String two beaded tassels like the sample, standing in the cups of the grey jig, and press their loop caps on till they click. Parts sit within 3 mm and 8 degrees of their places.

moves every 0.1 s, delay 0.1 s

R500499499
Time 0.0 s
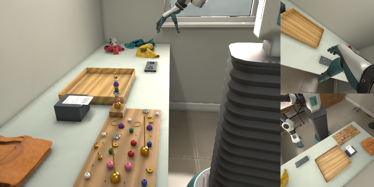C525 R538552573500600500404500529096t515488623i521606624m504606625r487607622l472604602e632464578

R500498499
R499497499501499501500
R498495498502497502500
R497494498503495502500
R495492498504493503500
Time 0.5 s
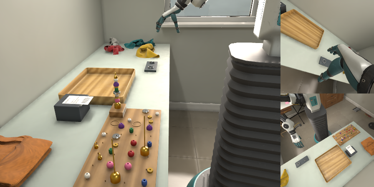C525 R538552573498600501404498527096t515488623i521606624m504606625r487607622l472604602e633465579

R494490498506491504500
R493488498507489506500
R492486498508487507500
R491484498510485508500
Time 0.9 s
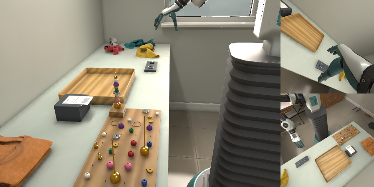C525 R535548574492599509401491513096t515488623i521606624m504606625r487607622l472604602e634466579

R490481497512483508500
R490479495514481509500
R490477494515480510500
R491476494517478512500
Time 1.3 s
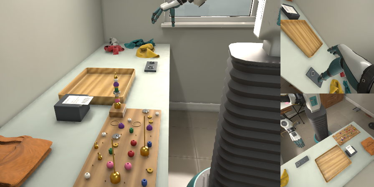C525 R530541573477595522403480487096t515488623i521606624m504606625r487607622l472604602e638469580

R491475493519478513500
R492474492522477514500
R493472490524476514500
R495471488526475515500
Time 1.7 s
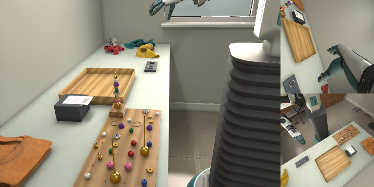C525 R526530572452580536417473451096t515488623i521606624m504606625r487607622l472604602e643474582

R496471485529474516500
R498472483531474517500
R501473482533474518500
R503475481535474519500
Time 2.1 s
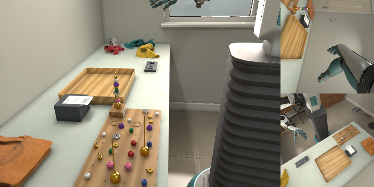C525 R524518566424550541446486417096t515488623i521606624m504606625r487607622l472604602e648482584

R505478480537475520500
R507481478540475520500
R509485477542476520500
R509489477543477521500
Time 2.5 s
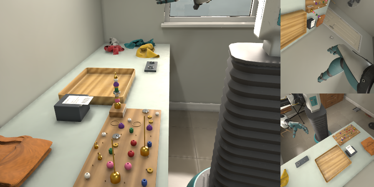C525 R526508558404508526476524406096t515488623i521606624m504606625r487607622l472604602e653494585

R509495477544478521500
R509500478545480520500
R508505480546481520500
R506511482547482519500e495538496
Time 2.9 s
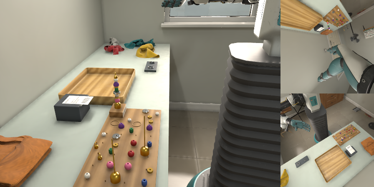C525 R530506548404475491488572431096t515488623i521606624m504606625r487607622l472604602e654507584

R503516483547483518500
R500519487546485516500
R498522490546486515500
R496525493546487513500
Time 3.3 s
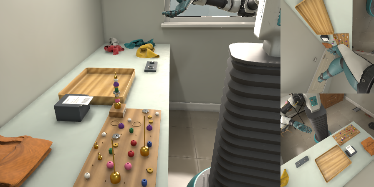C525 R532513541417472452477596484096t515488623i521606624m504606625r487607622l472604602e651523582

R493527497544488511500
R490527501544489509500
R489527505543490506500
R488526508541491504500
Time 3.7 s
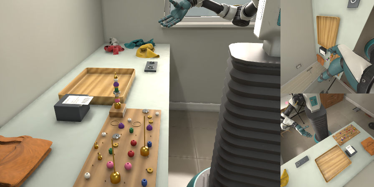C525 R530525540429498429462585536096t515488623i521606624m504606625r487607622l472604602e645535579

R487526510539492502500
R487524512536494500500
R487521514534495498500
R487518515532495497500
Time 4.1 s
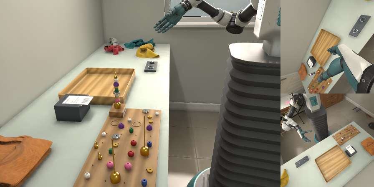C525 R525537545437535431455556569096t515488623i521606624m504606625r487607622l472604602e636544574

R488516516530495496500
R490514516527496494500
R491512515525497493500
R493509514523498492500
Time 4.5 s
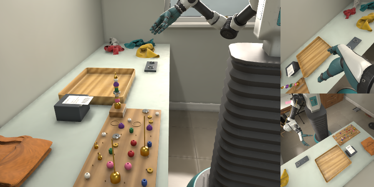C525 R521545553445564447453529583096t515488623i521606624m504606625r487607622l472604602e627549569

R494507513521498492500
R496505511518499492500
R497504510515499492500
R498502508513499492500
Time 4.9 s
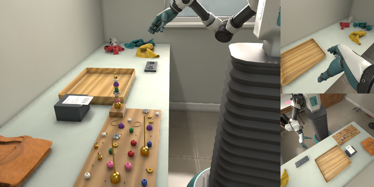C525 R519549559454582465453511587096t515488623i521606624m504606625r487607622l472604602e618553565

R498501507511499492500
R499501505510500493500
R500500504508500494500
R500499503507500495500
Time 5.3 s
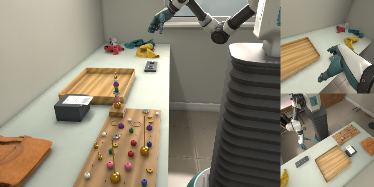C525 R519551563464590477453503588096t515488623i521606624m504606625r487607622l472604602e612554561

R500498503505500496500
R501499501504500497500
R501499500503500497500
hold
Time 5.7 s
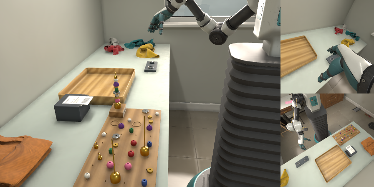C525 R519551564469594483453500588096t515488623i521606624m504606625r487607622l472604602e609555559

hold
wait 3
R501497498
R501496497
hold
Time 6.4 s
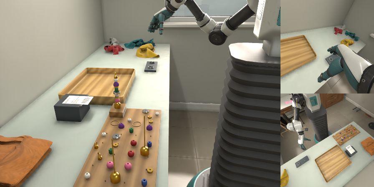C525 R519551564470594484452500588096t515488623i521606624m504606625r487607622l472604602e608555558

R501498498
hold
hold
R515498499500495500500
R529498498500489501500
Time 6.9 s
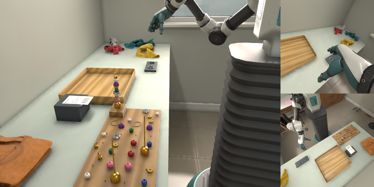C525 R519551564470594484452500588096t515488623i521606624m504606625r487607622l472604602e608555558

R539498498500485501500
R539498498500483500500
R538498498500484500500
R535498497499485500500
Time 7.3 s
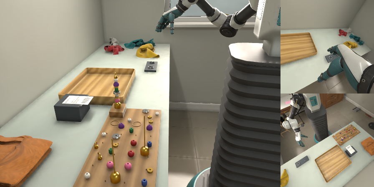C525 R534551564473594479435499576096t515488623i521606624m504606625r487607622l472604602e627547571

R524498496499490500500
hold
R501498497
hold
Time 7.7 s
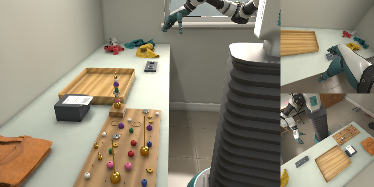C525 R542550563476594475427499569096t515488623i521606624m504606625r487607622l472604602e643531580

hold
hold
hold
R500499499
hold
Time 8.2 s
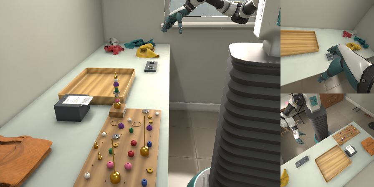C525 R542550563476594475427500569096t515488623i521606624m504606625r487607622l472604602e644531580

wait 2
B500501501
B500506504
B500515508
B499525514
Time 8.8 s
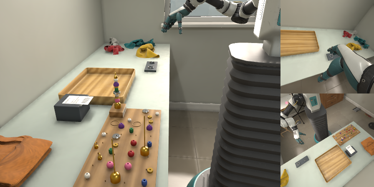C525 R542551562476594475427500568096t515488623i521606624m504606625r487607622l472604602e643531580

B499534519
B498542525
B498550529
B497556532
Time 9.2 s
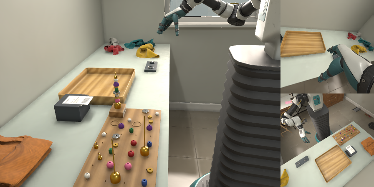C525 R533550545477594474424500565096t515488623i521606624m504606625r487607622l472604602e633532568

B497562535
B496567538
B496571541
B496573542
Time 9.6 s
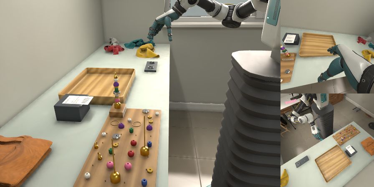C525 R519551511480594471418500557096t515488623i521606624m504606625r487607622l472604602e617531544

B496574543
B496574543
B496571541
B496568539
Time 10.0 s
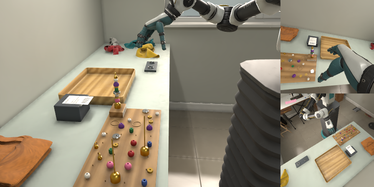C525 R507551468484594469411500546096t515488623i521606624m504606625r487607622l472604602e600531513

B496565538
B497561535
B498554531
B498547527
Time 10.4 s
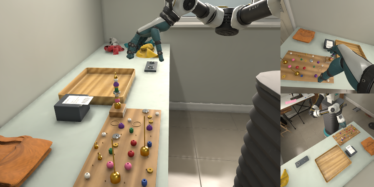C525 R501551429487594468407500537096t515488623i521606624m504606625r487607622l472604602e589530484

B498539523
B499531518
B499522513
B499512507
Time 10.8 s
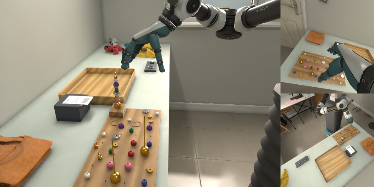C525 R499551404489594467405500530096t515488623i521606624m504606625r487607622l472604602e584530465

hold
hold
hold
hold
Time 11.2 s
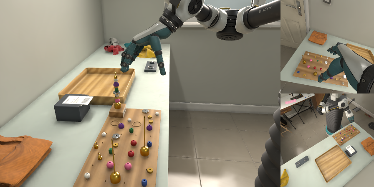C525 R499551400490594467404500529096t515488623i521606624m504606625r487607622l472604602e583530461

hold
hold
Ri499500500m500495500r500499500
R500499500i497500500m500471496r500482501l500495503
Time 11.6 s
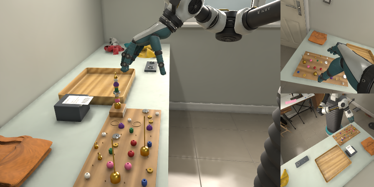C525 R499551400490594467404500529096t515488623i521606624m504606625r487607622l472604602e582531461

Ri495500500m501446477r501452490l503467506
Ri495500500m502446460r502437461l507440489
Rm502467455r502454449l507441461
Rm501488470r502480458l502468454
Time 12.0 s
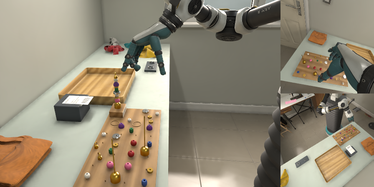C525 R499551400490594467404500529077t515488623i517605624m505555605r488560611l476571608e583530461

Rm500499488r501497482l501493468
Rm500499496l501501491
Rr500500495l501500496
hold
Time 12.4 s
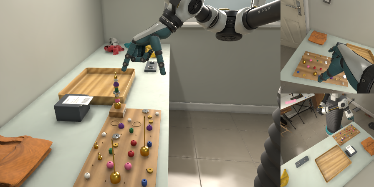C525 R499551400490594467404500529072t515488623i515605624m506544576r490540570l478539562e583531461

R501503498t500508502i500486502
R502517497t500512501i500483498
R503532495t500512501i500484496
R503544495t500510498i500488486
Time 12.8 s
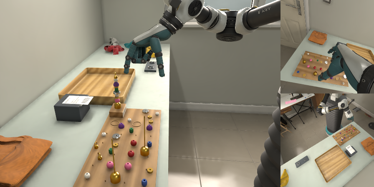C525 R499553400490594467404500529059t515494625i515593625m506543575r490540566l479539560e583531461

R502550496t500509494i501488485
R501553497t500512486i501490488
R501553498t500512484i500497494
R501553498t501510489i500502500
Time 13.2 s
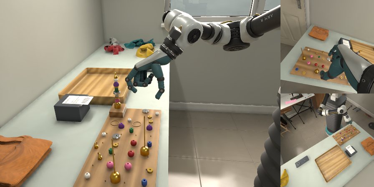C525 R500573399490594467404500529037t516508619i516577609m506543575r490540566l479539560e589541458

R501552498t500506498i501494498m500500498r500501499l500501499
R501552498t500503498i500498500m500501500r500501500
R501552499501501500500t500503499i501494498m500500499r500500499
R501550499t500496499i500502501
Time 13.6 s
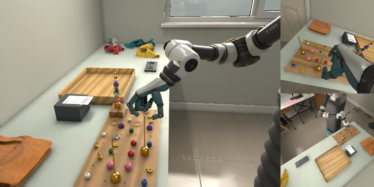C525 R500594398490594467404500529025t516518609i517573607m506543573r490540565l479539559e596554450

R501543499t500497500m500500501r500500501
R500526499t500499499m500500501r500500501
R500511499
hold
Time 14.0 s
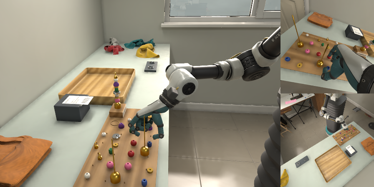C525 R501611398490594467404500530028t516516608i517575608m506544574r490540566l479540559e601563442

hold
R500499499
hold
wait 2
R499507490
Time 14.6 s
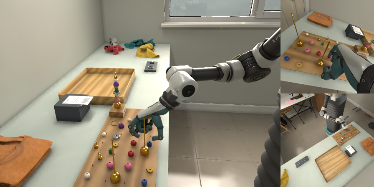C525 R500612398490594468405500530026t516518607i517575608m506544574r490540566l479540559e601564441

R497516482
R497524482
R498522489
R500515496
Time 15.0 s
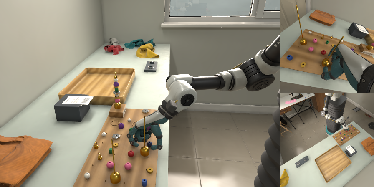C525 R499619393490594467405500530026t516518607i517575608m506544574r490540566l479540559e601569434

hold
hold
hold
R500499499
hold
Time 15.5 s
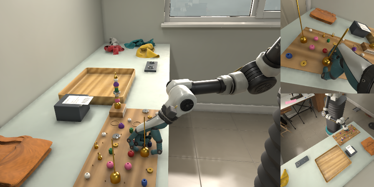C525 R499622393490594468405500530026t516518607i517575608m506544574r490540566l479540559e602571432

hold
R499499499
hold
hold
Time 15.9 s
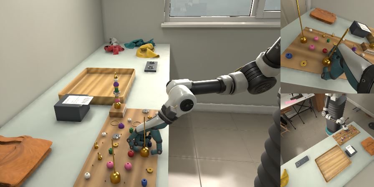C525 R499622393490594468405500530026t516518607i517575608m506544574r490540566l479540559e602571431

hold
Rt500505500i500495500
hold
Rt501505500i501495500
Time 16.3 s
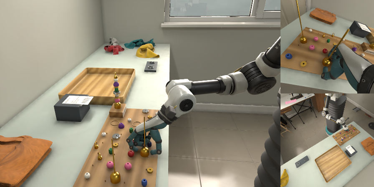C525 R499622393490594468405500530025t516519607i517574608m506544574r490540566l479540559e602571431

Ri501495500
Ri501495500
Rt499496500i500495500
Ri500495500
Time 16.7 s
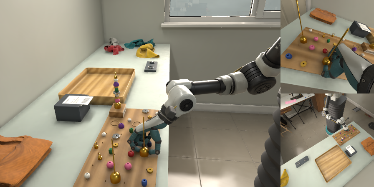C525 R499622393490594468405500530017t517524607i518567608m506544574r490540566l479540559e602571431

Ri500495500
Ri501495500
Ri500495500
Rt500503499i500498499m500500499
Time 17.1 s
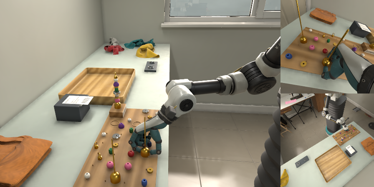C525 R499622393490594468405500530018t516519607i518562608m506543574r490540566l479540559e602571431

Rm500500497r500500498l500500498
Rt501504499i501498498r500500497
R501499499m500500497l500500497
R500495499m500500497r500500497
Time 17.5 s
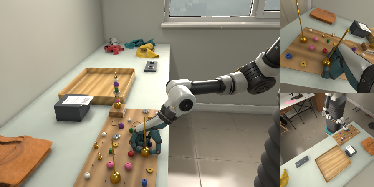C525 R499622393490594468405500530016t516522606i518562608m506544572r490540564l478540558e602571431

R500487499i500497499r500501498l501500498
R500475499m500500498
R500463499
R500456499
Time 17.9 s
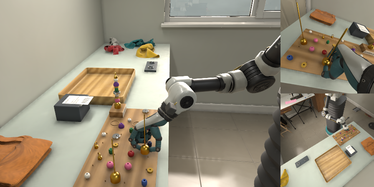C525 R499618393489594468405500530015t517522606i518562608m506544569r490541561l479540555e601570433

R500452499
R500453499
R500458499500499499500
R500469499
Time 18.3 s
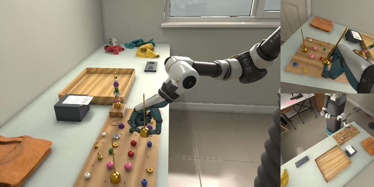C525 R499600393489594468405499530015t517522606i518562608m506544569r490541561l479540555e597563441

R500483498
hold
hold
hold
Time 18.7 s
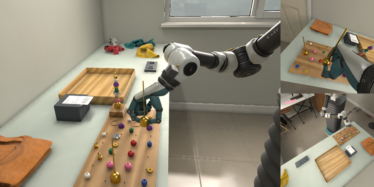C525 R499593393490594467404500529015t517522606i518562608m506544568r490541561l479540555e594560444

hold
B500498499
B500494497
Rt499501500r500501499 B500488495
B501483493
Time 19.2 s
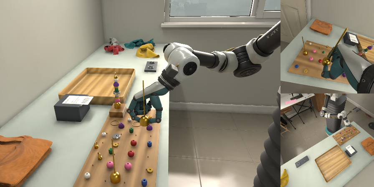C525 R499593394490594468404500530015t517522606i518562608m506544568r490541561l479540555e594560445

B501479490
B501474488
B501470486
R501498499 B501466484
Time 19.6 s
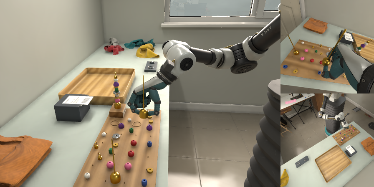C525 R499593407489594468405500532015t516522607i518562608m506544568r490542561l479540555e595560454

B501462482
B501458481
B502454480
B502452478
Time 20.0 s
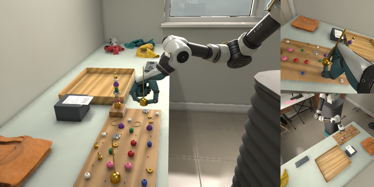C525 R499593429488594468407500537015t516522607i518562608m506543568r490542561l479540555e598560470

B501449476
B501447476
B501444475
B501443474
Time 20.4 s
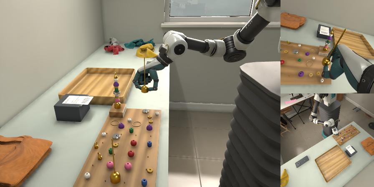C525 R501593458486594469410500543015t516522607i518562608m506543568r490542561l479540555e602560492

B501442473
B501442473
B501441473
B502442473
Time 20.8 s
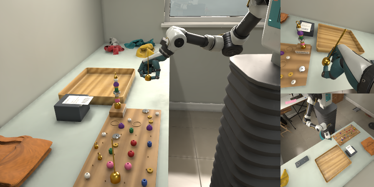C525 R506593490483594470413500550015t516522607i518562608m506543568r490542561l479540555e609560516

B502442474
B501443474
B501444475
B501446475
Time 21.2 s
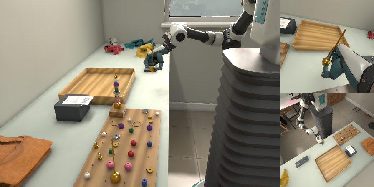C525 R513593522481594472417500556015t516522607i518562608m506543568r490542561l479540555e618560540

B501449476
B501451477
B502454479
B502457481
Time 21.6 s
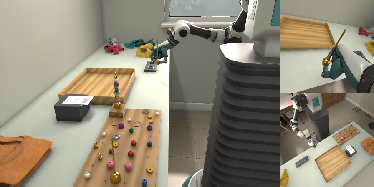C525 R522593549479594473421500562015t516522607i518562608m506543568r490542561l479540555e628560560

B501461482
B501465484
B501469485
B501473488
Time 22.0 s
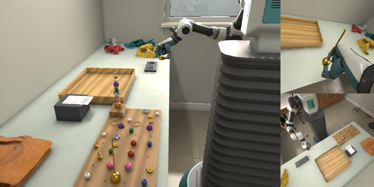C525 R529593569478594474425500566015t516522607i518562608m506543568r490542561l479540555e636560576

B501478490
B501482492
B500487494
B500492496
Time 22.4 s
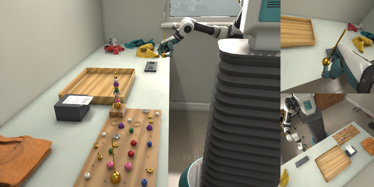C525 R533593580477594475426500568015t516522607i518562608m506543568r490542561l479540555e641560585

hold
hold
hold
hold
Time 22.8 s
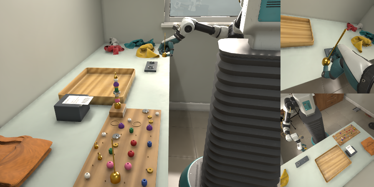C525 R534593582477594475427500568015t516522607i518562608m506543568r490542561l479540555e642560586

hold
hold
hold
hold
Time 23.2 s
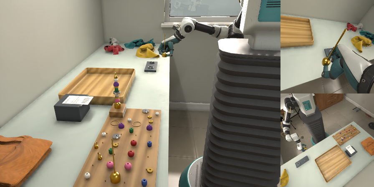C525 R534593582477594475427500568015t516522607i518562608m506543568r490542561l479540555e642560587

R499498501
R497499514500502500500
R494499529500503500500
R492500542500505500500
R491501548500506500500
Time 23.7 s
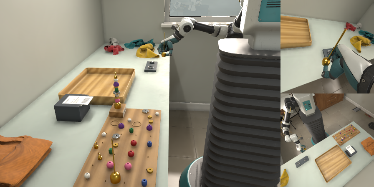C525 R533593587477594475428500570015t516522607i518562608m506543568r490542561l479540555e642558589

R490502551500508500500
R490503550501508500500
R490505549501509501500
R491507549501509501500
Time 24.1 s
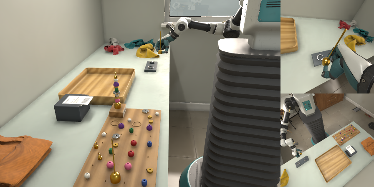C525 R530594607475594477435501576015t516522607i518562608m506543568r490542561l479540555e638554593

R491511548500509501500
R491514547501509500500
R492521544501508500500
R493526539501507500500
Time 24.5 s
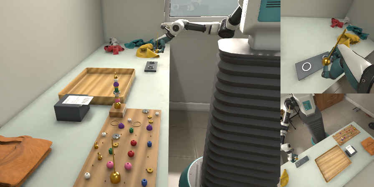C525 R526599628472594480445501583015t516522607i518562608m506543568r490542561l479540555e630554593

R495534529501507500500
R496536518501506501500
R499527507
R500513501
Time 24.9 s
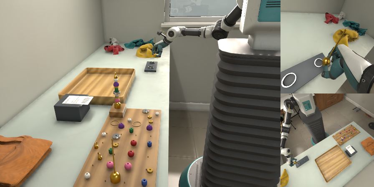C525 R524612641470594483452501588015t516522607i518562608m506543568r490542561l479540555e621556590

hold
R501500498
hold
R500499498
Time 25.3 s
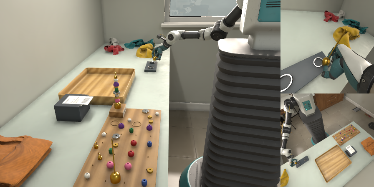C525 R524616642469594484453500588015t516522607i518562608m506543568r490542561l479540555e619556589

hold
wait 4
R502497498
hold
hold
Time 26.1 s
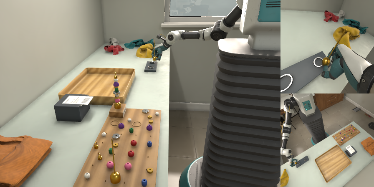C525 R524616641469594484453500588015t516522607i518562608m506543568r490542561l479540555e619557589

hold
R494498494
R487499490500500499500
R484502487
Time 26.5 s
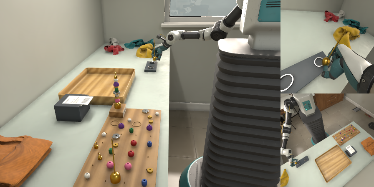C525 R522616640469594484453500588015t516522607i518562608m506543568r490542561l479540555e619557589

R487504489
R493505493
R497503497
R501502499
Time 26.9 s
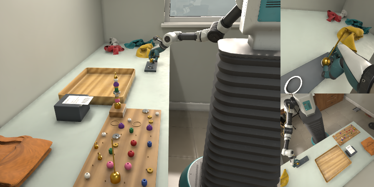C525 R518618637470594484453500588015t516522607i518562608m506543568r490542561l479540555e614558587

hold
hold
hold
hold
hold
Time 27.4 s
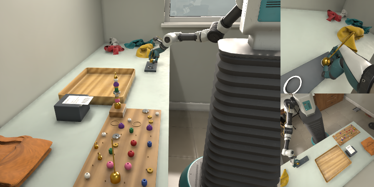C525 R518619637470594484453500588015t516522607i518562608m506543568r490542561l479540555e614558586

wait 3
R502498499
hold
hold
R500498498
hold
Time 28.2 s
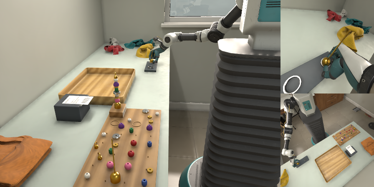C525 R518619637470594484453500588015t516522607i518562608m506543568r490542561l479540555e614558586

hold
R500499498
R500500498
hold
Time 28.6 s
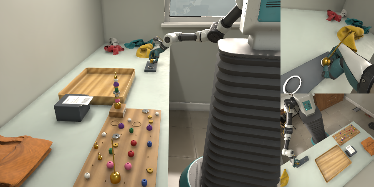C525 R518619637470594484453500588015t516522607i518562608m506543568r490542561l479540555e614558586

hold
R501499498
hold
hold
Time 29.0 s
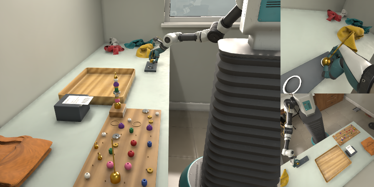C525 R518619637470594484453500588015t516523607i518562608m506543568r490542561l479540555e614558586

Ri500498500
Rt500499500i500499500
Rt500498500i500502500
Rt499495500i500504499
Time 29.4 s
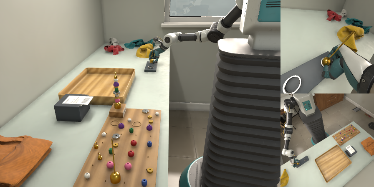C525 R518619637470594484453500588016t516522607i518563609m506543568r490542561l479540555e614558586

Rt497493501i499512499m500500502r500500501l500500501
Rt497492502i498512499m500500503r500500502l500500502
Rt501498500m500500504
Rt502503499i499502500m500500504r499500502l500500502
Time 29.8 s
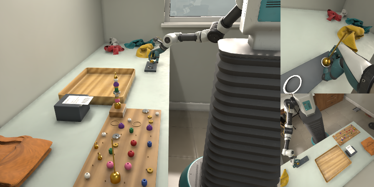C525 R518619637470594484453500588029t513515608i516575608m506543571r491542562l479540556e614558586

Ri500499500r499500502l500500502
Rt501503499
Rr500500502
Rl500500501
Rr500499501
Rr500499501
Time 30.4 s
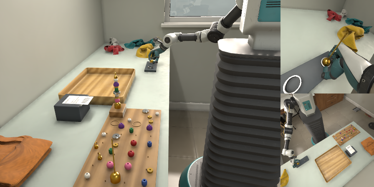C525 R518619637470594484453500588025t516519606i516575608m506543574r490541565l478540559e614558586

R501489499
R500474499
R500458499
R501447499
R501443499
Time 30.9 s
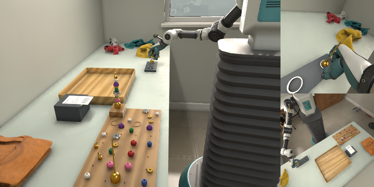C525 R518611637470594484453500588025t516519606i516575607m506543574r490540566l478540559e616557588

R500441499
R500444498
R500449498
R501462499
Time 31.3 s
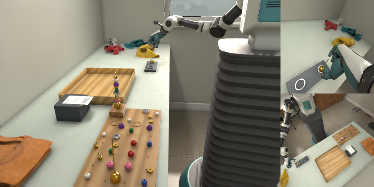C525 R518589637470594484453500588025t516519606i516575607m506543574r490540566l478540559e619551594

R500479499
hold
hold
hold
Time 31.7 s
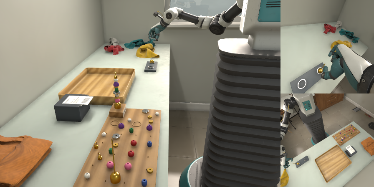C525 R518580637470594484453500588025t516519606i516575607m506543574r490540566l478540559e619548596

hold
B500501504
B500503511
B500505519
B500507527
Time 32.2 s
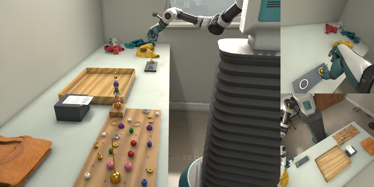C525 R515580635470594483451500587025t516519606i516575607m506543574r490540566l478540559e617548596

B501509535
B501511543
B501512550
B500514557
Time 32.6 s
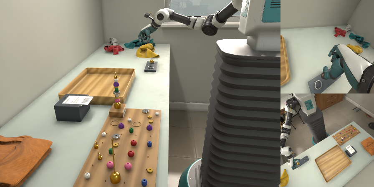C525 R499580619472594480442500582025t516519606i516575607m506543574r490540566l478540559e606548591

B500516563
B500518569
B500519574
B500520579
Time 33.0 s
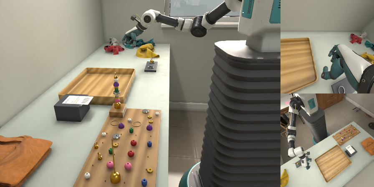C525 R475580587476594476428500570025t516519606i516575607m506543574r490540566l478540559e586548581

B500520581
B501521584
B500522587
B500522588
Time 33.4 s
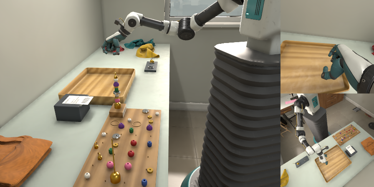C525 R453580541483594471414500551025t516519606i516575607m506543574r490540566l478540559e563548561

R502497499 B500522589
B500522588
B500522588
B500522587
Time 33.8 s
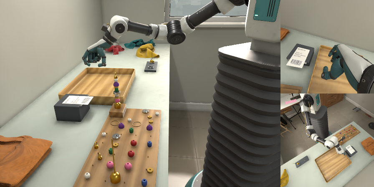C525 R442580488491594467404500528025t516519606i516575607m506543574r490540566l478540559e544548535

B500521583
B500520579
B500519575
B501518572
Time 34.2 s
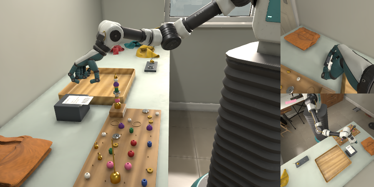C525 R444580437499594466400500505025t516519606i516575607m506543574r490540566l478540559e532548507

B501517566
B500515560
B500513553
B500511546
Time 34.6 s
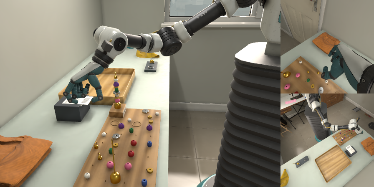C525 R454580399505594467401500487025t516519606i516575607m506543574r490540566l478540559e528548482

B501510538
B500508532
B500506523
B500504515
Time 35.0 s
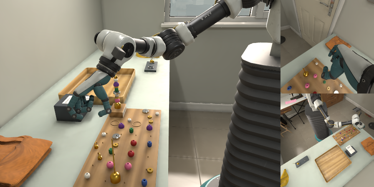C525 R463580378508594467403500476025t516519606i516575607m506543574r490540566l478540559e528548467

B501502507
hold
hold
hold
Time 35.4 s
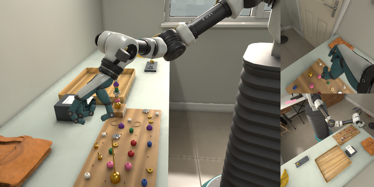C525 R465580374509594467403500474025t516519606i516575607m506543574r490540566l478540559e528548463

hold
hold
hold
hold
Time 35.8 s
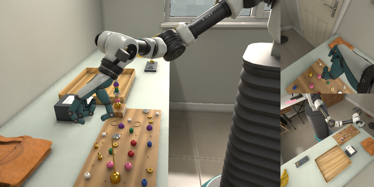C525 R465580374509594467403500474025t516519606i516575607m506543574r490540566l478540559e528548463

R516504506500498500500t500503500i500497500
R531511510500496500500t500502500i500498500
R539526512500494500500t500503500i500497500
R536537509500493500500t500501500
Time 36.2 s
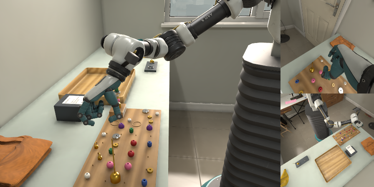C525 R472583377510594468404500471022t516521606i517573607m506543574r490540566l478540559e529549468

R529549506500492500500t500501500i500499500
R522552502500492500500i500498500m500500499r500500499l501500499
R515553500500493500500i500500501m500500501r500500501l501499500
R511548499499495500500i500500501
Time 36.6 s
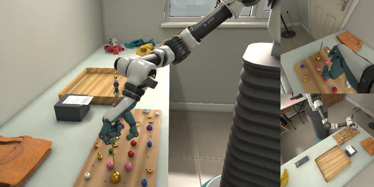C525 R483603378513594469408500461020t516522606i517571608m506543574r490540565l479540559e535556474

R507533499499497500500i500501500m500500501r500500501l500500501
R505515500
R502502500
hold
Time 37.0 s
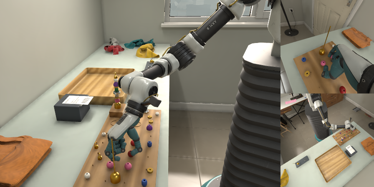C525 R485615378514594469409500458020t516522606i517572608m506543575r490540566l479539560e541561473

R501499500
hold
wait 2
R503506496
R505514492
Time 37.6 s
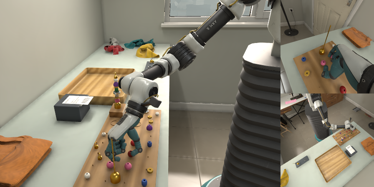C525 R485615378514594469409500458020t516522606i517572608m506543575r490540566l479539560e541561473

R505519493
R503516496
R501509499
R501502500
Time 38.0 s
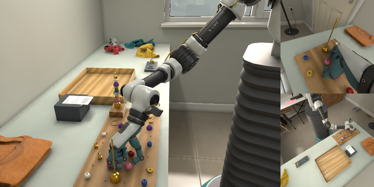C525 R486622376515594469409500458020t516522606i517572608m506543575r490540566l479539560e543564469

hold
hold
Rt501505500i501495500
hold
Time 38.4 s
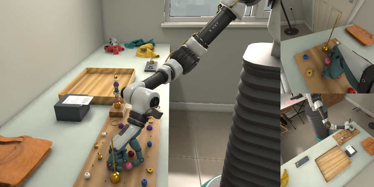C525 R486623376514594469409500458020t516522606i517572608m506543575r490540566l479539560e544564468

Ri501495500
Ri500495500
Rt500501500i500495500
Rt500497500i500495500
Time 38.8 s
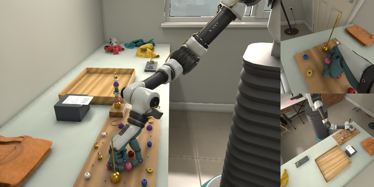C525 R486623376514594469409500458013t517527606i518566608m506543575r490540566l479539560e544564468

Rt500496500i501495500
Ri501495500
Rt500499500i500499500
Rt500503499i500498498m500500498r500500498l500500499
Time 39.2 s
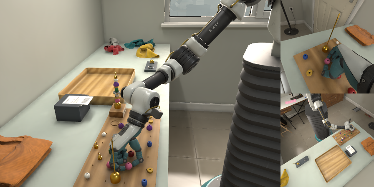C525 R486623376514594469409500458013t517524606i518561608m506543575r490540566l479539560e544564468

Rm500500497r500500497l500500497
Rt500503500i500498499m500500497r500500497
Rt500502500m500500497r500500497
Rm500500497r500500497l501501498
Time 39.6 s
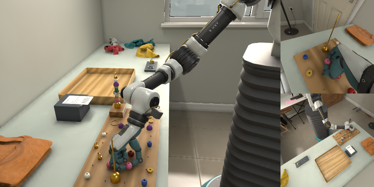C525 R486623376514594469409500458010t517527606i518560607m506543572r490540564l478539557e544564468

R502492501t500502500i500497500r500501498
R502481503i500497499m500500498r500501498
R501465505500502500500l500500499
R500452508500505500500
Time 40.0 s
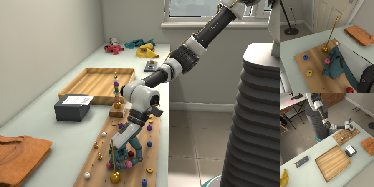C525 R487620376514594469409500458008t517528606i518560608m506543569r490541561l479540556e543564470

R498443511501508500500
R495441513501509500500
R488442516500510500500
R481446519500511500500
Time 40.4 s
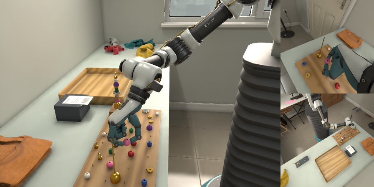C525 R485600380511594468406500467008t517528607i518560608m506543568r490541561l478540555e536556477

R473453522500511500500
R465461524500510499500
R459472525500509500500
R458482525500507500500
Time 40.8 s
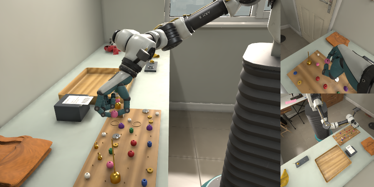C525 R475582389506594466402500481008t517528607i518560608m506543568r490541561l478540555e527542484

R468491519501505500500
R484495509
hold
hold
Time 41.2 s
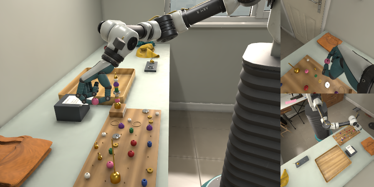C525 R462577397504594466401501488008t517528607i518560608m506543568r490541561l478540555e524535485

hold
R501499500
hold
B499499498
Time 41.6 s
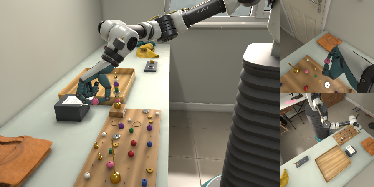C525 R462577396504594467401500488008t517528607i518560608m506543568r490541561l478540555e524535485

B497497492
B495493482
B491490472
R501498503499500500500 B488486462
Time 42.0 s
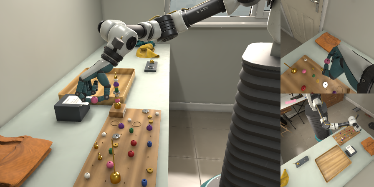C525 R460577401503594467400500491008t517528607i518560608m506543568r490541561l478540555e525536489

B485483453
B482480444
B479477437
B477475431
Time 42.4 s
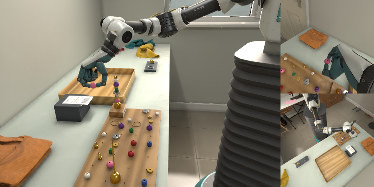C525 R454577433499594466400500503008t517528607i518560608m506543568r490541561l478540555e529535512

B476473426
B474472420
B472471416
B471470415
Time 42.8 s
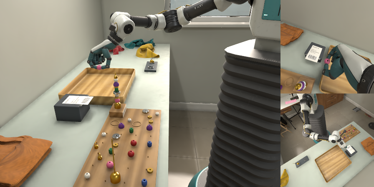C525 R452577485492594467403500524008t517528607i518560608m506543568r490541561l478540555e542535547

B471469413
B471470413
B471470414
B472471418
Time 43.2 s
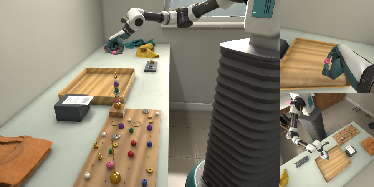C525 R464577546484594470412500547008t517528607i518560608m506543568r490541561l478540555e566535583

B474472422
B476474426
B478476432
B480478438
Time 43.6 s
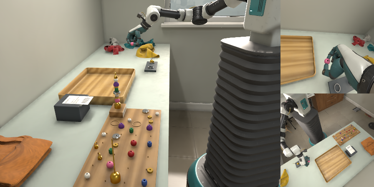C525 R488577597478594474424500566008t517528607i518560608m506543568r490541561l478540555e595535611

B483481446
B486484455
B488487464
B491490474
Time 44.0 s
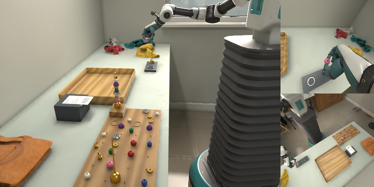C525 R511577629474594478436500577008t517528607i518560608m506543568r490541561l478540555e619535626

B495494484
B499498493
hold
hold
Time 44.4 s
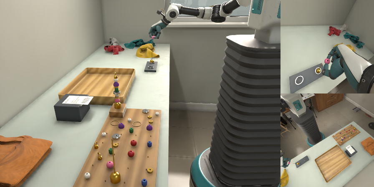C525 R520577640472594479440500580008t517528607i518560608m506543568r490541561l478540555e628535630

hold
hold
hold
hold
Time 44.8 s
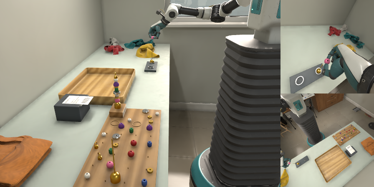C525 R519577639473594479440500580008t517528607i518560608m506543568r490541561l478540555e628535630

hold
R500499499
R500505500
R499510501
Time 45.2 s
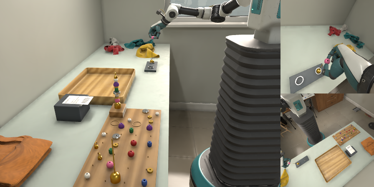C525 R519577639473594479440500580008t517528607i518560608m506543568r490541561l478540555e628535630

R499510501
R500506501
hold
R501500498
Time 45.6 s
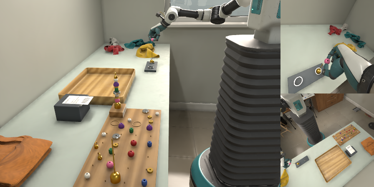C525 R519581640473594479440500580008t517528607i518560608m506543568r490541561l478540555e627537629

R500499498
hold
hold
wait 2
R501498498
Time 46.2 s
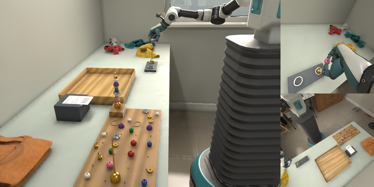C525 R519582640473594479440500580008t517528607i518560608m506543568r490541561l478540555e627538628

R500498496
R499499494
R498500493
R499501493
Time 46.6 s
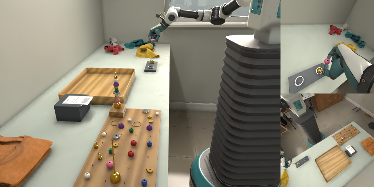C525 R518582639473594479440500580008t517528607i518560608m506543568r490541561l478540555e627538628

R499501494
R499502495
R499503496
R500505498
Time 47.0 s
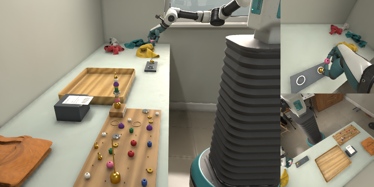C525 R518583637473594479440500580008t517528607i518560608m506543568r490541561l478540555e626540627

R501504499
hold
hold
hold
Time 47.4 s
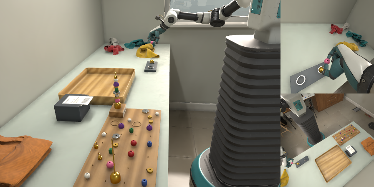C525 R518585637473594479440500580008t517528607i518560608m506543568r490541561l478540555e626541626

R501512499
R501527499
R501538498
R500538499
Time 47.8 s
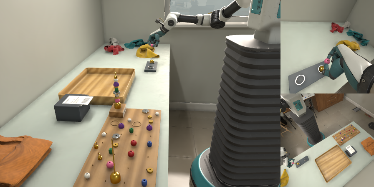C525 R518592637473594479440500580008t517528607i518560608m506543568r490541561l478540555e626544625

R500539499
R501538499
R501533499
R501526499
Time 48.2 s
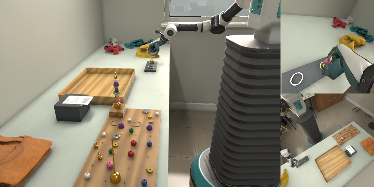C525 R518608637473594479440501580008t517528607i518560608m506543568r490541561l478540555e625551619

R500515499
hold
hold
hold
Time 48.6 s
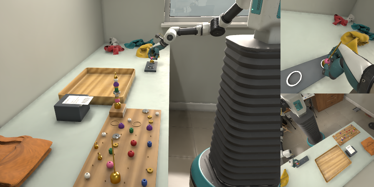C525 R518614637473594479440500580008t517528607i518560608m506543568r490541561l478540555e624554616

hold
Ri501498499
Ri500499500
Rt500499500i500501500
Rt500496501i500503500
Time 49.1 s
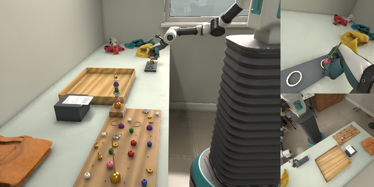C525 R518614637473594479440500580008t517528607i518560608m506543568r490541561l478540555e624554616

Rt499494500i499505499
Rt499492500i499510499m500500503r500500502l500500502
Rt500498500i499508500m500500504r500499503
Rt500501500m500500505r500498503
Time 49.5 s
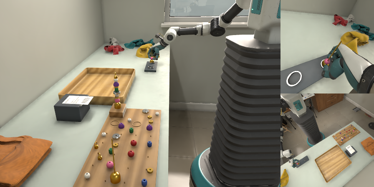C525 R518614637473594479440500580017t516522607i517566608m506543569r490541561l478540555e624554616

Rr500499503l500500502
hold
R501496499m500500501
R501483499r500500501l501500501
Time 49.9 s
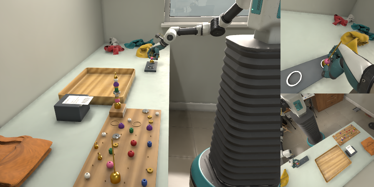C525 R518614637473594479440500580019t517523607i517571608m506543574r490540565l478540558e624554616

R501468499
R500454499
R501448498l500499501
R501443498
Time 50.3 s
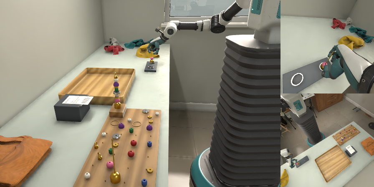C525 R518601637473594479440500580018t517524607i517571608m506543574r490540566l479540559e626550620

R501444495500498500500
R502457480500494500500
R504473462500488500500
R506487451500484500500
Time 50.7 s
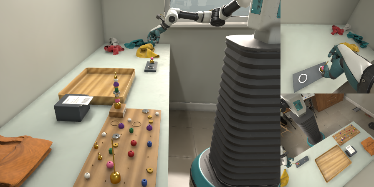C525 R518583632473594478436500577018t517524607i517571608m506543574r490540566l478539560e627541627

R505492451500482500500
R505496452500482500500
R505496453500482500500
R505497453500482500500
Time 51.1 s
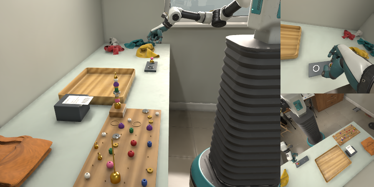C525 R520580613479594473420499560018t517524607i517571608m506543574r490540566l478539560e628542626

R505497451500482500500
R505498451499484500500
R505498454499487500500
R503498470500492500500
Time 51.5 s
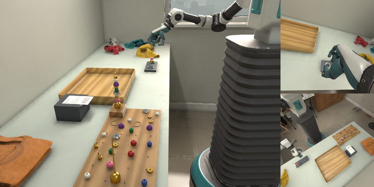C525 R522580594486594469408499540018t517524607i517571608m506543574r490540566l478539560e627548622

R502498487
hold
hold
hold
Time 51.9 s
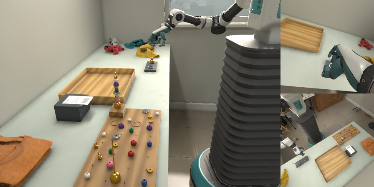C525 R523580589487594468406499535018t517524607i517571608m506543574r490540566l478539560e626552619

hold
hold
R500499499
hold
R500499499
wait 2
B500500502
B501501508
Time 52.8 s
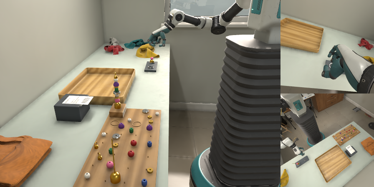C525 R522580589487594468406499535018t517524607i517571608m506543574r490540566l478539560e626552619

B502502519
B503504530
B503505540
B504507550
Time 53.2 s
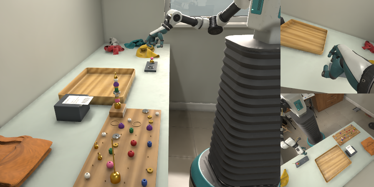C525 R517580580489594467404499529018t517524607i517571608m506543574r490540566l478539560e620552617

B505508559
B506509566
B506509573
R500499499 B506510579
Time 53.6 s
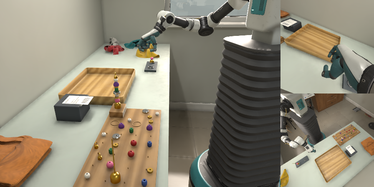C525 R505580553495594466401499513018t517524607i517571608m506543574r490540566l478539560e602552608

B506511582
B507511584
B507511586
B507511585
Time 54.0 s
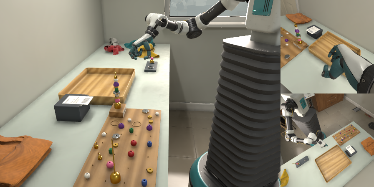C525 R497580514503594466401499489018t517524607i517571608m506543574r490540566l478539560e578552590

B506511582
B506510577
B506509573
B505509567
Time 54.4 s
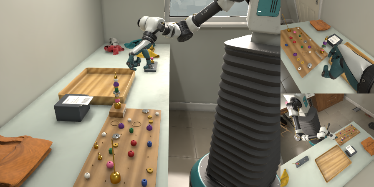C525 R498580476511594468406499467018t517524607i517571608m506543574r490540566l478539560e559552568

B505508559
B504506551
B503505541
B502504530
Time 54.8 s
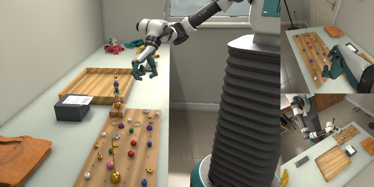C525 R503580449516594470412499452018t517524607i517571608m506543574r490540566l478539560e549552549

B502503519
hold
hold
hold
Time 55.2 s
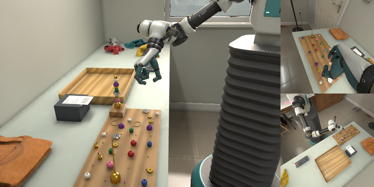C525 R506580441517594471415499448018t517524607i517571608m506543574r490540566l478539560e546552541

hold
hold
hold
R501513500t500501500i500499500
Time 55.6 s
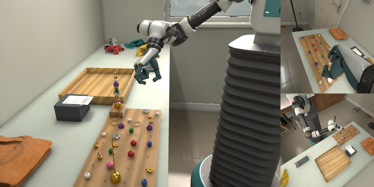C525 R506580442517594471415499448018t517524607i517571608m506543574r490540566l478539560e546552541

R501529501t500503499i500497499m500500498r500501499l501500499
R501543502t500501500i500499500m500501500r500501500l501500500
R501547501
R501550500500501500500m500500501r500500501
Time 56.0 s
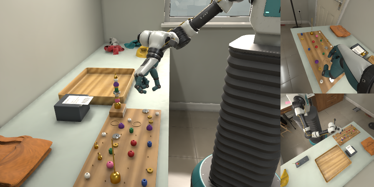C525 R506592442517594471415500448016t517525606i517569607m506544573r490540565l479539559e550556541

R502551500
R501548500
R501543500500500500500
R501529500
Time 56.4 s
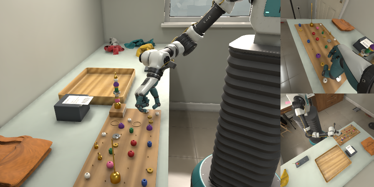C525 R506612442518594471414500448017t517525607i517570608m506544574r490540566l479539560e558564538

R501514500
R501503500
hold
hold
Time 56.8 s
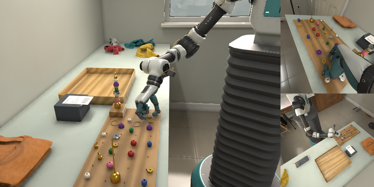C525 R506619442518594471414500448017t516525607i517570608m506544574r490540566l479539560e561567536

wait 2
R503508495
R504515490
R505514491
hold
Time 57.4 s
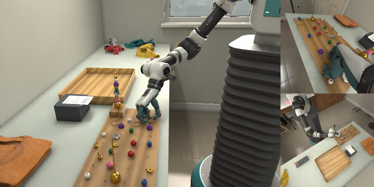C525 R507623440518594470414500448017t516525607i517570608m506544574r490540566l479539560e562568534

hold
hold
Rt501505500i501495500
hold
hold
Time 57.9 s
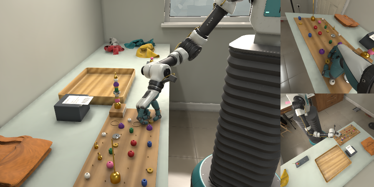C525 R507623439518594471414500448014t517526606i518567608m506544574r490540566l479539560e563569533

Ri500495500
Ri500495500
Rt499497500i500495500
Rt499496500i500495500
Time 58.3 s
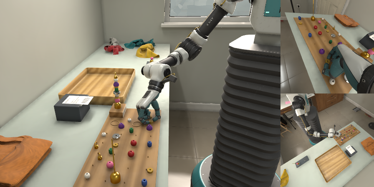C525 R507623439518594471414500448008t518530606i518562608m506543574r490540566l479539560e563569533

Ri501495500
Ri501495500
R501499500i501495500
Ri500497500
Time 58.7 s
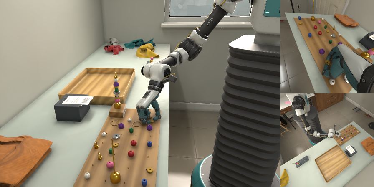C525 R507623439518594471414500448008t517527606i519556608m506543574r490540566l479539560e563569533

Rt500502500i500499499m500500499r500500499l500500499
R501493500m500500497r500500497l500500498
R501482500500501500500t500503500i500499499l500500497
R500466499i500498499m500500497r500500497
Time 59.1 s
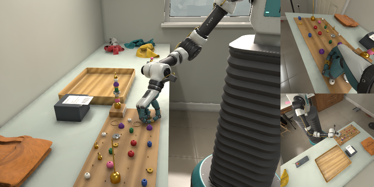C525 R507622440518594471414500449007t517527606i519556608m506544572r490540564l479539558e563569533

R500452500500502500500i500497499m500500497r500501498l500501498
R498443501500502500500
R497440503500503500500
R494440504500503500500
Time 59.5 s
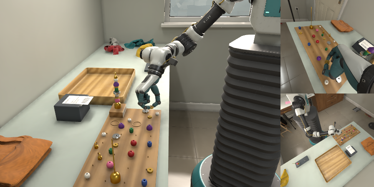C525 R506603440517594470413500451007t517528607i518556608m506544569r490541562l479540556e557564537

R491441507500503500500
R485448511500503500500r500500499l500500499
R478460516
R480474514500502500500
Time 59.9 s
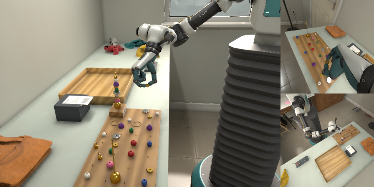C525 R501582444515594469411499455007t517528607i518556608m506544569r490541561l479540555e547553542

R489487508
hold
hold
hold
hold
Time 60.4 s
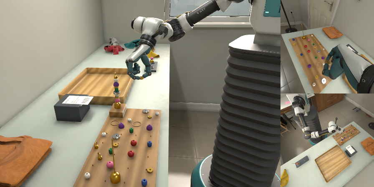C525 R497578447515594469410500456007t517528607i518556608m506544569r490541561l478540555e543547545

hold
B498498497
B495494491
B492490483
B489486476
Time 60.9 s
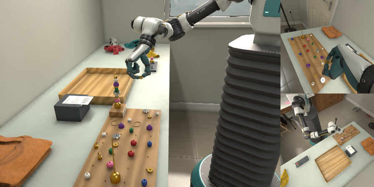C525 R496578450514594469409500458007t517528607i518556608m506544569r490541561l478540555e544547547

B485482469
B481479462
B478476456
R502498501500500500500 B476473452
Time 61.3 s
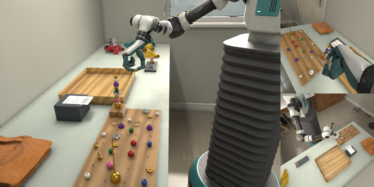C525 R490578475511594467406500466007t517528607i518556608m506544569r490541561l478540555e547546564

B474470448
B472468443
B470467440
B469466438
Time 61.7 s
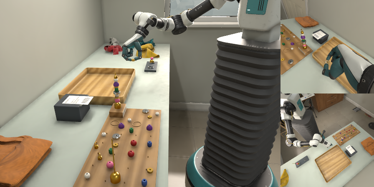C525 R487578515506594466402500481007t517528607i518556608m506544569r490541561l478540555e556546593

B469465438
B468465437
B469466438
B470466439
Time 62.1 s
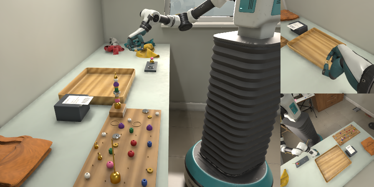C525 R491578561500594465400500499007t517528607i518556608m506544569r490541561l478540555e572547626

B471467442
B472469444
R501498499 B474471449
B477473453
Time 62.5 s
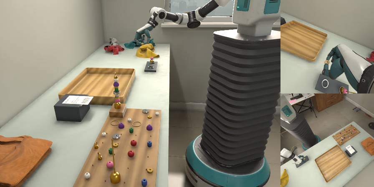C525 R501578603495594466401500515007t517528607i518556608m506544569r490541561l478540555e593547654

B480477459
B483480464
B486484471
B489487478
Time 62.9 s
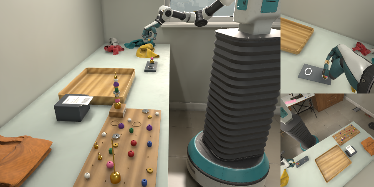C525 R513578630491594467404500526007t517528607i518556608m506544569r490541561l478540555e610547672

B493492485
B496496493
hold
hold
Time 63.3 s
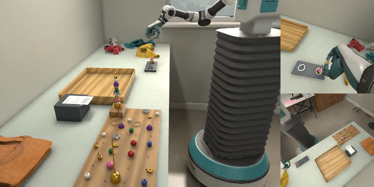C525 R518578639489594467405500530007t517528607i518556608m506544569r490541561l478540555e618547678

hold
hold
hold
hold
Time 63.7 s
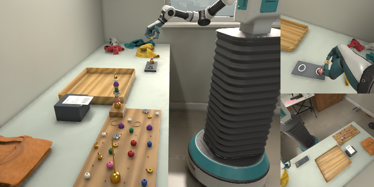C525 R517578638490594467405500530007t517528607i518556608m506544569r490541561l478540555e618547678

hold
hold
R501504501
R501510503
R501511503
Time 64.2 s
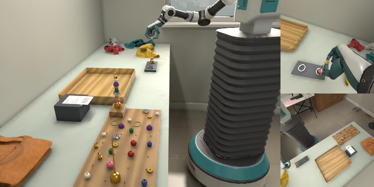C525 R517578639490594467405500530007t517528607i518556608m506544569r490541561l478540555e618547678

R501507500
R500502499
hold
hold
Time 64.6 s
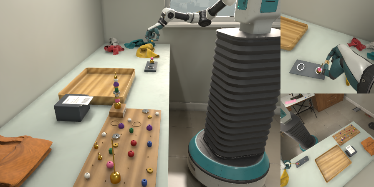C525 R517582639490594467405500530007t517528607i518556608m506544569r490541561l478540555e619548677

hold
R501499499
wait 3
R501498498
R501499495500499500500
R500499493
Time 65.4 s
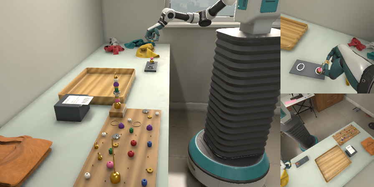C525 R517582639490594467405500530007t517528607i518556608m506544569r490541561l478540555e619548677

R500500493
R501501493
R501502494
R501503496
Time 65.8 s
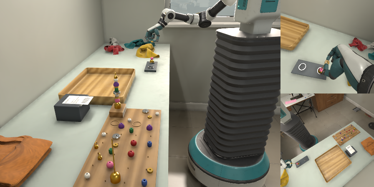C525 R517583637490594467404500529007t517528607i518556608m506544569r490541561l478540555e619550676

R501504498
R501505499
R500503499
hold
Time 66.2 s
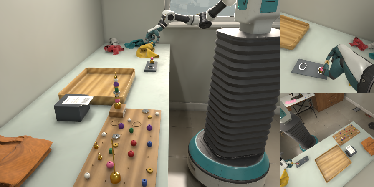C525 R517585636490594467404500529007t517528607i518556608m506544569r490541561l478540555e619551675

hold
hold
R501510499
R501522499
R501531499
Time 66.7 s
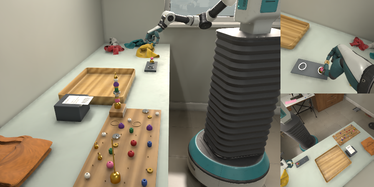C525 R517588636490594467404500529007t517528607i518556608m506544569r490541561l478540555e619552674

R501531499
R501532499
R501532499501500500500
R501528499
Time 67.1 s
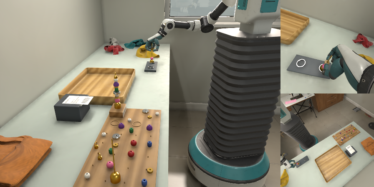C525 R517601636490594467404500529007t517528607i518556608m506544569r490541561l478540555e621558670

R501522499
R501512499
hold
hold
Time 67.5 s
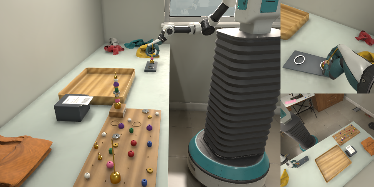C525 R517609636490594467404500529007t517528607i518556608m506544569r490541561l478540555e623562666

hold
hold
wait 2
R500498500
hold
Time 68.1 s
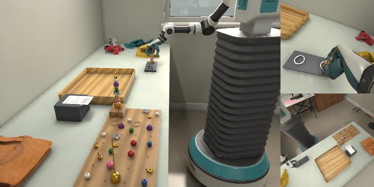C525 R517609636490594468404500529007t517528607i518556608m506544569r490541561l478540555e623562666

hold
hold
Ri500499499
Rt500500499i500499500
Rt500498500i500502500
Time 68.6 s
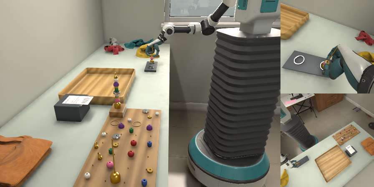C525 R517609636490594468404500529007t517528607i518556608m506544569r490541561l478540555e623562666

Rt500495502i500504500
Rt499493499i498514499m500500501r500500501l500500501
Rt499494500m500500502r500500502l500500502
Rt500500499i499508499m500500504r500499503
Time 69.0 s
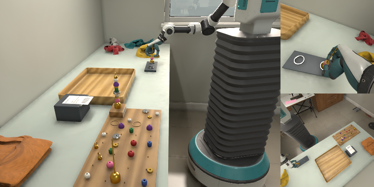C525 R517609636490594468404500529013t517524607i518561608m506544569r490541561l478540555e623562666

Rt501503500m500500504r500499503l500500502
Rt501504500m500500503r500500502l500500502
R501498499m500500502r500500502
R501489499l501499502
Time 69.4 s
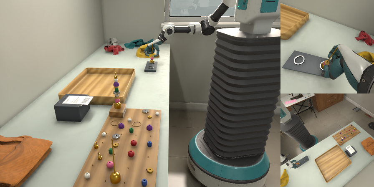C525 R517609636490594468404500529017t517524606i517569607m506543573r491540564l478540558e623562666

R501473499
R500456499
R500445499
R505444496501499499500
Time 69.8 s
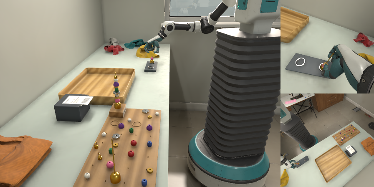C525 R517600636490594468404500529016t517525606i517569607m506543574r491540566l479539560e622558669

R514448491502497499500
R525462484504495499500
R534478479505494498500
R531491481505495498500
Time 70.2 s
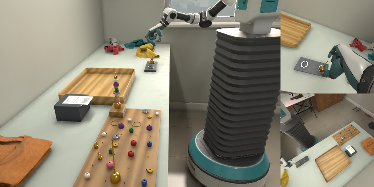C525 R522581634491595470403499526016t517525606i517569607m506543574r491540566l479539560e620549677

R517497489
R505499496
hold
R500499499500499500500
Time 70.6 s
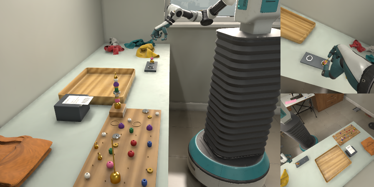C525 R530579629494596474402500522016t517525606i517569607m506543574r491540566l479539560e622547679

hold
hold
hold
B501503500
B504510501
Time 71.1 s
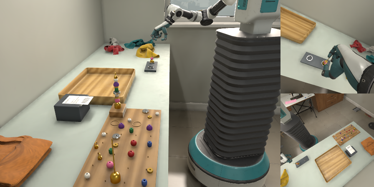C525 R530579629494596474402500521016t517525606i517569607m506543574r491540566l479539560e622547680

B507518503
B510525504
B512531505
B515538506
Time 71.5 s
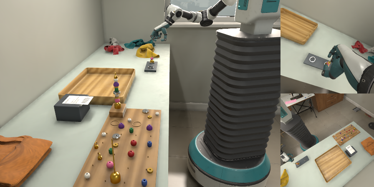C525 R529579622494596474402500520016t517525606i517569607m506543574r491540566l479539560e620547672

B517545507
B519550508
B521555508
B523559509
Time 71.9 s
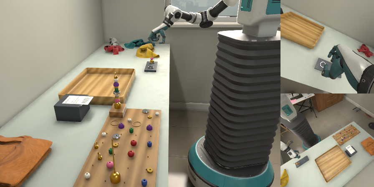C525 R524579601495596474402500518016t517525606i517569607m506543574r491540566l479539560e615547653

B525564510
B526567511
B527569511
B527570511
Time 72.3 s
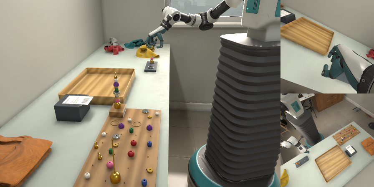C525 R517579570496596474401500516016t517525606i517569607m506543574r491540566l479539560e607547626

B527572511
B527571511
B527571511
B527569510
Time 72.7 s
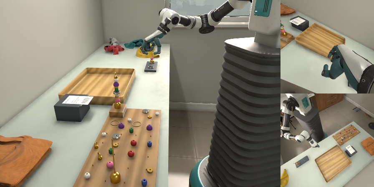C525 R511579535497596473401500513016t517525606i517569607m506543574r491540566l479539560e599547594

B526567510
B525564510
B523560509
B521556508
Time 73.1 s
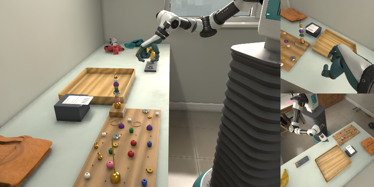C525 R506579502497596474400500510016t517525606i517569607m506543574r491540566l479539560e592547563

B519550508
B517544507
B515538506
B512532505
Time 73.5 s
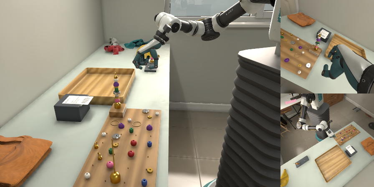C525 R503579476498596474400500507016t517525606i517569607m506543574r491540566l479539560e588546540

B510525504
B507518503
R501498500 B504510501
hold
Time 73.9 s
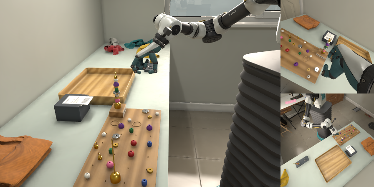C525 R502579463498596474400500506016t517525606i517569607m506543574r491540566l479539560e586546528

hold
hold
hold
R501498496500500500500
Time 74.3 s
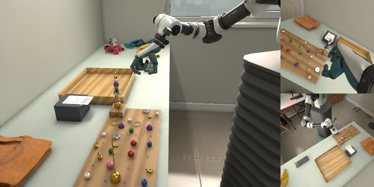C525 R502579463498596473400500506016t517525606i517569607m506543574r491540566l479539560e586546527

hold
hold
hold
hold
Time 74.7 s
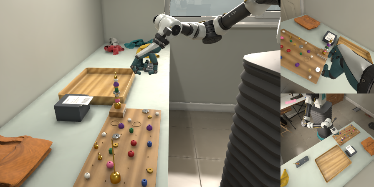C525 R502579462498596473400500506016t517525606i517569607m506543574r491540566l479539560e586547526

R514505493501499500500
R527514487
R532530484502498500500
R526543487503497500500
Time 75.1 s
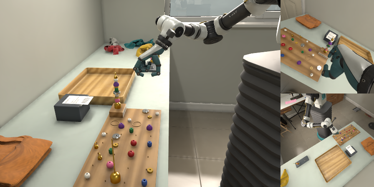C525 R506582460499597474400500505016t517525606i517569607m506543574r491540566l479539560e588548527

R518553491504496500500
R511555494503496500500
R506554497503497500500
R504550498502498500500
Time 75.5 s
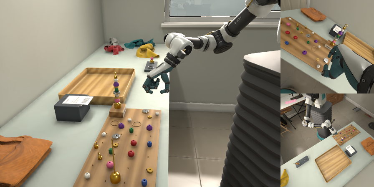C525 R514601457500598478400500501016t517525606i517569607m506543574r491540566l479539560e598559520

R502533499
R501516499501499500500
hold
R500500499
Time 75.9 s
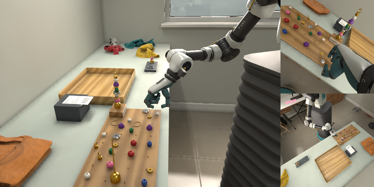C525 R515616456501598480400500498016t517525606i517569607m506543574r491540566l479539560e604566514

hold
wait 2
R499506495
R497513491
R497516491
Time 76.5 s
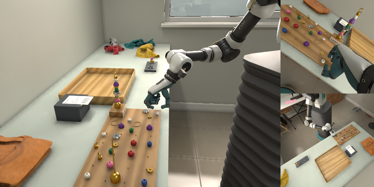C525 R515617456501598480400500498016t517525606i517569607m506543574r491540566l479539560e604567513

R498513495
R500508498
hold
hold
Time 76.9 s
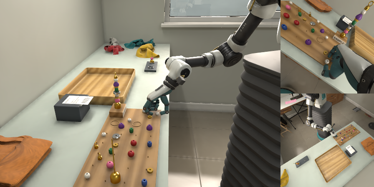C525 R514623454501598480400500498016t517525606i517569607m506543574r491540566l479539560e605570508

hold
Rt500504500i500495500
hold
hold
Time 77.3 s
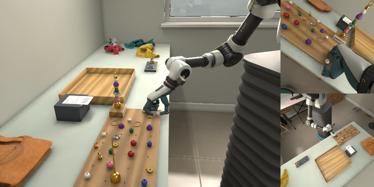C525 R514623454501598480400500498013t517527607i517567607m506543574r491540566l479539560e605570508

Rt500502500i500495500
Rt500502500
Rt500498500i501495500
Rt500496500i501495500
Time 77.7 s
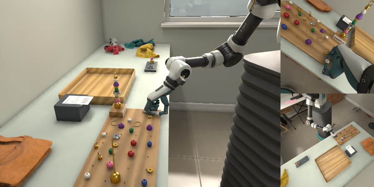C525 R514623454501598480400500498007t517530607i518562608m506543574r491540566l479539560e605570508

Ri501495500
Rt500498500i500495500
Ri500495500
Ri500495500
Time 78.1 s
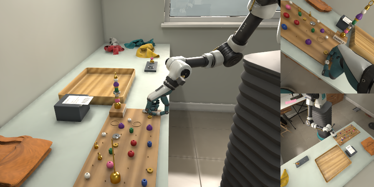C525 R514623454501598480400500498008t517526607i519556608m506543574r491540566l479539560e605570508

Rt500501500i500499500
Rt500503499i500499499m500500499r499501499l500500499
Rm500500497r500500498l500500498
R500493500t500503499i500497498r500500497l500500497
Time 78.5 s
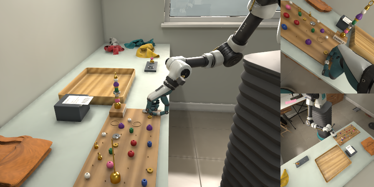C525 R514623454501598480400500498007t517527606i519555608m507543574r490540565l479539559e605570508

R500482500500501501500m500500497r500500497
R499467500500502501500m500500497l500501498
R497455501500504500500r500501498l500501498
R491447504500505500500
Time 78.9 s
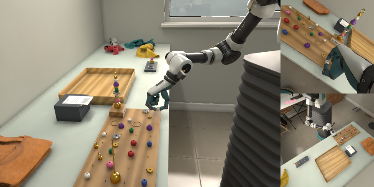C525 R514615454499598480400499500006t517528606i519555608m507544570r490540562l479540556e604568511

R485446508500506500500
R478448512500507499500
R471453515500508499500
R465459518500508500500
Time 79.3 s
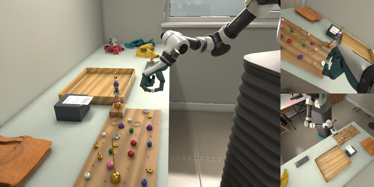C525 R507594458498598480400500509006t517528606i519555608m507543569r490541561l479540555e594560518

R460466522501508500500
R457473524501509500500
R454478525500509500500
R453484526500508500500
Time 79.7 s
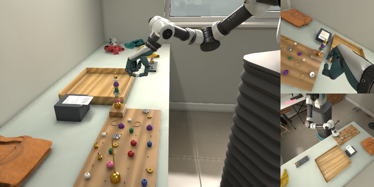C525 R491582468496598481402500521006t517528606i519555608m507543569r490541561l479540555e582554518

R452488527500507501500
R454492526501506501500
R456495524501506501500
R468497517
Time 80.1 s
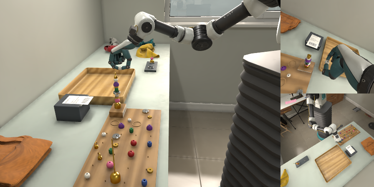C525 R472578479495598481404500530006t517528606i519555608m507543569r490541561l479540555e571551512

R484498509
hold
hold
hold
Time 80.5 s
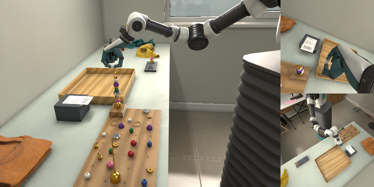C525 R465577482494598481405500532006t517528606i519555608m507543569r490541561l479540555e566549508

hold
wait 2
R501499498
hold
R501498499
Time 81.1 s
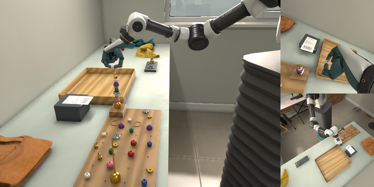C525 R465578482494598481405500532006t517528606i519555608m507543569r490541561l479540555e566549508

hold
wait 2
B500496495
B501489486
B502479476
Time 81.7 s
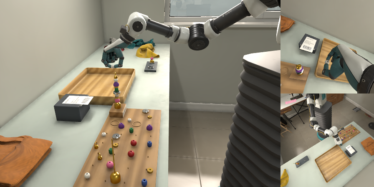C525 R465577484493598482406500533006t517528606i519555608m507543569r490541561l479540555e566549509

B503471466
B503464457
B503457450
B503452444
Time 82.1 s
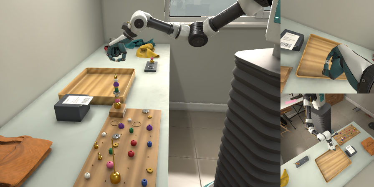C525 R468578514492598482409500542006t517528606i519555608m507543569r490541561l479540555e570549525

B503448439
B503445434
B503443432
B503444433
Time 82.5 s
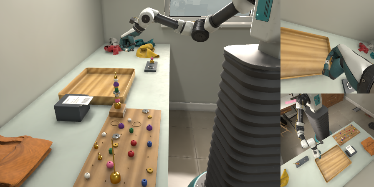C525 R479578562488598484418500558006t517528606i519555608m507543569r490541561l479540555e581549554

B503445435
B503448438
B502452443
B502458450
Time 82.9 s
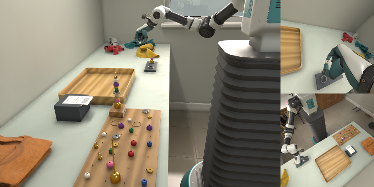C525 R500578609486598486430500571006t517528606i519555608m507543569r490541561l479540555e599549583

B503464457
B503472466
B502480476
B501489486
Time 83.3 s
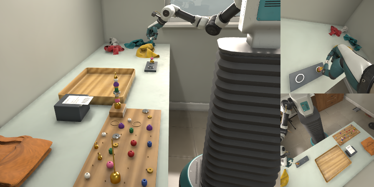C525 R517578636484598488439500579006t517528606i519555608m507543569r490541561l479540555e614549600

hold
hold
hold
hold
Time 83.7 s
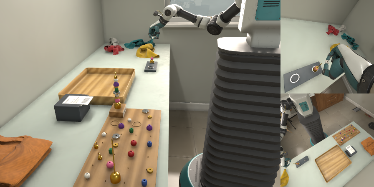C525 R520577638484598489440500580006t517528606i519555608m507543569r490541561l479540555e617549603

hold
hold
hold
hold
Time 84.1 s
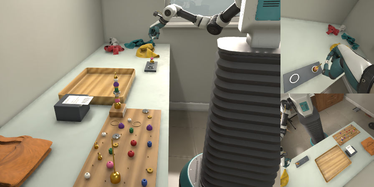C525 R520578639484598488440500580006t517528606i519555608m507543569r490541561l479540555e617549603

R500503499
R500509500
R500510500
R500505499
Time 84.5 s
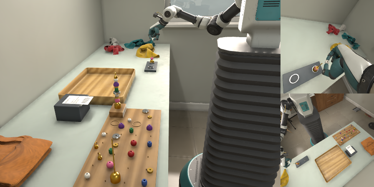C525 R519580639484598488440500580006t517528606i519555608m507543569r490541561l479540555e617550603

R501501499
R501500499
hold
hold
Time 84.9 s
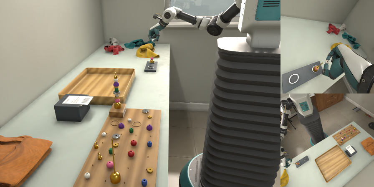C525 R519582639484598488440500580006t517528606i519555608m507543569r490541561l479540555e617550602

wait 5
R501497498
R502497498
hold
R501498499
hold
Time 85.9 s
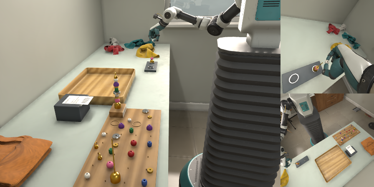C525 R520582639484598488440500580006t517528606i519555608m507543569r490541561l479540555e618550602

hold
R500499498
R499500496
R498500495
R497501494
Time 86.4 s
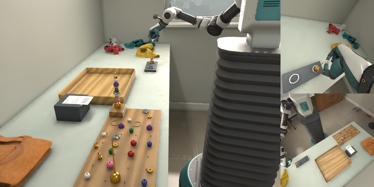C525 R519582639484598488440500580006t517528606i519555608m507543569r490541561l479540555e617551602

R497502495
R498503496
R500504497
R501504498
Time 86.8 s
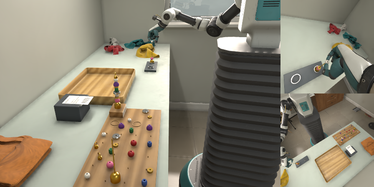C525 R518584637484598488440500580006t517528606i519555608m507543569r490541561l479540555e616552601

R501503499
hold
hold
hold
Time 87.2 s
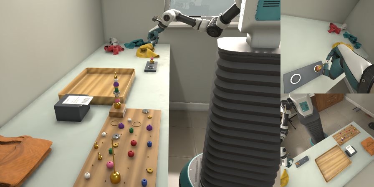C525 R518585637484598488440500580006t517528606i519555608m507543569r490541561l479540555e616552600

R501512498
R501527499
R501539499
R500538499
R501535498
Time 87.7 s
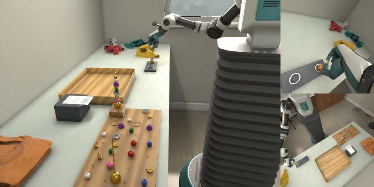C525 R518595638484598488440500580006t517528606i519555608m507543569r490541561l479540555e616555598

R501529498
R501517499
hold
hold
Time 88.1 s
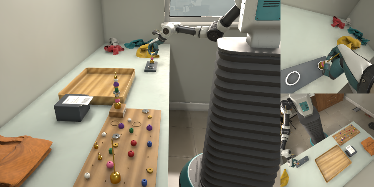C525 R518607637484598488440500580006t517528606i519555608m507543569r490541561l479540555e616558595

hold
Ri501497498m500500499
Rt500501500i500499499
Rt500499500i500501500m500500501
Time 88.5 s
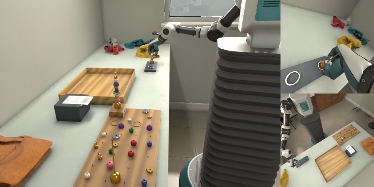C525 R518607637484598488440500580006t517528606i519555608m507544569r490541561l479540555e616558595

Rt500497500i500503500m500500501
Rt499494501i499504500
Rt499486502i498518499m500500502r500500502l500500502
Rt498490501l500499502
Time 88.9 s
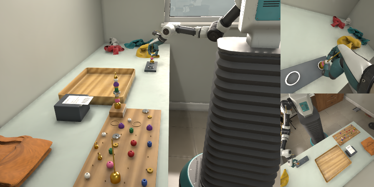C525 R518607637484598488440500580010t517526607i519558608m507543569r490541561l479540555e616558595

Rt499496499i498514500m500500504l500499503
Rt500502498r500500502l501499503
Ri500502500l500500502
Rm499500501r500500502
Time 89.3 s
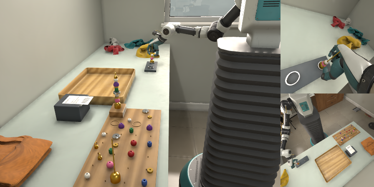C525 R518607637484598488440500580027t516517607i516575608m507543573r491541563l478539558e616558595

Rl500500501
R501496499r500500502
R501484499m500500501
R501467499
R500451498
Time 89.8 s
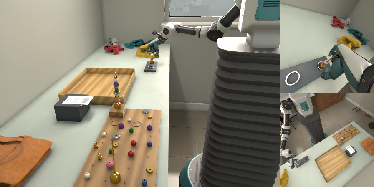C525 R518605637484598488440500580026t516518606i517576607m506543574r491541566l479539560e616558595

R501444498
R507449487499498500500
R516461473499495500500
R525476459500492500500
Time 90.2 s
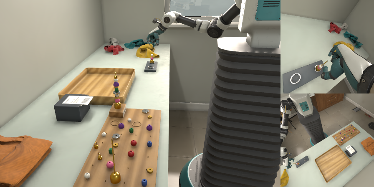C525 R519586636484598488440499580026t516518606i517576607m506543574r491541566l479539560e618553600

R529486453500490500500
R531494449499490499500
R531496448499489499500
R529498450499490499500
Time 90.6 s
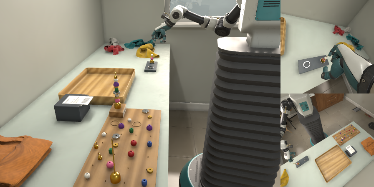C525 R529579619485598487431499572026t516518606i517576607m506543574r491541566l479539560e631552603

R526498455499492500500
R518499469499495500500
R508499486
hold
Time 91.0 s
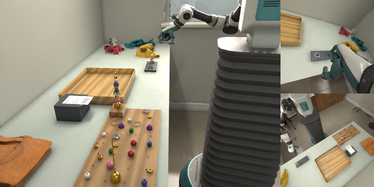C525 R539579602487598485423499564026t516518606i517576607m506543574r491541566l479539560e642549605

hold
hold
hold
R499499499
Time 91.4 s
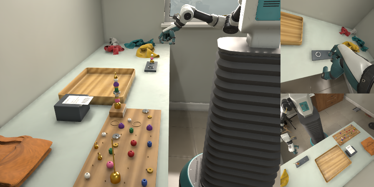C525 R539579601487598484423500564026t516518606i517576607m506543574r491541566l479539560e642549605

R499500499
hold
hold
hold
B500502502
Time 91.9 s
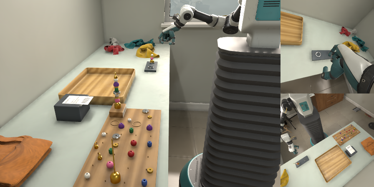C525 R539579601487598484423500564026t516518606i517576607m506543574r491541566l479539560e642550605

B499508509
B497518522
B496530536
B494541548
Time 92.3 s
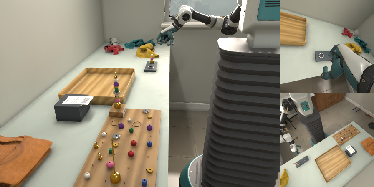C525 R534580594488598483420500561026t516518606i517576607m506543574r491541566l479539560e638550602

R499497495 B492550558
B490556567
B489561573
B488564577
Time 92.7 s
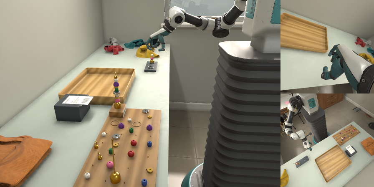C525 R516579555491598482411500546026t516518606i517576607m506543574r491541566l479539560e619550583

B488565578
B489563576
B489559571
B490554565
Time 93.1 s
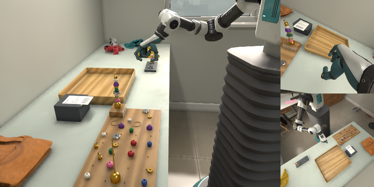C525 R504579503495598480403500526026t516518606i517576607m506543574r491541566l479539560e598549554

B492546556
B495537545
B496527532
B498515518
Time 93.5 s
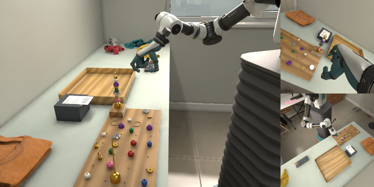C525 R502579467498598480401500511026t516518606i517576607m506543574r491541566l479539560e587549529

hold
hold
hold
hold
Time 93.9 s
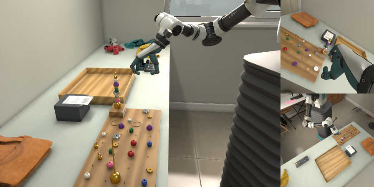C525 R502580463498598480400500509026t516518606i517576607m506543574r491541566l479539560e585549524

hold
R502512495
R502528495
R502542496
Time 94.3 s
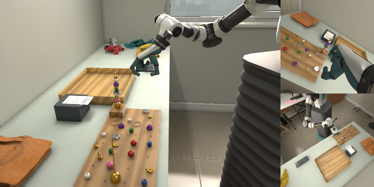C525 R502583462498598480400500509026t516518606i517576607m506543574r491541566l479539560e585550523

R502546497
R502550498501500500500
R501551498
R501548498
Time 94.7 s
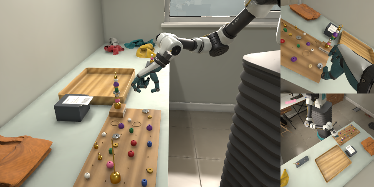C525 R503602461499598480400500509026t516518606i517576607m506543574r491541566l479539560e592560517

R501542499
R501528499
R501514499
R500503499
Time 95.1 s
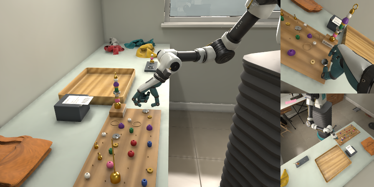C525 R503617461499598480400500509026t516518606i517576607m506543574r491541566l479539560e597567510

hold
hold
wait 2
R499510498
R498519497
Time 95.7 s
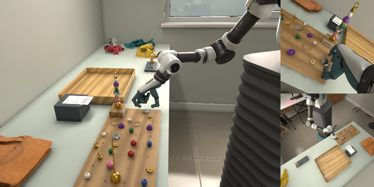C525 R503618461498598480400500509026t516518606i517576607m506543574r491541566l479539560e597567510

R498517498
R499505499500500501500
hold
hold
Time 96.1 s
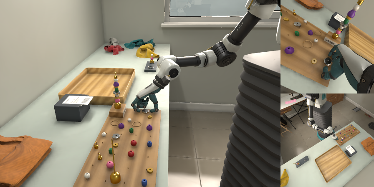C525 R502623461498598480400500509026t516518606i517576607m506543574r491541566l479539560e597569506

hold
R500499499
R500500499
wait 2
Rt500505500i500495500
hold
Ri500495500
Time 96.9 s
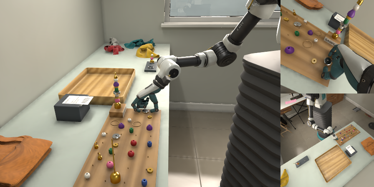C525 R502623461498598480400500509025t516519606i517575607m506543574r491541566l479539560e598570506

Ri500495500
Ri500495500
Rt500496500i501495500
Ri501495500
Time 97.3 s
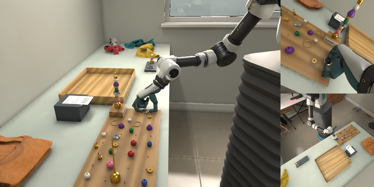C525 R502623461498598480400500509018t517523606i517568608m506543574r491541566l479539560e598570506

Ri501495500
Ri500495500
Ri500495500
Ri500499500
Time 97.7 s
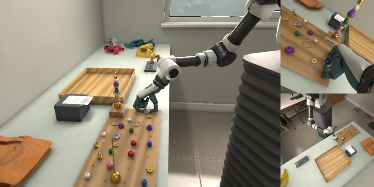C525 R502623461498598480400500509018t517520606i518563608m506543574r491541566l479539560e597570506

Rt499502500i500499499m500500499r500500499l500500499
R501493499t500502500m500500497r499500497l500500497
R501482499i500498499
R499467500500501500500t500502500i500497499m500500497r500500497
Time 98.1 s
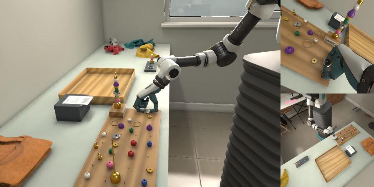C525 R502623461498598480400500509017t516520606i518562608m506543573r490541565l478539559e598569507

R496453501500503500500m500500497r500500497l501501498
R492445504500504500500
R488442507500505500500m500500498r500501498
R482446511500506500500
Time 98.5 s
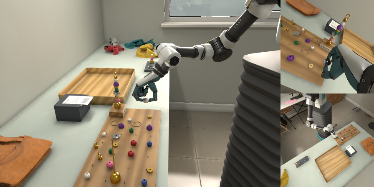C525 R500607462497598480401499513016t516521607i518561608m506543569r490541562l479540556e593564513

R475449514500507500500
R468456519501507500500
R462463523500507500500
R458472526500506500500
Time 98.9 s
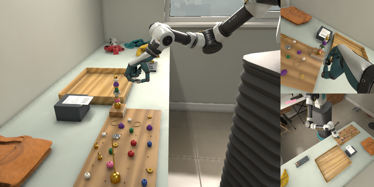C525 R491587468495598481402499521016t516521607i518561608m506543569r490541561l479540555e582556516

R455479528500506500500
R455486527501506500500
R457492526501505500500
R468496519
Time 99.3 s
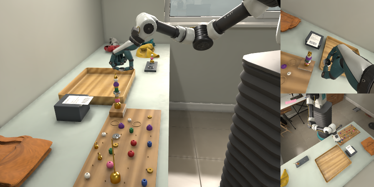C525 R473578479495598481404500530016t516521607i518561608m506543569r490541561l479540555e571551512

R485498509500501501500
hold
hold
hold
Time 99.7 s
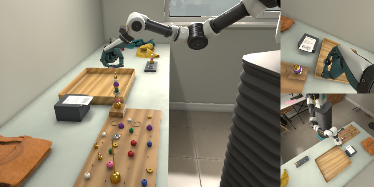C525 R465578484494598481405501532016t516521607i518561608m506543569r490541561l479540555e566549509

hold
hold
B500498498
B501493492
R501498500 B502485482
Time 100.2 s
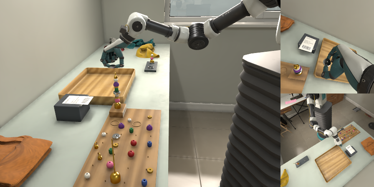C525 R465578485494598481405500532016t516521607i518561608m506543569r490541561l479540555e566549510

B502476472
B502468462
B503460454
B503454447
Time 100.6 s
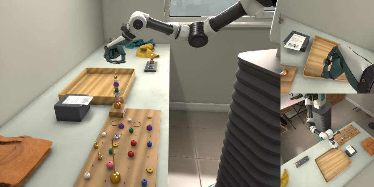C525 R466578505492598482408500539016t516521607i518561608m506543569r490541561l479540555e569549522

B503450442
B503447437
B503445434
B502444433
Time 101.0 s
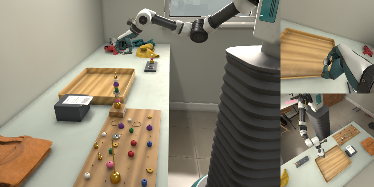C525 R475578550490598483415500553016t516521607i518561608m506543569r490541561l479540555e579549550

B502445435
B503446437
B503449441
B503454446
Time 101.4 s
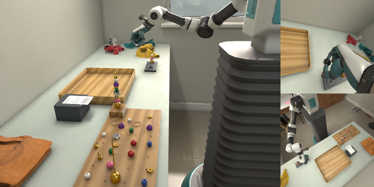C525 R495578599487598485427500568016t516521607i518561608m506543569r490541561l479540555e597549580

B502460453
B502467460
B502475470
B502483480
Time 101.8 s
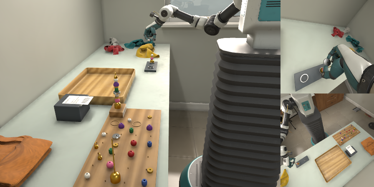C525 R514578632485598487437500577016t516521607i518561608m506543569r490541561l479540555e613549599

B501491490
hold
hold
hold
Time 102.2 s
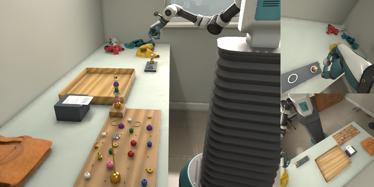C525 R521578641484598488440500580016t516521607i518561608m506543569r490541561l479540555e618549604

hold
hold
R501505502
R501510502
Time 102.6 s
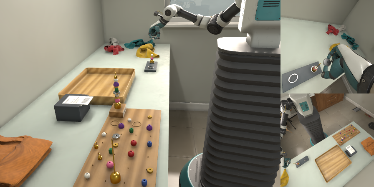C525 R520578640484598488440500580016t516521607i518561608m506543569r490541561l479540555e618549604

R501510500
R501506499
hold
R501501499
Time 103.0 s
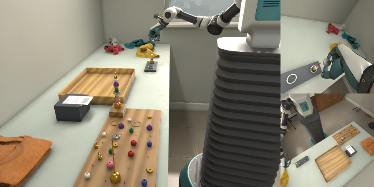C525 R520582641484598488440500580016t516521607i518561608m506543569r490541561l479540555e618550603

R500499499
hold
hold
hold
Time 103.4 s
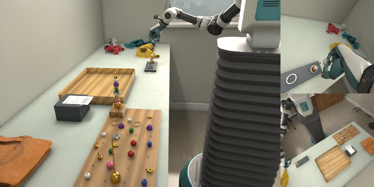C525 R520583641484598488440500580016t516521607i518561608m506543569r490541561l479540555e618550603

hold
hold
hold
R502497498
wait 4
R499498497
R498498495
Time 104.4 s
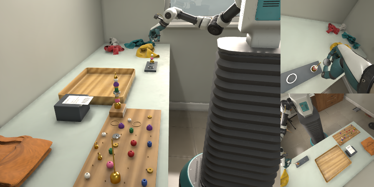C525 R521582641484598488440500580016t516521607i518561608m506543569r490541561l479540555e618550603

R497499493
R497499493
R497500494
R498500494
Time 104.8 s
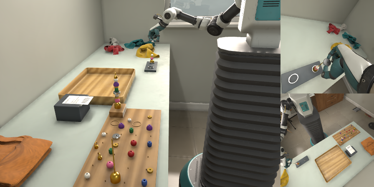C525 R519583639484598488440500580016t516521607i518561608m506543569r490541561l479540555e617551602

R498500494
R499501495
R499503497
R500505498
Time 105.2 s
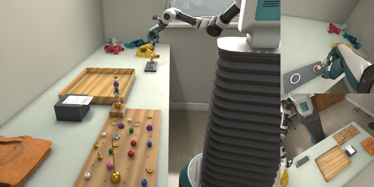C525 R518583638484598488440500580016t516521607i518561608m506543569r490541561l479540555e616552601

R500504499
R501501499
hold
hold
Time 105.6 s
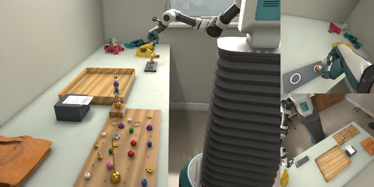C525 R518586638484598488440500580016t516521607i518561608m506543569r490541561l479540555e616552601

R501510499
R501522499
R501532498
R500531498
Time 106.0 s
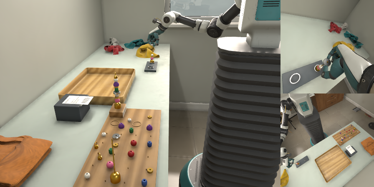C525 R518590638485598488440500580016t516521607i518561608m506543569r490541561l479540555e617554600

R500529498
R501524499
R501514499
hold
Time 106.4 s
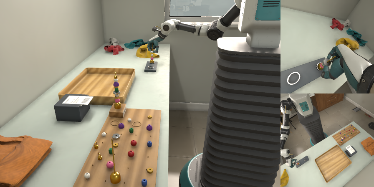C525 R518602637484598488440500580016t516521607i518561608m506543569r490541561l479540555e616557596

hold
hold
Ri500499500
Rt500500499i500499500
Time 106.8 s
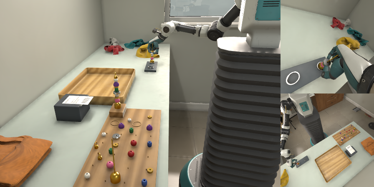C525 R518604638484598488440500580016t516521607i518561608m506543569r490541561l479540555e616557596

Rt500498500i500502500
Rt499495500i500504499
Rt498492503i498513499m500500501r500500501l500500501
Rt499495502m500500503r500499503l500500502
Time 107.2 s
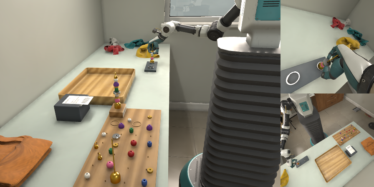C525 R518604638484598488440500580019t516519607i518563608m506543569r490541561l479540555e616557596

Rt501501500i499508500m500500504r500498503l500499503
Rt502505498m500500504r500499503
Rt501505498r500500502
Rm500500502r500500502l500500501
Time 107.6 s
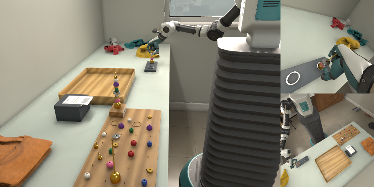C525 R518604638484598488440500580027t516517607i516575607m506543572r490540564l479539558e616557596

Rl500500501
hold
R500490499
R500478499
R500463499
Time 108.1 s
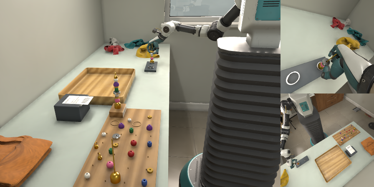C525 R518603638484598488440500580024t516520606i516575607m506543574r490540566l478539559e616557596

R501454499
R502449498500499500500
R503449497501497498500
R509452494502495497500
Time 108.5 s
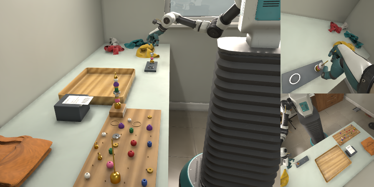C525 R518587638484598488439500580024t516520606i516575607m506543574r490540566l479539559e617553600

R517456491503493496500
R527465488504492495500
R532477485503493496500
R527489487502495497500
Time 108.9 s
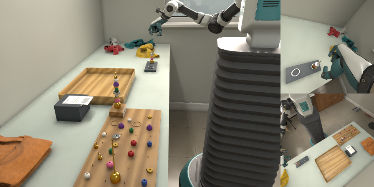C525 R524570635490599491433500574024t516520606i516575607m506543574r490540566l479539559e621547606

R515496492
hold
hold
hold
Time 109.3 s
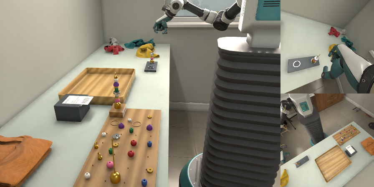C525 R532568632492599493430500571024t516520606i516575607m506543574r490540566l479539559e628544609

hold
hold
B500501504
B500503512
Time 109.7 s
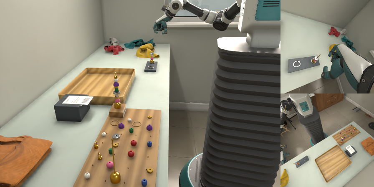C525 R531568632493599492430500571024t516520606i516575607m506543574r490540566l479539559e628544609

B500506521
B500508529
B500510538
B499513547
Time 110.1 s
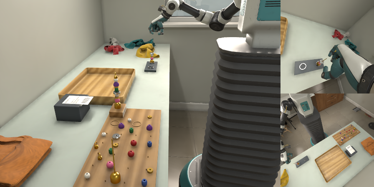C525 R522568623493599492425500566024t516520606i516575607m506543574r490540566l479539559e621544607

B499515554
B499516561
B499518567
B499520573
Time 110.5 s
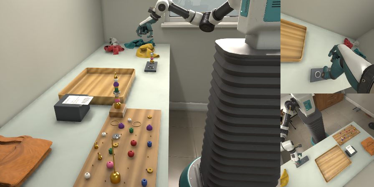C525 R502568599495599491416500554024t516520606i516575607m506543574r490540566l479539559e603544599

B499521578
B499521581
B499522584
B498523587
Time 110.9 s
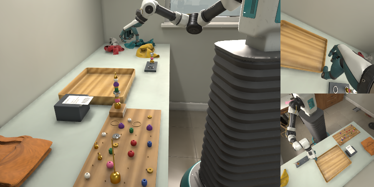C525 R480568560497599490406500534024t516520606i516575607m506543574r490540566l479539559e580544584

B498524588
B498524588
B499524588
B499523585
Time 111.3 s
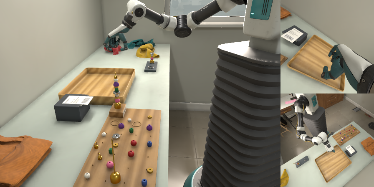C525 R467568512499599490400500509024t516520606i516575607m506543574r490540566l479539559e557544560

B499522583
B498521580
B498520576
B499519569
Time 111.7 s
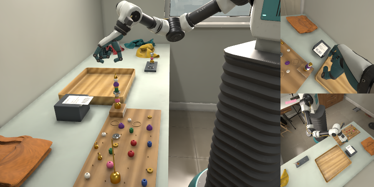C525 R465568466502599490401500486024t516520606i516575607m506543574r490540566l479539559e542544533

B500517563
B500515556
B499513550
B499511542
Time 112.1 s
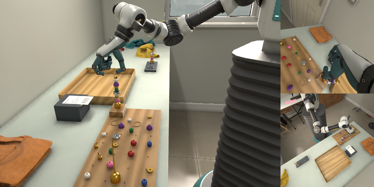C525 R471568432504599490405500469024t516520606i516575607m506543574r490540566l479539559e535544510

B500509533
B500507524
B500504515
B500502507
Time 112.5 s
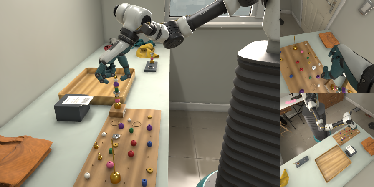C525 R476568415504599491408500461024t516520606i516575607m506543574r490540566l479539559e533544498

hold
hold
hold
hold
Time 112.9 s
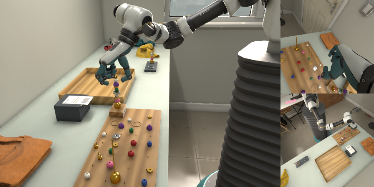C525 R477568414504599491408500460024t516520606i516575607m506543574r490540566l479539559e532544496

hold
R511505509501499500500t501504500i501495500
R520515518501498501500
R523530522502497501500i500495500
R520541518503496502500
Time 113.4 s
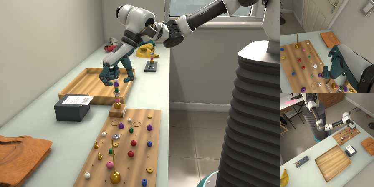C525 R480571417504600492409500459020t517522606i517571607m506543574r490540566l479539559e533543502

R514550511503496501500t500501500i499500500
R510553507503495502500i500498499m500500499r500501499l500500499
R506554504503495502500t500502500i500499500m500501500r500501500l501500500
R505554503503496502500t500500499i501497500m500500499
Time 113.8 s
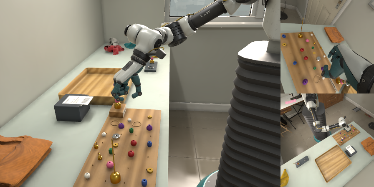C525 R486590423502600495411500454017t517524606i517569607m506543574r490540566l478539559e539547509

R503552501503497501500t500499500i500500501m500500501r500500501l500500501
R502546500502497502500t500501500
R502530500
R502514500t500501500
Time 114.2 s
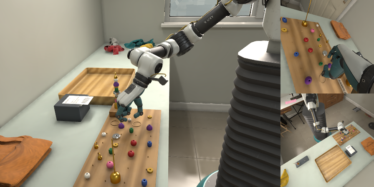C525 R487611424501600500414500449016t517524606i517568608m506543574r490541566l479539560e547557506

R501503500500500500500
hold
hold
hold
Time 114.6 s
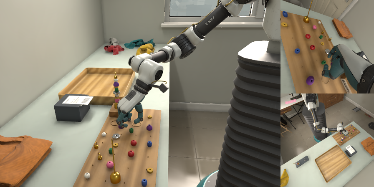C525 R487615424500600500414500449015t517525606i517568608m506543575r490540566l478539560e548559505

hold
hold
hold
R500499499
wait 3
R501507499
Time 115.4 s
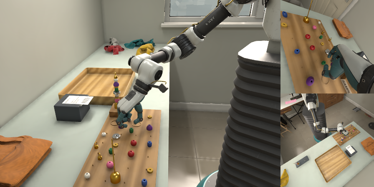C525 R487615423500600500414500449015t517525606i517568608m506543575r490540566l478539560e548559505

R501515499
R501519499
R501515500
R501508500
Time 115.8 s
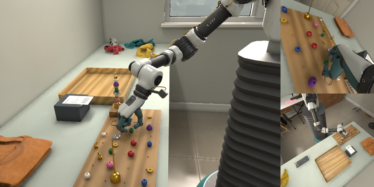C525 R487621423500600500414500449015t517525606i517568608m506543575r490540566l478539560e550561503

hold
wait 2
Rt501505500i501495500
hold
Ri500495500
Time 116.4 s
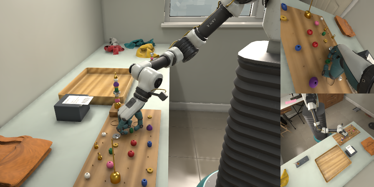C525 R487623423500600500414500449014t517526606i517567608m506543575r490540566l478539560e551562502

Rt500502500i500495500
Rt500501500i500495500
Rt500497500i501495500
Ri501494500
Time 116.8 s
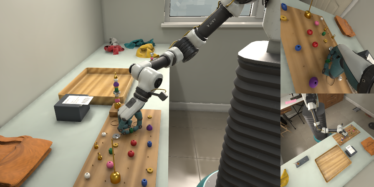C525 R487623423500600500414500449006t518531606i518561608m506543575r490540566l478539560e551562502

Ri501494500
Ri500494499
Ri500499499
Rt500503499i500499498m500500498r500500498l501500499
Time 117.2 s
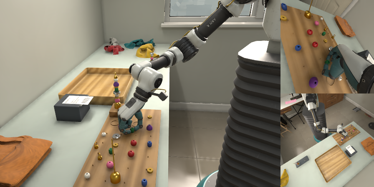C525 R487623423500600500414500449007t518527606i519555609m506543575r490540566l478539560e551562503

Rm500500497r500500497l501500497
R501494500t500503499
R501485500i501498499m500500497r500500497
R501473499m500500497l500501498
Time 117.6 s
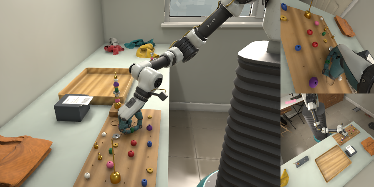C525 R487622423500600500414500449005t518529606i519556608m506543572r491540564l479539557e551562503

R501461499500499500500r499501498
R502452499
R502448500501498500500
R503448499501498500500
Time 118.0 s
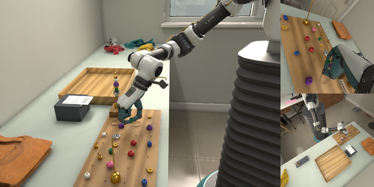C525 R487609423500600499415499448005t518530606i519556608m506543569r490541561l479540556e546556506

R503448499500497500500
R504448498
R506449498500498500500
R510452496500498500500
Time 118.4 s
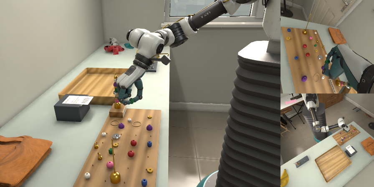C525 R488589423499600500416499445005t518530606i519556608m506543569r490541561l479540556e539545510

R515458495
R514472495500499499500
R509485497
hold
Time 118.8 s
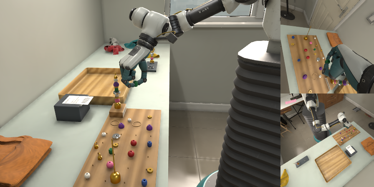C525 R492573422499600500417499444005t518530606i519556608m506543569r490541561l479540556e535538511

hold
hold
hold
R501499499
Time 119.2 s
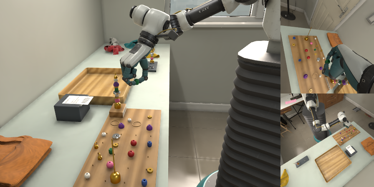C525 R493572421500600500417500444005t518530606i519556608m506543569r490541561l479540556e534538511

B499498497
B498494492
B496490485
B494485479
B491481473
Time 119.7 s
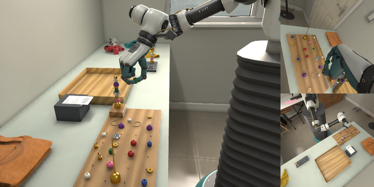C525 R491572426500600500416500445005t518530606i519556608m506543569r490541561l479540556e535538515

B489477467
B488474461
B487470456
B485467452
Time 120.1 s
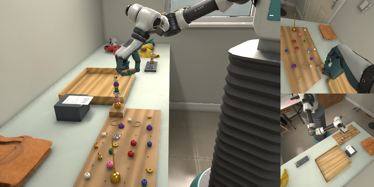C525 R485572448500600500412500453005t518530606i519556608m506543569r490541561l479540556e536538533

B483465448
B482463444
B481460441
B480459439
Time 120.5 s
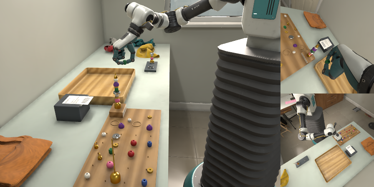C525 R479572485500600500406500466005t518530606i519556608m506543569r490541561l479540556e542538561

B479458437
B479458437
B479457436
B480457437
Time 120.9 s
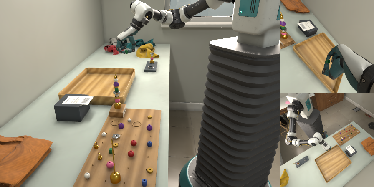C525 R479572530500600500401500484005t518530606i519556608m506543569r490541561l479540556e555538593

B480458438
B480459439
B481461442
B482463445
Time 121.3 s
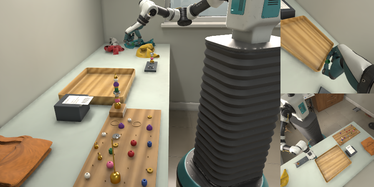C525 R487572574500600499400500501005t518530606i519556608m506543569r490541561l479540556e573538623

R501498498501500500500 B484466449
B485469453
B487471457
B488474463
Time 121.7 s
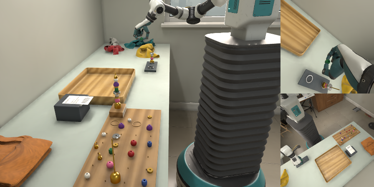C525 R500572609500600500401500516005t518530606i519556608m506543569r490541561l479540556e592539645

B490478468
B492482474
B494486480
B496491487
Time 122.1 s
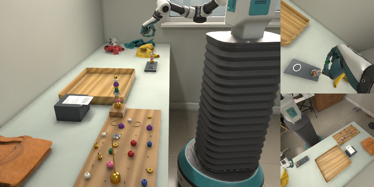C525 R512572631500600500403500525005t518530606i519556608m506543569r490541561l479540556e606539658

B498496493
hold
hold
hold
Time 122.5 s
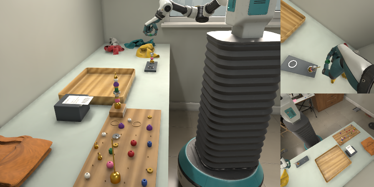C525 R515572637500600500404500528005t518530606i519556608m506543569r490541561l479540556e610539661

hold
R501499501
hold
hold
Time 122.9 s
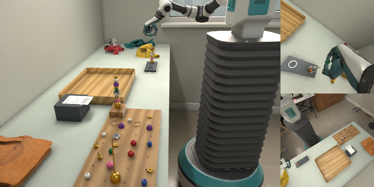C525 R515572637500600500404500528005t518530606i519556608m506543569r490541561l479540556e610538661

hold
R504501502
R508506506500501500500
R509516507
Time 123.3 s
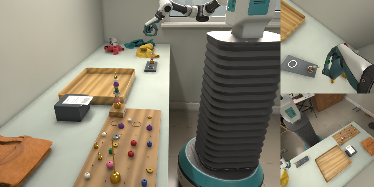C525 R515573637500600500404500528005t518530606i519556608m506543569r490541561l479540556e611538661

R506524504500501500500
R503521501
R501511499
hold
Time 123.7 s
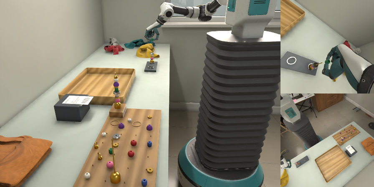C525 R518581639500600500404500529005t518530606i519556608m506543569r490541561l479540556e614537662

R500500499
hold
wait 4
R500499498
R501500496
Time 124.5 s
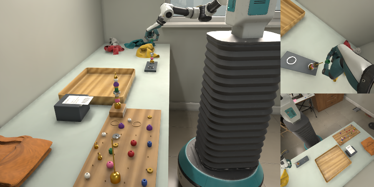C525 R518582639500600500404500529005t518530606i519556608m506543569r490541561l479540556e615538662

R501501494
R501501493
R500502494
R500503496
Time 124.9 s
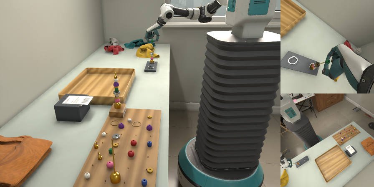C525 R518583637500600500404500529005t518530606i519556608m506543569r490541561l479540556e615539661

R500505498
R500505499
R501503499
hold
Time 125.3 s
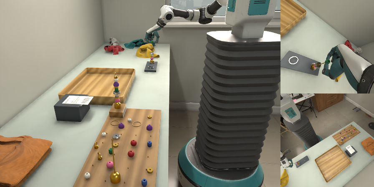C525 R518585637500600500404500529005t518530606i519556608m506543569r490541561l479540556e615541660

hold
hold
R500510499
R500521499
R500530499
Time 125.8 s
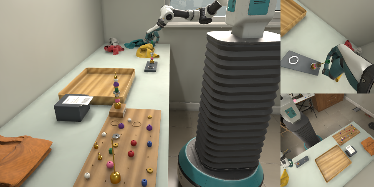C525 R518586637500600500404500529005t518530606i519556608m506543569r490541561l479540556e615542660

R500529499
R500525499
R501518499
R500509499
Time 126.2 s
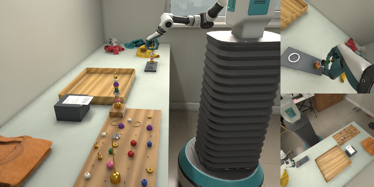C525 R518598637501600500404500529005t518530606i519556608m506543569r490541561l479540556e617549655

R500503499
hold
hold
Ri500498500m500500499
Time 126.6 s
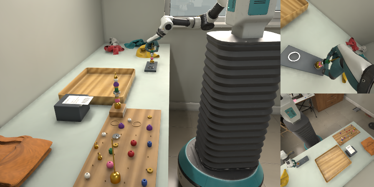C525 R518601637500600500404500529005t518530606i519556608m506543569r490541561l479540556e617551654

Ri500499500
Rt500499500i500501500m500500501
Rt500496501i500503499m500500501
Rt500494501i500505499
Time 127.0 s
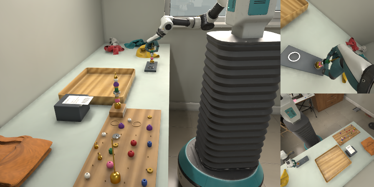C525 R518601637500600500404500529006t518529606i519557608m506543569r490541561l479540556e617551654

Rt499490501i498514499m500500502r500500502l500500502
Rt499496500i498511500m500500503r500499503
Rt499501500m500500504
Rr500500502l500500501
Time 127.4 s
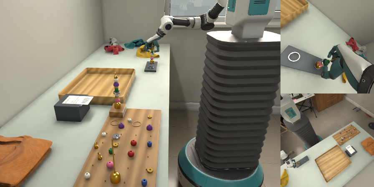C525 R518601637500600500404500529020t517521607i518569608m506543572r490541563l478540557e617551654

Rr500500502l500500501
R501495499m500500501
R501483499
R500469499l501499501
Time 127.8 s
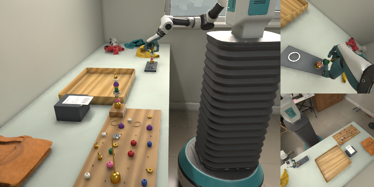C525 R518600637500600500404500529017t517524607i517570608m506543574r490540566l478540558e617551654

R500456499
R501452496
R506460486500497500500
R510473478499495500500
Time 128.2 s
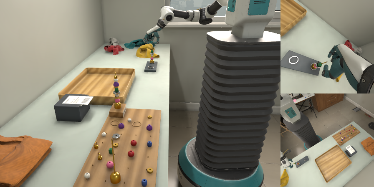C525 R518584636500600500404500529017t517525607i517570608m506543574r490540566l479539559e615542660

R509487481
R504495491500498500500
hold
hold
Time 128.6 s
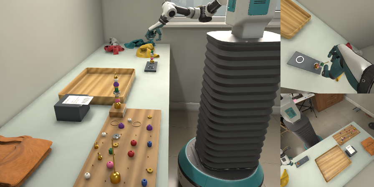C525 R521579631500600500403500524017t517525607i517570608m506543574r490540566l479539559e615539662

hold
hold
R500498499 B501502503
B502508511
B505518523
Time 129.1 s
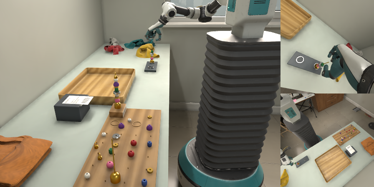C525 R520579630500600500403500524017t517525607i517570608m506543574r490540566l479539559e615539661

B507528536
B510538548
B511545558
B513552566
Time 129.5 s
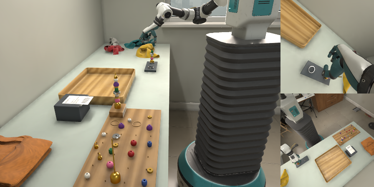C525 R509579605500600500401500513017t517525607i517570608m506543574r490540566l479539559e601539649

B514558574
B514562579
B514564582
B514564582
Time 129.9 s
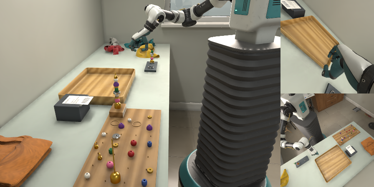C525 R494579553500600500400500492017t517525607i517570608m506543574r490540566l479539559e577539617

B514563581
B514561578
B513557573
B512550565
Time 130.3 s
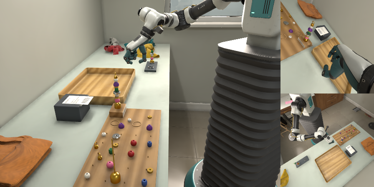C525 R492579496500600500405500469017t517525607i517570608m506543574r490540566l479539559e558538577

B510543556
B509535545
B507526534
B505516521
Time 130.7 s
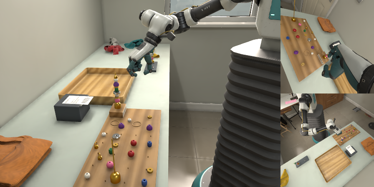C525 R498579458500600500411500455017t517525607i517570608m506543574r490540566l479539559e550538546

B502507509
hold
hold
hold
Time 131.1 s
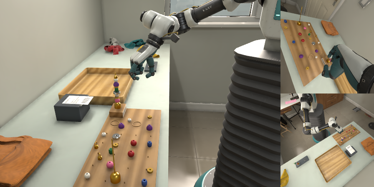C525 R499579453500600500412500453017t517525607i517570608m506543574r490540566l479539559e549538539

hold
hold
hold
hold
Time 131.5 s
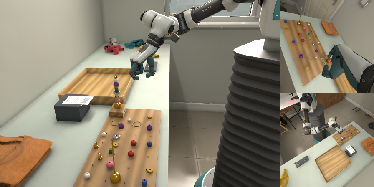C525 R499579452500600500412500453017t517525607i517570608m506543574r490540566l479539559e549539539

hold
R508511497
R515524494500499500500
R517540493500498500500
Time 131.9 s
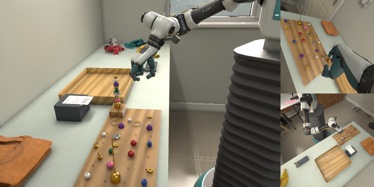C525 R501582452500600500412500453017t517525607i517570608m506543574r490540566l479539559e549540538

R512547495500498500500
R507553497500498500500
R504553498500498500500
R503551499500498500500
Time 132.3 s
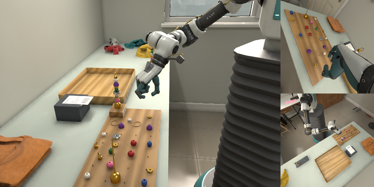C525 R505602450500600500413500450017t517525607i517570608m506543574r490540566l479539559e558552536

R502545499
R502531499500499501500
R501514499
R500503500
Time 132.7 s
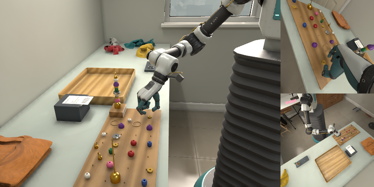C525 R505618450500600500414500449017t517525607i517570608m506543574r490540566l479539559e567562531

R500500500
hold
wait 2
R502508498
R502516498
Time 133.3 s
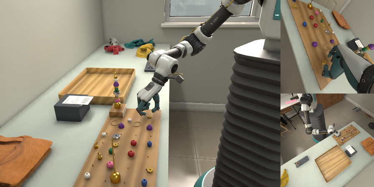C525 R505618450500600500414500449017t517525607i517570608m506543574r490540566l479539559e567562531

R503515498
R501505499
hold
hold
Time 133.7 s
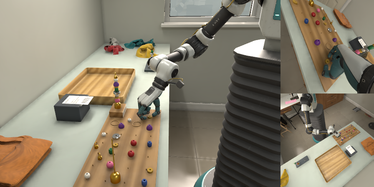C525 R506623450500600500414500449017t517525607i517570607m506543574r490540566l479539559e570565529

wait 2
R500499500
Ri499500500
hold
Rt501499500
hold
Ri500500501
Rt500505500i500495501
hold
Ri501495500
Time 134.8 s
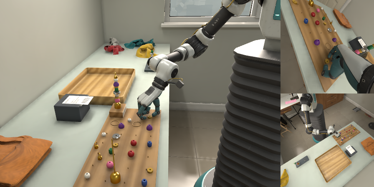C525 R505623450500600500414499449014t517526607i517567608m506543574r490540566l479539559e569565529

Ri501495500
Rt500501500i500495500
Rt500501500i500495500
Rt500503500i500495500
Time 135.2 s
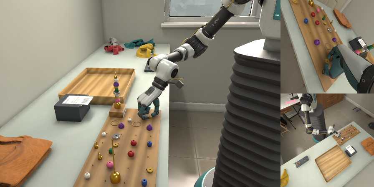C525 R505623450500600500414499449008t517530607i518561608m506543574r490540566l479539559e569565529

Rt500504500i500495500
Rt500500499i500499500
Rt501501499i501498499m500500498r500500498l500500499
R501495499t501501498m500500497r500500497l500500498
R501487499t501503499i501497499m500500497l500500497
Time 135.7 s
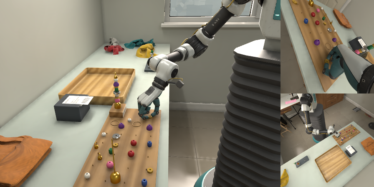C525 R505623450500600500414500449006t517530607i518559608m506543574r490540566l479539559e569565529

R500473499i500497499m500500497r500500497
R499461500501501500500m500500497r500501498l500501498
R498451500500502500500r500501498
R498448500500503499500
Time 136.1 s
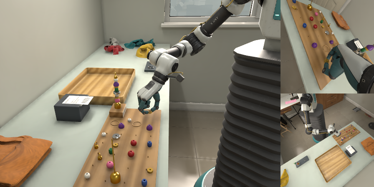C525 R505614450500600500414500449004t518532607i518559608m506543570r490540562l478540556e566561532

R496449500500503499500
R493449500501503500500
R488451501501503500500
R483452502
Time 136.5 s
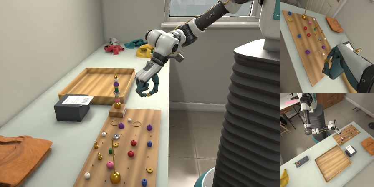C525 R503595450500600500412500453004t518532607i518559608m506543569r490541561l478540555e556551535

R477460504500502500500
R472471505500502500500
R475483505
R486492502
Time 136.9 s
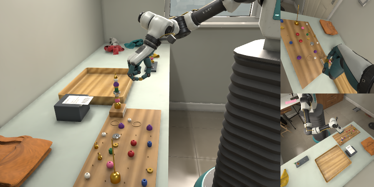C525 R495579452500600500410500455004t518532607i518559608m506543569r490541561l478540555e548542535

hold
hold
hold
hold
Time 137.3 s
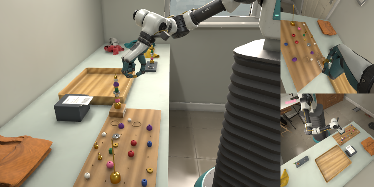C525 R491577453500600500410500456004t518532607i518559608m506543569r490541561l478540555e547541534

Rt499501499
hold
R502499499
hold
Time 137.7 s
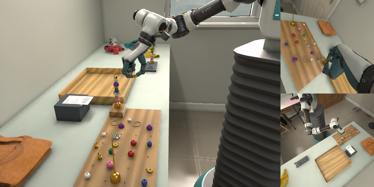C525 R491577453500600500410500456004t518532606i518559608m506543569r490541561l478540555e547541534

hold
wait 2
B499498497
B498493491
B496488483
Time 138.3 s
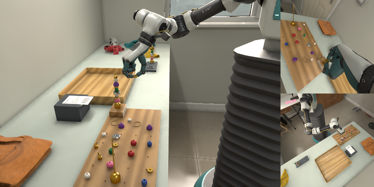C525 R491577453500600500410500456004t518532606i518559608m506543569r490541561l478540555e547541535

B494483477
B493478470
B491473464
B489469458
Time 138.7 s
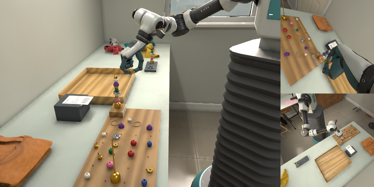C525 R488578468500600500408500462004t518532606i518559608m506543569r490541561l478540555e549541547

B488466454
B487463449
B486460446
B484458442
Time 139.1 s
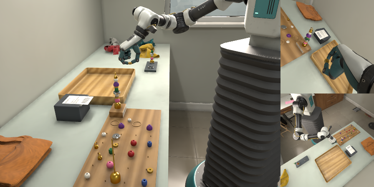C525 R484578501500600500404500474004t518532606i518559608m506543569r490541561l478540555e555541571

B484457441
B483456439
B483455438
B484455438
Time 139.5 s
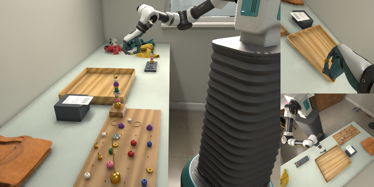C525 R486578544500600500400500490004t518532606i518559608m506543569r490541561l478540555e568541601

B484456440
B484458442
B485460445
B487462448
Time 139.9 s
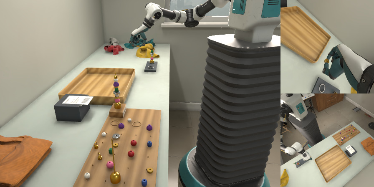C525 R495578587500600500400500507004t518532606i518559608m506543569r490541561l478540555e585541629

B488465453
B489469457
B490473463
B492478469
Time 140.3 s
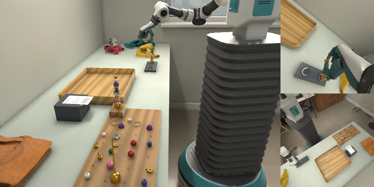C525 R508578620500600500402500521004t518532606i518559608m506543569r490541561l478540555e603541649

B494483476
B496487482
B498492489
hold
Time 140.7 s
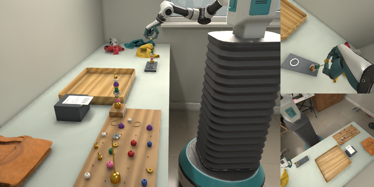C525 R517577637500600500404500528004t518532606i518559608m506543569r490541561l478540555e613541659

hold
hold
hold
hold
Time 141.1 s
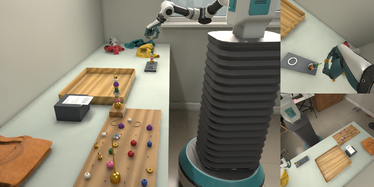C525 R518577638500600500404500529004t518532606i518559608m506543569r490541561l478540555e615541659

R500505503
R500510504
R500510503
R500505500
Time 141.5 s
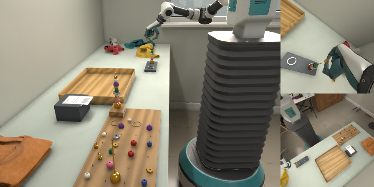C525 R518580639500600500404500529004t518532606i518559608m506543569r490541561l478540555e615542659

R500502499
hold
hold
hold
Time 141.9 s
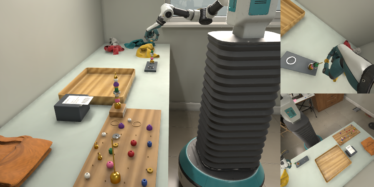C525 R517582640500600500404500529004t518532606i518559608m506543569r490541561l478540555e616542659

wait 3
R501499498
R502500496
R503501494
R502503494
R502503495
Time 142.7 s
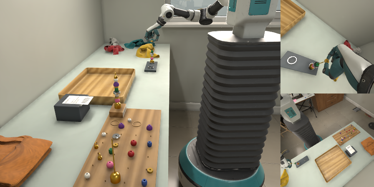C525 R518582638500600500404500529004t518532606i518559608m506543569r490541561l478540555e616543659

R502504496
R501504497
R500505498
R500503499
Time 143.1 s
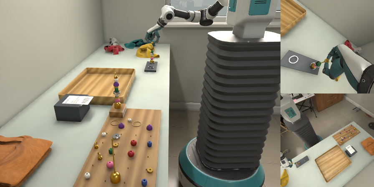C525 R519585637500600500404500529004t518532606i518559608m506543569r490541561l478540555e616544658

hold
hold
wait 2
R500511499
R500523499
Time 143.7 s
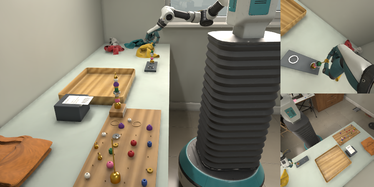C525 R519586637500600500404500529004t518532606i518559608m506543569r490541561l478540555e617545658

R501529498
R501524499
R501514499
hold
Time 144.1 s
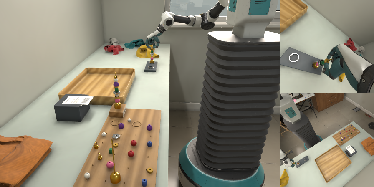C525 R519595637500600500404500529004t518532606i518559608m506543569r490541561l478540555e618550654

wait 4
R500498499
hold
hold
R500498499i501498499
Rt500500501i500499500
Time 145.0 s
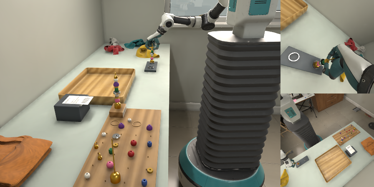C525 R519597637500600500404500529004t518532606i518559608m506543569r490541561l478540555e618551653

Rt500497501i500502500
Rt500495500i499504500
Rt499490499i499512499m500500501r500500501l500500501
Rt499491500i498513499m500500503r500500502l500500502
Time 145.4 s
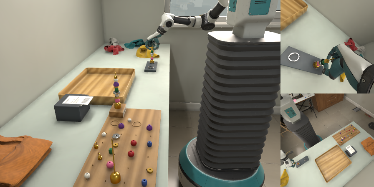C525 R518597637500600500404500529008t518529607i518561608m506543569r490541561l478540555e618551653

Rt499494500i499509499m500500504r500499503
Rm500500504r500499503l500500502
Rt500500499r500500502
Ri500499500m500500502r500500502
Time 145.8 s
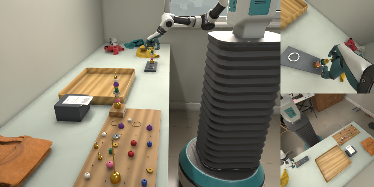C525 R518597637500600500404500529022t517521607i517573607m506543572r490540564l478540557e618551653

R500489499
R500473499l501499501
R503460494500499501500
R510457485500497500500
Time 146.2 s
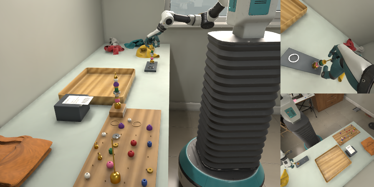C525 R518591638500600500404500529022t517521606i517572607m506543574r490540566l478540559e618549655

R517465474500495500500
R522479466500494500500l500500501
R520492469499495500500
R511497482
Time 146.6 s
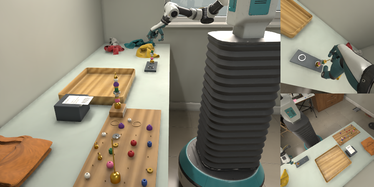C525 R525579627499600500403499523022t517521606i517572607m506543574r490540566l479539559e618541660

hold
hold
hold
hold
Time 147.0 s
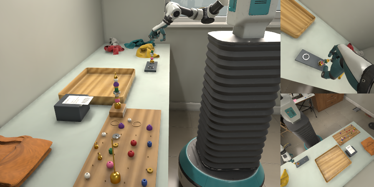C525 R527579625499600499402500521022t517521606i517572607m506543574r490540566l478539560e619541660

hold
B502505505
B504513514
B508523525
B511532536
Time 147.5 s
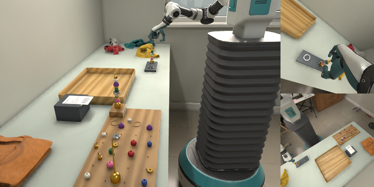C525 R525579622499600499402500520022t517521606i517572607m506543574r490540566l478539560e616541658

B513541545
B515550554
R500499498501499500500 B517557561
B518562568
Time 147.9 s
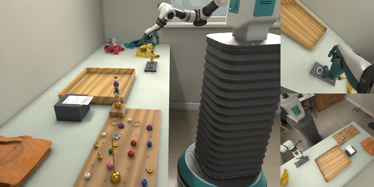C525 R512579591500600499400500508022t517521606i517572607m506543574r490540566l478539560e598542639

B519565572
B520569576
B520571577
B520571576
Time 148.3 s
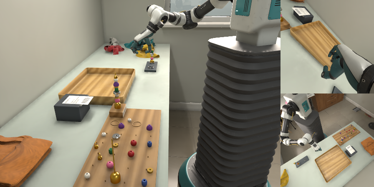C525 R498579539500600500401500487022t517521606i517572607m506543574r490540566l478539560e573542603

B519568574
B519565571
B518561567
B516555560
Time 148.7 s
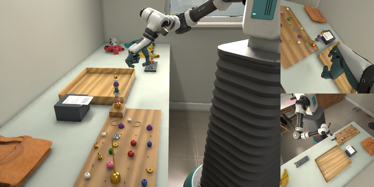C525 R495579482500600500406500466022t517521606i517572607m506543574r490540566l478539560e555541561

B514547552
B512539544
B510530534
B507521523
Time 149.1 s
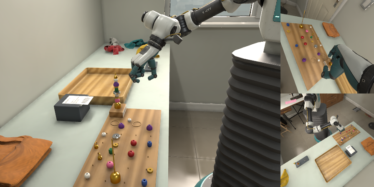C525 R501579441500600500412500452022t517521606i517572607m506543574r490540566l478539560e548541529

B504511512
hold
hold
hold
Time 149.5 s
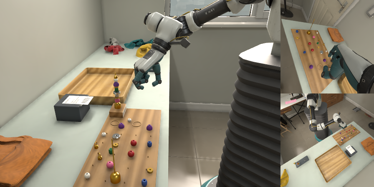C525 R504579430500600500414500448022t517521606i517572607m506543574r490540566l478539560e547541519

hold
hold
R503511495
R503526495
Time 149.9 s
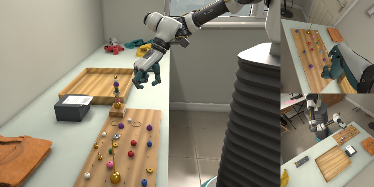C525 R503579431500600500414499448022t517521606i517572607m506543574r490540566l478539560e547541519

R503540496
R502545497
R502548498
R502548498
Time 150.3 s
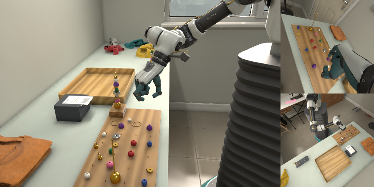C525 R504593429500600500414500448022t517521606i517572607m506543574r490540566l478539560e553552516

R501546499
R501541499
R501527500
R501513500
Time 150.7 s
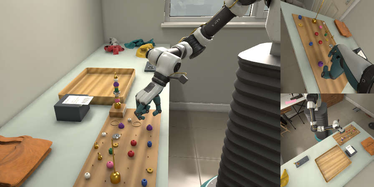C525 R504612429500600500414500448022t517521606i517572607m506543574r490540566l478539560e563562512

R501503499
R501500499
hold
hold
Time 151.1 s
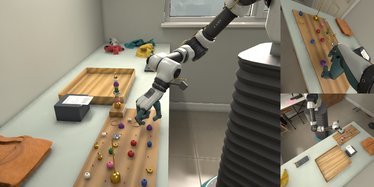C525 R504616429500600500414500448022t517521606i517572607m506543574r490540566l478539560e565564511

R500498499501500500500
hold
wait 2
R501507500
R501516499
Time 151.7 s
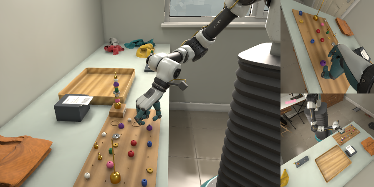C525 R504616429500600500414500448022t517521606i517572607m506543574r490540566l478539560e564564511

R501519499
R501515499
R501509500
hold
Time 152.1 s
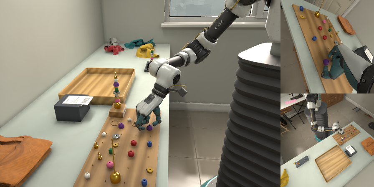C525 R504622429500600500414500448022t517521606i517572607m506543574r490540566l478539560e567566509

hold
Rt500505500i500496500
R500499499
Ri500496500
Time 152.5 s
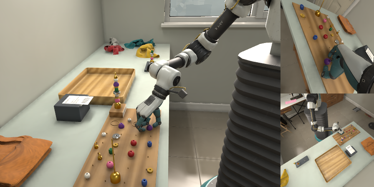C525 R504623429500600500414500448019t517523606i517570607m506543574r490540566l478539560e568567509

Rt500502500i500496500
Rt500502500i500496500
Ri500496500
Rt501503500i501496501
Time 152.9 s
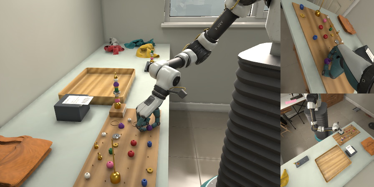C525 R504623429500600500414500448012t517527606i517566607m506543574r490540566l478539560e568567508

Rt501503500i501496500
Rt500499500i500500501
Rt500501499i500499499m500500498r500500499l500500498
R501497500m500500497r500500497
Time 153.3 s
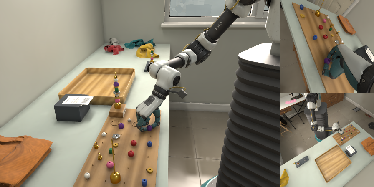C525 R504623428500600500414500448011t517527606i518564608m506543574r490540566l478539560e568567508

R501489500t500503499i500498499m500500497l501500497
R500478499499501500500m500500497r500500497
R499464499500502500500m500500497r500501498l501500498
R499453499500503500500i500497499r500501498l500501498
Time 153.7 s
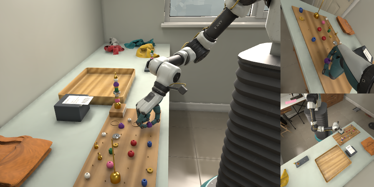C525 R504618429500600500414500449009t517529606i518564607m506543570r490540563l479539557e566565510

R497447500500504500500
R495447501500505500500
R491447501500506500500
R487448501500506500500
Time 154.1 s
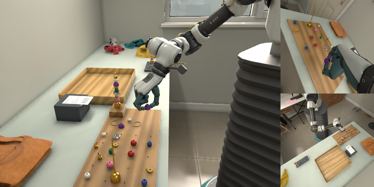C525 R502598429500600500411499454009t517529606i518564607m506543569r490541561l479540555e557557514

R482450501501506500500
R477452502501506499500
R471457503500506499500
R466462504500506500500
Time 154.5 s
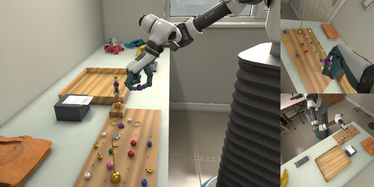C525 R494579430500600500407500462009t517529606i518564607m506543569r490541561l479540555e547548512

R460469505500506501500
R456476506500505500500
R455485506500504500500
R461491505500503500500
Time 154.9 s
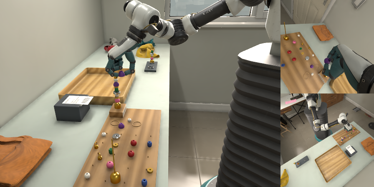C525 R478568433501600500405501469009t517529606i518564607m506543569r490541561l479540555e540543507

R476496502500502501500
hold
hold
hold
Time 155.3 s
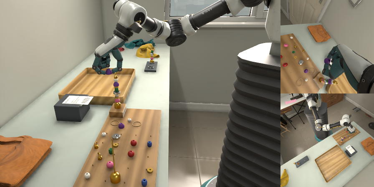C525 R469567434501600500404500471009t517529606i518564607m506543569r490541561l479540555e537543502

hold
R501498500 B500499498
B499495491
B497489480
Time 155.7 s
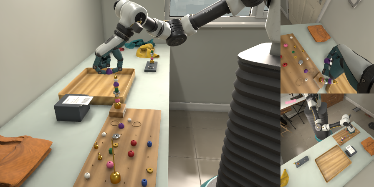C525 R469566434500600500404500472009t517529606i518564607m506543569r490541561l479540555e537543503

B496483469
B495477459
B493472449
B491467440
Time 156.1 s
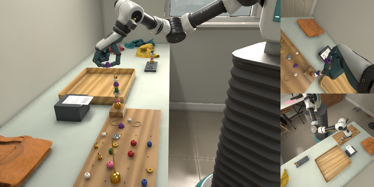C525 R465566457500600500402500481009t517529606i518564607m506543569r490541561l479540555e539542516

B490463433
B489460427
B488458421
B487455417
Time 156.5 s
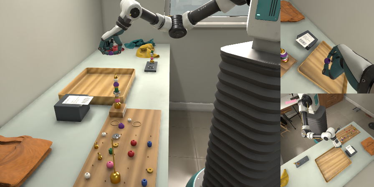C525 R464567505500600500400500500009t517529606i518564607m506543569r490541561l479540555e548542546

B487454415
B487454416
R502498499 B487455416
B488456419
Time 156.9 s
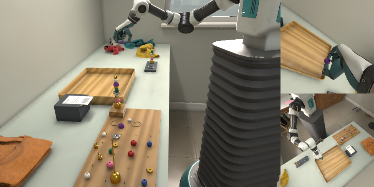C525 R475567562500600499403500524009t517529606i518564607m506543569r490541561l479540555e567542582

B488458422
B489461427
B490465435
B492468442
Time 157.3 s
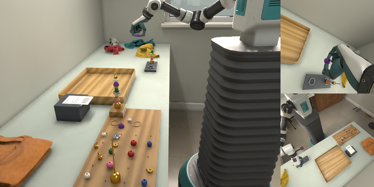C525 R497567610500600499411500545009t517529606i518564607m506543569r490541561l479540555e591543610

B493473450
B495479461
B496484471
B498490482
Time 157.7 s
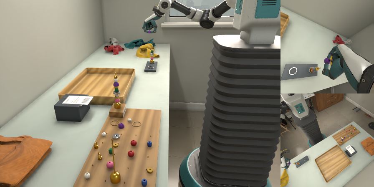C525 R516566636500600499417500556009t517529606i518564607m506543569r490541561l479540555e610543625

hold
hold
hold
hold
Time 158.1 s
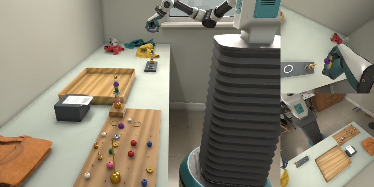C525 R519566640500600500418500558009t517529606i518564607m506543569r490541561l479540555e615543628

hold
hold
hold
hold
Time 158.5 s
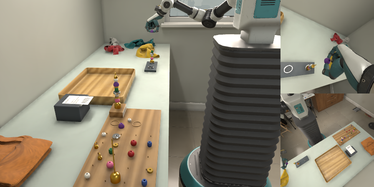C525 R519567640500600500418500558009t517529606i518564607m506543569r490541561l479540555e615543628

hold
R498507499
R496518500
R496532500
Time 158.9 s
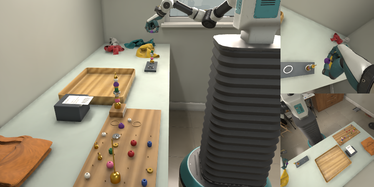C525 R518569640500600500418500558009t517529606i518564607m506543569r490541561l479540555e615543628

R498538499501499500500
R500530498
R500514499
R500502499
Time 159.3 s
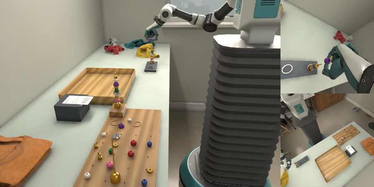C525 R517581640500600500418500557009t517529606i518564607m506543569r490541561l479540555e616549624

hold
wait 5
R501499498
R502499496
R503500494
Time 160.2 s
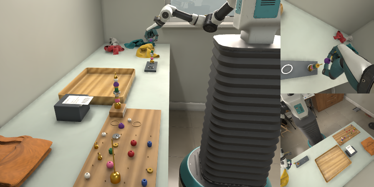C525 R517582640500600500418500557009t517529606i518564607m506543569r490541561l479540555e616549624

R503500493
R503501493
R503501493
R503501494
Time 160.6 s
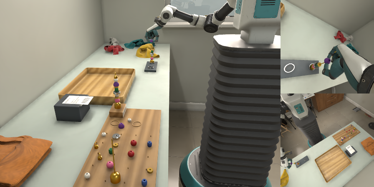C525 R518583638500600500418500557009t517529606i518564607m506543569r490541561l479540555e617550624

R502502496
R501503497
R500504498
R501503499
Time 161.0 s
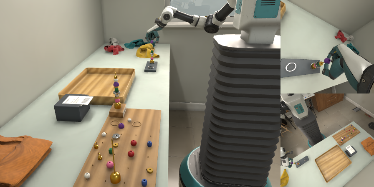C525 R519585637500600500418500557009t517529606i518564607m506543569r490541561l479540555e618551623

R501501499
hold
hold
R500509499
R500519499
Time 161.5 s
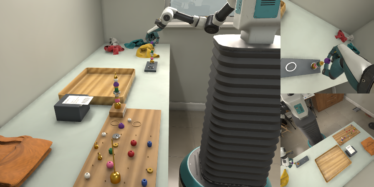C525 R519586637500600500418500557009t517529606i518564607m506543569r490541561l479540555e618551623

R501524499
R501518499
R501510499
hold
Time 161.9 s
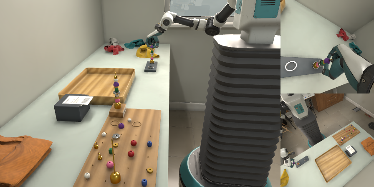C525 R519594637500600500418500557009t517529606i518564607m506543569r490541561l479540555e619554621

hold
hold
Rt499500500i500498499
Rt500500499i500499500
Rt500498500i500502500
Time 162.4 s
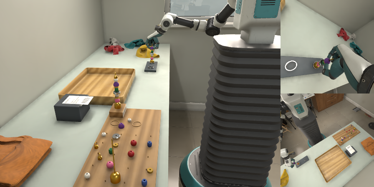C525 R519595637500600500418500557009t517529606i518564607m506543569r490541561l479540555e619555620

Rt500496500i500505500
Rt499490502i499512500m500500501r500500501l500500501
Rt499491501m500500503r500500502l500500502
Ri499507500m500500504r500499503
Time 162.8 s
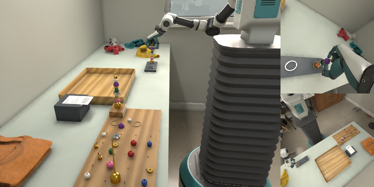C525 R519595637500600500418500557016t517524606i517569608m506543569r490541561l479540555e619555620

Rt500498499m500500504r500499503l500500502
Rr500500502
Rr500500502
Rl500499501
hold
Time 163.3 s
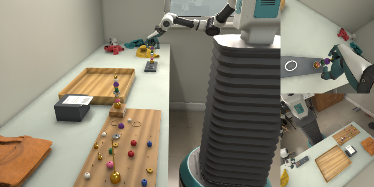C525 R519595637500600500418500557026t516518606i516576608m506543574r490540566l478540558e619555620

R500490499m500500501
R500476499l501499501
R500464499
R501459499
R501466498
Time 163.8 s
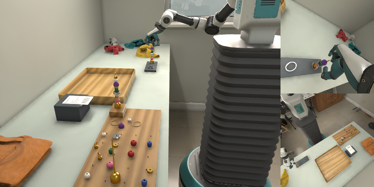C525 R519588637500600500418500557026t516518606i516576608m506543574r490540566l479539559e618552622

R501481499
hold
hold
hold
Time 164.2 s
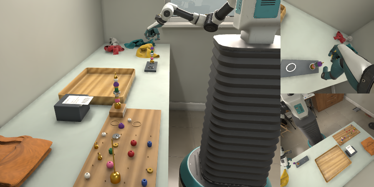C525 R519579637500600500418500557026t516518606i516576608m506543574r490540566l479539560e617549625

hold
B501501504
B502503510
B504505519
B505507527
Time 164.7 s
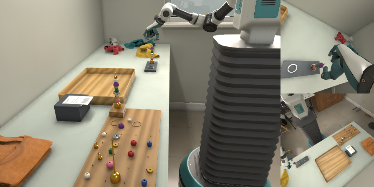C525 R516579634500600500417500556026t516518606i516576608m506543574r490540566l479539560e615549624

B507509535
B508511542
B510513549
B511515556
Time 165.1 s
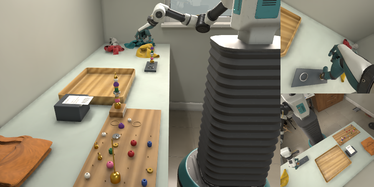C525 R501579618500600500412500547026t516518606i516576608m506543574r490540566l479539560e602549619

B512516562
B513518568
B514519573
B514521577
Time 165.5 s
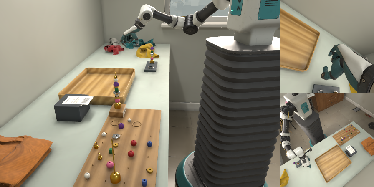C525 R478579587500600500405500530026t516518606i516576608m506543574r490540566l479539560e579549607

B515522581
B516523584
B516523587
B516524589
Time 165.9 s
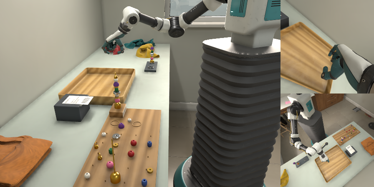C525 R458579542500600500400500507026t516518606i516576608m506543574r490540566l479539560e552549585

B516524589
B517524589
B516523588
B516523587
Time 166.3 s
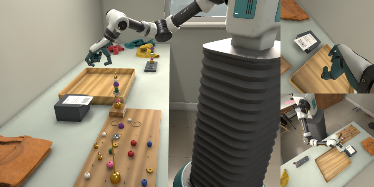C525 R449579489500600500402500482026t516518606i516576608m506543574r490540566l479539560e529549554

B516523585
B516522583
B514521577
B513520574
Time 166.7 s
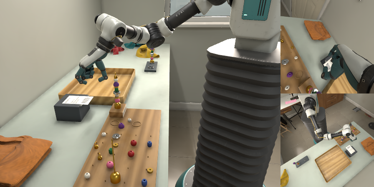C525 R452579438500600500409500459026t516518606i516576608m506543574r490540566l479539560e514549520

B513519569
B512517564
B511515558
B510513551
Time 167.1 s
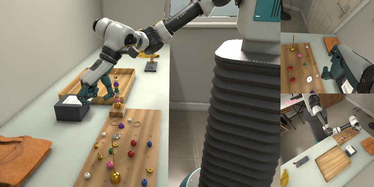C525 R464579399500600500418500442026t516518606i516576608m506543574r490540566l479539560e509549491

B509511544
B507509537
B505507529
B504506521
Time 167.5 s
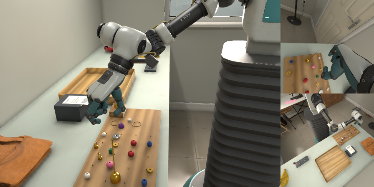C525 R475579376500600500426500433026t516518606i516576608m506543574r490540566l479539560e509549471

B503504513
hold
hold
hold
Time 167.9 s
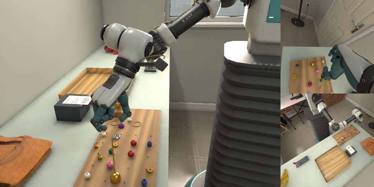C525 R479579370500600500428500430026t516518606i516576608m506543574r490540566l479539560e509549464

hold
hold
hold
R494508505498501498500
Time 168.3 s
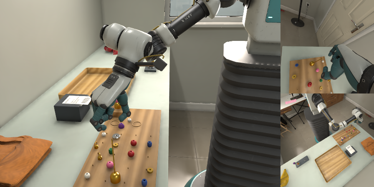C525 R479579370500600500428500431026t516518606i516576608m506543574r490540566l479539560e510549464

R487520509495503495500
R486533509492504492500
R492539504489505490500
R496543500488505490500
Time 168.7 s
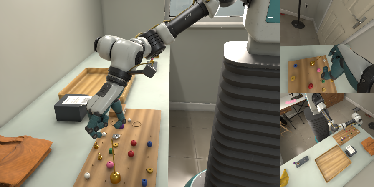C525 R475589372507599492426500433026t516518606i516576608m506543574r490540566l479539560e509548469

R499543498488506491500
R501543496489505492500
R502540495491504493500
R502528497
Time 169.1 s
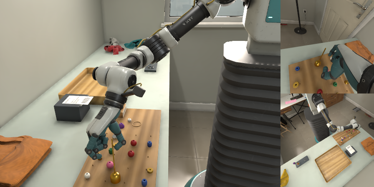C525 R474606371519595476421500439026t516518606i516576608m506543574r490540566l479539560e513553472

R502513498498501499500
hold
hold
R501498500
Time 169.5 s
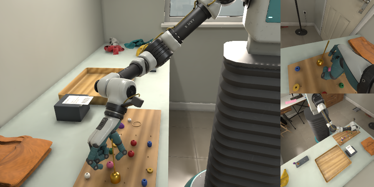C525 R474612370520594473420500440026t516518606i516576608m506543574r490540566l479539560e517557470

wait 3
R507506493
R511515486499500499500
R512522486
R507522491
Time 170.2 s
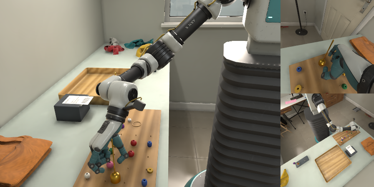C525 R476615367521594473420500440026t516518606i516576608m506543574r490540566l479539560e519559467

R504514497
R502505500
hold
hold
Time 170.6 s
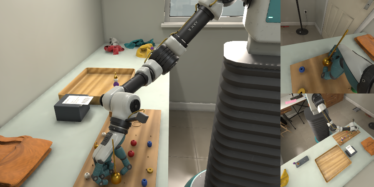C525 R478622365521594472420500440026t516518606i516576608m506543574r490540566l479539560e522562463

hold
R501498500t500504500i500495500
hold
Ri500495500
Rt501502500i501495500
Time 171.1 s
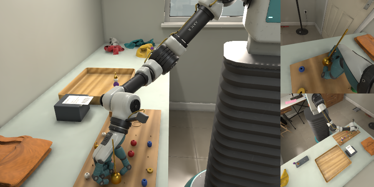C525 R478622365521594472420500440022t516521606i517572608m506543574r490540566l479539560e522562464

Ri501495500
Rt500497500i501495500
Rt499496500i500495500
Ri500495500
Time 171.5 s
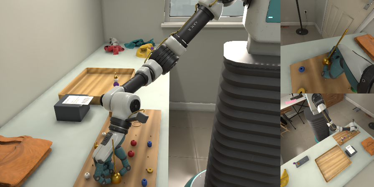C525 R478622365521594472420500440017t517522606i518567608m506543574r490540566l479539560e522562464

Ri500495500
Ri501495500
Ri501495500
Ri500499500
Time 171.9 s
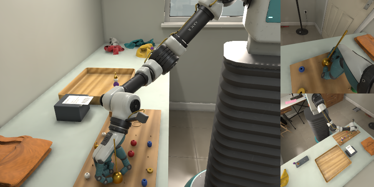C525 R478622365521594472420500440018t516519606i518561608m506543574r490540566l479539560e522562464

Rt500503500i500499499m500500498r500500499l500500499
Rm500500497r500500497l500500498
R501493500i500498499l500500497
R501483500t500502499i500497498m500500497r500500497
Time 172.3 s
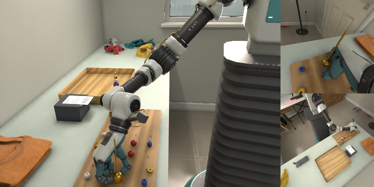C525 R478622365521594472420500440017t516520607i518561608m507543573r490540565l479539559e522562464

R500469500500503500500m500500497r500501498l500501498
R499456500500506501500
R495448499501509500500
R489445497501511500500i500497499m500501499r499501499l500501499
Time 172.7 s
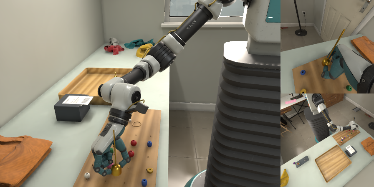C525 R477612365520594471418500443016t516521606i518561608m507543569r490540562l479540556e518559466

R481453493500511500500
R474465490500510500500
R476480491500507500500
R487490495
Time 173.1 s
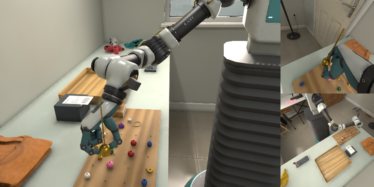C525 R470594362515594469410500455016t516521606i518561608m507544568r490541561l478541555e513553464

R497497499
hold
hold
hold
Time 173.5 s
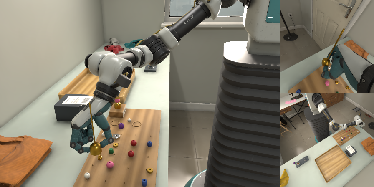C525 R466592361515594469409500458016t516521606i518561608m507544568r490541561l478541555e512552461

hold
B500500499
B500500494
B500499487
B499499479
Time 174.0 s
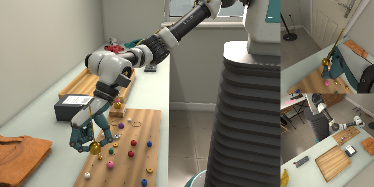C525 R465592363514594469409500459016t516521606i518561608m507544568r490541561l478541555e512552462

B499499472
B499499464
B499498457
B499498451
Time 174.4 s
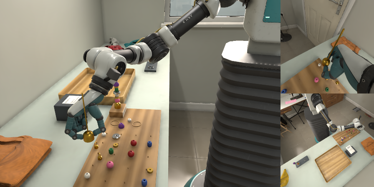C525 R458592377511594467406500467016t516521606i518561608m507544568r490541561l478541555e513552470

B498498445
B498498439
B498497434
B498497430
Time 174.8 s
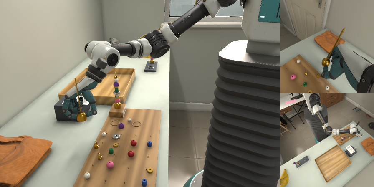C525 R447592405506594466402500482016t516521606i518561608m507544568r490541561l478541555e516552488

B498497424
B498497420
B498497418
B497497415
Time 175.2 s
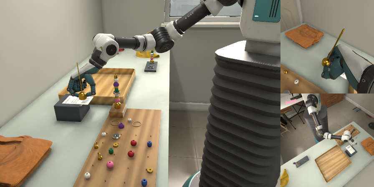C525 R439592445499594466400500504016t516521606i518561608m507544568r490541561l478541555e524552510

B497497412
B497497410
B497496410
B497496410
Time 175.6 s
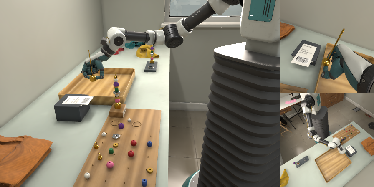C525 R442592492490594467404500529016t516521606i518561608m507544568r490541561l478541555e540552534

B498497411
B498497412
B498497414
B497497415
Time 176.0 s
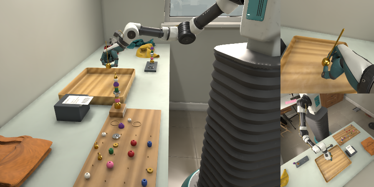C525 R456592537482594471415500552016t516521606i518561608m507544568r490541561l478541555e561552553

B497497418
B498497422
B498497426
B498497431
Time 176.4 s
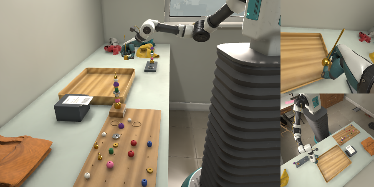C525 R478592575476594475429500570016t516521606i518561608m507544568r490541561l478541555e585552565

B498497436
B498498441
B498498446
B499498453
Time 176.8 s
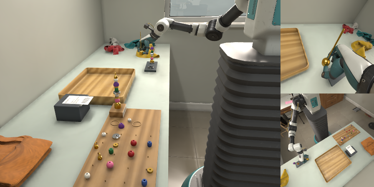C525 R501592599472594480442500582016t516521606i518561608m507544568r490541561l478541555e606552571

B499498460
B499499467
B499499474
B500499481
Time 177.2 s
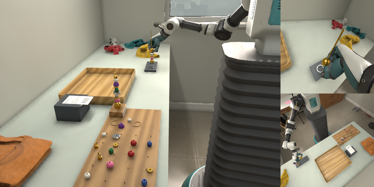C525 R518592612470594483452500588016t516521606i518561608m507544568r490541561l478541555e619552573

B500500489
hold
hold
R496503496
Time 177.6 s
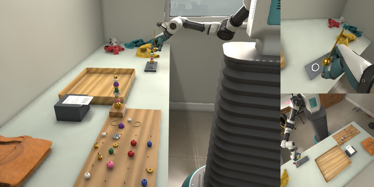C525 R522592615469594484454500589016t516521606i518561608m507544568r490541561l478541555e624552573

R492511494
R492527495
R496539498500499500500
R501546500
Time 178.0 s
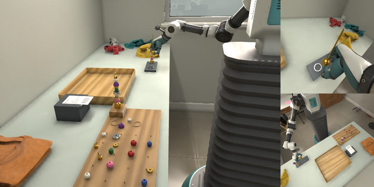C525 R519600614469594484454500589016t516521606i518561608m507544568r490541561l478541555e621554570

R503542501
R503528501501500500500
R502512500
R501501499
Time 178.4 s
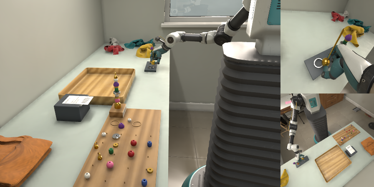C525 R519614614470594484453500588016t516521606i518561608m507544568r490541561l478541555e618558566

R501500499
R501499499
hold
hold
hold
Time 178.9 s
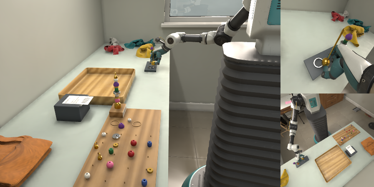C525 R520615614470594484453500588016t516521606i518561608m507544568r490541561l478541555e618559566

hold
hold
hold
R502497499
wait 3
R494499494
R489501490
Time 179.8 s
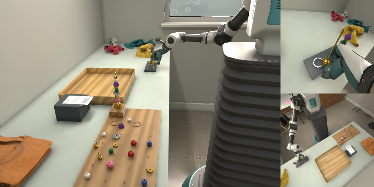C525 R520615615470594484453500588016t516521606i518561608m507544568r490541561l478541555e618559566

R486503488
R489505490
R493505493
R499505497
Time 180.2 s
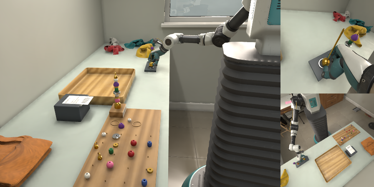C525 R515617611470594484453500588016t516521606i518561608m507544568r490541561l478541555e614560563

hold
R501499499
hold
hold
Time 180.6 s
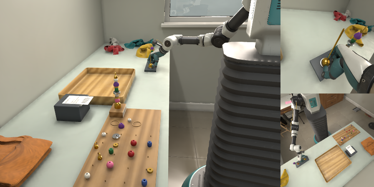C525 R515619611470594484453500588016t516521606i518561608m507544568r490541561l478541555e613560563

hold
R501499499
R501500499
hold
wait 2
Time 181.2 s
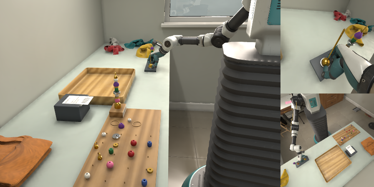C525 R515619611470594484453500588016t516521606i518561608m507544568r490541561l478541555e613560563

Rt500501500i500498500
Rt501500500i500499500
Rt500498500i500502500
Rt498496500i500504499
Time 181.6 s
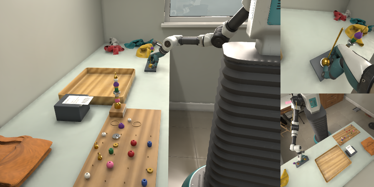C525 R515619611470594484453500588017t517521607i518561609m507544568r490541561l478541555e613560563

Rt498492503i498514499m500500502r500500501l500499501
Rm500500504r500500502l500500502
Rt501497501i499509500m500499504
Rt501504498i500502500m500500504r500500502l500500502
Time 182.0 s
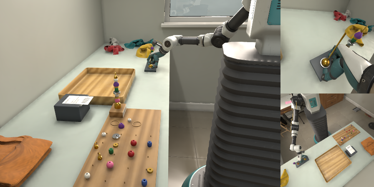C525 R515619611470594484453500588031t515513609i516574608m507544571r490541562l478540556e613560563

Rt501506497r500500502
hold
Rr500500502l501500501
Rt502501500
Rt501501500r500499501
Rl500499501
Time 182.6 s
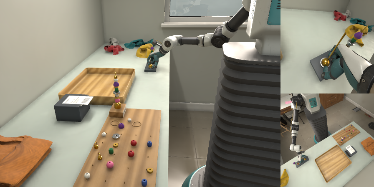C525 R515619611470594484453500588025t517519606i516575608m507544574r490541565l478540559e613560563

R500489498t499500500
R500473498
R501456499l501500500
R501446499
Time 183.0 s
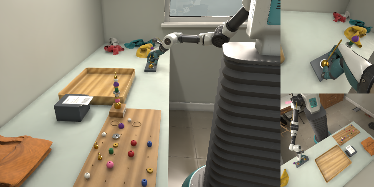C525 R514613611470594484453500588025t516519606i516575608m507544574r490540566l478539559e614560564

R501442499
R500441499
R504444500501498498500
R511451502503496494500
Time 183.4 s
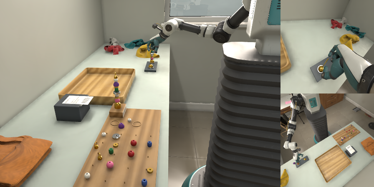C525 R515591611470594485453499588025t516519606i516575608m507544574r490540566l479539559e617555569

R521466506505494491500
R529479508506492489500
R527491508505493491500
R516496503503496495500
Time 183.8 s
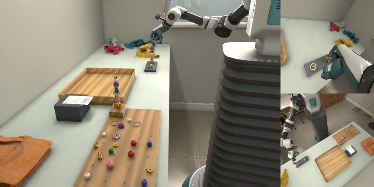C525 R524579614483598489446500584025t516519606i516575608m507544574r490540566l479539559e621548575

hold
hold
hold
hold
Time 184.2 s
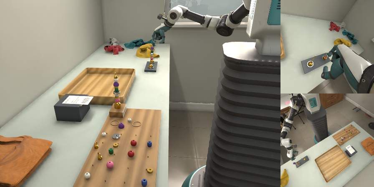C525 R526579614485598490444500583025t516519606i516575608m507544574r490540566l479539559e623547577

hold
B500502504
R500498499 B501505511
B502509520
B502513529
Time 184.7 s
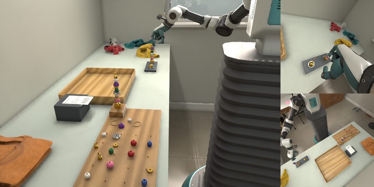C525 R524579613485598490443500582025t516519606i516575608m507544574r490540566l479539559e621547576

B502517539
B503521547
B504524554
B504527560
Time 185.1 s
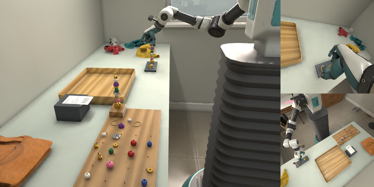C525 R506579595486598489435500576025t516519606i516575608m507544574r490540566l479539559e607547569

B504529567
B504532573
B504534578
B504536581
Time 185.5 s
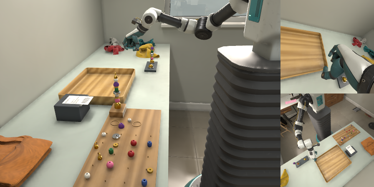C525 R479579561489598486422500563025t516519606i516575608m507544574r490540566l479539559e583547554

B504538585
B504538586
B504539587
B504539588
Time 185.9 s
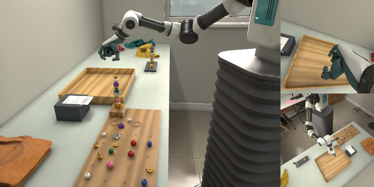C525 R455579510493598484409500543025t516519606i516575608m507544574r490540566l479539559e558547528

B504539587
B504538586
B504536582
B504535579
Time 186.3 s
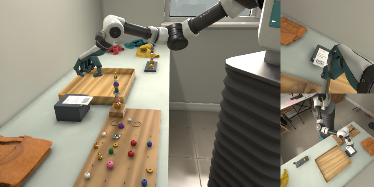C525 R443579453497598483402500519025t516519606i516575608m507544574r490540566l479539559e538547496

B504533575
B504531570
B504528563
B503525557
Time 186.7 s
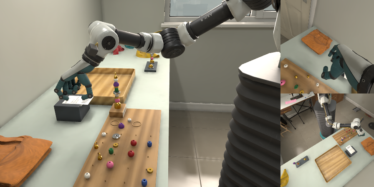C525 R445579402500598483400500497025t516519606i516575608m507544574r490540566l479539559e528547464

B503522550
B502519542
B502515534
B502511525
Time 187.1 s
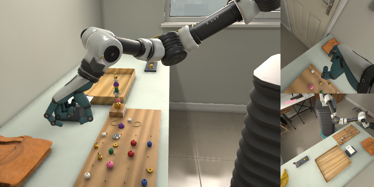C525 R452579368503598483402500483025t516519606i516575608m507544574r490540566l479539559e526547442

B502507517
hold
hold
hold
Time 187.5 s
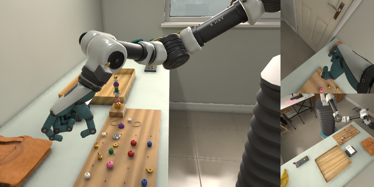C525 R456579356504598483403500477025t516519606i516575608m507544574r490540566l479539559e525547434

hold
hold
hold
hold
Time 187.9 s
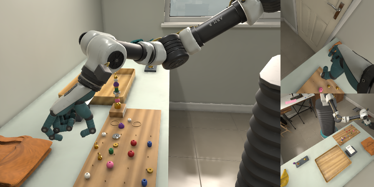C525 R456579357504598483403500478025t516519606i516575608m507544574r490540566l479539559e525547434

hold
hold
R502506513502499501500t501504500i501495500
R503516525503498501500
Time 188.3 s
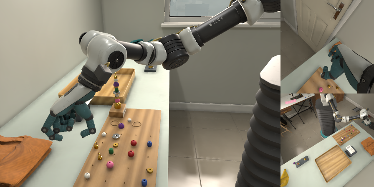C525 R456579357504598483403500477025t516519606i516575608m507544574r490540566l479539559e525547434

R503532528505497501500i500495500
R503543522507496502500t500502500
R502552513508495502500
R502552507508495502500t499499499i500498499
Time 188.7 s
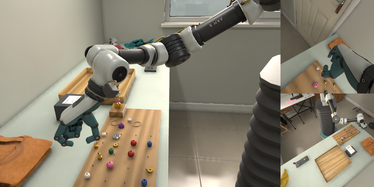C525 R457594367502600491404500473018t517524606i517569608m507544574r490540566l479539559e528547441

R502552503507496502500t500500499i501497499m500500498r500500498l500500498
R502547501505497503500i500499500m500499500r501500500l500499500
R501531501503498502500t500502500i500499500m500500498r500500499l500500499
R501515501t500501501i499502501m500500501r500500501l500500501
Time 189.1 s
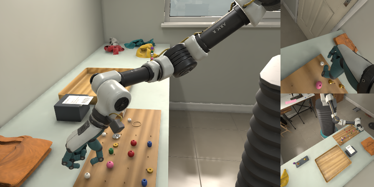C525 R457614368500600499405500468016t517524606i517567607m507544573r490540565l479539558e533555436

Ri500502500l500500501
Rr500500501
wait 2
R501499500
hold
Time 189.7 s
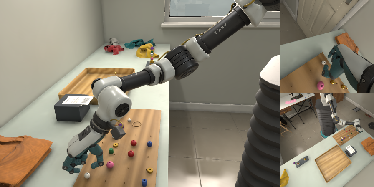C525 R457616369500600500405500467017t517525607i517569607m507544574r490540566l478539559e534557435

hold
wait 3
R501498499
R501498498
hold
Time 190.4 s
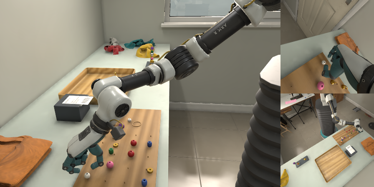C525 R456616369500600500405500467017t517525607i517569607m507544574r490540566l478539559e534557435

hold
hold
R502505500
R502512499
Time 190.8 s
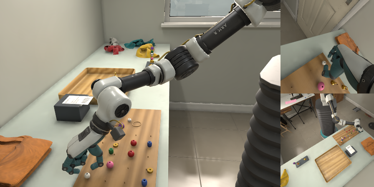C525 R456616368500600500405500467017t517525607i517569607m507544574r490540566l478539559e534557434

R502516499
R501513499
R501507500
hold
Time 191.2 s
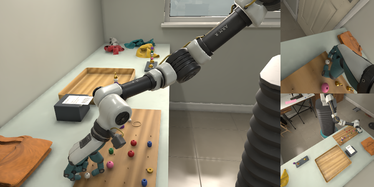C525 R457623368500600500405500467017t517525607i517569607m507544574r490540566l478539559e535559432

hold
hold
Rt501505500i500495500
hold
hold
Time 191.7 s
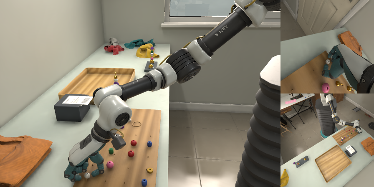C525 R457623368500600500405500467014t517527607i517567608m507544574r490540566l478539559e535559432

Ri500495500
Rt500501500i501495500
Rt500497500
Ri501495500
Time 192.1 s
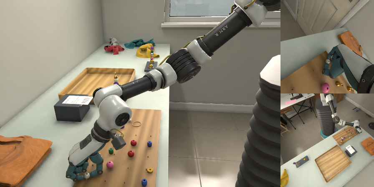C525 R457623368500600500405500467007t518530607i518561608m507544574r490540566l478539559e535559432

Ri500495500
Ri500495500
Ri500495500
Ri501495500
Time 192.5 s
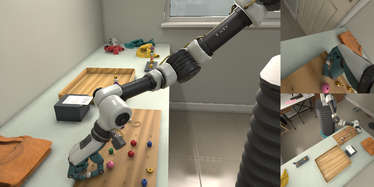C525 R457623368500600500405500467008t518527607i519556608m507544574r490540566l478539559e535559432

Rt500502499i500499499
Rt500503499i500499499m500500498r500500498l501501498
Rm500500497r500500497
R502493500t500503500i500498499l501500497
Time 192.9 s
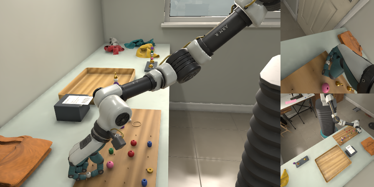C525 R457623368500600500405500467006t518528606i519555608m507544573r490540565l479539559e535559432

R502482500500501500500m500500497r500500497l500500498
R500467501500502500500i501497498m500500497r500501498l500500498
R499453501500503500500t500501499r500501498
R497445503500505500500
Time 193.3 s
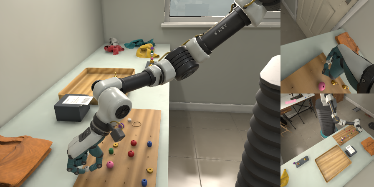C525 R456615368500600500405500469005t518529607i519555608m507544569r490540562l479540556e534557434

R495442506500506500500
R491444510500507500500
R486446515500507500500
R480452520500507499500
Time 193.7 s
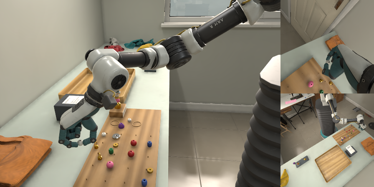C525 R453593371499600500403499477005t518529606i519555608m507544568r490541561l479540555e529549439

R473458527500506500500
R469469531500506500500
R468481532500505500500
R475490525
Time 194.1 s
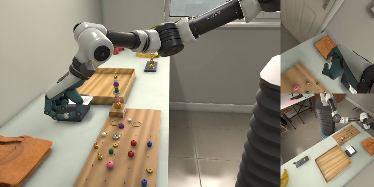C525 R442579382500600500401500486005t518529606i519555608m507544568r490541561l479540555e523538443

R488495512
hold
hold
hold
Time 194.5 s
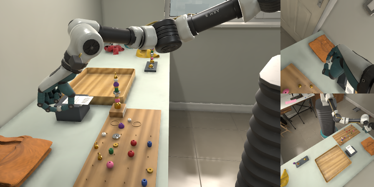C525 R437577387500600500401500487005t518529606i519555608m507544568r490541561l479540555e522535444

hold
B499498498
B497495493
R501499501 B494492488
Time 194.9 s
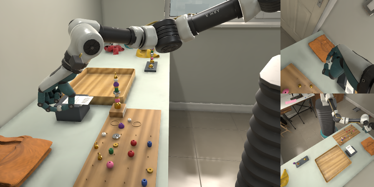C525 R437577388500600500401500487005t518529606i519555608m507544568r490541561l479540555e522535444

B492489482
B489485477
B487482472
B484479468
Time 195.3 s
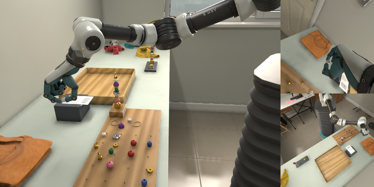C525 R436578404500600500400500493005t518529606i519555608m507544568r490541561l479540555e523535454

B483476464
B481474460
B479472456
B476469452
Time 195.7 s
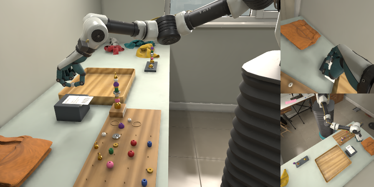C525 R435578437500600500400500503005t518529606i519555608m507544568r490541561l479540555e526535476

B475467449
B474466447
B473465445
B473465444
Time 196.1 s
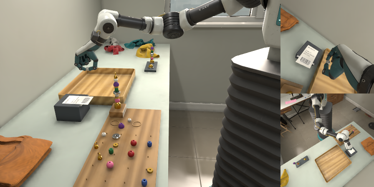C525 R440578482500600500402500518005t518529606i519555608m507544568r490541561l479540555e536535506

B472463442
R502497499 B471463442
B472463443
B472463442
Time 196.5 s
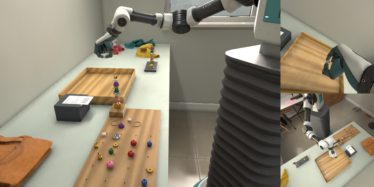C525 R453578530500600500406500534005t518529606i519555608m507544568r490541561l479540555e551535538

B472464443
B473465445
B474466447
B475468449
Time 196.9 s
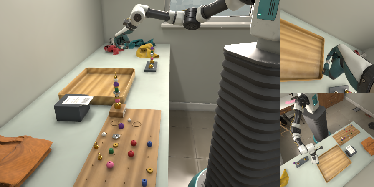C525 R473577574500600500413500548005t518529606i519555608m507544568r490541561l479540555e572535567

B476470452
B478471455
B481473459
B483476463
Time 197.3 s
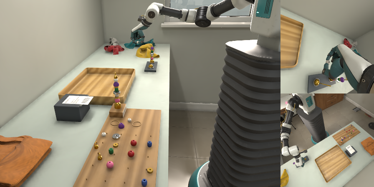C525 R495577609500600500420500560005t518529606i519555608m507544568r490541561l479540555e593535589

B484479467
B486482472
B489485477
B492488482
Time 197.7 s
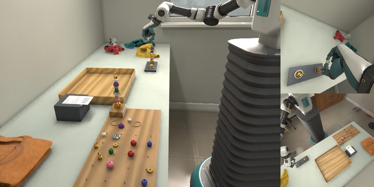C525 R513577630500600500426500567005t518529606i519555608m507544568r490541561l479540555e609535602

B494491487
B496494492
hold
hold
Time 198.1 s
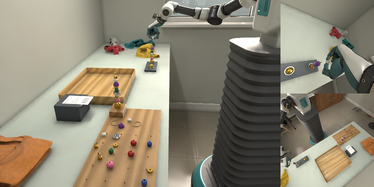C525 R520577638500600500428500569005t518529606i519555608m507544568r490541561l479540555e617535608

hold
R500505501
R500511503
R500511503500501500500
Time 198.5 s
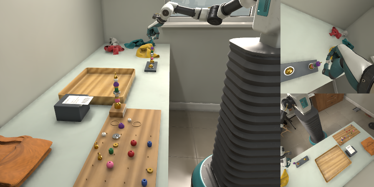C525 R520579638500600500428500569005t518529606i519555608m507544568r490541561l479540555e617535608

R500506501
hold
R501500498
hold
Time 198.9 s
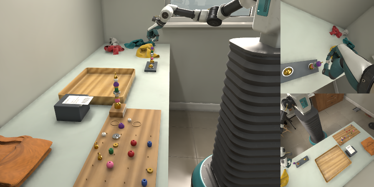C525 R519582639500600500428500570005t518529606i519555608m507544568r490541561l479540555e616537607

hold
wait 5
R502498500
hold
hold
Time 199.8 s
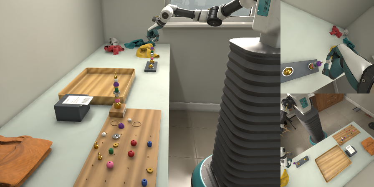C525 R520582639500600500428500570005t518529606i519555608m507544568r490541561l479540555e616537607

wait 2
R499498497
R498499495
R497500494
R497501495
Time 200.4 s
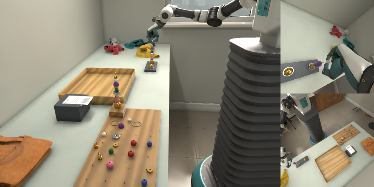C525 R519582638500600500428500570005t518529606i519555608m507544568r490541561l479540555e616537606

R497502496
R498503497
R499504498
R501504498
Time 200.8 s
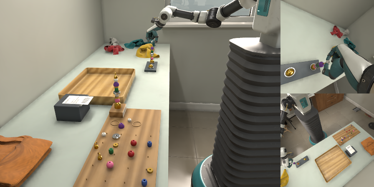C525 R518584637500600500428500570005t518529606i519555608m507544568r490541561l479540555e614539605

hold
hold
R501498499
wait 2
R500507499
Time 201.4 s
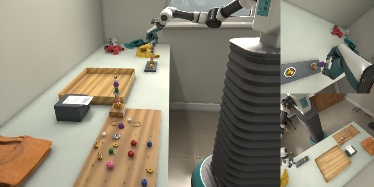C525 R518585637500600500428500570005t518529606i519555608m507544568r490541561l479540555e615539605

R500515499
R501514498
hold
hold
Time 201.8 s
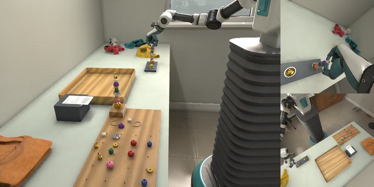C525 R518590637500600500428500570005t518529606i519555608m507544568r490541561l479540555e614541603

hold
Ri500499500
Rt499500500i500499500
Rt500498500i500502500
Rt500495500i500504499
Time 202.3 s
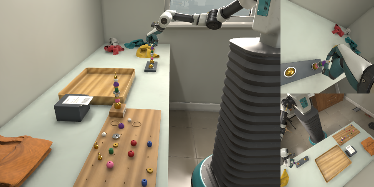C525 R518590637500600500428500570005t517529606i519555608m507544568r490541561l479540555e614541604

Rt500493499i499513499m500500502r500500501l500500501
Rt499494500i498513499m500500504r500500502l500500502
Rt500499500i499508500m500500504l500499502
Rt500503500i499502500m499500503r500500502l500499502
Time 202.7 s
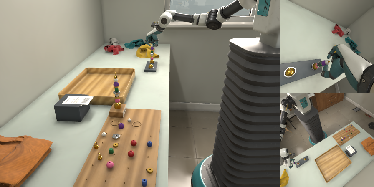C525 R518590637500600500428500570017t517523606i518566607m507544570r490541562l479540556e614541604

Rt500504500m499500502r500500502l500500502
Rr500500502
R501489498500499500500m500500501r500500502
R501473496500498500500l501500501
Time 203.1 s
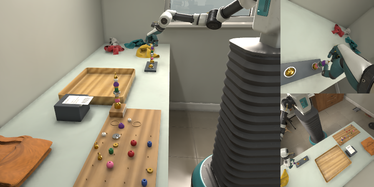C525 R518590637500600500428500570015t517526606i517568607m506544573r490541565l478539559e614541604

R501466486501495500500
R501473470500492500500
R501486467500492499500
R501494480
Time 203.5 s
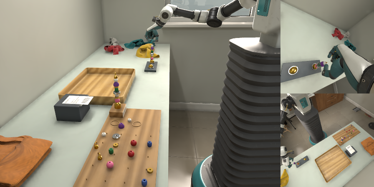C525 R518580632500600501424499565015t517526606i517568607m506544574r490541566l479539560e616538606

hold
hold
R500498499
hold
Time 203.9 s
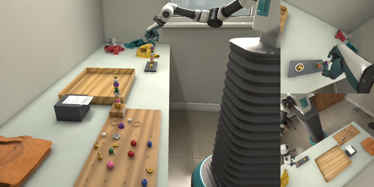C525 R518580627501600500422500562015t517526606i517568607m506544574r490541566l479539560e617539606

B501502505
B504506514
B508512526
R499498497 B512517537
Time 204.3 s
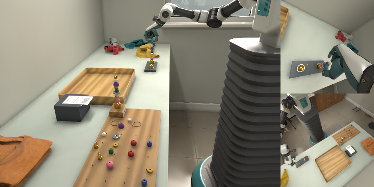C525 R515579624500600500421500561015t517526606i517568607m506544574r490541566l479539560e614539604

B515522547
B517527556
B519531564
B520534572
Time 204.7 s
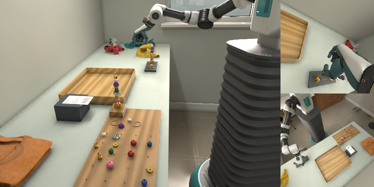C525 R494579598500600500414500550015t517526606i517568607m506544574r490541566l479539560e595539591

B521536577
B523539582
B524539583
B524541586
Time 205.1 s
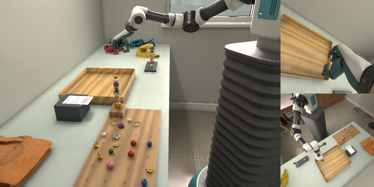C525 R467579549501600500405500531015t517526606i517568607m506544574r490541566l479539560e567539563

B524541586
B524540584
B523537580
B521535574
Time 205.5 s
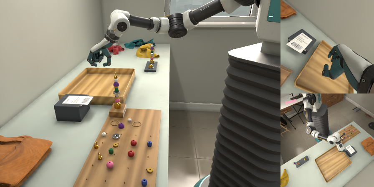C525 R449579487501600501400500507015t517526606i517568607m506544574r490541566l479539560e543539525

B519532568
B518529562
B515524552
B513520543
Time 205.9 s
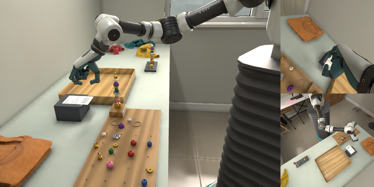C525 R446579435500600501401500487015t517526606i517568607m506544574r490541566l479539560e530539491

B510515533
B507510522
B503505510
hold
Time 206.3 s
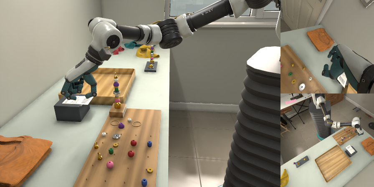C525 R449579408500600501403500478015t517526606i517568607m506544574r490541566l479539560e527539473

hold
hold
hold
hold
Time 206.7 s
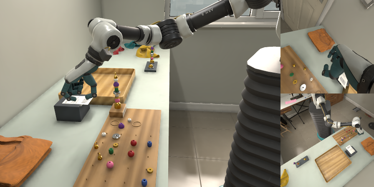C525 R449579408500600500403500477015t517526606i517568607m506544574r490541566l479539560e527539472

R511507492500499500500
R519518486500498500500
R521534485500497500500
R516543489500496500500
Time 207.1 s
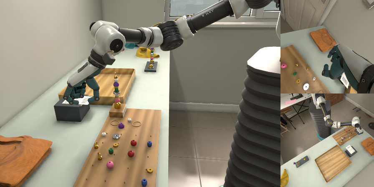C525 R452583405500600500403501476015t517526606i517568607m506544574r490541566l479539560e528541471

R511552493500496500500
R507553495500495501500
R505551498500496501500
R503545499499497500500
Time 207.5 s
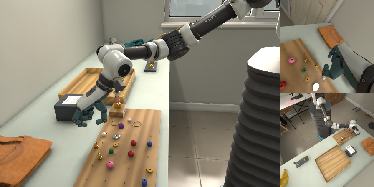C525 R457603402500600501404500470015t517526606i517568607m506544574r490541566l479539560e533550468

R502530500
R501514500
R501502500
R501500500
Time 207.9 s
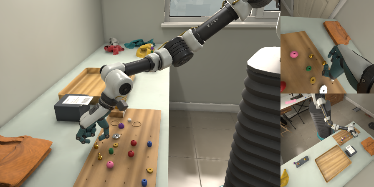C525 R457616401501600500405500468015t517526606i517568607m506544574r490541566l479539560e536555465

hold
hold
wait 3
R501498499
hold
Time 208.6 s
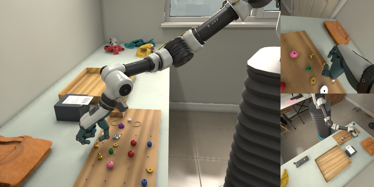C525 R457617401500600500405500468015t517526606i517568607m506544574r490541566l479539560e537555465

hold
hold
R502505500
R502511501
R503515501
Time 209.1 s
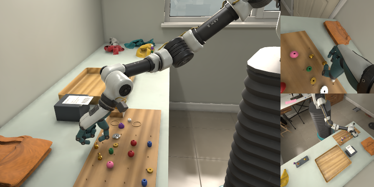C525 R457617401500600500405500468015t517526606i517568607m506544574r490541566l479539560e537555464

R502512500500499501500
R502507500
hold
hold
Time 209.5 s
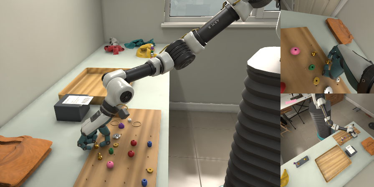C525 R457623401500600500406500467015t517526606i517568607m506544574r490541566l479539560e538557463

hold
Rt501505500i501495500
hold
Ri500495500
Ri500495500
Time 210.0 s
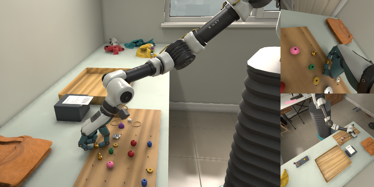C525 R457623401500600500406500467009t518530606i518564608m506544574r490541566l479539560e538557463

Rt500501500i500495500
Rt500497500i501495500
Rt500496500i501495500
Ri501495500
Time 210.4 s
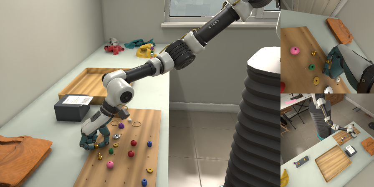C525 R457623401500600500406500467006t518530606i518559608m506544574r490541566l479539560e538557463

Ri500495500
Ri500495500
Rt500501500i500499500
Rt500504499i501498498m500500498r500500498l500500498
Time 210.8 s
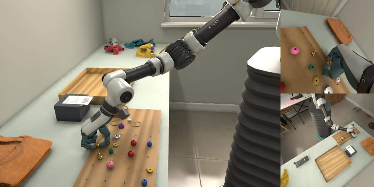C525 R457623401500600500406500467006t518527606i519554608m506544574r490541566l479539560e538557463

R501492500m500500497r500500497
R501483500l500500497
R501469500500501500500i500497499m500500497r500500497
R501457499m500500497l500501498
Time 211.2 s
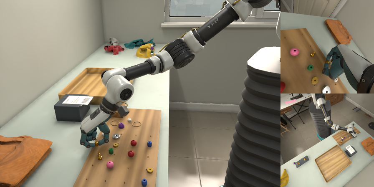C525 R457619401500600500406499467004t518530606i519555608m506544571r490541563l479539557e537556464

R501447499500501500500
R501444500500501500500r499501499l500501499
R500443500500502500500
R499444500
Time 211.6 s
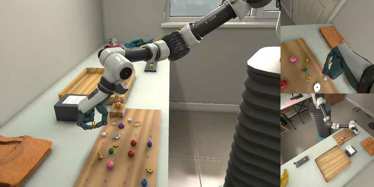C525 R457600401499600500405499469004t518530606i519555609m506544568r490541561l479540555e534550470

R498446500501502499500
R495451500
R496464500
R497481500500500500500
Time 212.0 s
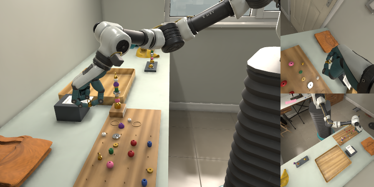C525 R455580401500600500404500471004t518530606i519555609m506544568r490541561l478540555e529542471

hold
hold
R502498500
hold
B499498497
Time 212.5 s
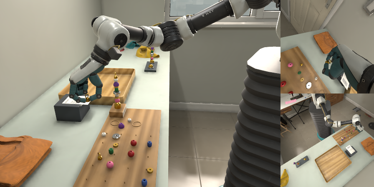C525 R455577402500600500404500471004t518530606i519555609m506544568r490541561l478540555e527540471

B496495491
B493491484
B491487478
B488483472
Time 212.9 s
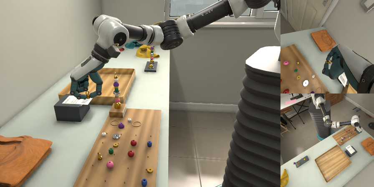C525 R454577410500600501403500474004t518530606i519555609m506544568r490541561l478540555e528540476

B485480465
B483477459
B481474454
B478472450
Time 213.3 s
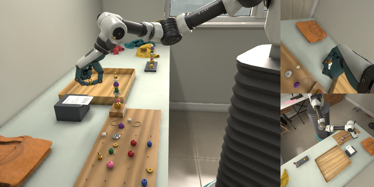C525 R450577439500600500401500484004t518530606i519555609m506544568r490541561l478540555e531540495

B476470446
B474467442
B473465439
B472464436
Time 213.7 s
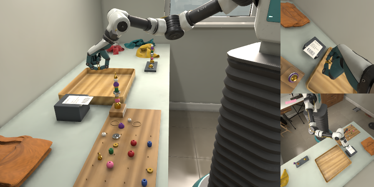C525 R452577483500600500400500500004t518530606i519555609m506544568r490541561l478540555e539540525

B472464435
B471463434
B471463434
B471463434
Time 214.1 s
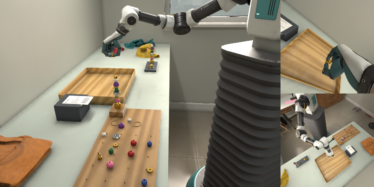C525 R462577535500600500402500518004t518530606i519555609m506544568r490541561l478540555e556540559

B472465436
B472465437
B474467440
B475468443
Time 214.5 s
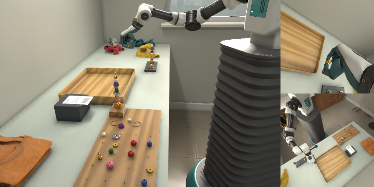C525 R481577582500600500407500536004t518530606i519555609m506544568r490541561l478540555e578540589

Ri501496498 B477470447
Ri501496497 B479473452
Rt499500500 B482476457
B484479462
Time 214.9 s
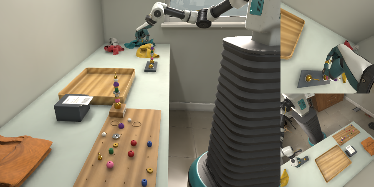C525 R503577618500600500413500549004t518530606i519555608m506544568r490541561l478540555e600540611

B487482468
B489485475
B492489481
B495493488
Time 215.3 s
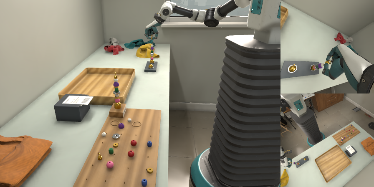C525 R518577636500600500417500556004t517529607i519554608m506544568r490541561l478540555e616540623

hold
hold
hold
hold
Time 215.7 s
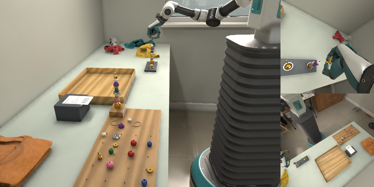C525 R520577639500600500418500558004t517529607i519554608m506544568r490541561l478540555e620540625

hold
hold
hold
hold
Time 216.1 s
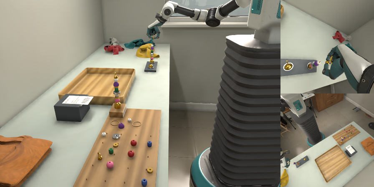C525 R520577640500600500418500558004t517529607i519554608m506544568r490541561l478540555e619540625

Rt501502499i500497499
hold
hold
R500505500
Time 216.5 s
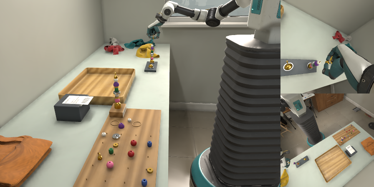C525 R520577639500600500418500558004t518530607i519555609m506544568r490541561l478540555e619540625

R499511500
R499511500
R499506499
R500502499
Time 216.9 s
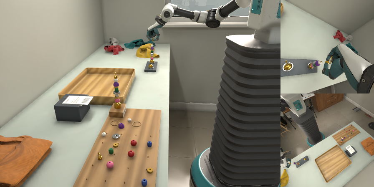C525 R520581640500600500418500558004t518530607i519555609m506544568r490541561l478540555e619542624

hold
hold
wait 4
R500499498
R499499496
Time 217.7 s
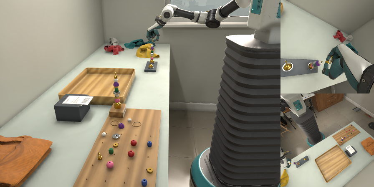C525 R519582640500600500418500558004t518530607i519555609m506544568r490541561l478540555e619542624

R498499494
R497500494
R497501494
R498501495500500501500
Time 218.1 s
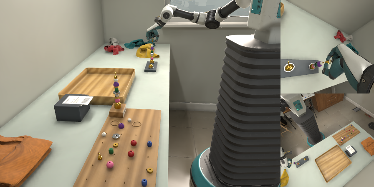C525 R518583638500600500418500558004t518530607i519555609m506544568r490541561l478540555e618543623

R498501495t499501499
R500503497
R500504498
R501504499
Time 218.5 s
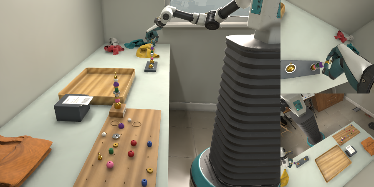C525 R517584637500600500418500558004t518530607i519555609m506544568r490541561l478540555e617545621

hold
hold
hold
R501499499
R501500499
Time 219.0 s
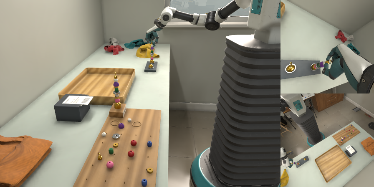C525 R517585637499600500418500558004t518530607i519555609m506544568r490541561l478540555e618545621

hold
R501499499
hold
hold
Rt500500499i501498499
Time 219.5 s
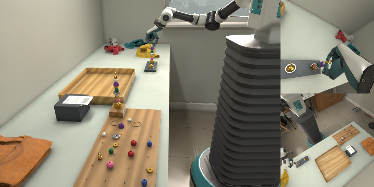C525 R517586637499600500418500558004t518530607i519555609m506544568r490541561l478540555e618546621

Rt499500500i500499500
Rt500498500i500502500
Rt500496501i499505500
Rt499489500i498516499m500500502r500500501l500500501
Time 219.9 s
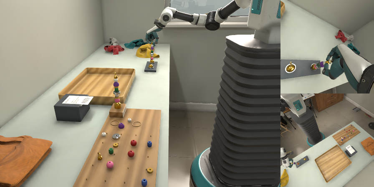C525 R517586637500600500418500558006t517529607i519556609m506544568r490541561l478540555e618546621

Rt499491501i498516499r500500502l500500502
Rt500497499i499511499m500500502
Rm500500504r500500502l500500502
Rt500502499r500500502
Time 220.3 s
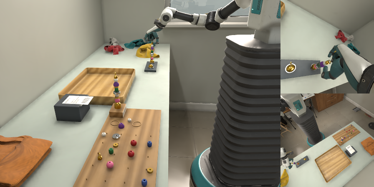C525 R517586637500600500418500558022t517521607i517571608m506544570r490541563l478540557e618545621

Rm500500503
R501491499r500500502
R501478499m500500501l501499501
R500471497498502502500r500499501
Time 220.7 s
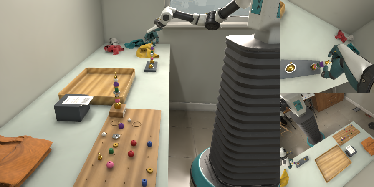C525 R518584637500600500418500558020t517522606i517571608m506544574r490541565l478540558e618545621

R499473494494505504500
R499481489491508506500
R497487484490510507500l500500501
R498493484492508506500
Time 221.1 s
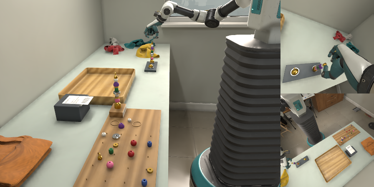C525 R517575634493599492423500564020t517522606i517571608m506544574r490540566l479539559e618542624

R499497490
R500498496
hold
hold
hold
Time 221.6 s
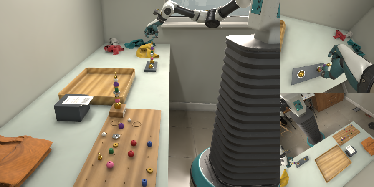C525 R516574631489599487426500568020t517522606i517571608m506544574r490540566l478539560e618542623

B500502500
B501506500
B502511499
B503516498
B503521498
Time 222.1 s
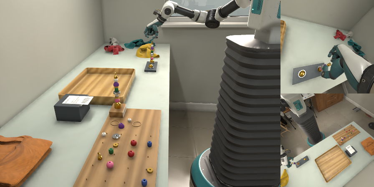C525 R515575629489599487427500568020t517522606i517571608m506544574r490540566l478539560e618542621

B503526498
R501498499500500501500 B504530498
B505535498
B506539497
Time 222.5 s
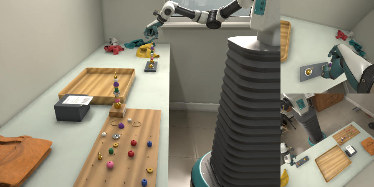C525 R515574620488598487427500568020t517522606i517571608m506544574r490540566l478539560e617542611

B507543497
R500498498 B507547496
B507550496
B508555496
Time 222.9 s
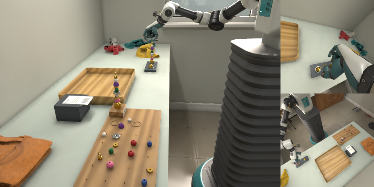C525 R513574604488598487428500569020t517522606i517571608m506544574r490540566l478539560e616542595

B509558496
B509561495
B510564495
B510567495
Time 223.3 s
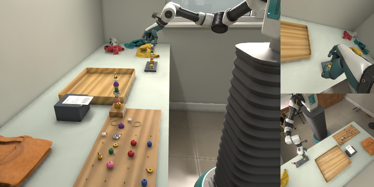C525 R511575582487598487428500570020t517522606i517571608m506544574r490540566l478539560e614542572

B511569495
B511571495
B511574495
B511575494
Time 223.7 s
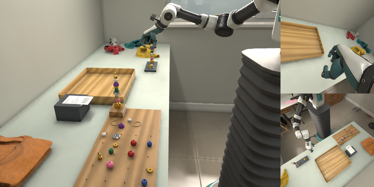C525 R508574556487598488429500571020t517522606i517571608m506544574r490540566l478539560e610542544

B511576494
B512578494
B512579494
B512579494
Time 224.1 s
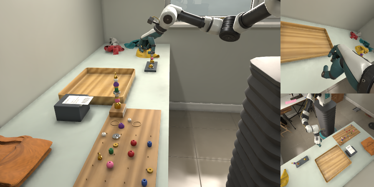C525 R504575527487598488431500572020t517522606i517571608m506544574r490540566l478539560e606542513

B512580494
B512579494
B512578494
B512579494
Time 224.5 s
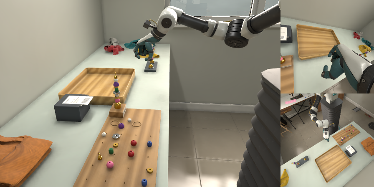C525 R499574496487598488432500573020t517522606i517571608m506544574r490540566l478539560e601542482

B512578494
B511577494
B511575494
B511574495
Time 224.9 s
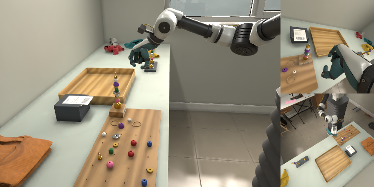C525 R494574467487598489433500574020t517522606i517571608m506544574r490540566l478539560e596542451

B511570495
B510568495
B510565495
B510563495
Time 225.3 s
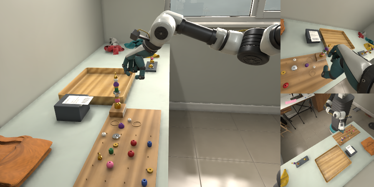C525 R489574440487598489434500575020t517522606i517571608m506544574r490540566l478539560e591542422

B509561495
B508558496
B508554496
B508549496
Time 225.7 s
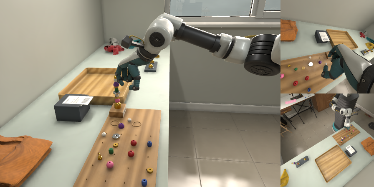C525 R485575417486598489435500576020t517522606i517571608m506544574r490540566l478539560e586542398

B507545496
B506542497
B505538497
B505534498
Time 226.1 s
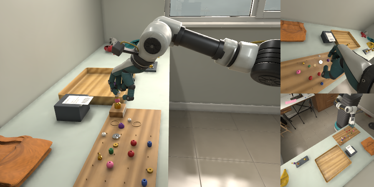C525 R481575400486598489436500577020t517522606i517571608m506544574r490540566l478539560e582542379

B504529498
B504524498
B503519498
B502515499
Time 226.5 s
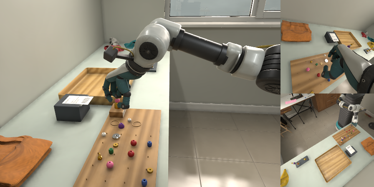C525 R478574388486598489437500577020t517522606i517571608m506544574r490540566l478539560e579542367

B501510500
B501505500
hold
hold
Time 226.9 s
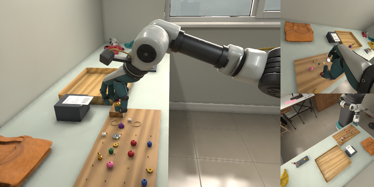C525 R477574384486598489437500577020t517522606i517571608m506544574r490540566l478539560e578542363

hold
hold
R500500496
R497511491499501501500
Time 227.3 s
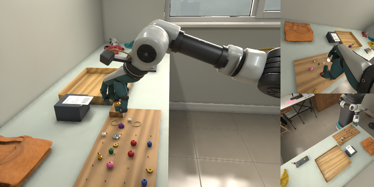C525 R477575385486598489437500577020t517522606i517571608m506544574r490540566l478539560e578542363

R495525486498503503500
R495540486497505504500
R497548490496506505500
R499553494495506506500
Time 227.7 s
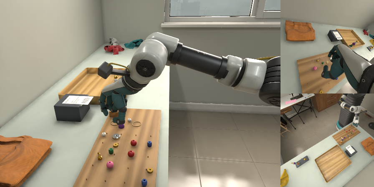C525 R475584381483598487439500580020t517522606i517571608m506544574r490540566l478539560e578547359

R500554496495507507500
R501552497496506506500
R501547498498505505500
R500531498499503503500
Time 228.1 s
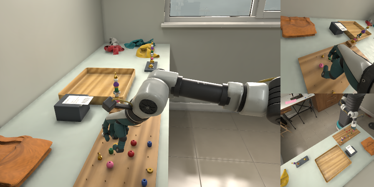C525 R474605379474595483447501585020t517522606i517571608m506544574r490540566l478539560e580556353

R501514499
R500502499
R501500499
hold
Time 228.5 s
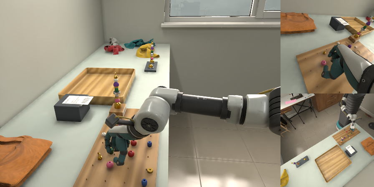C525 R474614379471594482449500586020t517522606i517571608m506544574r490540566l478539560e580559350

hold
hold
R497506497
R494514496
R494519496
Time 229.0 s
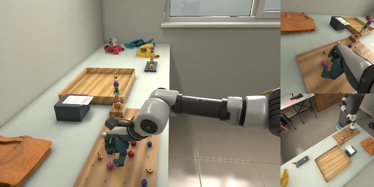C525 R474616378471594482449500586020t517522606i517571608m506544574r490540566l478539560e579559349

R497517497
R500510498
hold
hold
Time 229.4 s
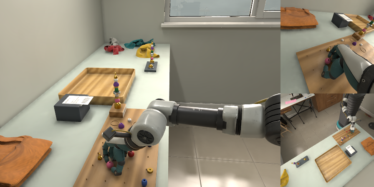C525 R472622378471594482449500586020t517522606i517571608m506544574r490540566l478539560e576562346

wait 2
Rt501505500i500495500
hold
Ri500495500
Rt500502500i500495500
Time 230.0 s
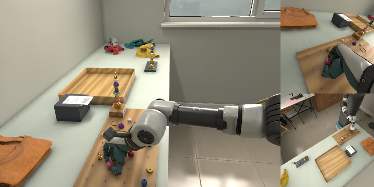C525 R472622378471594482449500586015t517525606i517568608m506544574r490540566l478539560e576562346

Rt500501500i501495500
Rt500497500i501495500
Ri501495500
Ri500495500
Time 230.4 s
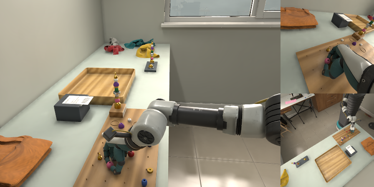C525 R472622378471594483449500586011t517527606i518563608m506544574r490540566l478539560e576562346

Rt500503500i500499499m500500499l501500499
Ri500499499m500500497r500500498l501500498
Rt500504499r500500497l501500497
Rt500503499i500498499m500500497
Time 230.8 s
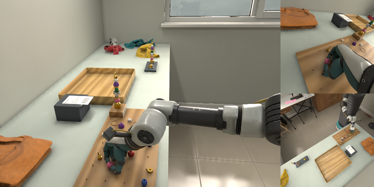C525 R472622378471594482449500586010t517527606i518561608m506544573r490540565l479539559e576562346

R501493499m500500497r500500497l500500498
R500485499i500497499r500501498l500501498
R500472500t500501500m500500498r500501498
R500460499500499500500
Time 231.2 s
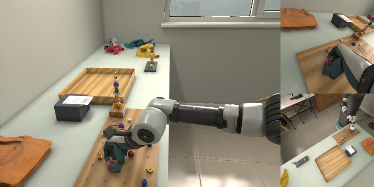C525 R472620378471594483449500586008t517529606i518561608m506544569r490540562l479540556e577561347

R500451500500498500500
R500448500
R499448500500498500500
R498448500500498500500
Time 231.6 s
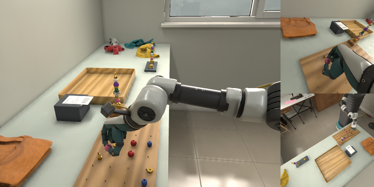C525 R472604378471594482448500585008t517529606i518561608m506544568r490541561l479540555e579556353

R498448501500498500500
R497448503500498500500
R494452506500498500500
R491458509
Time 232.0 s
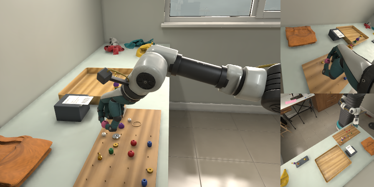C525 R471584379471594482445500584008t517529606i518561608m506544568r490541561l479540555e578548359

R491471508
R495485505
hold
hold
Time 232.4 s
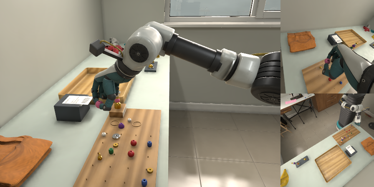C525 R468572383472594481444500583008t517529606i518561608m506544568r490541561l479540555e574544360

hold
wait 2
B500498500
B500496500
B501492499
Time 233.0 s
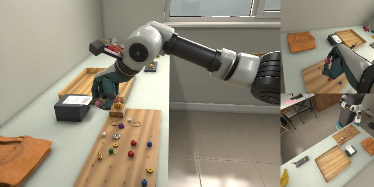C525 R468572383472594481445500583008t517529606i518561608m506544568r490541561l479540555e574544361

B501488498
B501484498
B501481498
B502478498
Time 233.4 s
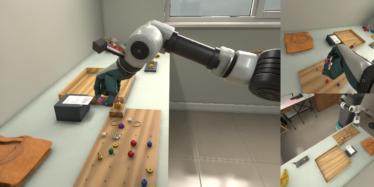C525 R469572389472594481445500583008t517529606i518561608m506544568r490541561l479540555e574544365

R501498498 B502475497
B502472497
B502468497
B503465497
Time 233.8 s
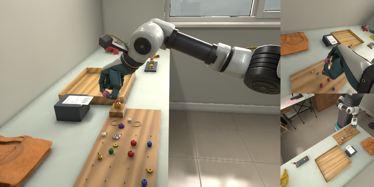C525 R471572400471594482446500584008t517529606i518561608m506544568r490541561l479540555e576544375

B503463496
B503460495
B503457495
B503455495
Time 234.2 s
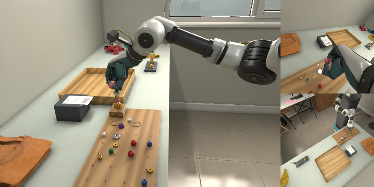C525 R474572417471594482447500585008t517529606i518561608m506544568r490541561l479540555e578544390

B503453495
B504450495
B504448495
B504446494
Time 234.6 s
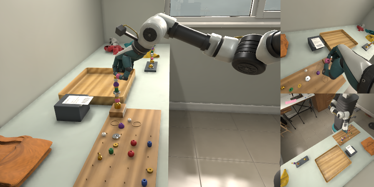C525 R478572438471594482448500585008t517529606i518561608m506544568r490541561l479540555e582544410

B504445494
B504443494
B504443494
B504442494
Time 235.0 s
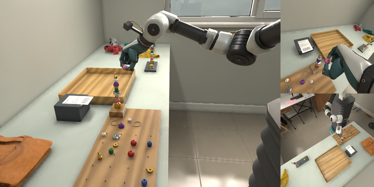C525 R482572463471594483449500586008t517529606i518561608m506544568r490541561l479540555e586544432

B504441494
B504440494
B504439493
B504440493
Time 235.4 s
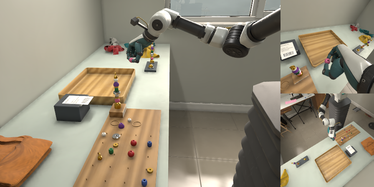C525 R488572489470594483451500587008t517529606i518561608m506544568r490541561l479540555e591544456

B504440493
B504440494
B504441494
B505441494
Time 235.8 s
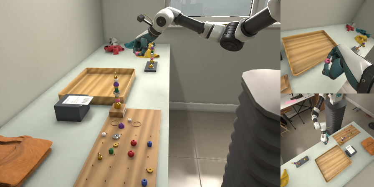C525 R494572516470594484452500588008t517529606i518561608m506544568r490541561l479540555e596544481

B505442494
B504443494
B503445494
B504446494
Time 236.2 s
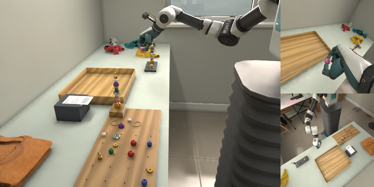C525 R500572541470594484454500589008t517529606i518561608m506544568r490541561l479540555e602544505

B504448494
B504450495
B503452495
B503453495
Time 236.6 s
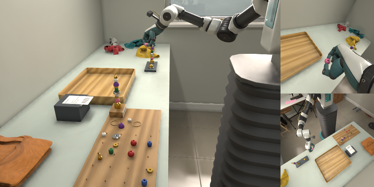C525 R506572563469594485455500589008t517529606i518561608m506544568r490541561l479540555e608544526

B503457495
B503459496
B503462496
B503464496
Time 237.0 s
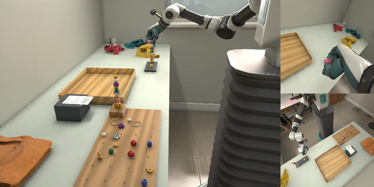C525 R512572582469594485456500590008t517529606i518561608m506544568r490541561l479540555e613544544

B502468496
B502470497
B502473497
B502477498
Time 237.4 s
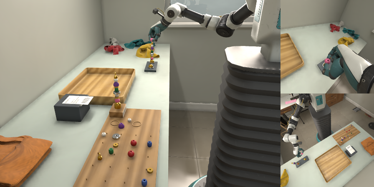C525 R516572596469594486457500590008t517529606i518561608m506544568r490541561l479540555e617544557

B501481498
B501484498
B501487498
B501490499
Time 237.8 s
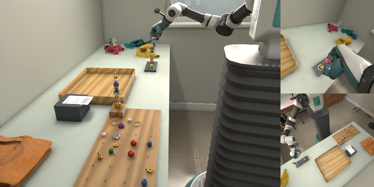C525 R518572604469594486458500591008t517529606i518561608m506544568r490541561l479540555e619544566

B501494500
hold
hold
hold
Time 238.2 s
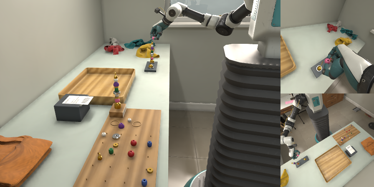C525 R519572607469594486458500591008t517529606i518561608m506544568r490541561l479540555e620544568

hold
hold
hold
R498500506500499500500
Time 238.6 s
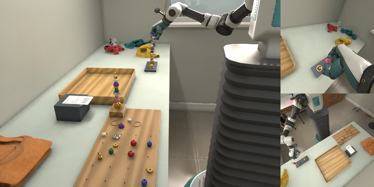C525 R519572606469594486458500591008t517529606i518561608m506544568r490541561l479540555e620544568

R495504513500498500500
R493515516500496500500
R494526514500496500500
R497523508
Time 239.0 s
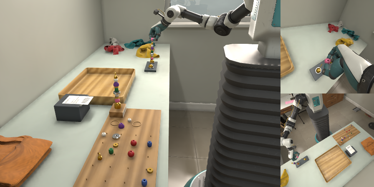C525 R517576612470594484455500589008t517529606i518561608m506544568r490541561l479540555e617544568

R499512502500499501500
R501502499
hold
R501498498501500500500
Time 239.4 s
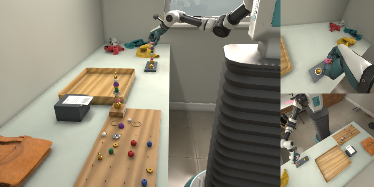C525 R516582613469594483453500588008t517529606i518561608m506544568r490541561l479540555e615546566

hold
hold
R501498499
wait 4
R500498496
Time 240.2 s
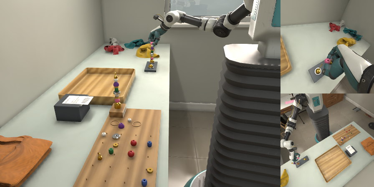C525 R516582613470594484453500588008t517529606i518561608m506544568r490541561l479540555e616546566

R499499494
R498499493
R498499493
R498500493
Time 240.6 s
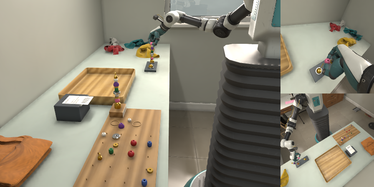C525 R516582612470594484453500588008t517529606i518561608m506544568r490541561l479540555e615547566

R498501493
R498501494
R499501495
R500503497
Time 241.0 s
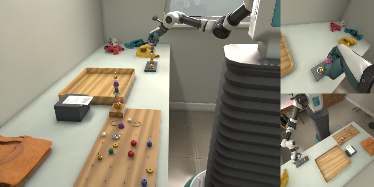C525 R515583610470594484453500588008t517529606i518561608m506544568r490541561l479540555e615548565

R500504498
R501503499
hold
hold
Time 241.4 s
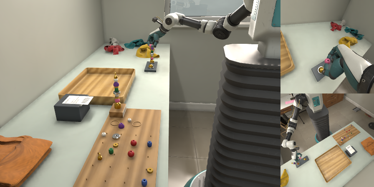C525 R514585609470594484453500588008t517529606i518561608m506544568r490541561l479540555e615548564

hold
R500512499
R500527499
R501538498
R501538498
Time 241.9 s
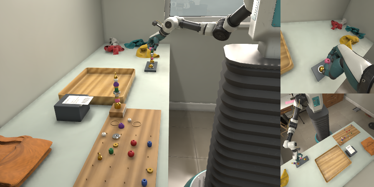C525 R514592609470594484453500588008t517529606i518561608m506544568r490541561l479540555e614550563

R501539498500500500500
R501538498
R501534499
R500526499
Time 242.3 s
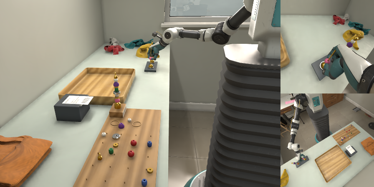C525 R515608609470594483453500588008t517529606i518561608m506544568r490541561l479540555e612554559

R500514498
R501503499
R501498499
hold
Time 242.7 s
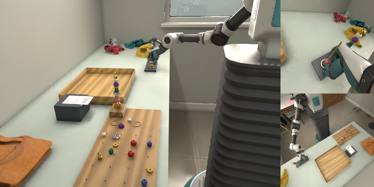C525 R514614609470594484453500588008t517529606i518561608m506544568r490541561l479540555e610556557

hold
Ri500498500
Rt501500500i500499500
Rt500498500i500502500
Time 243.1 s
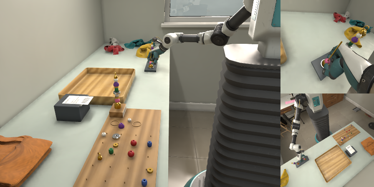C525 R514614609470594484453500588008t517529606i518561608m506544568r490541561l479540555e610556557

Rt499495500i499504499
Rt499493499i499510499m500500502r500500501l500500501
Rt499494500m500500503r500500502l500500502
Rt500498500i499505500m500500504r500499503
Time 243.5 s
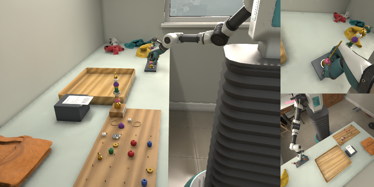C525 R514614609470594484453500588017t517523606i517568608m506544569r490541561l478540556e610556557

Rt500501500i500501500m500500504r500499503l500500502
Rr500500502
R501497499t500501500r500500502
R501488499l500499501
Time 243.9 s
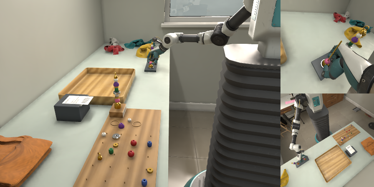C525 R514614609470594484453500588019t517523606i517571608m506543574r490540565l478540558e610556557

R501472499
R500455499
R501445499l501500501
R502442496l501500501
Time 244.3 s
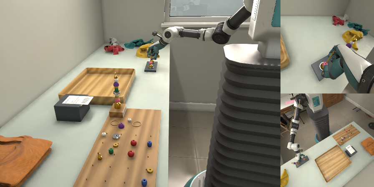C525 R514602609469594484453500588019t517523606i517571608m506543574r490540566l478539559e613554559

R503443492500499500500
R506453479500497500500
R511470462500493500500
R516485448499491499500
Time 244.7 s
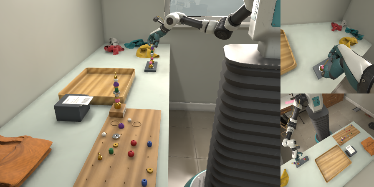C525 R516582604470594484451499587019t517523606i517571608m506543574r490540566l479539560e617549565

R518492443499489499500
R518495442499488500500
R517497442500487500500
R517498441500487500500
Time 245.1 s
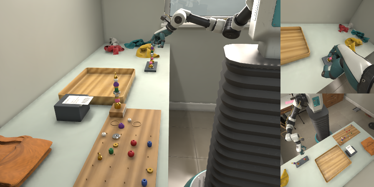C525 R522580582473594479439500579019t517523606i517571608m506543574r490540566l479539560e628549566

R517498442499488499500
R517498445499489499500
R515498448499491500500
R511499460499494500500
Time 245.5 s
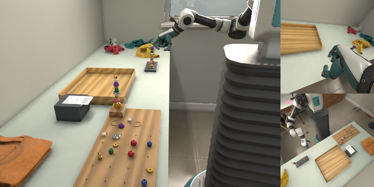C525 R529579560477594476427500569019t517523606i517571608m506543574r490540566l479539560e635549565

R505499479499497500500
hold
R500499500
hold
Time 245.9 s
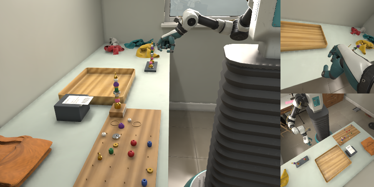C525 R531579552477594474425500566019t517523606i517571608m506543574r490540566l479539560e637551563

hold
B500502505
B500505513
B500508523
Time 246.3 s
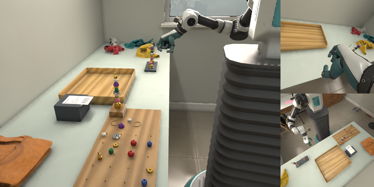C525 R530579552478594474424500565019t517523606i517571608m506543574r490540566l479539560e637551564

B500512533
B500516543
B499519552
B499521559
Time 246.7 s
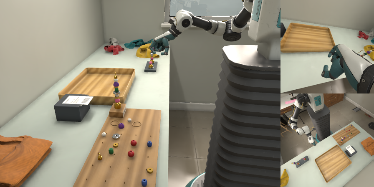C525 R519579537480594471418500557019t517523606i517571608m506543574r490540566l479539560e626551560

B499524566
B498527573
R500499498 B498528577
B498530581
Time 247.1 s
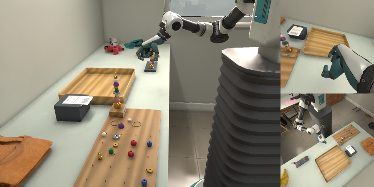C525 R503579506486594468409500540019t517523606i517571608m506543574r490540566l479539560e605551550

B498531584
B498531586
B498531587
B498531586
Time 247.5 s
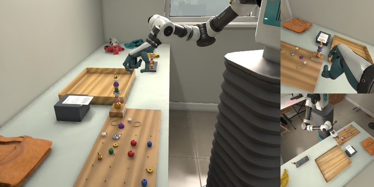C525 R492579464494594466402500518019t517523606i517571608m506543574r490540566l479539560e580551532

B498531584
B498530581
B498528577
B498526571
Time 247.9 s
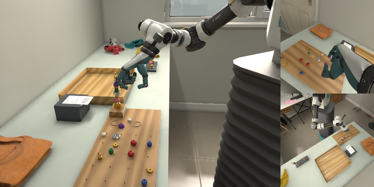C525 R491579422502594466400500494019t517523606i517571608m506543574r490540566l479539560e561551508

B499523564
B499521557
B499517548
B499515540
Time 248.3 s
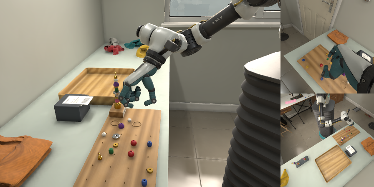C525 R497579391508594467403500476019t517523606i517571608m506543574r490540566l479539560e550551487

B500511530
B500508520
B500503510
hold
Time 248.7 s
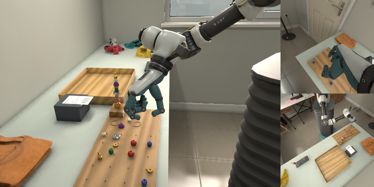C525 R501579377511594467405500469019t517523606i517571608m506543574r490540566l479539560e546551475

hold
hold
hold
hold
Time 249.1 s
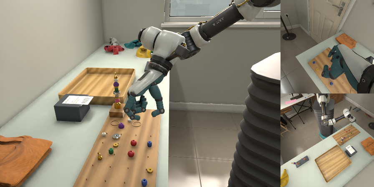C525 R501579378511594467405500469019t517523606i517571608m506543574r490540566l479539560e546551475

hold
hold
hold
R502513496t500501500i500499500
R503528493t500502499i500497499m500500498r500501498l500500498
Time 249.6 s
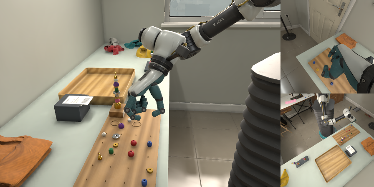C525 R501579377511594467405500469019t517523606i517571608m506543574r490540566l479539560e546551475

R504542493t500502500i500498500m499500500r500501500l500499500
R503548495t500501500i500499500m500500501r500500501
R502552498500499501500t500500501l500500501
R501552499i500501500
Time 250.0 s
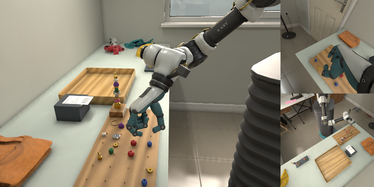C525 R502594375511594467405501469016t517525606i517569607m506543574r490541566l479539559e554561471

R501549500
R501544499
R501530499
R500514499
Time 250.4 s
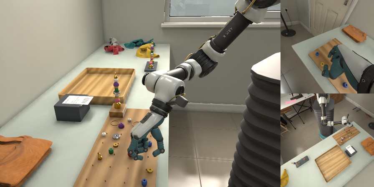C525 R502614375511594468405500468017t517525607i517570607m506544575r490540566l478539560e563568466

R500503500
hold
hold
hold
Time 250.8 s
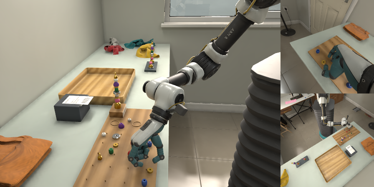C525 R502618375511594467405500468017t517525607i517570607m506544575r490540566l478539560e565570465

hold
R503508494
R505516491
R505514492
R503505496
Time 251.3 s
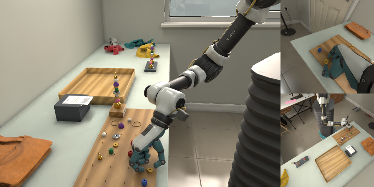C525 R503623373511594467405500468017t517525607i517570607m506544575r490540566l478539560e566572463

hold
Rt500499500
hold
Rt501505500i501495500
Rt500504500
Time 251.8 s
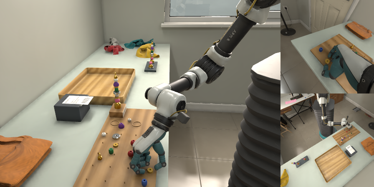C525 R503623373511594467405500468017t517525606i517570607m506544575r490540566l478539560e567572462

hold
Rt500502500i500495500
Ri500495500
Rt499497500
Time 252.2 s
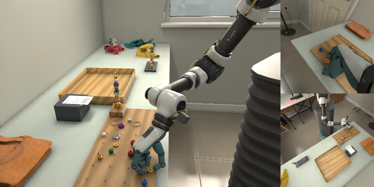C525 R503623373511594467405500468009t518529606i518563608m506543575r490540566l478539560e567572462

Ri500495500
Ri501495500
hold
Ri501495500
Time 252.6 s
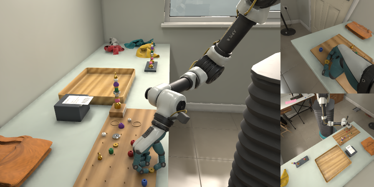C525 R503623373511594467405500468009t517527606i518558608m506543575r490540566l478539560e567572462

Rt500499501i500497500
Rt500502500i500499499m500500499r500500499l500500499
R500494500m500500497r500500497l500500498
R500484500t500503500i500498499l501500497
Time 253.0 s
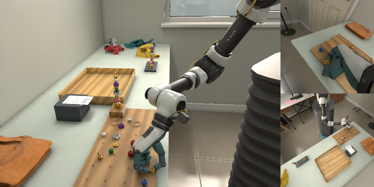C525 R503623373511594467405500468008t517526606i519556608m506544574r490540566l478539559e567572462

R500470500500501500500m500500497r500500497
R499457500500503500500m500500497r500500497l501501498
R498449501500505500500t501502499m500500497l500501498
R496445502500507500500r500501498
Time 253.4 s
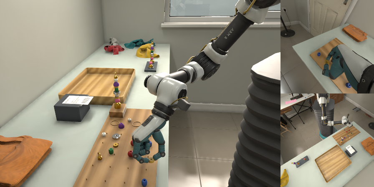C525 R503611373510594467404500471007t517528607i518556608m506544570r490540562l479540556e564570465

R493445504500508500500
R490447505500508500500
R486449508501509499500
R481451511501509499500
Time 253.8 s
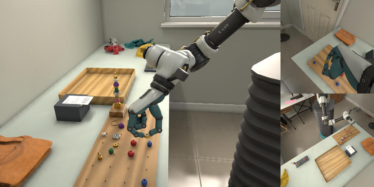C525 R499590375506594466402499481006t518529607i518556609m507544569r490541561l479540555e554562468

R476454514500509500500
R471460517500508500500
R466467521500508500500
R461474523500508500500
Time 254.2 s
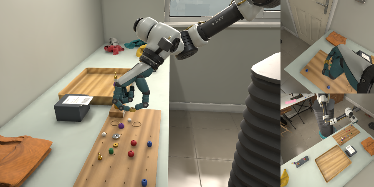C525 R489573382503594466400500493006t518529607i518556609m507544569r490541561l479540555e542550471

R460482524500507500500
R462488523500506500500
R472494517500504501500
R486497508
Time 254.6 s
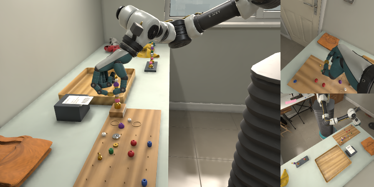C525 R473567391500594466400501503006t518529607i518556609m507544569r490541561l479540555e537539475

Rt499501499i501497498
hold
hold
hold
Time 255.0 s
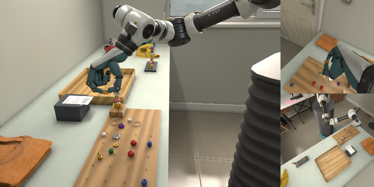C525 R471566392499594465400500503006t517528606i519556608m506544569r490541561l479540555e536538476

hold
R501500499
hold
hold
hold
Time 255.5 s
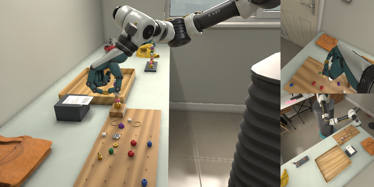C525 R471567392499594465400500503006t517528606i519556608m506544569r490541561l479540555e536538476

hold
B499498497
B498494491
B497488484
B496483477
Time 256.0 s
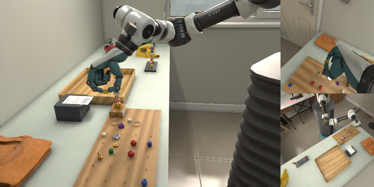C525 R470567396498594466400500505006t517528606i519556608m506544569r490541561l479540555e537538478

B494479471
B493475465
R502497500500500500500 B492470460
B490466454
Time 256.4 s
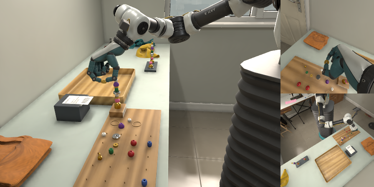C525 R466567419495594466401500514006t517528606i519556608m506544569r490541561l479540555e539538493

B489464450
B488461445
B487459442
B486456439
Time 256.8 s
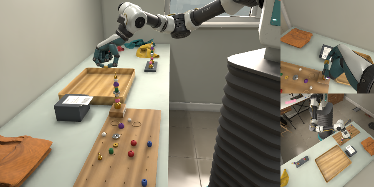C525 R463567457490594467404500528006t517528606i519556608m506544569r490541561l479540555e546538518

B486455437
B486453435
B485453435
B485453435
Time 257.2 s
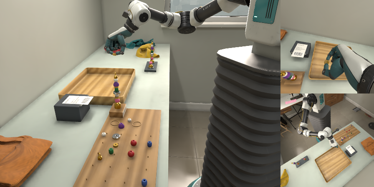C525 R467567505485594469411500545006t517528606i519556608m506544569r490541561l479540555e560538549

R502498499 B485455437
B486455437
B487457440
B488459443
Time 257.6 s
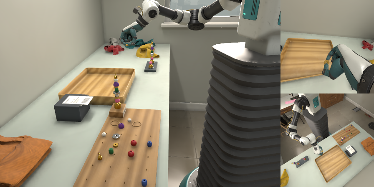C525 R481567550479594473420500560006t517528606i519556608m506544569r490541561l479540555e580538578

B488462447
B489465451
B490468455
B492472461
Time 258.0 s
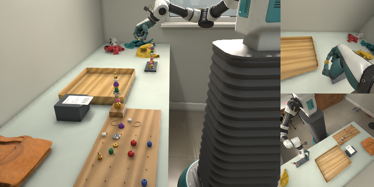C525 R498567585475594476430500571006t517528606i519556608m506544569r490541561l479540555e600538598

B493476467
B495481473
B496485479
B498490486
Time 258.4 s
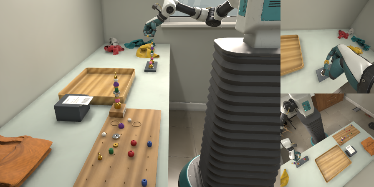C525 R511567605473594478437500578006t517528606i519556608m506544569r490541561l479540555e615538610

hold
hold
hold
hold
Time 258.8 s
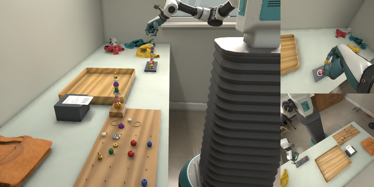C525 R513567609473594479438500579006t517528606i519556608m506544569r490541561l479540555e619538613

hold
hold
hold
hold
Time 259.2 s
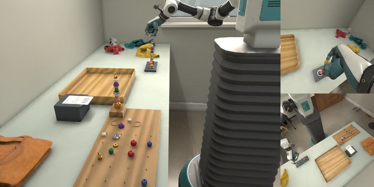C525 R513567609473594479438500579006t517528606i519556608m506544569r490541561l479540555e619538613

hold
R505506503
R509516508500501500500
R510530509500502500500
R506538505500502500500
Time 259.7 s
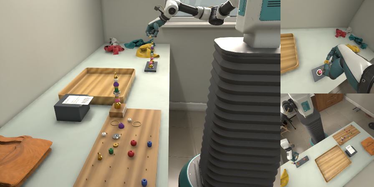C525 R514570611473594479438500579006t517528606i519556608m506544569r490541561l479540555e621537614

R503530501
R501515499
R500503499
hold
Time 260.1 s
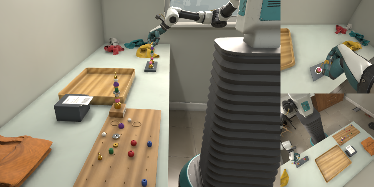C525 R516582612473594479440500580006t517528606i519556608m506544569r490541561l479540555e624541612

hold
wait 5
R500499498
R499499496
R497500495
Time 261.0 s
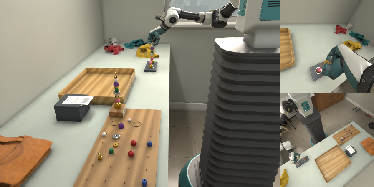C525 R516582612473594479440500580006t517528606i519556608m506544569r490541561l479540555e624541612

R496500494
R497501495
R497502495
R498503496
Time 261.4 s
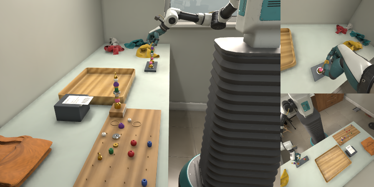C525 R515583611473594479440500580006t517528606i519556608m506544569r490541561l479540555e622544610

R499503497
R500504498
R500504499
hold
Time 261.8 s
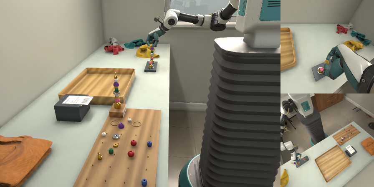C525 R514585610473594479440500580006t517528606i519556608m506544569r490541561l479540555e622546609

hold
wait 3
R501497499
hold
hold
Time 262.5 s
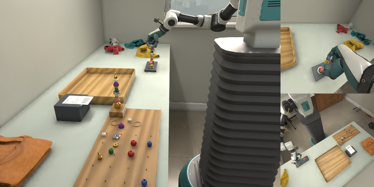C525 R514585610473594479440500580006t517528606i519556608m506544569r490541561l479540555e622546608

hold
R500510498
R500522498
R500531499
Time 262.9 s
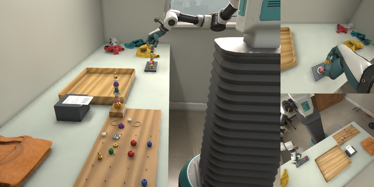C525 R514586610473594479440500580006t517528606i519556608m506544569r490541561l479540555e622546608

R500532499
R500533499
R501532499
R501528499
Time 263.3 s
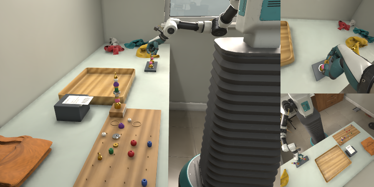C525 R514599610473594479440500580006t517528606i519556608m506544569r490541561l479540555e623553603

R500522499
R500512499
hold
hold
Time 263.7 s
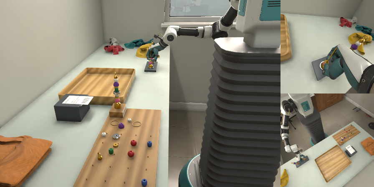C525 R514609610473594479440500580006t517529606i519556608m506544569r490541561l479540555e623558599

Rt500501499i500498499
Ri500499500
R500498499t500499500i500501500
Rt500496501i500503500
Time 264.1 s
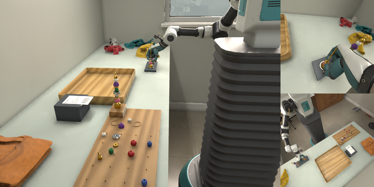C525 R514609610473594479440500580006t517529606i519557608m506544569r490541561l479540555e623558599

Rt499494501i499505500
Rt499493500i498512499m500500503r500500502l500500502
Rt500498499m500500504l500499503
Rt500502499i499507499m500500504l500498503
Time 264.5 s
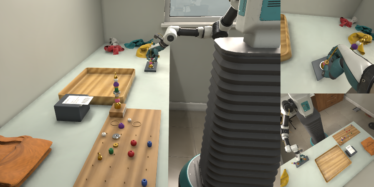C525 R514609610473594479440500580015t516523607i518562608m506544569r490541561l479540555e623558599

Rt501503500i500502500m500500503r500500502l500499503
hold
R500495499r500500502
R500482499r500500502
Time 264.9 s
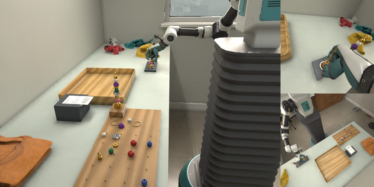C525 R514609610473594479440500580017t517524606i517569608m506543574r490541564l478539559e623558599

R500466499
R500452499
R500445499
R500441500500501500500
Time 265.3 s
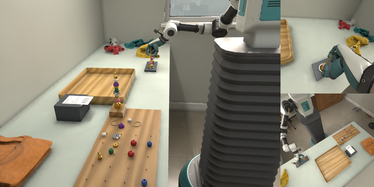C525 R514598610472594480440500580016t517525606i517569608m506543574r490541566l478539560e623553603

R500443503500503500500
R499448514500505500500
R497454526500507500500
R496469536500507499500
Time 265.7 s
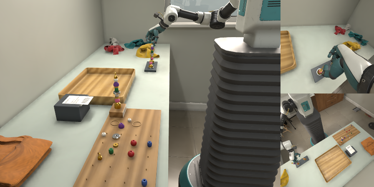C525 R514576612471594481443499582016t517525606i517569608m506543574r490541566l478539560e621541611

R496483537500506500500
R497493526500503500500
hold
hold
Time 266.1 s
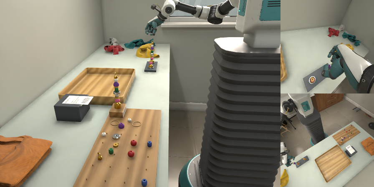C525 R512568626470594483450500586016t517525606i517569608m506543574r490541566l478539560e619535614

hold
hold
hold
hold
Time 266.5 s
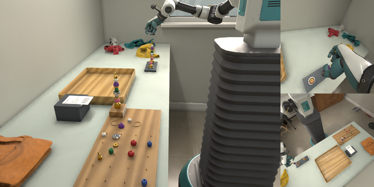C525 R512568626470594483450500586016t517525606i517569608m506543574r490541566l478539560e619535614

B500503500
B501508501
B501514501
B502520502
B502526502
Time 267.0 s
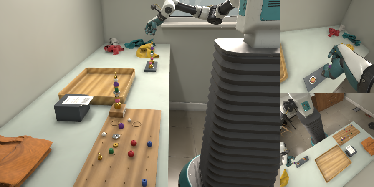C525 R512568624470594483449500586016t517525606i517569608m506543574r490541566l478539560e618535611

B502531503
B503536504
B503542504
B504548504
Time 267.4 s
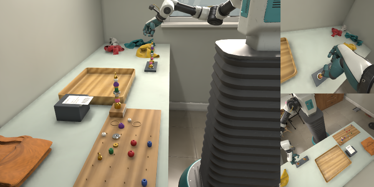C525 R508568610470594483449500586016t517525606i517569608m506543574r490541566l478539560e614535599

B504552505
B505556506
B504560506
B505564506
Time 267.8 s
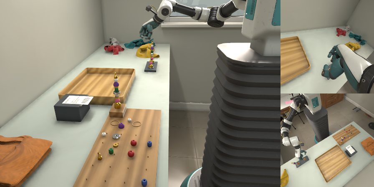C525 R502568588471594482448500585016t517525606i517569608m506543574r490541566l478539560e609535579

B505567506
B506571506
B505572507
B505575507
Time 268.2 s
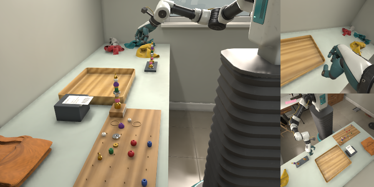C525 R496568560471594482446500584016t517525606i517569608m506543574r490541566l478539560e602535552

B505576507
B506577507
B506578508
B506580508
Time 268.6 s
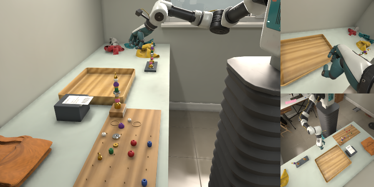C525 R488568526471594481444500583016t517525606i517569608m506543574r490541566l478539560e595535521

B506579508
B506577507
B506577507
B506575507
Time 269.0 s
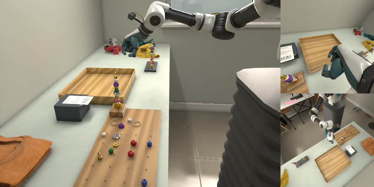C525 R481568491472594481443500582016t517525606i517569608m506543574r490541566l478539560e588535488

B505574507
B505570507
B505568507
B505565506
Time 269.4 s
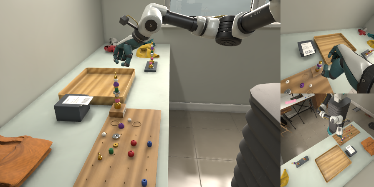C525 R476568459472594480441500581016t517525606i517569608m506543574r490541566l478539560e583535458

B505561505
B504558505
B504554505
B504549505
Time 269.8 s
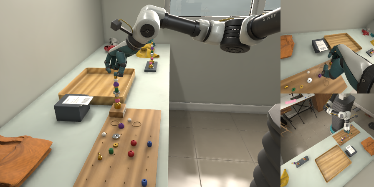C525 R471568431473594480440500580016t517525606i517569608m506543574r490541566l478539560e579535432

B504544504
B503538504
B502533503
B502527503
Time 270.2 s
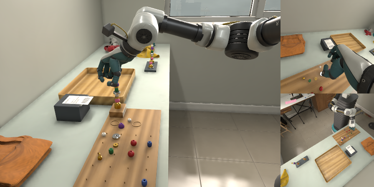C525 R468568411473594479439500579016t517525606i517569608m506543574r490541566l478539560e576535413

B502522502
B501516502
B500510501
hold
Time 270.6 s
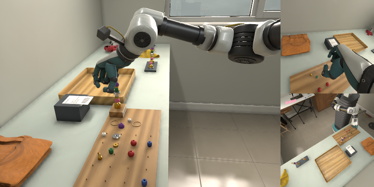C525 R467568401473594479438500579016t517525606i517569608m506543574r490541566l478539560e574535404

hold
hold
hold
hold
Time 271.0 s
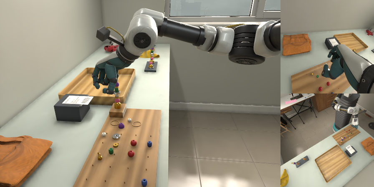C525 R467568400473594479438500579016t517525606i517569608m506543574r490541566l478539560e574535403

hold
hold
hold
hold
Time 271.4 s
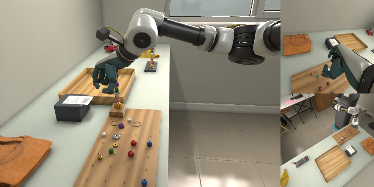C525 R467568400473594479438500578016t517525606i517569608m506543574r490541566l478539560e574535403

R497502512
R494507524501500499500
R491517532502501498500
R492528531503501497500
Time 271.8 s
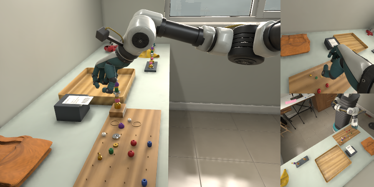C525 R466569404473594479438500579016t517525606i517569608m506543574r490541566l478539560e573535402

R493538525503501497500
R495543519503501497500
R497547513503501497500
R498548509504501497500
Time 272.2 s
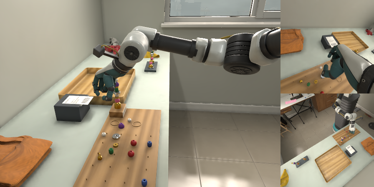C525 R463584415478596482439500579016t517525606i517569608m506543574r490541566l478539560e569542398

R499549505504501496500
R499548503503501497500
R500546501502501498500
R501542500502500498500
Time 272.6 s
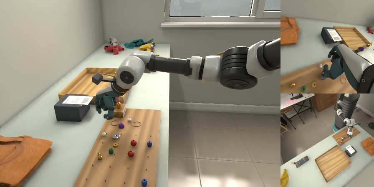C525 R462603419482597486440500580016t517525606i517569608m506543574r490541566l478539560e565549391

R501527500
R501512500
hold
hold
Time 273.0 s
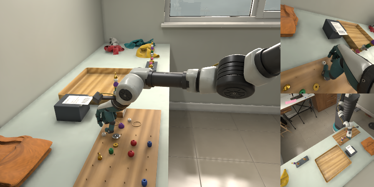C525 R462616419484598488440500580016t517525606i517569608m506543574r490541566l478539560e562553386

R501498498
hold
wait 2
R499505498
R498512496
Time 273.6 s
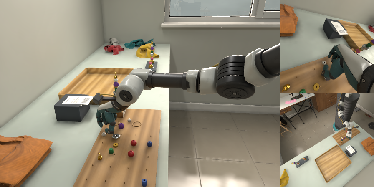C525 R462617419484598488440500580016t517525606i517569608m506543574r490541566l478539560e562553386

R499516496
R500513497
R501506499
hold
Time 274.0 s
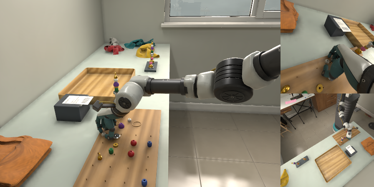C525 R462623418484598488440501580016t517525606i517569608m506543574r490541566l478539560e559554383

hold
R501498499
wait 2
Rt500505500i500495500
hold
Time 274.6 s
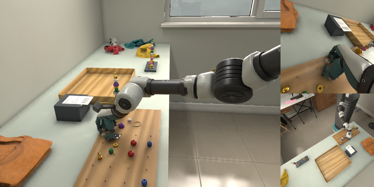C525 R462623418484598488440500580016t517525606i517569608m506543574r490541566l478539560e559554383

Ri500495500
Ri500495500
Rt500501500i500495500
Rt500497500i501495500
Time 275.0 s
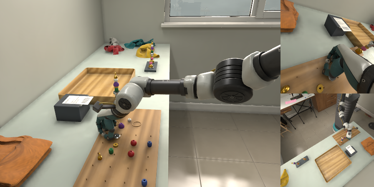C525 R462623418484598488440500580008t517530606i518563608m506543574r490541566l478539560e559554383

Rt500496500i501495500
Ri501495500
Ri500495500
Ri500495500
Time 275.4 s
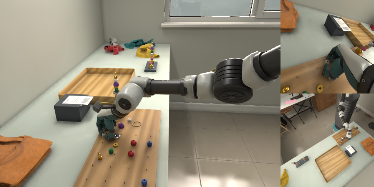C525 R462623418484598488440500580009t517526606i519557608m506543574r490541566l478539560e559554383

Ri500495500
Rt500503499i500498498m500500499r500500499l501500499
R501491499m500500497r500500497l501500498
R501480499t500505499i500499498l501500497
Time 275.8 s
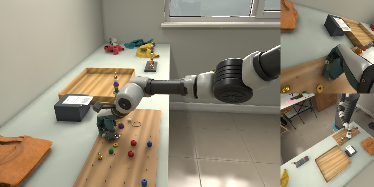C525 R462623418484598488440500580007t517527606i519554608m507543573r490541565l479539559e559554383

R501464499t500503499m500500497r500500497
R502451500m500500497r500500497l500501498
R502442501
R502438502
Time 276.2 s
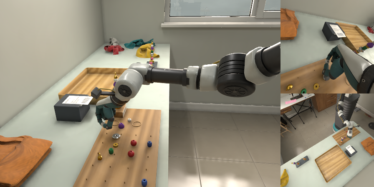C525 R462609419484598488440500580005t517529606i519555608m507544569r490541562l479540556e563552387

R503438504
R505439506
R506439510500500500500
R509441515
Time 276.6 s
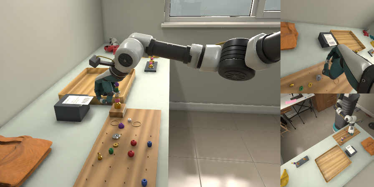C525 R463585421484598488440500580005t517529606i519556608m507544569r491541561l479540556e566543395

R512450522
R516462529
R515476526
R509488514
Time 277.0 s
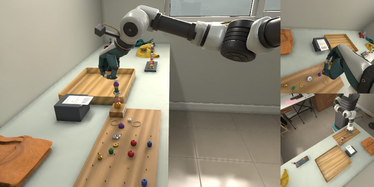C525 R468567431484598488440500580005t517529606i519556608m507544569r491541561l479540556e569532403

hold
hold
R500499498
hold
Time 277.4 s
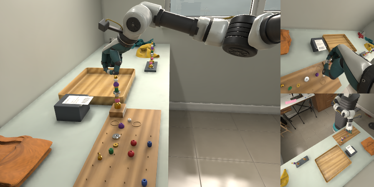C525 R469566433484598488440500580005t517529606i519556608m507544569r491541561l479540556e570529404

hold
hold
R501499499
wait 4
B500497500
B500494499
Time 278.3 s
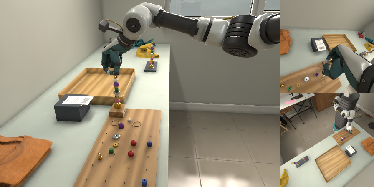C525 R469566433484598488440500580005t517529606i519556608m507544569r491541561l479540556e570529404

B499490498
B499487498
B499483498
B498480497
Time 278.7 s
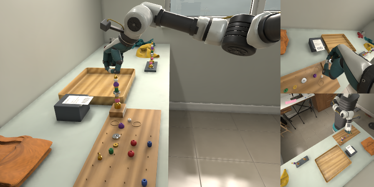C525 R470566438484598488440500580005t517529606i519556608m507544569r491541561l479540556e571529408

B498477497
B498474497
B498471496
B497468495
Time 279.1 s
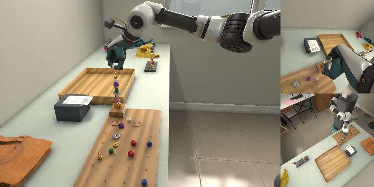C525 R472566448484598488441500581005t517529606i519556608m507544569r491541561l479540556e573529417

B497465495
B497463495
B497461495
B497458494
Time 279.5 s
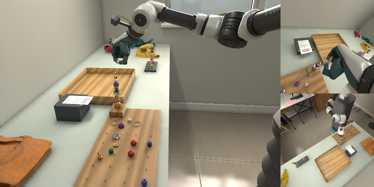C525 R476566465484598488442500582005t517529606i519556608m507544569r491541561l479540556e575529432

B497456494
B497454493
B496453493
B496451493
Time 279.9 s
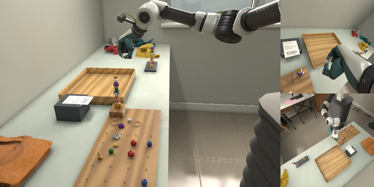C525 R480566485484598489444500583005t517529606i519556608m507544569r491541561l479540556e579529449

B496450493
B496449493
R501498498 B496448493
B496448493
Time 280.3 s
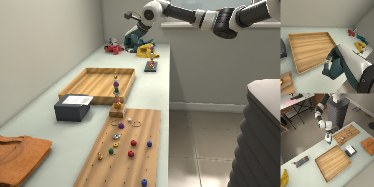C525 R485566508483598489445500584005t517529606i519556608m507544569r491541561l479540556e584529470

B496447493
B496448493
B496448493
B496448492
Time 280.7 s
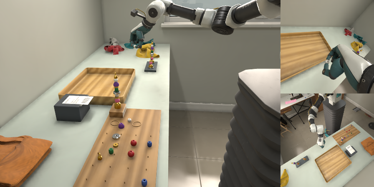C525 R491567532483598489447500585005t517529606i519556608m507544569r491541561l479540556e589529492

B496449492
B496450493
B496450494
B496451493
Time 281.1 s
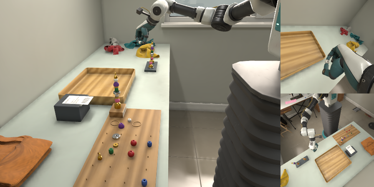C525 R498566555483598490449500586005t517529606i519556608m507544569r491541561l479540556e595529513

B496453493
B497455494
B497457494
B497460494
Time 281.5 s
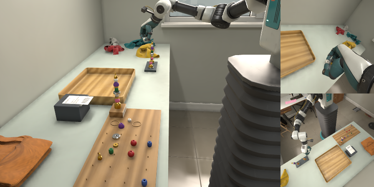C525 R504566576483598490450500587005t517529606i519556608m507544569r491541561l479540556e600529533

B497461495
B497464495
B497466495
B498469496
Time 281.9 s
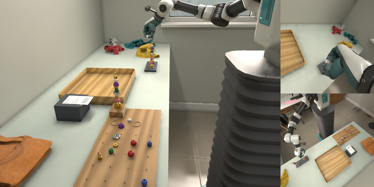C525 R509567593483598490452500588005t517529606i519556608m507544569r491541561l479540556e605529549

B498472496
B498475496
B498478497
B499481498
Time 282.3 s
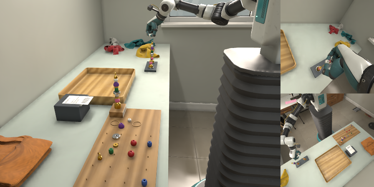C525 R513566605482598491453500588005t517529606i519556608m507544569r491541561l479540556e609529560

B499485498
B499488498
B499491499
B500495499
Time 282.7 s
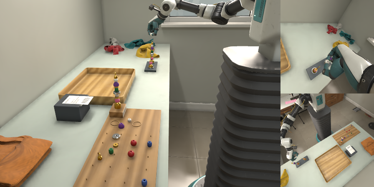C525 R516566611482598491453500588005t517529606i519556608m507544569r491541561l479540556e611529567

hold
hold
R501508497
R502519498
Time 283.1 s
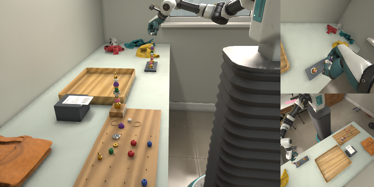C525 R516566612482598491453500588005t517529606i519556608m507544569r491541561l479540556e611529568

R502533498
R501537499
R501529498
R500514498
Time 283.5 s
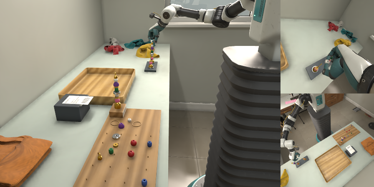C525 R516580612482598490453500588005t517529606i519556608m507544569r491541561l479540556e612534566

hold
hold
R501498499
hold
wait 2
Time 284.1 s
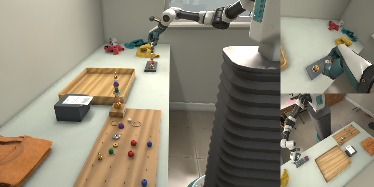C525 R516582612482598491453500588005t517529606i519556608m507544569r491541561l479540556e612535566

hold
hold
hold
R500497499
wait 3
R500499497
R498500496
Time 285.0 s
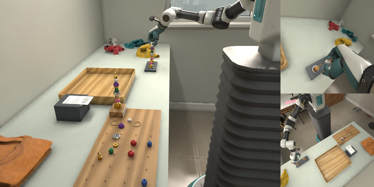C525 R516582612482598491453500588005t517529606i519556608m507544569r491541561l479540556e612535566

R497500495
R496501496
R497502496
R498503497
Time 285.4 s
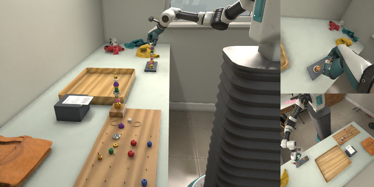C525 R515583610482598491453500588005t517529606i519556608m507544569r491541561l479540556e610536565

R499503497
R500504498
R501504498
R501501499
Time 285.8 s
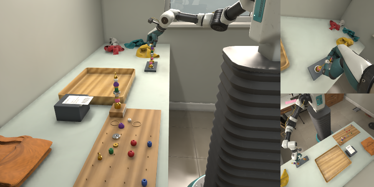C525 R514585610482598491453500588005t517529606i519556608m507544569r491541561l479540556e610538564

hold
hold
hold
R500512499
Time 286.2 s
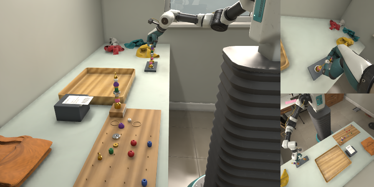C525 R514585610482598491453500588005t517529606i519556608m507544569r491541561l479540556e610538564

R500527499
R501539498
R501538498
R501536498
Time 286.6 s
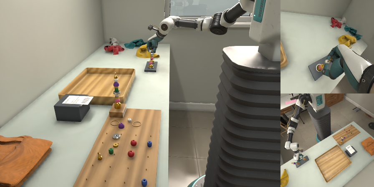C525 R514597610482598491453500588005t517529606i519556608m507544569r491541561l479540556e608542562

R501529499
R501517499
hold
hold
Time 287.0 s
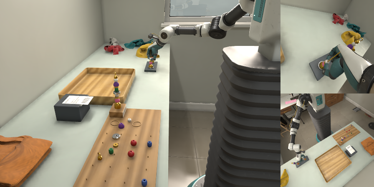C525 R514607610482598491453500588005t517529606i519556608m507544569r491541561l479540556e606547558

hold
Rt500501500i500498499
Rt499500500i500499500
Rt500498500i500502500
Rt500495501i500504500
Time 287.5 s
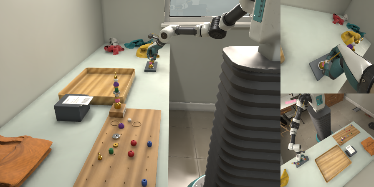C525 R514607610482598491453500588006t517529607i518556609m507544569r491541561l479540556e606547558

Rt499490500i498516499m500500501r500500501l500500501
Rt498487502i497518499m500500502r500500502l500500502
Rt498492500i498515499m500500504r500500503
Rt500499499m500500504l500500502
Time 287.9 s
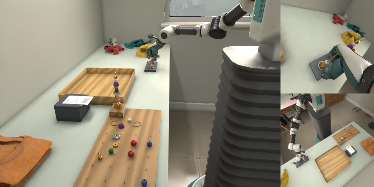C525 R514607610482598491453500588025t516517608i517572608m507543570r491541562l479540557e606547558

Ri500502500r500500502
Rm500500502r499500502
Rl500499501
hold
R500491499r500500501
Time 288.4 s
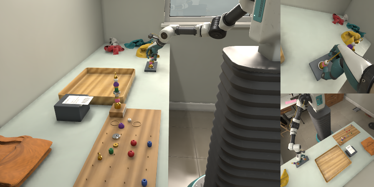C525 R514607610482598491453500588026t516518606i516576607m507543574r490541565l478540559e606547558

R500479499
R500465499
R501457498
R501452498
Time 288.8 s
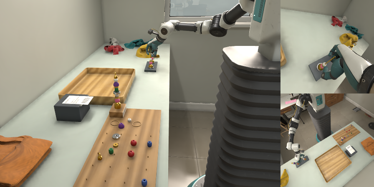C525 R514598610482598491453500588026t516518606i516576608m507543574r490540566l478539559e607544560

R501451498
R501452499
R501457499
R500468499
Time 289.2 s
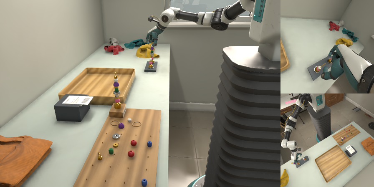C525 R514580610482598491453500588026t516518606i516576608m507543574r490540566l478539559e610537565

hold
hold
R501498499
hold
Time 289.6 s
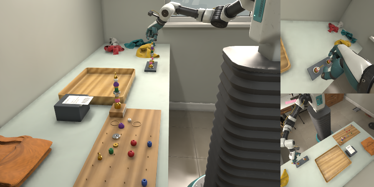C525 R514574610482598491453500588026t516518606i516576608m507543574r490540566l478539559e610534566

hold
B500505507
B500514519
B499525534
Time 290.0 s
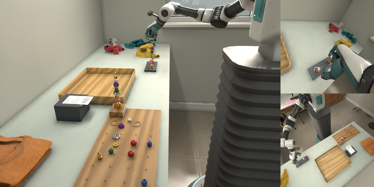C525 R512575608482598490452500588026t516518606i516576608m507543574r490540566l478539559e609533566

B498535547
B498545558
B497551567
B496556574
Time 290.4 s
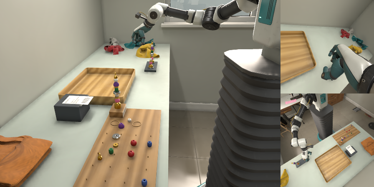C525 R489574576484598488440500580026t516518606i516576608m507543574r490540566l478539559e594533551

B495559579
B496560580
B496557578
B496555574
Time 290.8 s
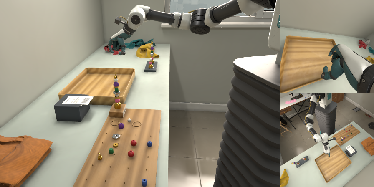C525 R463574520487598485424500565026t516518606i516576608m507543574r490540566l478539559e571533519

B496550567
B497544558
B498534546
B499524533
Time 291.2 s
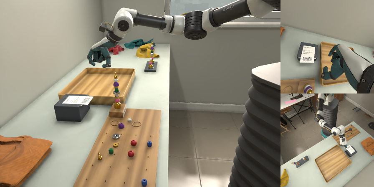C525 R452574471490598483414500550026t516518606i516576607m507543574r490540566l478539559e557533488

B500513517
hold
hold
R501498499
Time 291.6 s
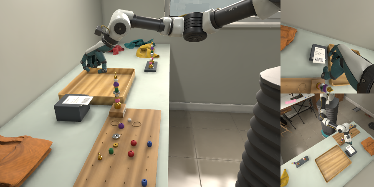C525 R450574459491598483411500546026t516518606i516576608m507543574r490540566l478539559e554533477

hold
hold
hold
hold
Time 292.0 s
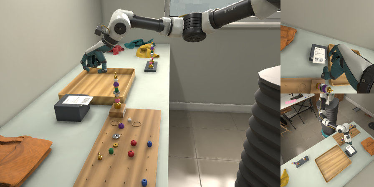C525 R450574459491598482411500546026t516518606i516576608m507543574r490540566l478539559e554533477

hold
R509499485500498500500
R518500469500496500500
R525503457500494500500
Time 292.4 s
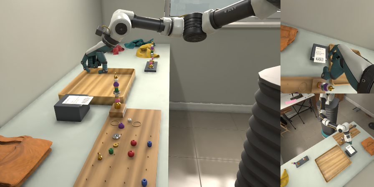C525 R452574456491598482411500545026t516518606i516576608m507543574r490540566l478539559e554534478

R527506454500493500500
R527511453500491500500
R527516453500490500500
R525523456500490499500
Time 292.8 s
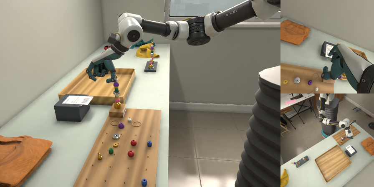C525 R462578438492598482406499535026t516518606i516576608m507543574r490540566l478539559e557538478

R523529460499490499500
R520536465499490499500
R517542471500490500500
R513547477500490500500
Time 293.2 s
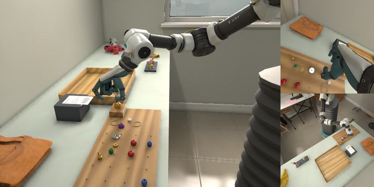C525 R470591422496598480403500522026t516518606i516576608m507543574r490540566l478539559e561548473

R510550484500491500500
R507550490500493500500
R504546494500495500500
R502531497500497501500
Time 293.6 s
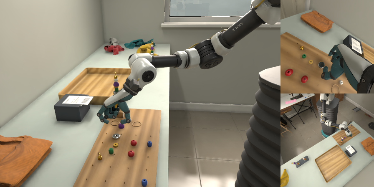C525 R473611417498598480401501511026t516518606i516576608m507543574r490540566l478539559e567558466

R501514499
R501502500
R501499500500500500500
R501499499
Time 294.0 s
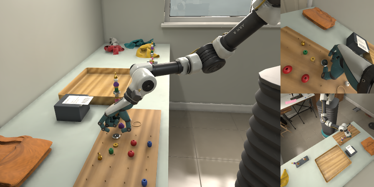C525 R473618416498598480400500509026t516518606i516576608m507543574r490540566l478539559e568562463

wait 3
R501508498
R501517496
R502516496
hold
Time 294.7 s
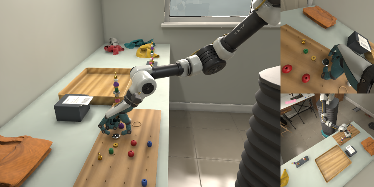C525 R473622416499598480400500509026t516518606i516576608m507543574r490540566l478539559e569563461

hold
hold
Rt501504500i500495500
hold
hold
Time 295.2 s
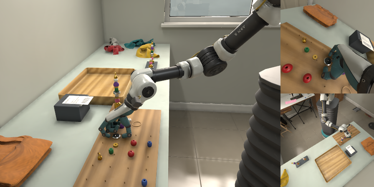C525 R474623415498598480400500509025t516519606i516575607m507543574r490540566l478539559e569564460

Rt500502500i500495500
Ri501495500
Rt500497500i501495500
Ri501495500
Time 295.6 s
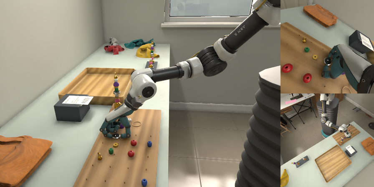C525 R474623415498598480400500509018t517523606i517568608m507543574r490540566l478539559e569564460

Ri500495500
Ri500495500
Ri500495500
Ri500499500
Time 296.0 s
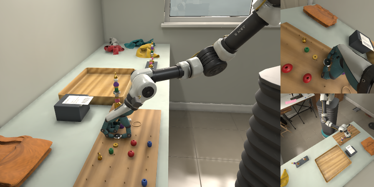C525 R474623415498598480400500509018t517519606i518563608m507543574r490540566l478539559e569564460

Rt500503500i500499499m500500499r500500499l501500499
R500492500m500500497r500500497l501500498
R500481500i501498499l501500497
R500466500t500502499i501497499m500500497r500500497
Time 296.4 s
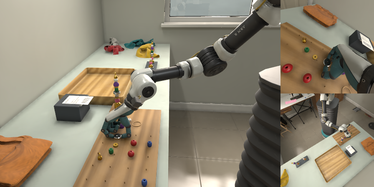C525 R473623415498598480400500509017t517521607i518562608m507543573r490540565l479539558e569564460

R499453500500501500500m500500497r500501497l500501498
R497443499500502500500i500497499
R494440500500503500500
R491441501
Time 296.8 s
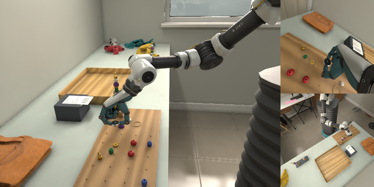C525 R473606416498598480401500510016t517522606i518562608m507543569r490541561l479540556e566558466

R486443502500502499500
R479446502500503499500
R469451504500503500500
R462461505500503500500
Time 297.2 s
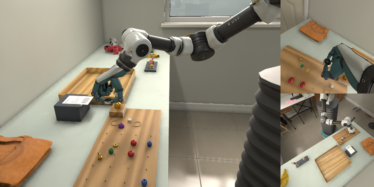C525 R467584417497598480401500514016t517522606i518562608m507543569r490541561l479540555e558550468

R458475506
R467487504
R483494502
hold
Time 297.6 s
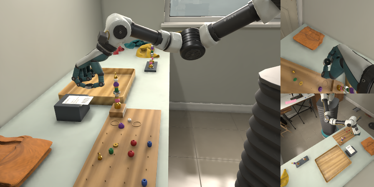C525 R451573419498598480401501517016t517522606i518562608m507543569r490541561l479540555e547546458

R502498500
hold
hold
B500497496
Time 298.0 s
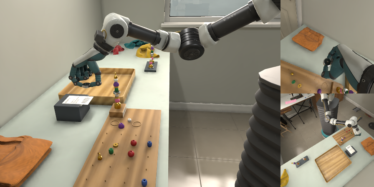C525 R450573419497598480401500517016t517522606i518562608m507543569r490541561l479540555e546546458

B500491489
B500484480
B499477471
B499471463
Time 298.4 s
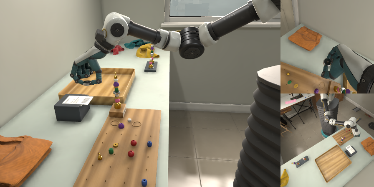C525 R450573426496598481402500520016t517522606i518562608m507543569r490541561l479540555e547546463

B499465456
B499460450
B498456444
B497453440
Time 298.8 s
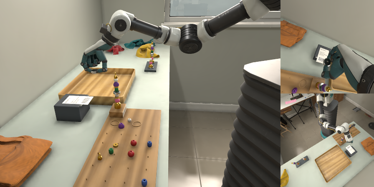C525 R451573461494598481405500531016t517522606i518562608m507543569r490541561l479540555e552546485

B497449436
B497447434
B497446432
B496446431
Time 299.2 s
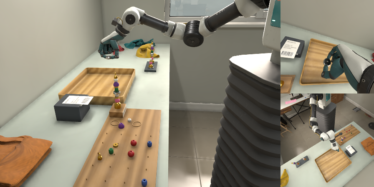C525 R460573510491598482412500547016t517522606i518562608m507543569r490541561l479540555e564546516

B496447433
B497448435
B498452438
B498455442
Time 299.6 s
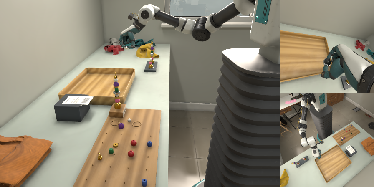C525 R480573560488598484423500563016t517522606i518562608m507543569r490541561l479540555e583546546

B498458447
B498463453
B498468459
B499475468
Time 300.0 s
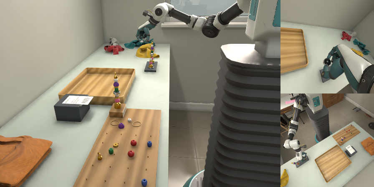C525 R503573597485598486433500575016t517522606i518562608m507543569r490541561l479540555e602546567

B500481476
B500488484
B500494493
hold
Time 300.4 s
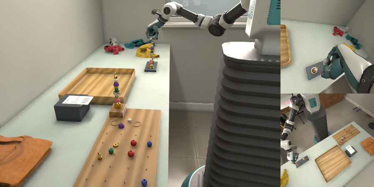C525 R516573614484598487439500579016t517522606i518562608m507543569r490541561l479540555e612546576

hold
hold
hold
hold
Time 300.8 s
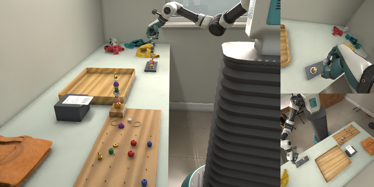C525 R516573614484598488439500580016t517522606i518562608m507543569r490541561l479540555e613546577

hold
hold
hold
R501503498
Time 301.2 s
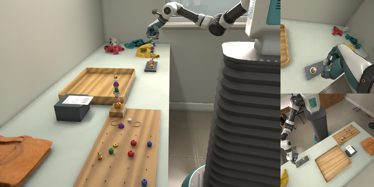C525 R516573614484598488439500580016t517522606i518562608m507543569r490541561l479540555e613546577

R501509497
R501517497
R501520498501501500500
R501517498
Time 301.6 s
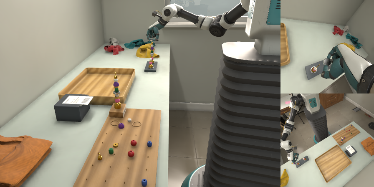C525 R516577614484598488439500580016t517522606i518562608m507543569r490541561l479540555e613547576

R501509498
hold
R501500499
hold
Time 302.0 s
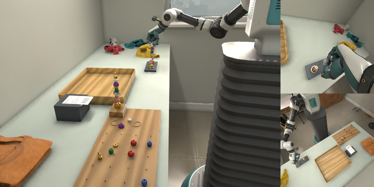C525 R516582614484598488440500580016t517522606i518562608m507543569r490541561l479540555e614549575

hold
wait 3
R500498497
R499498496
R498499494
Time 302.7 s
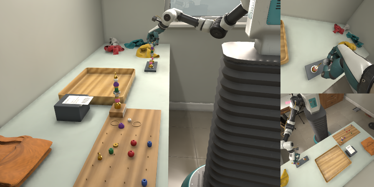C525 R516582614484598488440500580016t517522606i518562608m507543569r490541561l479540555e614549575

R497499493
R497499493
R497499493
R498500494
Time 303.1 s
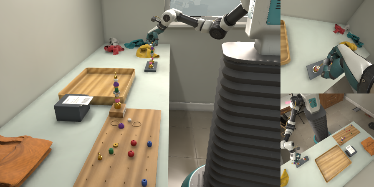C525 R515583612484598488440500580016t517522606i518562608m507543569r490541561l479540555e613550573

R499502495
R500504497
R500504498
R501503499
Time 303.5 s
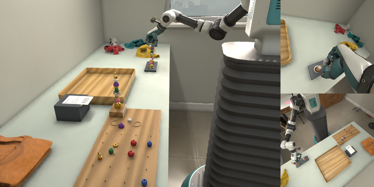C525 R514584610484598489440500580016t517522606i518562608m507543569r490541561l479540555e612551573

R501501499
R501499499500500501500
hold
hold
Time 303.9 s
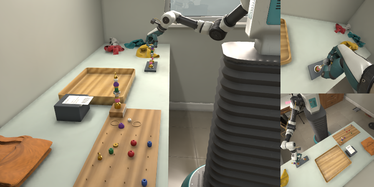C525 R514586610484598488440500580016t517522606i518562608m507543569r490541561l479540555e612552572

R501510498
R501522498
R501532498
R500531499500500500500
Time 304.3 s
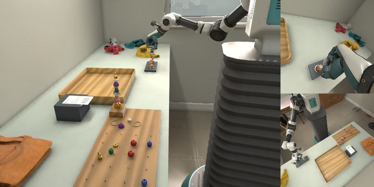C525 R514590610484598488440500580016t517522606i518562608m507543569r490541561l479540555e613553571

R501530499
R501525499
R501514499
hold
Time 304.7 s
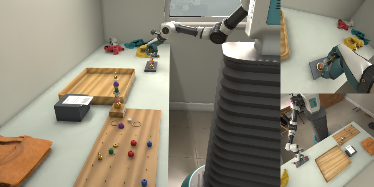C525 R514602610484598488440500580016t517522606i518562608m507543569r490541561l479540555e612556568

hold
hold
Ri500498499
Rt501500500i500499500
Rt500498500i500502500
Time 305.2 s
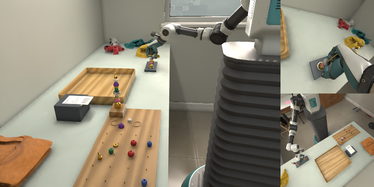C525 R514604610484598488440500580016t517522606i518562608m507543569r490541561l479540555e612557568

Rt498496500i500504500
Rt497493502i498513499m500500501r500500501l500500501
Rt499494501m500500503r500500502l500500502
Rt501500500i499508500m500500504r500499503
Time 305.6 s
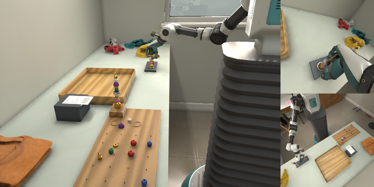C525 R514604610484598488440500580025t515516607i517570608m507543569r490541562l478540556e612557568

Rt502504499i500501500m500500504r500499503l500500502
Rt501504499r500500502
Rr500500502
R500490499l500500501
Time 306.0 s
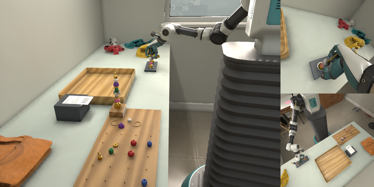C525 R514604610484598488440500580025t517519607i516574608m507543574r490540565l478540558e612557568

R500478499
R500463499l501499501
R501455498
R501452499
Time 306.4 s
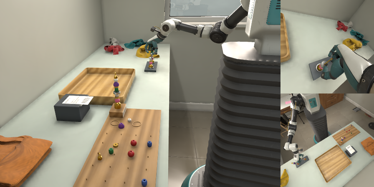C525 R514595610484598488440500580025t516519606i516574608m507543574r490540566l478540559e612555569

R501455498
R501466499
R501483498
hold
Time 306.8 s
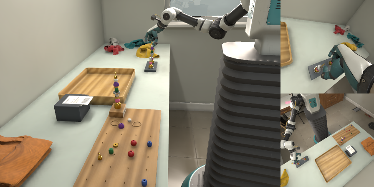C525 R514580610484598488440500580025t516519606i516574608m507543574r490540566l479539559e612550574

R500498499
hold
hold
B500504505
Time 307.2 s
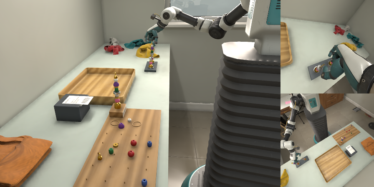C525 R514579610484598488440500580025t516519606i516574608m507543574r490540566l479539559e612550574

B501510515
B501517526
B501524537
B501531547
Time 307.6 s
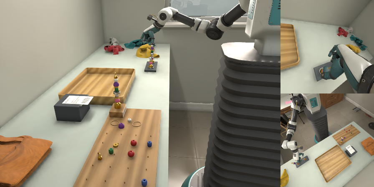C525 R506580601484598487436500577025t516519606i516574608m507543574r490540566l479539559e606550570

B501538557
B501543564
B500547571
B500551577
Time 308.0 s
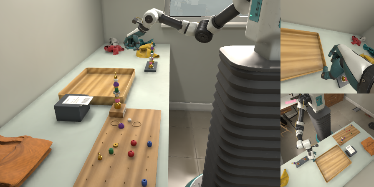C525 R480579564487598485424500565025t516519606i516574608m507543574r490540566l479539559e586550552

B500554582
B500556584
B500556584
B500556584
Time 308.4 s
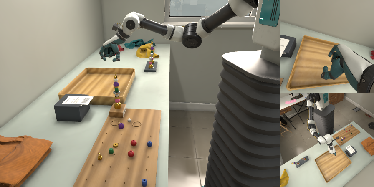C525 R456579507491598482411500546025t516519606i516574608m507543574r490540566l479539559e563550522

B500555583
B500553579
B500549573
B500545567
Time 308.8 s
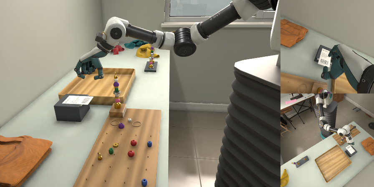C525 R445579447495598481403500524025t516519606i516574608m507543574r490540566l479539559e546550485

B500539559
B501533551
B501527541
B501520531
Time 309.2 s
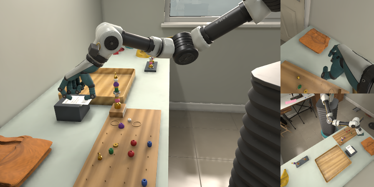C525 R447579404498598480400500508025t516519606i516574608m507543574r490540566l479539559e539550456

B500513520
hold
hold
hold
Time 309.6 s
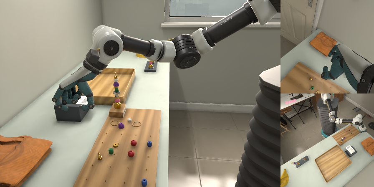C525 R448579391499598480400500504025t516519606i516574608m507543574r490540566l479539559e538550444

hold
hold
hold
hold
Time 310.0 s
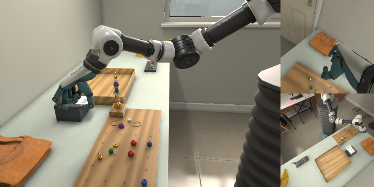C525 R448579391499598480400500504025t516519606i516574608m507543574r490540566l479539559e538550444

hold
hold
R515500502501498500500t500504500i500495500
R530503503503496500500
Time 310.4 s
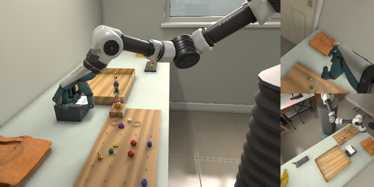C525 R448579391499598480400500504025t516519606i516574608m507543574r490540566l479539559e538550444

R541512505505494500500t500504500
R541521505506492500500i500498500
R536532504507491500500
R528539503507490500500t500499500i500498500
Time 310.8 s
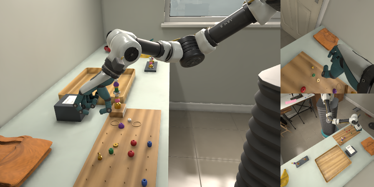C525 R463586393500599487400500495018t516523606i517569608m507543574r490540566l479539559e545552454

R520545501507490501500t500501499i500497499m500500498r500500498l500500498
R513547501507491501500t500500499i500499500m499500500r499500500l500500501
R508547500506492501500t500502499i500498499m500500499r500500498l500500499
R505542500504494501500t501501501i500502501m500500502r500500501l500500501
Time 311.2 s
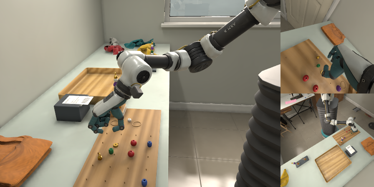C525 R470604395501600497402500482016t516524606i517567607m506543573r490540565l479539559e553558455

R503529500
R501513499501499500500
R500503499
hold
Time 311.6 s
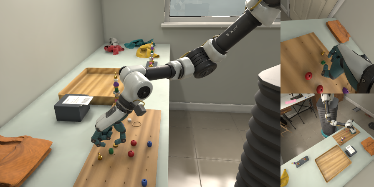C525 R471615395500600500403500477016t517525607i517569608m507543575r490540566l478539559e556563452

hold
R501498500
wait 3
R501507500
R501515500500500501500
R502519500
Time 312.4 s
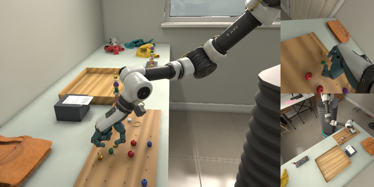C525 R471616395500600500403500478016t517525607i517569608m507543575r490540566l478539559e556563452

R502514499
R501508500
hold
R501499499
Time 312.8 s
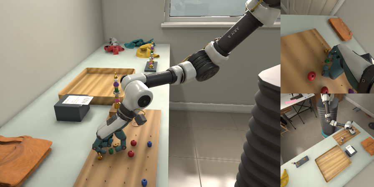C525 R471622395500600500403500477016t517525607i517569608m507543575r490540566l478539559e558565450

hold
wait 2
Rt500505500i500494500
hold
hold
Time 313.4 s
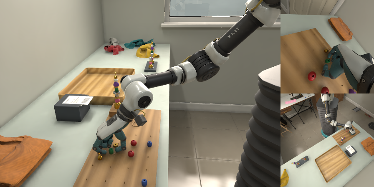C525 R471623395500600500403500478013t517527607i517566608m507543575r490540566l478539559e558565450

Rt500502500i501494500
Rt500501500i501494500
Rt500502500i501494500
Rt500503499i501494499
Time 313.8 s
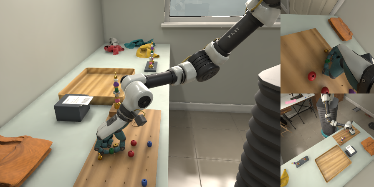C525 R471623395500600500403500478006t517530607i518559609m507543575r490540566l478539559e558565450

Rt500500499i500499499
Rt500501498i500498498m500500498r500500499l500500499
Rm500500497r500500497l500500498
R501497500t500503499i500497499l501500497
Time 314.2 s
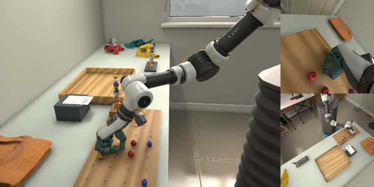C525 R471623395500600500403500478005t517531606i518558608m507543574r490540565l478539559e558565450

R501489500m500500497r500500497
R501479500m500500497r500501498l501501498
R500464501500502500500r500501498
R499454502500504500500
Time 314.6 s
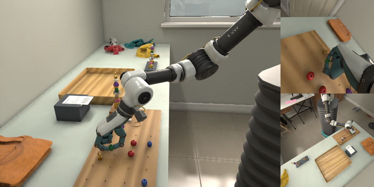C525 R471618395500600500403500478003t517532606i518558609m507544570r490541562l479540556e557564451

R497448504500506500500
R494448507501506500500
R491449511501507500500
R487451516500507499500
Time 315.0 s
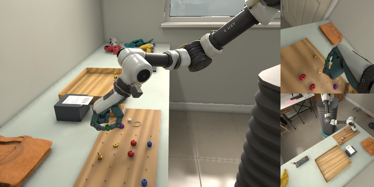C525 R469598397499600500401499485003t517532606i518558609m507543569r490541561l479540555e552557456

R483456521500507499500
R478461527500507500500
R475470532500507500500
R473478535500506500500i501496498m500500499
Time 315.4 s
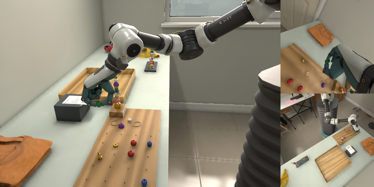C525 R462582407500600500400500495003t517532606i518558609m507543569r490541561l479540555e545547461

R472485535500505500500
R476491530500504500500
R486495519
R495497507
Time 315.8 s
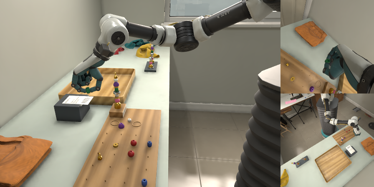C525 R451577420501600500400501502003t517532606i519558609m507543568r490541561l479540555e542540464

hold
hold
Rt501500500
hold
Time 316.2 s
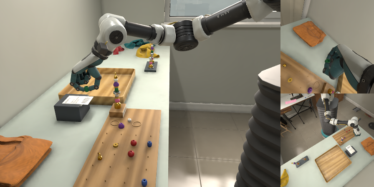C525 R451577421500600500400500502003t517532606i519558609m507543568r490541561l479540555e542539464

hold
R501499499
hold
hold
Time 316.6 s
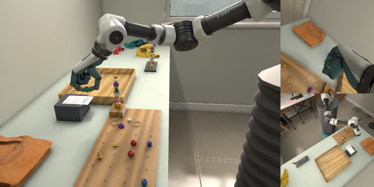C525 R451577421500600500400500502004t518532607i519558608m507543568r490541561l479540555e542539464

hold
B500499498
B499495494
B498490487
B497483479
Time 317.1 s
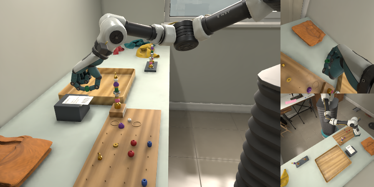C525 R451577423500600500400500503004t518532607i519558608m507543568r490541561l479540555e542539465

B497478471
B495472465
B494468459
B493464454
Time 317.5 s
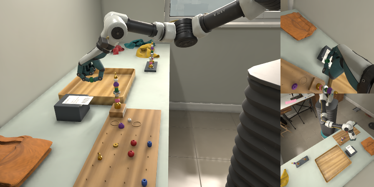C525 R450577447500600500401500512004t518532607i519558608m507543568r490541561l479540555e545539479

B493461449
B492457444
B491455441
B490453438
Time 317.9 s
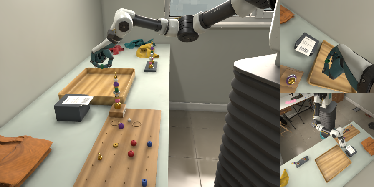C525 R456577488500600500404500526004t518532607i519558608m507543568r490541561l479540555e553539505

B490452437
B490451437
B490452439
B490453439
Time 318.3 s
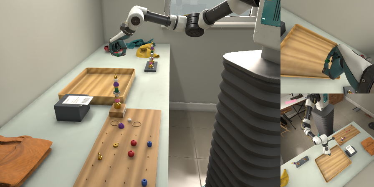C525 R470577536500600500410500543004t518532607i519558608m507543568r490541561l479540555e568539535

Rt499501500 B491455441
B492458445
R501498498501501500500 B492461449
B493464453
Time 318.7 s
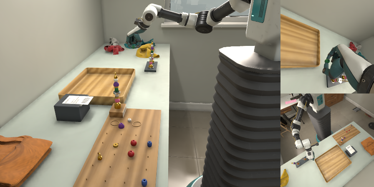C525 R490577578500600500418500557004t518532607i519558608m507543568r490541561l479540555e587539560

B494468459
B495473465
B496478472
B498484479
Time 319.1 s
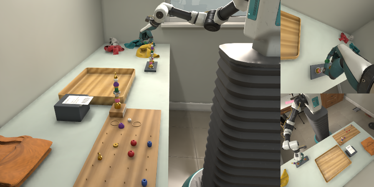C525 R508577604500600500425500567004t518532607i519558608m507543568r490541561l479540555e604539576

B499489486
hold
hold
hold
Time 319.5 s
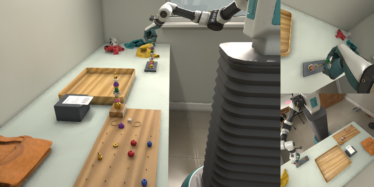C525 R514577611500600500428500569004t518532607i519558608m507543568r490541561l479540555e610539582

R503504502
R506510505
R506511505500501500500
R503506501
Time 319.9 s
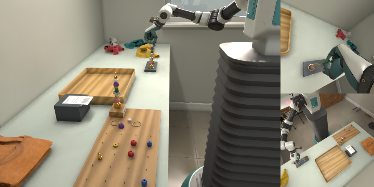C525 R515580612500600500428500569004t518532607i519558608m507543568r490541561l479540555e611540582

hold
R500500498
hold
hold
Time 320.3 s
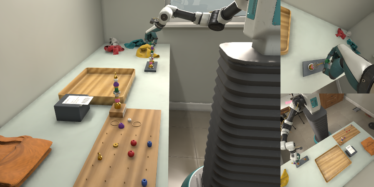C525 R515582612500600500428500570004t518532607i519558608m507543568r490541561l479540555e611540581

hold
hold
Rt500502498
hold
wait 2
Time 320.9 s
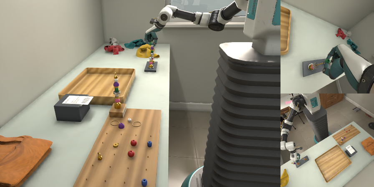C525 R515582612500600500428500570003t518532607i519558608m507543568r490541561l479540555e611540581

hold
R502497500
hold
hold
hold
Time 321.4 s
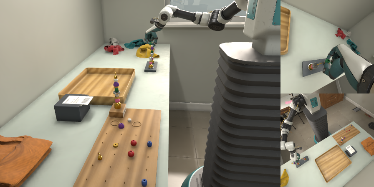C525 R515581612500600500428500570003t518532607i519558608m507543568r490541561l479540555e612540582

R500499498
R500500496
R501501495
R501502494
R501503495
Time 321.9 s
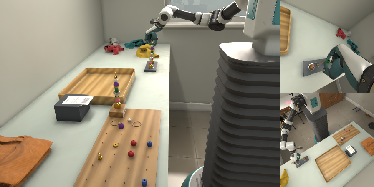C525 R515582611500600500428500570003t518532607i519558608m507543568r490541561l479540555e612540581

R500504497
R501504499
R501504499
hold
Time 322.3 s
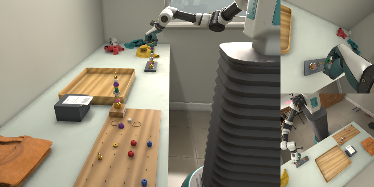C525 R515584610500600500428500570003t518532607i519558608m507543568r490541561l479540555e612541581

hold
hold
R500509499
R500521499
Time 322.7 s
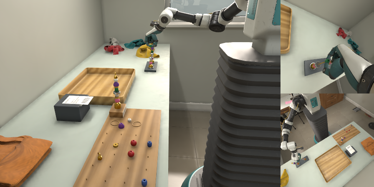C525 R515585610500600500428500570003t518532607i519558608m507543568r490541561l479540555e612542581

R501530498
R501529499500500501500
R500524499
R501518499
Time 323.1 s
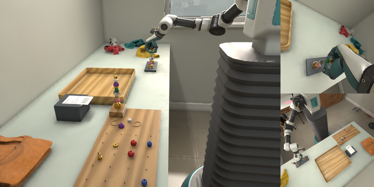C525 R515597610500600500428500570003t518532607i519558608m507543568r490541561l479540555e612546578

R500509499500500500500
hold
R500498499
hold
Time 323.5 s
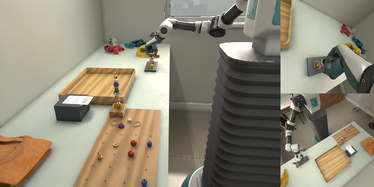C525 R515601611500600500428500570003t518532607i519558608m507543568r490541561l479540555e611548576

hold
Rt500500499i500498499
Rt499500500i500499500
Rt500498500i500502500
Rt500496501i500504500
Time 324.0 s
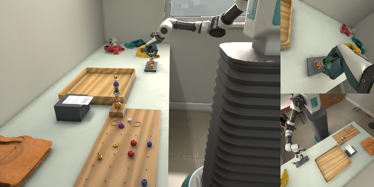C525 R515601610500600500428500570004t518532606i518558609m507543568r490541561l479540555e611548576

Rt500491500i499512499m500500502r500500501l500500501
Rt499491501m500500504r500500502l500500502
Rt500496499m500500504r500499503l500499503
Rt500500499i499502499m500500504r500499503
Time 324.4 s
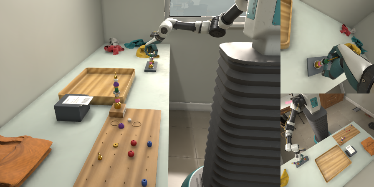C525 R515601610500600500428500570017t517524607i518568608m507543570r490541562l479540556e611548576

Rt500502499r500500502l500499502
Ri500499500r500500502
R501491499l500500501
R501479499
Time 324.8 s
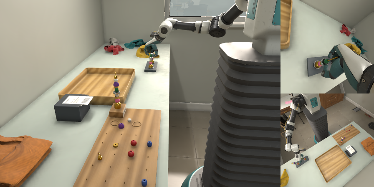C525 R515601610500600500428500570017t517524606i517570607m507543574r490540566l479539559e611548576

R500465499
R500456498
R501451498
R501449499500501500500
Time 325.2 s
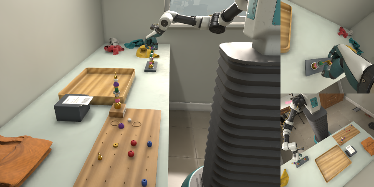C525 R515587610500600500428500570017t517524606i517569608m507543574r490540566l479539559e612544580

R503453499500502500500
R506458498500502500500
R507470498
R504484498
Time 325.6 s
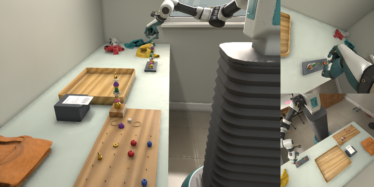C525 R517570610499600500430499571017t517524606i517569608m507543574r490540566l479539559e613535584

hold
R500498499
hold
hold
B500503500
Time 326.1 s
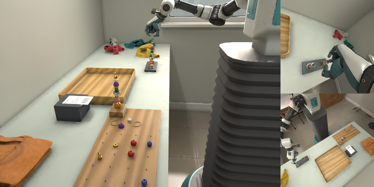C525 R517568610500600500430500571017t517524606i517569608m507543574r490540566l479539559e613533585

B500509502
B501516504
B501524506
B501530507
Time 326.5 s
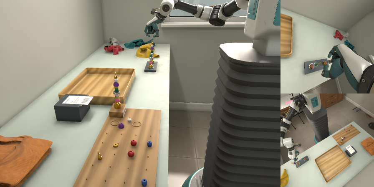C525 R516568606499600500429500571017t517524606i517569608m507543574r490540566l479539559e612533582

B501537509
B502543510
B502550512
B502554513
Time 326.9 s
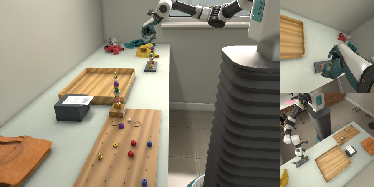C525 R509568587499600500427500569017t517524606i517569608m507543574r490540566l479539559e607533567

B502559515
B502563515
B502568516
B502571517
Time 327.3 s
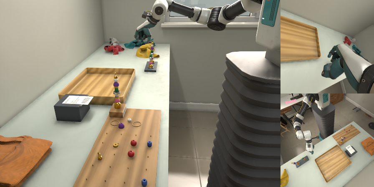C525 R500568558500600500425500566017t517524606i517569608m507543574r490540566l479539559e599533543

B502573518
B502575518
B502576519
B502577519
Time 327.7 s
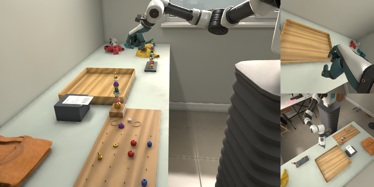C525 R491568521500600500421500562017t517524606i517569608m507543574r490540566l479539559e591533513

B502578519
B502577519
B502576519
B502574518
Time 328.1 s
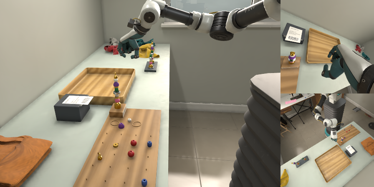C525 R483568483500600500418500557017t517524606i517569608m507543574r490540566l479539559e583533480

B502571517
B502567516
B502563515
B502559514
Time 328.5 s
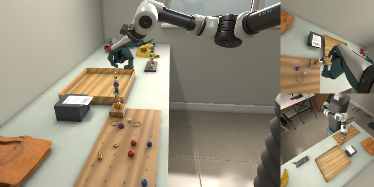C525 R478568448500600500415500553017t517524606i517569608m507543574r490540566l479539559e578533449

B502554513
B502549512
B501543511
B501536509
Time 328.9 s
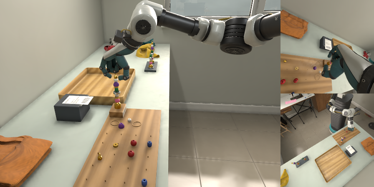C525 R475568421500600500414500550017t517524606i517569608m507543574r490540566l479539559e575533425

B501530507
B501523506
B501516504
B500509502
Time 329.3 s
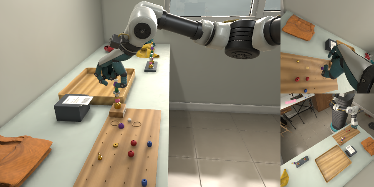C525 R474568407500600500413500548017t517524606i517569608m507543574r490540566l479539559e574533411

hold
hold
hold
hold
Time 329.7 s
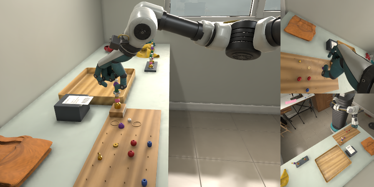C525 R475568406500600500412500548017t517524606i517569608m507543574r490540566l479539559e574533409

hold
R501512495
R501528495
R501544496
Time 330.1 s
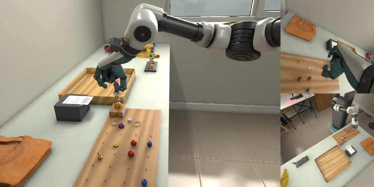C525 R475571405499600500412500548017t517524606i517569608m507543574r490540566l479539559e574534408

R500548497
R501552498
R501552498
R502551498
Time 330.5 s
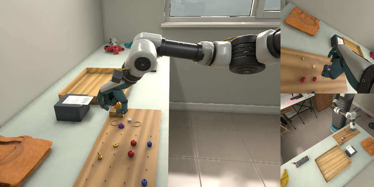C525 R475591404500600500412500548017t517524606i517569608m507543574r490540566l479539559e576543404

R501551498
R501549498
R501544499
R501528499
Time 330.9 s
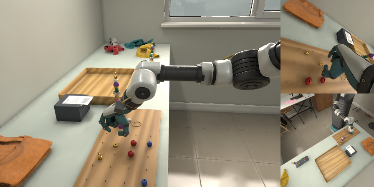C525 R475612404500600500412500548017t517524606i517569608m507543574r490540566l479539559e576552397

R501513499
hold
R501500499
hold
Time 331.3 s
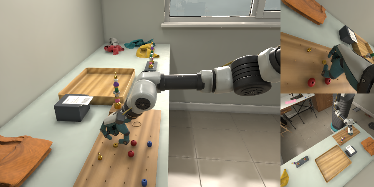C525 R475618404500600500412500548017t517524606i517569608m507543574r490540566l479539559e576555394

hold
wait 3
R500497499
hold
R500498498
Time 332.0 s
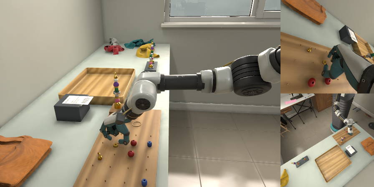C525 R474618404499600500412500548017t517524606i517569608m507543574r490540566l479539559e576555394

hold
hold
hold
R501508499
R501516499
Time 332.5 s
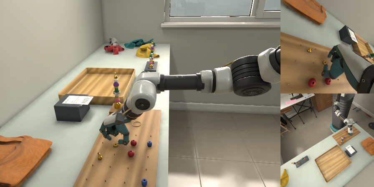C525 R474618403499600500412500548017t517524606i517569608m507543574r490540566l479539559e575555394

R501515499500500499500
hold
hold
hold
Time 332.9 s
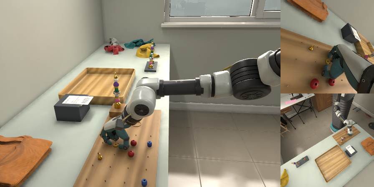C525 R474623403500600500412500548017t517524606i517569608m507543574r490540566l479539559e574557391

Rt500504500i500495500
hold
Ri500495500
Rt501503500i501495500
Ri501495500
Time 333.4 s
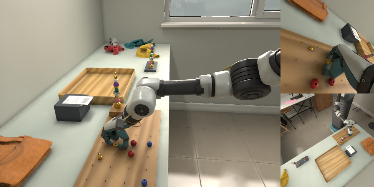C525 R474623403500600500412500548010t517528606i518564608m507543574r490540566l479539559e574557391

Rt500498500i501495500
Rt499496500i500495500
Ri500495500
Ri501495500
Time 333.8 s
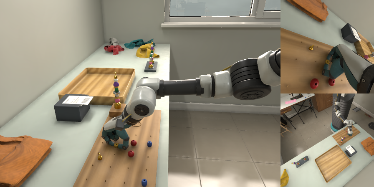C525 R474623403500600500412500548009t517527606i518558608m507543574r490540566l479539559e574557391

Ri501495500
Ri500495500
Rt501503499i500499499r500500499
R501493499m500500497r500500497l500500498
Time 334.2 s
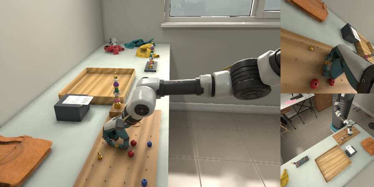C525 R474623403500600500412500548008t517525607i519554609m507543574r490540566l479539559e574557391

R501484499
R500469499500501500500i500498498m500500497r500500497l501500497
R500456500500502500500t499501500m500500497r500501498
R500447501500503500500
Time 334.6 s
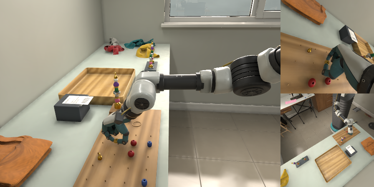C525 R474615403500600500413500549007t518527606i519556608m507543571r490540563l479539557e575555394

R500445503500503500500r500501498l500501498
R499444505500503500500
R499445507500503500500
R498446509500503500500
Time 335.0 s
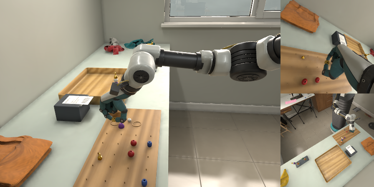C525 R474594405500600500415500553007t517527607i519556608m507543569r491541561l479540555e575547401

R497447513500503500500
R494449520500503500500
R493454527500503500500
R491463533500503500500
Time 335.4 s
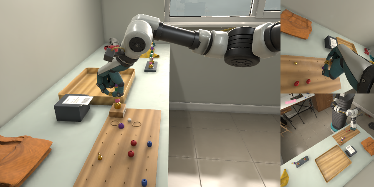C525 R472574412500600500417500556007t517527607i519556608m507543569r491541561l479540555e572537406

R490475536500503500500
R492487529
R496495514
R500497503501500500500
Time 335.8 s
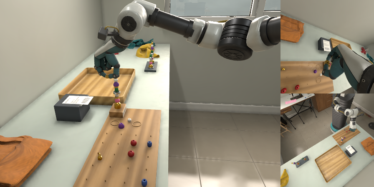C525 R469566425500600499419500559007t517527607i519556608m507543569r491541561l479540555e568532406

hold
hold
hold
B500498500
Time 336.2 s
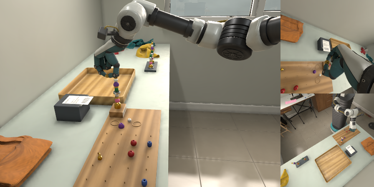C525 R469566425500600500419500559007t517527607i519556608m507543569r491541561l479540555e567531406

B500495499
B500491497
B500487496
B499483495
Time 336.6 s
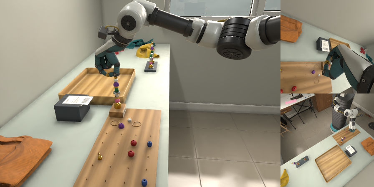C525 R469566428500600500420500559007t517527607i519556608m507543569r491541561l479540555e567531408

B499479494
B499476493
R501498499 B499472492
B499469491
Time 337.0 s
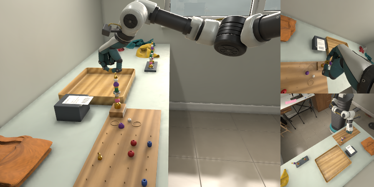C525 R470566439500600500421500561007t517527607i519556608m507543569r491541561l479540555e568531417

B499465490
B499462489
R501498499 B498460489
B498458488
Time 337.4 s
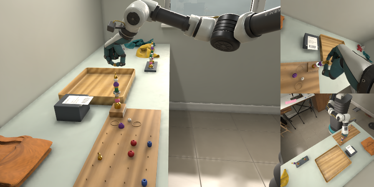C525 R473566458500600500422500563007t517527607i519556608m507543569r491541561l479540555e570532432

B498455487
B498453486
B498451486
B498449485
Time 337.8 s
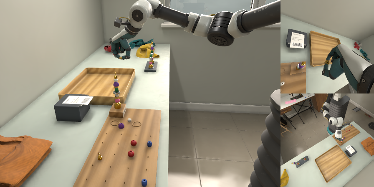C525 R477566481500600500425500566007t517527607i519556608m507543569r491541561l479540555e573532451

B498448485
B498448485
B498447485
B498446485
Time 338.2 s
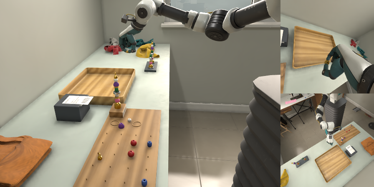C525 R483566509500600500428500569007t517527607i519556608m507543569r491541561l479540555e578532474

B498446485
B498447484
B497447484
B497447485
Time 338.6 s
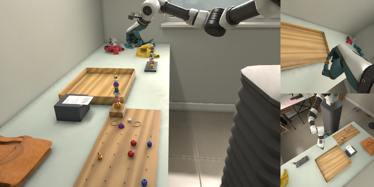C525 R490566536500600500431500572007t517527607i519556608m507543569r491541561l479540555e583532497

B498448486
B498450486
B498451486
B498454486
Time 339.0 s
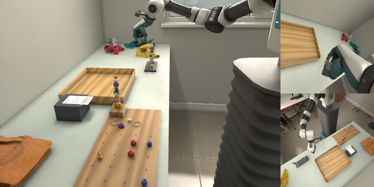C525 R498566562500600500434500575007t517527607i519556608m507543569r491541561l479540555e590532520

B499456487
B499458488
B498461489
B498463489
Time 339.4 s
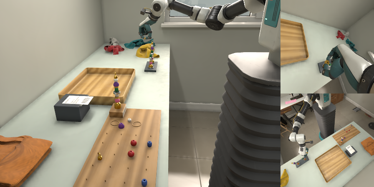C525 R506566584500600500437500577007t517527607i519556608m507543569r491541561l479540555e596532539

B499466490
B499469491
B499473492
B499477493
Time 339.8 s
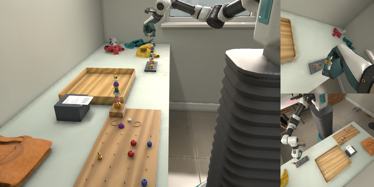C525 R512566600500600500439500579007t517527607i519556608m507543569r491541561l479540555e601532553

B500481495
B500484496
B500487496
B499491497
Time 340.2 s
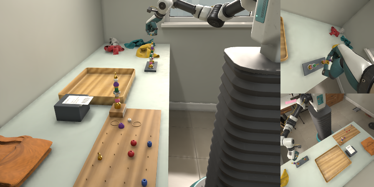C525 R516566609500600500440500580007t517527607i519556608m507543569r491541561l479540555e604532562

hold
hold
hold
hold
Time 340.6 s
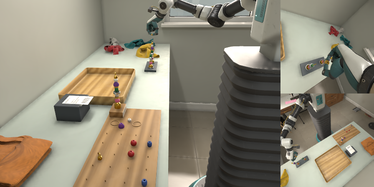C525 R517566611500600500440500580007t517527607i519556608m507543569r491541561l479540555e606532564

hold
R501500501
R500508502
R499518503
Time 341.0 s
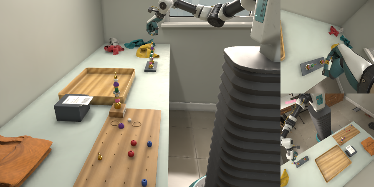C525 R517566612500600500440500580007t517527607i519556608m507543569r491541561l479540555e606532564

R499533503
R499539501
R500530500
R500514499
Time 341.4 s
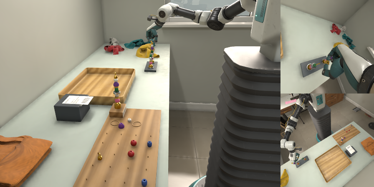C525 R516579613500600500440500580007t517527607i519556608m507543569r491541561l479540555e605536562

R501502499
hold
R501498499
hold
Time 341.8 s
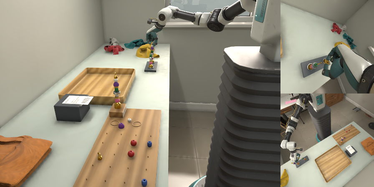C525 R516582613500600500440500580007t517527607i519556608m507543569r491541561l479540555e605537561

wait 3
R500498497
R499499496
R498500494
R497500494500499500500
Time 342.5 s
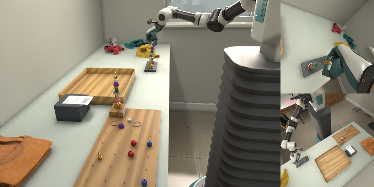C525 R516582612500600500440500580007t517527607i519556608m507543569r491541561l479540555e604537561

R497501494
R498502495
R499503496
R500503497
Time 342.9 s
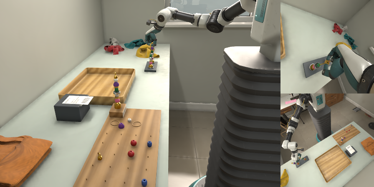C525 R514583611500600500440500580007t517527607i519556608m507543569r491541561l479540555e603539560

R500504498
R501503499
R501501499
hold
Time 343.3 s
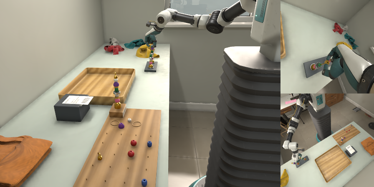C525 R514586611500600500440500580007t517527607i519556608m507543569r491541561l479540555e603539560

hold
R500510499
R500522499
R501528498
R501523499
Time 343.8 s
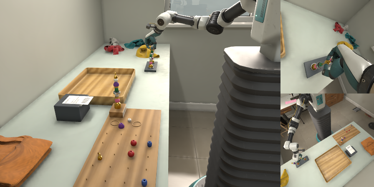C525 R514590611500600500440500580007t517527607i519556608m507543569r491541561l479540555e602541559

R501513498
R501504498
hold
hold
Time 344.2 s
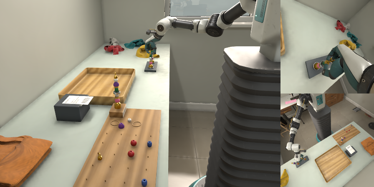C525 R514597610500600500440500580007t517527607i519556608m507543569r491541561l479540555e602543557

Ri500498499
Rt499500500i500499500
Rt500499500i500501500
Rt500496501i500503500
Rt500494500i500505499
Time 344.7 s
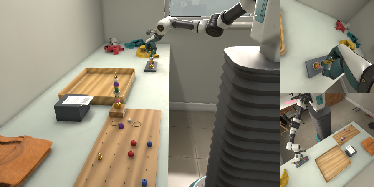C525 R514597610500600500440500580008t517527607i518556608m507543569r491541561l479540555e602543557

Rt498490500i498517499m500500502r500500502l500500502
Rt499495500i498514500m500500504r500499503l500499503
Rt500500499r500499504l500499504
Rm499500503
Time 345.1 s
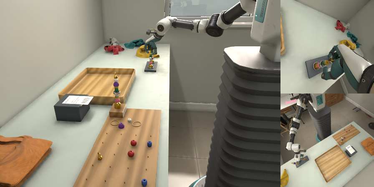C525 R514597610500600500440500580024t516518607i517571608m507543572r491540563l479540557e602543557

Rr500500502
R501495499
R501481499m500500501r499500501l500500501
R501466499
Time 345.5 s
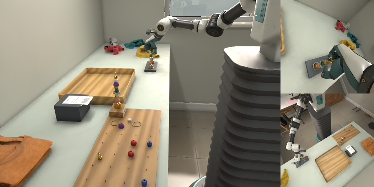C525 R514596611500600500440500580022t517521606i517572608m506543574r491540565l479539559e602543557

R500455499
R501456498
R500469498
hold
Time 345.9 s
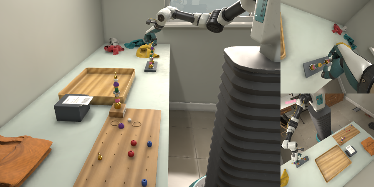C525 R514580611500600500440500580022t517521606i517572608m506543574r490540566l478539560e603538560

hold
R501499499
hold
B500502503
B500509512
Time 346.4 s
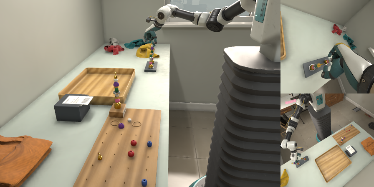C525 R514579611500600500440500580022t517521606i517572608m506543574r490540566l478539560e603537561

B499519526
B499529540
B498538553
B498545563
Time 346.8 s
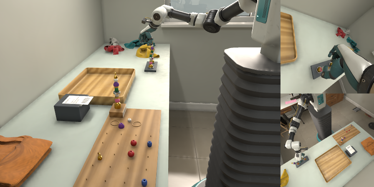C525 R503580597500600500435500576022t516521606i517572608m506543574r490540566l478539560e595537553

B497551571
B497555577
B496557579
B496557579
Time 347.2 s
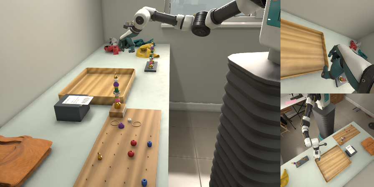C525 R474579551500600500421500561022t517521606i517572608m506543574r490540566l478539560e573537526

B496554576
B496551571
B497544562
B498536551
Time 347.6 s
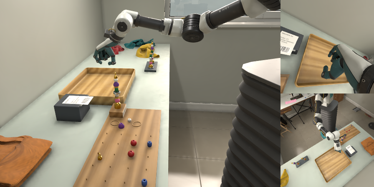C525 R454579495500600500410500543022t517521606i517572608m506543574r490540566l478539560e556537492

B499527539
B499518525
B500508511
hold
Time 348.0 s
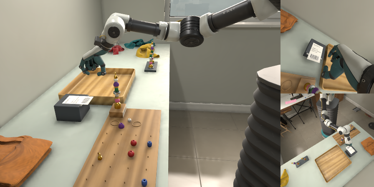C525 R448579463500600500405500532022t517521606i517572608m506543574r490540566l478539560e549537472

hold
hold
hold
hold
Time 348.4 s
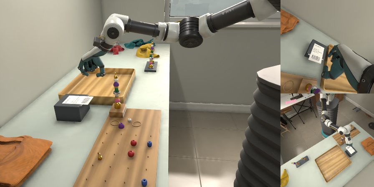C525 R447580463500600500405500532022t517521606i517572608m506543574r490540566l478539560e549537472

hold
hold
hold
hold
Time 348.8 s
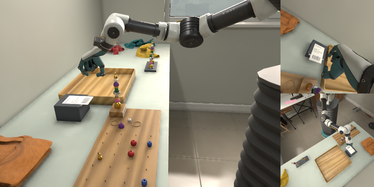C525 R448579462500600500405500532022t517521606i517572608m506543574r490540566l478539560e549537472

hold
R514498487500499500500
R528498474500497500500
R539498464500495500500
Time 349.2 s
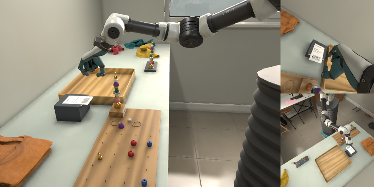C525 R449579461500600500405500531022t517521606i517572608m506543574r490540566l478539560e550538472

R543499461500494500500
R544505459500494500500
R543513460500493500500
R537526465499493499500
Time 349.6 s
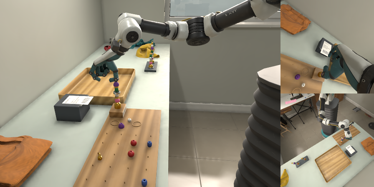C525 R464580446499600501403499524022t517521606i517572608m506543574r490540566l478539560e558538480

R530538471499493499500
R519549481499493499500
R510554489500493500500
R504555496500495500500
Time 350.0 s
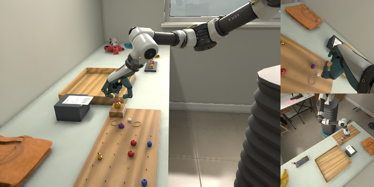C525 R476594434500600500401500515022t517521606i517572608m506543574r490540566l478539560e565546479

R502550498500496500500
R501533500
R501515500
R500503500
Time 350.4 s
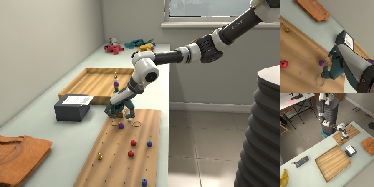C525 R477614433501600500400501509022t517521606i517572608m506543574r490540566l478539560e569556473

R501500499
hold
hold
hold
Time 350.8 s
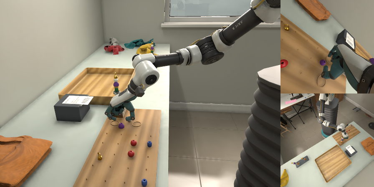C525 R477616434500600500400500509022t517521606i517572608m506543574r490540566l478539560e570556473

R501507498
R501515497
R501519497
R500515499
R501508499
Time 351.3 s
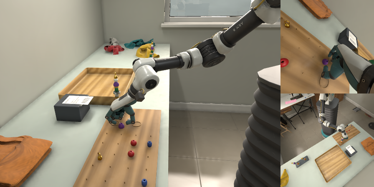C525 R477621433500600500400500509022t517521606i517572608m506543574r490540566l478539560e570559470

R501502500
hold
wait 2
Rt501505500i501495500
hold
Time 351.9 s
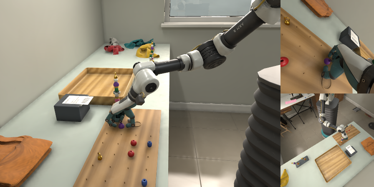C525 R477623433500600500400500509022t517521606i517572608m506543574r490540566l478539560e571560469

hold
Ri500495500
Rt500501500i500495500
Rt500502500
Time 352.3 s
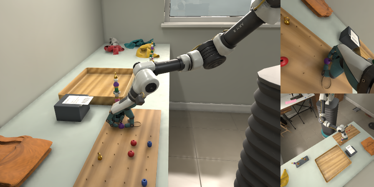C525 R477623433500600500400500509014t517526606i518567607m506543574r490540566l478539560e571560469

Rt500503500i501495500
Rt500504500i500498500
Rt500501499m500500499l501500499
Ri500499499m500500497r500501498l501500498
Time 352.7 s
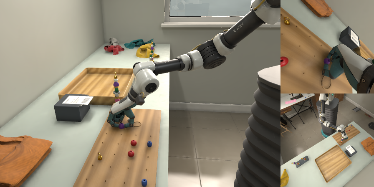C525 R477623433500600500400500509010t517528607i518563608m506543574r490540566l478539560e571560469

R500497499r500500497l501500497
R500488499t500502500i500497499m500500497
R500476499m500500497r500500497l500500498
R500461500500502500500
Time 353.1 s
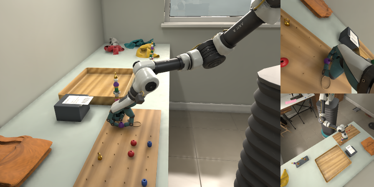C525 R477621433500600500400500509010t517528606i518563608m506543571r490540563l479539557e571559470

R499451501500504500500
R496445503500505500500r500501499l500501499
R493444506500505500500
R489445509500506500500
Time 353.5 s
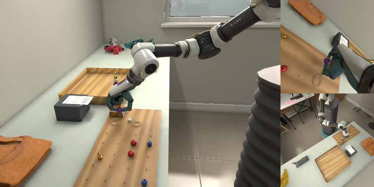C525 R476602434500600500401500514010t517528607i518563608m506543569r490541561l478540556e567551476

R486447513500507500500
R481451517500507500500
R475456522500507500500
R469465527500506499500
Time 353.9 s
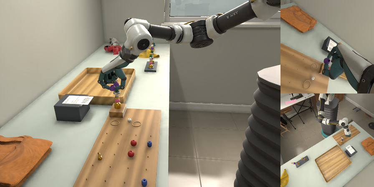C525 R469582440499600500403500523010t517528607i518563608m506543569r490541561l478540555e561541480

R466473530500506500500
R466483530501505500500
R469490527501504500500
R481495517
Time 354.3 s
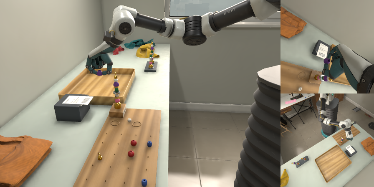C525 R456573452501600500405501531010t517528607i518563608m506543569r490541561l478540555e553537477

R493497506
R501499500
hold
hold
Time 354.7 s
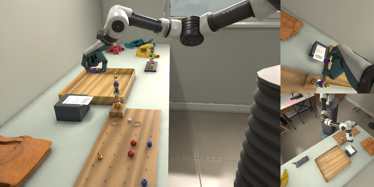C525 R453573455501600500405501532010t517528607i518563608m506543569r490541561l478540555e551536474

R501498499500500501500 B500499498
B500494493
B499487485
B499480477
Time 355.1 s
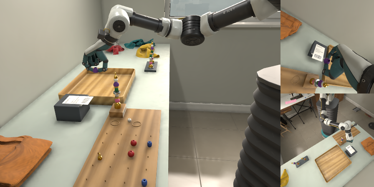C525 R453572458500600500406500533010t517528607i518563608m506543569r490541561l478540555e551536475

B498474469
B498468462
B497463456
B496459451
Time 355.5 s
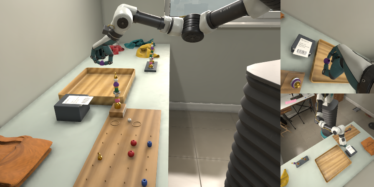C525 R456573486500600500409500542010t517528607i518563608m506543569r490541561l478540555e555536491

B496455447
B496452443
B495451441
B495450440
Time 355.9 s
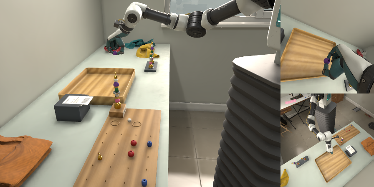C525 R468573528500600500417500555010t517528607i518563608m506543569r490541561l478540555e566536517

B495451441
R502497498 B495451442
B495453445
B496458450
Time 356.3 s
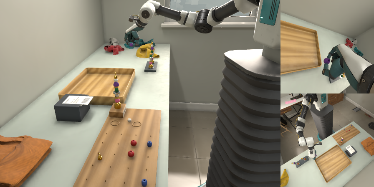C525 R488573572500600500427500568010t517528607i518563608m506543569r490541561l478540555e583536545

B497462454
B498466459
B498471466
B498478473
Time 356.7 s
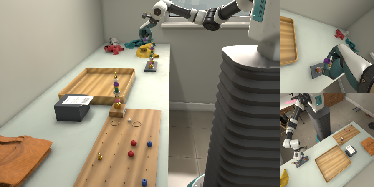C525 R508573603500600500436500577010t517528607i518563608m506543569r490541561l478540555e600536565

B499485481
B500492490
hold
hold
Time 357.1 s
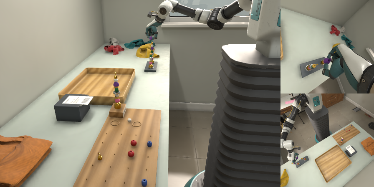C525 R516573614500600500440500580010t517528607i518563608m506543569r490541561l478540555e608536573

hold
hold
hold
hold
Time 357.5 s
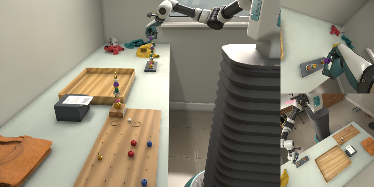C525 R516573613500600500440500580010t517528607i518563608m506543569r490541561l478540555e608536573

hold
hold
R499502498
R498508499
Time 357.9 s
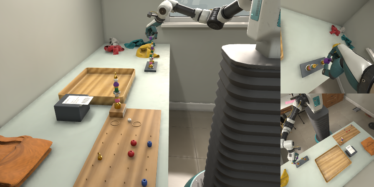C525 R516573613500600500440500580010t517528607i518563608m506543569r490541561l478540555e608536573

R497517499
R499521499
R500518499
R501509499
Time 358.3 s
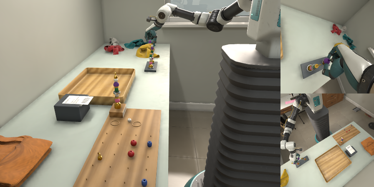C525 R515580613500600500440500580010t517528607i518563608m506543569r490541561l478540555e607539571

R501502499
hold
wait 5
R501498498
R501499495
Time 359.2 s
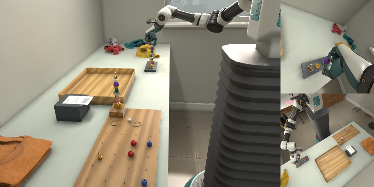C525 R515582613500600500440500580010t517528607i518563608m506543569r490541561l478540555e607540571

R501500493
R501500493
R501500493
R502501493
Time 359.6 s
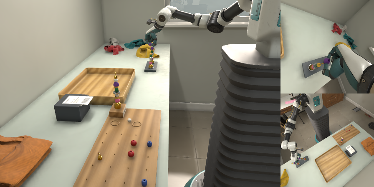C525 R515583612500600500440500580010t517528607i518563608m506543569r490541561l478540555e607541571

R502502494
R501503497
R500504498
R500504499
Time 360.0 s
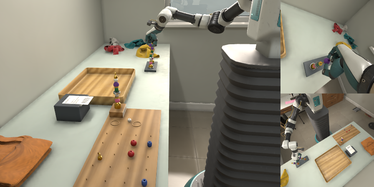C525 R515584610500600500440500580010t517528607i518563608m506543569r490541561l478540555e608542570

hold
hold
hold
R501509498
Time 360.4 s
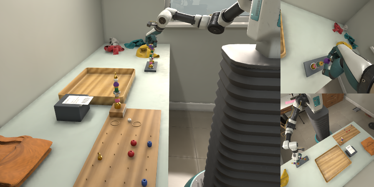C525 R515585610500600500440500580010t517528607i518563608m506543569r490541561l478540555e608542570

R501519498
R501523499
R500517500
R501510499
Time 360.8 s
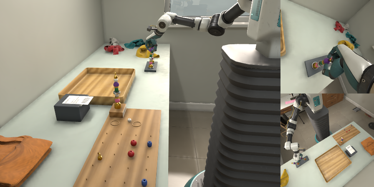C525 R515593610500600500440500580010t517528607i518563608m506543569r490541561l478540555e608545568

R501503498
hold
hold
hold
Rt500501499i500498500
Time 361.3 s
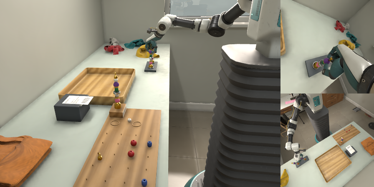C525 R515595610500600500440500580010t517528607i518563608m506543569r490541561l478540555e608546568

Ri500499500
Rt500499500i500501500
Rt500496501i500503499
Rt499494501i499505499
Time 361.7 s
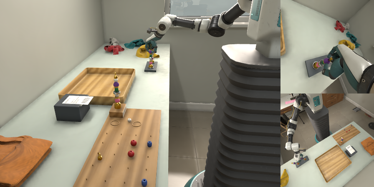C525 R515595610500600500440500580010t518528606i517564609m506543569r490541561l478540555e608546568

Rt499493500i499508499m500500502r500500502l500500502
Rt499497499i499505500m500500504l501499503
Rt500499499m500500504
Rm500500503r500500502l501499502
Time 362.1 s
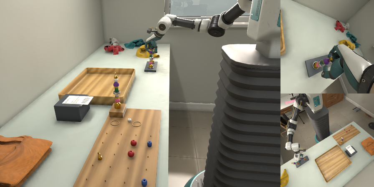C525 R515595610500600500440500580021t517521607i517571607m506543571r490541562l478540557e608546568

Rr500500502
R501495499m500500501r500500502l500500501
R501483499l500500501
R501469498r500499501
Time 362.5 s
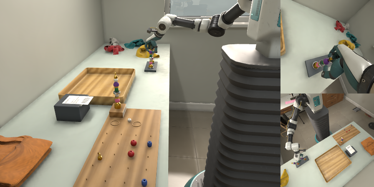C525 R515594610500600500440500580020t517522606i517572608m506543574r490541565l479539559e608546568

R501456497500497499500
R502451493501494498500
R506452484502490498500
R511459474502488497500
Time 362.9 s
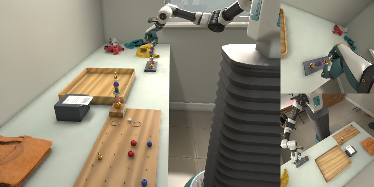C525 R516578609501600501436500577020t517522606i517572608m506543574r490540566l479539559e609540571

R515471466502489497500
R515484465502491498500
R510494475501494499500
hold
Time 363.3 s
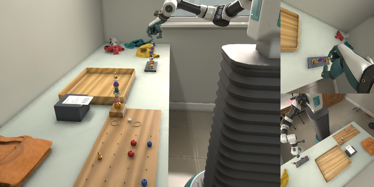C525 R521568596504600505425499567020t517522606i517572608m506543574r490540566l479539559e616533576

R500499498
hold
hold
hold
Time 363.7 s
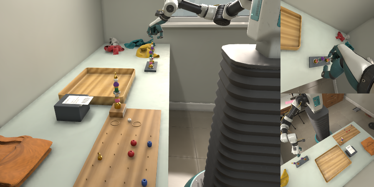C525 R521568595504600505425500566020t517522606i517572608m506543574r490540566l479539559e617532576

hold
B499500505
B498500513
B497500523
B495500532
B494500542
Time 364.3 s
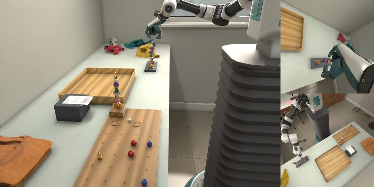C525 R517568592504600505423500563020t517522606i517572608m506543574r490540566l479539559e613532576

B493500551
B492500559
B490499565
B489499572
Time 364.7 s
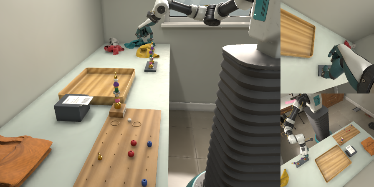C525 R502568576503600505415500552020t517522606i517572608m506543574r490540566l479539559e600532573

B489499577
B489500581
B488499584
B487499587
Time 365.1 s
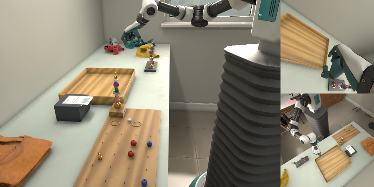C525 R483568548502600506406500533020t517522606i517572608m506543574r490540566l479539559e579532566

B487499587
B488500586
B488499584
R501498499 B488499582
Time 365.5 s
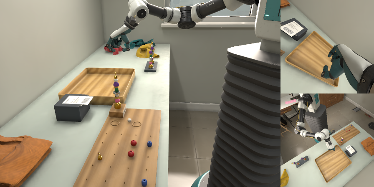C525 R470568512500600506400500509020t517522606i517572608m506543574r490540566l479539559e558532553

B489499578
B490500573
B490500567
B491500559
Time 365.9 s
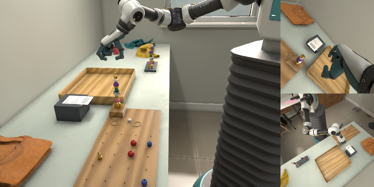C525 R465568476499600506401500486020t517522606i517572608m506543574r490540566l479539559e542532536

B492500552
B494500543
B495500535
B497499525
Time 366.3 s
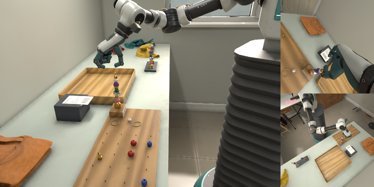C525 R467568452498600506404500471020t517522606i517572608m506543574r490540566l479539559e534532523

B498500515
hold
hold
hold
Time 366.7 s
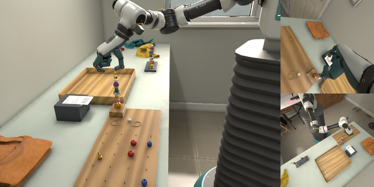C525 R468568444498600506406500466020t517522606i517572608m506543574r490540566l479539559e532532518

hold
R513507495500499500500t500502500i500498500
R524518490501497500500i500498499
R528533489502495501500t500503499i500497499m500500498r500501498l500500498
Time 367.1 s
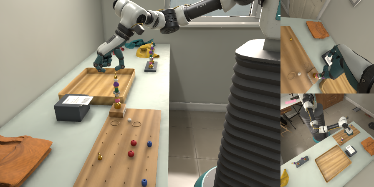C525 R470569444498600506406500466020t517522606i517571608m506543574r490540566l479539559e532533519

R524544493502494501500t500501500i500499500m500501500r500500501l501500500
R519551498502493501500t500501500i500498500m500500498r500500499l500500499
R515553501502493501500i500499500m500500501r500500501l500500501
R512554503502493501500t500501500i500498500m500500499r500500498l500500499
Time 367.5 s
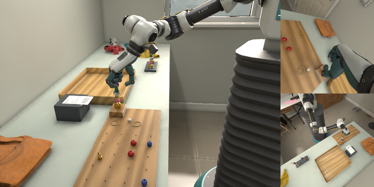C525 R479585441496600508409500459017t517524606i517569607m506544573r490540565l479539559e537541520

R511555504501493501500i500501500m500500502r500500501l500500501
R509552504501494501500
R507546504501495501500
R505531502
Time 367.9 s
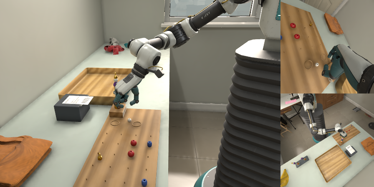C525 R483607442494599510413500451015t517525606i517569607m506543574r490540565l478539559e545551520

R503514501t500499500
R501502500
R501500500
hold
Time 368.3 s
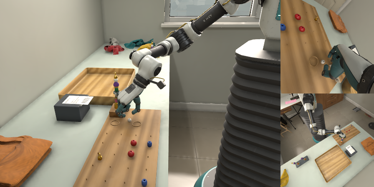C525 R484616443494599510414500448016t517525606i517569607m506543574r490540566l478539560e548555519

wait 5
R501499499
hold
hold
hold
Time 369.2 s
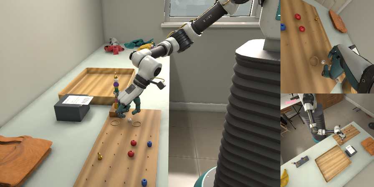C525 R484616443494599510414500449016t517525606i517569607m506543574r490540566l478539560e548555519

R501505499
R501512498
R501516498
R501513499
R501507499
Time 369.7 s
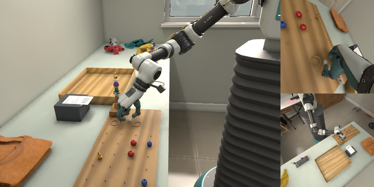C525 R484621443494599510414500449016t517525606i517569607m506543574r490540566l478539560e550557517

R501502500
hold
hold
hold
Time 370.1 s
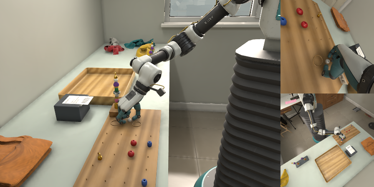C525 R484623443494599510414500449016t517525606i517569607m506543574r490540566l478539560e551559516

Rt501505500i501496500
hold
Ri500496500
Ri500496500
Rt500501500i500496500
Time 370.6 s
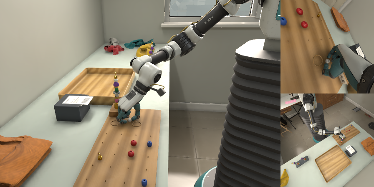C525 R484623443494599510414500449010t518529606i518566607m506543574r490540566l478539560e551559517

Rt500501500i501496500
Rt500503500i501496500
Rt500503500i500496500
Rt500504500i500496500
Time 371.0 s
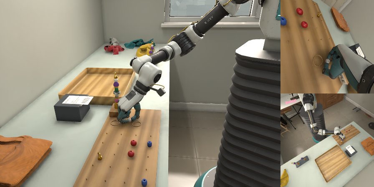C525 R484623443494599510414500449006t518531606i518561607m506543574r490540566l478539560e551559517

Rt500500499i500499499
R501497499t500500499i500499499m500500497r500500498l501500498
R500488498t500502499i500497499r500500497
R498475497m500500497l501500497
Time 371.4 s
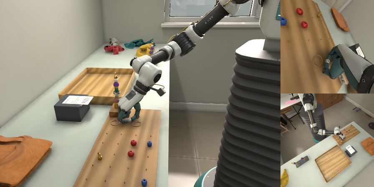C525 R484623443494599510414500449005t517531606i518560607m506543574r490540566l478539559e551559517

R496460496500501500500m500500497r500500497
R495450495501502500500r500501498l500501498
R494443495501503500500m500500498r500501498
R494443496l500501499
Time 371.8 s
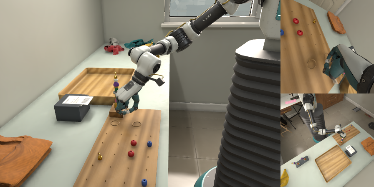C525 R483609441494599510414500450004t517532607i518559608m506543570r490540562l479539556e546553518

R494443497500502500500
R493442497500503499500
R491442499500503499500
R490444502500503500500
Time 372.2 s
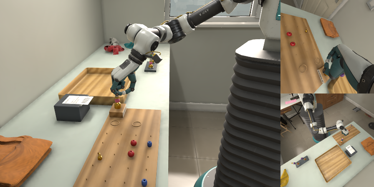C525 R480587440494599511412500453004t518532607i518560608m506543569r490541561l479540555e538543519

R488451508
R488461513500501500500
R491476511
hold
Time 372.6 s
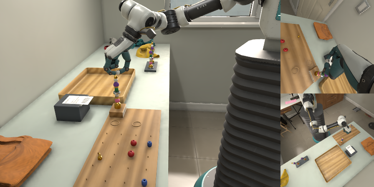C525 R475568443495599511411500455004t518532607i518560608m506543569r490541561l479540555e533532520

hold
hold
hold
hold
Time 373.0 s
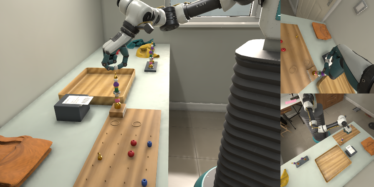C525 R474566444495599511410500455004t518532607i518560608m506543569r490541561l479540555e532530521

B498498494
B495494484
R501498501 B491490471
B487486460
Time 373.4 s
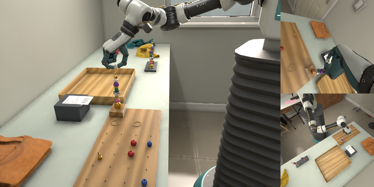C525 R473566450495599511409500458004t518532607i518560608m506543569r490541561l479540555e533530524

B484482448
B481478439
B478476431
B475474424
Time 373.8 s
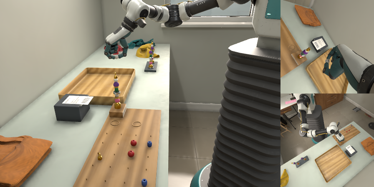C525 R471566486497599512404500472004t518532607i518560608m506543569r490541561l479540555e541529548

B474473419
B474473419
B473473418
B473473419
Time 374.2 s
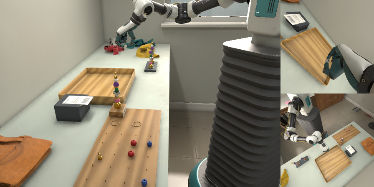C525 R480566539500599512400500495004t518532607i518560608m506543569r490541561l479540555e561529582

B475474422
B477476428
B479478435
B482480443
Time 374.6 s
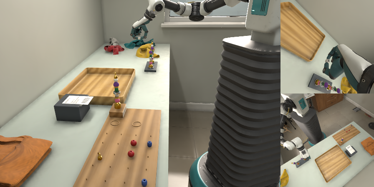C525 R499566586502599512401500516004t518532607i518560608m506543569r490541561l479540555e588530611

Ri501497498m500500499 B486484453
B489488465
B493492478
B497496490
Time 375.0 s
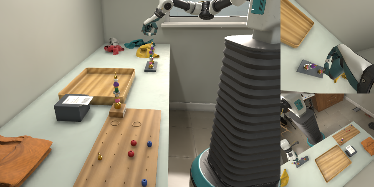C525 R514566611503599511404500528004t518532607i519559608m506543568r490541561l479540555e608530626

hold
hold
hold
hold
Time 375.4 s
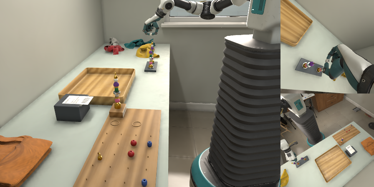C525 R515566612504599511404500529004t518532607i519559608m506543568r490541561l479540555e610530628

R501498500500501500500
hold
hold
hold
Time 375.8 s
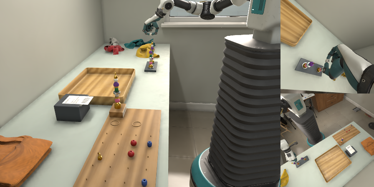C525 R515566613504599511405500530004t518532607i519559608m506543568r490541561l479540555e610530628

R499508499
R498519499
R498533499
R499538499500499500500
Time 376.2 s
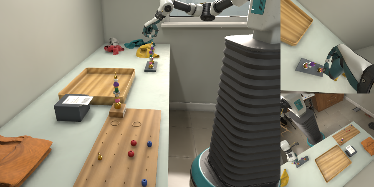C525 R514571613504599511405500530004t518532607i519559608m506543568r490541561l479540555e610532627

R500530498
R500515498
R500502499501500501500
R501499499
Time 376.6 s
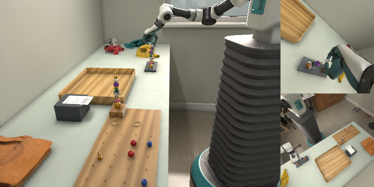C525 R514582612504599511404500529004t518532607i519559608m506543568r490541561l479540555e611538624

R501498499
hold
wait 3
R501499498
R502500496
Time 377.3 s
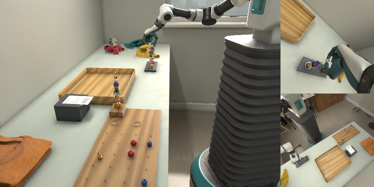C525 R514582613503599512404500529004t518532607i519559608m506543568r490541561l479540555e612538624

R503501494
R503501494
R502502494
R502503496
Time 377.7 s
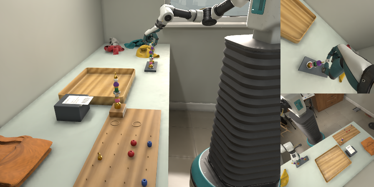C525 R515583611503599512404500529004t518532607i519559608m506543568r490541561l479540555e612539624

R501504497
R501505498
R501504499
hold
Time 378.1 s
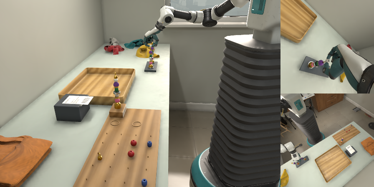C525 R515585610503599512404500529004t518532607i519559608m506543568r490541561l479540555e612541623

hold
hold
R500507499
R500515499
R501514498
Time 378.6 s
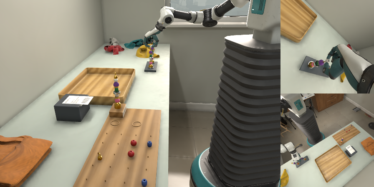C525 R515586610503599512404500529004t518532607i519559608m506543568r490541561l479540555e612541623

hold
R501499499
hold
hold
hold
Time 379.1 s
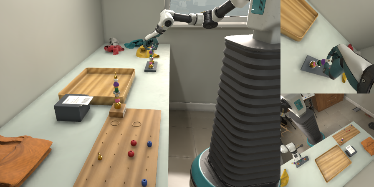C525 R515590610503599512404500529004t518532607i519559608m506543568r490541561l479540555e613543622

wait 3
Rt500501499i500499499
Rt499500500i500499500
Rt500497501i500502500
Rt500495500i500504500
Rt500493500i499508500m500500502r500500501l500500501
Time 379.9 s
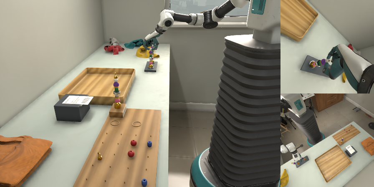C525 R515590610503599512404500529005t517532607i518560608m506543568r490541561l479540555e613543622

Ri499507500m500500504r500500502l500499502
Rt500498500m500500505l500499503
Rm500500504r500500502
Rr500500502l500500502
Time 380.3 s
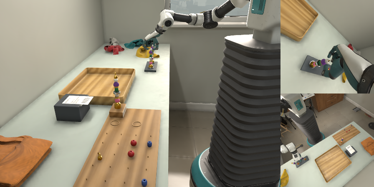C525 R515590610503599512404500529015t517525607i518568608m506543571r490541563l478540557e613543622

R501498500r500500502
R501490500m500500501r500500502
R501476499
R500464498
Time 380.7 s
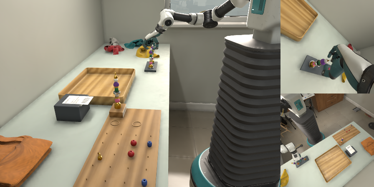C525 R515588610503599512404500529015t517526607i518568608m506543574r490541565l478540559e613543622

R500458499
R500466499
R501480499
hold
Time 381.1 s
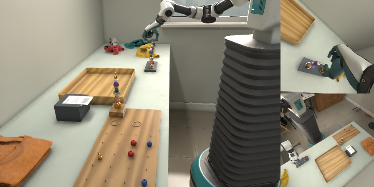C525 R515574610503599512404500529015t517526607i517568608m506543574r490541566l478540559e611536626

hold
hold
B501501502
B505503509
B511507520
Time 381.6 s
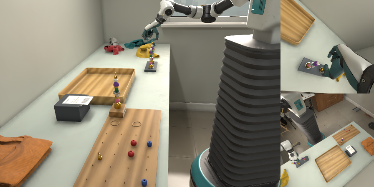C525 R515574610503599512404500529015t517526607i517568608m506543574r490541566l478540559e611535626

B517512532
B522517542
B527520551
B532524560
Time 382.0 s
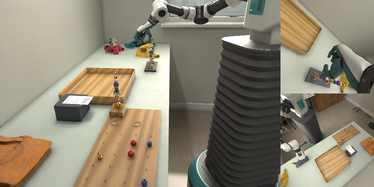C525 R499574590502599512402500520015t517526607i517568608m506543574r490541566l478540559e596535617

B535527568
B538530574
B540531579
B542533582
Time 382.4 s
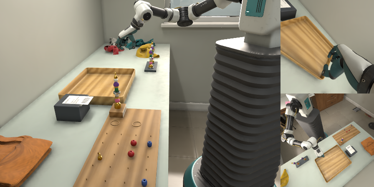C525 R475574546500599512400500500015t517526607i517568608m506543574r490541566l478540559e566535593

B543534584
B544534585
B543534585
B542533582
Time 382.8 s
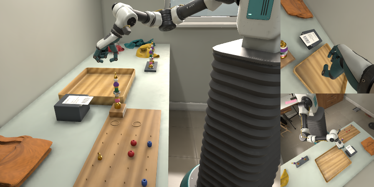C525 R456574486497599512403500476015t517526607i517568608m506543574r490541566l478540559e534535554

B540531577
B537528571
B534526565
B529522557
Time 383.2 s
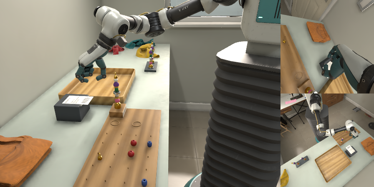C525 R453574430495599511410500456015t517526607i517568608m506543574r490541566l478540559e514535513

B525518548
B520514538
B514510527
B508506516
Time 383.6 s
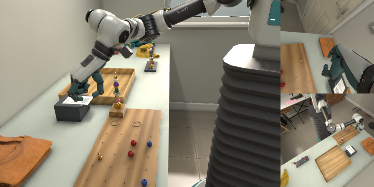C525 R457574398493599510417500445015t517526607i517568608m506543574r490541566l478540559e506534484

hold
hold
hold
hold
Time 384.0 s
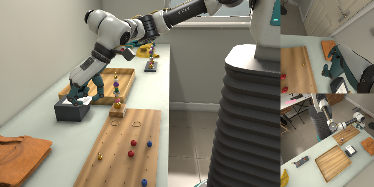C525 R458574394493599510418500443015t517526607i517568608m506543574r490541566l478540559e505534479

hold
hold
hold
hold
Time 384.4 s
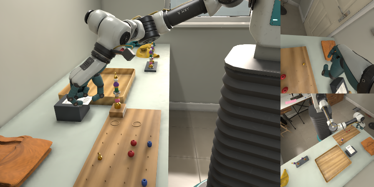C525 R458574393493599510418500443015t517526607i517568608m506543574r490541566l478540559e505535478

hold
R507512493499500499500i500499500
R513527487498499499500
R514544486497498498500
R509551491496498497500
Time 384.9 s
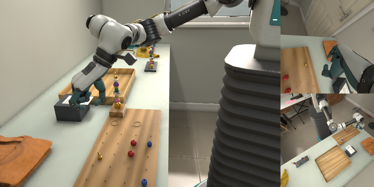C525 R460579391494599509418500443015t517526607i518568608m506543574r490541566l478540559e507540476

R505556495495499497500
R503558497495499497500
R503556499496498497500
R502549499497498498500
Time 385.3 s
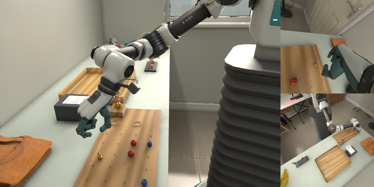C525 R462601388498600503419500441015t517526607i518567608m506543574r490541566l478540559e514551475

R502533500
R501515500
R501503500
hold
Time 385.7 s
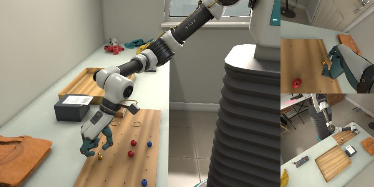C525 R462616388500600500420500440015t517526607i518567608m506543574r490541566l478540559e519557473

R501499500
hold
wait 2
R501505499
R501512499
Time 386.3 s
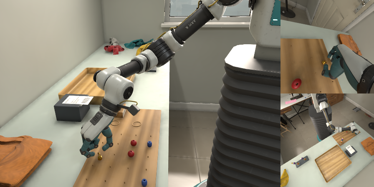C525 R462617388500600500420500440015t517526607i518567608m506543574r490541566l478540559e519557473

R501515500
R501511500
R501506500
hold
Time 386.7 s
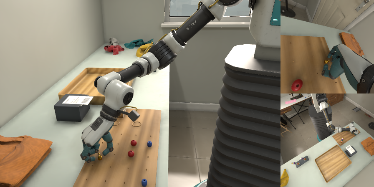C525 R462622388500600500420500440015t517526607i518567608m506543574r490541566l478540559e521559471

hold
hold
Rt500505500i500495500
hold
Ri500495500
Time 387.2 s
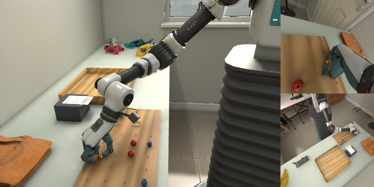C525 R462623387500600500420500440011t517528607i517565608m506543574r490541566l478540559e521560471

Rt500503500i501495500
Ri501495500
Rt500498500i501495500
Rt500496500i500495500
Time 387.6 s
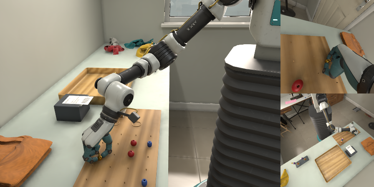C525 R462623388500600500420500440004t517532607i518559608m506543574r490541566l478540559e521560471

Rt500499499i500499499
Rt500504499i500498499m500500498r500500499l501500499
Rm500500497r500500497l501500498
R501492500
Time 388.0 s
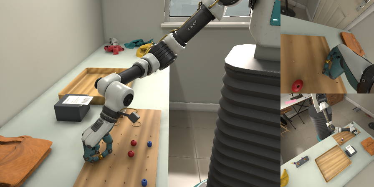C525 R462623388500600500420500440004t517531606i519557608m506543573r490541565l479540559e521560471

R501481500i500497499m500500497r500500497l500500498
R501466500m500500497r500500498l500500498
R501452500
R501442500r499501498
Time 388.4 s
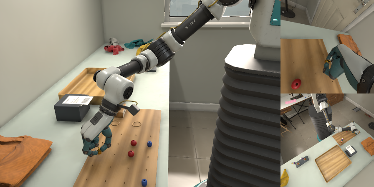C525 R462614388500600500420500440003t517532607i518557608m507543570r490541562l479540556e519557473

R501440499
R501439499
R501440499500500499500
R501442500
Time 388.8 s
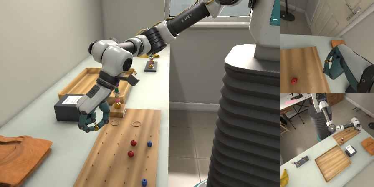C525 R462591388500600500420500440003t517533607i518557608m507543569r490541561l479540555e511546477

R501446500
R501459500500500500500
R501479500
hold
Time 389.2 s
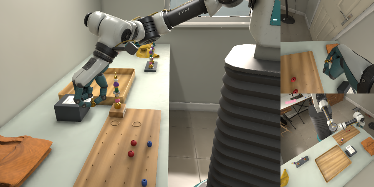C525 R462573388500600500420500440003t517533607i518557608m507543569r490541561l479540555e505536478

hold
hold
hold
R502498499 B499499499
B496497494
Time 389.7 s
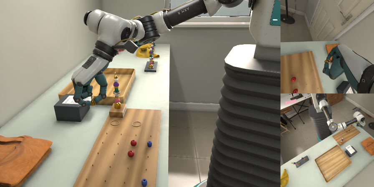C525 R462572388500600500420500440003t517533607i518557608m507543569r490541561l479540555e505535478

B492495486
B487492478
B482488472
B478485465
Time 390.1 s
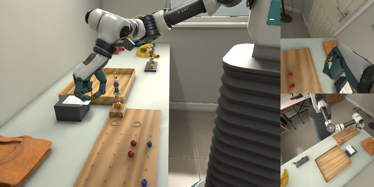C525 R460572398500600500417500444003t517533607i518557608m507543569r490541561l479540555e506535485

R501498502 B474483458
B471481453
B467479448
B463477442
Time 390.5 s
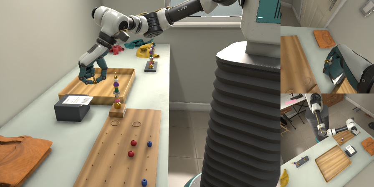C525 R456572431500600500411500454003t517533607i518557608m507543569r490541561l479540555e512535510

B461476438
B459475435
B458474434
B457473432
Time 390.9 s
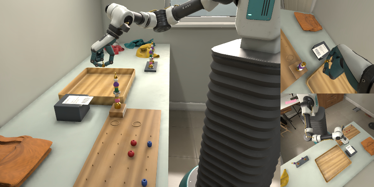C525 R458572479500600500404500470003t517533607i518557608m507543569r490541561l479540555e526535546

B456473430
B457474431
B457474432
B459475434
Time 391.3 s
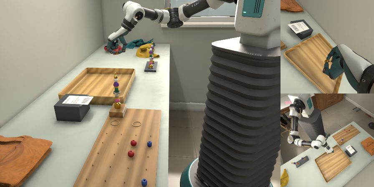C525 R469572530500600500401500490003t517533607i518557608m507543569r490541561l479540555e549535582

B460475437
B463477441
B466478446
B469480449
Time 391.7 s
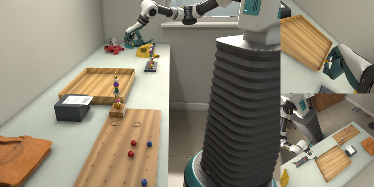C525 R488572574500600499400500507003t517533607i518557608m507543569r490541561l479540555e576535611

B472482455
B476485462
B480487468
B485490475
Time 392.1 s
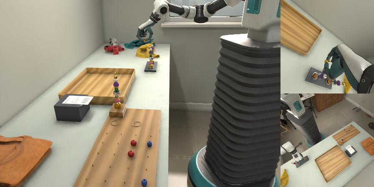C525 R506572601500600500402500519003t517533607i518557608m507543569r490541561l479540555e599535629

B489493483
B494496490
hold
hold
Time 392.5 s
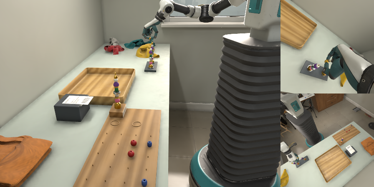C525 R513572611500600500403500524003t517533607i518557608m507543569r490541561l479540555e610535635

hold
hold
hold
hold
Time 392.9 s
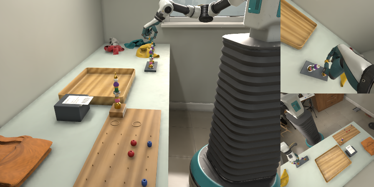C525 R512572611500600500403500524003t517533607i518557608m507543569r490541561l479540555e610535635

hold
hold
R503502501500501500500
R506508503500502500500
R506517504500504500500
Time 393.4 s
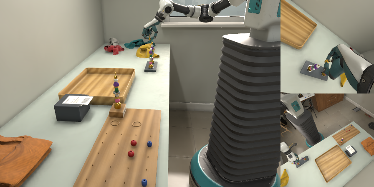C525 R513573611500600500403500524003t517533607i518557608m507543569r490541561l479540555e610535635

R504523502501505500500
R502519500
R501510499
R501503499500500500500
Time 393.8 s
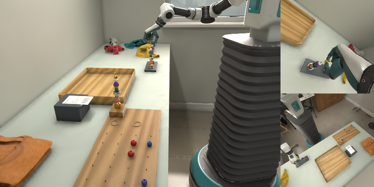C525 R515581612500600500404500529003t517533607i518557608m507543569r490541561l479540555e612538635

hold
hold
hold
R500498499
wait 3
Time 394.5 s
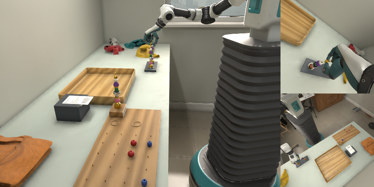C525 R515582612500600500404500529003t517533607i518557608m507543569r490541561l479540555e612538635

R501499498
R500499496
R500500494
R500501493
R500503494
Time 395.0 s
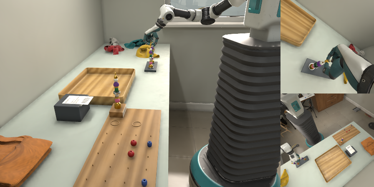C525 R514582611500600500404500529003t517533607i518557608m507543569r490541561l479540555e612539634

R500503496
R500504498
R501505498
hold
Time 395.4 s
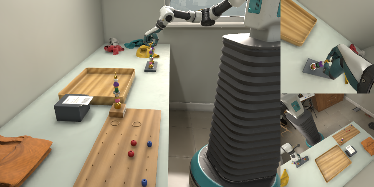C525 R514584610500600500404500529003t517533607i518557608m507543569r490541561l479540555e612541633

hold
hold
hold
R501500499
hold
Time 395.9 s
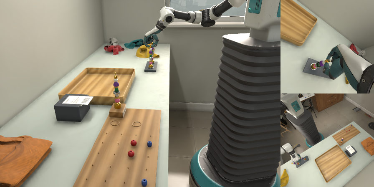C525 R514585610500600500404500529003t517533607i518557608m507543569r490541561l479540555e612542632

R500500499
R500499499
hold
hold
Ri501498499
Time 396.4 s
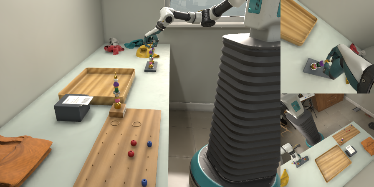C525 R514586610500600500404500529003t517533607i518557608m507543569r490541561l479540555e612542632

Rt500500499i500499500
Rt500497501i500502500
Rt500495501i499504500
Rt500493499i499511499m500500501r500500501l500500501
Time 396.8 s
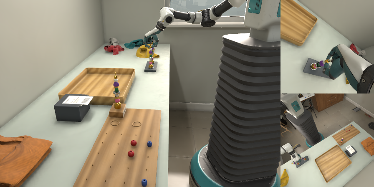C525 R514586610500600500404500529005t517531607i518558608m507543569r490541561l479540555e612542632

Rt500494499m500500502r500500502l500500502
Rt500498499i499506499m500500504
Rm500500504r500500502l500500502
Rr500500502
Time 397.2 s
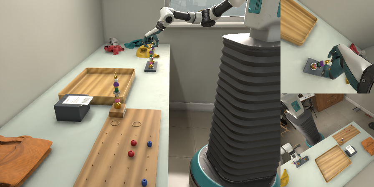C525 R514586610500600500404500529015t517525606i517568607m507543572r490541562l478540557e612542632

Rt500501500r500500502l501500502
R500489499500500501500m500500501r500500502
R500474498501499502500
R497468495502496506500r500499501
R492473488503493511500
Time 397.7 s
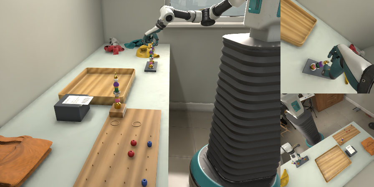C525 R514582610499600500404499529014t517526606i517568607m507543574r490541565l479540559e612540633

R487484482503491514500r500499501
R484491478503490515500
R486496480502492512500
R492498488501496507500
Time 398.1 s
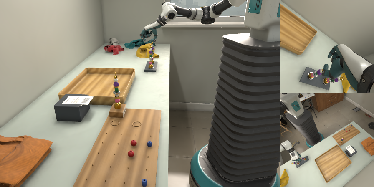C525 R509574604482598504403482518014t517526606i517568607m507543574r490540566l479540559e612539634

hold
hold
hold
Rt503502501i500503502m500500501
Rt525514503i499521509m499499515r500499505l500499501
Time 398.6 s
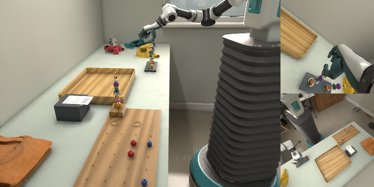C525 R506574602476597504404476514014t517526606i517568607m507543574r490540566l479540559e612541633

Rt543533496i502549507m497528545r499509535l499500516
Rt545550482i508566491m497581545r494551554l492520540
Rt524558469i507550484m499603516r493596532l482563538
Rt498551467i508525485m501581488r494596498l482578514
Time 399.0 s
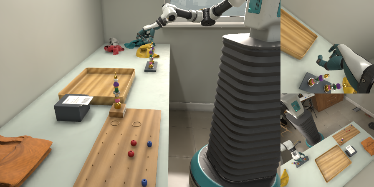C525 R506574602476597504404476514022t559554605i518614616m504567619r489548601l479539577e612541633

Rt491530478i504509492r497560477l486564487
Rt489514491i503505495m500511491l497529482
Rt493504500i501504496m500507493r500505494l500510491
Rl500504496 B502503496
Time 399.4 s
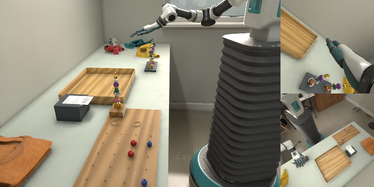C525 R506574602476597504404476514027t560603573i526641599m505648607r483643599l460619589e612541633

Rr500501499l500502498 B509510483
B519520465
B529529448
Rt501500500 B535535438
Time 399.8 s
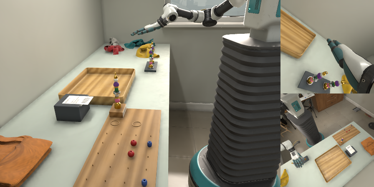C525 R508574605476597505405475519029t556604574i526643597m504653602r483645597l460623585e615541630

B538538433
B537536435
Rt497501500 B532532443
Rt496501500 B523524457
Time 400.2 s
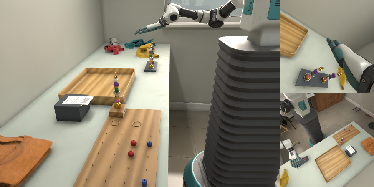C525 R512574610477597509410476536030t557603574i526643597m504653602r483645598l460623585e622541618

B513514475
Rt501499500
Rt502499500
hold
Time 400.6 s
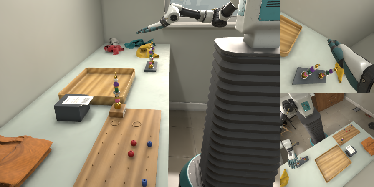C525 R514574615478597511413476543029t553605574i526643597m504653602r483645598l460623585e626540612

hold
hold
R488505490502497504500
R479513485504494508500
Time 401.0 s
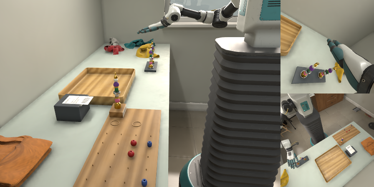C525 R515574615478597511413476543029t555604574i526643597m504653602r483645598l460623585e625541612

R479526485505492511500
R485534489505491513500
R494541494504492512500
R498540497504494510500
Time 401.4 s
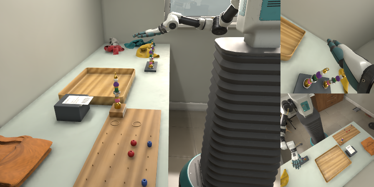C525 R507583610465593514413462532029t555604574i526643597m504653602r483645598l460623585e624552605

R500529498502496506500
R500516498
R500506499
R501504499
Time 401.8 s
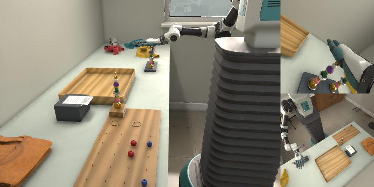C525 R506595610455588514415453526029t555604574i526643597m504653602r483645598l460623585e627558599

R501502499
R501502499
R500503499
R501504499
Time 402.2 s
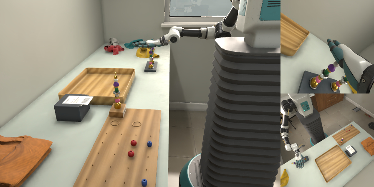C525 R506597610455588514415453526029t555604574i526643597m504653602r483645598l460623585e627559599

R501505499
R501507500
R501508500
R501509500
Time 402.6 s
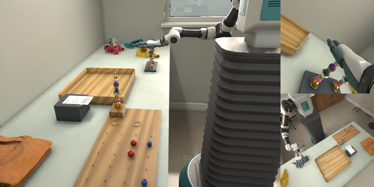C525 R506598609455588514415453525029t555604574i526643597m504653602r483645598l460623585e627559598

R501509500
R501510500
hold
hold
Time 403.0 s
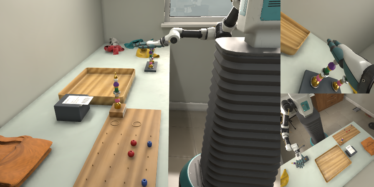C525 R506599609455588514415453525029t555604574i526643597m504653602r483645598l460623585e627560598

hold
R498494499
R497479499
R495465505501503502500
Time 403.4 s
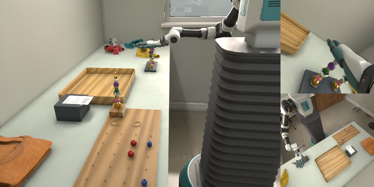C525 R506597609456589514415454526029t555604574i526643597m504653602r483645598l460623585e627559598

R498461515501505501500
R502471531501507501500
R505486544500509500500
R506500550500510500500
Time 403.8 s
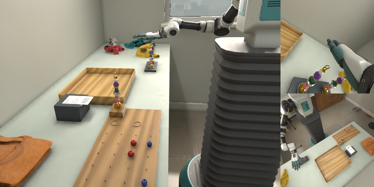C525 R506585618456588517418453531029t555604574i526643597m504653602r483645598l460623585e627552605

R506507549500510500500
R505518538501508500500
R503525525501506500500
R502523510
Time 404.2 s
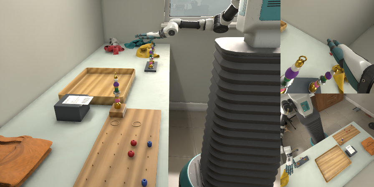C525 R508590636459588522422453541029t555604574i526643597m504653602r483645598l460623585e626548608

R501514502
R501507499
R501504499
R500502499
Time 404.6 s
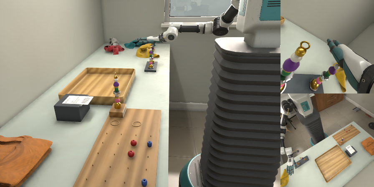C525 R508597638459588523423453542029t555604574i526643597m504653602r483645598l460623585e625552605

R500502498
R501502498
R501503498
R501505498
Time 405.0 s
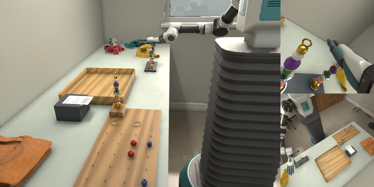C525 R508598638459588523423453542029t555604574i526643597m504653602r483645598l460623585e625552604

R501506499
R501507500
R502508500
R502509500
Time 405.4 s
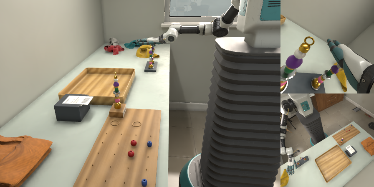C525 R508599638459588524422453542029t555604574i526643597m504653602r483645598l460623585e624553604

R502509500
hold
R501508500499501501500
hold
hold
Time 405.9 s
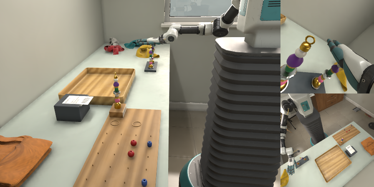C525 R508599638460589524422454542029t555604574i526643597m504653602r483645598l460623585e624553604

R501511500
R501514500
R502516500
R502519500
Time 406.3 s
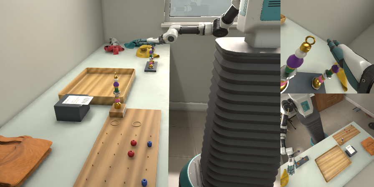C525 R508599637460588524422453542029t555604574i526643597m504653602r483645598l460623585e624554603

hold
hold
hold
hold
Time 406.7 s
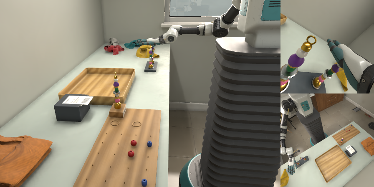C525 R508599637460589523422454542029t555604574i526643597m504653602r483645598l460623585e623554603

hold
R501518502
R500518502
R500518501
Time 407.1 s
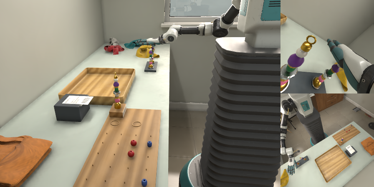C525 R508599637461589523421454542029t555604574i526643597m504653602r483645598l460623585e623554603

R501518499
R502518499
R503518499
R504518501
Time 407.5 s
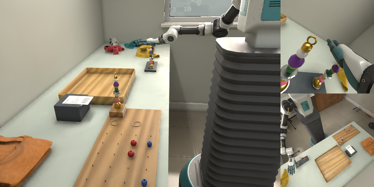C525 R508599637460589523422454542029t555604574i526643597m504653602r483645598l460623585e623554603

R504518502
R503518503
R502518504
R501518504
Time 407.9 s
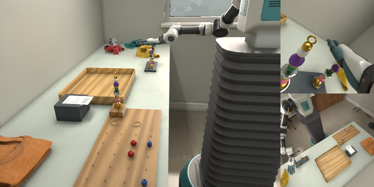C525 R509599637460589523421454542029t555604574i526643597m504653602r483645598l460623585e624554603

hold
R500518501
hold
R501518500
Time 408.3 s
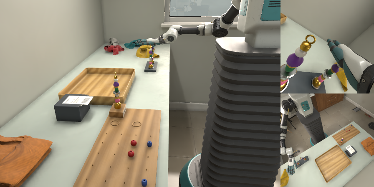C525 R508600638461589523421454542029t555604574i526643597m504653602r483645598l460623585e623554603

R502518500
hold
hold
R502518501
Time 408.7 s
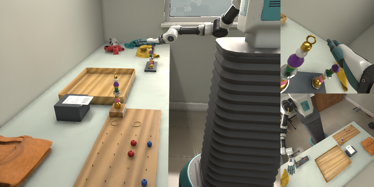C525 R508600637460589523422454542029t555604574i526643597m504653602r483645598l460623585e623554603

hold
hold
R502502501
R502485501
R499469502
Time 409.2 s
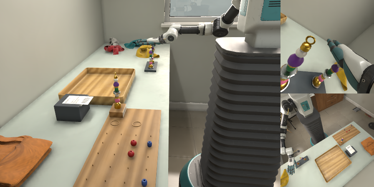C525 R509599637462589523421455543029t555604574i526643597m504653602r483645598l460623585e624553604

R498458500
R500469497
hold
hold
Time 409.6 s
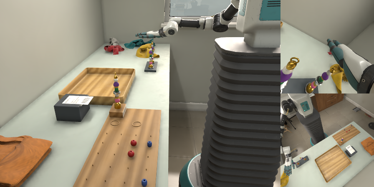C525 R508587638459588523423453543029t555604574i526643597m504653602r483645598l460623585e626547609

hold
R500499500
hold
R500491499499501498500
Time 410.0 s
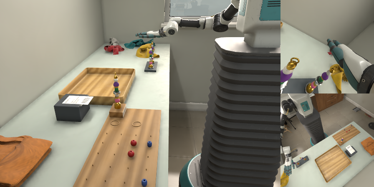C525 R508587638459588523423453543029t555604574i526643597m504653602r483645598l460623585e626547609

R501479498497503495500
R501469498495505492500
R503466498494506489500
R506467498494507489500
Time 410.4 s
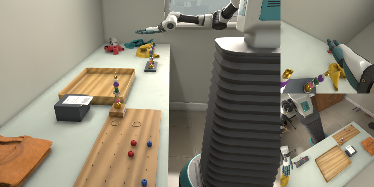C525 R509579638467592520422461549029t555604574i526643597m504653602r483645598l460623585e625544611

R511470498494506490500
R512478498495505492500
R508487498
hold
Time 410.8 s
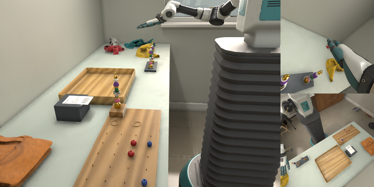C525 R513570637480597515422475558029t555604574i526643597m504653602r483645598l460623585e622537614

hold
hold
R500499499t503498501i499499502m500499501
Rt519481512i496491510m499478517r500491508l500498502
Rt522453530i493480518m499431522r502453523l502481514
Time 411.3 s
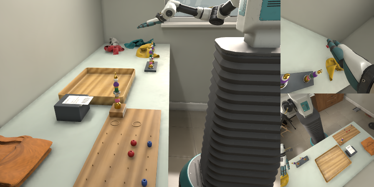C525 R513569637481597515422476558030t557603575i526643598m504653603r483645598l460623585e621537614

Rt501424545i491472521m501399491r505410506l511438515
Rt457409541i492473517m502416460r507409467l518420485
Rt445427523i495480510m504457451r506441450l515439463
Rt453455505i498489505l511475460
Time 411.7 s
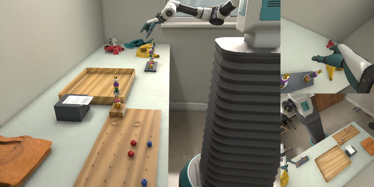C525 R513570637481597515422476558046t552519624i516613621m505548592r489547594l470548591e621537614

Rt478479497l505498481
Rt489492498m500499497r500500494l502500494
Rt495505500i500495501r500501496l501500498
R506501498497502497500t497514501i500488502
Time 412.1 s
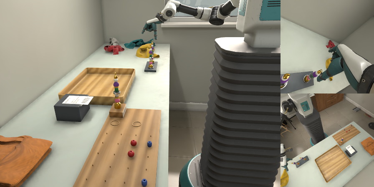C525 R513569637481597515422476558071t517488623i515605624m506544575r490540568l479539561e621537614

R511504498495505493500t499514500i500488501
R512508499493506491500t500511496i500492500r500500499
R508511498492506491500t500510489i500497498
R504515499492506491500t501512483i500494490
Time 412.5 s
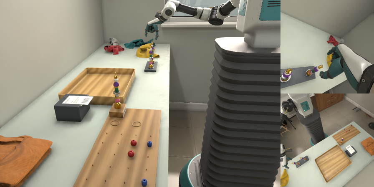C525 R517572637490599509424487564047t515505623i515590626m506543574r490540566l479539560e621537614

R502516499493506491500i500491485
R501513499495504494500t501512491i501489483
R501507498498502497500t500511497i501490489
R501502499t500506499i501490496
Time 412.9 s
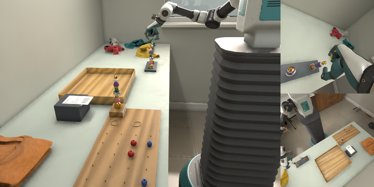C525 R518578636500600500428500569027t517519607i516578610m506543574r490540566l479539560e615541611

R501500499t500502500i501491499
Ri500495500
Ri500497500
Ri500499500
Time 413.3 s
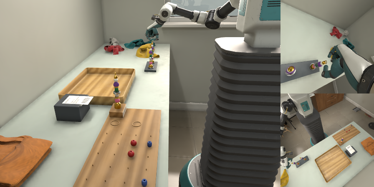C525 R518579636500600500428500569018t517523607i517569608m506543574r490540566l479539560e615542610

Ri500499500
Rt500502499i500497499m500500498r500500498l500500498
Rt500501500i500499500m500501500r499500500l500500499
Rt501502500i500501500m500500501r500500501
Rr500500501l500500501
R501499499i500501500
R501506499
R501514499
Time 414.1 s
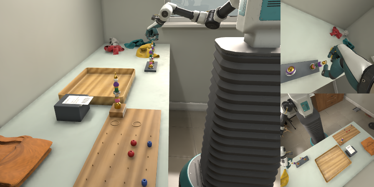C525 R518579636500600500428500569015t517525606i517569608m506543575r490540566l478539559e615542610

R500518499
R500515499
R501508499
R501502499
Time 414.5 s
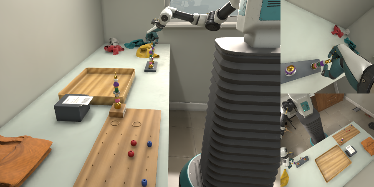C525 R518586637501600500428500569015t518526606i517569608m506543575r490540566l478539560e615544609

hold
hold
Rt500505500i501495500
hold
Ri500495500
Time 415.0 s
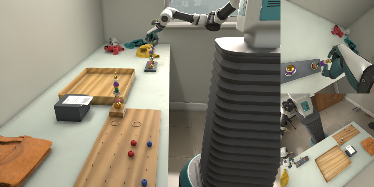C525 R518587637500600500428500569012t518527606i518566608m506543575r490540566l478539560e615545609

Ri500495500
Rt500501500i500495500
Rt500501500i501495500
Rt500503500i501495500
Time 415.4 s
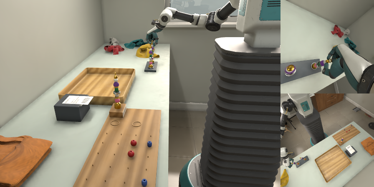C525 R518587637500600500428500569006t518531606i518560608m506543575r490540566l478539560e615545609

Rt500504500i501495500
Rt500504500i500495500
Rt500501499i500498499m500500499
Rt500502498i500497497m500500497r500500497l501500498
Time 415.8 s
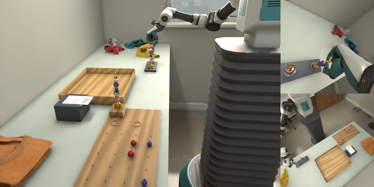C525 R518586637500600500428500569002t517533607i518557609m506543575r490540566l478539560e615545609

hold
Rt501504499i501495498m500500497r500500497l501500497
R501497499t500503499m500500497r500500497l500500497
R501496499
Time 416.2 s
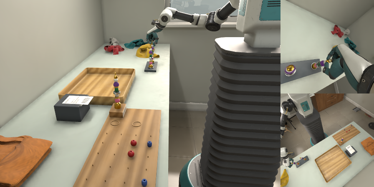C525 R518587637500600500428500569002t518533606i518557608m506543571r490540563l479539557e615545609

R500496499m500500497r500500497l500501498
R500496499
hold
Ri501495497m500501498r500501499l500501499
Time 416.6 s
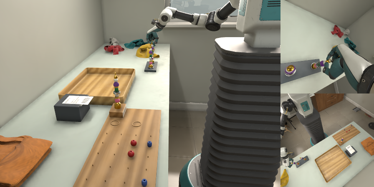C525 R518586637500600500428500569002t518533607i518557609m506543568r490540560l479540554e615545609

hold
hold
R501493499
R501489499
R501485499
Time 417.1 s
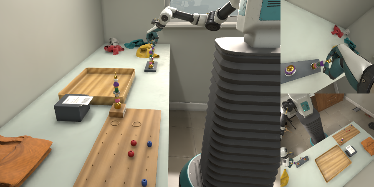C525 R518585637500600500428500569002t518533607i519557609m506544566r490541560l478541554e615544609

R501487499
R502491502
R503496504
R504500505
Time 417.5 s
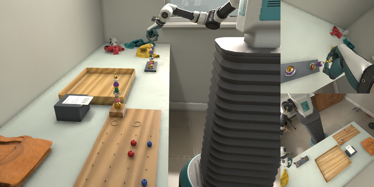C525 R519581637500600500428500569002t518533607i519557609m506544566r490541560l478541554e615542610

R503502503
R502501501
hold
hold
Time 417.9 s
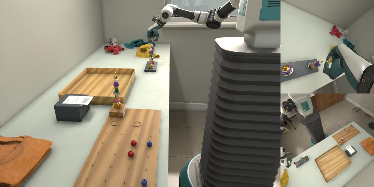C525 R520582639500600500428500569002t518533607i519557609m506544566r490541560l478541554e616542611

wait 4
R500499498
R499500496
R498500495
R497500494
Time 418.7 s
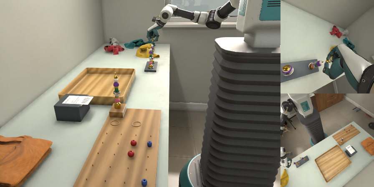C525 R519582638500600500428500569002t518533607i519557609m506544566r490541560l478541554e616542611

R497501495
R498502495
R499503496
R500504497
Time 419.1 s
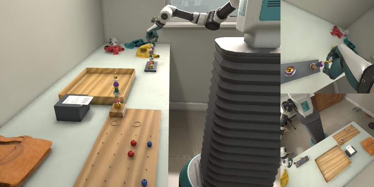C525 R518583637500600500428500569002t518533607i519557609m506544566r490541560l478541554e615543610

R500505498
R501504499
hold
hold
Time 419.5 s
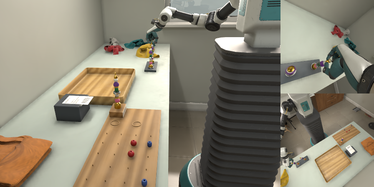C525 R518586637500600500428500569002t518533607i519557609m506544566r490541560l478541554e615545609

hold
hold
hold
R500499499
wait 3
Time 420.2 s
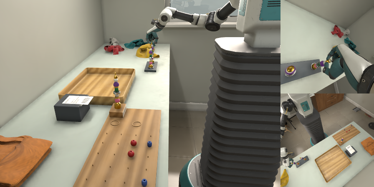C525 R518586637500600500428500569002t518533607i519557609m506544566r490541560l478541554e615545609

Rt500502499i501496497
Rt500501500i500499499
Rt500499500i500501500
Rt500496500i500503500
Rt500494500i500505500
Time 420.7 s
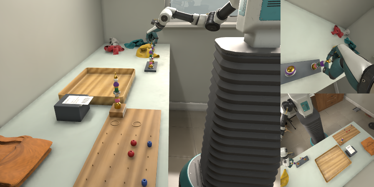C525 R518586637500600500428500569003t518533607i518558609m506544566r490541560l478541554e615545609

Rt499492500i498511499m500499504r500500502l500499502
Rt500496500i499508499m500499505r500498503l500498503
Rt500499500i499505499m500500506r500498503
Rm500500504r500499503l501499503
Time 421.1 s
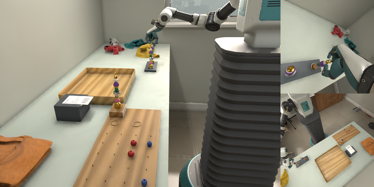C525 R518586637500600500428500569015t517525607i517567608m506543569r490541561l478540555e615545609

Rm500500503
R501496498r500500502
R501483498501500501500r500500502l500500502
R500469499502499503500
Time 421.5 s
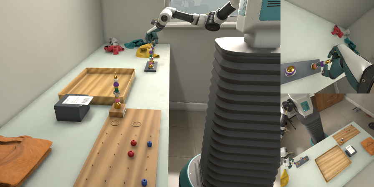C525 R518586637500600500428500569014t518526607i517568608m506543574r490539564l479539558e615545609

R499464500505496507500r500501501
R498469499508493510500
R494476499510491512500
R489480500509492512500
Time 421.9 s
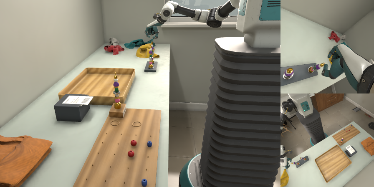C525 R517574637492599507425490566014t518526607i517568608m506543574r490540566l479539560e619539613

R491487500506494508500
R495493499
hold
hold
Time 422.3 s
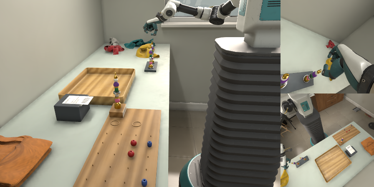C525 R513569638480597514422476558014t518526607i517568608m506543574r490540566l479539560e622536614

hold
Rt503502501i499503502m500500501
Rt524514502i499521508m499499515r500499505l500500501
Rt543533495i500548506m497528545r498509535l500500514
Rt545550482i507562493m497581545r494551554l493522540
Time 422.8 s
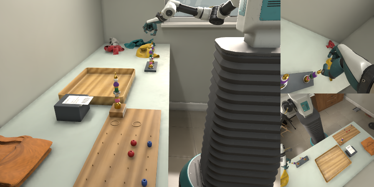C525 R513569638480597514422476558014t523529608i516573611m506543577r490540567l479539560e622537614

Rt525558470i507554482m499603517r492595533l481565537
Rt498551468i508527486m501581488r494596498l479577515
Ri506511490m501535481r497560477l483562488
Rt489512493i504503496m500510491l496525486
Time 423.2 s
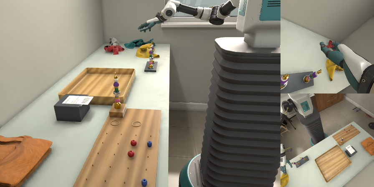C525 R513569638480597514422476558034t569590582i523640601m504639615r483623614l463593604e622537614

Rt493503501i502503496m500507493r500506495l502509493
R498506499502499502500t497501501r500502498l503505495
R492519500504497505500
R490533501506495508500
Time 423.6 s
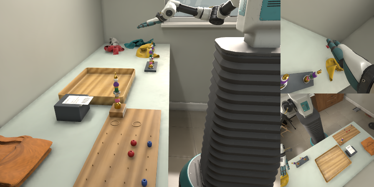C525 R513570638479597515422475557029t557603575i527643597m504652603r482646597l460620588e622537614

R492542501507493511500r500499500
R497544500507493512500t501500500r500499500
R500545498506494511500r500503496
R501536498504496508500
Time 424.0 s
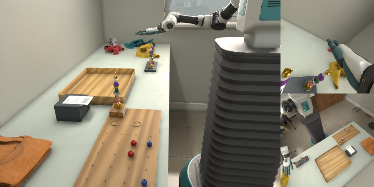C525 R509585639466592521422460548029t556604574i527643597m504653602r483640603l460623585e624545610

R501523498502498504500
R500510499t499500500
R500505499
R500502499
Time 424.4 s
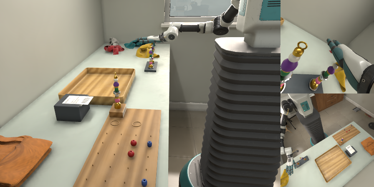C525 R509596638459588523423453543029t556604574i527643597m504653602r483642602l460623585e626551605

R501501499
R501502499
R501503499
R501504498
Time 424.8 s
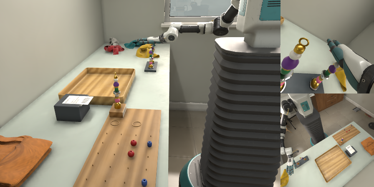C525 R509597639459588523423453543029t556604574i527643597m504653602r483642602l460623585e625552605

R501506498
R501508499
R501510500
R501511500
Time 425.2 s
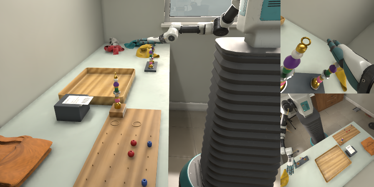C525 R509598638459588523423453543029t556604574i527643597m504653602r483642602l460623585e625552604

R501511500
hold
R501511501
R501511501
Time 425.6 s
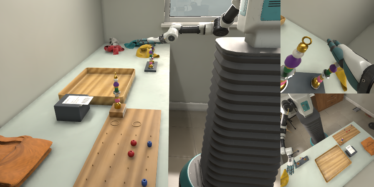C525 R509598638459588522423453543029t556604574i527643597m504653602r483642602l460623585e625553604

hold
hold
R499495499
R498479497
R496459494499500499500
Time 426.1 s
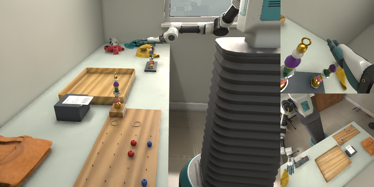C525 R509597638460589522422454543029t556604574i527643597m504653602r483642602l460623585e625552605

R500447488498500495500
R511448480496500491500
R522458473494500489500
R531474470493500488500
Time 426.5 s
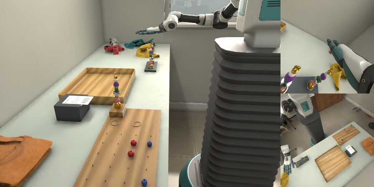C525 R511579633467593519419462545029t556604574i527643597m504653602r483642601l460623585e626543611

R533485471494500490500
R524494479496500493500
R512497489
hold
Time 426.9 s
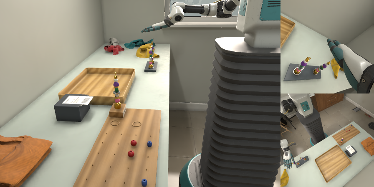C525 R522574623478597513416474548029t556604574i527643597m504653602r483642601l460623585e632528618

R501499498
hold
hold
hold
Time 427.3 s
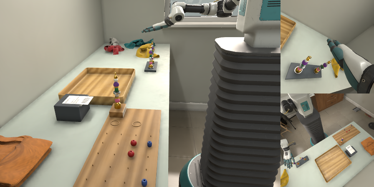C525 R522574623478597512416475548029t556604574i527643597m504653602r483642601l460623585e632527619

hold
hold
hold
hold
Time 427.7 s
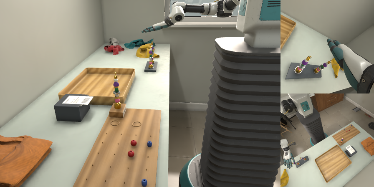C525 R522574623478597512416475548029t556604574i527643597m504653602r483642601l460623585e632527619

hold
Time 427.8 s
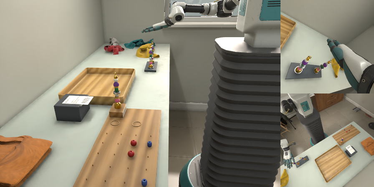C525 R522574623478597512416475548029t556604574i527643597m504653602r483642601l460623585e632527619

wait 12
Rr500499500
Rr500503496
done
